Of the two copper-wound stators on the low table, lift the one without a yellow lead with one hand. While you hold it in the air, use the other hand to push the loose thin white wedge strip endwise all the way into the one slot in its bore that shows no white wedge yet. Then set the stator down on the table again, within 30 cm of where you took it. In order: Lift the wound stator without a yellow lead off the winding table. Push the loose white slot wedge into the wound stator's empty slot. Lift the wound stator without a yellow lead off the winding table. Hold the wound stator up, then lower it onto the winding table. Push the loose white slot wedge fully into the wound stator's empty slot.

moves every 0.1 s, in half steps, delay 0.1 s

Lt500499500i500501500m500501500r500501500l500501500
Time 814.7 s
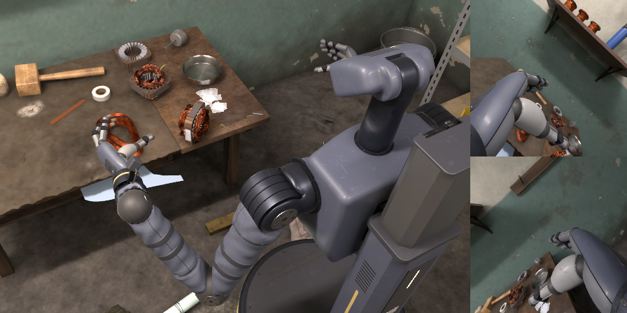C549 R572730549405514526525488596096t515488623i521606624m504606625r487607622l472604602e646785467 L441719456527511596595514472096t515512623i521394624m504394625r487393622l472396602e495784387

L510504517498498503500t500491501i500509501m500509500r500509500l500507504
L524512542494494508500t500489501i500513501m500512500r500512500l500508504
L536518566493490513500t500485501i500514501m500512500r500512500
L544522579491488516500t500487500i500512500m500512500r500512500l501507503
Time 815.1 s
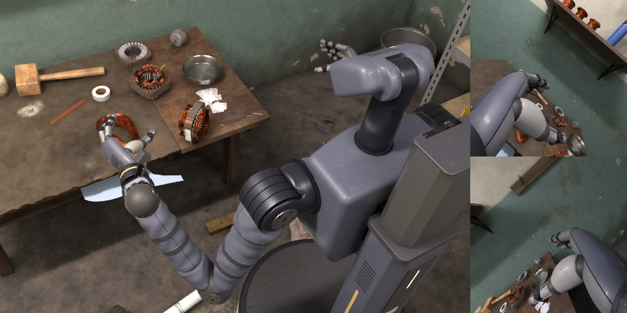C549 R572730549405514526525488596096t515488623i521606624m504606625r487607622l472604602e646785467 L444721462523515596595517475083t515503624i521405625m504403625r487403622l472402606e497784389

L550522585491488516500t500488500i500511500m500512500r500512500l501508503e534512532
L550522585491488516500t500496500i500501500m500501500r500507500l500508503e520506510
L550524585490488517500t500486500i500506500m500504500r500506500l500508501e508502503
L550524585490488517500t500498500i500501500m500501500r500503500e502500511
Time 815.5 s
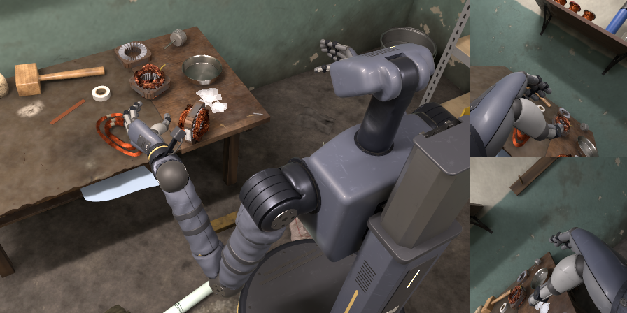C549 R572730549405514526525488596096t515488623i521606624m504606625r487607622l472604602e646785467 L454726481512524596595527482062t515491624i521415626m504413625r488415622l472411609e504787394

L550526585488486516500t500488499i500508499m500506499e502500524
L551528586487486518500t500504500i500501500m500503500e503500534
L553530580486484522500e504500535
L553534573485482524500i500498500e504500532
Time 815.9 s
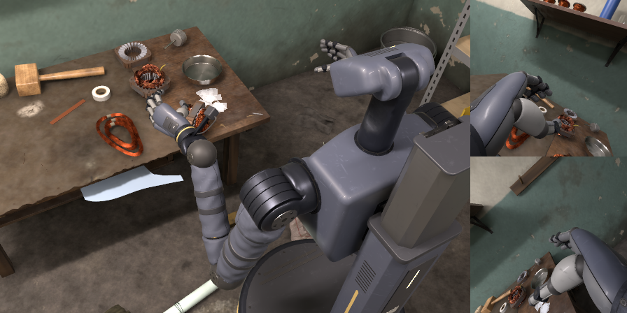C549 R572730549405514526525488596096t515488623i521606624m504606625r487607622l472604602e646785467 L464731498500532595592536487048t515482624i521421625m504417625r488418622l473415609e504787399

L552538562484482525500m500501500e503500527
L547538551486482527500i500499500e501500526
L544540542484482525500e496498522
L543540533484482525500e489494522
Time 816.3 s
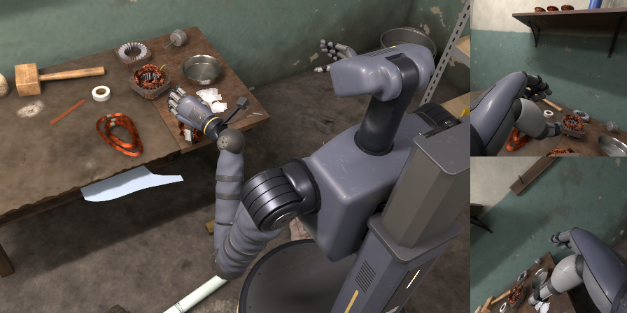C549 R572731549405514526525488596096t515488623i521606624m504606625r487607622l472604602e646785467 L476741513478541589584555495055t515488625i521418625m504418625r488418622l473415609e505787406

L540538526484482525500e486494522
L538540523484482525500e490494525
L535540520484482525500e493494527
L536540519484482525500e495492528
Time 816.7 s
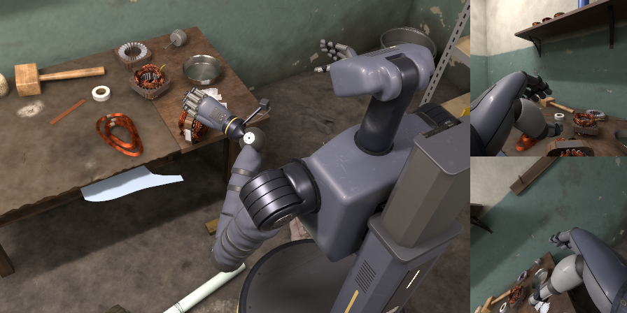C549 R572730549405514526525488596096t515488623i521606624m504606625r487607622l472604602e646785467 L483749517460545580574568499055t515488625i521418625m504418625r488418622l473415609e503786411

L536540519484482525500e494490533
L534542517484482525500e496490536
L534542517484482525500e507494537
L536542519484482525500e524496535
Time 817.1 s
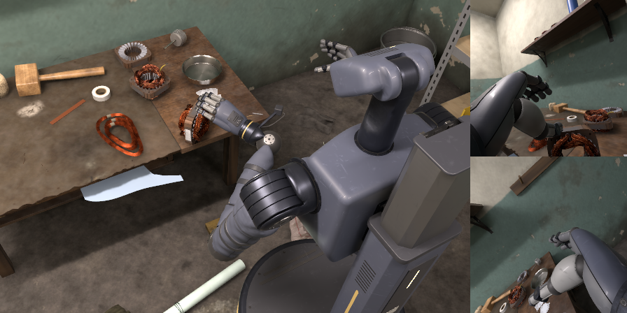C549 R572731549405514526525488596096t515488623i521606624m504606625r487607622l472604602e646785467 L491759521438543566557582499055t515488625i521418625m504418625r488418622l473415609e502784418

L536542519484480525500e534498535
L536542519485480524500
L534542517485482524500
L534542517482482524500e531490539
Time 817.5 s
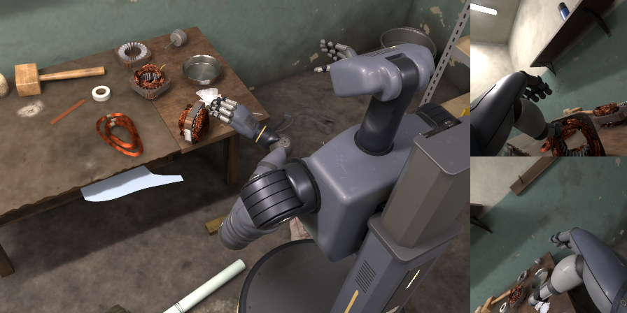C549 R572730549405514526525488596096t515488623i521606624m504606625r487607622l472604602e646785467 L498768525422536551540592497055t515488625i521418625m504418625r488418622l473415609e509784426

L533540516484484523500e520484544
L528534515486486519500e513480544
L517522510492490511500e509484531
L508508503496496505500
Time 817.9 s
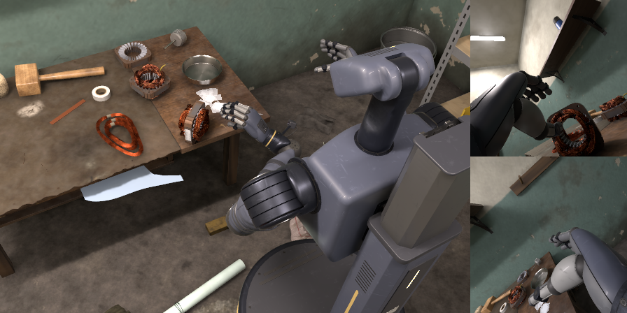C549 R572730549405514526525488596096t515488623i521606624m504606625r487607622l472604602e646785467 L504776528411526538525596490055t515488625i521418625m504418625r488418622l473415609e514780435

hold
L498500499
hold
hold
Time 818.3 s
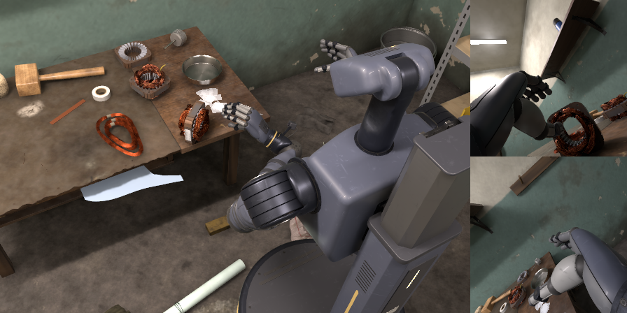C549 R572730549405514526525488596096t515488623i521606624m504606625r487607622l472604602e646785467 L505776528411526537524597490055t515488625i521418625m504418625r488418622l473415609e515780437

L481502506e480494508
L459506512e462488512
L444508516e461488509
L437508516
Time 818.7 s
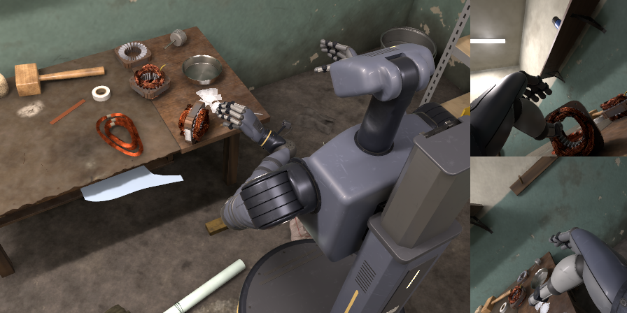C549 R572730549405514526525488596096t515488623i521606624m504606625r487607622l472604602e646785467 L500777529411526537524597490055t515488625i521418625m504418625r488418622l473415609e511778438

L437508516
L442506515
L453506513500502500500
L466504510
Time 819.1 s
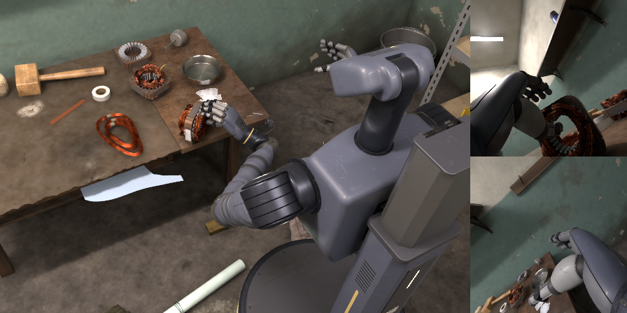C549 R572730549405514526525488596096t515488623i521606624m504606625r487607622l472604602e646785467 L487778533411526537524597490055t515488625i521418625m504418625r488418622l473415609e504776439

L474504508
L476502505
L479502505
L485502504
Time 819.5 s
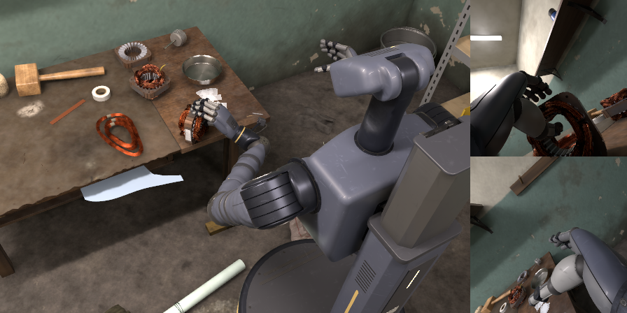C549 R572730549405514526525488596096t515488623i521606624m504606625r487607622l472604602e646785467 L480779535411526537524597490055t515488625i521418625m504418625r488418622l473415609e502775439

L493502503
L497500500
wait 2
Lt500496500i500504500m500504500r500504500l500505500
Lt500495500i500505500m500505500r500505500l500506500
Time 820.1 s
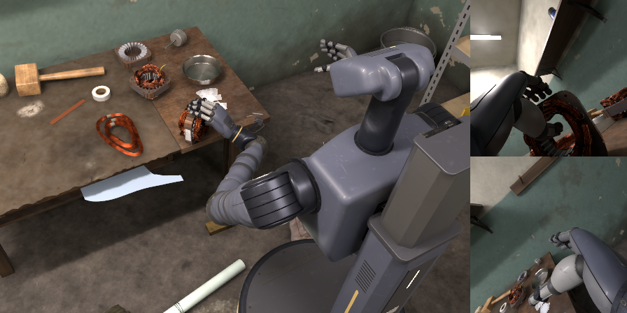C549 R572730549405514526525488596096t515488623i521606624m504606625r487607622l472604602e646785467 L478780535411526537524597490055t515488625i521418625m504418625r488418622l473415609e501775439

Li500505500m500505500r500505500l500506500
Lt500496500i500505500m500505500r500505500l500506500
Lt500496500i500505500m500505500r500505500l500506500
Lt500496500i500505500m500505500r500505500l500506500
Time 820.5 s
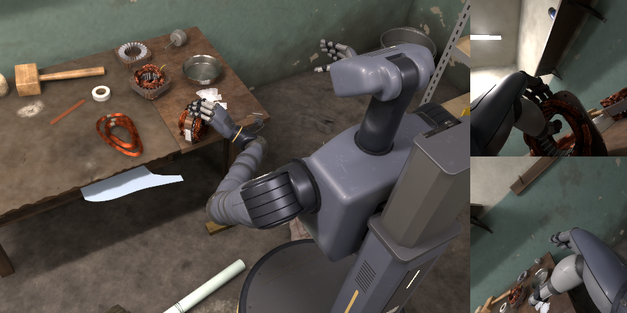C549 R572730549405514526525488596096t515488623i521606624m504606625r487607622l472604602e646785467 L478780535411526537524597490045t515483625i521424626m504424625r488423622l472423609e501775439

Lt500496500i500505500m500505500r500505500l500505500
Lt500495500i500505500m500505500r500505500l500505500
Lt500495500i500506500m500501500r500505500l500505500
Lt500495500i500501500m500499500r500505500l500505500
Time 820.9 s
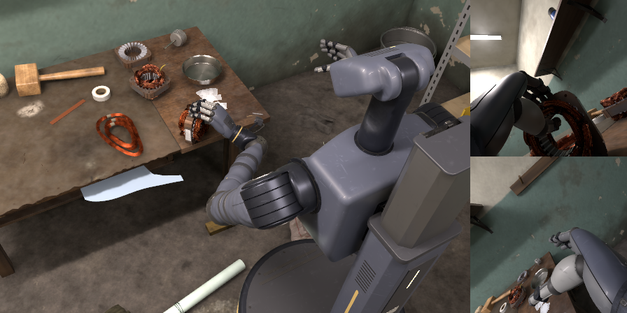C549 R572730549405514526525488596096t515488623i521606624m504606625r487607622l472604602e646785467 L478779535411526537524597490034t515479625i521429626m504429626r488430622l472430609e501775439

Lt500495500i500499500r500501500l500505500
Lt500495500l500505500
Lt500494500l500505500
Lt500494498i500506499m500502499r500502499l500498500
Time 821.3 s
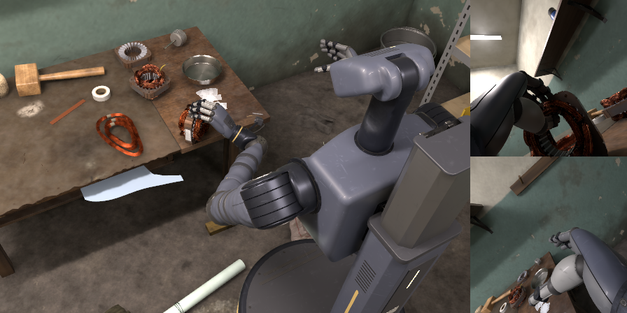C549 R572730549405514526525488596096t515488623i521606624m504606625r487607622l472604602e646785467 L478779535411526537524597490030t515473625i521429626m504428626r487431622l472435609e501775439

Lt501483494i500512497m500506498r500503499
Lt503473489i499517495m500508497r500504499
Lt503472489i499517495m500508498l501500500
Lr500505499l500502500
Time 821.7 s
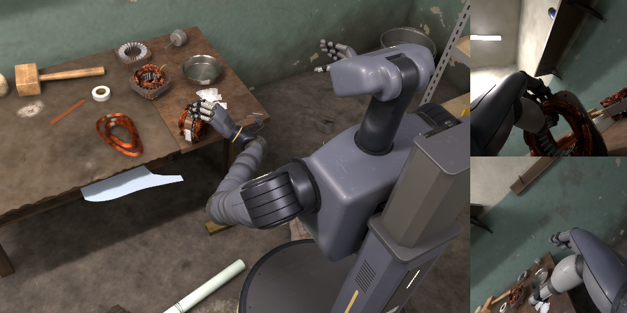C549 R572730549405514526525488596096t515488623i521606624m504606625r487607622l472604602e646785467 L478779535411526537524597490025t515471624i521431625m504430625r487431622l472434609e501775439

hold
hold
Ll501500500
hold
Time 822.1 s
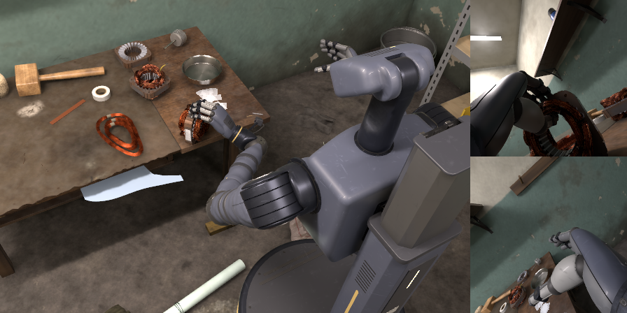C549 R572730549405514526525488596096t515488623i521606624m504606625r487607622l472604602e646785467 L478779535411525537523597490025t514470624i521431625m504430625r487431622l472435609e501775439

Le515508493
Le531516488
Le539518486
Le541518488
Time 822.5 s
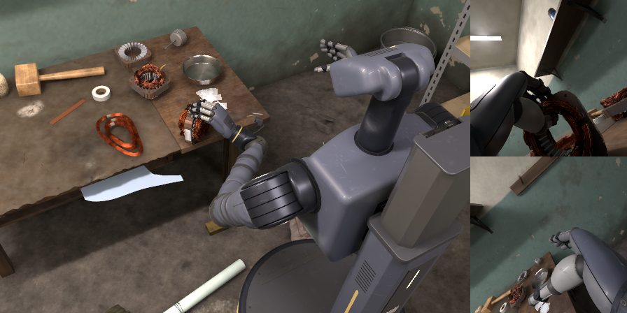C549 R572730549405514526525488596096t515488623i521606624m504606625r487607622l472604602e646785467 L478779535411526537523597489025t514471624i521431625m504430625r487431622l473434609e504777438

Lt504473490r501505499l499501500e541516488
L500492500e531512491
L500468500e500502497
L500438500e473494500
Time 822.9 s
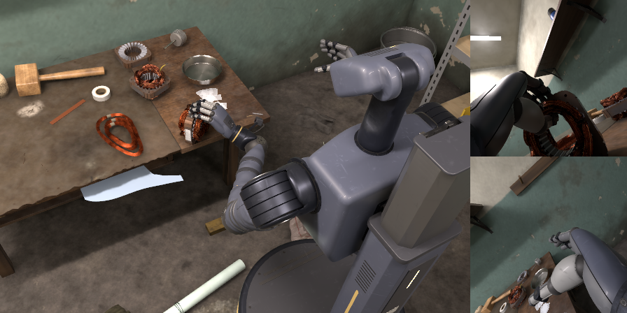C549 R572731549405514526525488596096t515488623i521606624m504606625r487607622l472604602e646785467 L478779535411526537524597489025t514471624i521431625m504431625r488432622l472435609e512780435

L503408500t505469489i500511497m500503499r500503499l501499500e469492502
L505396494503506500500t503466488i500510497m500501500r500502500
L501402478504518495500
L494420464505530494500l500501500
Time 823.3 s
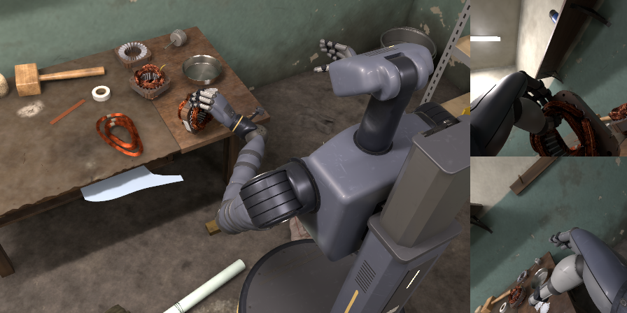C549 R572731549405514526525488596096t515488623i521606624m504606625r487607622l472604602e646785468 L478765535412527539524596489024t517477625i521438624m504437623r488437620l473435609e506779434

L493438458507534493500r500502500
L495452459507536493500
L495458462506536492500e457504427
L494462461506536492500t506466487m500501499r500499500l500499500
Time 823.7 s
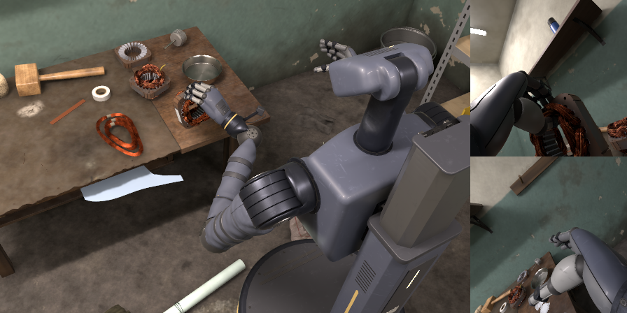C549 R572731549405515526525488596096t515488623i521606624m504606625r487607622l472604602e646785468 L477753528426531559527595485023t513476625i521439624m504437623r488439621l473435609e496782420

L493464458507536493500
L493464458506536492500
L494464461506536492500t506466488r500501500
L494464461507536490500l500501500
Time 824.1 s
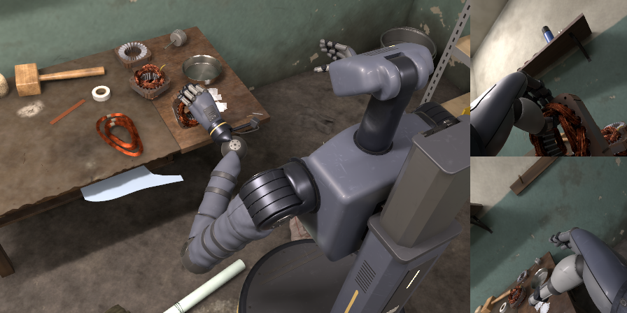C549 R572731549405515526525488596096t515488623i521606624m504606625r487607622l472604602e646785467 L475748521447533578529594480023t514476625i521439624m504437623r488438621l473435609e484779404

L492468460505536489500t505466488e439456431
L491470461506536492500r499500500e440450432
L494472461506536492500e451448435
L494474461504534491500l500499500e462452436
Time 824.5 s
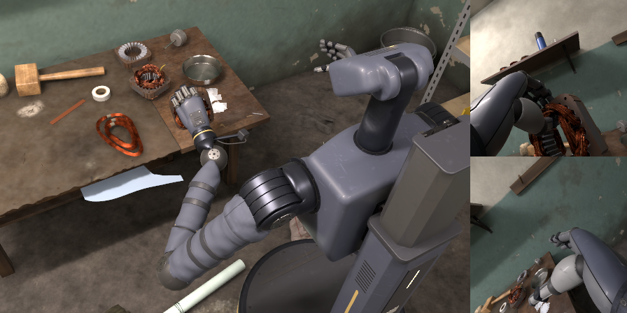C549 R572731549405515526525488596096t515488623i521606624m504606625r487607622l472604602e646785467 L474743514473532591529593476023t513476625i521439624m504437623r488438621l473435609e472770389

L494474461504534491500r501502499e479462440
L493478463506536492500t508466488e499480447
L493478465507536490500
L492482467504534491500t509466488l500501500
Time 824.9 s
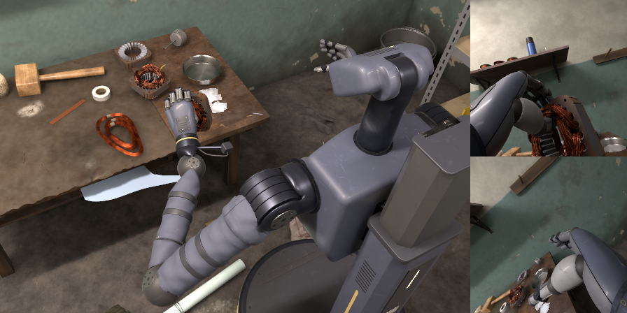C549 R572731549405515526525488596096t515488623i521606624m504606625r487607622l472604602e646785468 L474739506500530595527592471023t511476625i521439624m504436623r488437621l473435609e468763376

L491486464503532490500e601578511
L491488461503534490500t510466488e579558520
L493486463504536491500e537526517
L493484463506536492500t507466488l500499500e506508512
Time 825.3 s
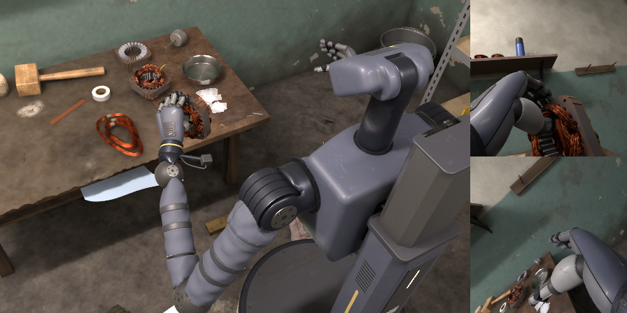C549 R572731549405515526525488596096t515488623i521606624m504606625r487607622l472604602e646785467 L473738499527527592525590466023t511476625i521439624m504436623r488438621l473435609e485777376

L494486464505536489500e493500510
L496486465505536489500e484496508
L496486465504536491500
L496488468504536491500l500501500
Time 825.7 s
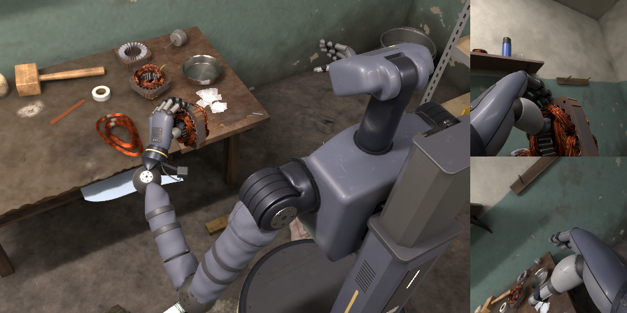C549 R572731549405515526525488596096t515488623i521606624m504606625r487607622l472604602e646785467 L473736491553521582522590463023t508476624i521440624m504436623r488436621l473435609e486778379

L496488468504536491500
L496488468504536491500
L496488468504536491500l500499500
L498490469504536491500r500503499
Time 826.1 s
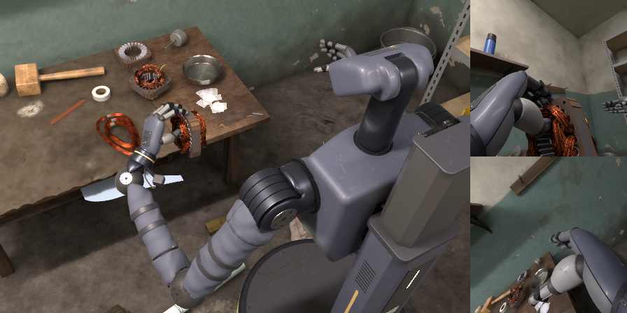C549 R572731549405515526525488596096t515488623i521606624m504606625r487607622l472604602e646785467 L473735483575515565517590460023t507476624i521440624m504436623r488436621l472435609e481776382

L498490469504536491500
L499488470503534490500
L500488473501530491500l500501500e488494521
L501490478502526494500e490496520
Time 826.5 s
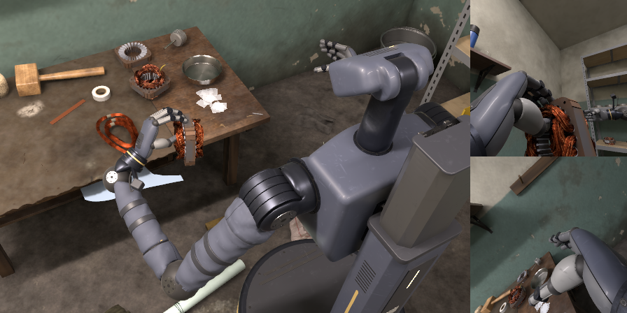C549 R572731549405515526525488596096t515488623i521606624m504606625r487607622l472604602e646785467 L473734476590508543512590459023t507476624i521440624m504436623r488436621l472434609e476773386

L499490487502514497500
L501492496501504498500r500503499
Ll500499500
Lt511467489
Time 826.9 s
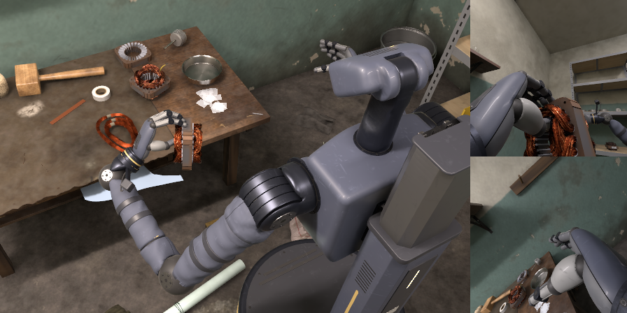C549 R572731549405515526525488596096t515488623i521606624m504606625r487607622l472604602e646785467 L473734472595505532509591459023t507476624i521440624m504436623r488436621l472435609e475773389

hold
hold
L504492498l500501500
L504490498
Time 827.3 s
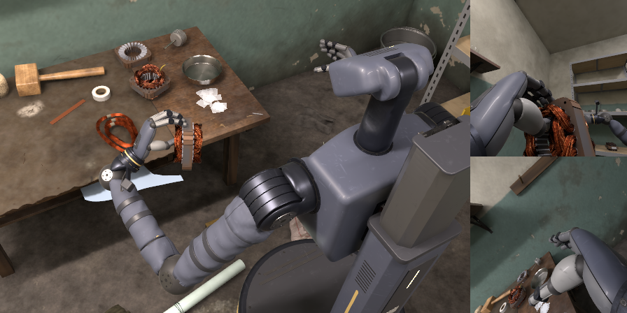C549 R572731549405515526525488596096t515488623i521606624m504606625r487607622l472604602e646785467 L473734472595505532509591459023t507476624i521440624m504436623r488436621l472434609e475773389

hold
hold
Ll500499500
Rm500498500
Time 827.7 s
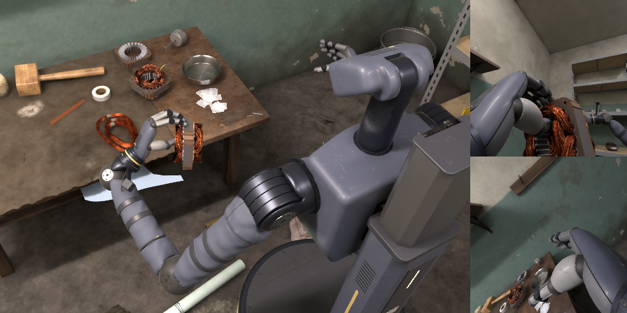C549 R572731549405515526525488596096t515488623i521606624m504606625r487607622l472604602e646785467 L473734472595505532510591459023t507476624i521440624m504436623r488436621l472435609e475773389

Ri498500500m500481499r500489501l500498501
Ri496500500m500456485r500458494l502476507
Ri495500500m502444462r502436467l506446496 Ll500501500
Rm502458456r503448447l507438468
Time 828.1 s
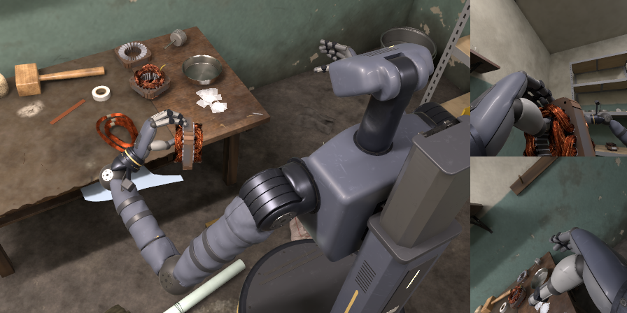C549 R572731549405515526525488596092t515488623i519606624m504585623r487591622l472598605e646785467 L473733472595505532510591459023t507476624i521440624m504436623r488436621l472434609e475773389

Ri498500500m502481468r502475456l504461454
Rl502488462
Rm500499493 Ll500499500
Rt500501500i500499500m500500495r500501495l501501494
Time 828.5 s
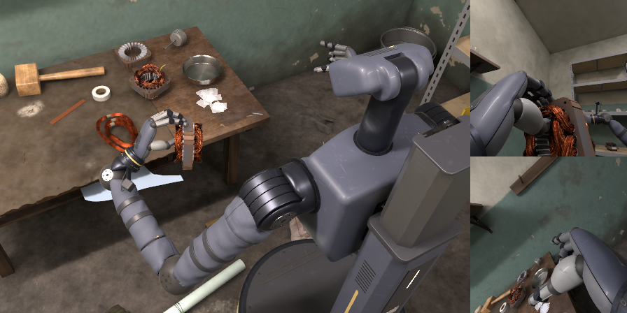C549 R572731549405515526525488596071t515488623i516604624m506544580r490539572l478538570e646785467 L473733472595505532510591459023t507476624i521440624m504436623r488436621l472435609e475773389

R494508501499500494500t500509501i499491501
R481524506496498485500t500513501i500488501l500500499
R467540511492498477500t500514500i500485496 Ll500501500
R461548514490498473500t500512494i500486490
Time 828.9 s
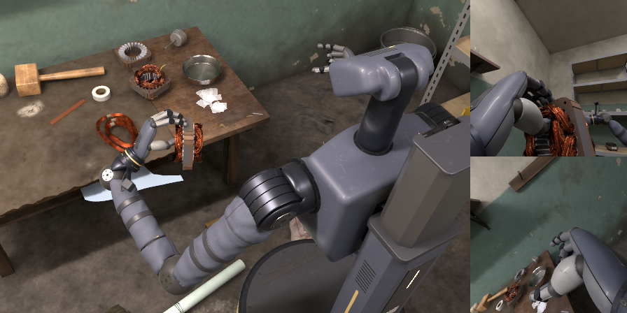C549 R570733550405520525523488596060t515496624i515597625m506544574r490540567l479539559e646785469 L473733472595505532510591459023t507476624i521440624m504436623r488436621l472434609e475773389

R456552513489498470500t500513486i501486483
R456552513489498467500t501511484i501489487
R456554513489498467500t501510488i501490493 Ll500499500
R455556514489498467500t501512494i501490498
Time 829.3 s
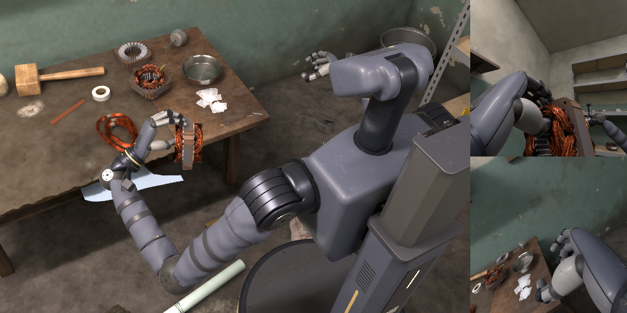C549 R560746553412543522520491598033t516513612i516578609m506544574r490540566l479539560e640784477 L473733472595505532510591459023t507476624i521440624m504436623r488436621l472435609e475773389

R455560514488498469500i501488500
R455568514488498469500t501511499i501489500
R458576514489498470500i501495500 Ll500501500
R459580512491498471500t501505500i501496500e473494520
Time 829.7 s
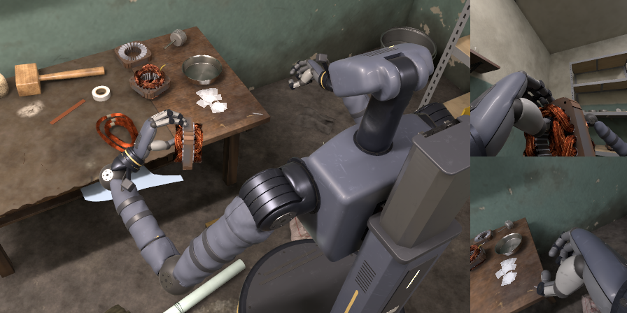C549 R550761556425564515516496599014t517525607i517565608m506543574r490540566l479539560e633782485 L473734472595505532510591459023t507476624i521440624m504436623r488436621l472434609e475773389

R462582512492498474500t500506500
R465584511493498475500t500498499i501494498m500500499r500500499l500500499 Ll500499500
R466586510492498477500t500499500i500499500m500500501l501500500
R466586510492500477500t500500499i500498499
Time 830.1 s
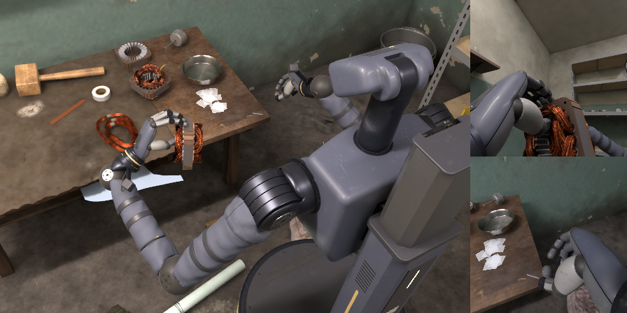C549 R542780559439579510514499599005t517532606i518561608m506543574r490540566l479539559e626781488 L473734472595505532510591459023t507476624i521440624m504436623r488436621l472435609e475773389

R469578509494500478500t501506498i501495498m500500499r500501498l500500499e469494512
R474566508496498482500t500503500i499501500m500501500r500500501l500500501e484486525 L501492498500500497500l501501500
R484542505495498489500t500502499i500499499m500500499r500501500l500499500e496484526
R496516502498500496500t500500501i499504501m500500501r500500501l500500501e499492514
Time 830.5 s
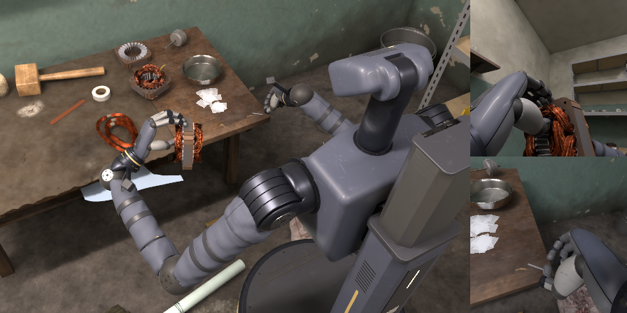C549 R535798561453588504513502599001t518534605i519557606m506543573r490540565l479539559e620780491 L473733472595504532510591459023t506476624i521440624m504436623r488436621l472434609e475773388

hold
Rt500500501
R501498498
hold
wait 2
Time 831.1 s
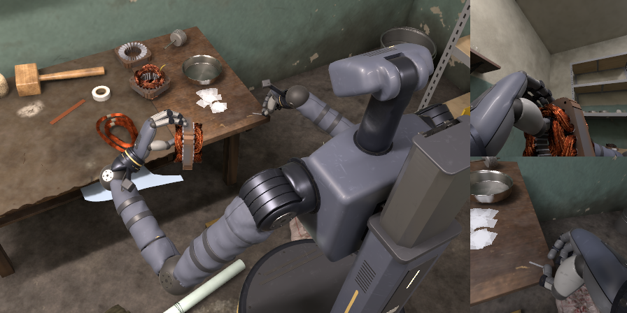C549 R534800561455589504513503599003t518534606i518560607m506543574r490540566l478539560e620779493 L473733472595504532510590459023t506476624i521440624m504436623r488436621l473435609e475773388

R501496498
Lt512467488
hold
R503498500
R503500500 Lt512466489
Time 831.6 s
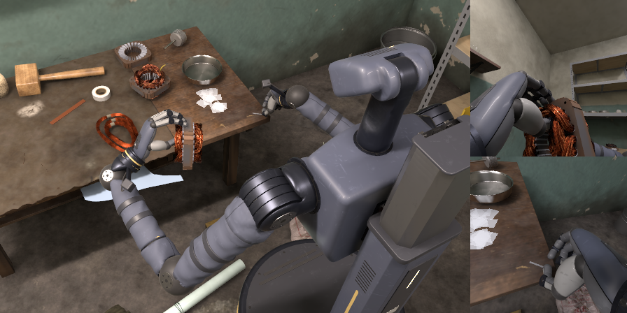C549 R534800561455589504513503599003t518534606i518560607m506543574r490540566l478539560e620779493 L473733472595504532510590459023t507476624i521440624m504436623r488436621l473435609e475773388

R500506500
R498512499
R497516498
R496518499
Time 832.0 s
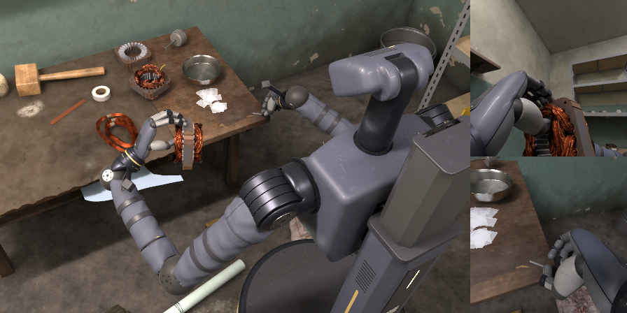C549 R534802561455589503513503599003t518534606i518560607m506543574r490540566l478539560e620779493 L473733472595504532510590459023t507476624i521440624m504436623r488436621l473435609e475773388

R496516499
R498512499 Lr500502500
R500506500500502500500
R501502498
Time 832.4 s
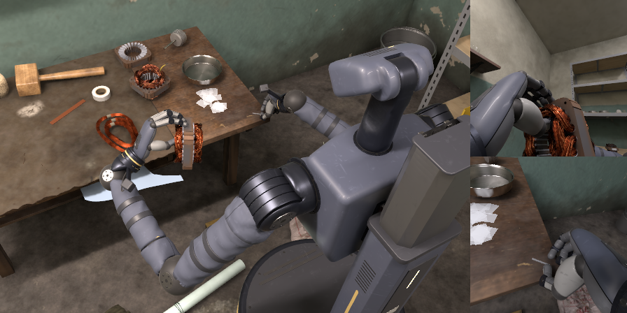C549 R533805561455589504513503599003t518534606i518560607m506543574r490540566l478539560e619779492 L473733472595504532510590459023t506476624i521440624m504436623r488436621l473435609e475773388

Lr500503499
hold
hold
R500500500
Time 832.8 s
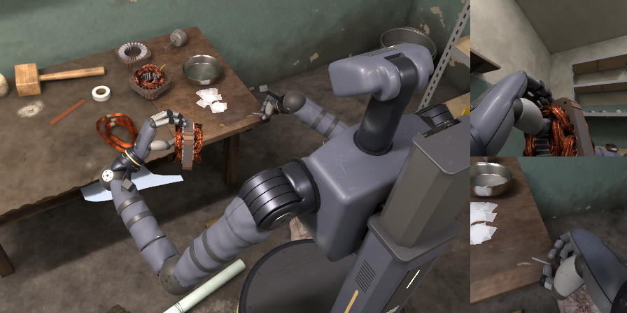C549 R533806561455589504514503599003t518534606i518560607m506543574r490540566l478539560e619780491 L473733472595504532510590459023t507476624i521440624m504436623r488436621l473435609e475773388

R500502500
hold
hold
Rt500505500i500496501
R503500500
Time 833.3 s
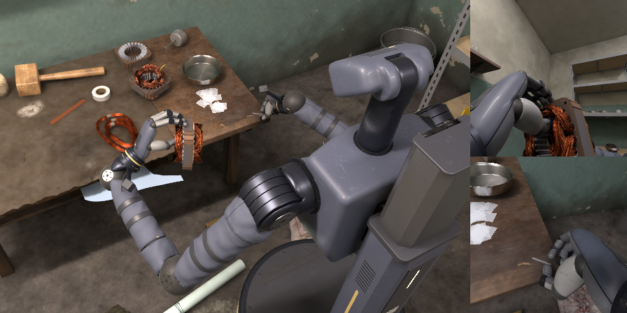C549 R533806561455589504514503599003t518534606i518560607m506543574r490540566l478539560e619780491 L473733472595504532510590459023t507476624i521441624m504436623r487436621l473435609e475773388

Ri500496501
Ri501495500
Ri501495500
Rt500501500i501495500
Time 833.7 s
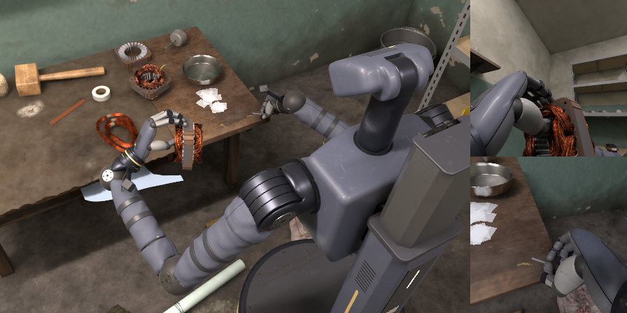C549 R533806561455589504514503599000t518539606i519555608m506543574r490540566l478539560e619780491 L473733472595504532510590459023t507476624i521441624m504436623r487436621l473435609e475773388

Rt500503500i500497500
Rt500499500i500499500
Rt500500499i500499499m500500498r500500499l501500499
Rm500500497r500500498l501500498
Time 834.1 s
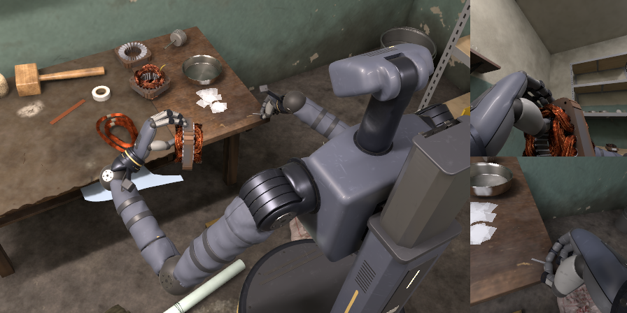C549 R533806561455589504514503599000t518539607i519553608m506543574r490540566l478539560e619780491 L473733472595504532510590459023t507476624i521441624m504436623r487436621l473435609e475773388

Rt500502499i500498499r500500497 Lt513466489
Rm500500498l500500498
hold
Rm500500499 Lt512466489
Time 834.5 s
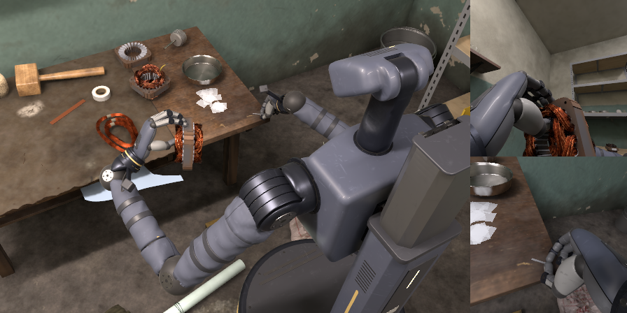C549 R533806561455589504514503599000t518538606i519552608m506543571r490540563l479539557e619780491 L473733472595504532510590459023t507477624i521440624m504436623r487436621l473435609e475773388

R501494498m500500499r500501498l500501499
R501490498m500500498
R500482500t500503499l500501498
R500478500r500500499
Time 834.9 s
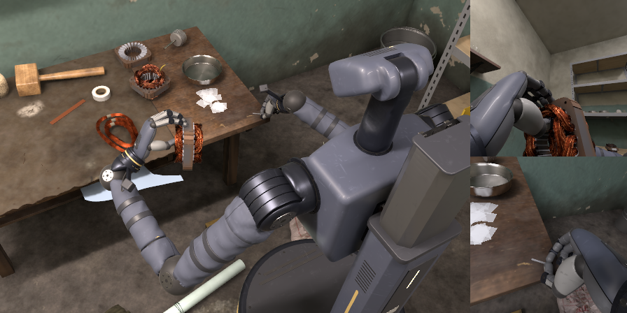C549 R533805561455589504514503599000t518538606i519552608m506544569r490541562l478540556e619780492 L473733472595504532510590459023t507477624i521440624m504436623r487436621l473435609e475773388

R500472500
R503464500 Lm500501500
R507456497
R512452497e509492514
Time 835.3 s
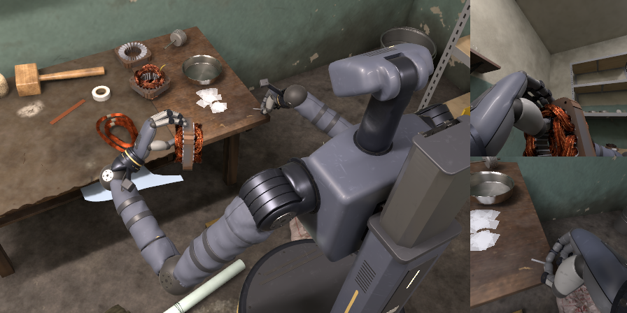C549 R533799561455589504514503599000t517539606i519552608m506544569r490541561l478540555e618779493 L473733472595504532510590459023t507477624i521440624m504436623r487436621l473435609e475773389

R518450496 Lm500502499
R518456496
R512474497
hold
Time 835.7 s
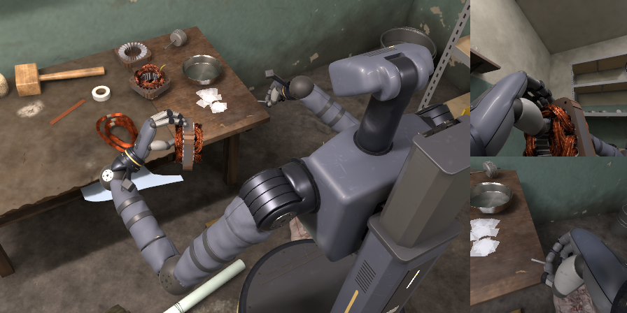C549 R536790560455589504514503599000t517539606i519552608m506544569r490541561l478540555e620777495 L473733472595504532510590459023t507477624i521440624m504436623r487436621l473435609e475773389

hold
Ri500497499m500500499l501499500
hold
hold
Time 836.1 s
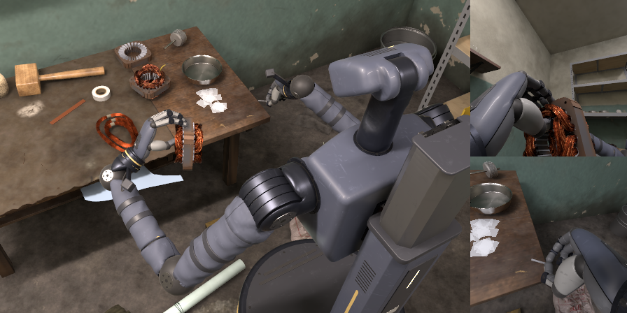C549 R537789560455589504514503599000t517538607i519552608m506544568r490541561l479540555e620777496 L473733472595504532510590459023t507477624i521440624m504436623r487436621l473435609e475773388

hold
Rl501499500
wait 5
R503486492512500501500
R505474484523498499500 Lt511466489
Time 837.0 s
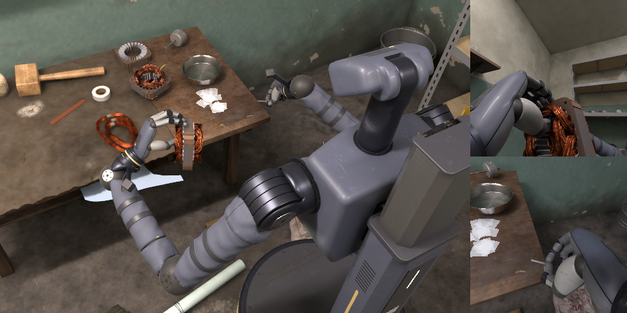C549 R537789560455589504514503599000t517538607i519552608m506544568r490541561l479539555e620777496 L473733472595504532510590459023t507477624i521440624m504436623r487436621l473435609e475773388

R506468477530498499500
R508466476534500500500
R506464475536500499500
R506464475536498499500
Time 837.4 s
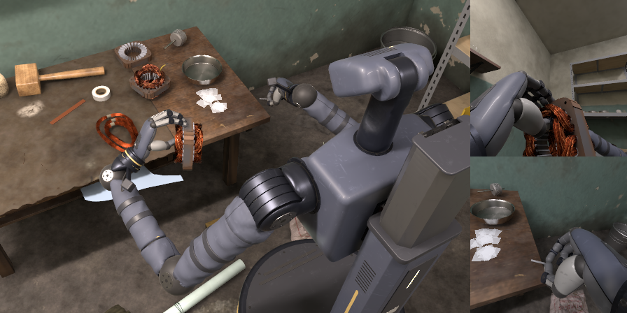C549 R537783557455587522513482597000t517538607i519552608m506544568r490541561l479539555e624779492 L473733472595504532510590459023t507477624i521441624m504436623r487436621l473435609e475773388

R506466475536498499500
R506466475536498501500e525504486
R506464475536498501500e525502489
R508464476536500499500e521504488
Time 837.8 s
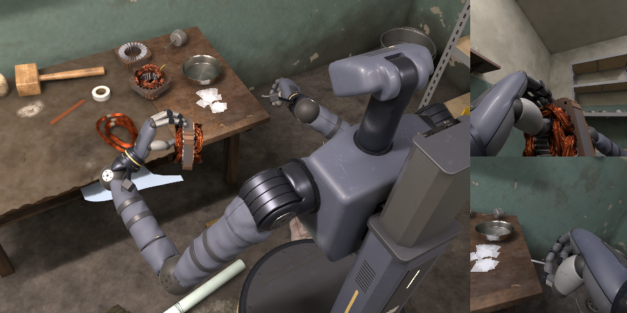C549 R538775552456578544512456589000t517538607i519552608m506544568r490541561l479539555e629781488 L473733472595504532510590459023t507476624i521441624m504436623r487436621l473435609e475773389

R508466476536500499500e519504487
R506466475537498500500e521504488 Lt512466489
R504468474534498500500e518502488
R503468472534498500500e516502492 L504492501500502500500
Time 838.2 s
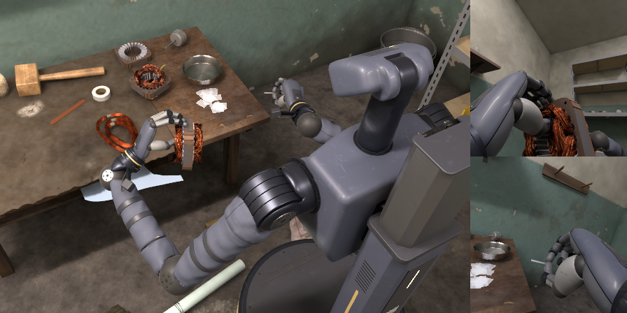C549 R540767547456563564510433574000t517538607i519552608m506544568r490541561l479539555e634782486 L473733472595504532510590459023t507476624i521441624m504436623r487436621l473435609e475773388

R501468471537500500500e515500493 L515490516500504500500
R499470470537500500500e512500494 L526490536500508500500
R498470469534498500500 L535490550500510500500t510466489
R495472466534498500500 L542490558500512500500
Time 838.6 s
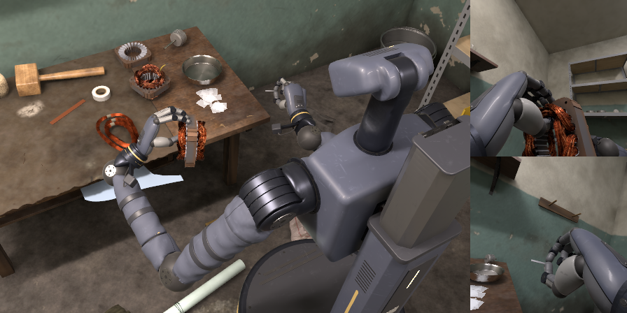C549 R540759542456544578510416553000t517538607i519552608m506544568r490541561l479539555e636782484 L476733476596504529509591458023t507477624i521441624m504436623r487436621l473435609e474773392

R490472463536498499500 L544488559500512500500
R488472459537498500500 L543488560501512498500
R483472455537498500500 L543488560500512500500t512466489
R480474453536498499500 L542488558500512500500e509496566
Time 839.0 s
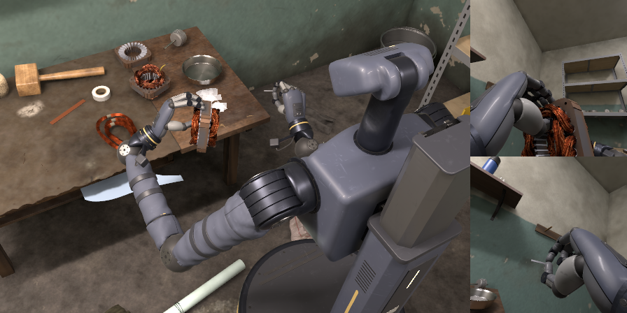C549 R537752534455522586508405529000t517538607i519552608m506544568r490541561l479539555e637782484 L485732489598504519505591458023t506476624i521441623m504436623r487436621l473435609e474773405

R480474453534498500500 L539488553500512500500e513496561
R481474454536498501500 L536488546498510499500
R480474453537498500500 L527488537498508499500
R480474453536500499500 L520490527500506500500
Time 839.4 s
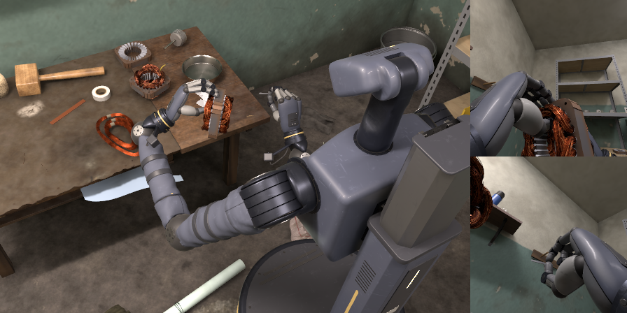C549 R533746524454499589508400502000t517538607i519552608m506544568r490541561l479539555e633782485 L494731501599504510501590457023t506476624i521441623m504436623r487436621l473435609e476771419

R482476460530500499500 L516492522
R486480468526498499500 L513490517500502500500
R492488480516498499500 L509490509
L504492501
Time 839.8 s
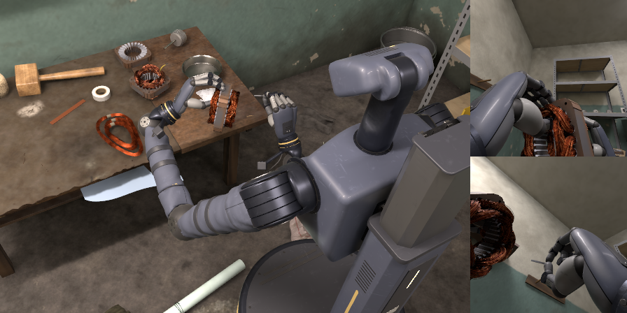C549 R528740515454479586506402479000t517538607i519552608m506544568r490541561l479539555e630781488 L497731506600504507499590457023t506477624i521441623m504436623r487436621l473435609e477770425

hold
hold
R492502494504506505500
R481506486507512510500
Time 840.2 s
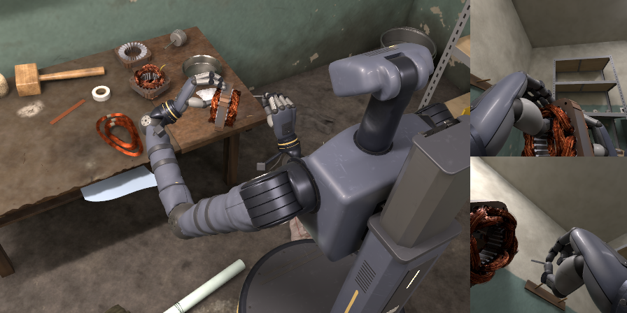C549 R528740514453477585506403477000t517538607i519552608m506544568r490541561l479539555e629781489 L498731507600504506499590457023t506476624i521441623m504436623r487436621l473435609e477770425

R471508482511516513500
R467508481511518513500
R462506485509516511500
R463502490506512509500
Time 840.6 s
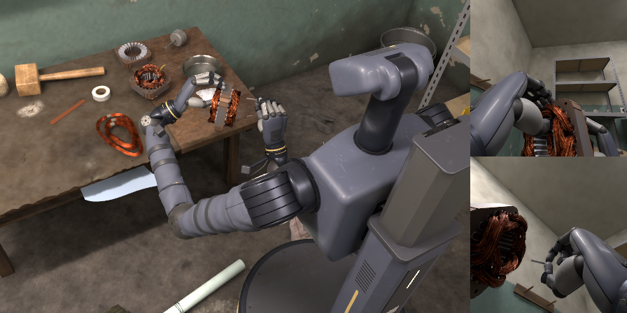C549 R522741511466467588512405469000t517538607i519552608m506544568r490541561l479539555e617783485 L498731507600504507499590457023t506476624i521441623m504436623r487436621l473435609e477770425

R467498498
R475494504502502501500
R488496503
hold
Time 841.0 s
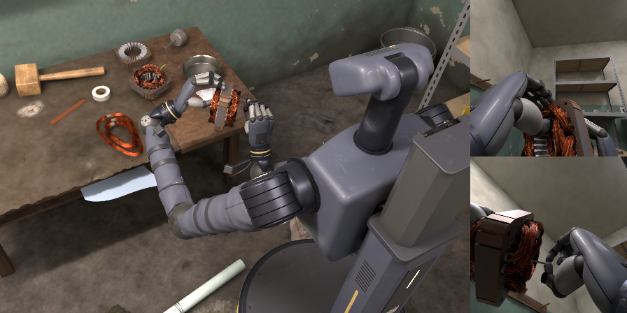C549 R515741511472463589514407466000t517538607i519552608m506544568r490541561l479539555e606782483 L498731507600504507499590457023t506476624i521441623m504436623r487436621l473435609e477770425

R501498498
R501498498
L501492498
R496498499
R490498500
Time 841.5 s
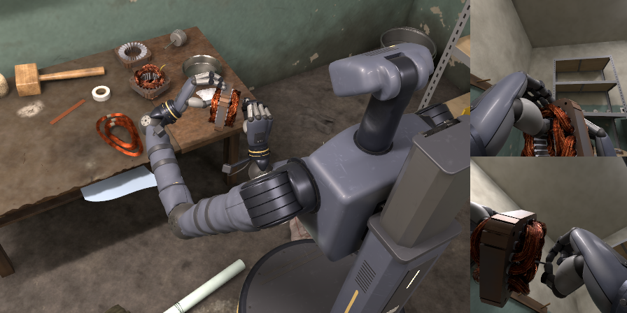C549 R514741511472463589513407466000t517538607i519552608m506544568r490541561l479539555e606782483 L498731507600504507499590457023t506476624i521441623m504436623r487436621l473435609e477770425

hold
hold
hold
Lt511466489
R501498498 L501492498
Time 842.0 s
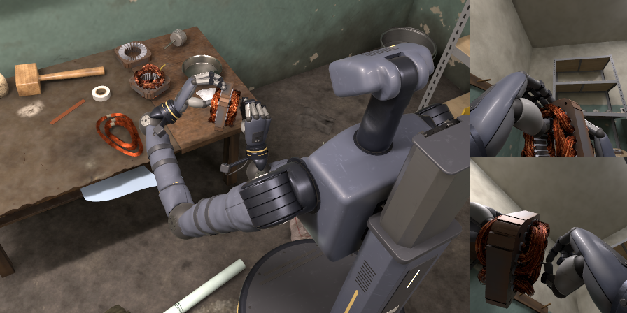C549 R513741511472463589513407466000t517538607i519552608m506544568r490541561l479539555e604781483 L498731507600504507499590457023t506476624i521441623m504436623r487436621l473435609e477770425

R497496500
R494496501
hold
hold
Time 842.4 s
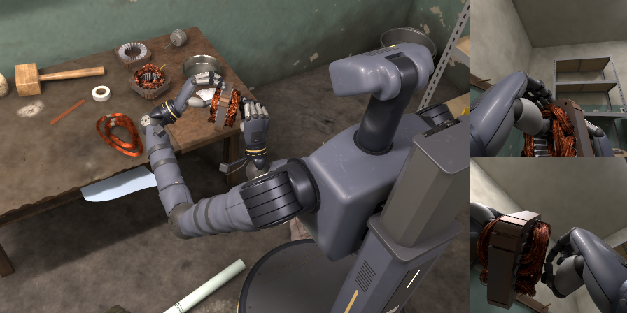C549 R512741512472463589513407466000t517538607i519552608m506544568r490541561l479539555e603781483 L498731507600504507499590457023t505476624i521441623m504436623r487436621l473435609e477770425

hold
hold
R498496499
hold
R498498499 Lt512466489
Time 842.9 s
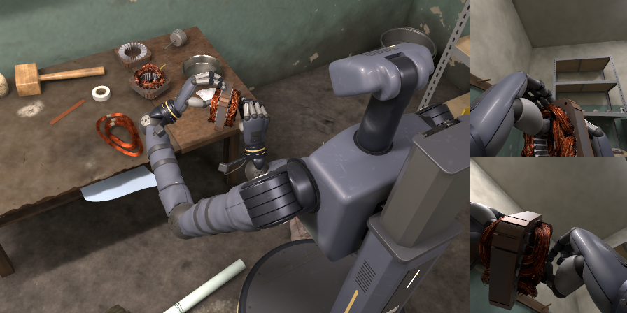C549 R512741512472463589513407466000t517538607i519552608m506544568r490541561l479539555e603781483 L498731507600504507499590457023t505476624i521441623m504436623r487436621l473435609e477770425

hold
hold
hold
R505498496
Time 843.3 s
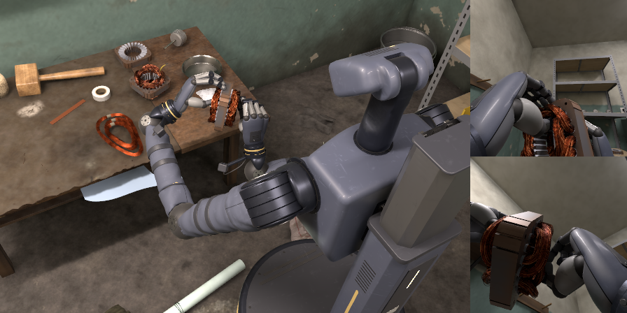C549 R511741512472463589513407466000t517538607i519552608m506544568r490541561l479539555e603781483 L497731507600504507499590457023t505476624i521441623m504436623r487436621l473435609e477770425

R507498497
R508500499
R508500499
hold
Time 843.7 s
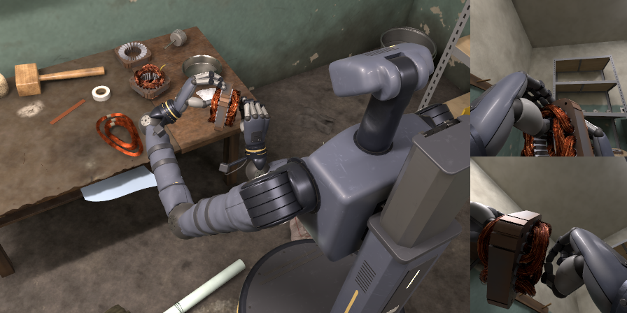C549 R512741512472463589513407466000t517538607i519552608m506544568r490541561l479539555e604781483 L498731507600504507499590457023t506476624i521441623m504436623r487436621l473435609e477770425

hold
R502498497
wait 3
R498498499
R496498499
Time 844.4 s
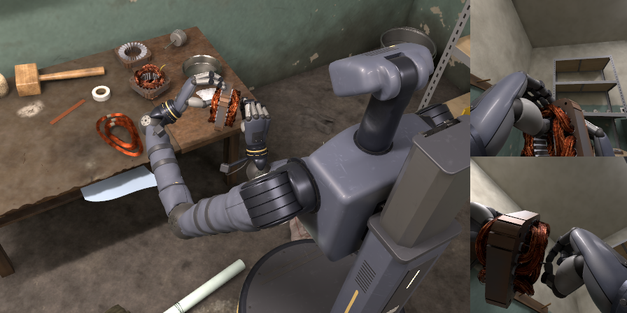C549 R513741512472463589513407466000t517539607i519552608m506544568r490541561l479539555e604781483 L498731507600504507499590457023t506476624i521441623m504436623r487436621l473435609e477770425

hold
R500498500
R501498498
hold
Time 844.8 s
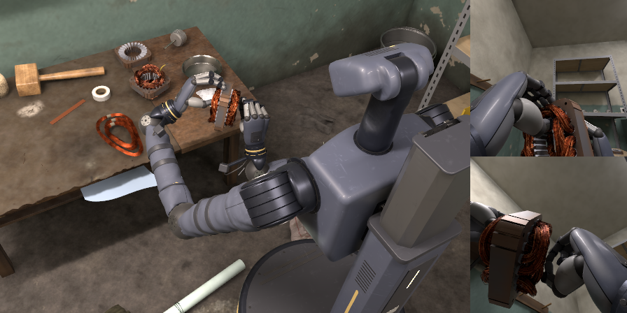C549 R512741512472463589513407466000t517539606i519551608m506543568r490541561l479539555e603781483 L498731507600504507499590457023t506476624i521441623m504436623r487436621l473435609e477770425

hold
hold
hold
hold
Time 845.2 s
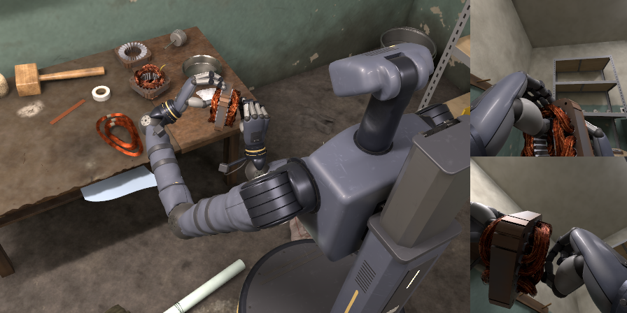C549 R512741512472463589513407466000t517539606i519551608m506543568r490541561l479539555e603781483 L498731507600504507499590457023t506476624i521441623m504436623r487436621l473435609e477770425

hold
hold
hold
hold
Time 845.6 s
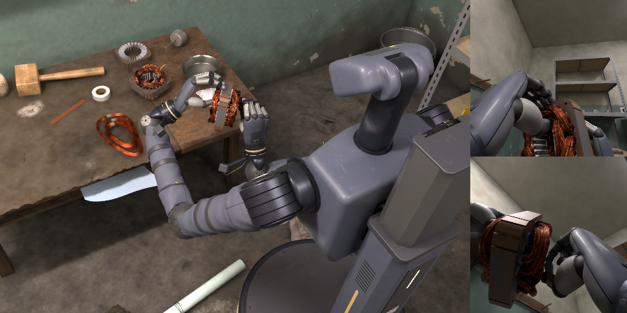C549 R512741512472463589513407466000t517539606i519551608m506543568r490541561l479539555e603781483 L498731507600504507499590457023t506476624i521441623m504436623r487436621l473435609e477770425

R521500495
R542502493 L501494496
R555502493 L491492481
R561502495 L477492464
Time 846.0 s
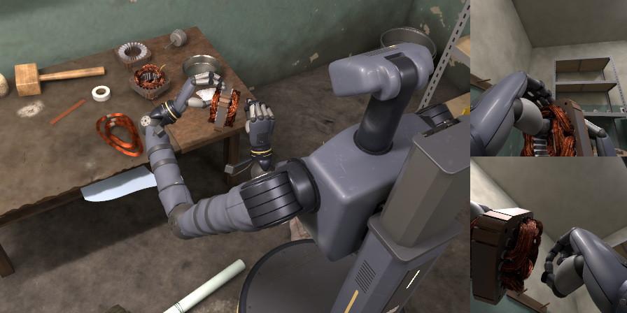C549 R518742511472464589513407466000t517539606i519551608m506543568r490541561l479539555e608782483 L497731506600504507499590457023t505476624i521441623m504436623r487436621l473435609e477770425

R564502500 L466492451
R565504502 L461492445
R565502505 L461490442
R564502507 L461492442
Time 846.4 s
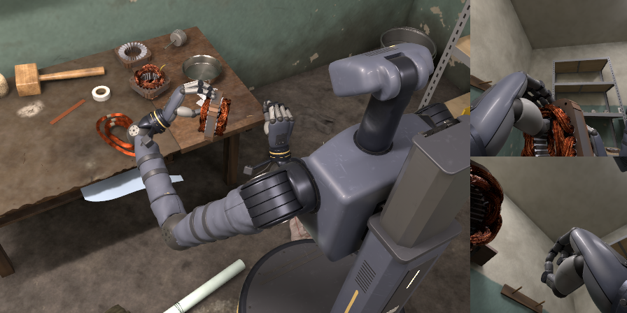C549 R531743511472464589513407466000t517539606i519551608m506543568r490541561l479539555e621783485 L489731496600504507499590457023t505476624i521441623m504436623r487436621l473435609e474770417

R557502507 L461492442e488500462
R546502504 L459492444
R528500503 L459492444
R510498500 L462492443
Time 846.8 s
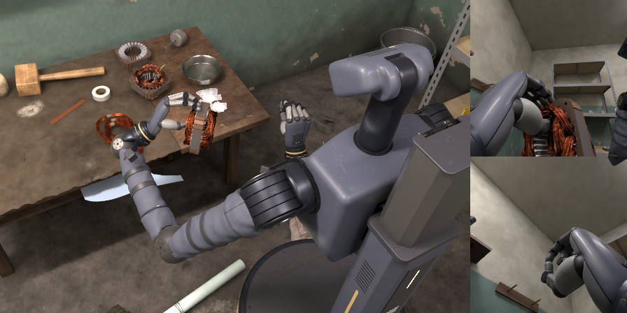C549 R542743513472464589513407466000t517539606i519551608m506543568r490541561l479539555e633782486 L481731485600504507499590457023t506476624i521441623m504436623r487436621l473435609e471770408

L467492449
L472492460
L486492478
hold
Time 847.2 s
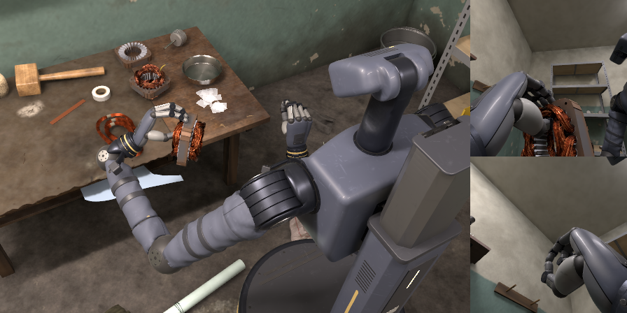C549 R543743513472463589513407466000t517539606i519551608m506543568r490541561l479539555e634782486 L473731473600504507499590457023t506477624i521441623m504436623r487436621l473435609e468768400

L503494500
hold
L501492498
hold
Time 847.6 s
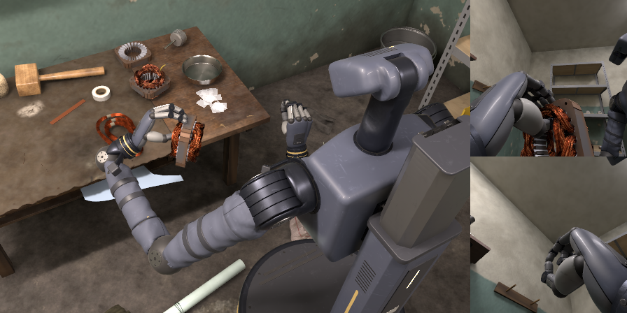C549 R543743513472463589513407466000t517539606i519551608m506543568r490541561l479539555e634782486 L473731473600504507499590457023t506477624i521441623m504436623r487436621l473435609e468768399

R501504498498498496500t500494501i499509500m500500506r500499505l500500503
R500512500493496485500
R497520500490494476500t500494500i499508500
R494526501488492469500l500500502
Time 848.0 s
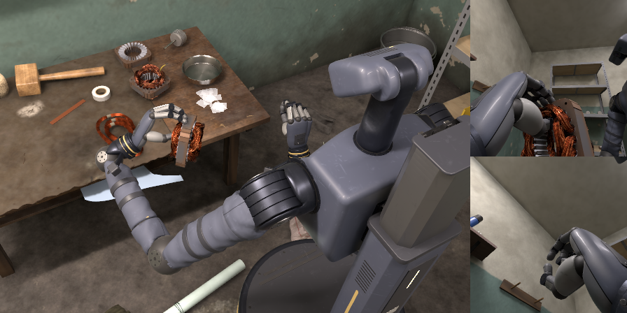C549 R542745513468469589507405469001t517535607i518559608m506543573r490540565l479539558e636781486 L473731473600504507499590457023t506477624i521441623m504436623r487436621l473435609e468768399

R493526503486490468500m500500501
R493526503486490468500 Lt511466489
R493528500486490468500l500501501
R493528500486490468500
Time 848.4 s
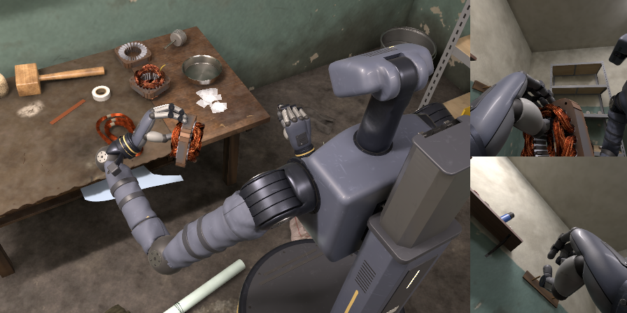C549 R540752514456487589485403479004t517533606i518560608m506543574r490540566l479538559e645779486 L473731473600504507499590457023t506477624i521441623m504436623r487436621l473435609e468768399

R493526503486490468500
R493526503486490468500
R492526501487490466500
R490526503487490466500
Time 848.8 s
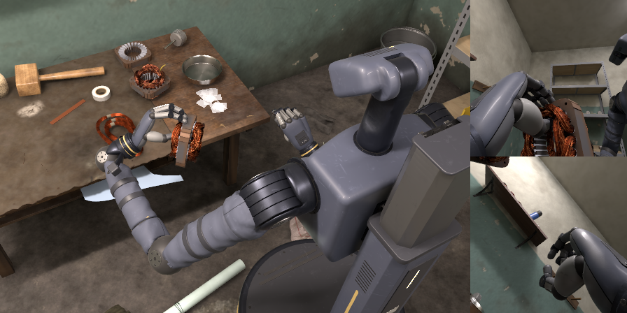C549 R537760514449509586462408487004t517533606i518560608m506543574r490540566l479539560e651777487 L473731473600504507499590457023t505476624i521441623m504436623r487436621l473435609e468768399

R492526504486490468500
R492528504486490468500
R490526503486490468500
R489524502486490468500
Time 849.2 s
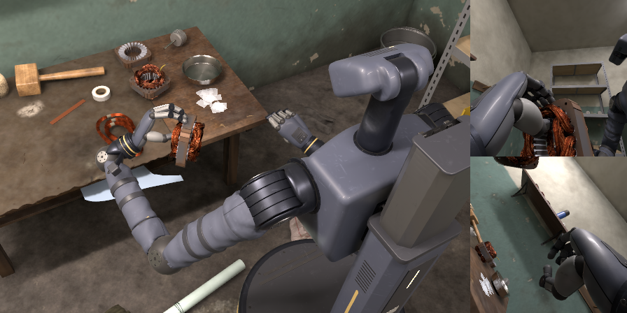C549 R535766515448528581444418492004t517533606i518560608m506543574r490540566l479539560e655774488 L473731473600504507499590457023t505476624i521441623m504436623r487436621l473435609e468768399

R489526502485490467500e494476540
R489528502485490467500e489472549
R490528503486490468500e484470553
R490528503486490468500
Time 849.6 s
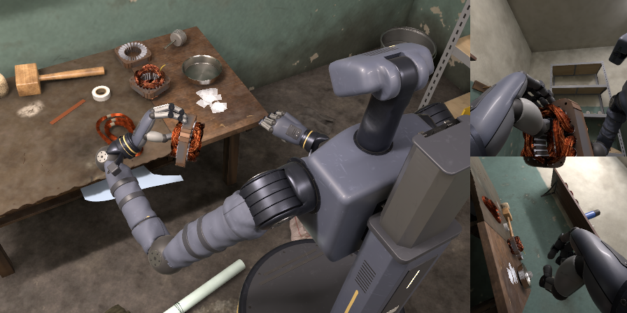C549 R532774515453551572423436495004t517533606i518560608m506543574r490540566l479539560e654770496 L473731473600504507499590457023t505476624i521441623m504436623r487436621l473435609e468767399

R488528503485490467500
R488528503485490467500
R488528503486490465500
R488528503486492465500
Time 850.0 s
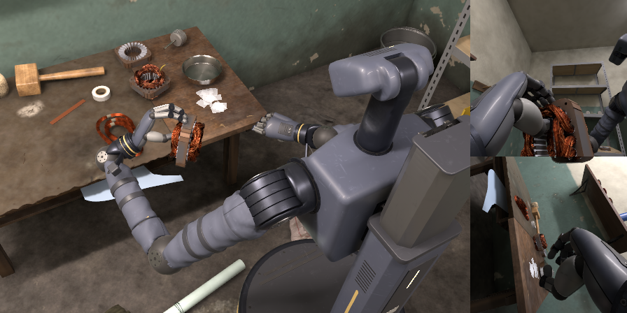C549 R529781516463569562410457494004t517533606i518560608m506543574r490540566l479539560e648763507 L473731473600504507499590457023t505476624i521441623m504436623r487436621l473435609e468768399

R488528503485492467500
R488528503485490467500
R488526503486490468500
R486528502486490468500
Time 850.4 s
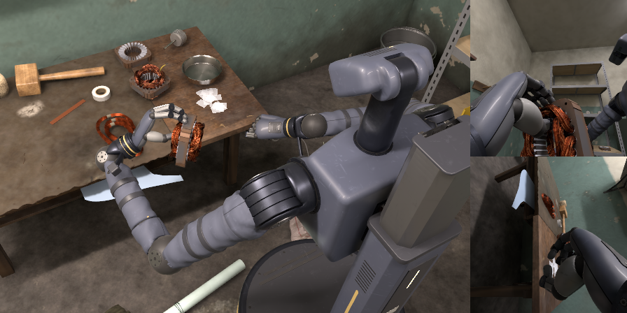C549 R527787517477581554403478492004t517533606i518560608m506543574r490540566l479539560e639756517 L473731473600504507499590457023t505476624i521441623m504436623r487436621l473435609e468768399

R486528502485492469500
R488524503487492473500 Lt512466489
R493516503491494481500
R498504499496498492500
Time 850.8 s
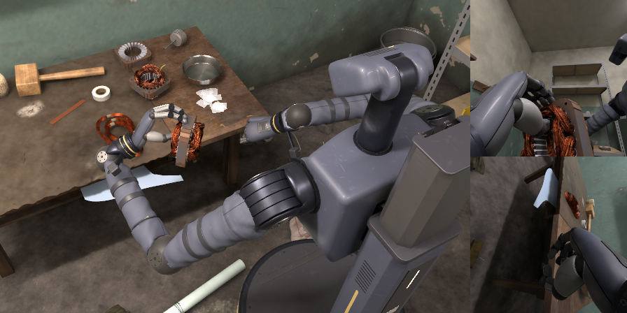C549 R524794517494590544401501486004t517533606i518560608m506543574r490540566l479539560e629750522 L473731473600504507499590457023t505476624i521441623m504436623r487436621l473435609e468768399

R501498498
hold
hold
R501500498 L501494498
R501504498500500500500 L501498498e504508505
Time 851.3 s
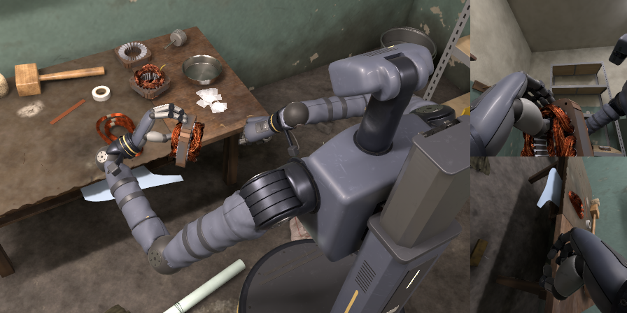C549 R524795517496590542401503485004t517533606i518560608m506543574r490540566l479539560e627750523 L473731473600504507499590457023t505476624i521441623m504436623r487436621l473435609e468768399

R501512498e498506503 L503506500e502514504
R503518500e499514504 L503514500e499520502
R502524501e500524503 L501518498e497526500
R501530498e500534500 L501524498e497532500
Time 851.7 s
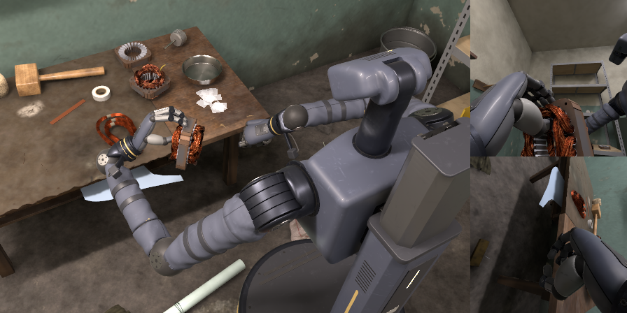C549 R524797517496591542401503485004t517533606i518560608m506543574r490540566l479539560e627751523 L473734473600504507499590457023t505476624i521441623m504436623r487436621l473435609e468771400

R501536498e500538500 L503530500e497536500
R501542498e500542500 L503536500e500540500
R502548501e501544498 L501542498e502542501
R501548498e501544498 L501542498e502542501
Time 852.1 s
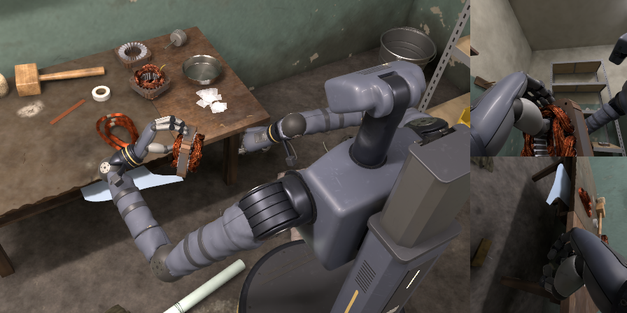C549 R524807517496591542401503485004t517533606i518560608m506543574r490540566l479539560e627760523 L473743473600504507499590457023t505476624i521441623m504436623r487436621l473435609e468779400

R501542498e501544498 L501538498e500540500
R501538498e500542500 L501532498e497538500
R501540498e500542500 L503534500e497540500
R501540498e500542500 L503534500e499540502
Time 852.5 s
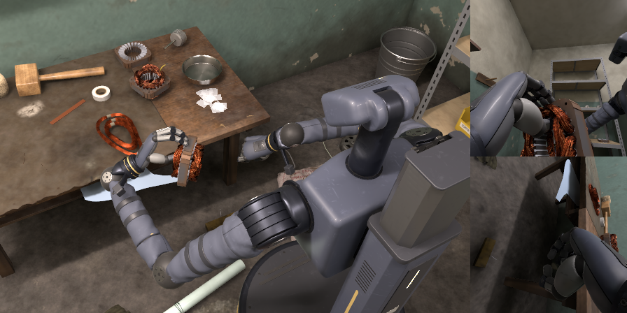C549 R524817517496591542401503485004t517533606i518560608m506543574r490540566l479539560e627769523 L473753473600504507499590457023t505476624i521441623m504436623r487436621l473435609e469788400

R500536500e500540500 L501530498e499540502
R502536501e500540500 L501530498e497538500
R503540500e500540500 L501534498e498540499
R501540498e500540500 L501534498e500540500
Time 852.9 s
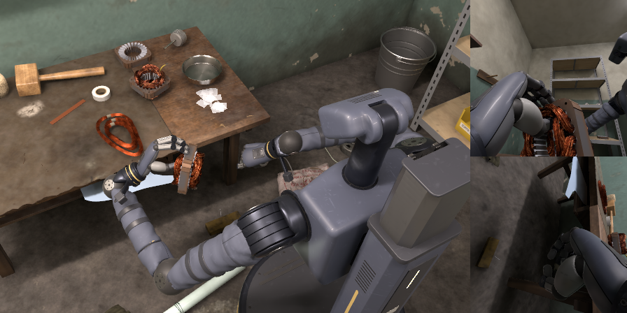C549 R524826517496591542401503485004t517533606i518560608m506543574r490540566l479539560e627778523 L473762473600504507499590457023t505476624i521441623m504436623r487436621l473435609e468797400

R501536498e500538500 L501530498e499538502
R501536498e500538500 L503528500e497536500
R502536501e500538500 L503530500e497538500
R500540500e500540500 L501534498e500540500
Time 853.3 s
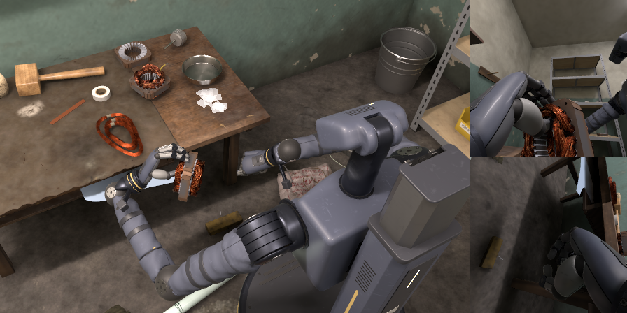C549 R524835517496591542401503485004t517533606i518560608m506543574r490540566l479539560e627787523 L473771473600504507499590457023t505476624i521441623m504436623r487436621l473435609e469806400

R500540500e500540500 L501534498e500540500
R501538498e500540500 L501534498e497538500
R501536498e500540500 L501532498e497538500
R500536500e500540500 L500530500e499538502
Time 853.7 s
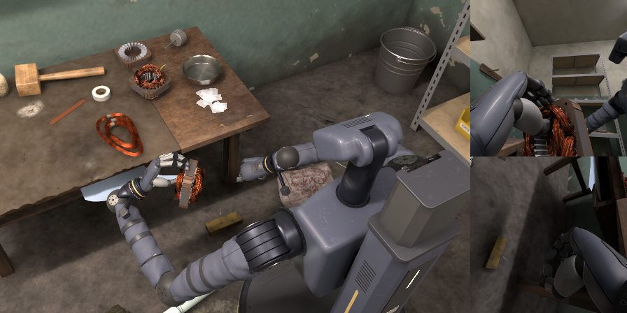C549 R524844517496591542401503485004t517533606i518560608m506543574r490540566l479539560e627796523 L473780473600504507499590457023t505476624i521441623m504436623r487436621l473435609e469815400

R500536500e500540500 L500530500e499538502
R503538500e500538500 L503530500e497538500
R503540500e500540500 L503534500e498540499
R500538500e500542500 L501534498e500540500
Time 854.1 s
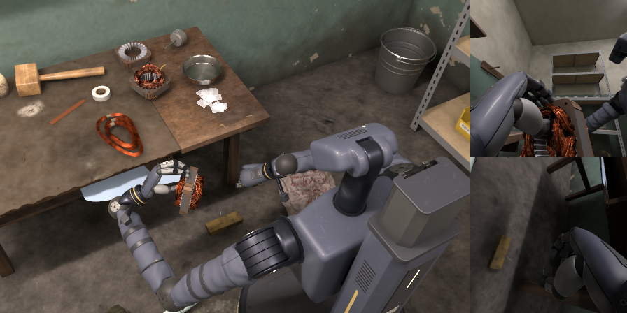C549 R524853517496591542401503485004t517533606i518560608m506543574r490540566l479539560e627805523 L473789473600504507499590457023t505476624i521441623m504436623r487436621l473435609e468823400

R500536500e500540500 L501532498e499540502
R501538498e500540500 L501532498e499538502
R501538498e500538500 L501530498e497538500
R500540500e500540500 L500532500e497538500
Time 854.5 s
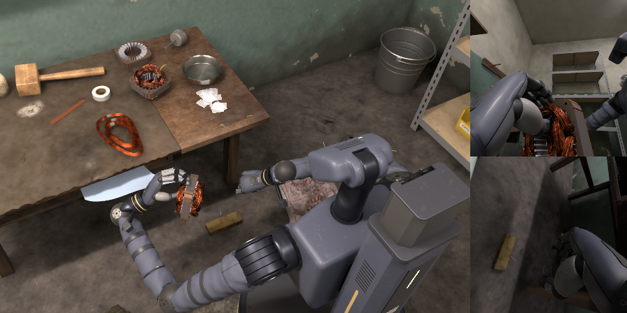C549 R524861517496591542401503485004t517533606i518560608m506543574r490540566l479539560e627814523 L473798473600504507499590457023t505476624i521441623m504436623r487436621l473435609e469832400

R500538500e500540500 L500532500e497540500
R500542500e500542500 L501536498e500542500
R500540500e500542500 L501534498e500540500
R501536498e500540500 L501532498e497538500
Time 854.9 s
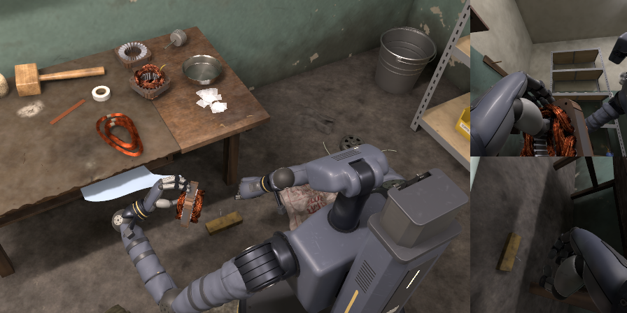C549 R524871517496591542401503485004t517533606i518560608m506543574r490540566l479539560e627823523 L473807473600504507499590457023t505476624i521441623m504436623r487436621l473435609e469841400

R501538498e500540500 L500532500e499538502
R502538501e500540500 L500532500e499538502
R502538501e500540500 L503532500e500538500
R500536500e500538500 L503530500e498538499
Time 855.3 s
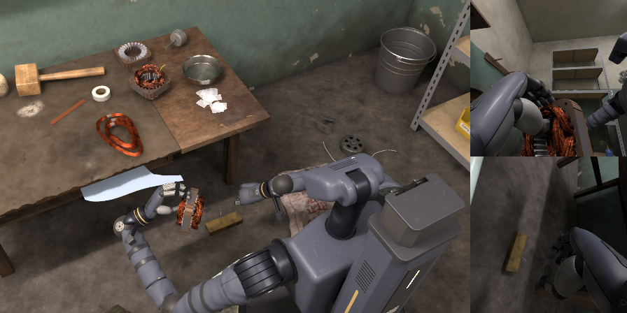C549 R524879517496591542401503485004t517533606i518560608m506543574r490540566l479539560e627831523 L473816473600504507499590457023t505476624i521441623m504436623r487436621l473435609e469850400

R500538500e500538500 L500532500e497538500
R500536500e499538502 L500530500e497538500
R501530498e500536503 L501524498e497538500
R501522498e500532503 L501516498e497534500
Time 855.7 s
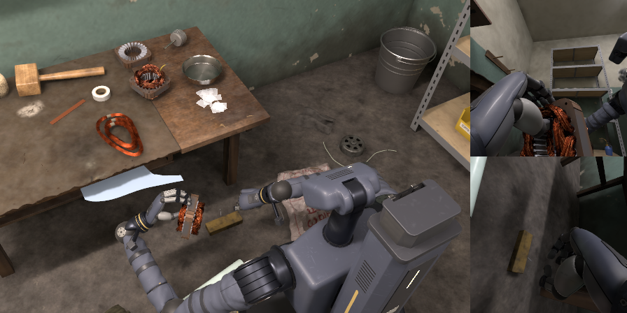C549 R524888517496591542401503485004t517533606i518560608m506543574r490540566l479539560e627840523 L473824473600504507499590457023t505476624i521441623m504436623r487436621l473435609e468859400

R500516500e499522502 L501510498e497524500
R500510500e499512502 L500504500e500514500
R500504500 L500498500
hold
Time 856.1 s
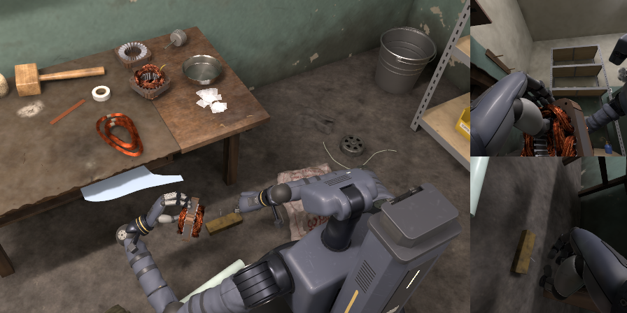C549 R524891517496591542401503485004t517533606i518560608m506543574r490540566l479539560e627845523 L473827473600504507499590457023t506476624i521441623m504436623r487436621l473435609e468864400

hold
R487514515496500499500
R472528532491500499500
R462536542488500499500
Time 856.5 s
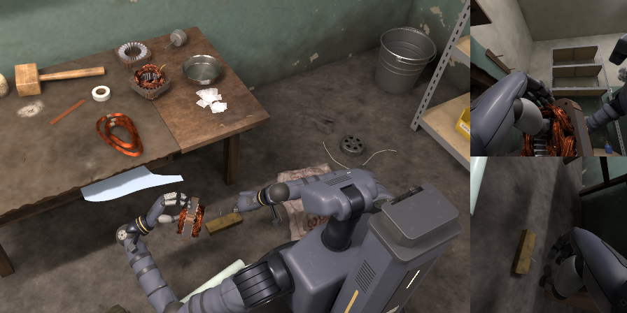C549 R522893519497592540401503485004t517533606i518560608m506543574r490540566l479539560e626845523 L473827473600504507499590457023t505476624i521441623m504436623r487436621l473435609e468865400

R459540547486502499500
R456544550484502498500
R456546550486500499500
R459548547487500501500
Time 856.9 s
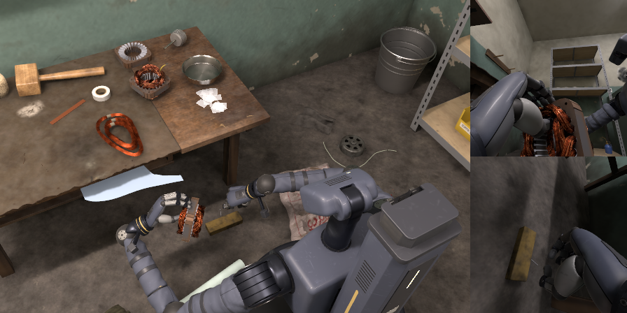C549 R513903529499596530401503486004t517533606i518560608m506543574r490540566l479539560e618845523 L473827473600504507499590457023t505476624i521441623m504436623r487436621l473435609e468865400

R461552543487502501500
R466558537488500499500
R472562532491500499500
R479558522494500501500
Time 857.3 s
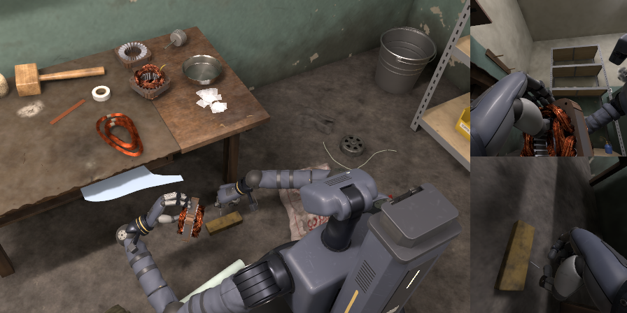C549 R505915538500598520401503486004t517533606i518560608m506543574r490540566l479539560e606847520 L473827473600504507499590457023t505476624i521441623m504436623r487436621l473435609e468865400

R485548517496500502500
R489536512497500500500
R490528510
R491522509498500499500
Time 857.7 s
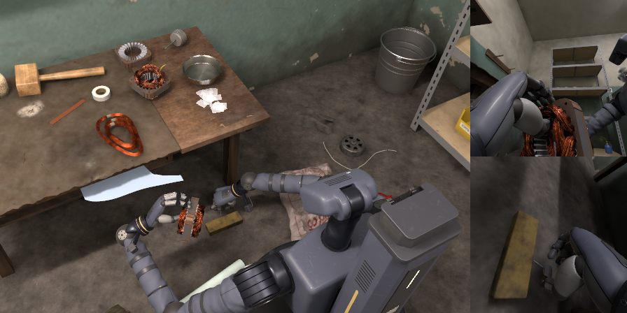C549 R502926541500599517401503486004t517533606i518560608m506543574r490540566l479539560e596850515 L473827473600504507499590457023t505476624i521441623m504436623r487436621l473435609e468865400

R494518508
R498508503499502502500
R500502500
hold
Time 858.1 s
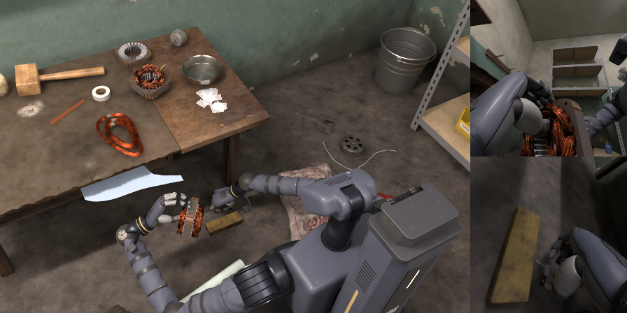C549 R501929542501599515401503486004t517533606i518560608m506543574r490540566l479539560e592851512 L473827473600504507499590457023t505476624i521441623m504436623r487436621l473435609e468865400

hold
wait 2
R499498502
hold
hold
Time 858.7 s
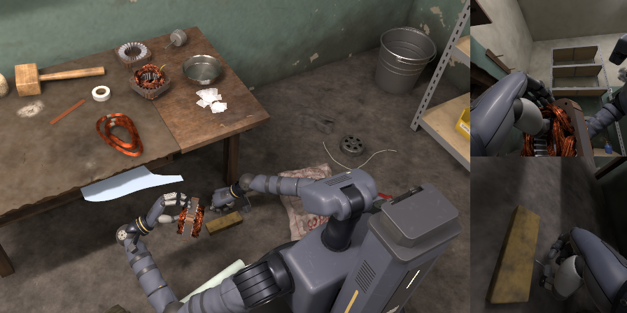C549 R501929543500599516401503487004t517533606i518560608m506543574r490540566l479539560e592851512 L473827473600504507499590457023t505476624i521441623m504436623r487436621l473435609e468865400

hold
R498504503
R498512506
R498518506
R497520508500502500500
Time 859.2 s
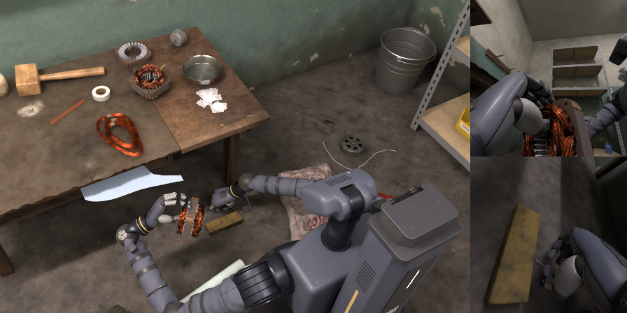C549 R501931543500599515401503486004t517533606i518560608m506543574r490540566l479539560e590851511 L473827473600504507499590457023t505476624i521441623m504436623r487436621l473435609e468865400

R497518508
R496514505502502501500
hold
hold
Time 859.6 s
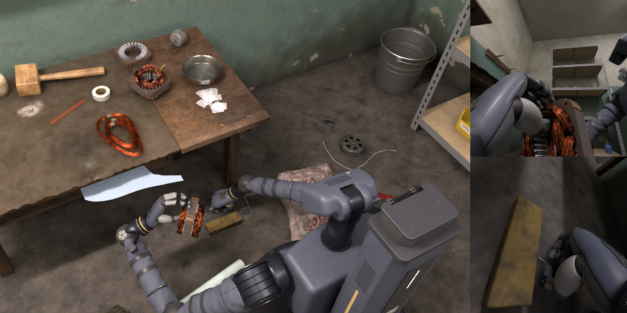C549 R500935545501599516401503488004t517533606i518560608m506543574r490540566l479539560e585852507 L473827473600504507499590457023t505476624i521441623m504436623r487436621l473435609e468865400

hold
hold
R500502500
R500504500
R500502500
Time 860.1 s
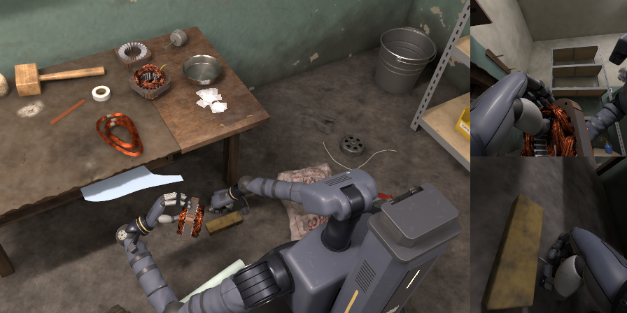C549 R500935545500599516401502488004t517533606i518560608m506543574r490540566l479539560e585852507 L473827473600504507499590457023t505476624i521441623m504436623r487436621l473435609e468865400

Re495492504
hold
hold
hold
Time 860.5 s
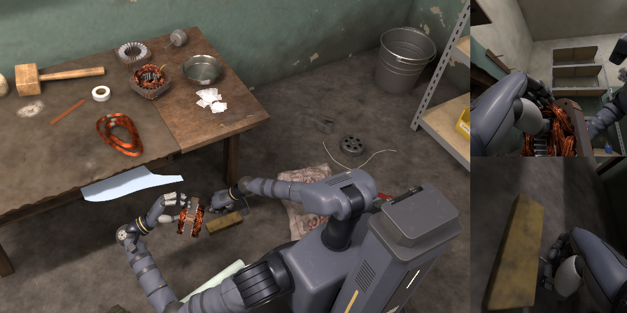C549 R500936545500599516401502488004t517533606i518560608m506543574r490540566l479539560e584851507 L473827473600504507499590457023t505476624i521441623m504436623r487436621l473435609e468864400

Rt500504500i500496500
Rt500505500
Ri500495500
Ri501495500
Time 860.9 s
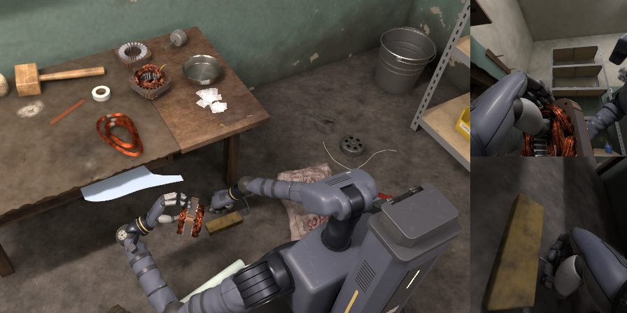C549 R500936545500599516401502488000t517537606i518557608m506543574r490540566l479539560e584851507 L473827473600504507499590457023t505476624i521441623m504436623r487436621l473435609e468864400

Ri501495500
Rt500501500i501495500
Rt500502500
Rt500503500i500498500
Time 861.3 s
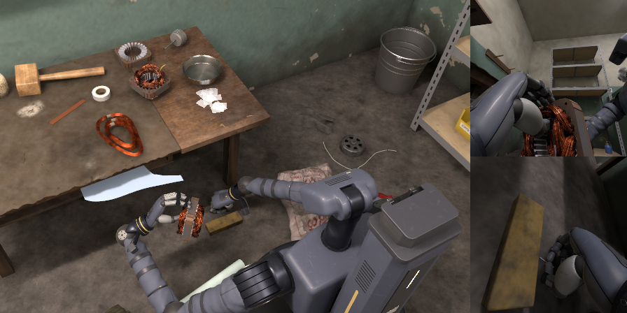C549 R500936545500599516401502488000t517538606i519552608m506543574r490540566l479539560e584851507 L473827473600504507499590457023t505476624i521441623m504436623r487436621l473435609e468864400

Rt500504500
Rt500500499
Rt500501499i500498499m500500498r500500499l500500499
Rm500500497r500501498l500500498
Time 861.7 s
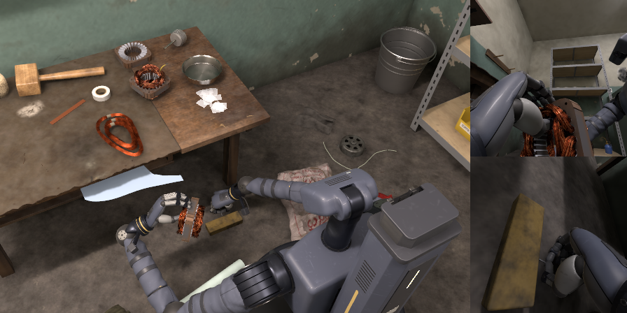C549 R500936545500599516401502488000t517539607i519552608m506543574r490540566l479539560e584851507 L473827473600504507499590457023t505476624i521441623m504436623r487436621l473435609e468864400

Rl500500497
Rm500500498r500501498
hold
Rr500500499
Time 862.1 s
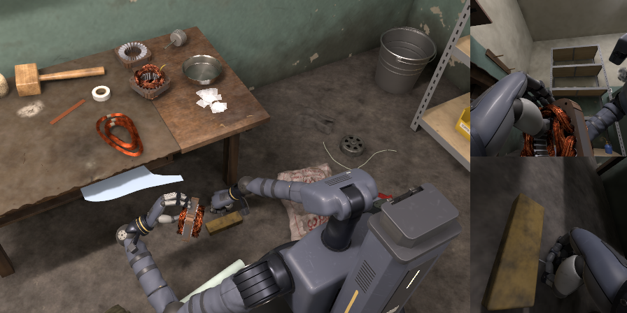C549 R500936545500599516401502488000t517539606i519552608m507543571r490541563l478539557e584851507 L473827473600504507499590457023t505476624i521441623m504436623r487436621l473435609e468864400

Rm500500499
R502498501 Lt511466489
R508498506
R516498512
R522498514
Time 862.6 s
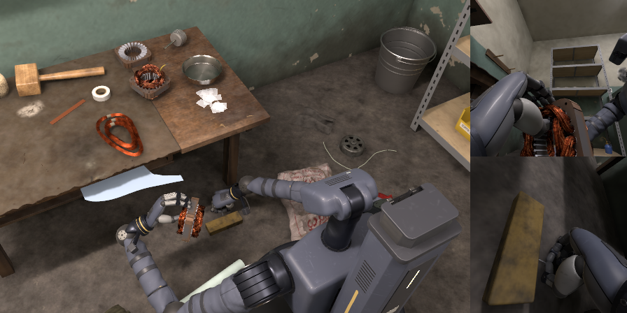C549 R501936546501599516401502488000t517539606i519552608m507544570r490541563l478539557e585851508 L473827473600504507499590457023t505476624i521441623m504436623r487436621l473435609e468864400

R525498516
R526498519
R526498519
R527498517500502500500 Lt512466489
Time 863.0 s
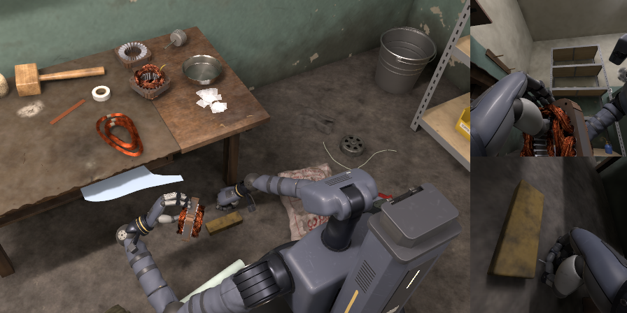C549 R507936549500599516401502488000t517539606i519552608m507544570r490541563l478539557e590852510 L473827473600504507499590457023t505476624i521441623m504436623r487436621l473435609e468864400

R527498517500506500500
R526498519500514500500
R523498516500522500500
R519498514500526500500
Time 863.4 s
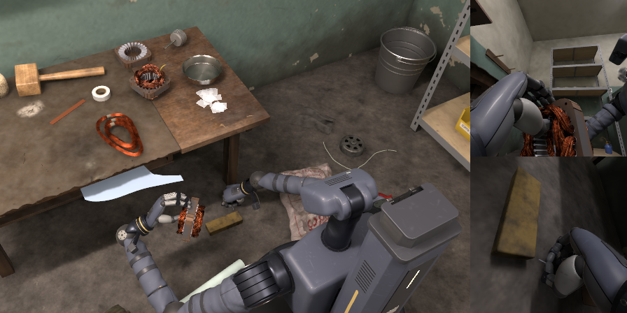C549 R513936553502599516400503496000t517539606i519552608m507544570r490541563l478539557e596852513 L473827473600504507499590457023t505476624i521441623m504436623r487436621l473435609e468864400

R515498511500530500500
R511498508500532500500
R510498507500532500500
R507498507500532500500
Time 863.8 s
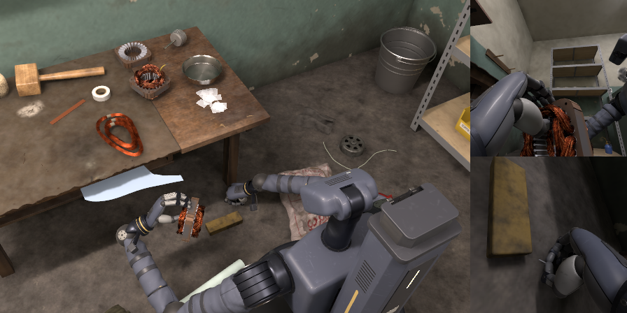C549 R516936555506599515402503518000t517539606i519552608m507544570r490541563l478539557e602852515 L473827473600504507499590457023t505476624i521441623m504436623r487436621l473435609e468864400

R505498506500534500500
R505498504500534500500
R503498502502532501500e501508496
R502498501502532501500
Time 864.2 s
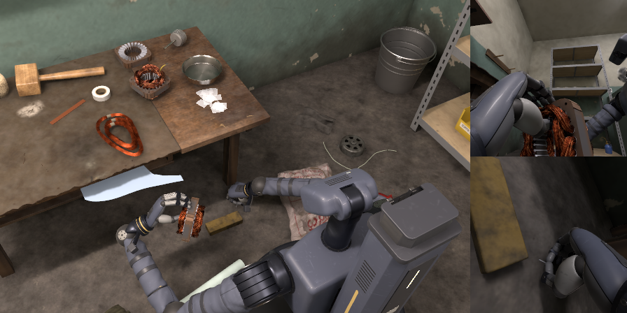C549 R518936556509599513409503542000t517539606i519552608m507544570r490541563l478539557e603853515 L473827473600504507499590457023t505476624i521441623m504436623r487436621l473435609e468864400

R500498503500532500500
R499498502500532500500
R502498501500532500500
R501498498500532500500
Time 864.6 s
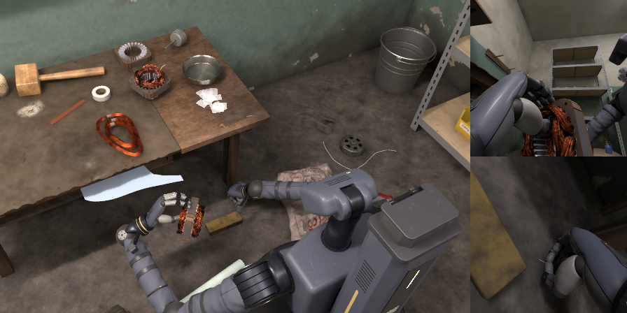C549 R518936557512599511420503560000t517539606i519552608m507544570r490541563l478539557e602855513 L473827473600504507499590457023t505476624i521441623m504436623r487436621l473435609e468864400

R500498500502532501500
R500498500502532501500
R500500500500532500500
R502498501500532500500
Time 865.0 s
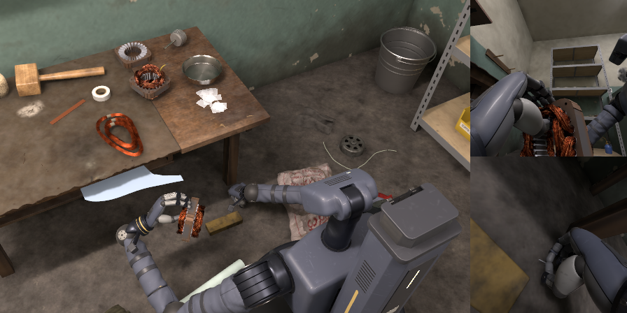C549 R518936557514599507440502580000t517539606i519552608m507544570r490541563l478539557e599857510 L473827473600504507499590457023t505476624i521441623m504436623r487436621l473435609e468864400

R502498501500532500500
R500498503501528498500
R499498502501522498500
R500498500500512500500
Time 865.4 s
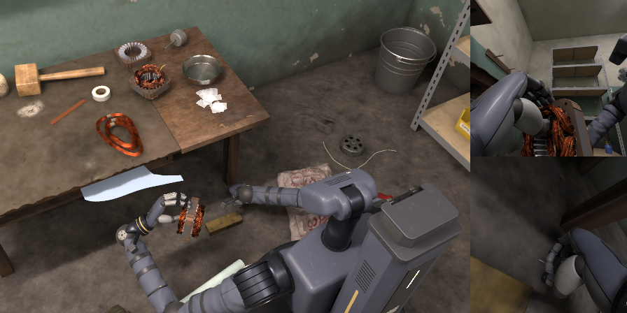C549 R519936557515599504459503591000t517539606i519551608m507544570r490541563l478539557e593858507 L473827473600504507499590457023t505476624i521441623m504436623r487436621l473435609e468864400

R500498500500504500500
hold
hold
Rt500501500i500501500m500500502r500500501l501500501
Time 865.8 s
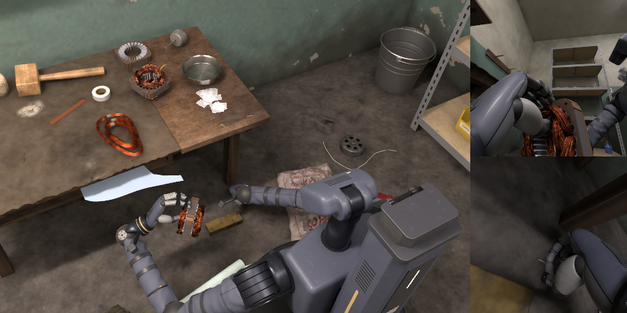C549 R519936557516599503463503593000t517539606i519551608m507544570r490541563l478539557e592858506 L473827473600504507499590457023t505476624i521441623m504436623r487436621l473435609e468864400

Rt501500500i500502500r500500502l500500502
Rt500493500i499509500 Lt513466489
Rt500494500m500500502r500500502l500500502
hold
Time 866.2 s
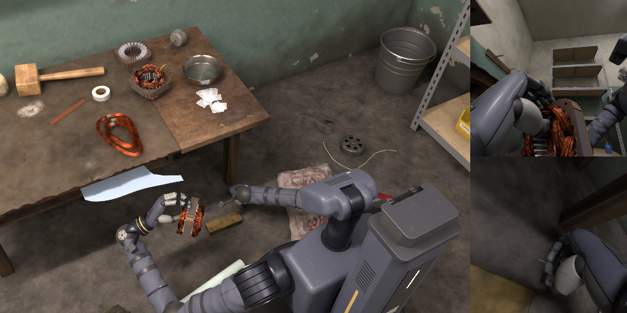C549 R519936557516599503463503593000t517536606i519556608m507544572r490541565l478539559e592858506 L473827473600504507499590457023t505476624i521441623m504436623r487436621l473435609e468864400

Lt512466489
hold
Rm499500501
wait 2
R499496502
R498496503
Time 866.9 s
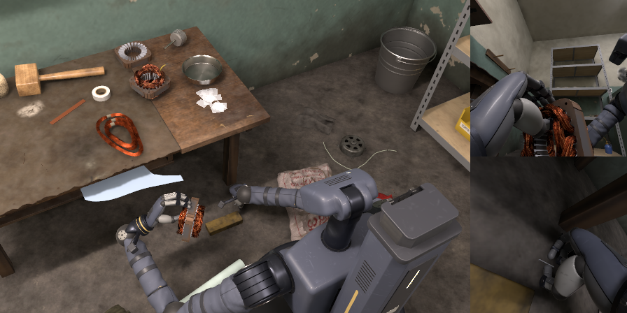C549 R519936557516599503462503593004t517533607i518560608m506543574r490541566l479539560e591858506 L473827473600504507499590457023t506476624i521441623m504436623r487436621l473435609e468864400

R496496505
R496498505
R495498506
R495498506
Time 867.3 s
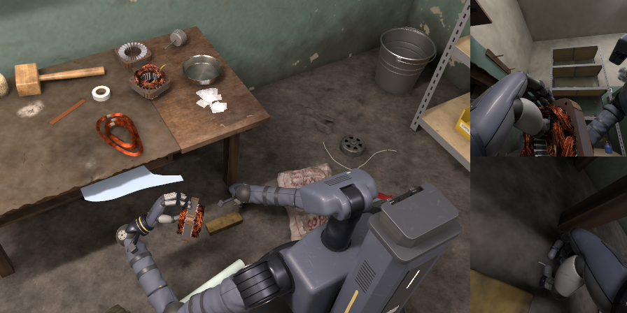C549 R518936558516599503462503593004t517533607i518560608m506543574r490541566l479539560e590857506 L473827473600504507499590457023t506476624i521441623m504436623r487436621l473435609e468864400

hold
hold
hold
R502486501498500506500
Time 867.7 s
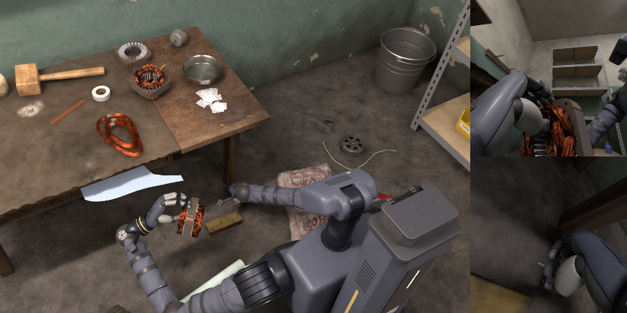C549 R517936558516599503462503593004t517533607i518560608m506543574r490541566l479539560e589857506 L473827473600504507499590457023t506476624i521441623m504436623r487436621l473435609e468864400

R504476501495498514500e544500524
R509480501490494520500
R509490501486492527500
R509496501485492528500
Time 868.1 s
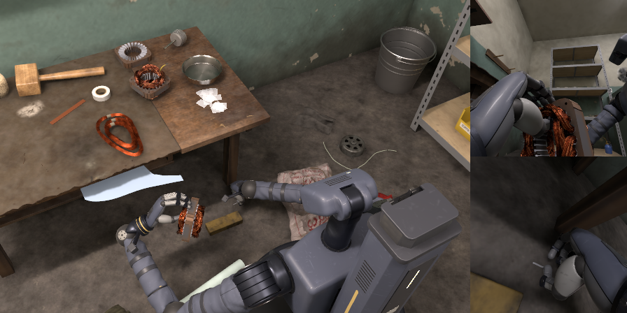C549 R518932558504600498459503591004t517533607i518560608m506543574r490541566l479539560e597857509 L473827473600504507499590457023t506476624i521441623m504436623r487436621l473435609e468865400

R509496501486494529500
R509496501486494529500
R509498501486492529500
R509502501486492529500
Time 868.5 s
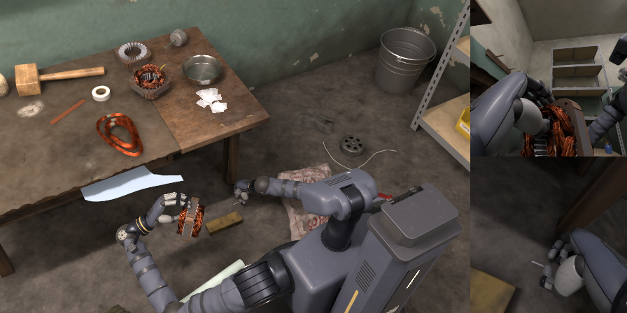C549 R519932558483598487454504589004t517533607i518560608m506543574r490541566l479539560e608859511 L473827473600504507499590457023t506476624i521441623m504436623r487436621l473435609e468865400

R509504501486494529500
R506504502488494526500
R506504502490494520500
R504500501493498513500
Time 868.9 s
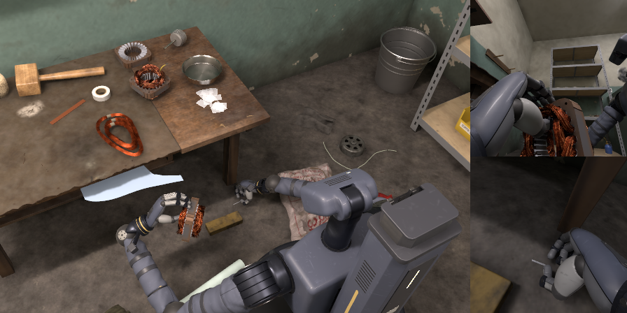C549 R520933558465591477449502586004t517533607i518560608m506543574r490541566l479539560e615860512 L473827473600504507499590457023t506476624i521441623m504436623r487436621l473435609e468865400

hold
hold
hold
R498504499
R498510499
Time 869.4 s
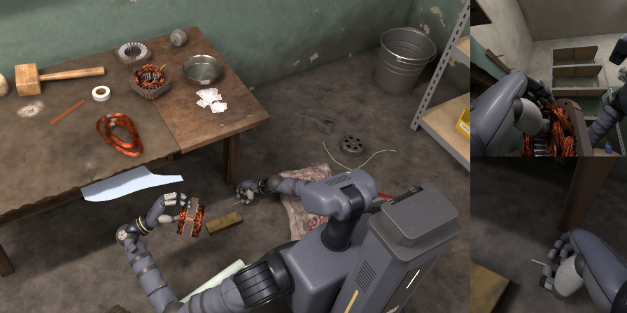C549 R521933558462589475448502586004t517533607i518560608m506543574r490541566l479539560e616860512 L473827473600504507499590457023t506476624i521441623m504436623r487436621l473435609e468865400

R498514499
R498512499
R498506499
hold
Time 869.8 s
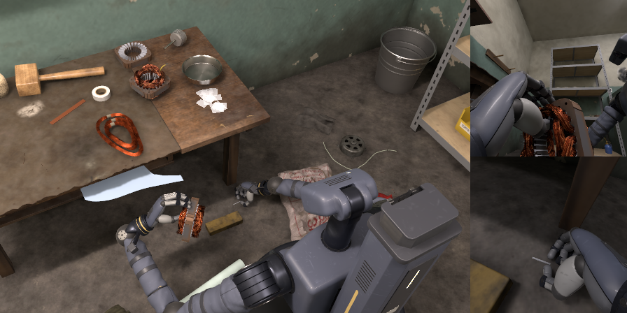C549 R520936558462589475448502586004t517533607i518560608m506543574r490541566l479539560e614861511 L473827473600504507499590457023t506476624i521441623m504436623r487436621l473435609e468865400

hold
R500500500
Lt511466489
R500500500
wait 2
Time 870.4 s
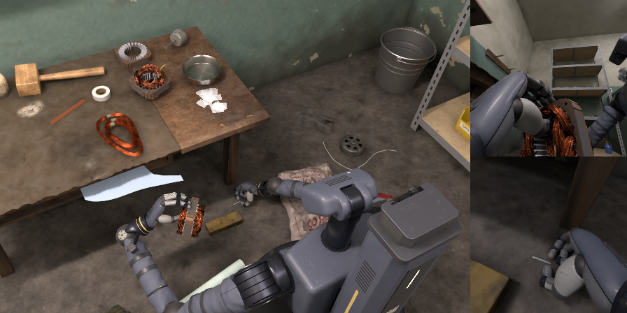C549 R520936558462589475448502586004t517533606i518560608m506543574r490541566l479539560e614861511 L473827473600504507499590457023t505476624i521441623m504436623r487436621l473435609e468865400

Rt500505500i500495500
hold
hold
R498500499i500495500
Rt500501500 Lt512466489
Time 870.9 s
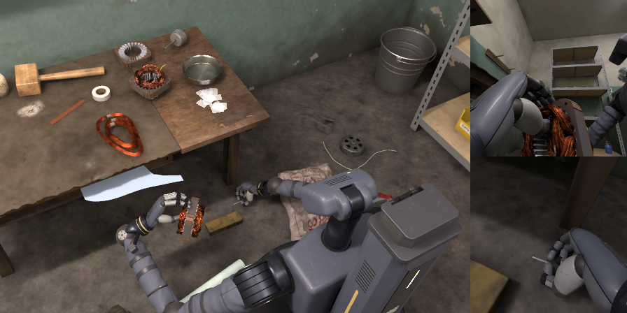C549 R520936558462589475448502586000t517537606i519557608m506543574r490541566l479539560e614861511 L473827473600504507499590457023t505476624i521441623m504436623r487436621l473435609e468865400

Rt500501500i501495500
Rt500503500
Rt500504500
Rt500500499i500499499
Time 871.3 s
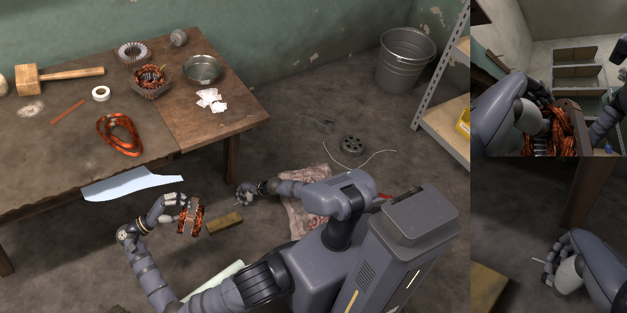C549 R520936558462589475448502586000t517539606i519553608m506543574r490541566l479539560e614861511 L473827473600504507499590457023t505476624i521441623m504436623r487436621l473435609e468865400

Rt500500499m500500498r500500499l500500499
Rr500500498l500500498
R500500500t500501499i500498499m500500497r500500497
Rt500501500l501500498
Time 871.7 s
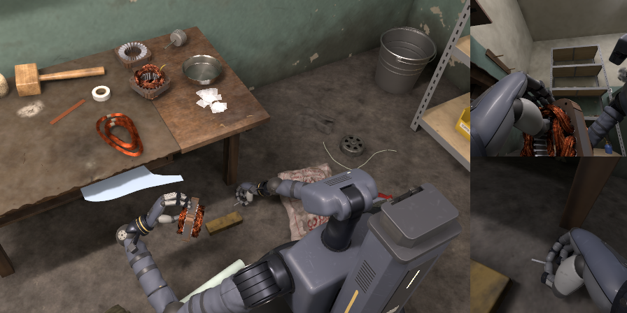C549 R520936558462589475448502586000t517539606i519553608m506543573r490541565l478539559e614861511 L473827473600504507499590457023t505476624i521441623m504436623r487436621l473435609e468865400

hold
hold
R500494500t500502499i500498499m500500499r500500499
R500490500t501502499m500500498l500501499
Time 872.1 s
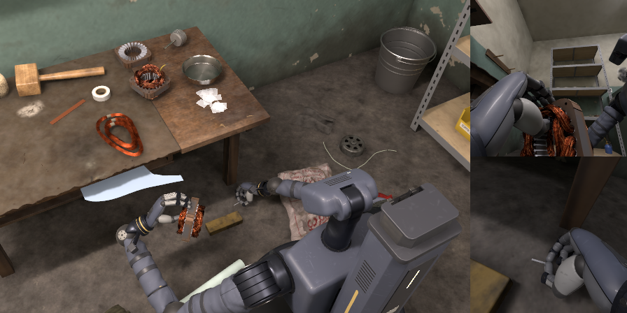C549 R520936558462589475448502586000t517538606i519552608m506543571r490541563l479539557e614861511 L473827473600504507499590457023t505476624i521441623m504436623r487436621l473435609e468865400

R500484500r499500498
R500478500m500500498l500501499
R500472500e515490511
R500466500
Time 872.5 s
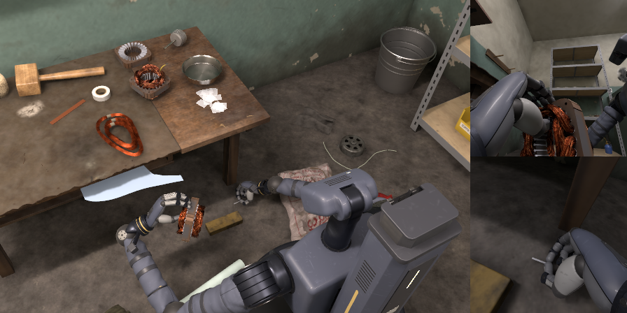C549 R520933558462589475448502586000t518538606i519552608m506544569r490541561l479540556e616861511 L473827473600504507499590457023t505476624i521441623m504436623r487436621l473435609e468865400

R506456499
R510452497
R515450496
R516456495
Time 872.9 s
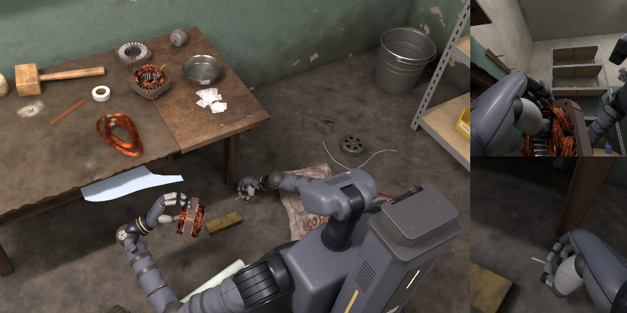C549 R521925558462589475449502586000t518538606i519552608m506544568r490541561l479540556e621858514 L473827473600504507499590457023t505476624i521441623m504436623r487436621l473435609e468864400

R510472497500500500500
hold
R500498500
hold
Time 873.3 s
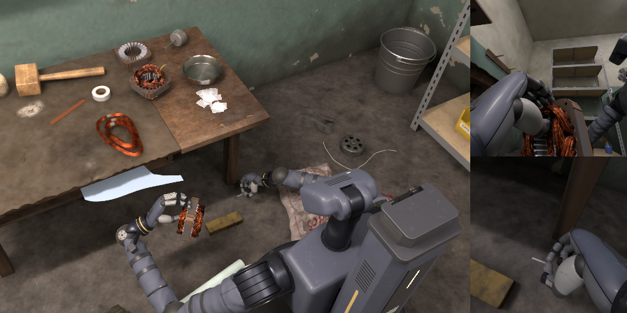C549 R524919557462589475449502586000t518538606i519552608m506544568r490541561l479540556e626857515 L473827473600504507499590457023t505476624i521441623m504436623r487436621l473435609e468864400

Rt500503499l501499500
hold
hold
hold
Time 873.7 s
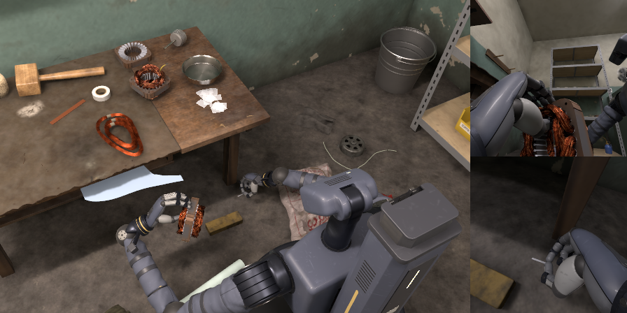C549 R524919557462589475449502586000t517538606i519552608m506544568r490541561l479540555e626857515 L473827473600504507499590457023t505476624i521441623m504436623r487436621l473435609e468864400

hold
Rl501499500
hold
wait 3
R512476487502504501500
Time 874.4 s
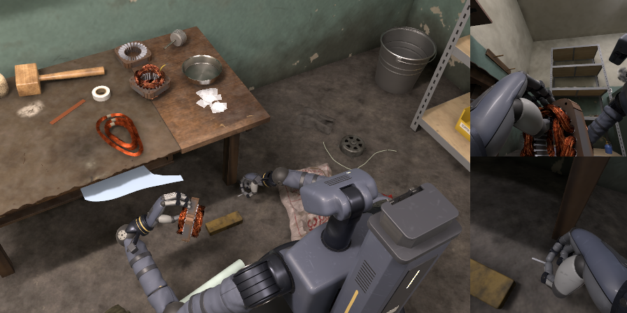C549 R524919557462589475449502586000t517538606i519552608m506544568r490541561l479539555e626857515 L473827473600504507499590457023t505476624i521441623m504436623r487436621l473435609e468864400

R524454473502508501500
R533440467500510500500
R535432461498510499500 Lt513466489
R535426461500510500500e553488499
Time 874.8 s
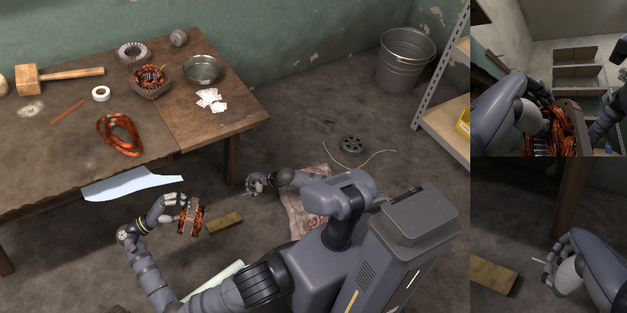C549 R528911552461589478453501588000t517538606i519552608m506544568r490541561l479539555e634858513 L473827473600504507499590457023t505476624i521441623m504436623r487436621l473435609e468864400

R531424461499512502500e546486501
R527422463499512502500 Lt512466489
R521420464500512500500
R517418466498512499500
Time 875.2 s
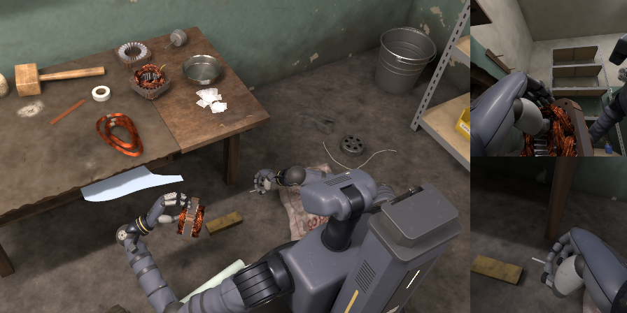C549 R536892543458589482462501593000t517538606i519552608m506544568r490541561l479539555e644855513 L473827473600504507499590457023t506476624i521441623m504436623r487436621l473435609e468865400

R516418467498512499500
R517426470500512500500
R513440475500510500500
R506464485e497486510
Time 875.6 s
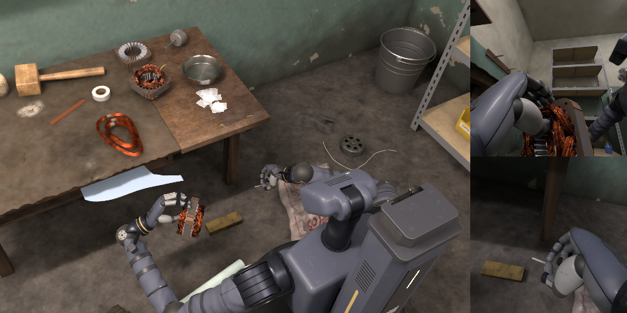C549 R539876536457589486472501596000t517538606i519552608m506544568r490541561l479539555e646853514 L473827473600504507499590457023t506476624i521441623m504436623r487436621l473435609e468865400

hold
hold
hold
R500498500
R500494500 L501490498
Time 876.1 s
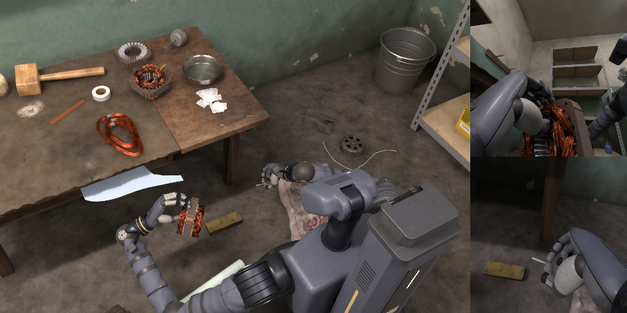C549 R540873535457589486473501596000t517538606i519552608m506544568r490541561l479539555e646851515 L473827473600504507499590457023t506476624i521441623m504436623r487436621l473435609e468865400

R500488500e500490500 L501484498e498488499
R500482500e501482498 L500476500e498480499
R502476501e501476498 L500468500e499474502
R501472498e501472498 L500464500e499470502
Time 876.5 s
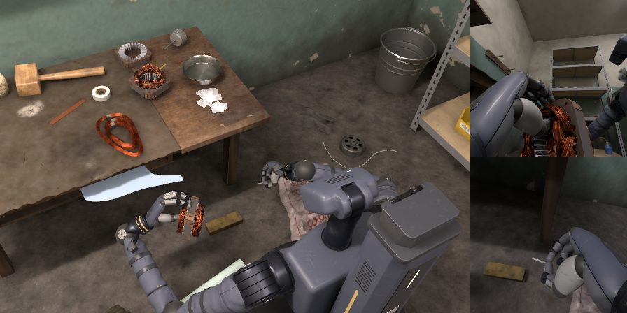C549 R540871535457589486472501596000t517538606i519552608m506544568r490541561l479539555e646849515 L473825473600504507499590457023t506476624i521441623m504436623r487436621l473435609e468862400

R501464498e500464500 L501458498e498462499
R501458498e500460500 L501452498e498458499
R502452501e499458502 L501446498e497456500
R500446500e498456503 L500440500e496456502
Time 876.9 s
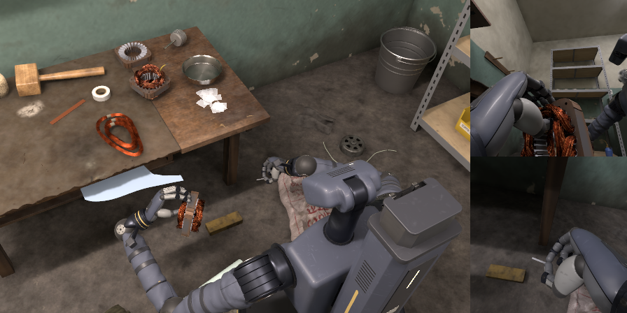C549 R540863535457589486473501596000t517538606i519552608m506544568r490541561l479539555e646842515 L473818473600504507499590457023t506477624i521441623m504436623r487436621l473435609e468855400

R500450500e498456503 L500444500e497456500
R500456500e500458500 L501452498e498458499
R500458500e500460500 L501452498e498458499
R500456500e500460500 L501450498e499458502
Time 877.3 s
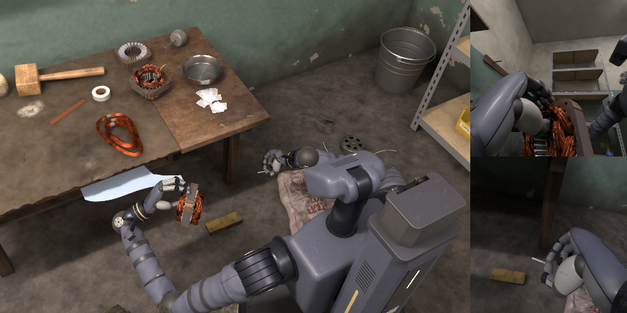C549 R540853535457589486472501596000t517538606i519552608m506544568r490541561l479539555e646832516 L473807473600504507499590457023t506476624i521441623m504436623r487436621l473435609e468845400

R501456498e500458500 L500450500e499458502
R501456498e500458500 L502452501e499458502
R502460501e500460500 L503454500e500458500
R502458501e500460500 L501452498e498458499
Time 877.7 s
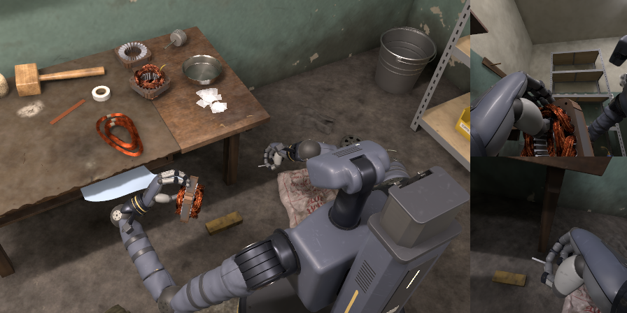C549 R540843535457589486472501596000t517538606i519552608m506544568r490541561l479539555e646823516 L473798473600504507499590457023t506476624i521441623m504436623r487436621l473435609e468836400

R501460498e500460500 L501454498e498458499
R501460498e500460500 L501454498e500458500
R500458500e500458500 L501452498e499458502
R500456500e500458500 L500452500e499458502
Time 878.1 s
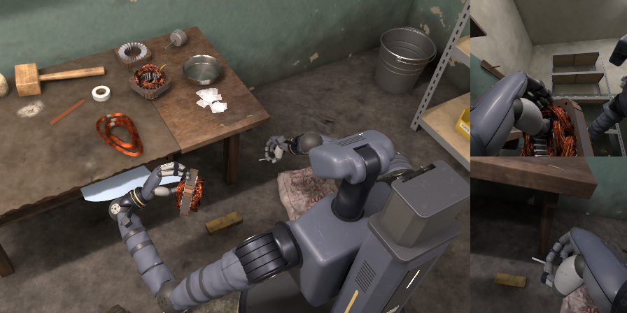C549 R540835535457589486472501596000t517538606i519552608m506544568r490541561l479539555e646814516 L473789473600504507499590457023t506476624i521441623m504436623r487436621l473435609e468827400

R501454498e499458502 L500450500e497456500
R501456498e500460500 L503450500e497458500
R502458501e500460500 L501452498e500460500
R502460501e500460500 L501454498e500460500
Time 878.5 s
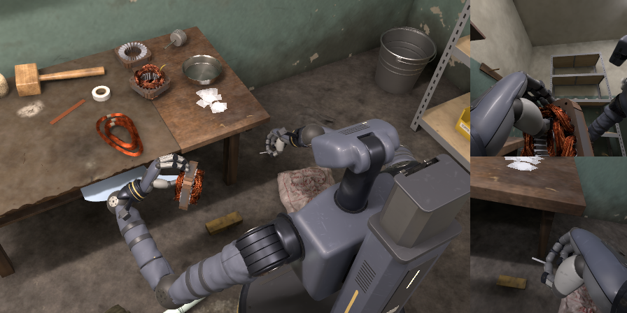C549 R540825535457589486472501596000t517538606i519552608m506544568r490541561l479539555e646805516 L473780473600504507499590457023t506476624i521441623m504436623r487436621l473435609e468818400

R501460498e500460500 L501454498e500460500
R501460498e500460500 L501454498e500458500
R501458498e500460500 L503452500e499458502
R500458500e500460500 L503452500e497458500
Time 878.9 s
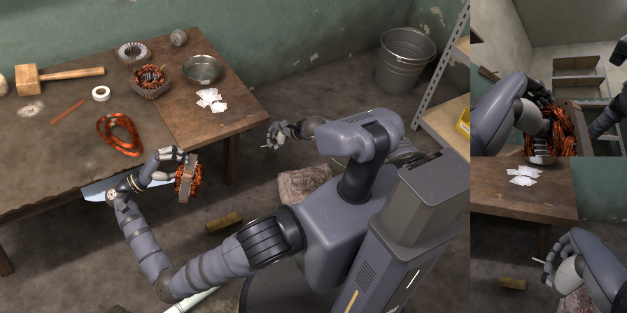C549 R540817535457589486472501596000t517538606i519552608m506544568r490541561l479539555e646796516 L473771473600504507499590457023t506476624i521441623m504436623r487436621l473435609e468809400

R500460500e500460500 L501454498e499458502
R503458500e500458500 L501452498e499458502
R503456500e500460500 L500450500e497458500
R501458498e500462500 L501452498e497458500
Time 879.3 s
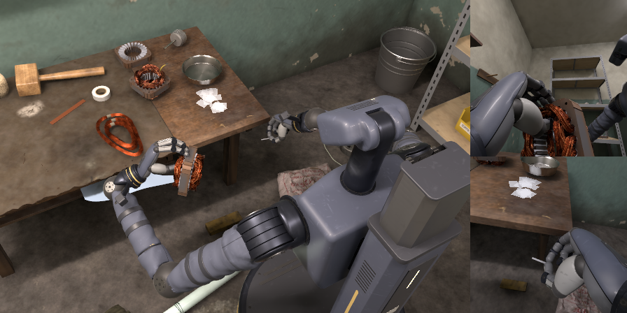C549 R540808535457589486472501596000t517538606i519552608m506544568r490541561l479539555e646787516 L473762473600504506499590457023t506476624i521441623m504436623r487436621l473435609e468800400

R501460498e500460500 L501454498e500460500
R501460498e500460500 L501454498e500460500
R502460501e500460500 L503454500e499458502
R500458500e500460500 L503452500e497458500
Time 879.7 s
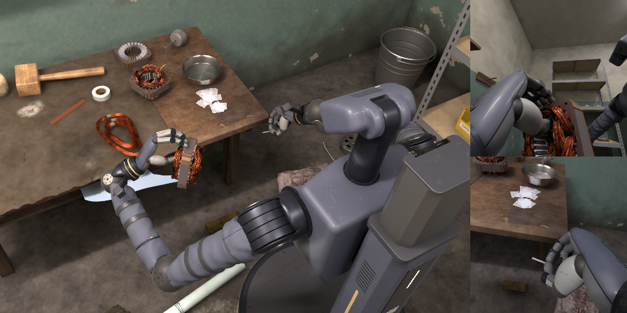C549 R540799535457589486472501596000t517538606i519552608m506544568r490541561l479539555e646779516 L473753473600504507499590457023t506476624i521441623m504436623r487436621l473435609e468792400

R501456498e500460500 L501452498e497458500
R501458498e500460500 L501452498e499458502
R503458500e500458500 L501452498e500458500
R503458500e500458500 L503452500e500458500
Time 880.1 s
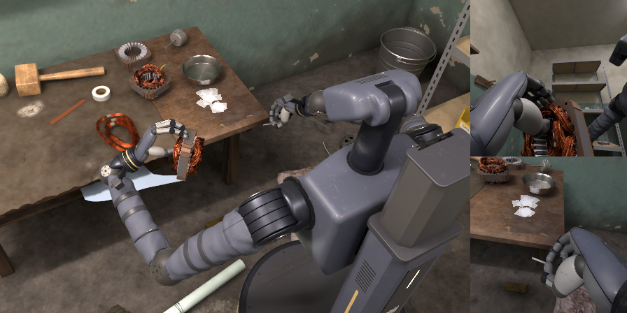C549 R540790535457589486472501596000t517538606i519552608m506544568r490541561l479539555e646770516 L473744473600504507499590457023t506476624i521441623m504436623r487436621l473435609e468783400

R501458498e500458500 L501452498e500458500
R501460498e501460498 L501454498e500458500
R501466498e502462497 L501460498e500460500
R503472500e502468497 L503468500e502466501
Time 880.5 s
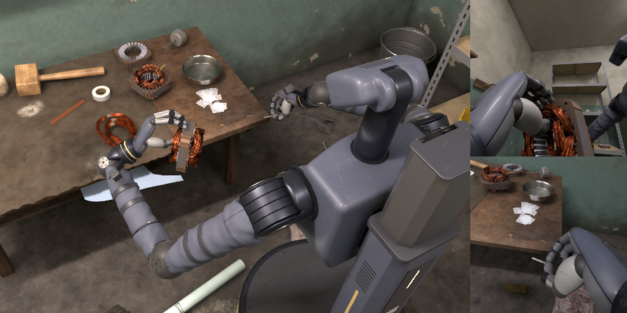C549 R540782535457589486472501596000t517538606i519552608m506544568r490541561l479539555e646760516 L473736473600504507499590457023t506476624i521441623m504436623r487436621l473435609e468773400

R503480500e501476498 L503474500e500476500
R503486500e500486500 L501480498e500488500
L501486498e500494500
hold
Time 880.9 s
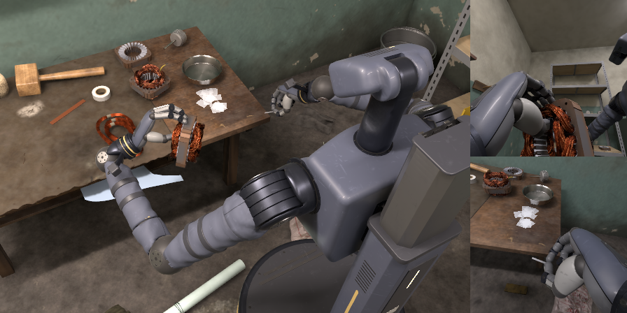C549 R540777535457589486472501596000t517538606i519552608m506544568r490541561l479539555e646755515 L473731473600504507499590457023t506476624i521441623m504436623r487436621l473435609e468768400

hold
R500490493510502500500
R501482488522504501500
R502478484529506504500
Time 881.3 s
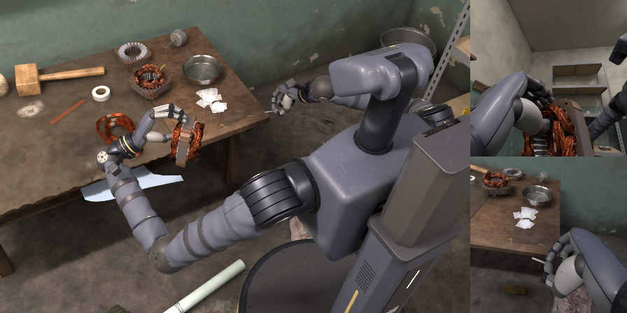C549 R540776535457590489473499596000t517538606i519552608m506544568r490541561l479539555e646755515 L473731473600504507499590457023t506476624i521441623m504436623r487436621l473435609e468768400

R500476483534508505500
R498476482535508503500
R500476483535506503500
R500476483535506503500
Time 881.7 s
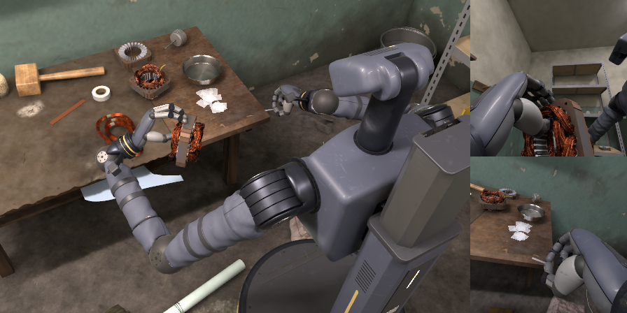C549 R539771533455588513478475594000t517538606i519552608m506544568r490541561l479539555e644759513 L473731473600504507499590457023t506476624i521441623m504436623r487436621l473435609e468768400

R500476483535508503500e483514493
R500476483535508503500e484512495
R500476483535506503500
R500478483535506503500
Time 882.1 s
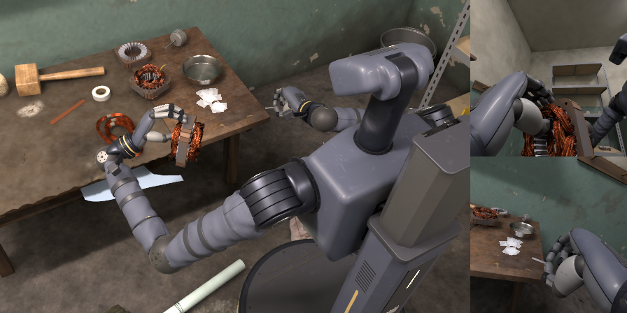C549 R539766530455581538484451585000t517538606i519552608m506544568r490541561l479539555e641762511 L473731473600504507499590457023t506476624i521441623m504436623r487436621l473435609e468768400

R502480484535508503500
R500480483535508503500
R499478484535508503500
R497480483535508503500e481508496
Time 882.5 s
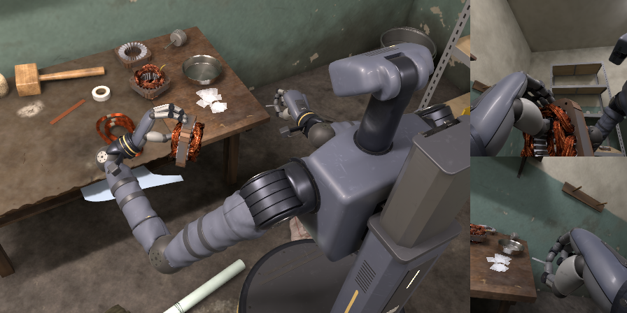C549 R539761527456567560489430570000t517538606i519552608m506544568r490541561l479539555e637766508 L473731473600504507499590457023t506476624i521441623m504436623r487436621l473435609e468768400

R498482482535506503500e481506499 L503492502
R497480480535506503500e481508496 L515492516
R496480482535508503500e479508495 L528492533
R494482481535508503500e476506495 L538492547
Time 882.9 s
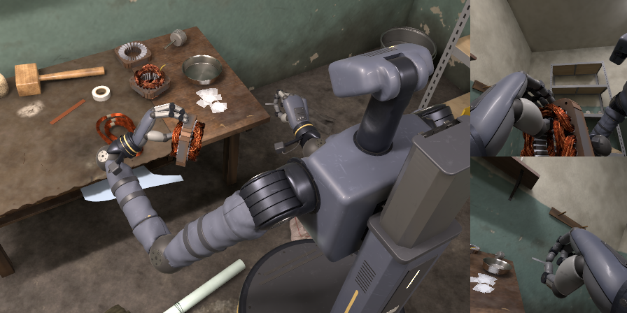C549 R538756524459548578494413550000t517538606i519552608m506544568r490541561l479539555e633768507 L474731475600504506499590457023t506476624i521441623m504436623r487436621l473435609e469768401

R492482480535506503500e477506498 L542492555
R489482477535506503500e474506498 L542492558
R488484476535506503500e472504497 L545492557
R486484475535506503500e471502496 L546492556
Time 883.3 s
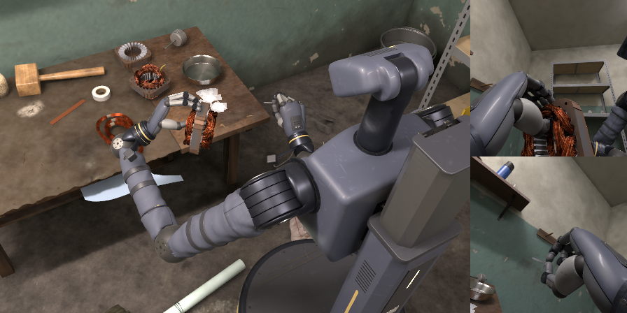C549 R537752521462527588497404529000t517538606i519552608m506544568r490541561l479539555e628769507 L481731485600504506499590457023t506476624i521441623m504436623r487436621l473435609e471770409

R486484475535508503500 L545492554
R486484475535508503500e475510490 L538492550
R484484474535506503500e480514483 L533492543500500500500
R484484474535506503500e479508488 L527492534
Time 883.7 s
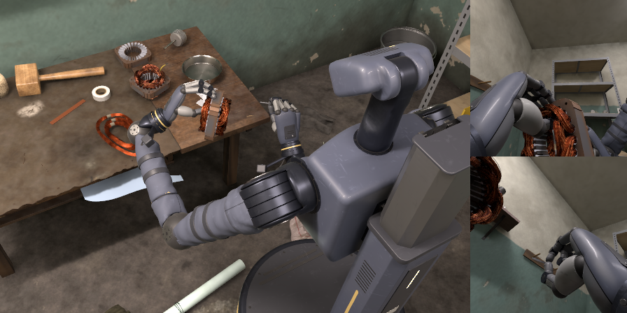C549 R533747515468499595500400499000t517538606i519552608m506544568r490541561l479539555e622770505 L492731499600504506499590457023t506477624i521441623m504436623r487436621l473435609e475770419

R486486475535506503500e477500498 L521492525
R488488479532506503500e476494505 L519492518
R490488483525504503500 L514492515
R495490489514502501500 L509490509
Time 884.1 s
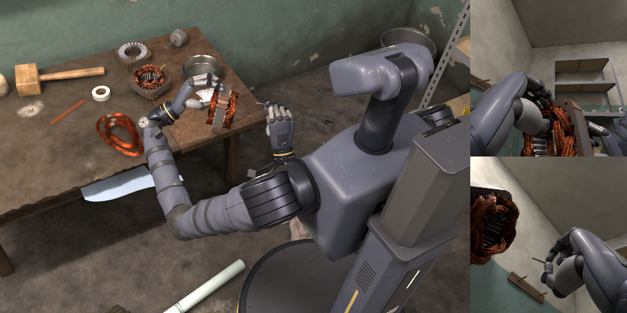C549 R530744510472474593502404474000t517538606i519552608m506544568r490541561l479539555e617771504 L497731505600504506499590457023t506477624i521441623m504436623r487436621l473435609e477770424

hold
hold
hold
hold
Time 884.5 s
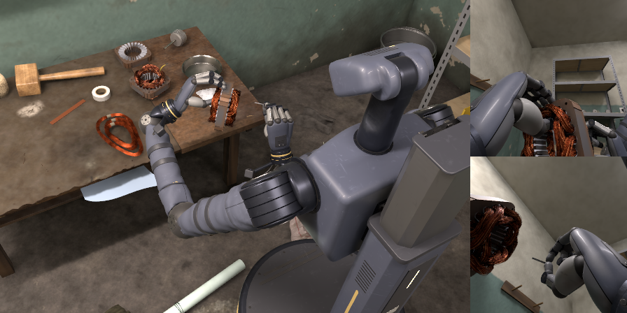C549 R529743509473468591502405467000t517538606i519552608m506544568r490541561l479539555e615770505 L498731507600504506499591457023t506476624i521441623m504436623r487436621l473435609e477769425

hold
R504498498 L500494497
hold
hold
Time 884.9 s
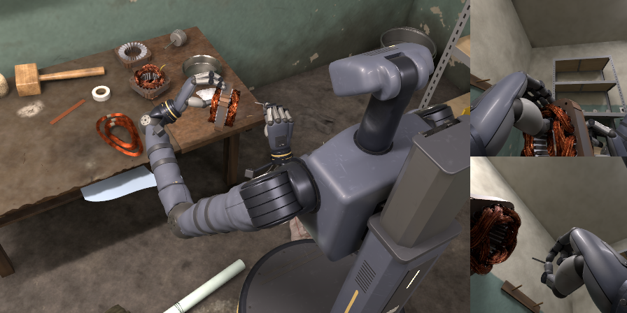C549 R529742509473468591502405468000t517538606i519552608m506544568r490541561l479539555e616770505 L497731507600504506499590457023t506476624i521441623m504436623r487436621l473435609e477769425

hold
R488498499495500504500
R473498503490500507500
R463498503489500509500
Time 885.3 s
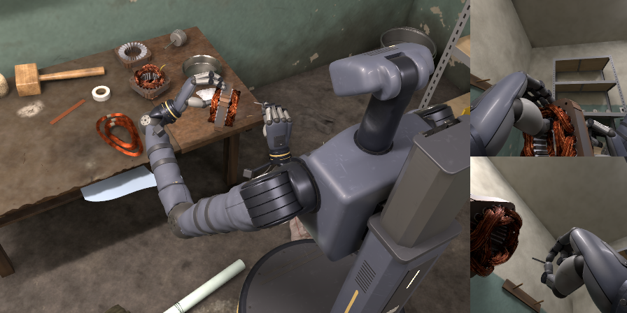C549 R527743509474470592503405470000t517538606i519552608m506544568r490541561l479539555e615771504 L497731507600504506499590457023t506476624i521441623m504436623r487436621l473435609e477769425

R459498505486500509500
R459496505490500507500
R465494504495500504500
R472494504
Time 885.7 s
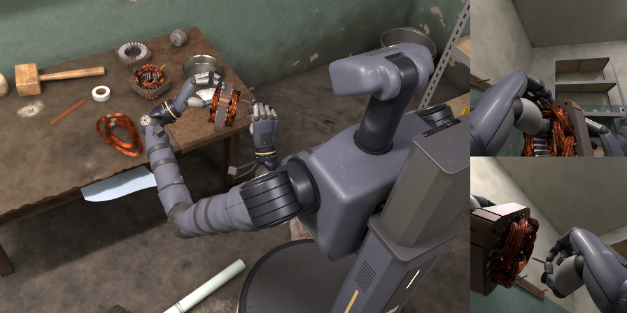C549 R518743511476476594509403478000t517538606i519552608m506544568r490541561l479539555e605772500 L497731507600504506499590457023t506476624i521441623m504436623r487436621l473435609e477769425

R480494503
R488496503
R492496501
R496496499
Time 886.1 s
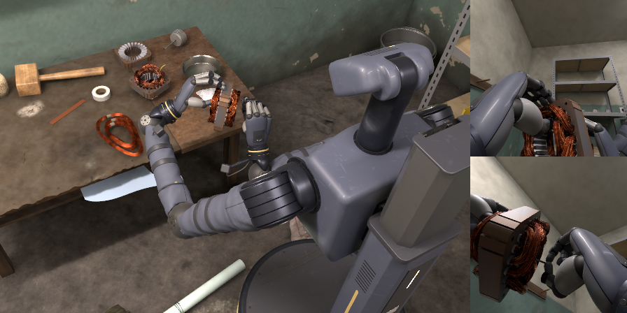C549 R514742512476477594509403478000t517538606i519552608m506544568r490541561l479539555e600771499 L497731507600504506499590457023t506476624i521441623m504436623r487436621l473435609e477769425

hold
hold
R498498499
R496498499
R496498499499500502500
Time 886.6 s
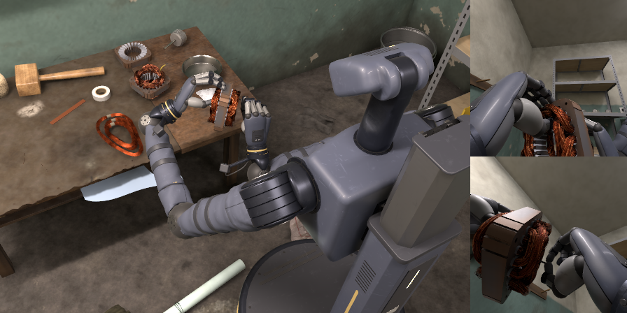C549 R513742512475477594509403479000t517538606i519552608m506544568r490541561l479539555e599771499 L497731507600504506499590457023t506476624i521441623m504436623r487436621l473435609e477769425

R496498499
hold
hold
hold
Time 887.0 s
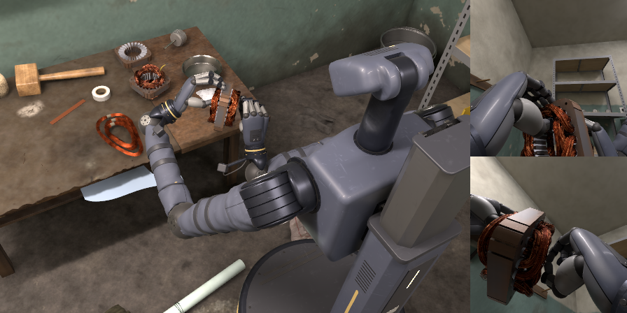C549 R512742512476477594510403479000t517538606i519552608m506544568r490541561l479539555e598771498 L497731507600504506499590457023t506476624i521441623m504436623r487436621l473435609e477769425

R500496500
R497496500
hold
R498498499
hold
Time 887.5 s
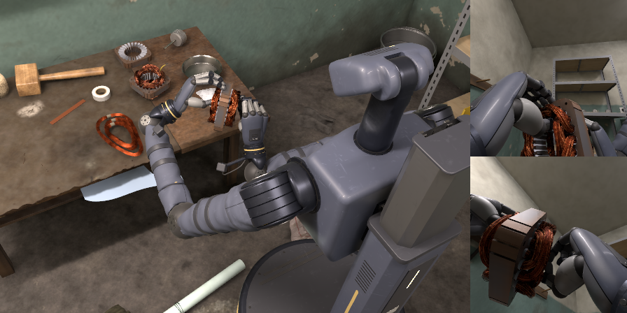C549 R511742512476477594510403479000t517538606i519552608m506544568r490541561l479539555e598771498 L497731507600504506499590457023t506476624i521441623m504436623r487436621l473435609e477769425

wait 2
R500498497
hold
R500498497
hold
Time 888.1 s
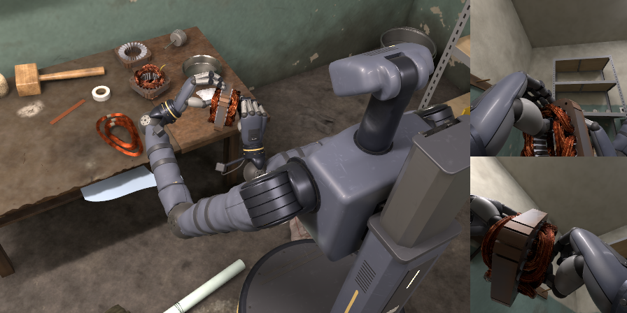C549 R511742512475477594510403479000t517538606i519552608m506544568r490541561l479539555e597771498 L497731507600504506499590457023t506476624i521441623m504436623r487436621l473435609e477769425

hold
R500498500t500501500i500499500m500500506r500500505l500500504
Rt500503499i500498499m500500504r500500503l500501503
R500496497m500500501r500500501l500501500
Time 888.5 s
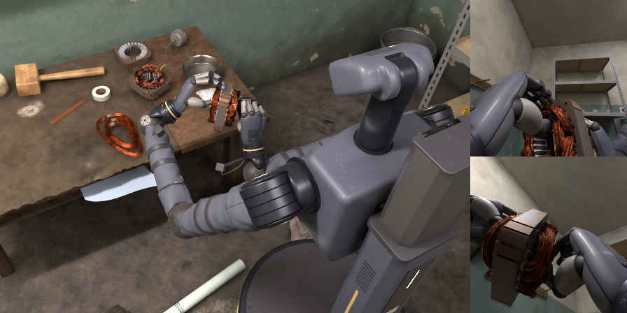C549 R511742512475477594510403479000t517538607i519552608m506543569r490540562l479539556e597771498 L497731507600504506499590457023t505476624i521441623m504436623r487436621l473435609e477769425

R500496497m500500498r500501498
Rm500500497r500501497
Rl500500498
hold
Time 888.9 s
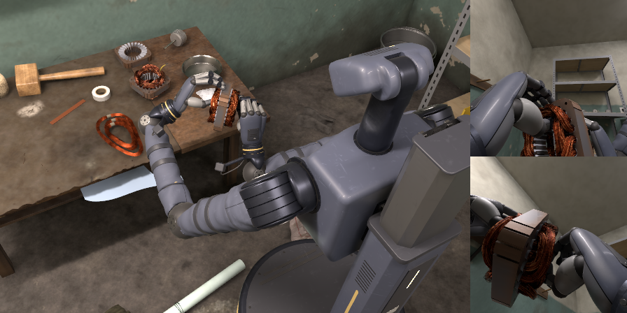C549 R510741512475477594510403479000t517539607i519552608m506543570r490541562l479540556e597771498 L497731507600504506499590457023t506476624i521441623m504436623r487436621l473435609e477769425

hold
R501498498501496498500t501503498i501497498m500501498r500500499l501501499
R501498498501492496500
R503498500501490496500
R501498498500486493500i500498499
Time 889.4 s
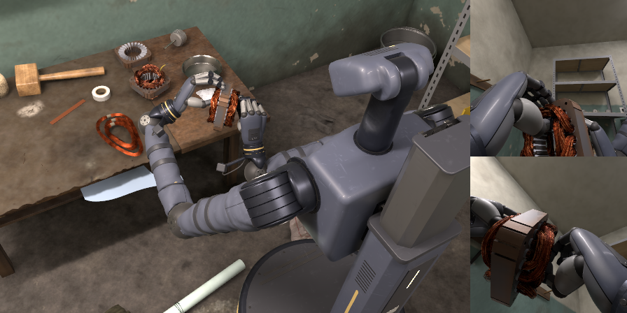C549 R510741512472478593509403479000t517539607i519552608m506544568r490541560l479540555e598770499 L497731507600504506499590457023t505476624i521441623m504436623r487436621l473435609e477769425

R501498498501482491500i500497499
R501496498501480491500t500504498r500500499e528486530
R503496500501478491500t501503498m500500499l500500499
R503498500503478490500
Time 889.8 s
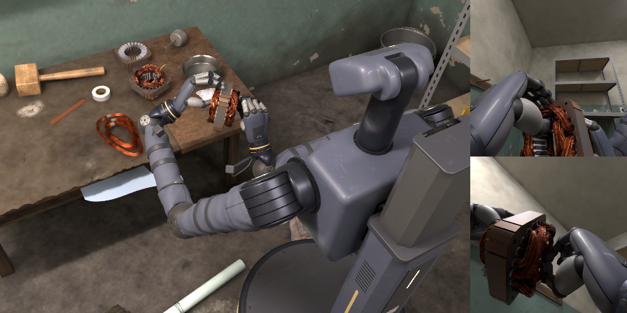C549 R510742512461479590506402480000t517539607i519552608m506544567r490541560l479540554e604769504 L497731507600504506499590457023t506476624i521441623m504436623r487436621l473435609e477769425

R503498500501478488500m500499500
R503496500500478490500m500500501l500500501
R503498500501478491500i500498499r500500501
R500498500503478490500m500500501
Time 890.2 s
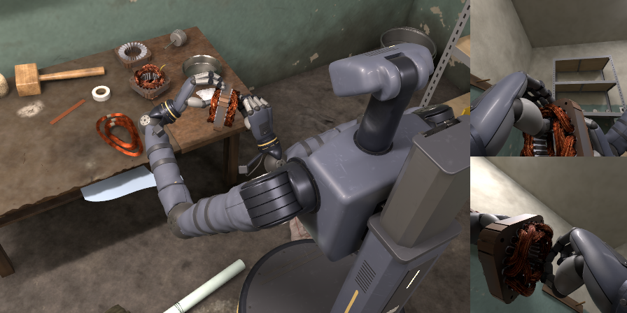C549 R510741512445482582501402480000t518538607i519552608m506544567r490541559l478540554e611765510 L497731507600504506499590457023t506476624i521441623m504436623r487436621l473435609e477770425

R502498501503478490500
R503496500501478491500
R501496498501480491500
R501498498500484493500
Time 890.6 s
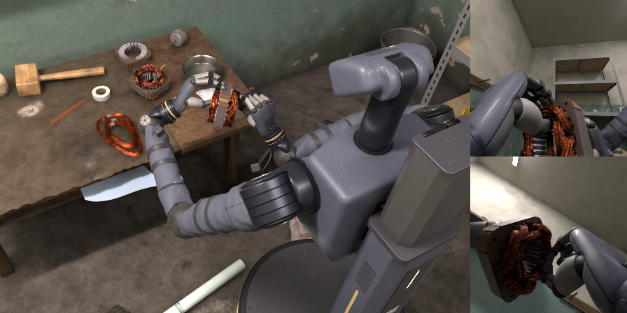C549 R509741512429487570497402478000t518538606i519552608m506544568r490541560l478540555e618760515 L497731507600505506499590457023t506476624i521441623m504436623r487436621l473435609e477769425

hold
R501498498501498498500
hold
Rt500504498i501497498
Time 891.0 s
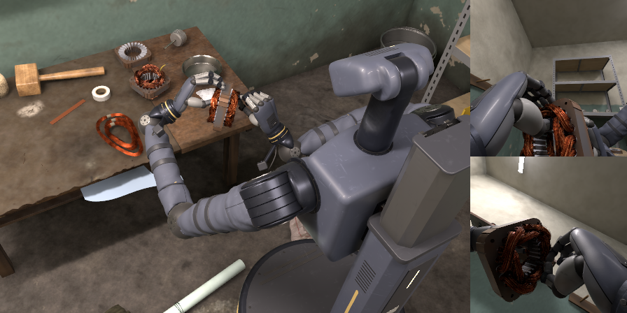C549 R509742512424489564495403478000t518538606i519552608m506544568r490541560l478540555e621757518 L497731506600505506499590457023t506476624i521441623m504436623r487436621l473435609e477769425

Rt500505497i501496497m500500499r500500499l501500499
R501498498506500502500t500508496i501493496m500501498r500501498l501501498
R500500497515500503500i501493496m500500497r500501497e493490507
R500500500519500504500m500500497l500501498
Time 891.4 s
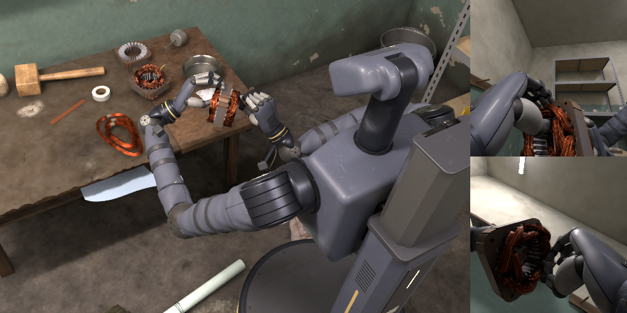C549 R509741512424488564496403476000t518538606i519552608m506544567r490542559l479541554e621757518 L497731506600505506499590457023t506476624i521441623m504436623r487436621l473435609e477769425

R498498499519500504500t501508496m500500497r500501498
R500500497519502504500i502492495m500501498l500500498
R500500497518502503500
hold
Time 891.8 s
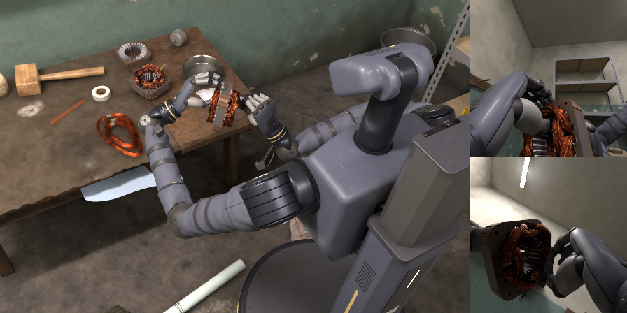C549 R509741512425477561498407463000t518539607i519552608m507544563r490543557l478542552e619755519 L497731506600505506499590457023t505476624i521441623m504436623r487436621l473435609e477769425

hold
hold
R496500499
hold
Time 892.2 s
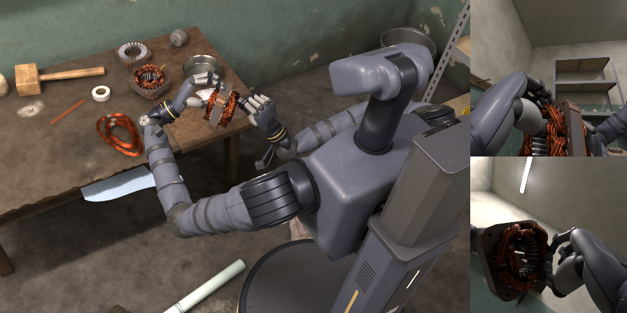C549 R509741512425474560499409459000t518539607i522552608m507545563r490543557l478541551e619755519 L497731507600505506498590457022t504476623i521441623m504436623r487437621l473435609e477769425

hold
R495498496
hold
hold
hold
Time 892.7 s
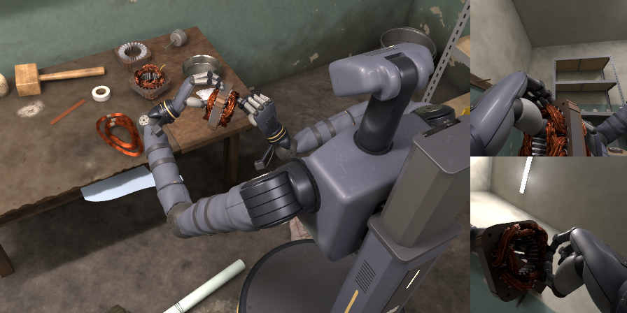C549 R509741512425473560499409459000t518539607i522552608m507545563r490543557l478541551e619755519 L496731507600505506498590457022t504476623i521441623m504436623r487437621l473435609e476769425

R498500499498500499500
R498500499497500498500t500507496i499494496r499500499
R498498499492502497500
R500498497488502496500t500506496
R501496498485502497500i500494496
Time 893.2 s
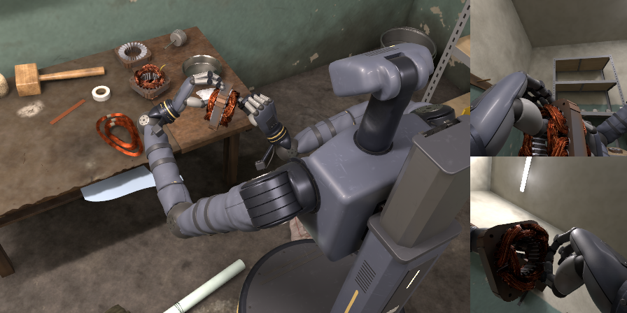C549 R509741512424476561499407462000t518539607i521552608m507545563r490543556l478541551e619755519 L497731507600505506498590457022t504476623i521441623m504436623r488438621l473435609e477769425

R500496500485502497500i500495496
R500496500485500497500i500496498
R503496500487500498500
R503496500491502499500t501505498
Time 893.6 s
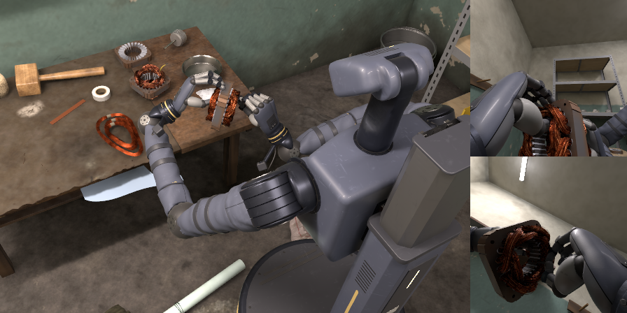C549 R509742512424485563497404473000t517540605i520550606m507545563r489543556l478541551e620756518 L497731507600504506499590457022t504476623i521441623m504436623r488438621l473435609e477769425

R500496500494502498500
R500498500
hold
Rt501504499i500498499m500501499r500501499l500501500
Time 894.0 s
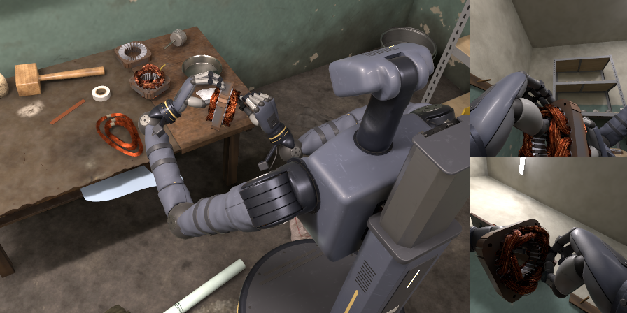C549 R509742512424489564495403477000t517540606i520550607m507545563r489543556l478541551e621757518 L497731507600504506499590457022t504476623i521441623m504436623r488438621l473435609e477769425

Rt501502499i500499500m500500501r500500501l500500501
Rm499499501r500499502l501499502
Rt500503499m499500502l501499502 Lt513467489
Rt500503499m499500502
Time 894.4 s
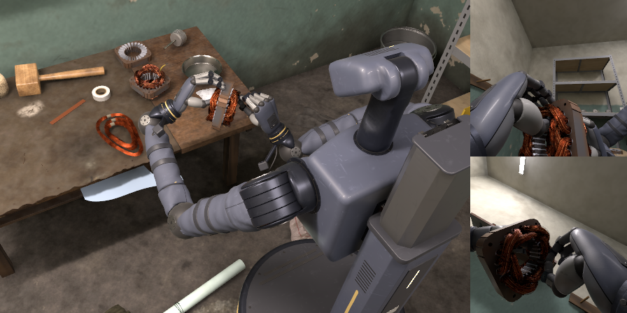C549 R509742512424489564495403478000t518539606i520550607m506545563r490543557l478541551e621757518 L497731507600504506499590457022t504476623i521441623m504436623r488438621l473435609e477769425

Rm500500502
Rm500500502
Rm500500502
hold
Rm500499501
Rm500499501
hold
Rm500499501
Rm500499501
Rm500499501
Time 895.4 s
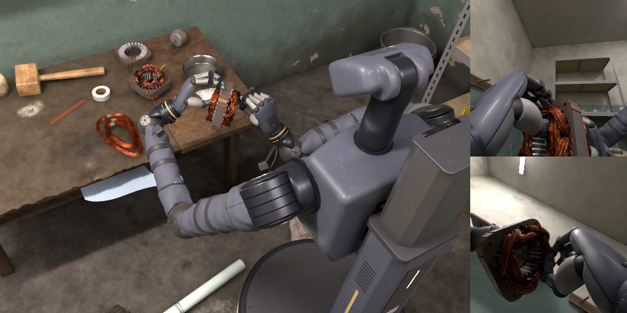C549 R509742512424489564495403478000t517540606i520551608m506543568r490542558l478541552e621757518 L497731507600504506499590457022t504476623i521441623m504436623r488438621l473435609e477769425

Rm500498500
Rm500500503 Lr500501500
Lt512467489
Rm500500503
Rm500500502
hold
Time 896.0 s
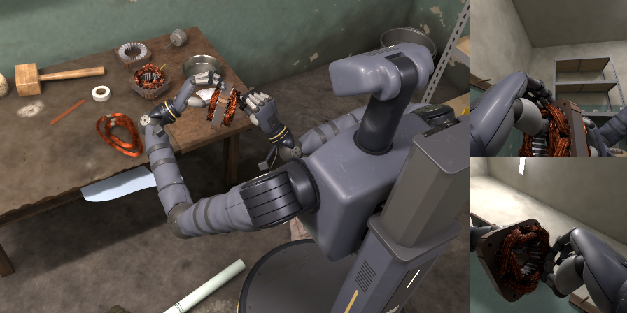C549 R509742512424489564495403478000t517540606i520551608m506542571r490542558l478541552e621757518 L497731507600504506499590457022t504476623i521441623m504436623r487438621l473435609e477769425

Ri500499500m500500502
Rm500499501
Rm500499501
Ri500499499m500499501
hold
Rm500499501
Rm500499501
Rm500498500
Rm500501503 Lt513467490
Rm500501503
Rm500501503
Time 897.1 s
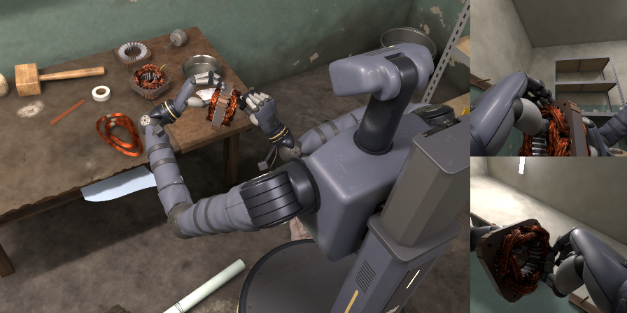C549 R509742512424489564495403478000t517540606i520551608m506539575r490542558l478541552e621757518 L497731507600504506499590457022t504476623i521441623m504436623r487438621l473435609e477770425

Rm500501503
Rm500501503
Rm500501503
hold
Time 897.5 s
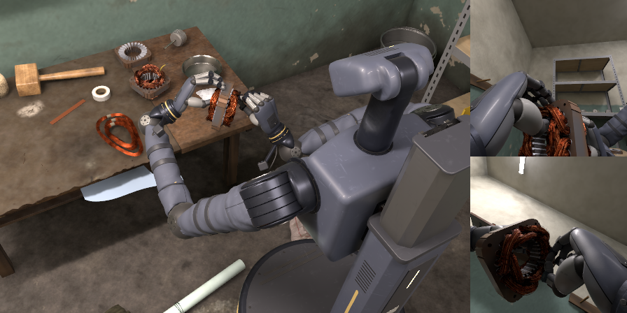C549 R509742512424489564495403478000t517540606i519551608m506541580r490542558l478541552e621757518 L497731507600504506499590457022t504476623i521441623m504436623r487438621l473435609e477770425

Rm500500502
hold
hold
Rm500498500
hold
hold
Rm500499501
hold
hold
Rm500499501
hold
Rm500499501
Rm500499501
hold
Rm500500501
Rm500500502
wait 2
Rm500500501
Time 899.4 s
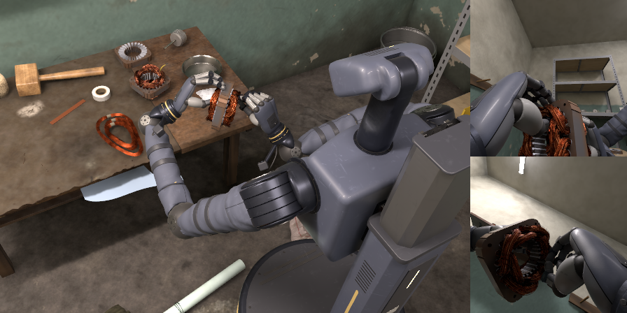C549 R509742512424489564495403478000t517540606i519551608m506537586r490542558l478541552e621757518 L497731507600504506499590457022t504476623i521441623m504436623r487438621l473435609e477770425

Ri500499500
Rm500500501
Ri500499499
Ri500499499m499500501
hold
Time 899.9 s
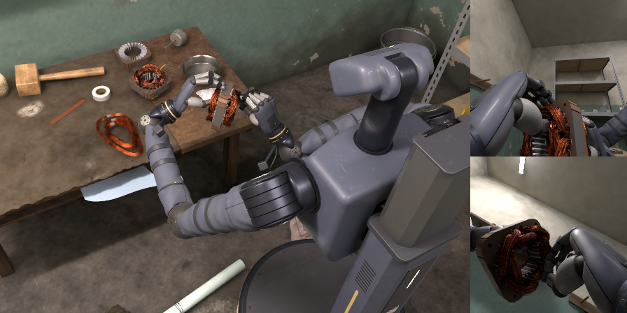C549 R509742512424489564495403478000t517540606i519551608m506537587r490542558l478541552e621757518 L497731507600504506499590457022t504476623i521441623m504436623r487438621l473435609e477770425

Rm500499501
hold
Rm500500501
Rm500500502
Lt514467489
Rm500502503
Rm500502503
Ri500499499
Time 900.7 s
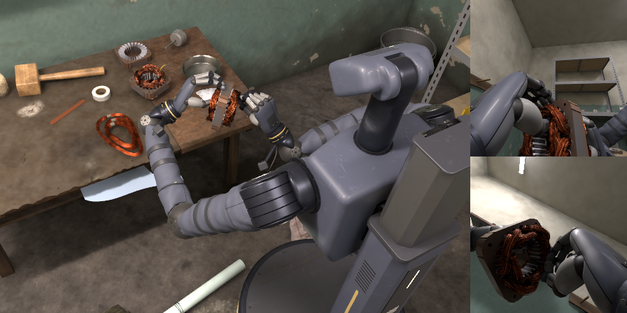C549 R509742512424489564495403478000t517540606i519552608m506537590r490542558l478541552e621757518 L497731507600504506499590457022t504476623i521441623m504436623r487438621l473435609e477770425

Lt513467489
Rm499500502
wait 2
Rm500500502
Lm500501500
hold
Rm500500502
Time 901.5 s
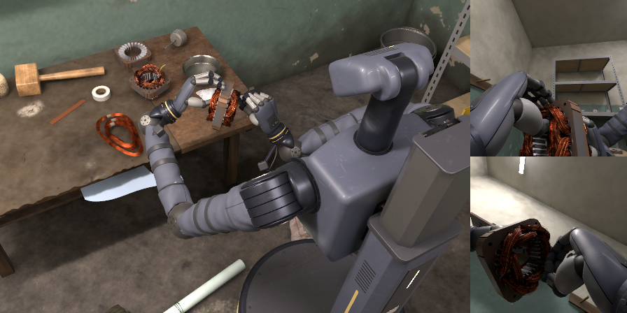C549 R509742512424489564495403478000t517540606i519552607m506538595r490542558l478541552e621757518 L497731507600504506499590457022t504476623i521441623m504436623r487438621l473435609e477770425

Lt512467489
hold
Rm500502503
hold
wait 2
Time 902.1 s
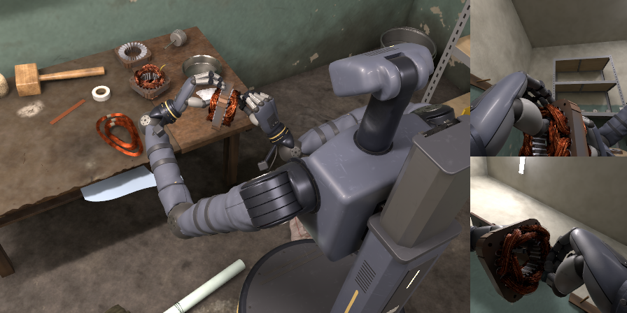C549 R509742512424489564495403478000t518540606i519552607m506538597r490542558l478541552e621757518 L497731507600504506499590457022t504476623i521441623m504436623r487438621l473435609e477770425

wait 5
Rm500502503
hold
hold
Ri500499500m499502503
hold
hold
Ri500499499m500503503
hold
hold
Rm500503503
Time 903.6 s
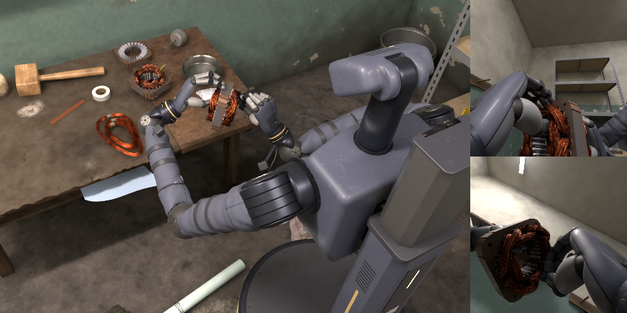C549 R509742512424489564495403478000t518541606i519553607m506540599r490542558l478541552e621757518 L497731507600504506499590457022t504476623i521441623m504436623r487438621l473435609e477770425

hold
hold
Rm499503503
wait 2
Rm500502502
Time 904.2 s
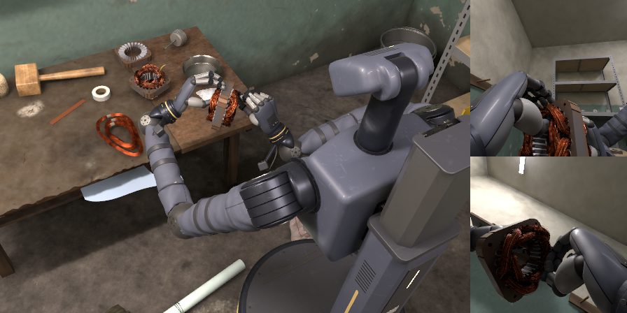C549 R509742512424489564495403478000t518541606i519553607m505542601r490542558l478541552e621757518 L497731507600504506499590457022t504476623i521441623m504436623r487438621l473435609e477770425

Rm500502502
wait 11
R501496498500500503500
R500496497501498506500
R500498497501496506500
R500498497502496504500
R498498499503498507500
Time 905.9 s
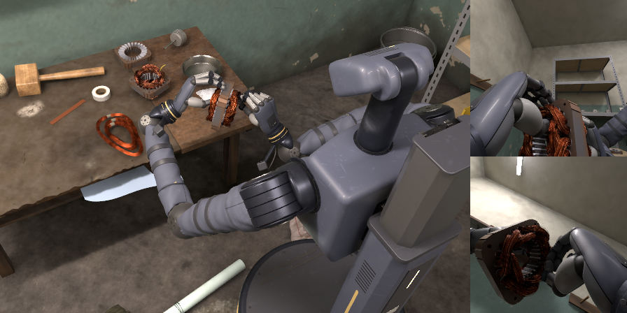C549 R509741512424487563498403477000t518541606i519553607m505542601r490542558l478541552e620757518 L497731507600504506499590457022t504476623i521441623m504436623r487438621l473435609e477770425

R498498499503498507500
R500498497503496507500
R500498497503496507500m500502502
Rm500503503
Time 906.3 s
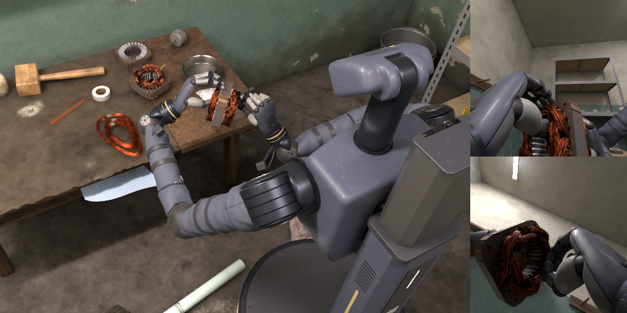C549 R509741512423483561503403476000t518541606i519553607m505542601r490542558l478541552e619757517 L497731507600504506499590457022t504476623i521441623m504436623r487438621l473435609e477769425

hold
hold
hold
R500498500500500503500
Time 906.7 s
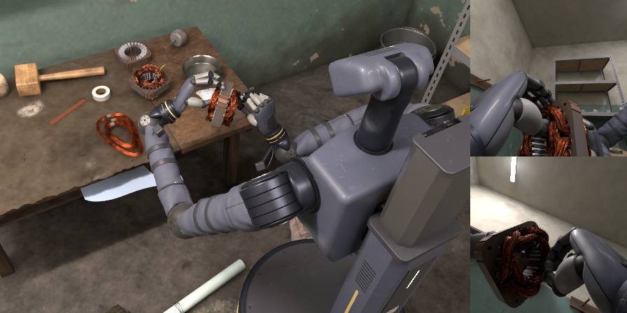C549 R509741512422480560505403475000t518541606i519553607m506543601r490542558l478541552e619757517 L497731507600504506499590457022t504476623i521441623m504436623r487438621l473435609e477769425

hold
R498498499500498503500
R498496499502498504500 Lt512467490
R498496499
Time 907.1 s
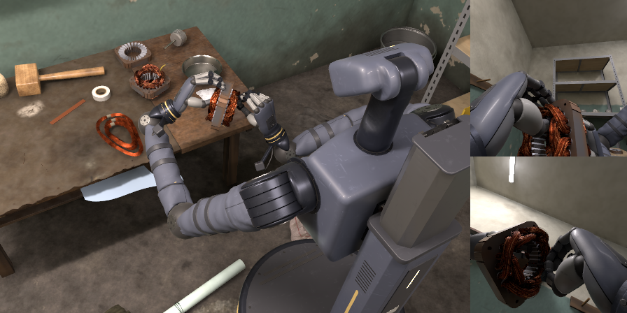C549 R508741512422479559507403475000t518541606i519553607m506543601r490542558l478541552e618758517 L497731507600504506499590457022t504476623i521441623m504436623r487438621l473435609e477769425

hold
hold
hold
R498498499
hold
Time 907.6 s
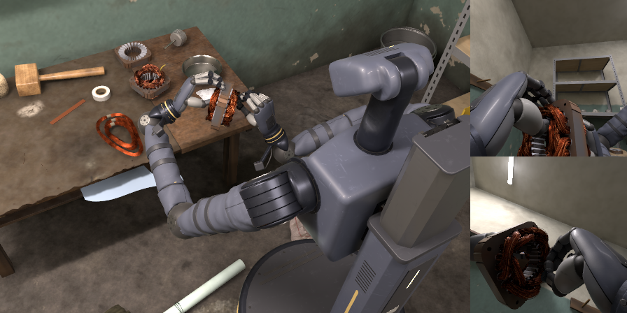C549 R508741512422478559508404474000t518541606i519553607m506543601r490542558l478541552e618757517 L497731507600504506499590457022t504476623i521441623m504436623r487438621l473435609e477769425

R498500499 Lm500502500
Ri500499500
R498500499 Lt513467490
hold
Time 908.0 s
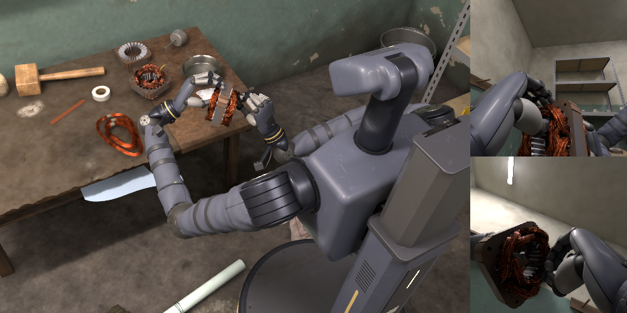C549 R508741512422478559508404474000t518541606i519553607m505544602r490542558l478541552e617758517 L497731507600505506499590457022t503476623i521441623m504436623r487438621l473435609e477769425

hold
R498498499m500501502
Ri500499500m500500502
hold
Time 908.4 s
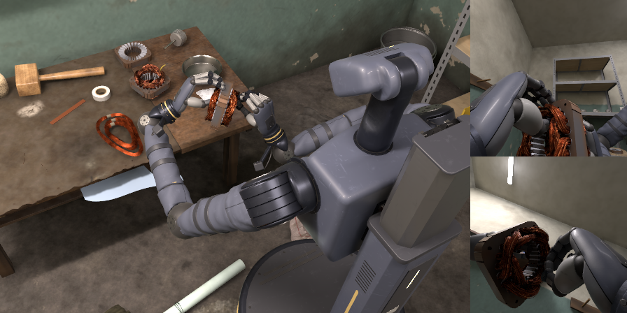C549 R508741512422478559508404474000t518541606i519553608m506544602r490542558l478541552e617758517 L497731507600505506499590457022t503476623i521441623m504436623r487438621l473435609e477769425

hold
R500498500502498501500
R501500498502498504500
Rm500501502
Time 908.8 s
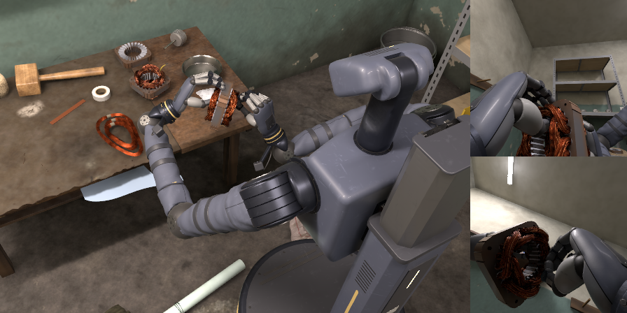C549 R508741512422477558509404474000t518541606i519553608m506543602r490542558l478541552e617757517 L497731507600505507499590457022t503476623i521441623m504436623r487438621l473435609e477769425

R502500497500498503500
R502498497501498506500
R504498498502498504500
hold
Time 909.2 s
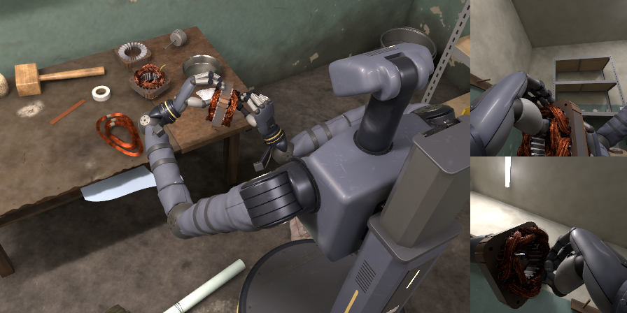C549 R508742512422474557512404474000t518541606i519553608m506543603r490542558l478541552e617758517 L497731507600505506499590457022t504476623i521441623m504436623r487438621l473435609e477769425

hold
hold
R500500497 Lm500502499
R498500499
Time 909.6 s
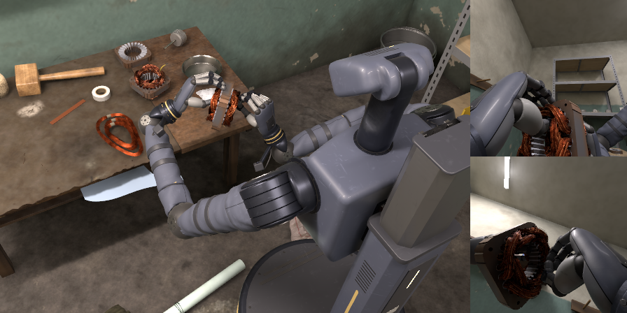C549 R509742512422474556513405473000t518541606i519553608m506543603r490542558l478541552e617758517 L497731507600504506499590457022t504476623i521441623m504436623r487438621l473435609e477770425

hold
R500498500
R499500502 Lt514467490
hold
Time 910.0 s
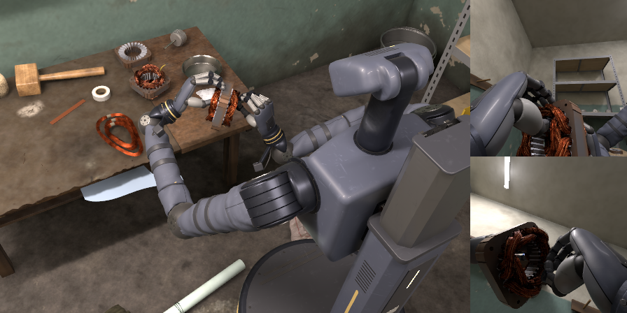C549 R508742512422474556513405473000t518541606i519553608m506543603r490542558l478541552e617758517 L497731507600504506499590457022t503476623i521441623m504436623r487438621l473435609e477770425

R500500500
Lr500500501
hold
hold
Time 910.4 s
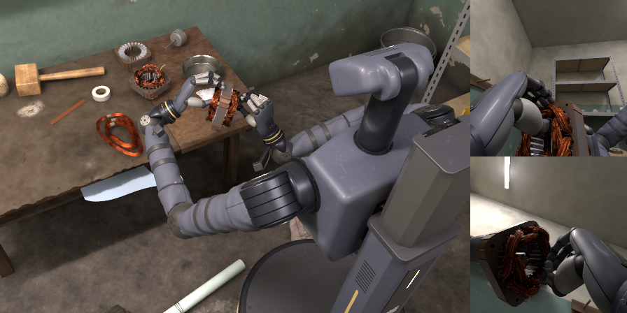C549 R508742512422473556513405473000t518541606i519553608m506543603r490542558l478541552e616758517 L497731507600504506499590457022t504476623i521441623m504436623r487438621l473435609e477769425

R500498497503498502500i500500499 Lr500498501
R500498497505496504500 Lr500497501
R501498498508496503500 Lm500501500
R501498498512494504500i500499500e493486510 Lr500499500
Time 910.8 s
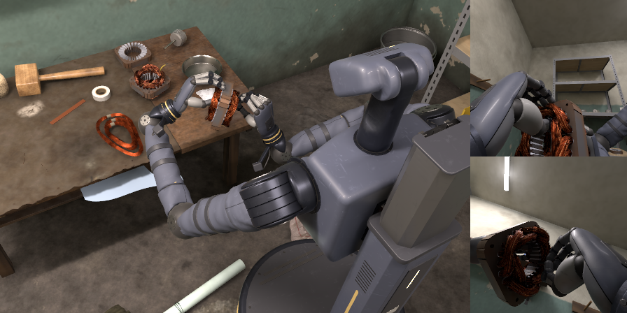C549 R508742512421472555514405472000t518541606i519553608m506543603r490542558l478541552e616758517 L497731507600504506499590457022t504476623i521441623m504437623r487437622l473435609e477769425

R501498498514492505500i500499500 Lr500502499
R501498498514492505500
R501498498514492505500
R500498500514494505500
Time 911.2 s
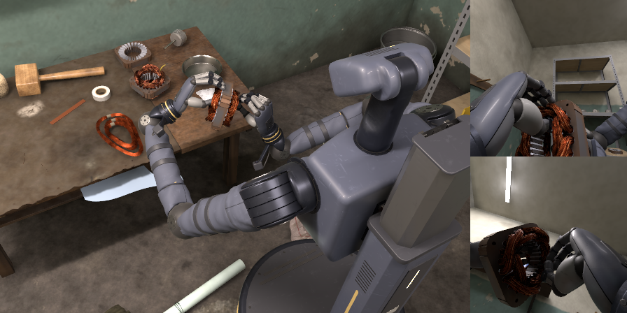C549 R508742512420464548519409464000t518541606i519554608m506543603r490542558l478541552e615755519 L497731507600504506499590457022t504476624i521441623m504437623r487437621l473435609e477770425

R500498500511494505500
R501498498508496503500 Lt512467489
hold
Rm500501502 Li500503499r500501499
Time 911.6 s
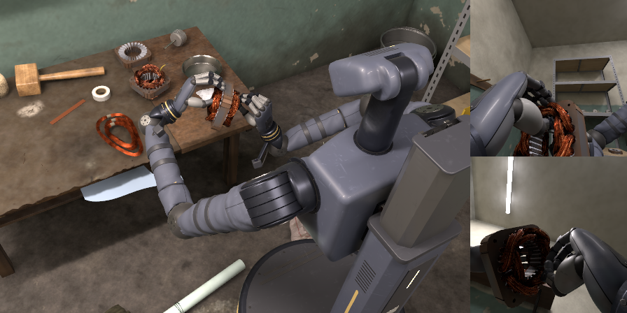C549 R508742512419458541524413458000t518541606i519553608m506543603r490542558l478541552e613753520 L497731507600504506499590457020t505475624i521444622m504437623r487437621l473435609e477770425

hold
Lm500502499
Rm500501502 Lr500502500
Lt510468490
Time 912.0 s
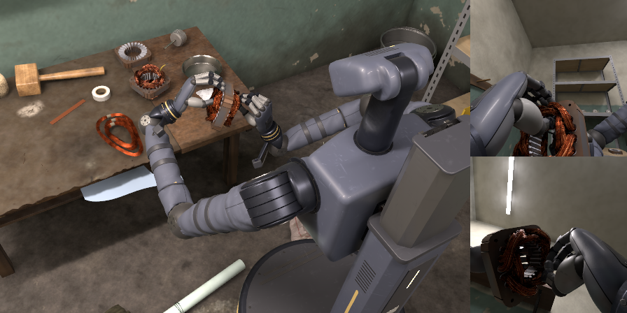C549 R508742512419458541524413457000t518541606i519553608m506544604r490542558l478541552e613753520 L497731507600504506499590457020t505475623i521444622m504436623r487437621l473435609e477770425

hold
R504498498 Lr501500500
R510500497m500501502
R517502497
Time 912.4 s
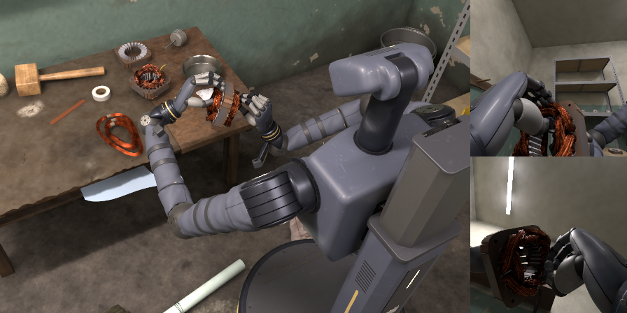C549 R508742512419458541524413457000t518541606i519554608m505544605r490542558l478541552e613753520 L497731507600504506499590457020t505475624i521444622m504436623r487438621l473435609e477770425

R521504498 Lr500501499
R526508499m500501502 L501492498501500498500r500502499
R531508498 L500494497502500497500
R540508496 L501494496505500494500
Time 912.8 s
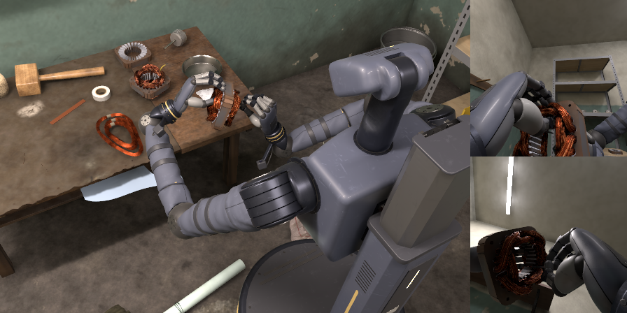C549 R512743512419458541523413457000t518541606i519554608m505545607r490542558l478541552e617754520 L497731507600504506499590457020t505475624i521444622m504436623r488437621l473435609e477770425

R544508494m500500501 L501494496507502490500i500502499
R545504496i499501500m500500501 L500494497507502487500
R547496497 L500494497508502486500
R548492495m500500501 L498494496509502484500
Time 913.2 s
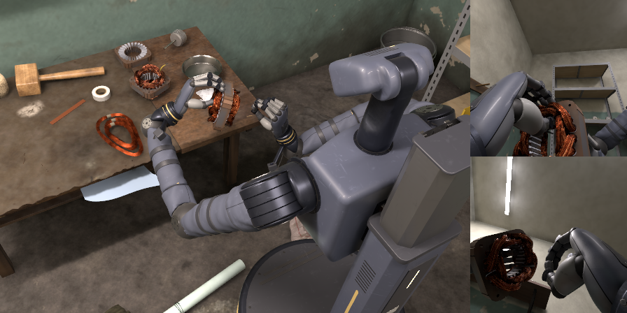C549 R521745511419458541523413457000t518541607i519553608m505545608r490542558l478541552e625753520 L497731506600497505505592461020t505475624i521444622m504436623r488438621l473435609e480771426

R546490494m500500501 L500496497510502483500t510469489
R541490495m500500501 L500496497508502481500m501503498
R534492495m500501502 L500496497507500483500t509469489
R520494497 L500496497508500486500t509469490
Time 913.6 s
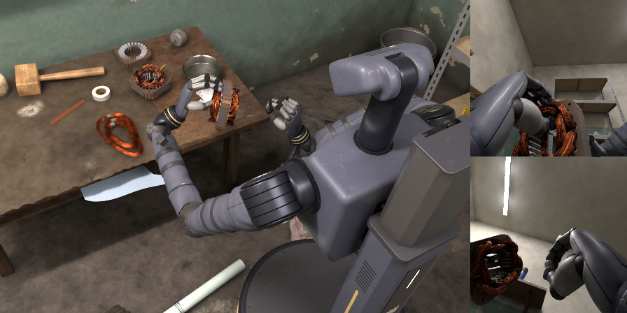C549 R531744510419459541523413457000t518542606i519554608m505545609r490542558l478541552e634751521 L496731506599484504517593467019t505474623i521443622m504436623r488437621l473435609e484773428

R507498497 L502494497508502486500t508470490i499504499m500503499
Rm500501501 L502494497507502487500
Rm500501501 L501494498504502491500
L501492498504500495500e497498500
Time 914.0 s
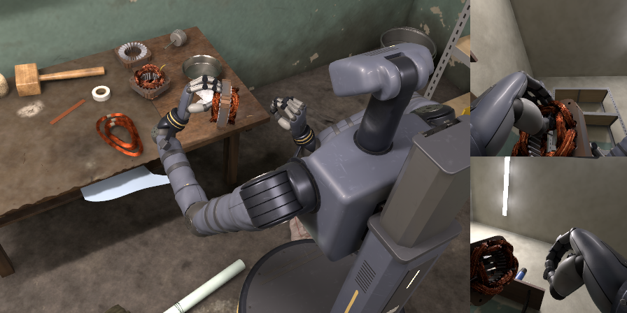C549 R533743510419458541523413457000t518542606i519554608m505546611r490542558l478541552e636751521 L496732506597474502526592471019t505474623i520442623m505436623r488437621l473435609e488774430

Rm500500501 L502492497502500497500e490496497
L502492497
Rm500500501
Rm500501502 L503492500501500498500
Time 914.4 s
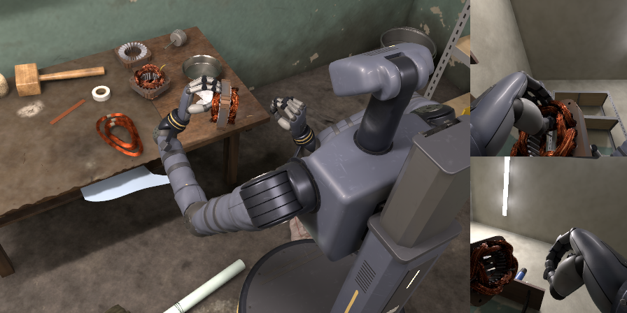C549 R533743510419458541524413457000t518542606i519554608m505546611r490542558l478541552e636751521 L495732505596472502527592472019t505474623i520442623m505436623r488437621l473435609e487774429

hold
hold
Rm500501502 L500494497502492497500t508470490
L497496498505482496500
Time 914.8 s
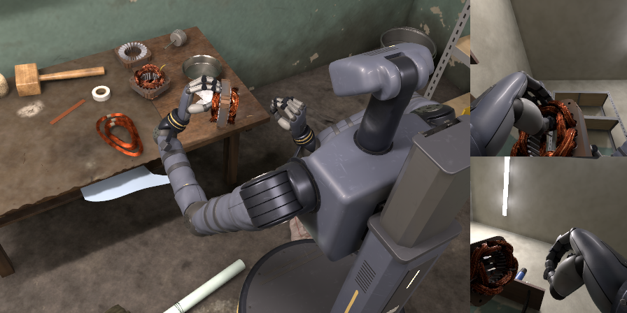C549 R533743510419458541524413457000t518542606i519554608m505547613r490542558l478541552e636751521 L495732506596471502528592472019t505473623i520442623m505436623r488437621l473435609e487774430

L494500498505478496500
Rm500501502 L493500500505474496500
L493502500505472496500
L493500500505474496500
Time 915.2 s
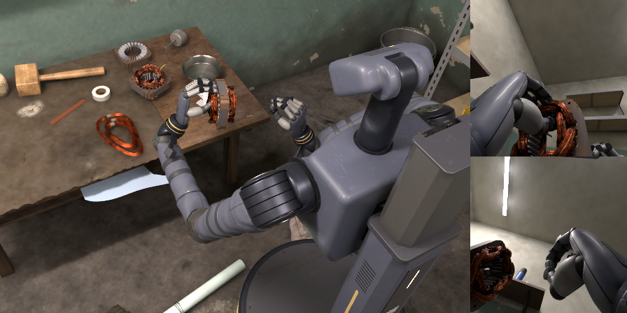C549 R533743510419458541524413457000t518542606i519554608m505548616r490542558l478541552e636751521 L493733506593469519534592481019t505473623i520442623m505436623r488437621l473435609e489776426

Rm500501502 L493500500505474496500e510512480
L493500500507472497500
Rm500501502 L496502499507472497500e510510480
Rm500501502 L494502501505474496500
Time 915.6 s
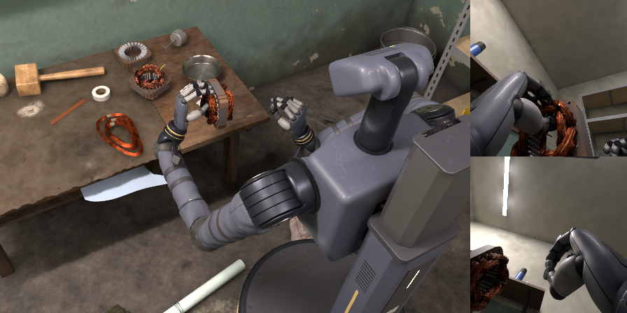C549 R533743510419458541524413457000t518542606i519554608m505549618r490542558l478541552e636751521 L491735508587467537538592491019t505473623i520442623m505436623r488437621l473435609e491779422

Rm500501502 L495504504505474496500e512510484
Rm500502502e496496505 L496504505505472496500
L496506505504472498500t507471490e513510485
Rm500502502 L497508508504474498500
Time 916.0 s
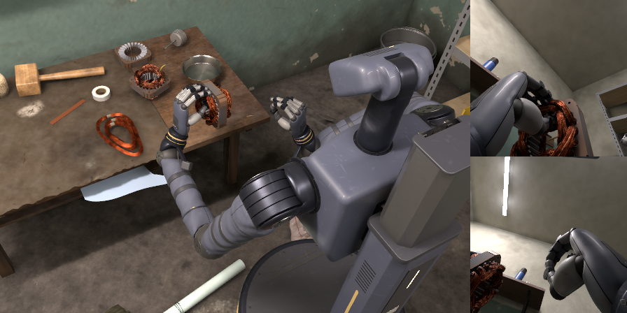C549 R533743510419458541523413457000t518542606i519554608m505551620r490542558l478541552e635750521 L488738509577464553541591501019t505473623i520442623m505436623r488437621l473435609e494782418

L497510508504474498500e507504487
L497510510503472500500i501506498r500502500e502504487
Rm500501501 L497510510503472500500e504504488
Rm500501501 L499512512503472500500e507504493
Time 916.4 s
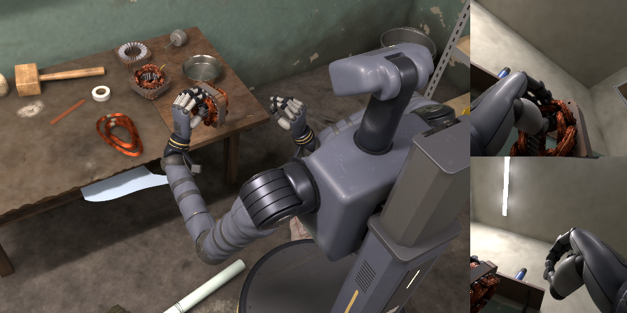C549 R533743510419458541523413457000t518542606i519554608m504553622r490542558l478541552e635750522 L486742512564464568540591511019t504473623i521442623m505437623r488437621l473435609e495783414

Rm500501501 L499514514503472500500i499505498e508504496
Rm500501501 L499514514504474501500i499504498r500501500e511504498
Rm500501501 L499512514503474502500e513504499
Rm500501501 L499510514502472501500e513504499
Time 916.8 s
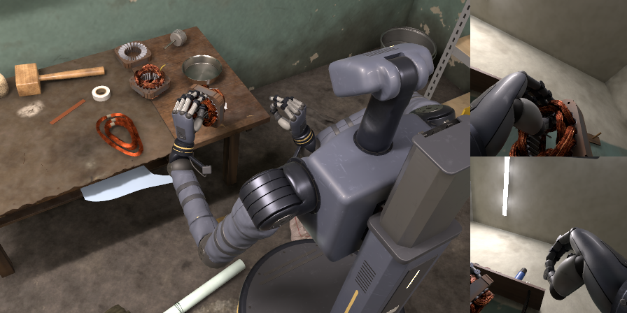C549 R533743510419458541523413457000t518542606i519554608m504554623r490542558l478541552e635750522 L485747516548463580537591519018t504473623i521442623m505437623r487437622l473435609e497784412

Rm500501501 L501512513503472500500i500505498e513504499
Rm500501501 L499514514504474501500t508472491e512502504
Rm500501501 L499514514503474502500e514502508
L499512514502472501500e515502506
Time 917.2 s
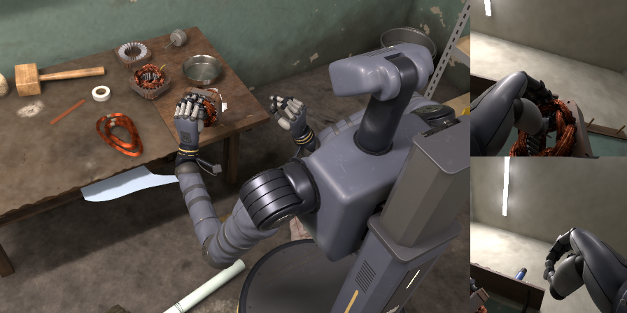C549 R533743510419458541523413457000t518542606i519554608m504555625r490542558l478541552e635750522 L483752519531463588532591527018t504473623i521442623m505437623r487437622l473435609e500785412

L501512516503472500500e517502510
L501514516503472500500
L503516517503474502500
L503516517503474502500t513470490i499505498m499500500r500501499
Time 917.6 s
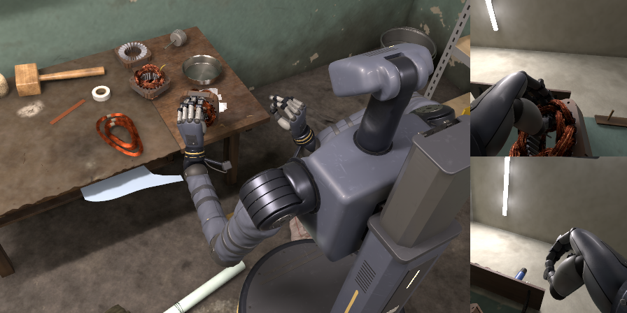C549 R533743510419458541523413457000t518542606i519554608m504555625r490542558l478541552e635750522 L482756523513463592527591532018t504473623i521442623m505437623r487437622l473435609e504786414

L505516516502472501500
L505516516502472501500
L507520517502474501500m500501500r500502499
L506520519502472501500e522492531
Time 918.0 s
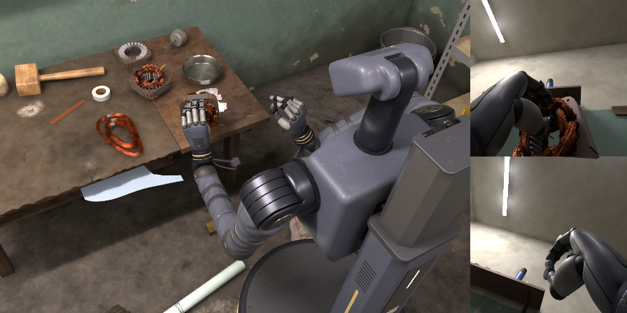C549 R533743510419458541523413457000t518542606i519554608m504555625r490542558l478541552e635750522 L482763527492464593518591537019t507473623i521441623m504437623r487437621l473435609e512786419

L506520519502472501500t508471490i500507497e512490531
L505520516503474502500t510470490r501502499e507488532
L505520514502478501500i500506498e501488530
L505518511503484500500e494488525
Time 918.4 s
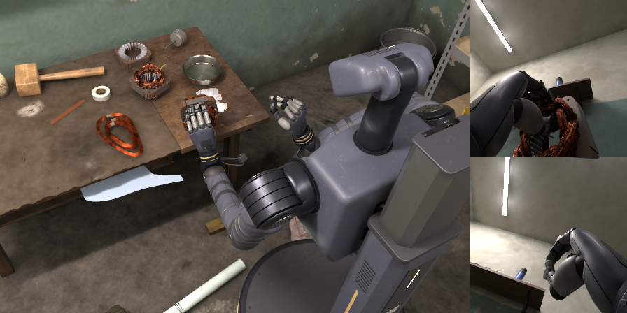C549 R533743510419458541523413457000t518542606i519554608m504555625r490542558l478541552e635750522 L482769530475464590510591540019t507473623i521441623m504437623r487437621l473435609e516784426

L504512505503492502500e490490520
L502508501r500502500e488492513
L500506500502500501500e487492511
L500508500e489494509
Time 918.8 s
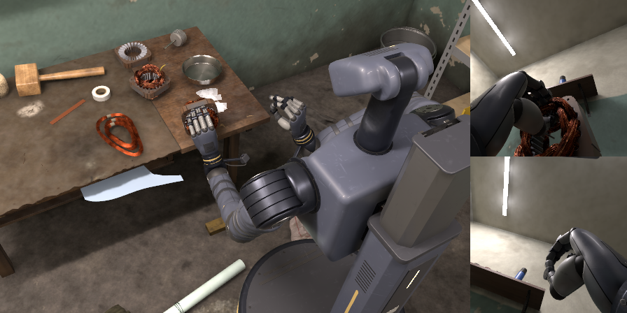C549 R533743510419458541523413457000t518542606i519554608m504555625r490542558l478541552e635750522 L482774531468463587507591541019t508473623i521440623m504437623r488438621l473435609e514783431

L502506501e490494510
L502502501r500501500e490494510
Le493494507
hold
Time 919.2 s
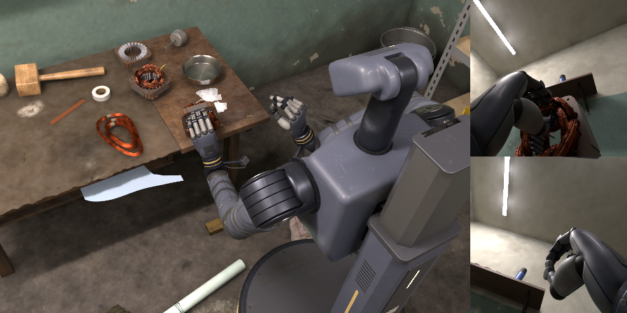C549 R533743510419458541523413457000t518542606i519554608m504555625r490542558l478541552e635750522 L482778532468464588508591540019t508473623i521441623m504437623r488438621l473435609e512782432

L501490498r500500499
hold
hold
Lr500503499
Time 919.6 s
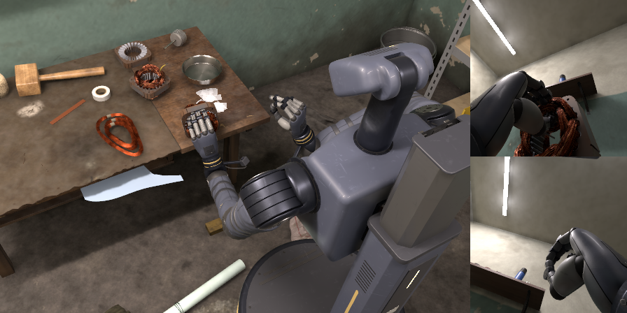C549 R533743510419458541523413457000t518542606i519554608m504555625r490542558l478541552e635750522 L482778531468464588507591540019t508473623i521441623m504437623r488437621l473435609e512781432

L500490500
hold
hold
L503490500504500505500
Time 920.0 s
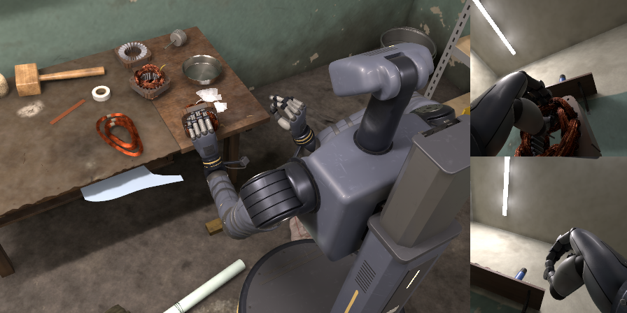C549 R533743510419458541523413457000t518542606i519554608m504555625r490542558l478541552e635750522 L482778532468464588507591540019t508473623i521441623m504437623r488438621l473435609e512781432

L504490501503500510500
L504492501502500511500e481494506
L506494499502500514500e477492508
L506494499504500515500r500501500
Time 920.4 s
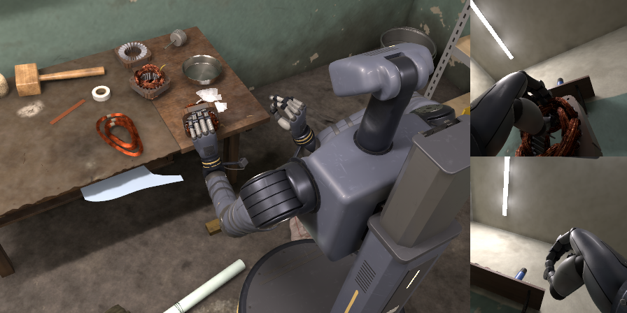C549 R533743510419458541524413457000t518542606i519554608m504555625r490542558l478541552e635750522 L483778531470462587502591541019t509473624i521440624m504437623r488438621l473435609e510781433

L504496501502500514500
L504496501502500511500
L503498500501500508500
L503496500
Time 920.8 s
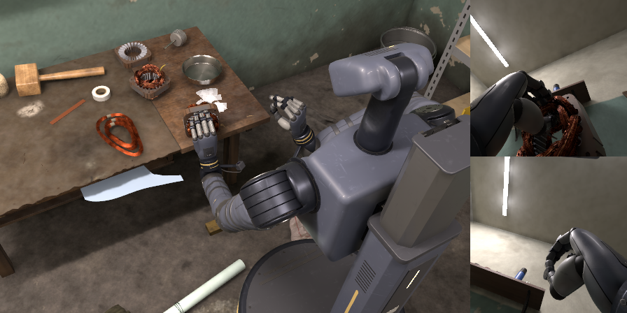C549 R533743510419458541523413457000t518542606i519554608m504555625r490542558l478541552e635750522 L484779531474459587494591541019t510473624i521440624m504437623r487438621l473435609e507779436

L502496501i499508497
L500496500
L500498500t506471490
L500498500502500501500t506472490
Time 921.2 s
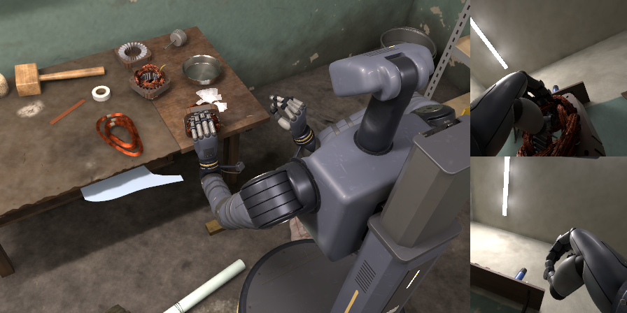C549 R533743510419458541524413457000t518542606i519554608m504555625r490542558l478541552e635750522 L484780531474458587493591541019t510471624i521439624m504436623r487437621l473435609e507778437

R501498498 Li500510496
Lr501503499
hold
L500494500502500501500
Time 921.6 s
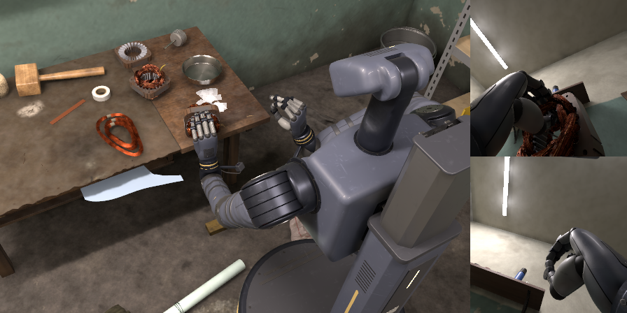C549 R533743510419458541524413457000t518542606i519554608m504555625r490542558l478541552e635750522 L485780531474458587492591541019t511471623i521438624m504436623r488437621l473435609e507777438

L500496500502500504500r500504499
L503498500501500506500t505474491
L504498501501500506500m501503499
L504500501501500506500r500503499
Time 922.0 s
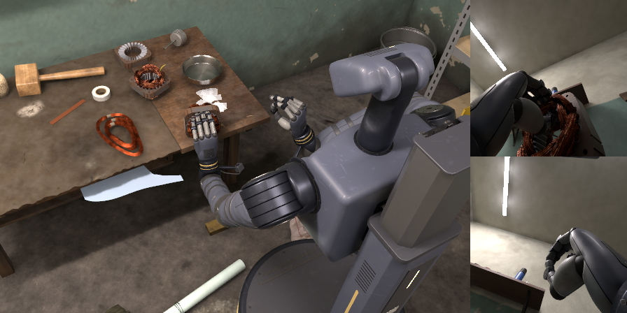C549 R533743510419458541524413457000t518542606i519554608m504555625r490542558l478541552e635750522 L485780531475458587490591541019t511471623i521438624m504436623r488437622l473435609e506777439

L502500501501500506500t504474491
L502500501
L502500501500500503500
hold
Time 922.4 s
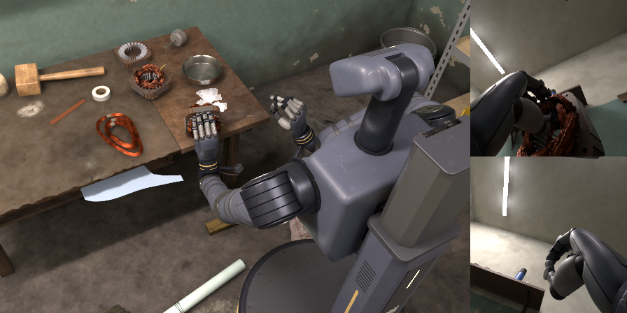C549 R533743510419458541524413457000t518542606i519554608m504555625r490542558l478541552e635750522 L486781532477457587487590541018t511470623i521437624m505435623r487436622l473435609e506776441

Li499513496r501505498
hold
L499494502
hold
hold
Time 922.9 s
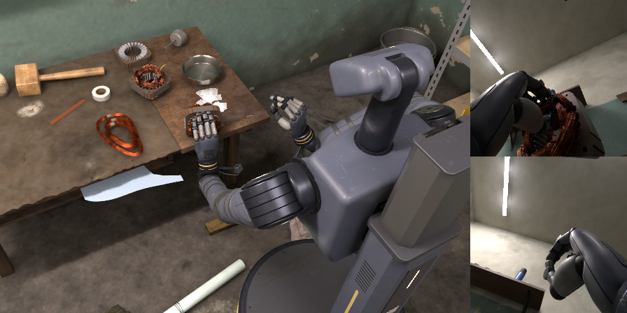C549 R533743510419458541524413457000t518542606i519554608m504555625r490542558l478541552e635750522 L486781532477457587487590541018t511470623i521437624m505435624r488436622l473435609e506776441

L500494500t503476492r501506498
L501500498t503480493i499511496r500505498
Lt501491498i500504499m500501500r500502499
Lt500501500i500499500m500499500r500499500
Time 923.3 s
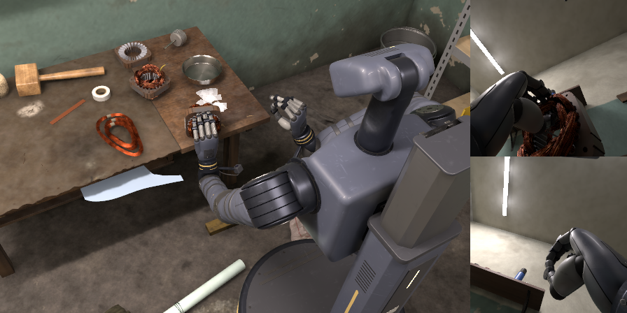C549 R533743510419458541524413457000t518542606i519554608m504555625r490542558l478541552e635750522 L486781532477457587487590541018t510470623i521437624m505435624r488436622l473435609e506776441

Lt500502500i500498500m500498500r500498500l500498500
Lt500503500i500497500m500497500r500497500l500496500
Lt500503500i500496500m500496500r500496500l500495500
Lt502512501i500489501m500489501r500490500l500488500
Lt504512501m500491501r500490500l500488500
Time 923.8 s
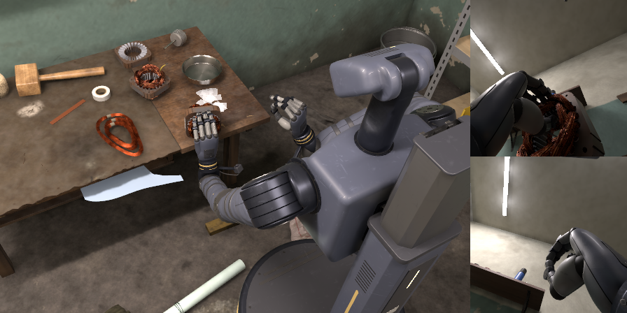C549 R533743510419458541524413457000t518542606i519554608m504555625r490542558l478541552e635750522 L486781532477457587487590541027t510474624i521433625m505431624r487432622l473431609e506775442

Lt504508500m499494501r500492500
Lt503503500i500497500
Lt501500500
Lm500499500
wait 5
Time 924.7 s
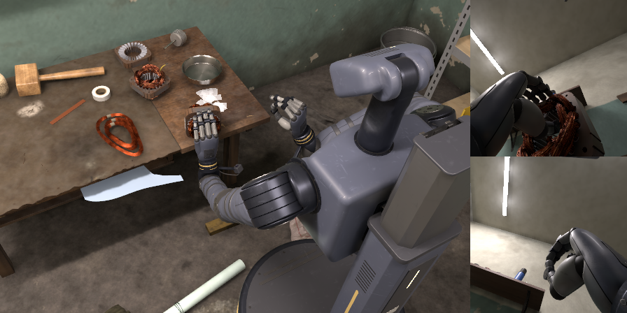C549 R533743510419458541524413457000t518542606i519554608m504555625r490542558l478541552e635750522 L486781532477457587487590541046t515484624i521423625m504422625r487422622l473420609e506775442

hold
L499502502
L499504502
hold
hold
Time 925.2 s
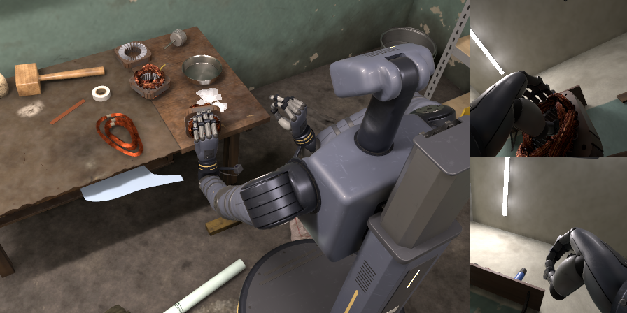C549 R533743510419458541524413457000t518542606i519554608m504555625r490542558l478541552e635750522 L486781532477457587487590541046t515484624i521423625m504422625r487422622l473420609e506774443

L498498499498500499500
L499498502490500497500
L498496503479502495500
L498492503473502493500
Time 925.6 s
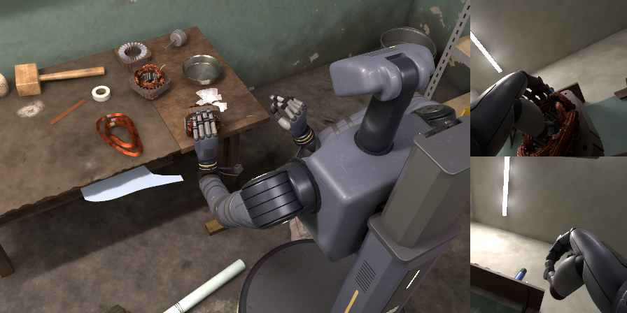C549 R533743510419458541524413457000t518542606i519554608m504555625r490542558l478541552e635750522 L485781532477462589488592536046t515484624i521423625m504422625r487422622l473420609e506777439

L498488503470502491500
L498488503467504491500
L496490505467504491500
L496494505470502491500
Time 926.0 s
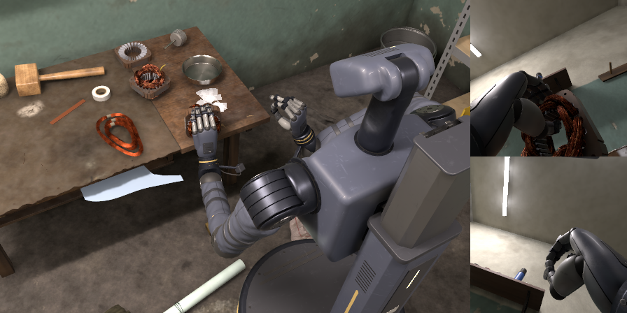C549 R533743510419458541524413457000t518542606i519554608m504555625r490542558l478541552e635750522 L485780534477485596495599514046t515484624i521423625m504422625r487422622l473420609e505785420

L498496506470502491500
L498496506471502492500
L496496505476502495500
L499498502487502498500
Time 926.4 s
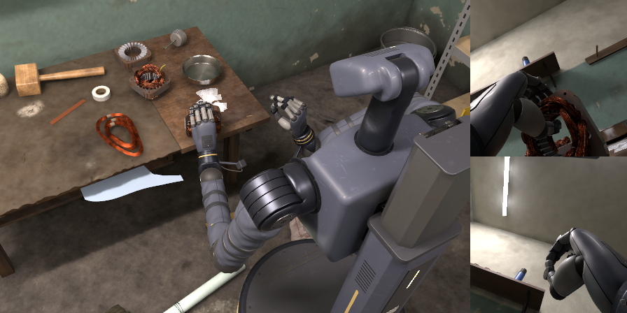C549 R533743510419458541524413457000t518542606i519554608m504555625r490542558l478541552e635750522 L484780535478506597501600494046t515484624i521423625m504422625r487422622l473420609e504786410

hold
hold
L500498497t500496500i500504500m500504500r500504500l500504500
L501498496t500495500i500505500r500505500
L501498496t500495500i500505500m500504500r500505500l500504500
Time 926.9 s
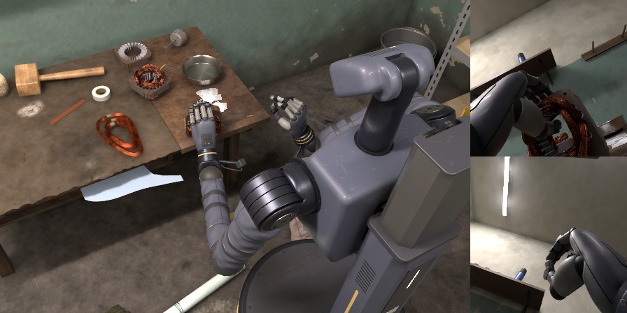C549 R533743510419458541524413457000t518542606i519554608m504555625r490542558l478541552e635750522 L484779535479512597502599488045t515483624i521424625m504423625r487423622l473421609e504787408

Lt500496500i500505500m500504500r500505500l500504500
Lt500496500i500505500m500504500r500505500l500504500
Lt500496500i500505500m500504500r500505500l500504500
Lt500496500i500505500m500504500r500505500l500505500
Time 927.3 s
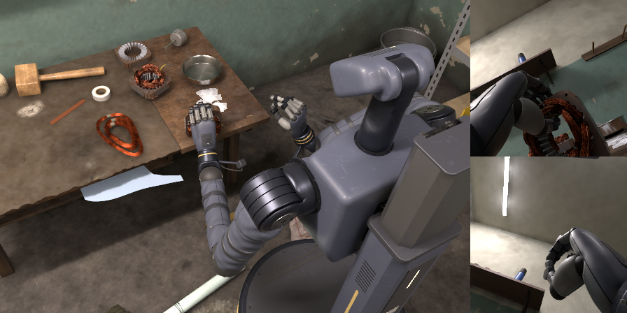C549 R533743510419458541524413457000t518542606i519554608m504555625r490542558l478541552e635750522 L484779535479512597502599488034t515478624i521430625m504428625r487429622l473425609e504787408

Lt500496500i499500500m500504500r500505500
Lt500496500m500504500r500505500l500505500
L500502500498500499500t501500500i500499500m500504500r500500499l500505500
Lt501494498i500505499m500501499r500502499l500505500
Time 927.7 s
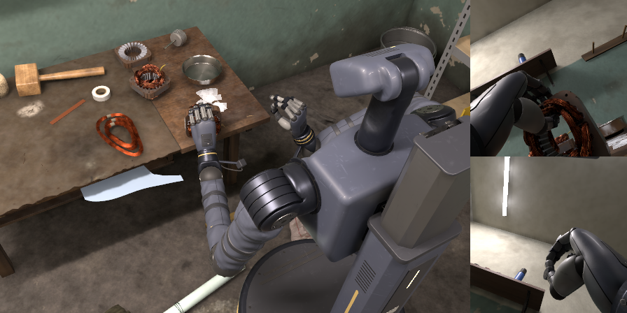C549 R533743510419458541524413457000t518542606i519554608m504555625r490542558l478541552e635750522 L484779535479512597502599489027t515474625i521432626m504433625r487434622l473431609e504787408

Lt502482495i500511498m500503499r500504499
Lt503472490i499516495m500506497
Lt503472490i499516495m500508497r501505499
L500500500t503472490i500517495m500509497r501506498l500502500
hold
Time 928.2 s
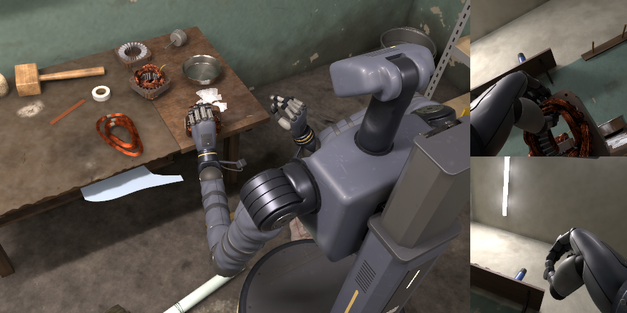C549 R533743510419458541524413457000t518542606i519554608m504555625r490542558l478541552e635750522 L484779535479512597502599488023t515472624i521434625m504433625r488434622l472436609e504787408

hold
L500498500i499516495r500505499
L500494500
L500490500
L500484500
L500478500t504470489i499514495m501506498
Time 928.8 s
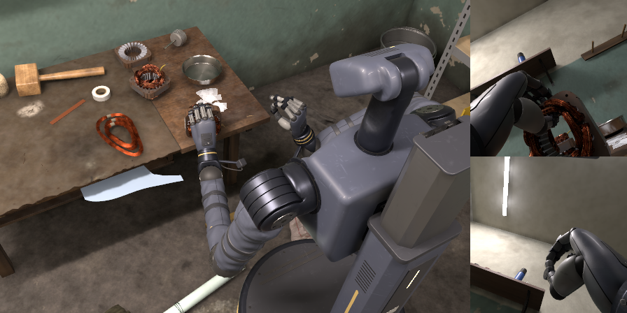C549 R533743510419458541524413457000t518542606i519554608m504555625r490542558l478541552e635750522 L484779535479513597502599487023t514473624i521435625m504435625r487435622l473437609e504787407

L500472500
L500470500i499511496m500503499
L501468498i500509497m500501499r500503499
L502474497
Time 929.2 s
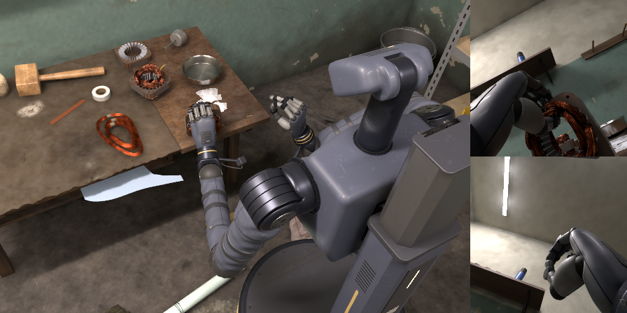C549 R533743510419458541523413457000t518542606i519554608m504555625r490542558l478541552e635750522 L484777535479514597503599487023t516476625i520438624m504438624r488439621l473438609e504787407

L502476497t502466488
Lm500500501
hold
hold
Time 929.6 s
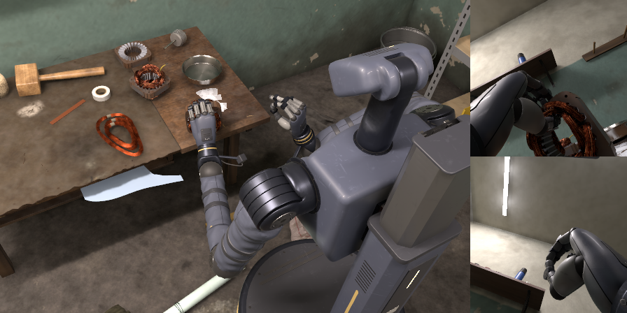C549 R533743510419458541523413457000t518542606i519554608m504555625r490542558l478541552e635750522 L484774535479513597503599487023t516476625i521438624m504438623r487440620l473438609e504787407

Lm500503498
hold
Lt501466488i500508498m500502499
L502488497
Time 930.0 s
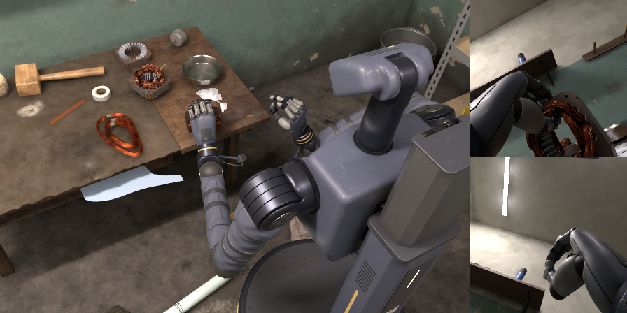C549 R533743510419458541523413457000t518542606i519554608m504555625r490542558l478541552e635750522 L484774535479513597503599487023t516477625i521438624m504438623r487440620l473438609e504787407

L502486497
L502486497
L502488497i499508497
hold
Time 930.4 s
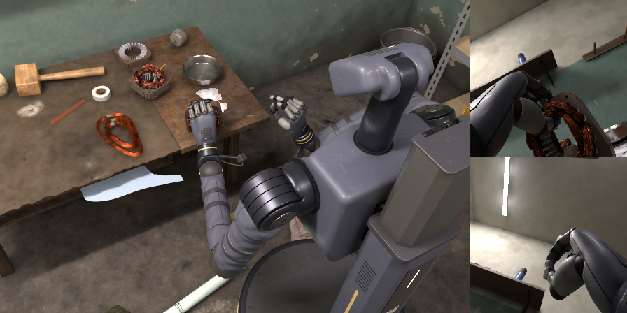C549 R533743510419458541523413457000t518542606i519554608m504555625r490542558l478541552e635750522 L484773535479513597503599487023t515477625i521438625m504438624r487440620l473438609e504787407

hold
Li501506500m500506501r501509497
hold
hold
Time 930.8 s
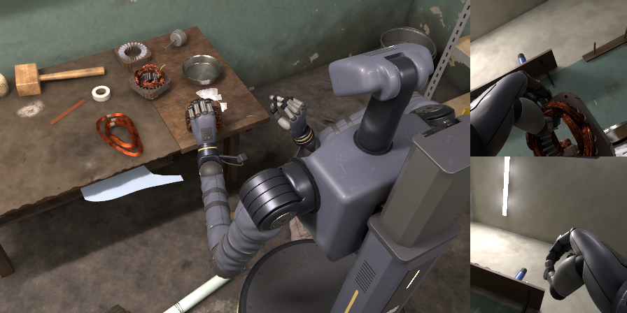C549 R533743510419458541523413457000t518542606i519554608m504555625r490542558l478541552e635750522 L484773535479513597503599487023t515477625i521438625m504439624r487440620l473438609e504787407

Lr500505498
Lm500503499r500503499
hold
Li500505499
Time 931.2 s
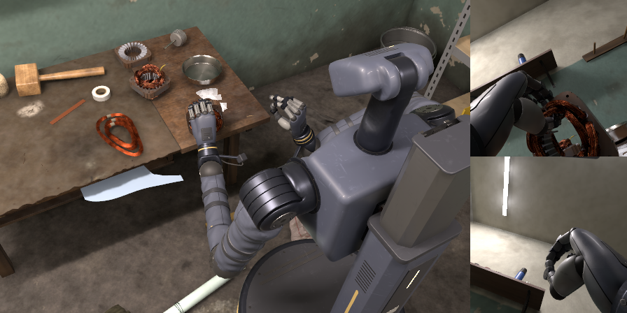C549 R533743510419458541523413457000t518542606i519554608m504555625r490542558l478541552e635750522 L484773535479513597503599487023t516478625i522439626m504441626r487444620l473438609e504787407

hold
hold
Rt502500500i499502502m500501501
Rt517508504i498519510m500509503r500498504l500500501
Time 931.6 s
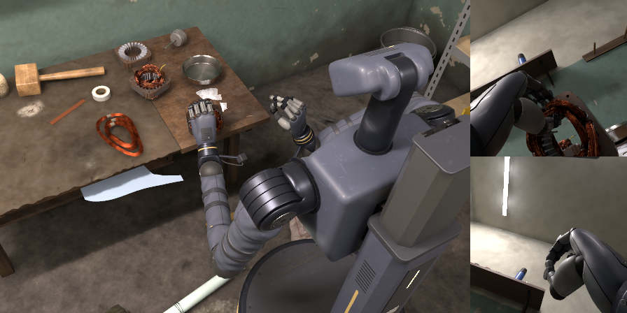C549 R533743510419458541523413457000t518542606i519554608m504555625r490542558l478541552e635750522 L484773535479513597503599487023t516478625i522439626m504441626r487443620l473438609e504787407

Rt534521499i500557509m499549505r500500533l501497515
Rt541536487i506579492m499574493r496535560l496511542
Rt529545473i505565481m500581475r492591544l487553548
Rt506545467i508532482m502552473r493598511l480583518
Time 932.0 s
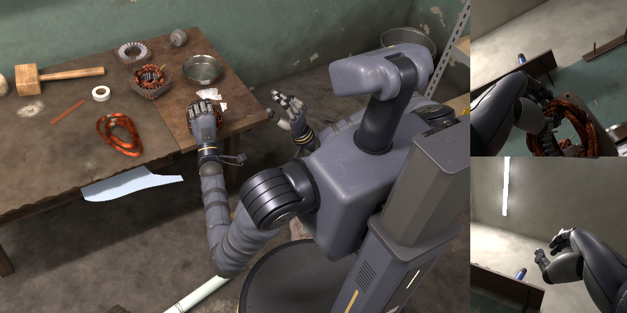C549 R533743510419458541523413457029t550559607i518607619m503600631r490541592l480537570e635750522 L484773535479513597503599487023t516478625i522439626m504441626r487443620l473438609e504787407

Rt493531475i505510492l485567496
Rt495513487i504501499m501505495r501517491l494530486
Rt497497505i502493507m500475516r501495504
Rt494488514i502487511m500419517r503452517l502478512
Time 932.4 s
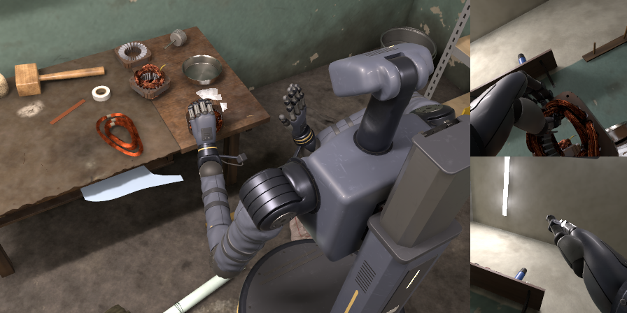C549 R533743510419458541523413457027t558603573i526640601m505651605r483637605l461617592e635750522 L484773535479513597503599487023t516478625i522439626m504441626r487443620l473438609e504787407

Rt485482518i502475517m501394478r506410492l512436505
Rt477481514m501420442r506414453l517423474
Ri501486508r505449442l513446452
Rt489495502i500493504l508482461
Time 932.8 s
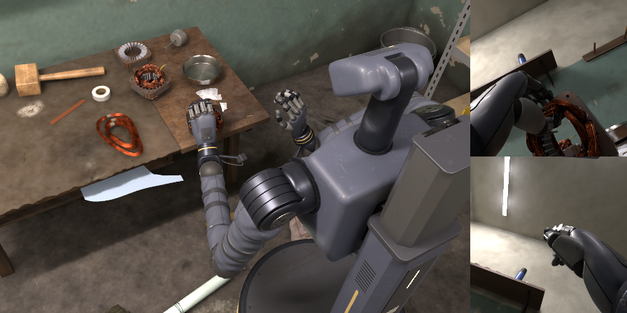C549 R533743510419458541523413457000t548589590i529621616m505554608r486565614l469573604e635750522 L484773535479513597503599487023t516478625i522439626m504441626r487443620l473438609e504787407

Rt497497501i500496502m500501493l503500482
Rt499497501m500500497r500501494l500501494
R500500500500498500500t500497501r500501495l500501497 L499478494502504501500
R498502503498496496500t500498500 L495454489503514500500
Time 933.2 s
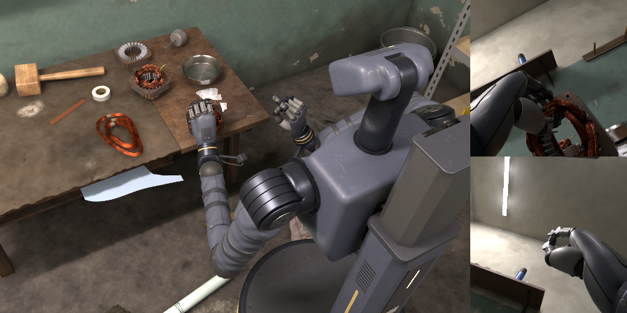C549 R533743510419458541523413457000t533581594i529610621m505541565r490536563l478537557e635750522 L484773535479513597503599487023t516478625i522439626m504441626r487443620l473438609e504787407

R496504505495494494500t500499500 L493434483503522500500
R495506506491492491500 L494426478502528501500
R495506511493492490500t499500500 L496430478500532500500
R495508511493492490500 L496438478502532501500
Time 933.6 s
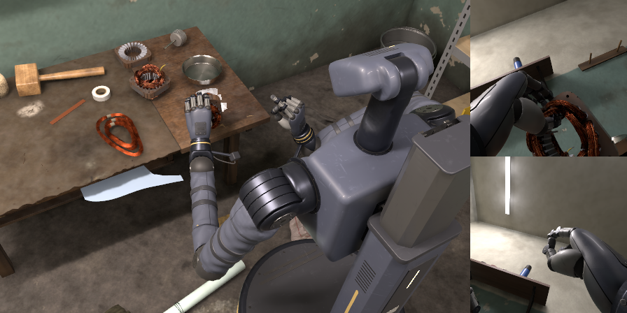C549 R532745512415463539521410462000t533578594i529610622m505540564r490537559l478538555e636749522 L483763532494513599500599487023t516478625i522439626m504441626r487444620l473438609e491783403

R495508511493492490500 L498450479502532501500
R493508510493490490500 L501454478501532498500
R493506510491490491500 L502458480501532498500
R493506510490492490500 L502460480502532501500
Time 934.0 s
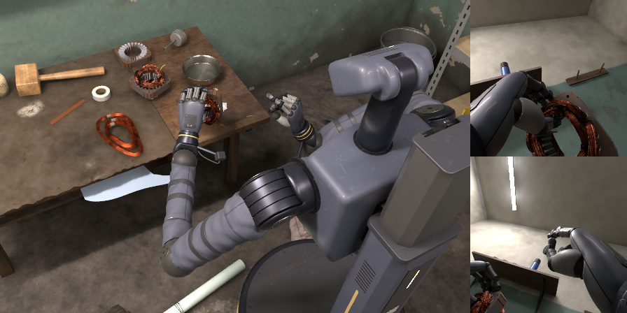C549 R530747514410473535517407469000t532578594i529610622m505540564r490537559l478538555e637747523 L484753528518513598498599487023t516478625i522439626m504441626r487443620l473438609e472771400

R495506511493492490500 L500462480502532501500
R495508511493492490500 L500462480503532500500
R493508510493492490500 L502462480501534498500
R494508508493492490500 L504460481500534500500
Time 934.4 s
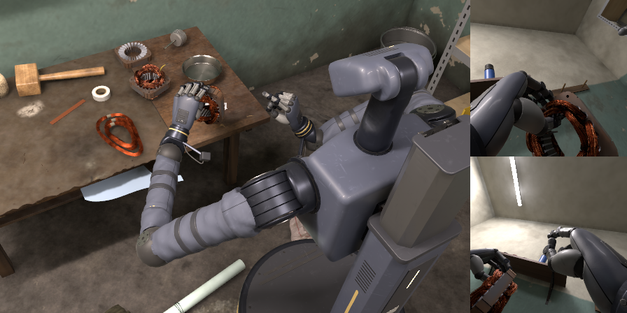C549 R528750517406482530511404476000t532578594i529610622m505540564r490537559l478538555e638744524 L485747524541512590495599489023t516478625i522439626m504441626r487443620l473438609e460759401

R495506511493492490500 L503460482502532501500
R495506511493492490500 L503462482502532501500
R493506510493492490500 L503464482500532500500
R494506508493492493500 L504464481500532500500
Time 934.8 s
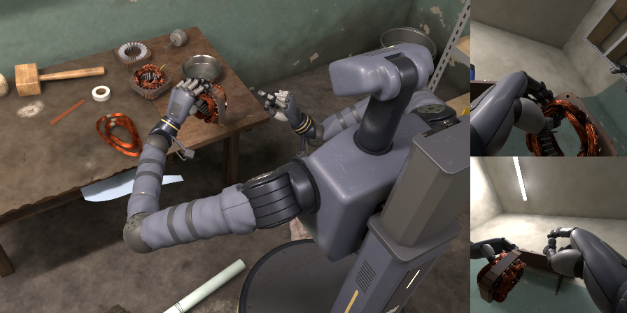C549 R526752519404491525505402482000t532578594i529610622m505540564r490537559l478538555e639742525 L486741519562513577492599490023t516478625i522439626m504441626r487443620l473438609e454750404

R496502505496494495500 L506466482500532500500
L509468484502532501500
R501500498498500499500 L511470485503532500500
L512470487501532498500
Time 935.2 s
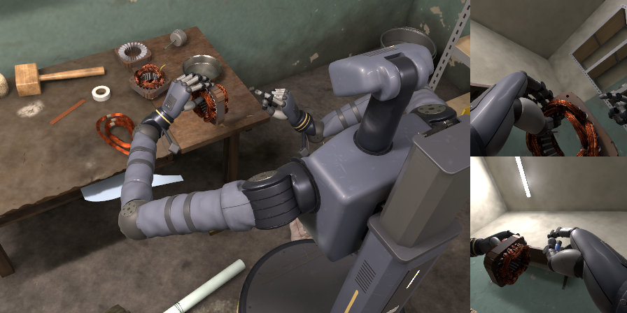C549 R524753521402496521501401486000t532578594i529610622m505540564r490537559l478538555e639740526 L488736516577513562490599492023t516478625i522439626m504441626r487443620l473438609e451745410

L514474488500532500500
L515476489500532500500
L517478490500532500500
L518478488500532500500
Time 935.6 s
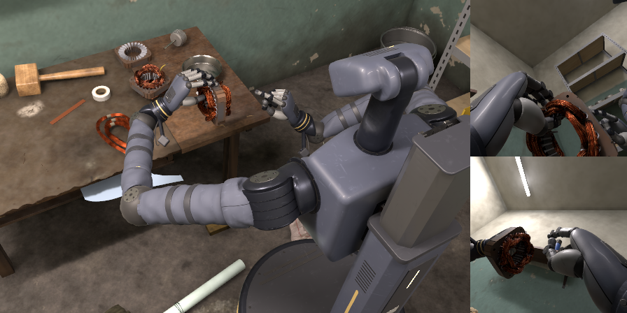C549 R524754521402496521501401486000t532578594i529610621m505540564r490537559l478538555e639740526 L491731512591512539489599495023t516478625i522439626m504441626r487443620l473438609e452742418

L518480488500532500500
L520480490500532500500
L519482491500530500500
L516482492500526500500
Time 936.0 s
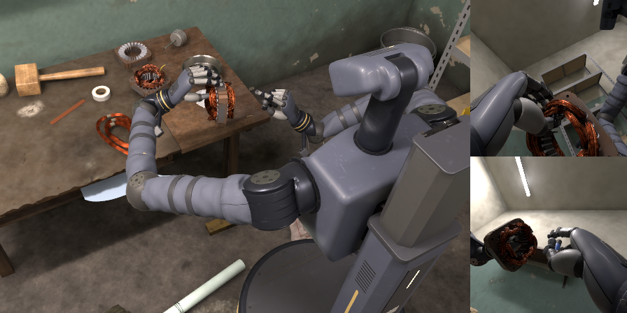C549 R524754521402496521501401486000t532578594i529610621m505540564r490537559l478538555e639740526 L495729509598512515488599498023t516478625i522439626m504441626r487443620l473438609e454740428

L512486494500518500500
hold
L502492497
hold
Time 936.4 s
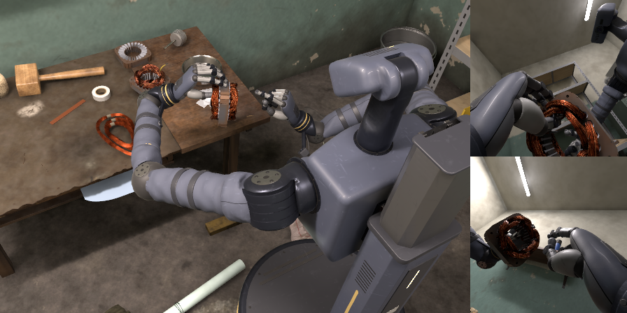C549 R524754521402496521501401486000t532578594i529610622m505540564r490537559l478538555e639740526 L498727507599512501488599499023t516478625i523439626m504441626r487443620l473438609e456739433

hold
hold
hold
hold
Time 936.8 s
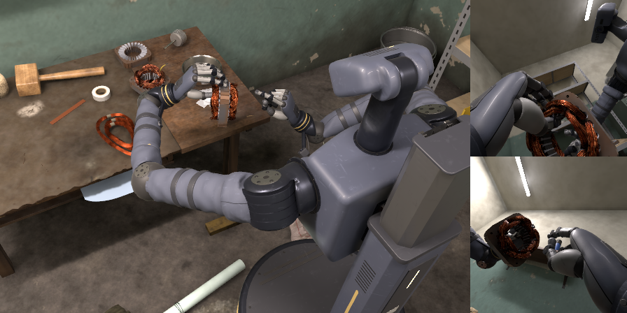C549 R524754521402496521501401486000t532578594i529610621m505540564r490537559l478538555e639740526 L498727507599512502488599499023t515478625i523439626m504441626r487443620l473438609e456739433

L501494498
hold
hold
hold
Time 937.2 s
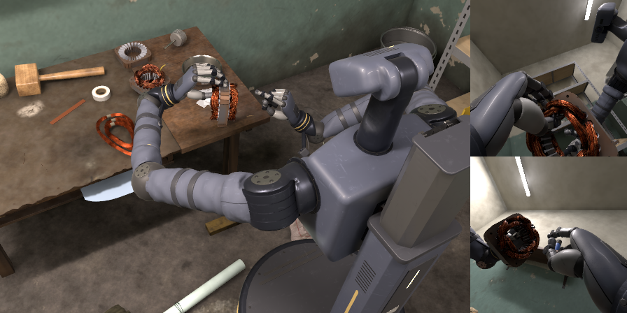C549 R524754521402496521501401486000t532578594i529610622m505540564r490537559l478538555e639740526 L498728507599512502488599499023t515478625i523439626m504441626r487443620l473438609e456739433

R494496498
R485496497
R478494496
R474494496
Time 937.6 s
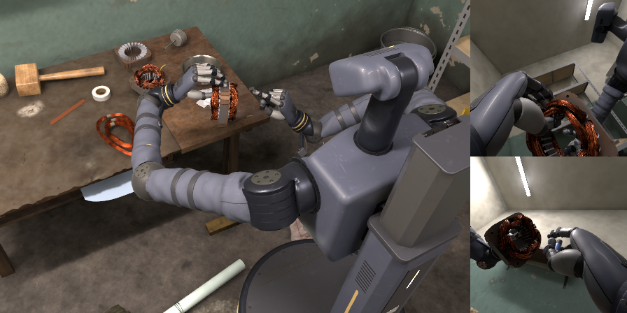C549 R522753521402496521501401486000t532578594i529610622m505540564r490537559l478538555e637741526 L498728507599512502488599499023t515478625i523439626m504441626r487443620l473438609e456739433

R472494495
R474496496
R478496496
R484496495e480498503
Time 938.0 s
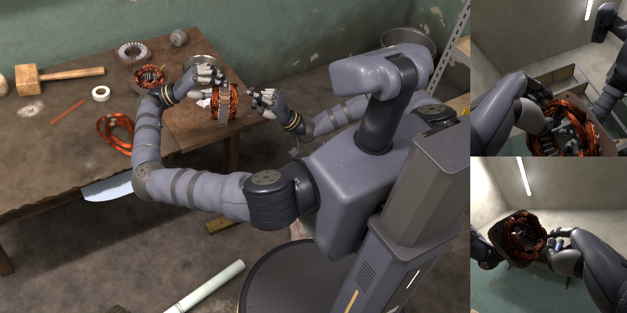C549 R516753520402496521501401486000t532578594i529610622m505540564r490537559l478538555e632742526 L498728507599512502488599499023t515478625i523439626m504441626r487443620l473438609e456739433

R491496496
hold
hold
hold
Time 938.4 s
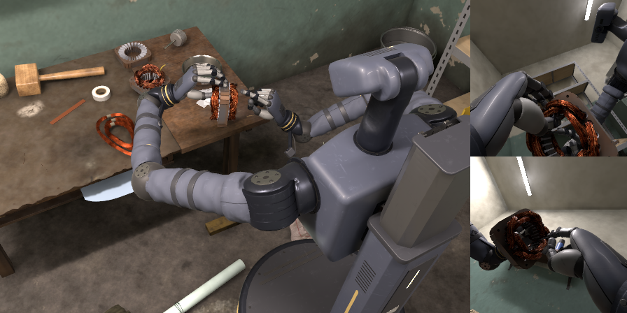C549 R514752520402496521501401486000t532578594i529610622m505540564r490537559l478538555e629742527 L498728507599512502488599499023t515478625i523439626m504441626r487443620l473438609e456739433

R500498500
R497498500
R496498499
hold
R498498499
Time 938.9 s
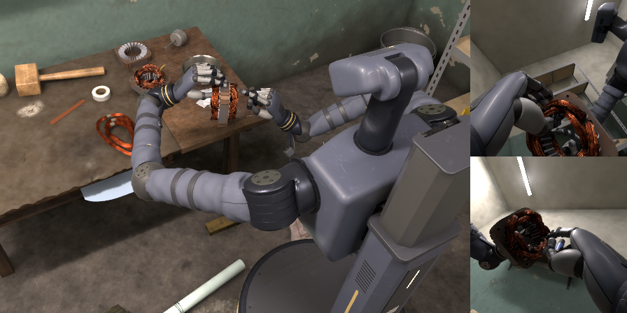C549 R513752520402496521501401486000t532578594i529610622m505540564r490537559l478538555e629742527 L498728507599512502488599499023t515478625i523439626m504441626r487443620l473438609e456739433

R497498498
hold
hold
R501498498
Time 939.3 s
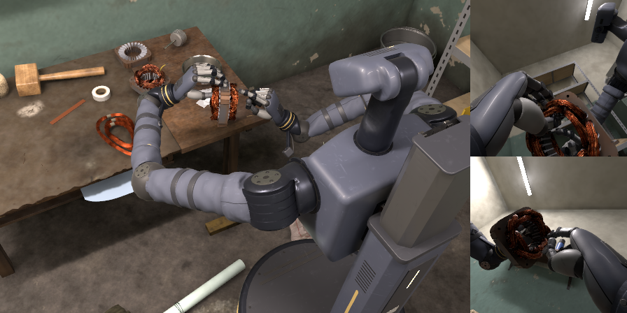C549 R512752520402496521501401486000t532578594i529610621m505540564r490537559l478538555e628742527 L498728507599512502488599499023t515478625i523439626m504441626r487443620l473438609e456739433

hold
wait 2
R498498499
hold
R496500499i500499500
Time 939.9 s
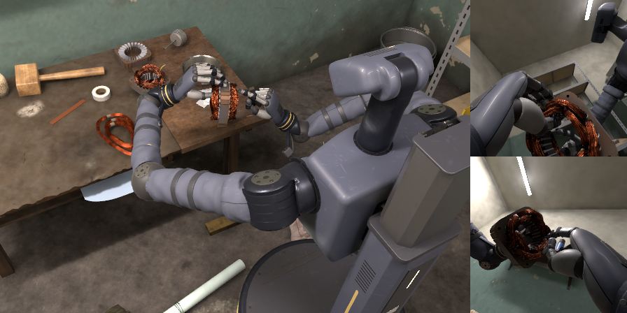C549 R512752520402496521501401486000t532578594i529610621m505540564r490537559l478538555e628742527 L498728507599513502488599499023t515478625i523439626m504441626r487443620l473438609e456739433

hold
R498498499
R498498499
hold
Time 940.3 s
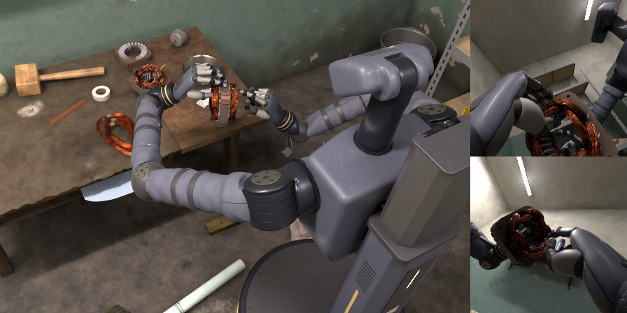C549 R511753520402496521501401486000t532578594i528610621m505540564r490537559l478538555e627742527 L498728507599513502487599499023t515478625i523439627m504441626r487444620l473438609e456739433

Ri501499500
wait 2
R500498497
R497498498i500498501
R496498499
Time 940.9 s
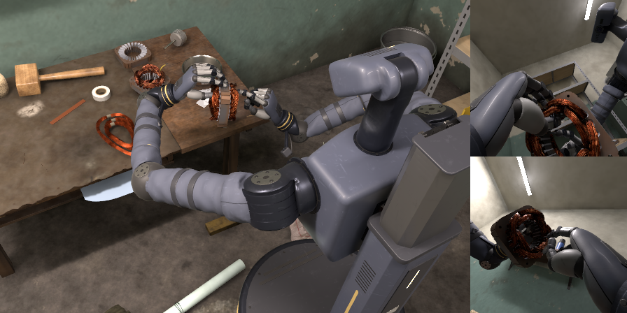C549 R511753520402496521501401486000t532578594i529610621m505540564r490537559l478538555e627743527 L498728507599513502487599499023t515478625i523439627m504441626r487444620l473438609e456739433

R496498499
R495498496i501499501
R495498496
Ri501500500
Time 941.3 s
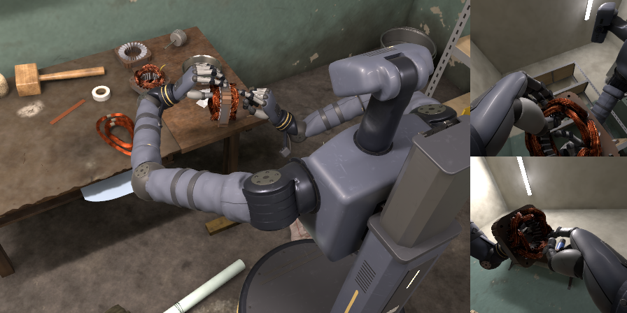C549 R510753520402496521501401486000t532578594i529609622m505540564r490537559l478538555e626743527 L498728507599513502487599499023t515478625i523439627m504441626r487444620l473438609e456739433

Ri500501500
hold
Ri499501500
Ri499502499
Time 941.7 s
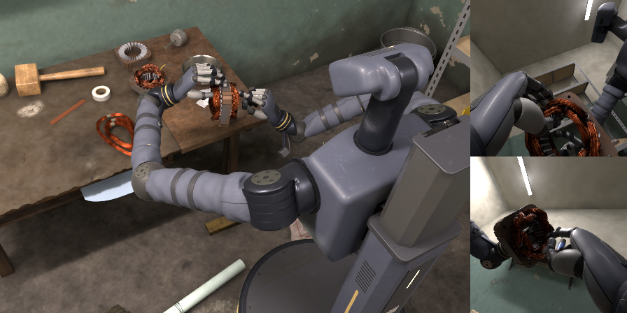C549 R510753520402496521501401486000t532578594i530609622m505540564r490537559l478538555e625743526 L498728507599512502488599499023t515478625i523439627m504441626r487443620l473438609e456739433

L501492498
Ri498502499
R503496500i498501499
R506498499
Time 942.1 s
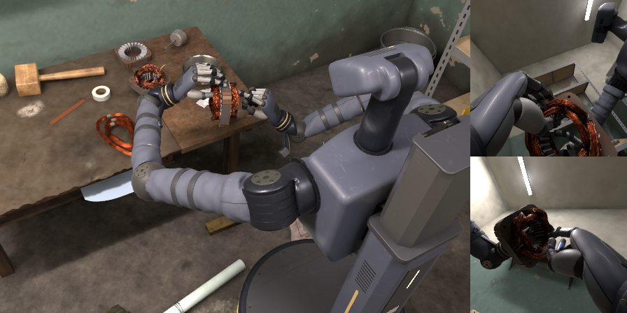C549 R510753520402496521501401486000t532578594i530610621m505540564r490537559l478538555e625743527 L498728507599512502488599499023t515478625i523439627m504441626r487443620l473438609e456739433

R510498500
R510498500
R510498500i499500500
R510498500i500499501
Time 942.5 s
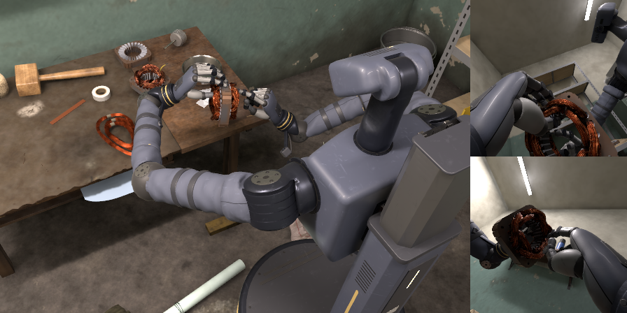C549 R511753520402496521501401486000t532578594i528611621m505540564r490537559l478538555e627743527 L498728507599512502488599499023t515478625i523439627m504441626r487443620l473438609e456739433

R508498499i501499501
hold
R504498498
hold
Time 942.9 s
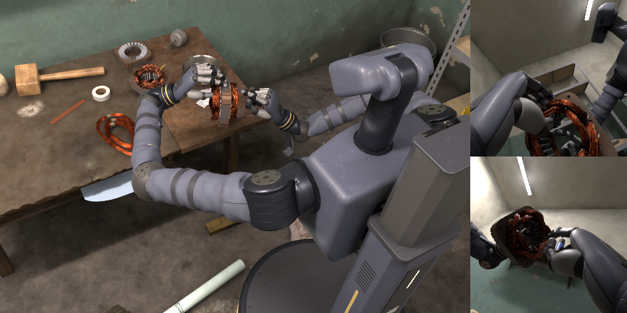C549 R512753521402496521501401486000t532578594i529610621m505540564r490537559l478538555e628742527 L498728507599512502488599499023t515478625i523439626m504441626r487443620l473438609e456739433

hold
hold
R497498500
R494498501
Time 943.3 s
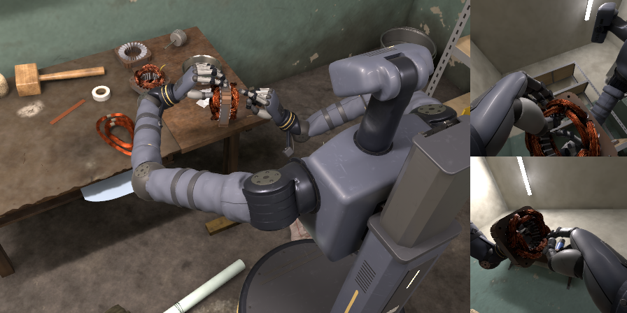C549 R512753521402496521501401486000t532578594i529610622m505540564r490537559l478538555e628742527 L498728507599512502488599499023t515478625i523439627m504441626r487443620l473438609e456739433

R496496499
R496496499
R496496499
R496498499
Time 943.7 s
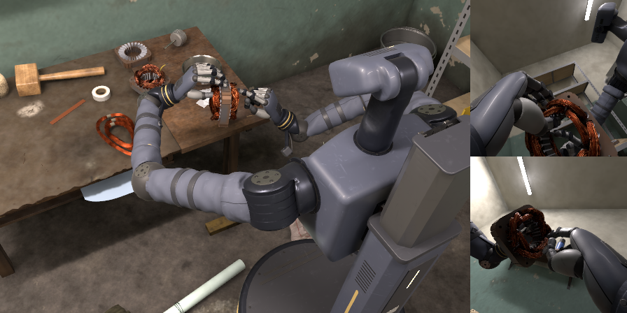C549 R511753521402496521501401486000t532578594i529610622m505540564r490537559l478538555e627742527 L498728507599512502488599499023t515478625i523439627m504441626r487443620l473438609e456739433

R496498499
hold
R498496499
hold
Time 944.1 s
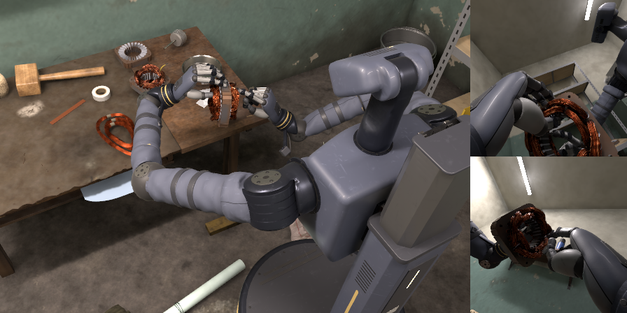C549 R510753521402496521501401486000t532578594i529610622m505540564r490537559l478538555e626743527 L498728507599512502488599499023t515478625i523439627m504441626r487443620l473438609e456739433

hold
hold
R498498499
R497500498
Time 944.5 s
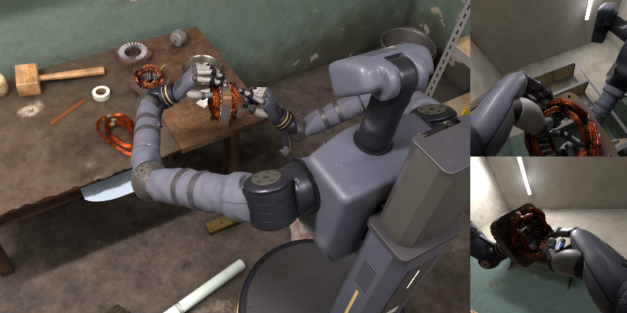C549 R510752521402496521501401486000t532578594i528610621m505540564r490537559l478538555e626743527 L498727507599513502487599499023t515478625i523439627m504441626r487443620l473438609e456739433

R496500499
R496498499i501500499
R497498498
hold
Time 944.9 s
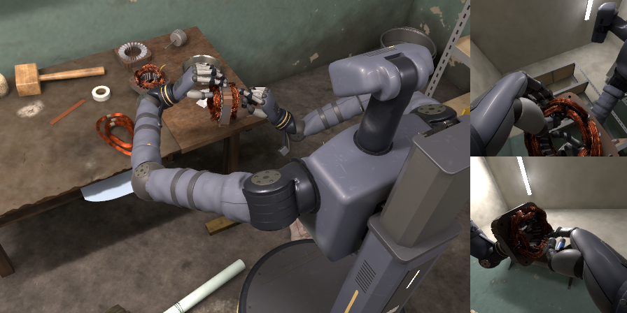C549 R509753521402496521501401486000t532578594i528610621m505540564r490537559l478538555e625743527 L498728507599513502487599499023t515478625i523439627m504441626r487443620l473438609e456739433

Ri501498501
Ri501500500
hold
Ri501499501
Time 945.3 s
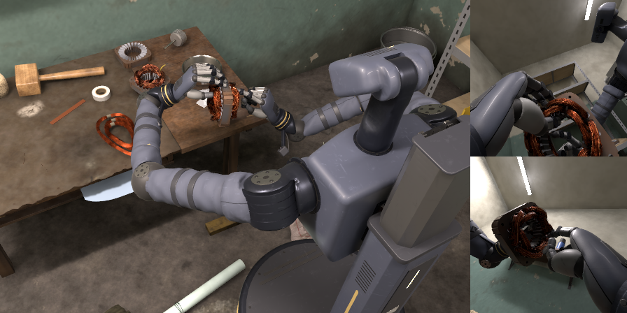C549 R509753521402496521501401486000t532578594i529610621m505540564r490537559l478538555e625743526 L498728507599513502487599499023t515478625i523439627m504441626r487443620l473438609e456739433

Ri501499501
R503498500i500498501
R507498500
R513498502
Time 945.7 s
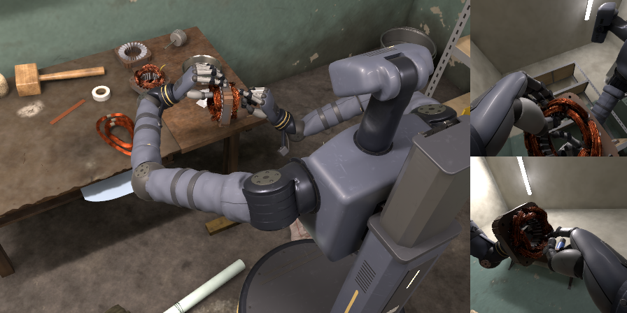C549 R509753521402496521501401486000t532578594i529609621m505540564r490537559l478538555e625743526 L498728507599513502487599499023t515478625i523439627m504441626r487443620l473438609e456739433

R516500502
R516500499i500501500 L504492498501504498500
R518498496 L508492496500506500500
R520498492502498501500 L514490495500508500500
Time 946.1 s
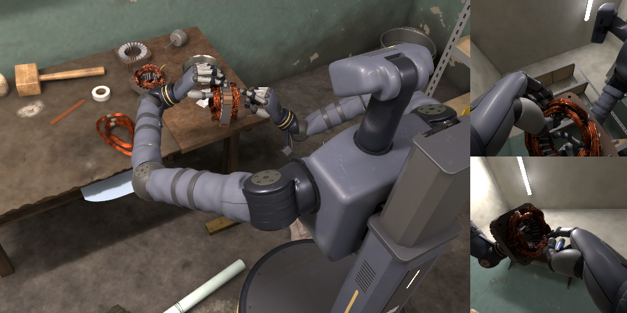C549 R511753522402496521501401486000t532578594i529609622m505540564r490537559l478538555e628742527 L498728507599512501488599499023t515478625i523439627m504441626r487443620l473438609e457740434

R523498489500496503500 L516490495502512501500
R528500486499496502500 L521492495502514501500
R532500483499496502500 L526494494500516500500
R533498485499496502500 L527492493500518500500
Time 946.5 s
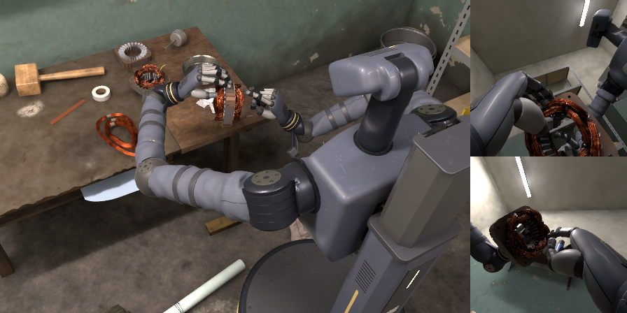C549 R517753520402496519502401487000t532578594i529610621m505540564r490537559l478538555e632742526 L501727506599513492487599501023t515478625i523439626m504441626r487443620l473438609e458739437

R533498482500496500500 L527492493500520500500
R533498482502494501500 L526492494500518500500
R532500483500494503500e517490500 L526492494500518500500
R528500486 L522492494500516500500
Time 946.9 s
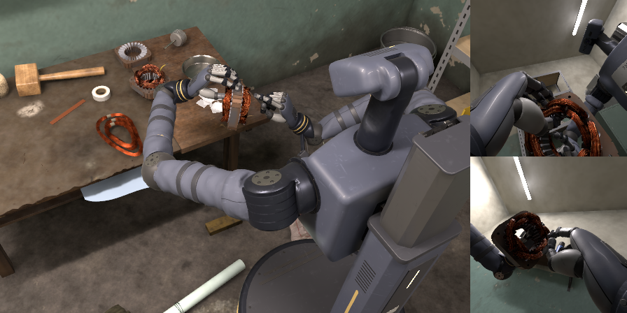C549 R523753517402495517502401487000t532578594i529610621m505540564r490537559l478538555e637741526 L507727505597512480488599502023t515478625i523439626m504441626r487443620l473438609e462740442

R522498486499498502500 L519494494500512500500
R517498490 L515494496500510500500
R510498493502498501500 L512492497
R506498495 L507492497500502500500
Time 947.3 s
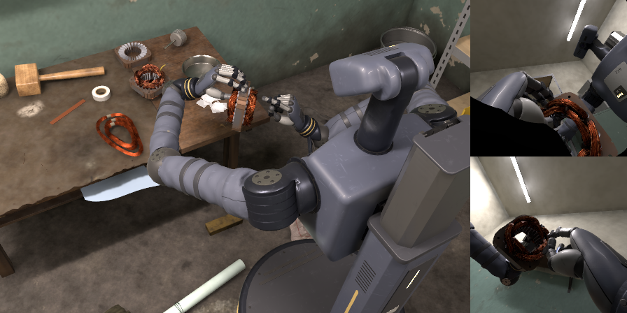C549 R529753514401494514504401488000t532578594i529610621m505540564r490537559l478538555e641740526 L511727503594512469488599503023t515478625i523439626m504441626r487443620l473438609e465740446

R502498497500498500500
hold
hold
Li498505499r501511495
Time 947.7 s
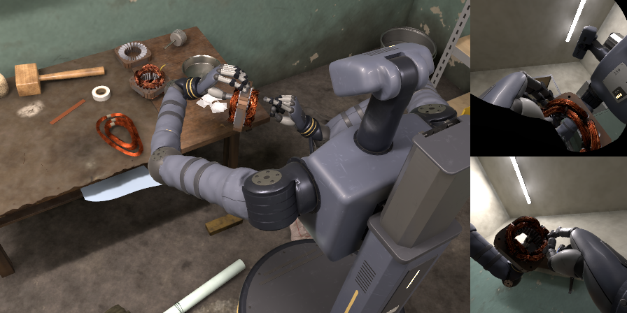C549 R529753513401494513504401487000t532578594i529610621m505540564r490537559l478538555e641739526 L512727503594512468488599503023t515478625i523439626m504441626r487443620l473438609e465740446

Li498512496
hold
Li499511496m500502499r502507496
Li500508497m500501500r501504498
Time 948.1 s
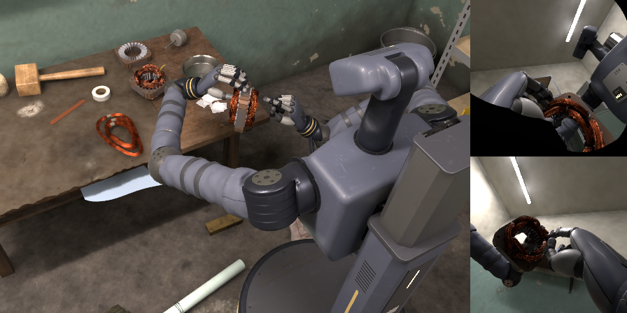C549 R529753513401494513504401487000t532578594i529610621m505540564r490537559l478538555e641739526 L512727503594512468488599503023t515479625i521441626m504442625r487447619l473438609e465740446

Lm500501501
Lt501462488m500502501
hold
hold
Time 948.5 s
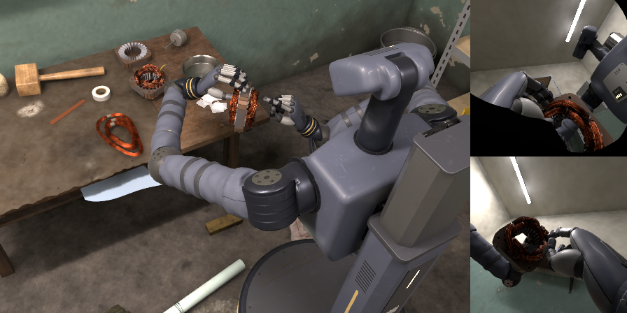C549 R529753513401494513504401487000t532578594i529610621m505540564r490537559l478538555e641739526 L512727503594512468488599503023t515480625i522442626m504443626r487447618l472438609e465740446

hold
R496498499
R491498499
R490498497
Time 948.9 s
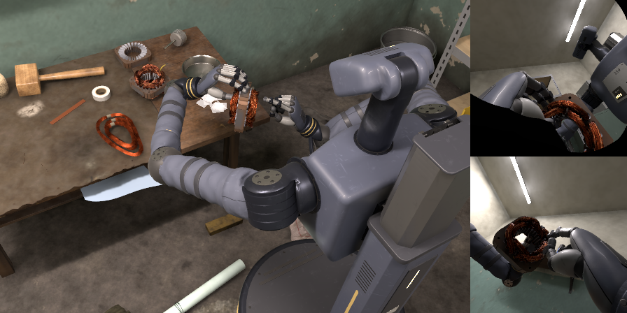C549 R529753513401494513504401487000t532578594i529610621m505540564r490537559l478538555e641740526 L512727503594512468488599503023t515481626i522442626m504443626r487447618l472438609e465740446

R490498497
R491498499
R493498500
R494498501
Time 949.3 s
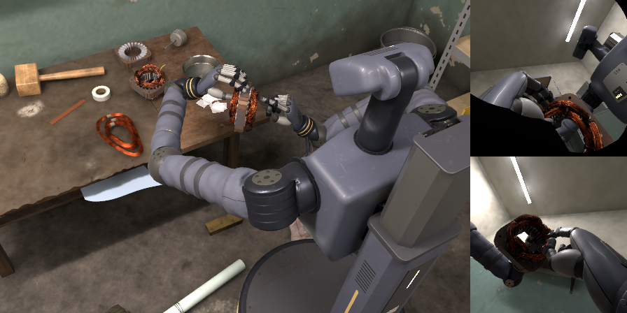C549 R526753513401494513504401488000t532578594i529610621m505540564r490537559l478538555e639740526 L512727503594512468488599503023t515481626i522442626m504443626r487447618l472438609e465740446

R496498502
R494498501
R496498499
hold
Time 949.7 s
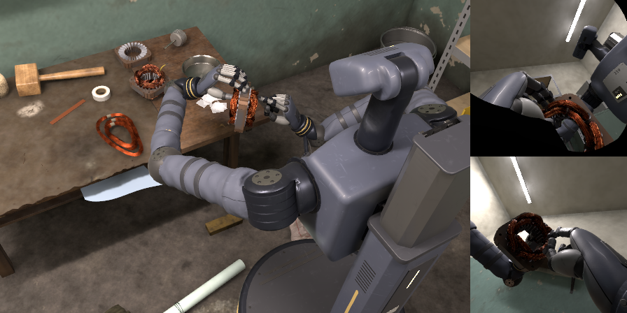C549 R525753514401494513505401487000t532578594i529610621m505540564r490537559l478538555e637740526 L512727503594512468488599503023t515481626i522442626m504443626r487447618l472438609e465740446

hold
hold
R497498500i499499500
R494498501
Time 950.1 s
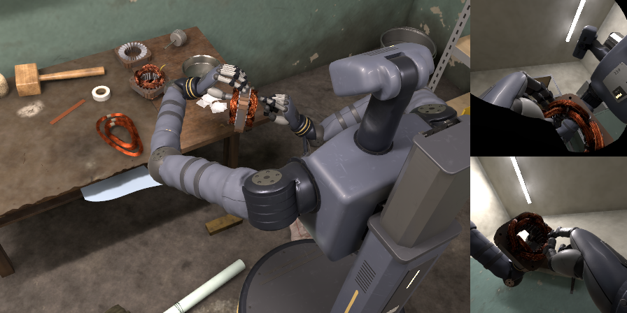C549 R525753514401494513505401487000t532578594i529610621m505540564r490537559l478538555e637741526 L512727503594512468488599504023t515481626i522442626m504443626r487447618l472438609e465739446

R494498501
R496498499
hold
R498498499i500499501
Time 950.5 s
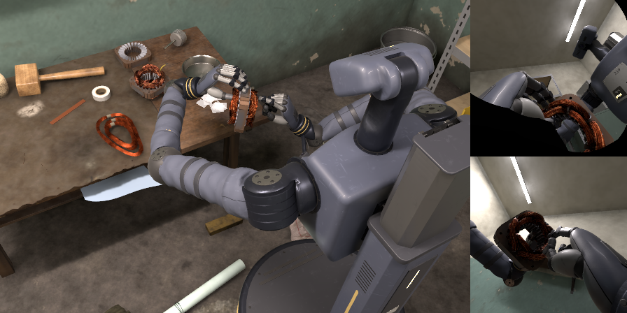C549 R524753514401494513505401487000t532578594i528610621m505540564r490537559l478538555e636741526 L512727503594512468488599504023t515481626i522442626m504443626r487447618l472438609e465739446

hold
hold
R498498499i501499500
R496498499
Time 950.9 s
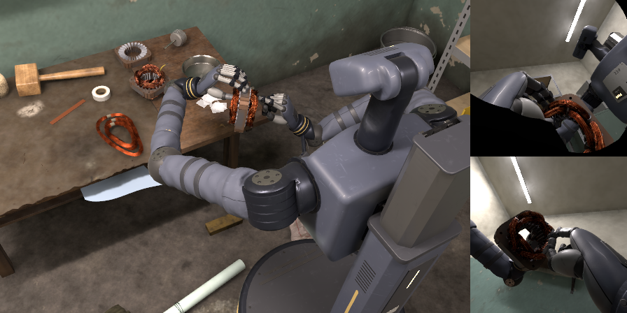C549 R523753514401494513505401487000t532578594i528610622m505540564r490537559l478538555e636741526 L512727503594512468488599503023t515481626i522442626m504443626r487447618l472438609e465740446

R494498501
R496498499
R497498498
Ri500499501
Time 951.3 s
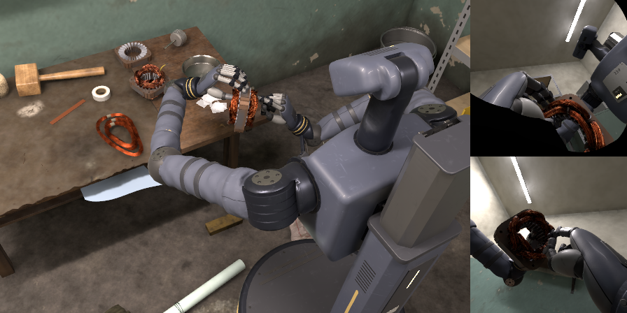C549 R522753515401494513505401487000t532578594i529610621m505540564r490537559l478538555e635741526 L512727503594512468488599503023t515481626i522442626m504443626r487447618l472438609e465739446

R500498500
hold
hold
Ri499499500
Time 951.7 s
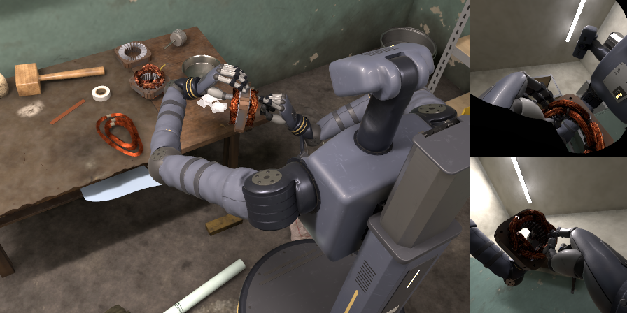C549 R522753515401494513505401487000t532578594i529610622m505540564r490537559l478538555e635741526 L512727503594512468488599503023t515481626i522442625m504443626r487447618l472438609e465740446

hold
R500498497
R497498498
R495498496
R495498496
R497498498
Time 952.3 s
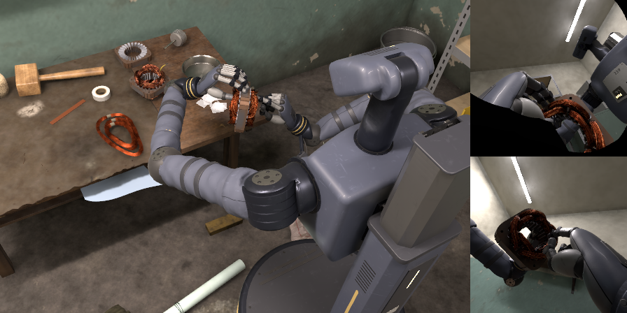C549 R522753515401494513505401487000t532578594i529610621m505540564r490537559l478538555e635741526 L512727503594512468488599504023t515481626i522442625m504443626r487447618l472438609e465740446

hold
Ri500498501
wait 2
R498498499
R496498499
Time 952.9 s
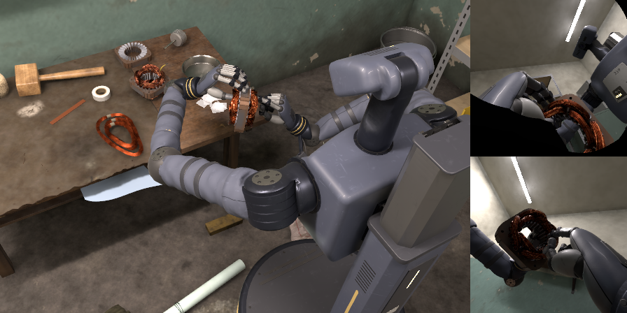C549 R521753514401494513505401487000t532578594i529610621m505540564r490537559l478538555e634741526 L512727503594512468488599503023t515481626i522442625m504443626r487447618l472438609e465739446

R494498501
R494500501
hold
hold
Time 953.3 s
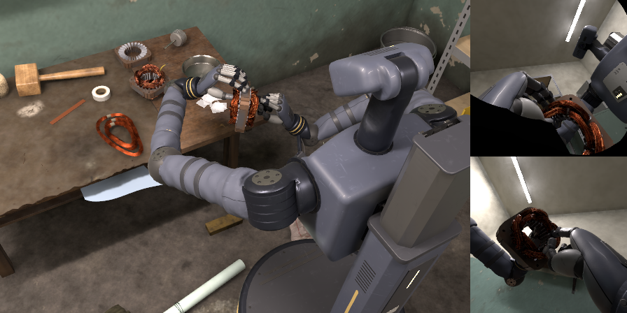C549 R520753515401494513505401487000t532578594i530609622m505540564r490537559l478538555e633741526 L512727503594512468488599504023t514481626i522442625m504443627r487447618l472438609e465740446

R501498498i498499500
hold
Ri498500500
hold
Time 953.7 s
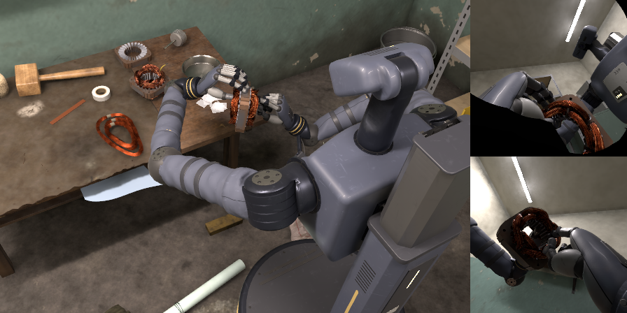C549 R520753515401494513504401487000t532578594i529609621m505540564r490537559l478538555e633741526 L512727503594512468488599504023t514481626i522442625m504443627r487447618l472438609e465740446

hold
R504498498
R510498497
R515500496i498500500
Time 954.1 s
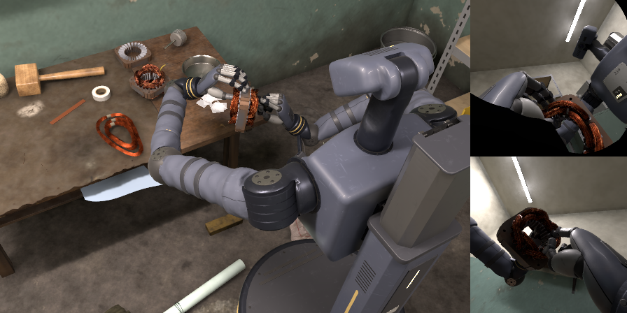C549 R521753514401494513504401487000t532578594i529609622m505540564r490537559l478538555e634741526 L512727503594512468488599504023t514481626i522442625m504443627r487447618l472438609e465740446

R520500497
R525500496
R529502494i499501500
R529502494i501501500
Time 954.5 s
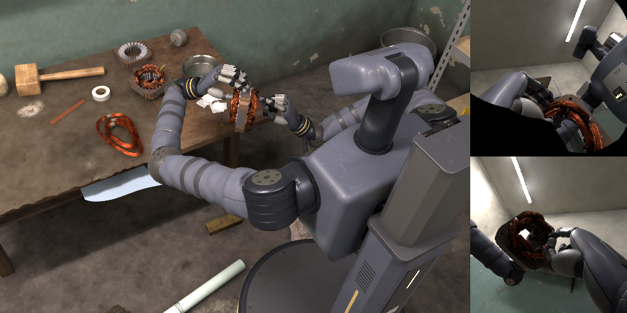C549 R525754514401494513504401487000t532578594i527609622m505540564r490537559l478538555e637741526 L512727503594512468488599503023t514481626i522442625m504443627r487447618l472438609e465740446

R524500495
R514500498
Ri501499500
hold
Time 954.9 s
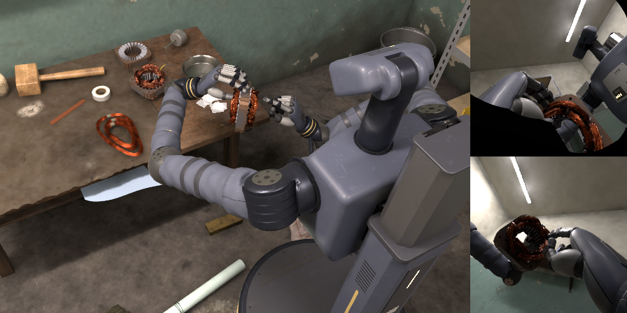C549 R529754514401494513504401488000t532578594i528610621m505540564r490537559l478538555e641740525 L512727503594512468488599503023t514481626i522442625m504443627r487447618l472438609e465740446

hold
hold
R524498495 L490496500503492500500
R547500492 L479500502504482498500
R565502492 L470502503506474499500
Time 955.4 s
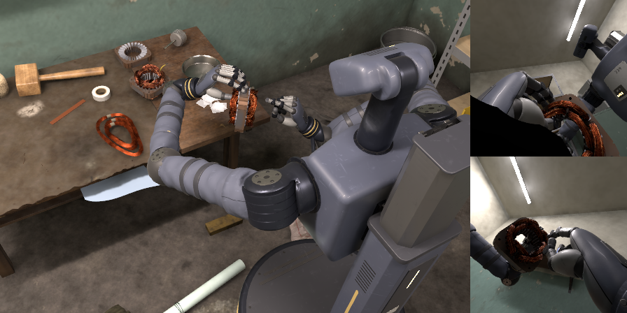C549 R532754513401494513504401488000t532578594i529609621m505540564r490537559l478538555e643740525 L511728504595512472488599504023t514481626i522442625m504443627r487447618l472438609e464740445

R572500493e553478491 L468502504506470499500
R577498496 L466502503507468497500e475502460
R575494502 L466502503505468496500e476502461
R575492505 L469502502505468496500e478504462
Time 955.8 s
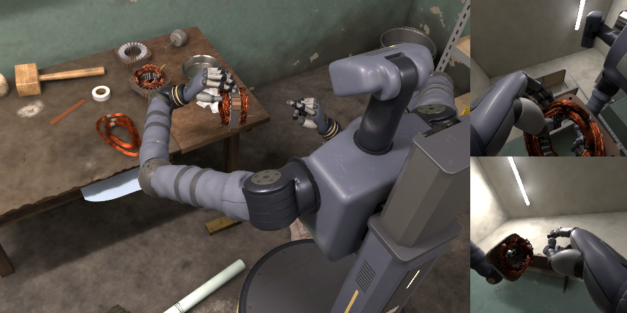C549 R548754512401494513504401488000t532578594i529609621m505540564r490537559l478538555e655735523 L503730506599512495489599505023t515481626i522442625m504443627r487447618l472438609e460741438

R575490505 L470504503506468499500
R575490505 L470504503506470499500
R573490506 L470502503507470497500
R565490505 L474506506505468496500
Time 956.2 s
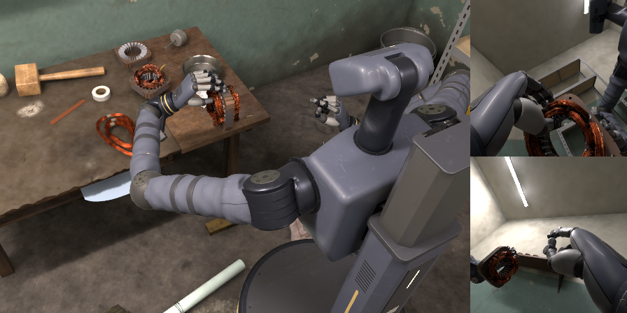C549 R565753514401494513504401488000t532578594i529609621m505540564r490537559l478538555e668729518 L497733508598510519489599506023t515481626i522442625m504443627r487447618l472438609e456742429

R554492504 L477506508504468498500
R532496501 L481510509503470500500
L483510510503470500500
L485514511503468500500
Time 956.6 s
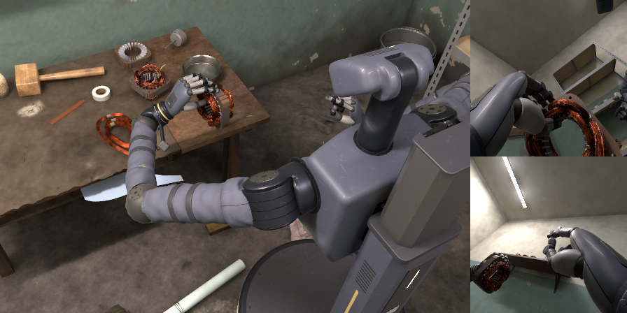C549 R574752515401494513504401487000t532578594i529609621m505540564r490537559l478538555e676725513 L491736511591509542488599505023t515481626i522442625m504443627r487447618l472438609e454745421

R501498498 L486514512503468500500
L489516512503468500500m500503500
L492516514503468500500
L495516514502470501500m500504500
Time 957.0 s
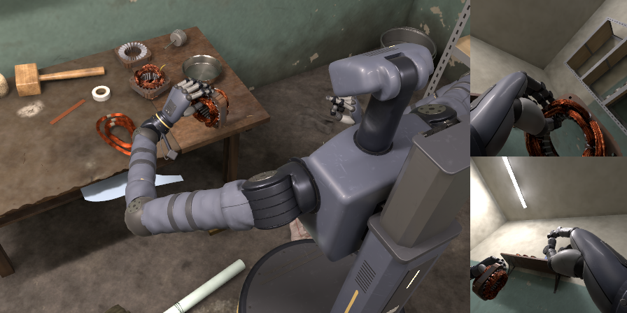C549 R574752515401494513504401488000t532578594i529609621m505540564r490537559l478538555e676725513 L488741515579508560487599504023t515481626i522442625m504443627r487448618l472438609e454748414

L494516515500470500500m500503499
L492516514501468498500
L492516514503468500500r501505497
L495516514502468501500
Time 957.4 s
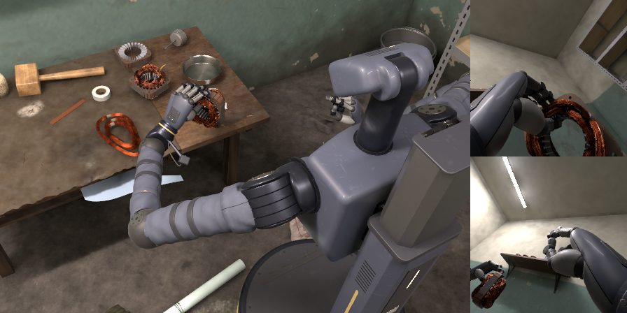C549 R574752515401494513504401487000t532578594i529609621m505540564r490537559l478538555e676725513 L485747520560508579487599500023t515481626i522442625m503444627r487448618l472438609e456753408

L495518516502468501500
R501498498 L497518518503468500500
L497520518503468500500
L500522517502470501500
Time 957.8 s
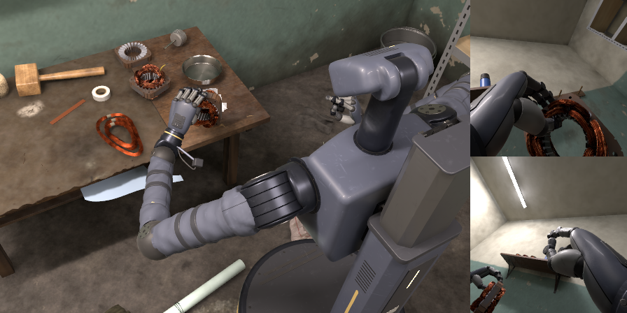C549 R574752515401494513504401488000t532578594i529609621m505540564r490537559l478538555e676725513 L483753525539508592487599497023t516481626i522442625m503444627r487448617l472438609e461760405

L500524517502470501500
L502528518502468501500
L503532520502468501500
L503536520502468501500
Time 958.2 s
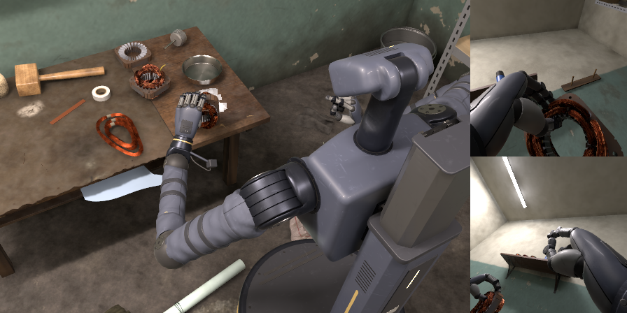C549 R574752515401494513504401488000t532578594i529609621m505540564r490537559l478538555e676725513 L482761530517508598488599494023t516481626i522442625m503444627r487448617l472438609e470770404

L504536518502470501500e559540513
L505532514500478500500e545528513
L503524507501486498500e532518511
L502516501
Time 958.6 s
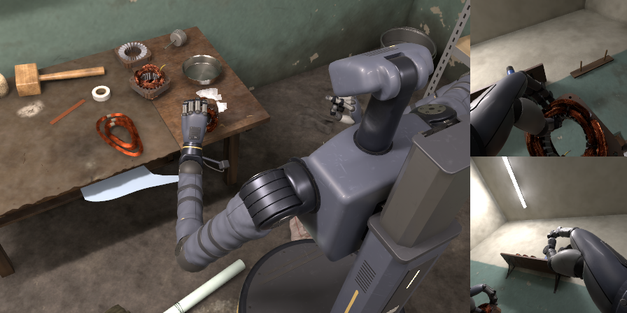C549 R574752515401494513504401488000t532578594i529609621m505540564r490537559l478538555e676725513 L481771534498508600489599492023t516481626i522442625m503444627r487449617l472438609e483778406

L501510498502498501500
L504506498
L504504498
L501504498
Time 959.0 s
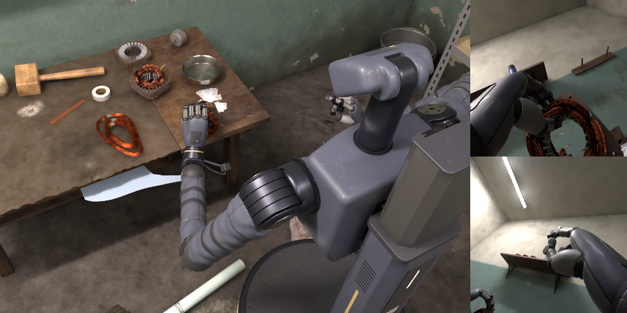C549 R574752515401494513504401488000t532578594i529609621m505540564r490537559l478538555e676725513 L481775534495508600490599492023t516481626i522442625m503444627r487449617l472438609e485780408

L501502498
L501498498
hold
hold
L505500496501500506500
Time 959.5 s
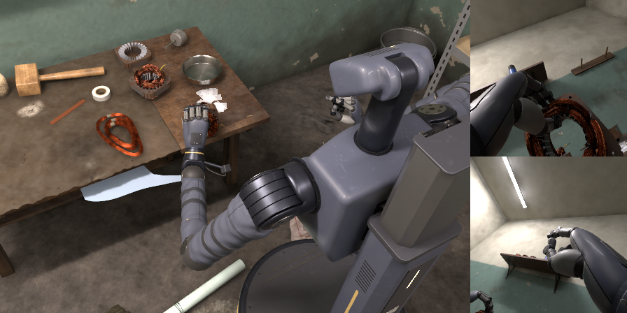C549 R574751515401494513504401487000t532578594i529609621m505540564r490537559l478538555e676725513 L482776534496507600489599492023t516481626i522442626m503444627r487448617l472438609e486780408

L509504494502500511500
L511504495502500511500
L510504497501500508500i499509497m500504498r501506497
hold
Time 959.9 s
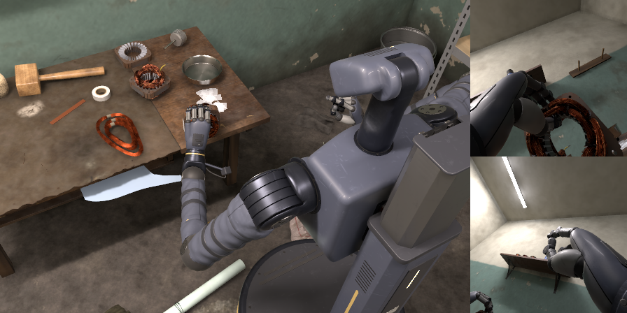C549 R574751515401494513504401487000t532578594i529609621m505540564r490537559l478538555e676725513 L483777533495506600483598493023t516480626i522441626m503443628r487447618l472438609e486780408

hold
hold
L503506500t500481496i500505499m500502499r501503498
Lt501500500i500501500m501500500r500501500
Lt500502500i500499500m500499500r500499500l500498500
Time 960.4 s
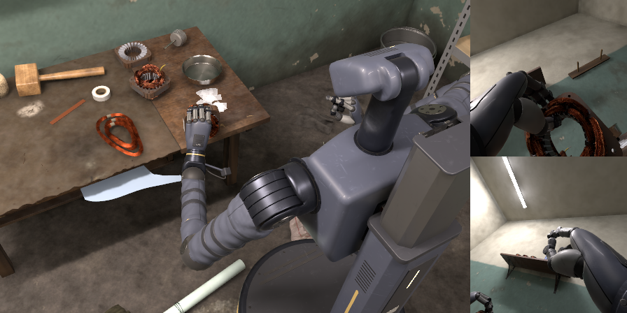C549 R574751515401494513504401487000t532578594i529609621m505540564r490537559l478538555e676725513 L483777533495505600482598494023t516479626i522439626m503442628r487446618l472438609e486780409

Lt500503500i500498500m500498500r500498500l500497500
Lt500503499i500496499m500496499r500496500l500495500
L501504498499500502500t500504499i500492499m500494498r500492501l500492500
Lt499508499i500484499m501483499r500484502l500488500
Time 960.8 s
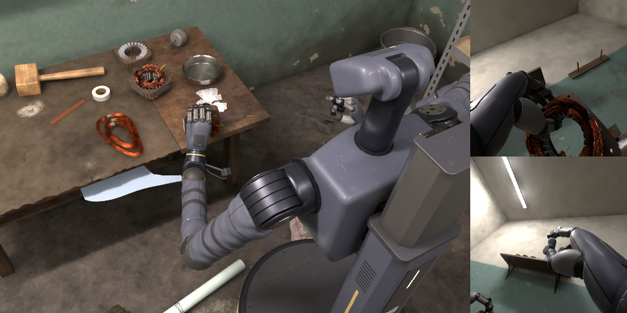C549 R574751515401494513504401487000t532578594i529609621m505540564r490537559l478538555e676725513 L484778533495505600482598494029t516482626i522437626m503440628r487444618l472435609e486780409

L500500500500500500500t499510499i499482499m501480499r500481503l500484500
L500500500t499504500i499488500l500487500
Lr500488501
Lt500498500
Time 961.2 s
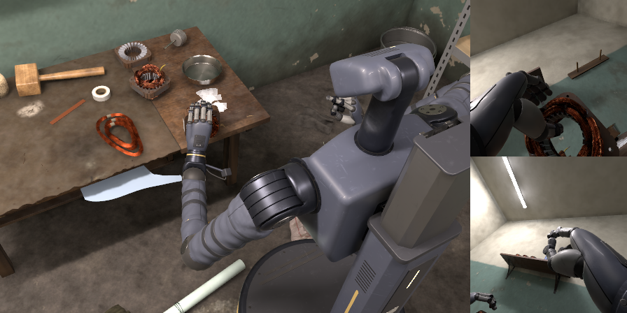C549 R574751515401494513504401487000t532578594i529609621m505540564r490537559l478538555e676725513 L484778533495505600481598494054t515490624i521420625m504422626r487427621l472420610e486780409

Lt500498500
hold
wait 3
L497502500
hold
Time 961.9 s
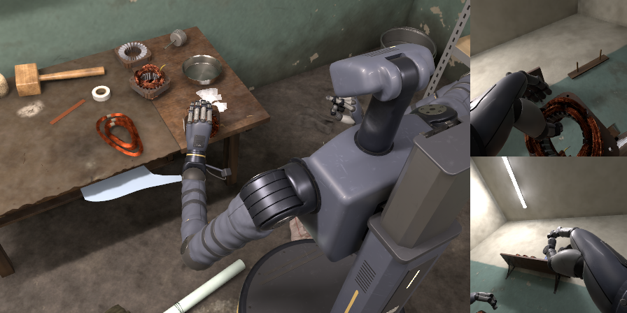C549 R574751515401494513504401487000t532578594i529609621m505540564r490537559l478538555e676725513 L484778533495505600481598494055t515489625i521418626m504418626r487418622l472416610e486780409

hold
hold
L506500477
L513500455
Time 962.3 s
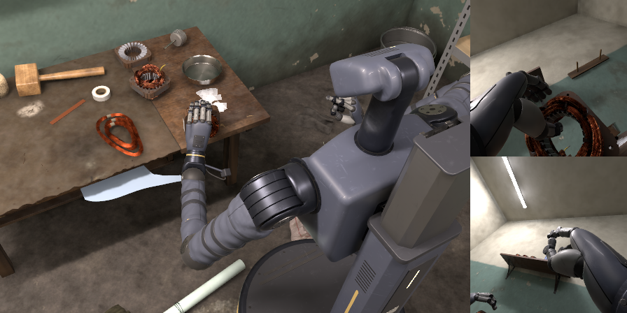C549 R574751515401494513504401487000t532578594i529609621m505540564r490537559l478538555e676725513 L484778533495505600481598494055t515489625i521418626m504418626r487418622l472416610e486780409

L517500438
L520498431
L518496427
L516490427
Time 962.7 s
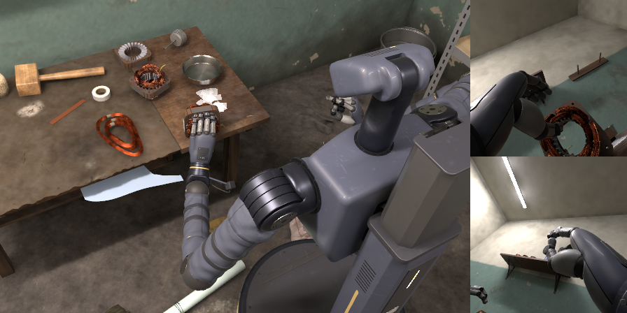C549 R574751515401494513504401487000t532578594i529609621m505540564r490537559l478538555e676725513 L488778519495506600481598494055t515489625i521418626m504418626r487418622l472416610e487781396

L509476430
L502464435
L496456440
L491452444
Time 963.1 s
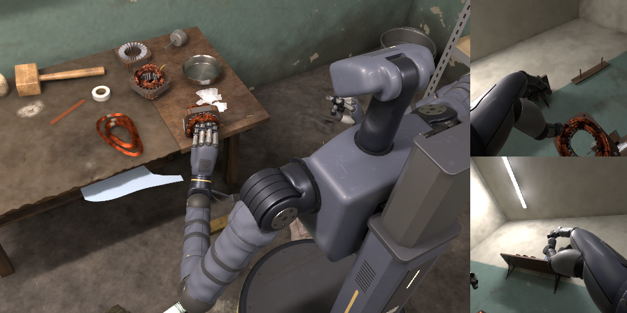C549 R574751515401494513504401487000t532578594i529609621m505540564r490537559l478538555e676725513 L489773505495506600481598494055t515489625i521418626m504418626r487418622l472416610e486778379

L491456451
L494464461
L498480479
hold
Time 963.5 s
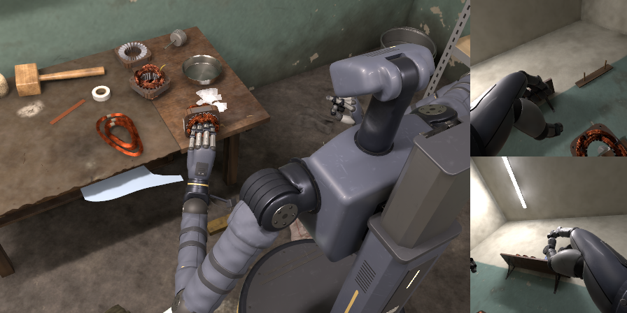C549 R574751515401494513504401487000t532578594i529609621m505540564r490537559l478538555e676725513 L488763494495505600481598494055t515489625i521418626m504418626r487418622l472416610e484773368

hold
L500500500
hold
hold
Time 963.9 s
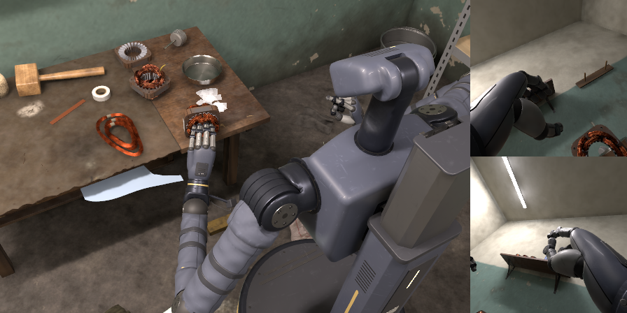C549 R574751515401494513504401487000t532578594i529609621m505540564r490537559l478538555e676725513 L488763494495505600481598494055t515489625i521418626m504418626r487418622l472416610e484772367

hold
hold
hold
hold
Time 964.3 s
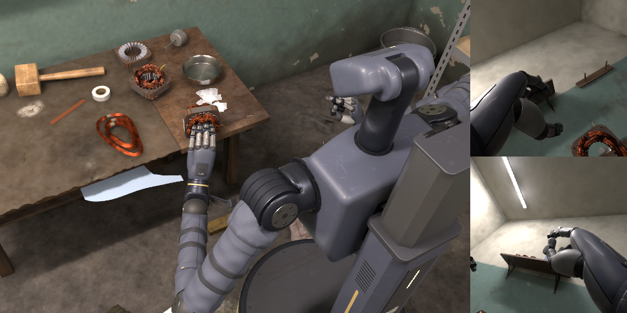C549 R574751515401494513504401487000t532578594i529609621m505540564r490537559l478538555e676725513 L488763494495505600481598494055t515489625i521418626m504418626r487418622l472416610e484772367

done
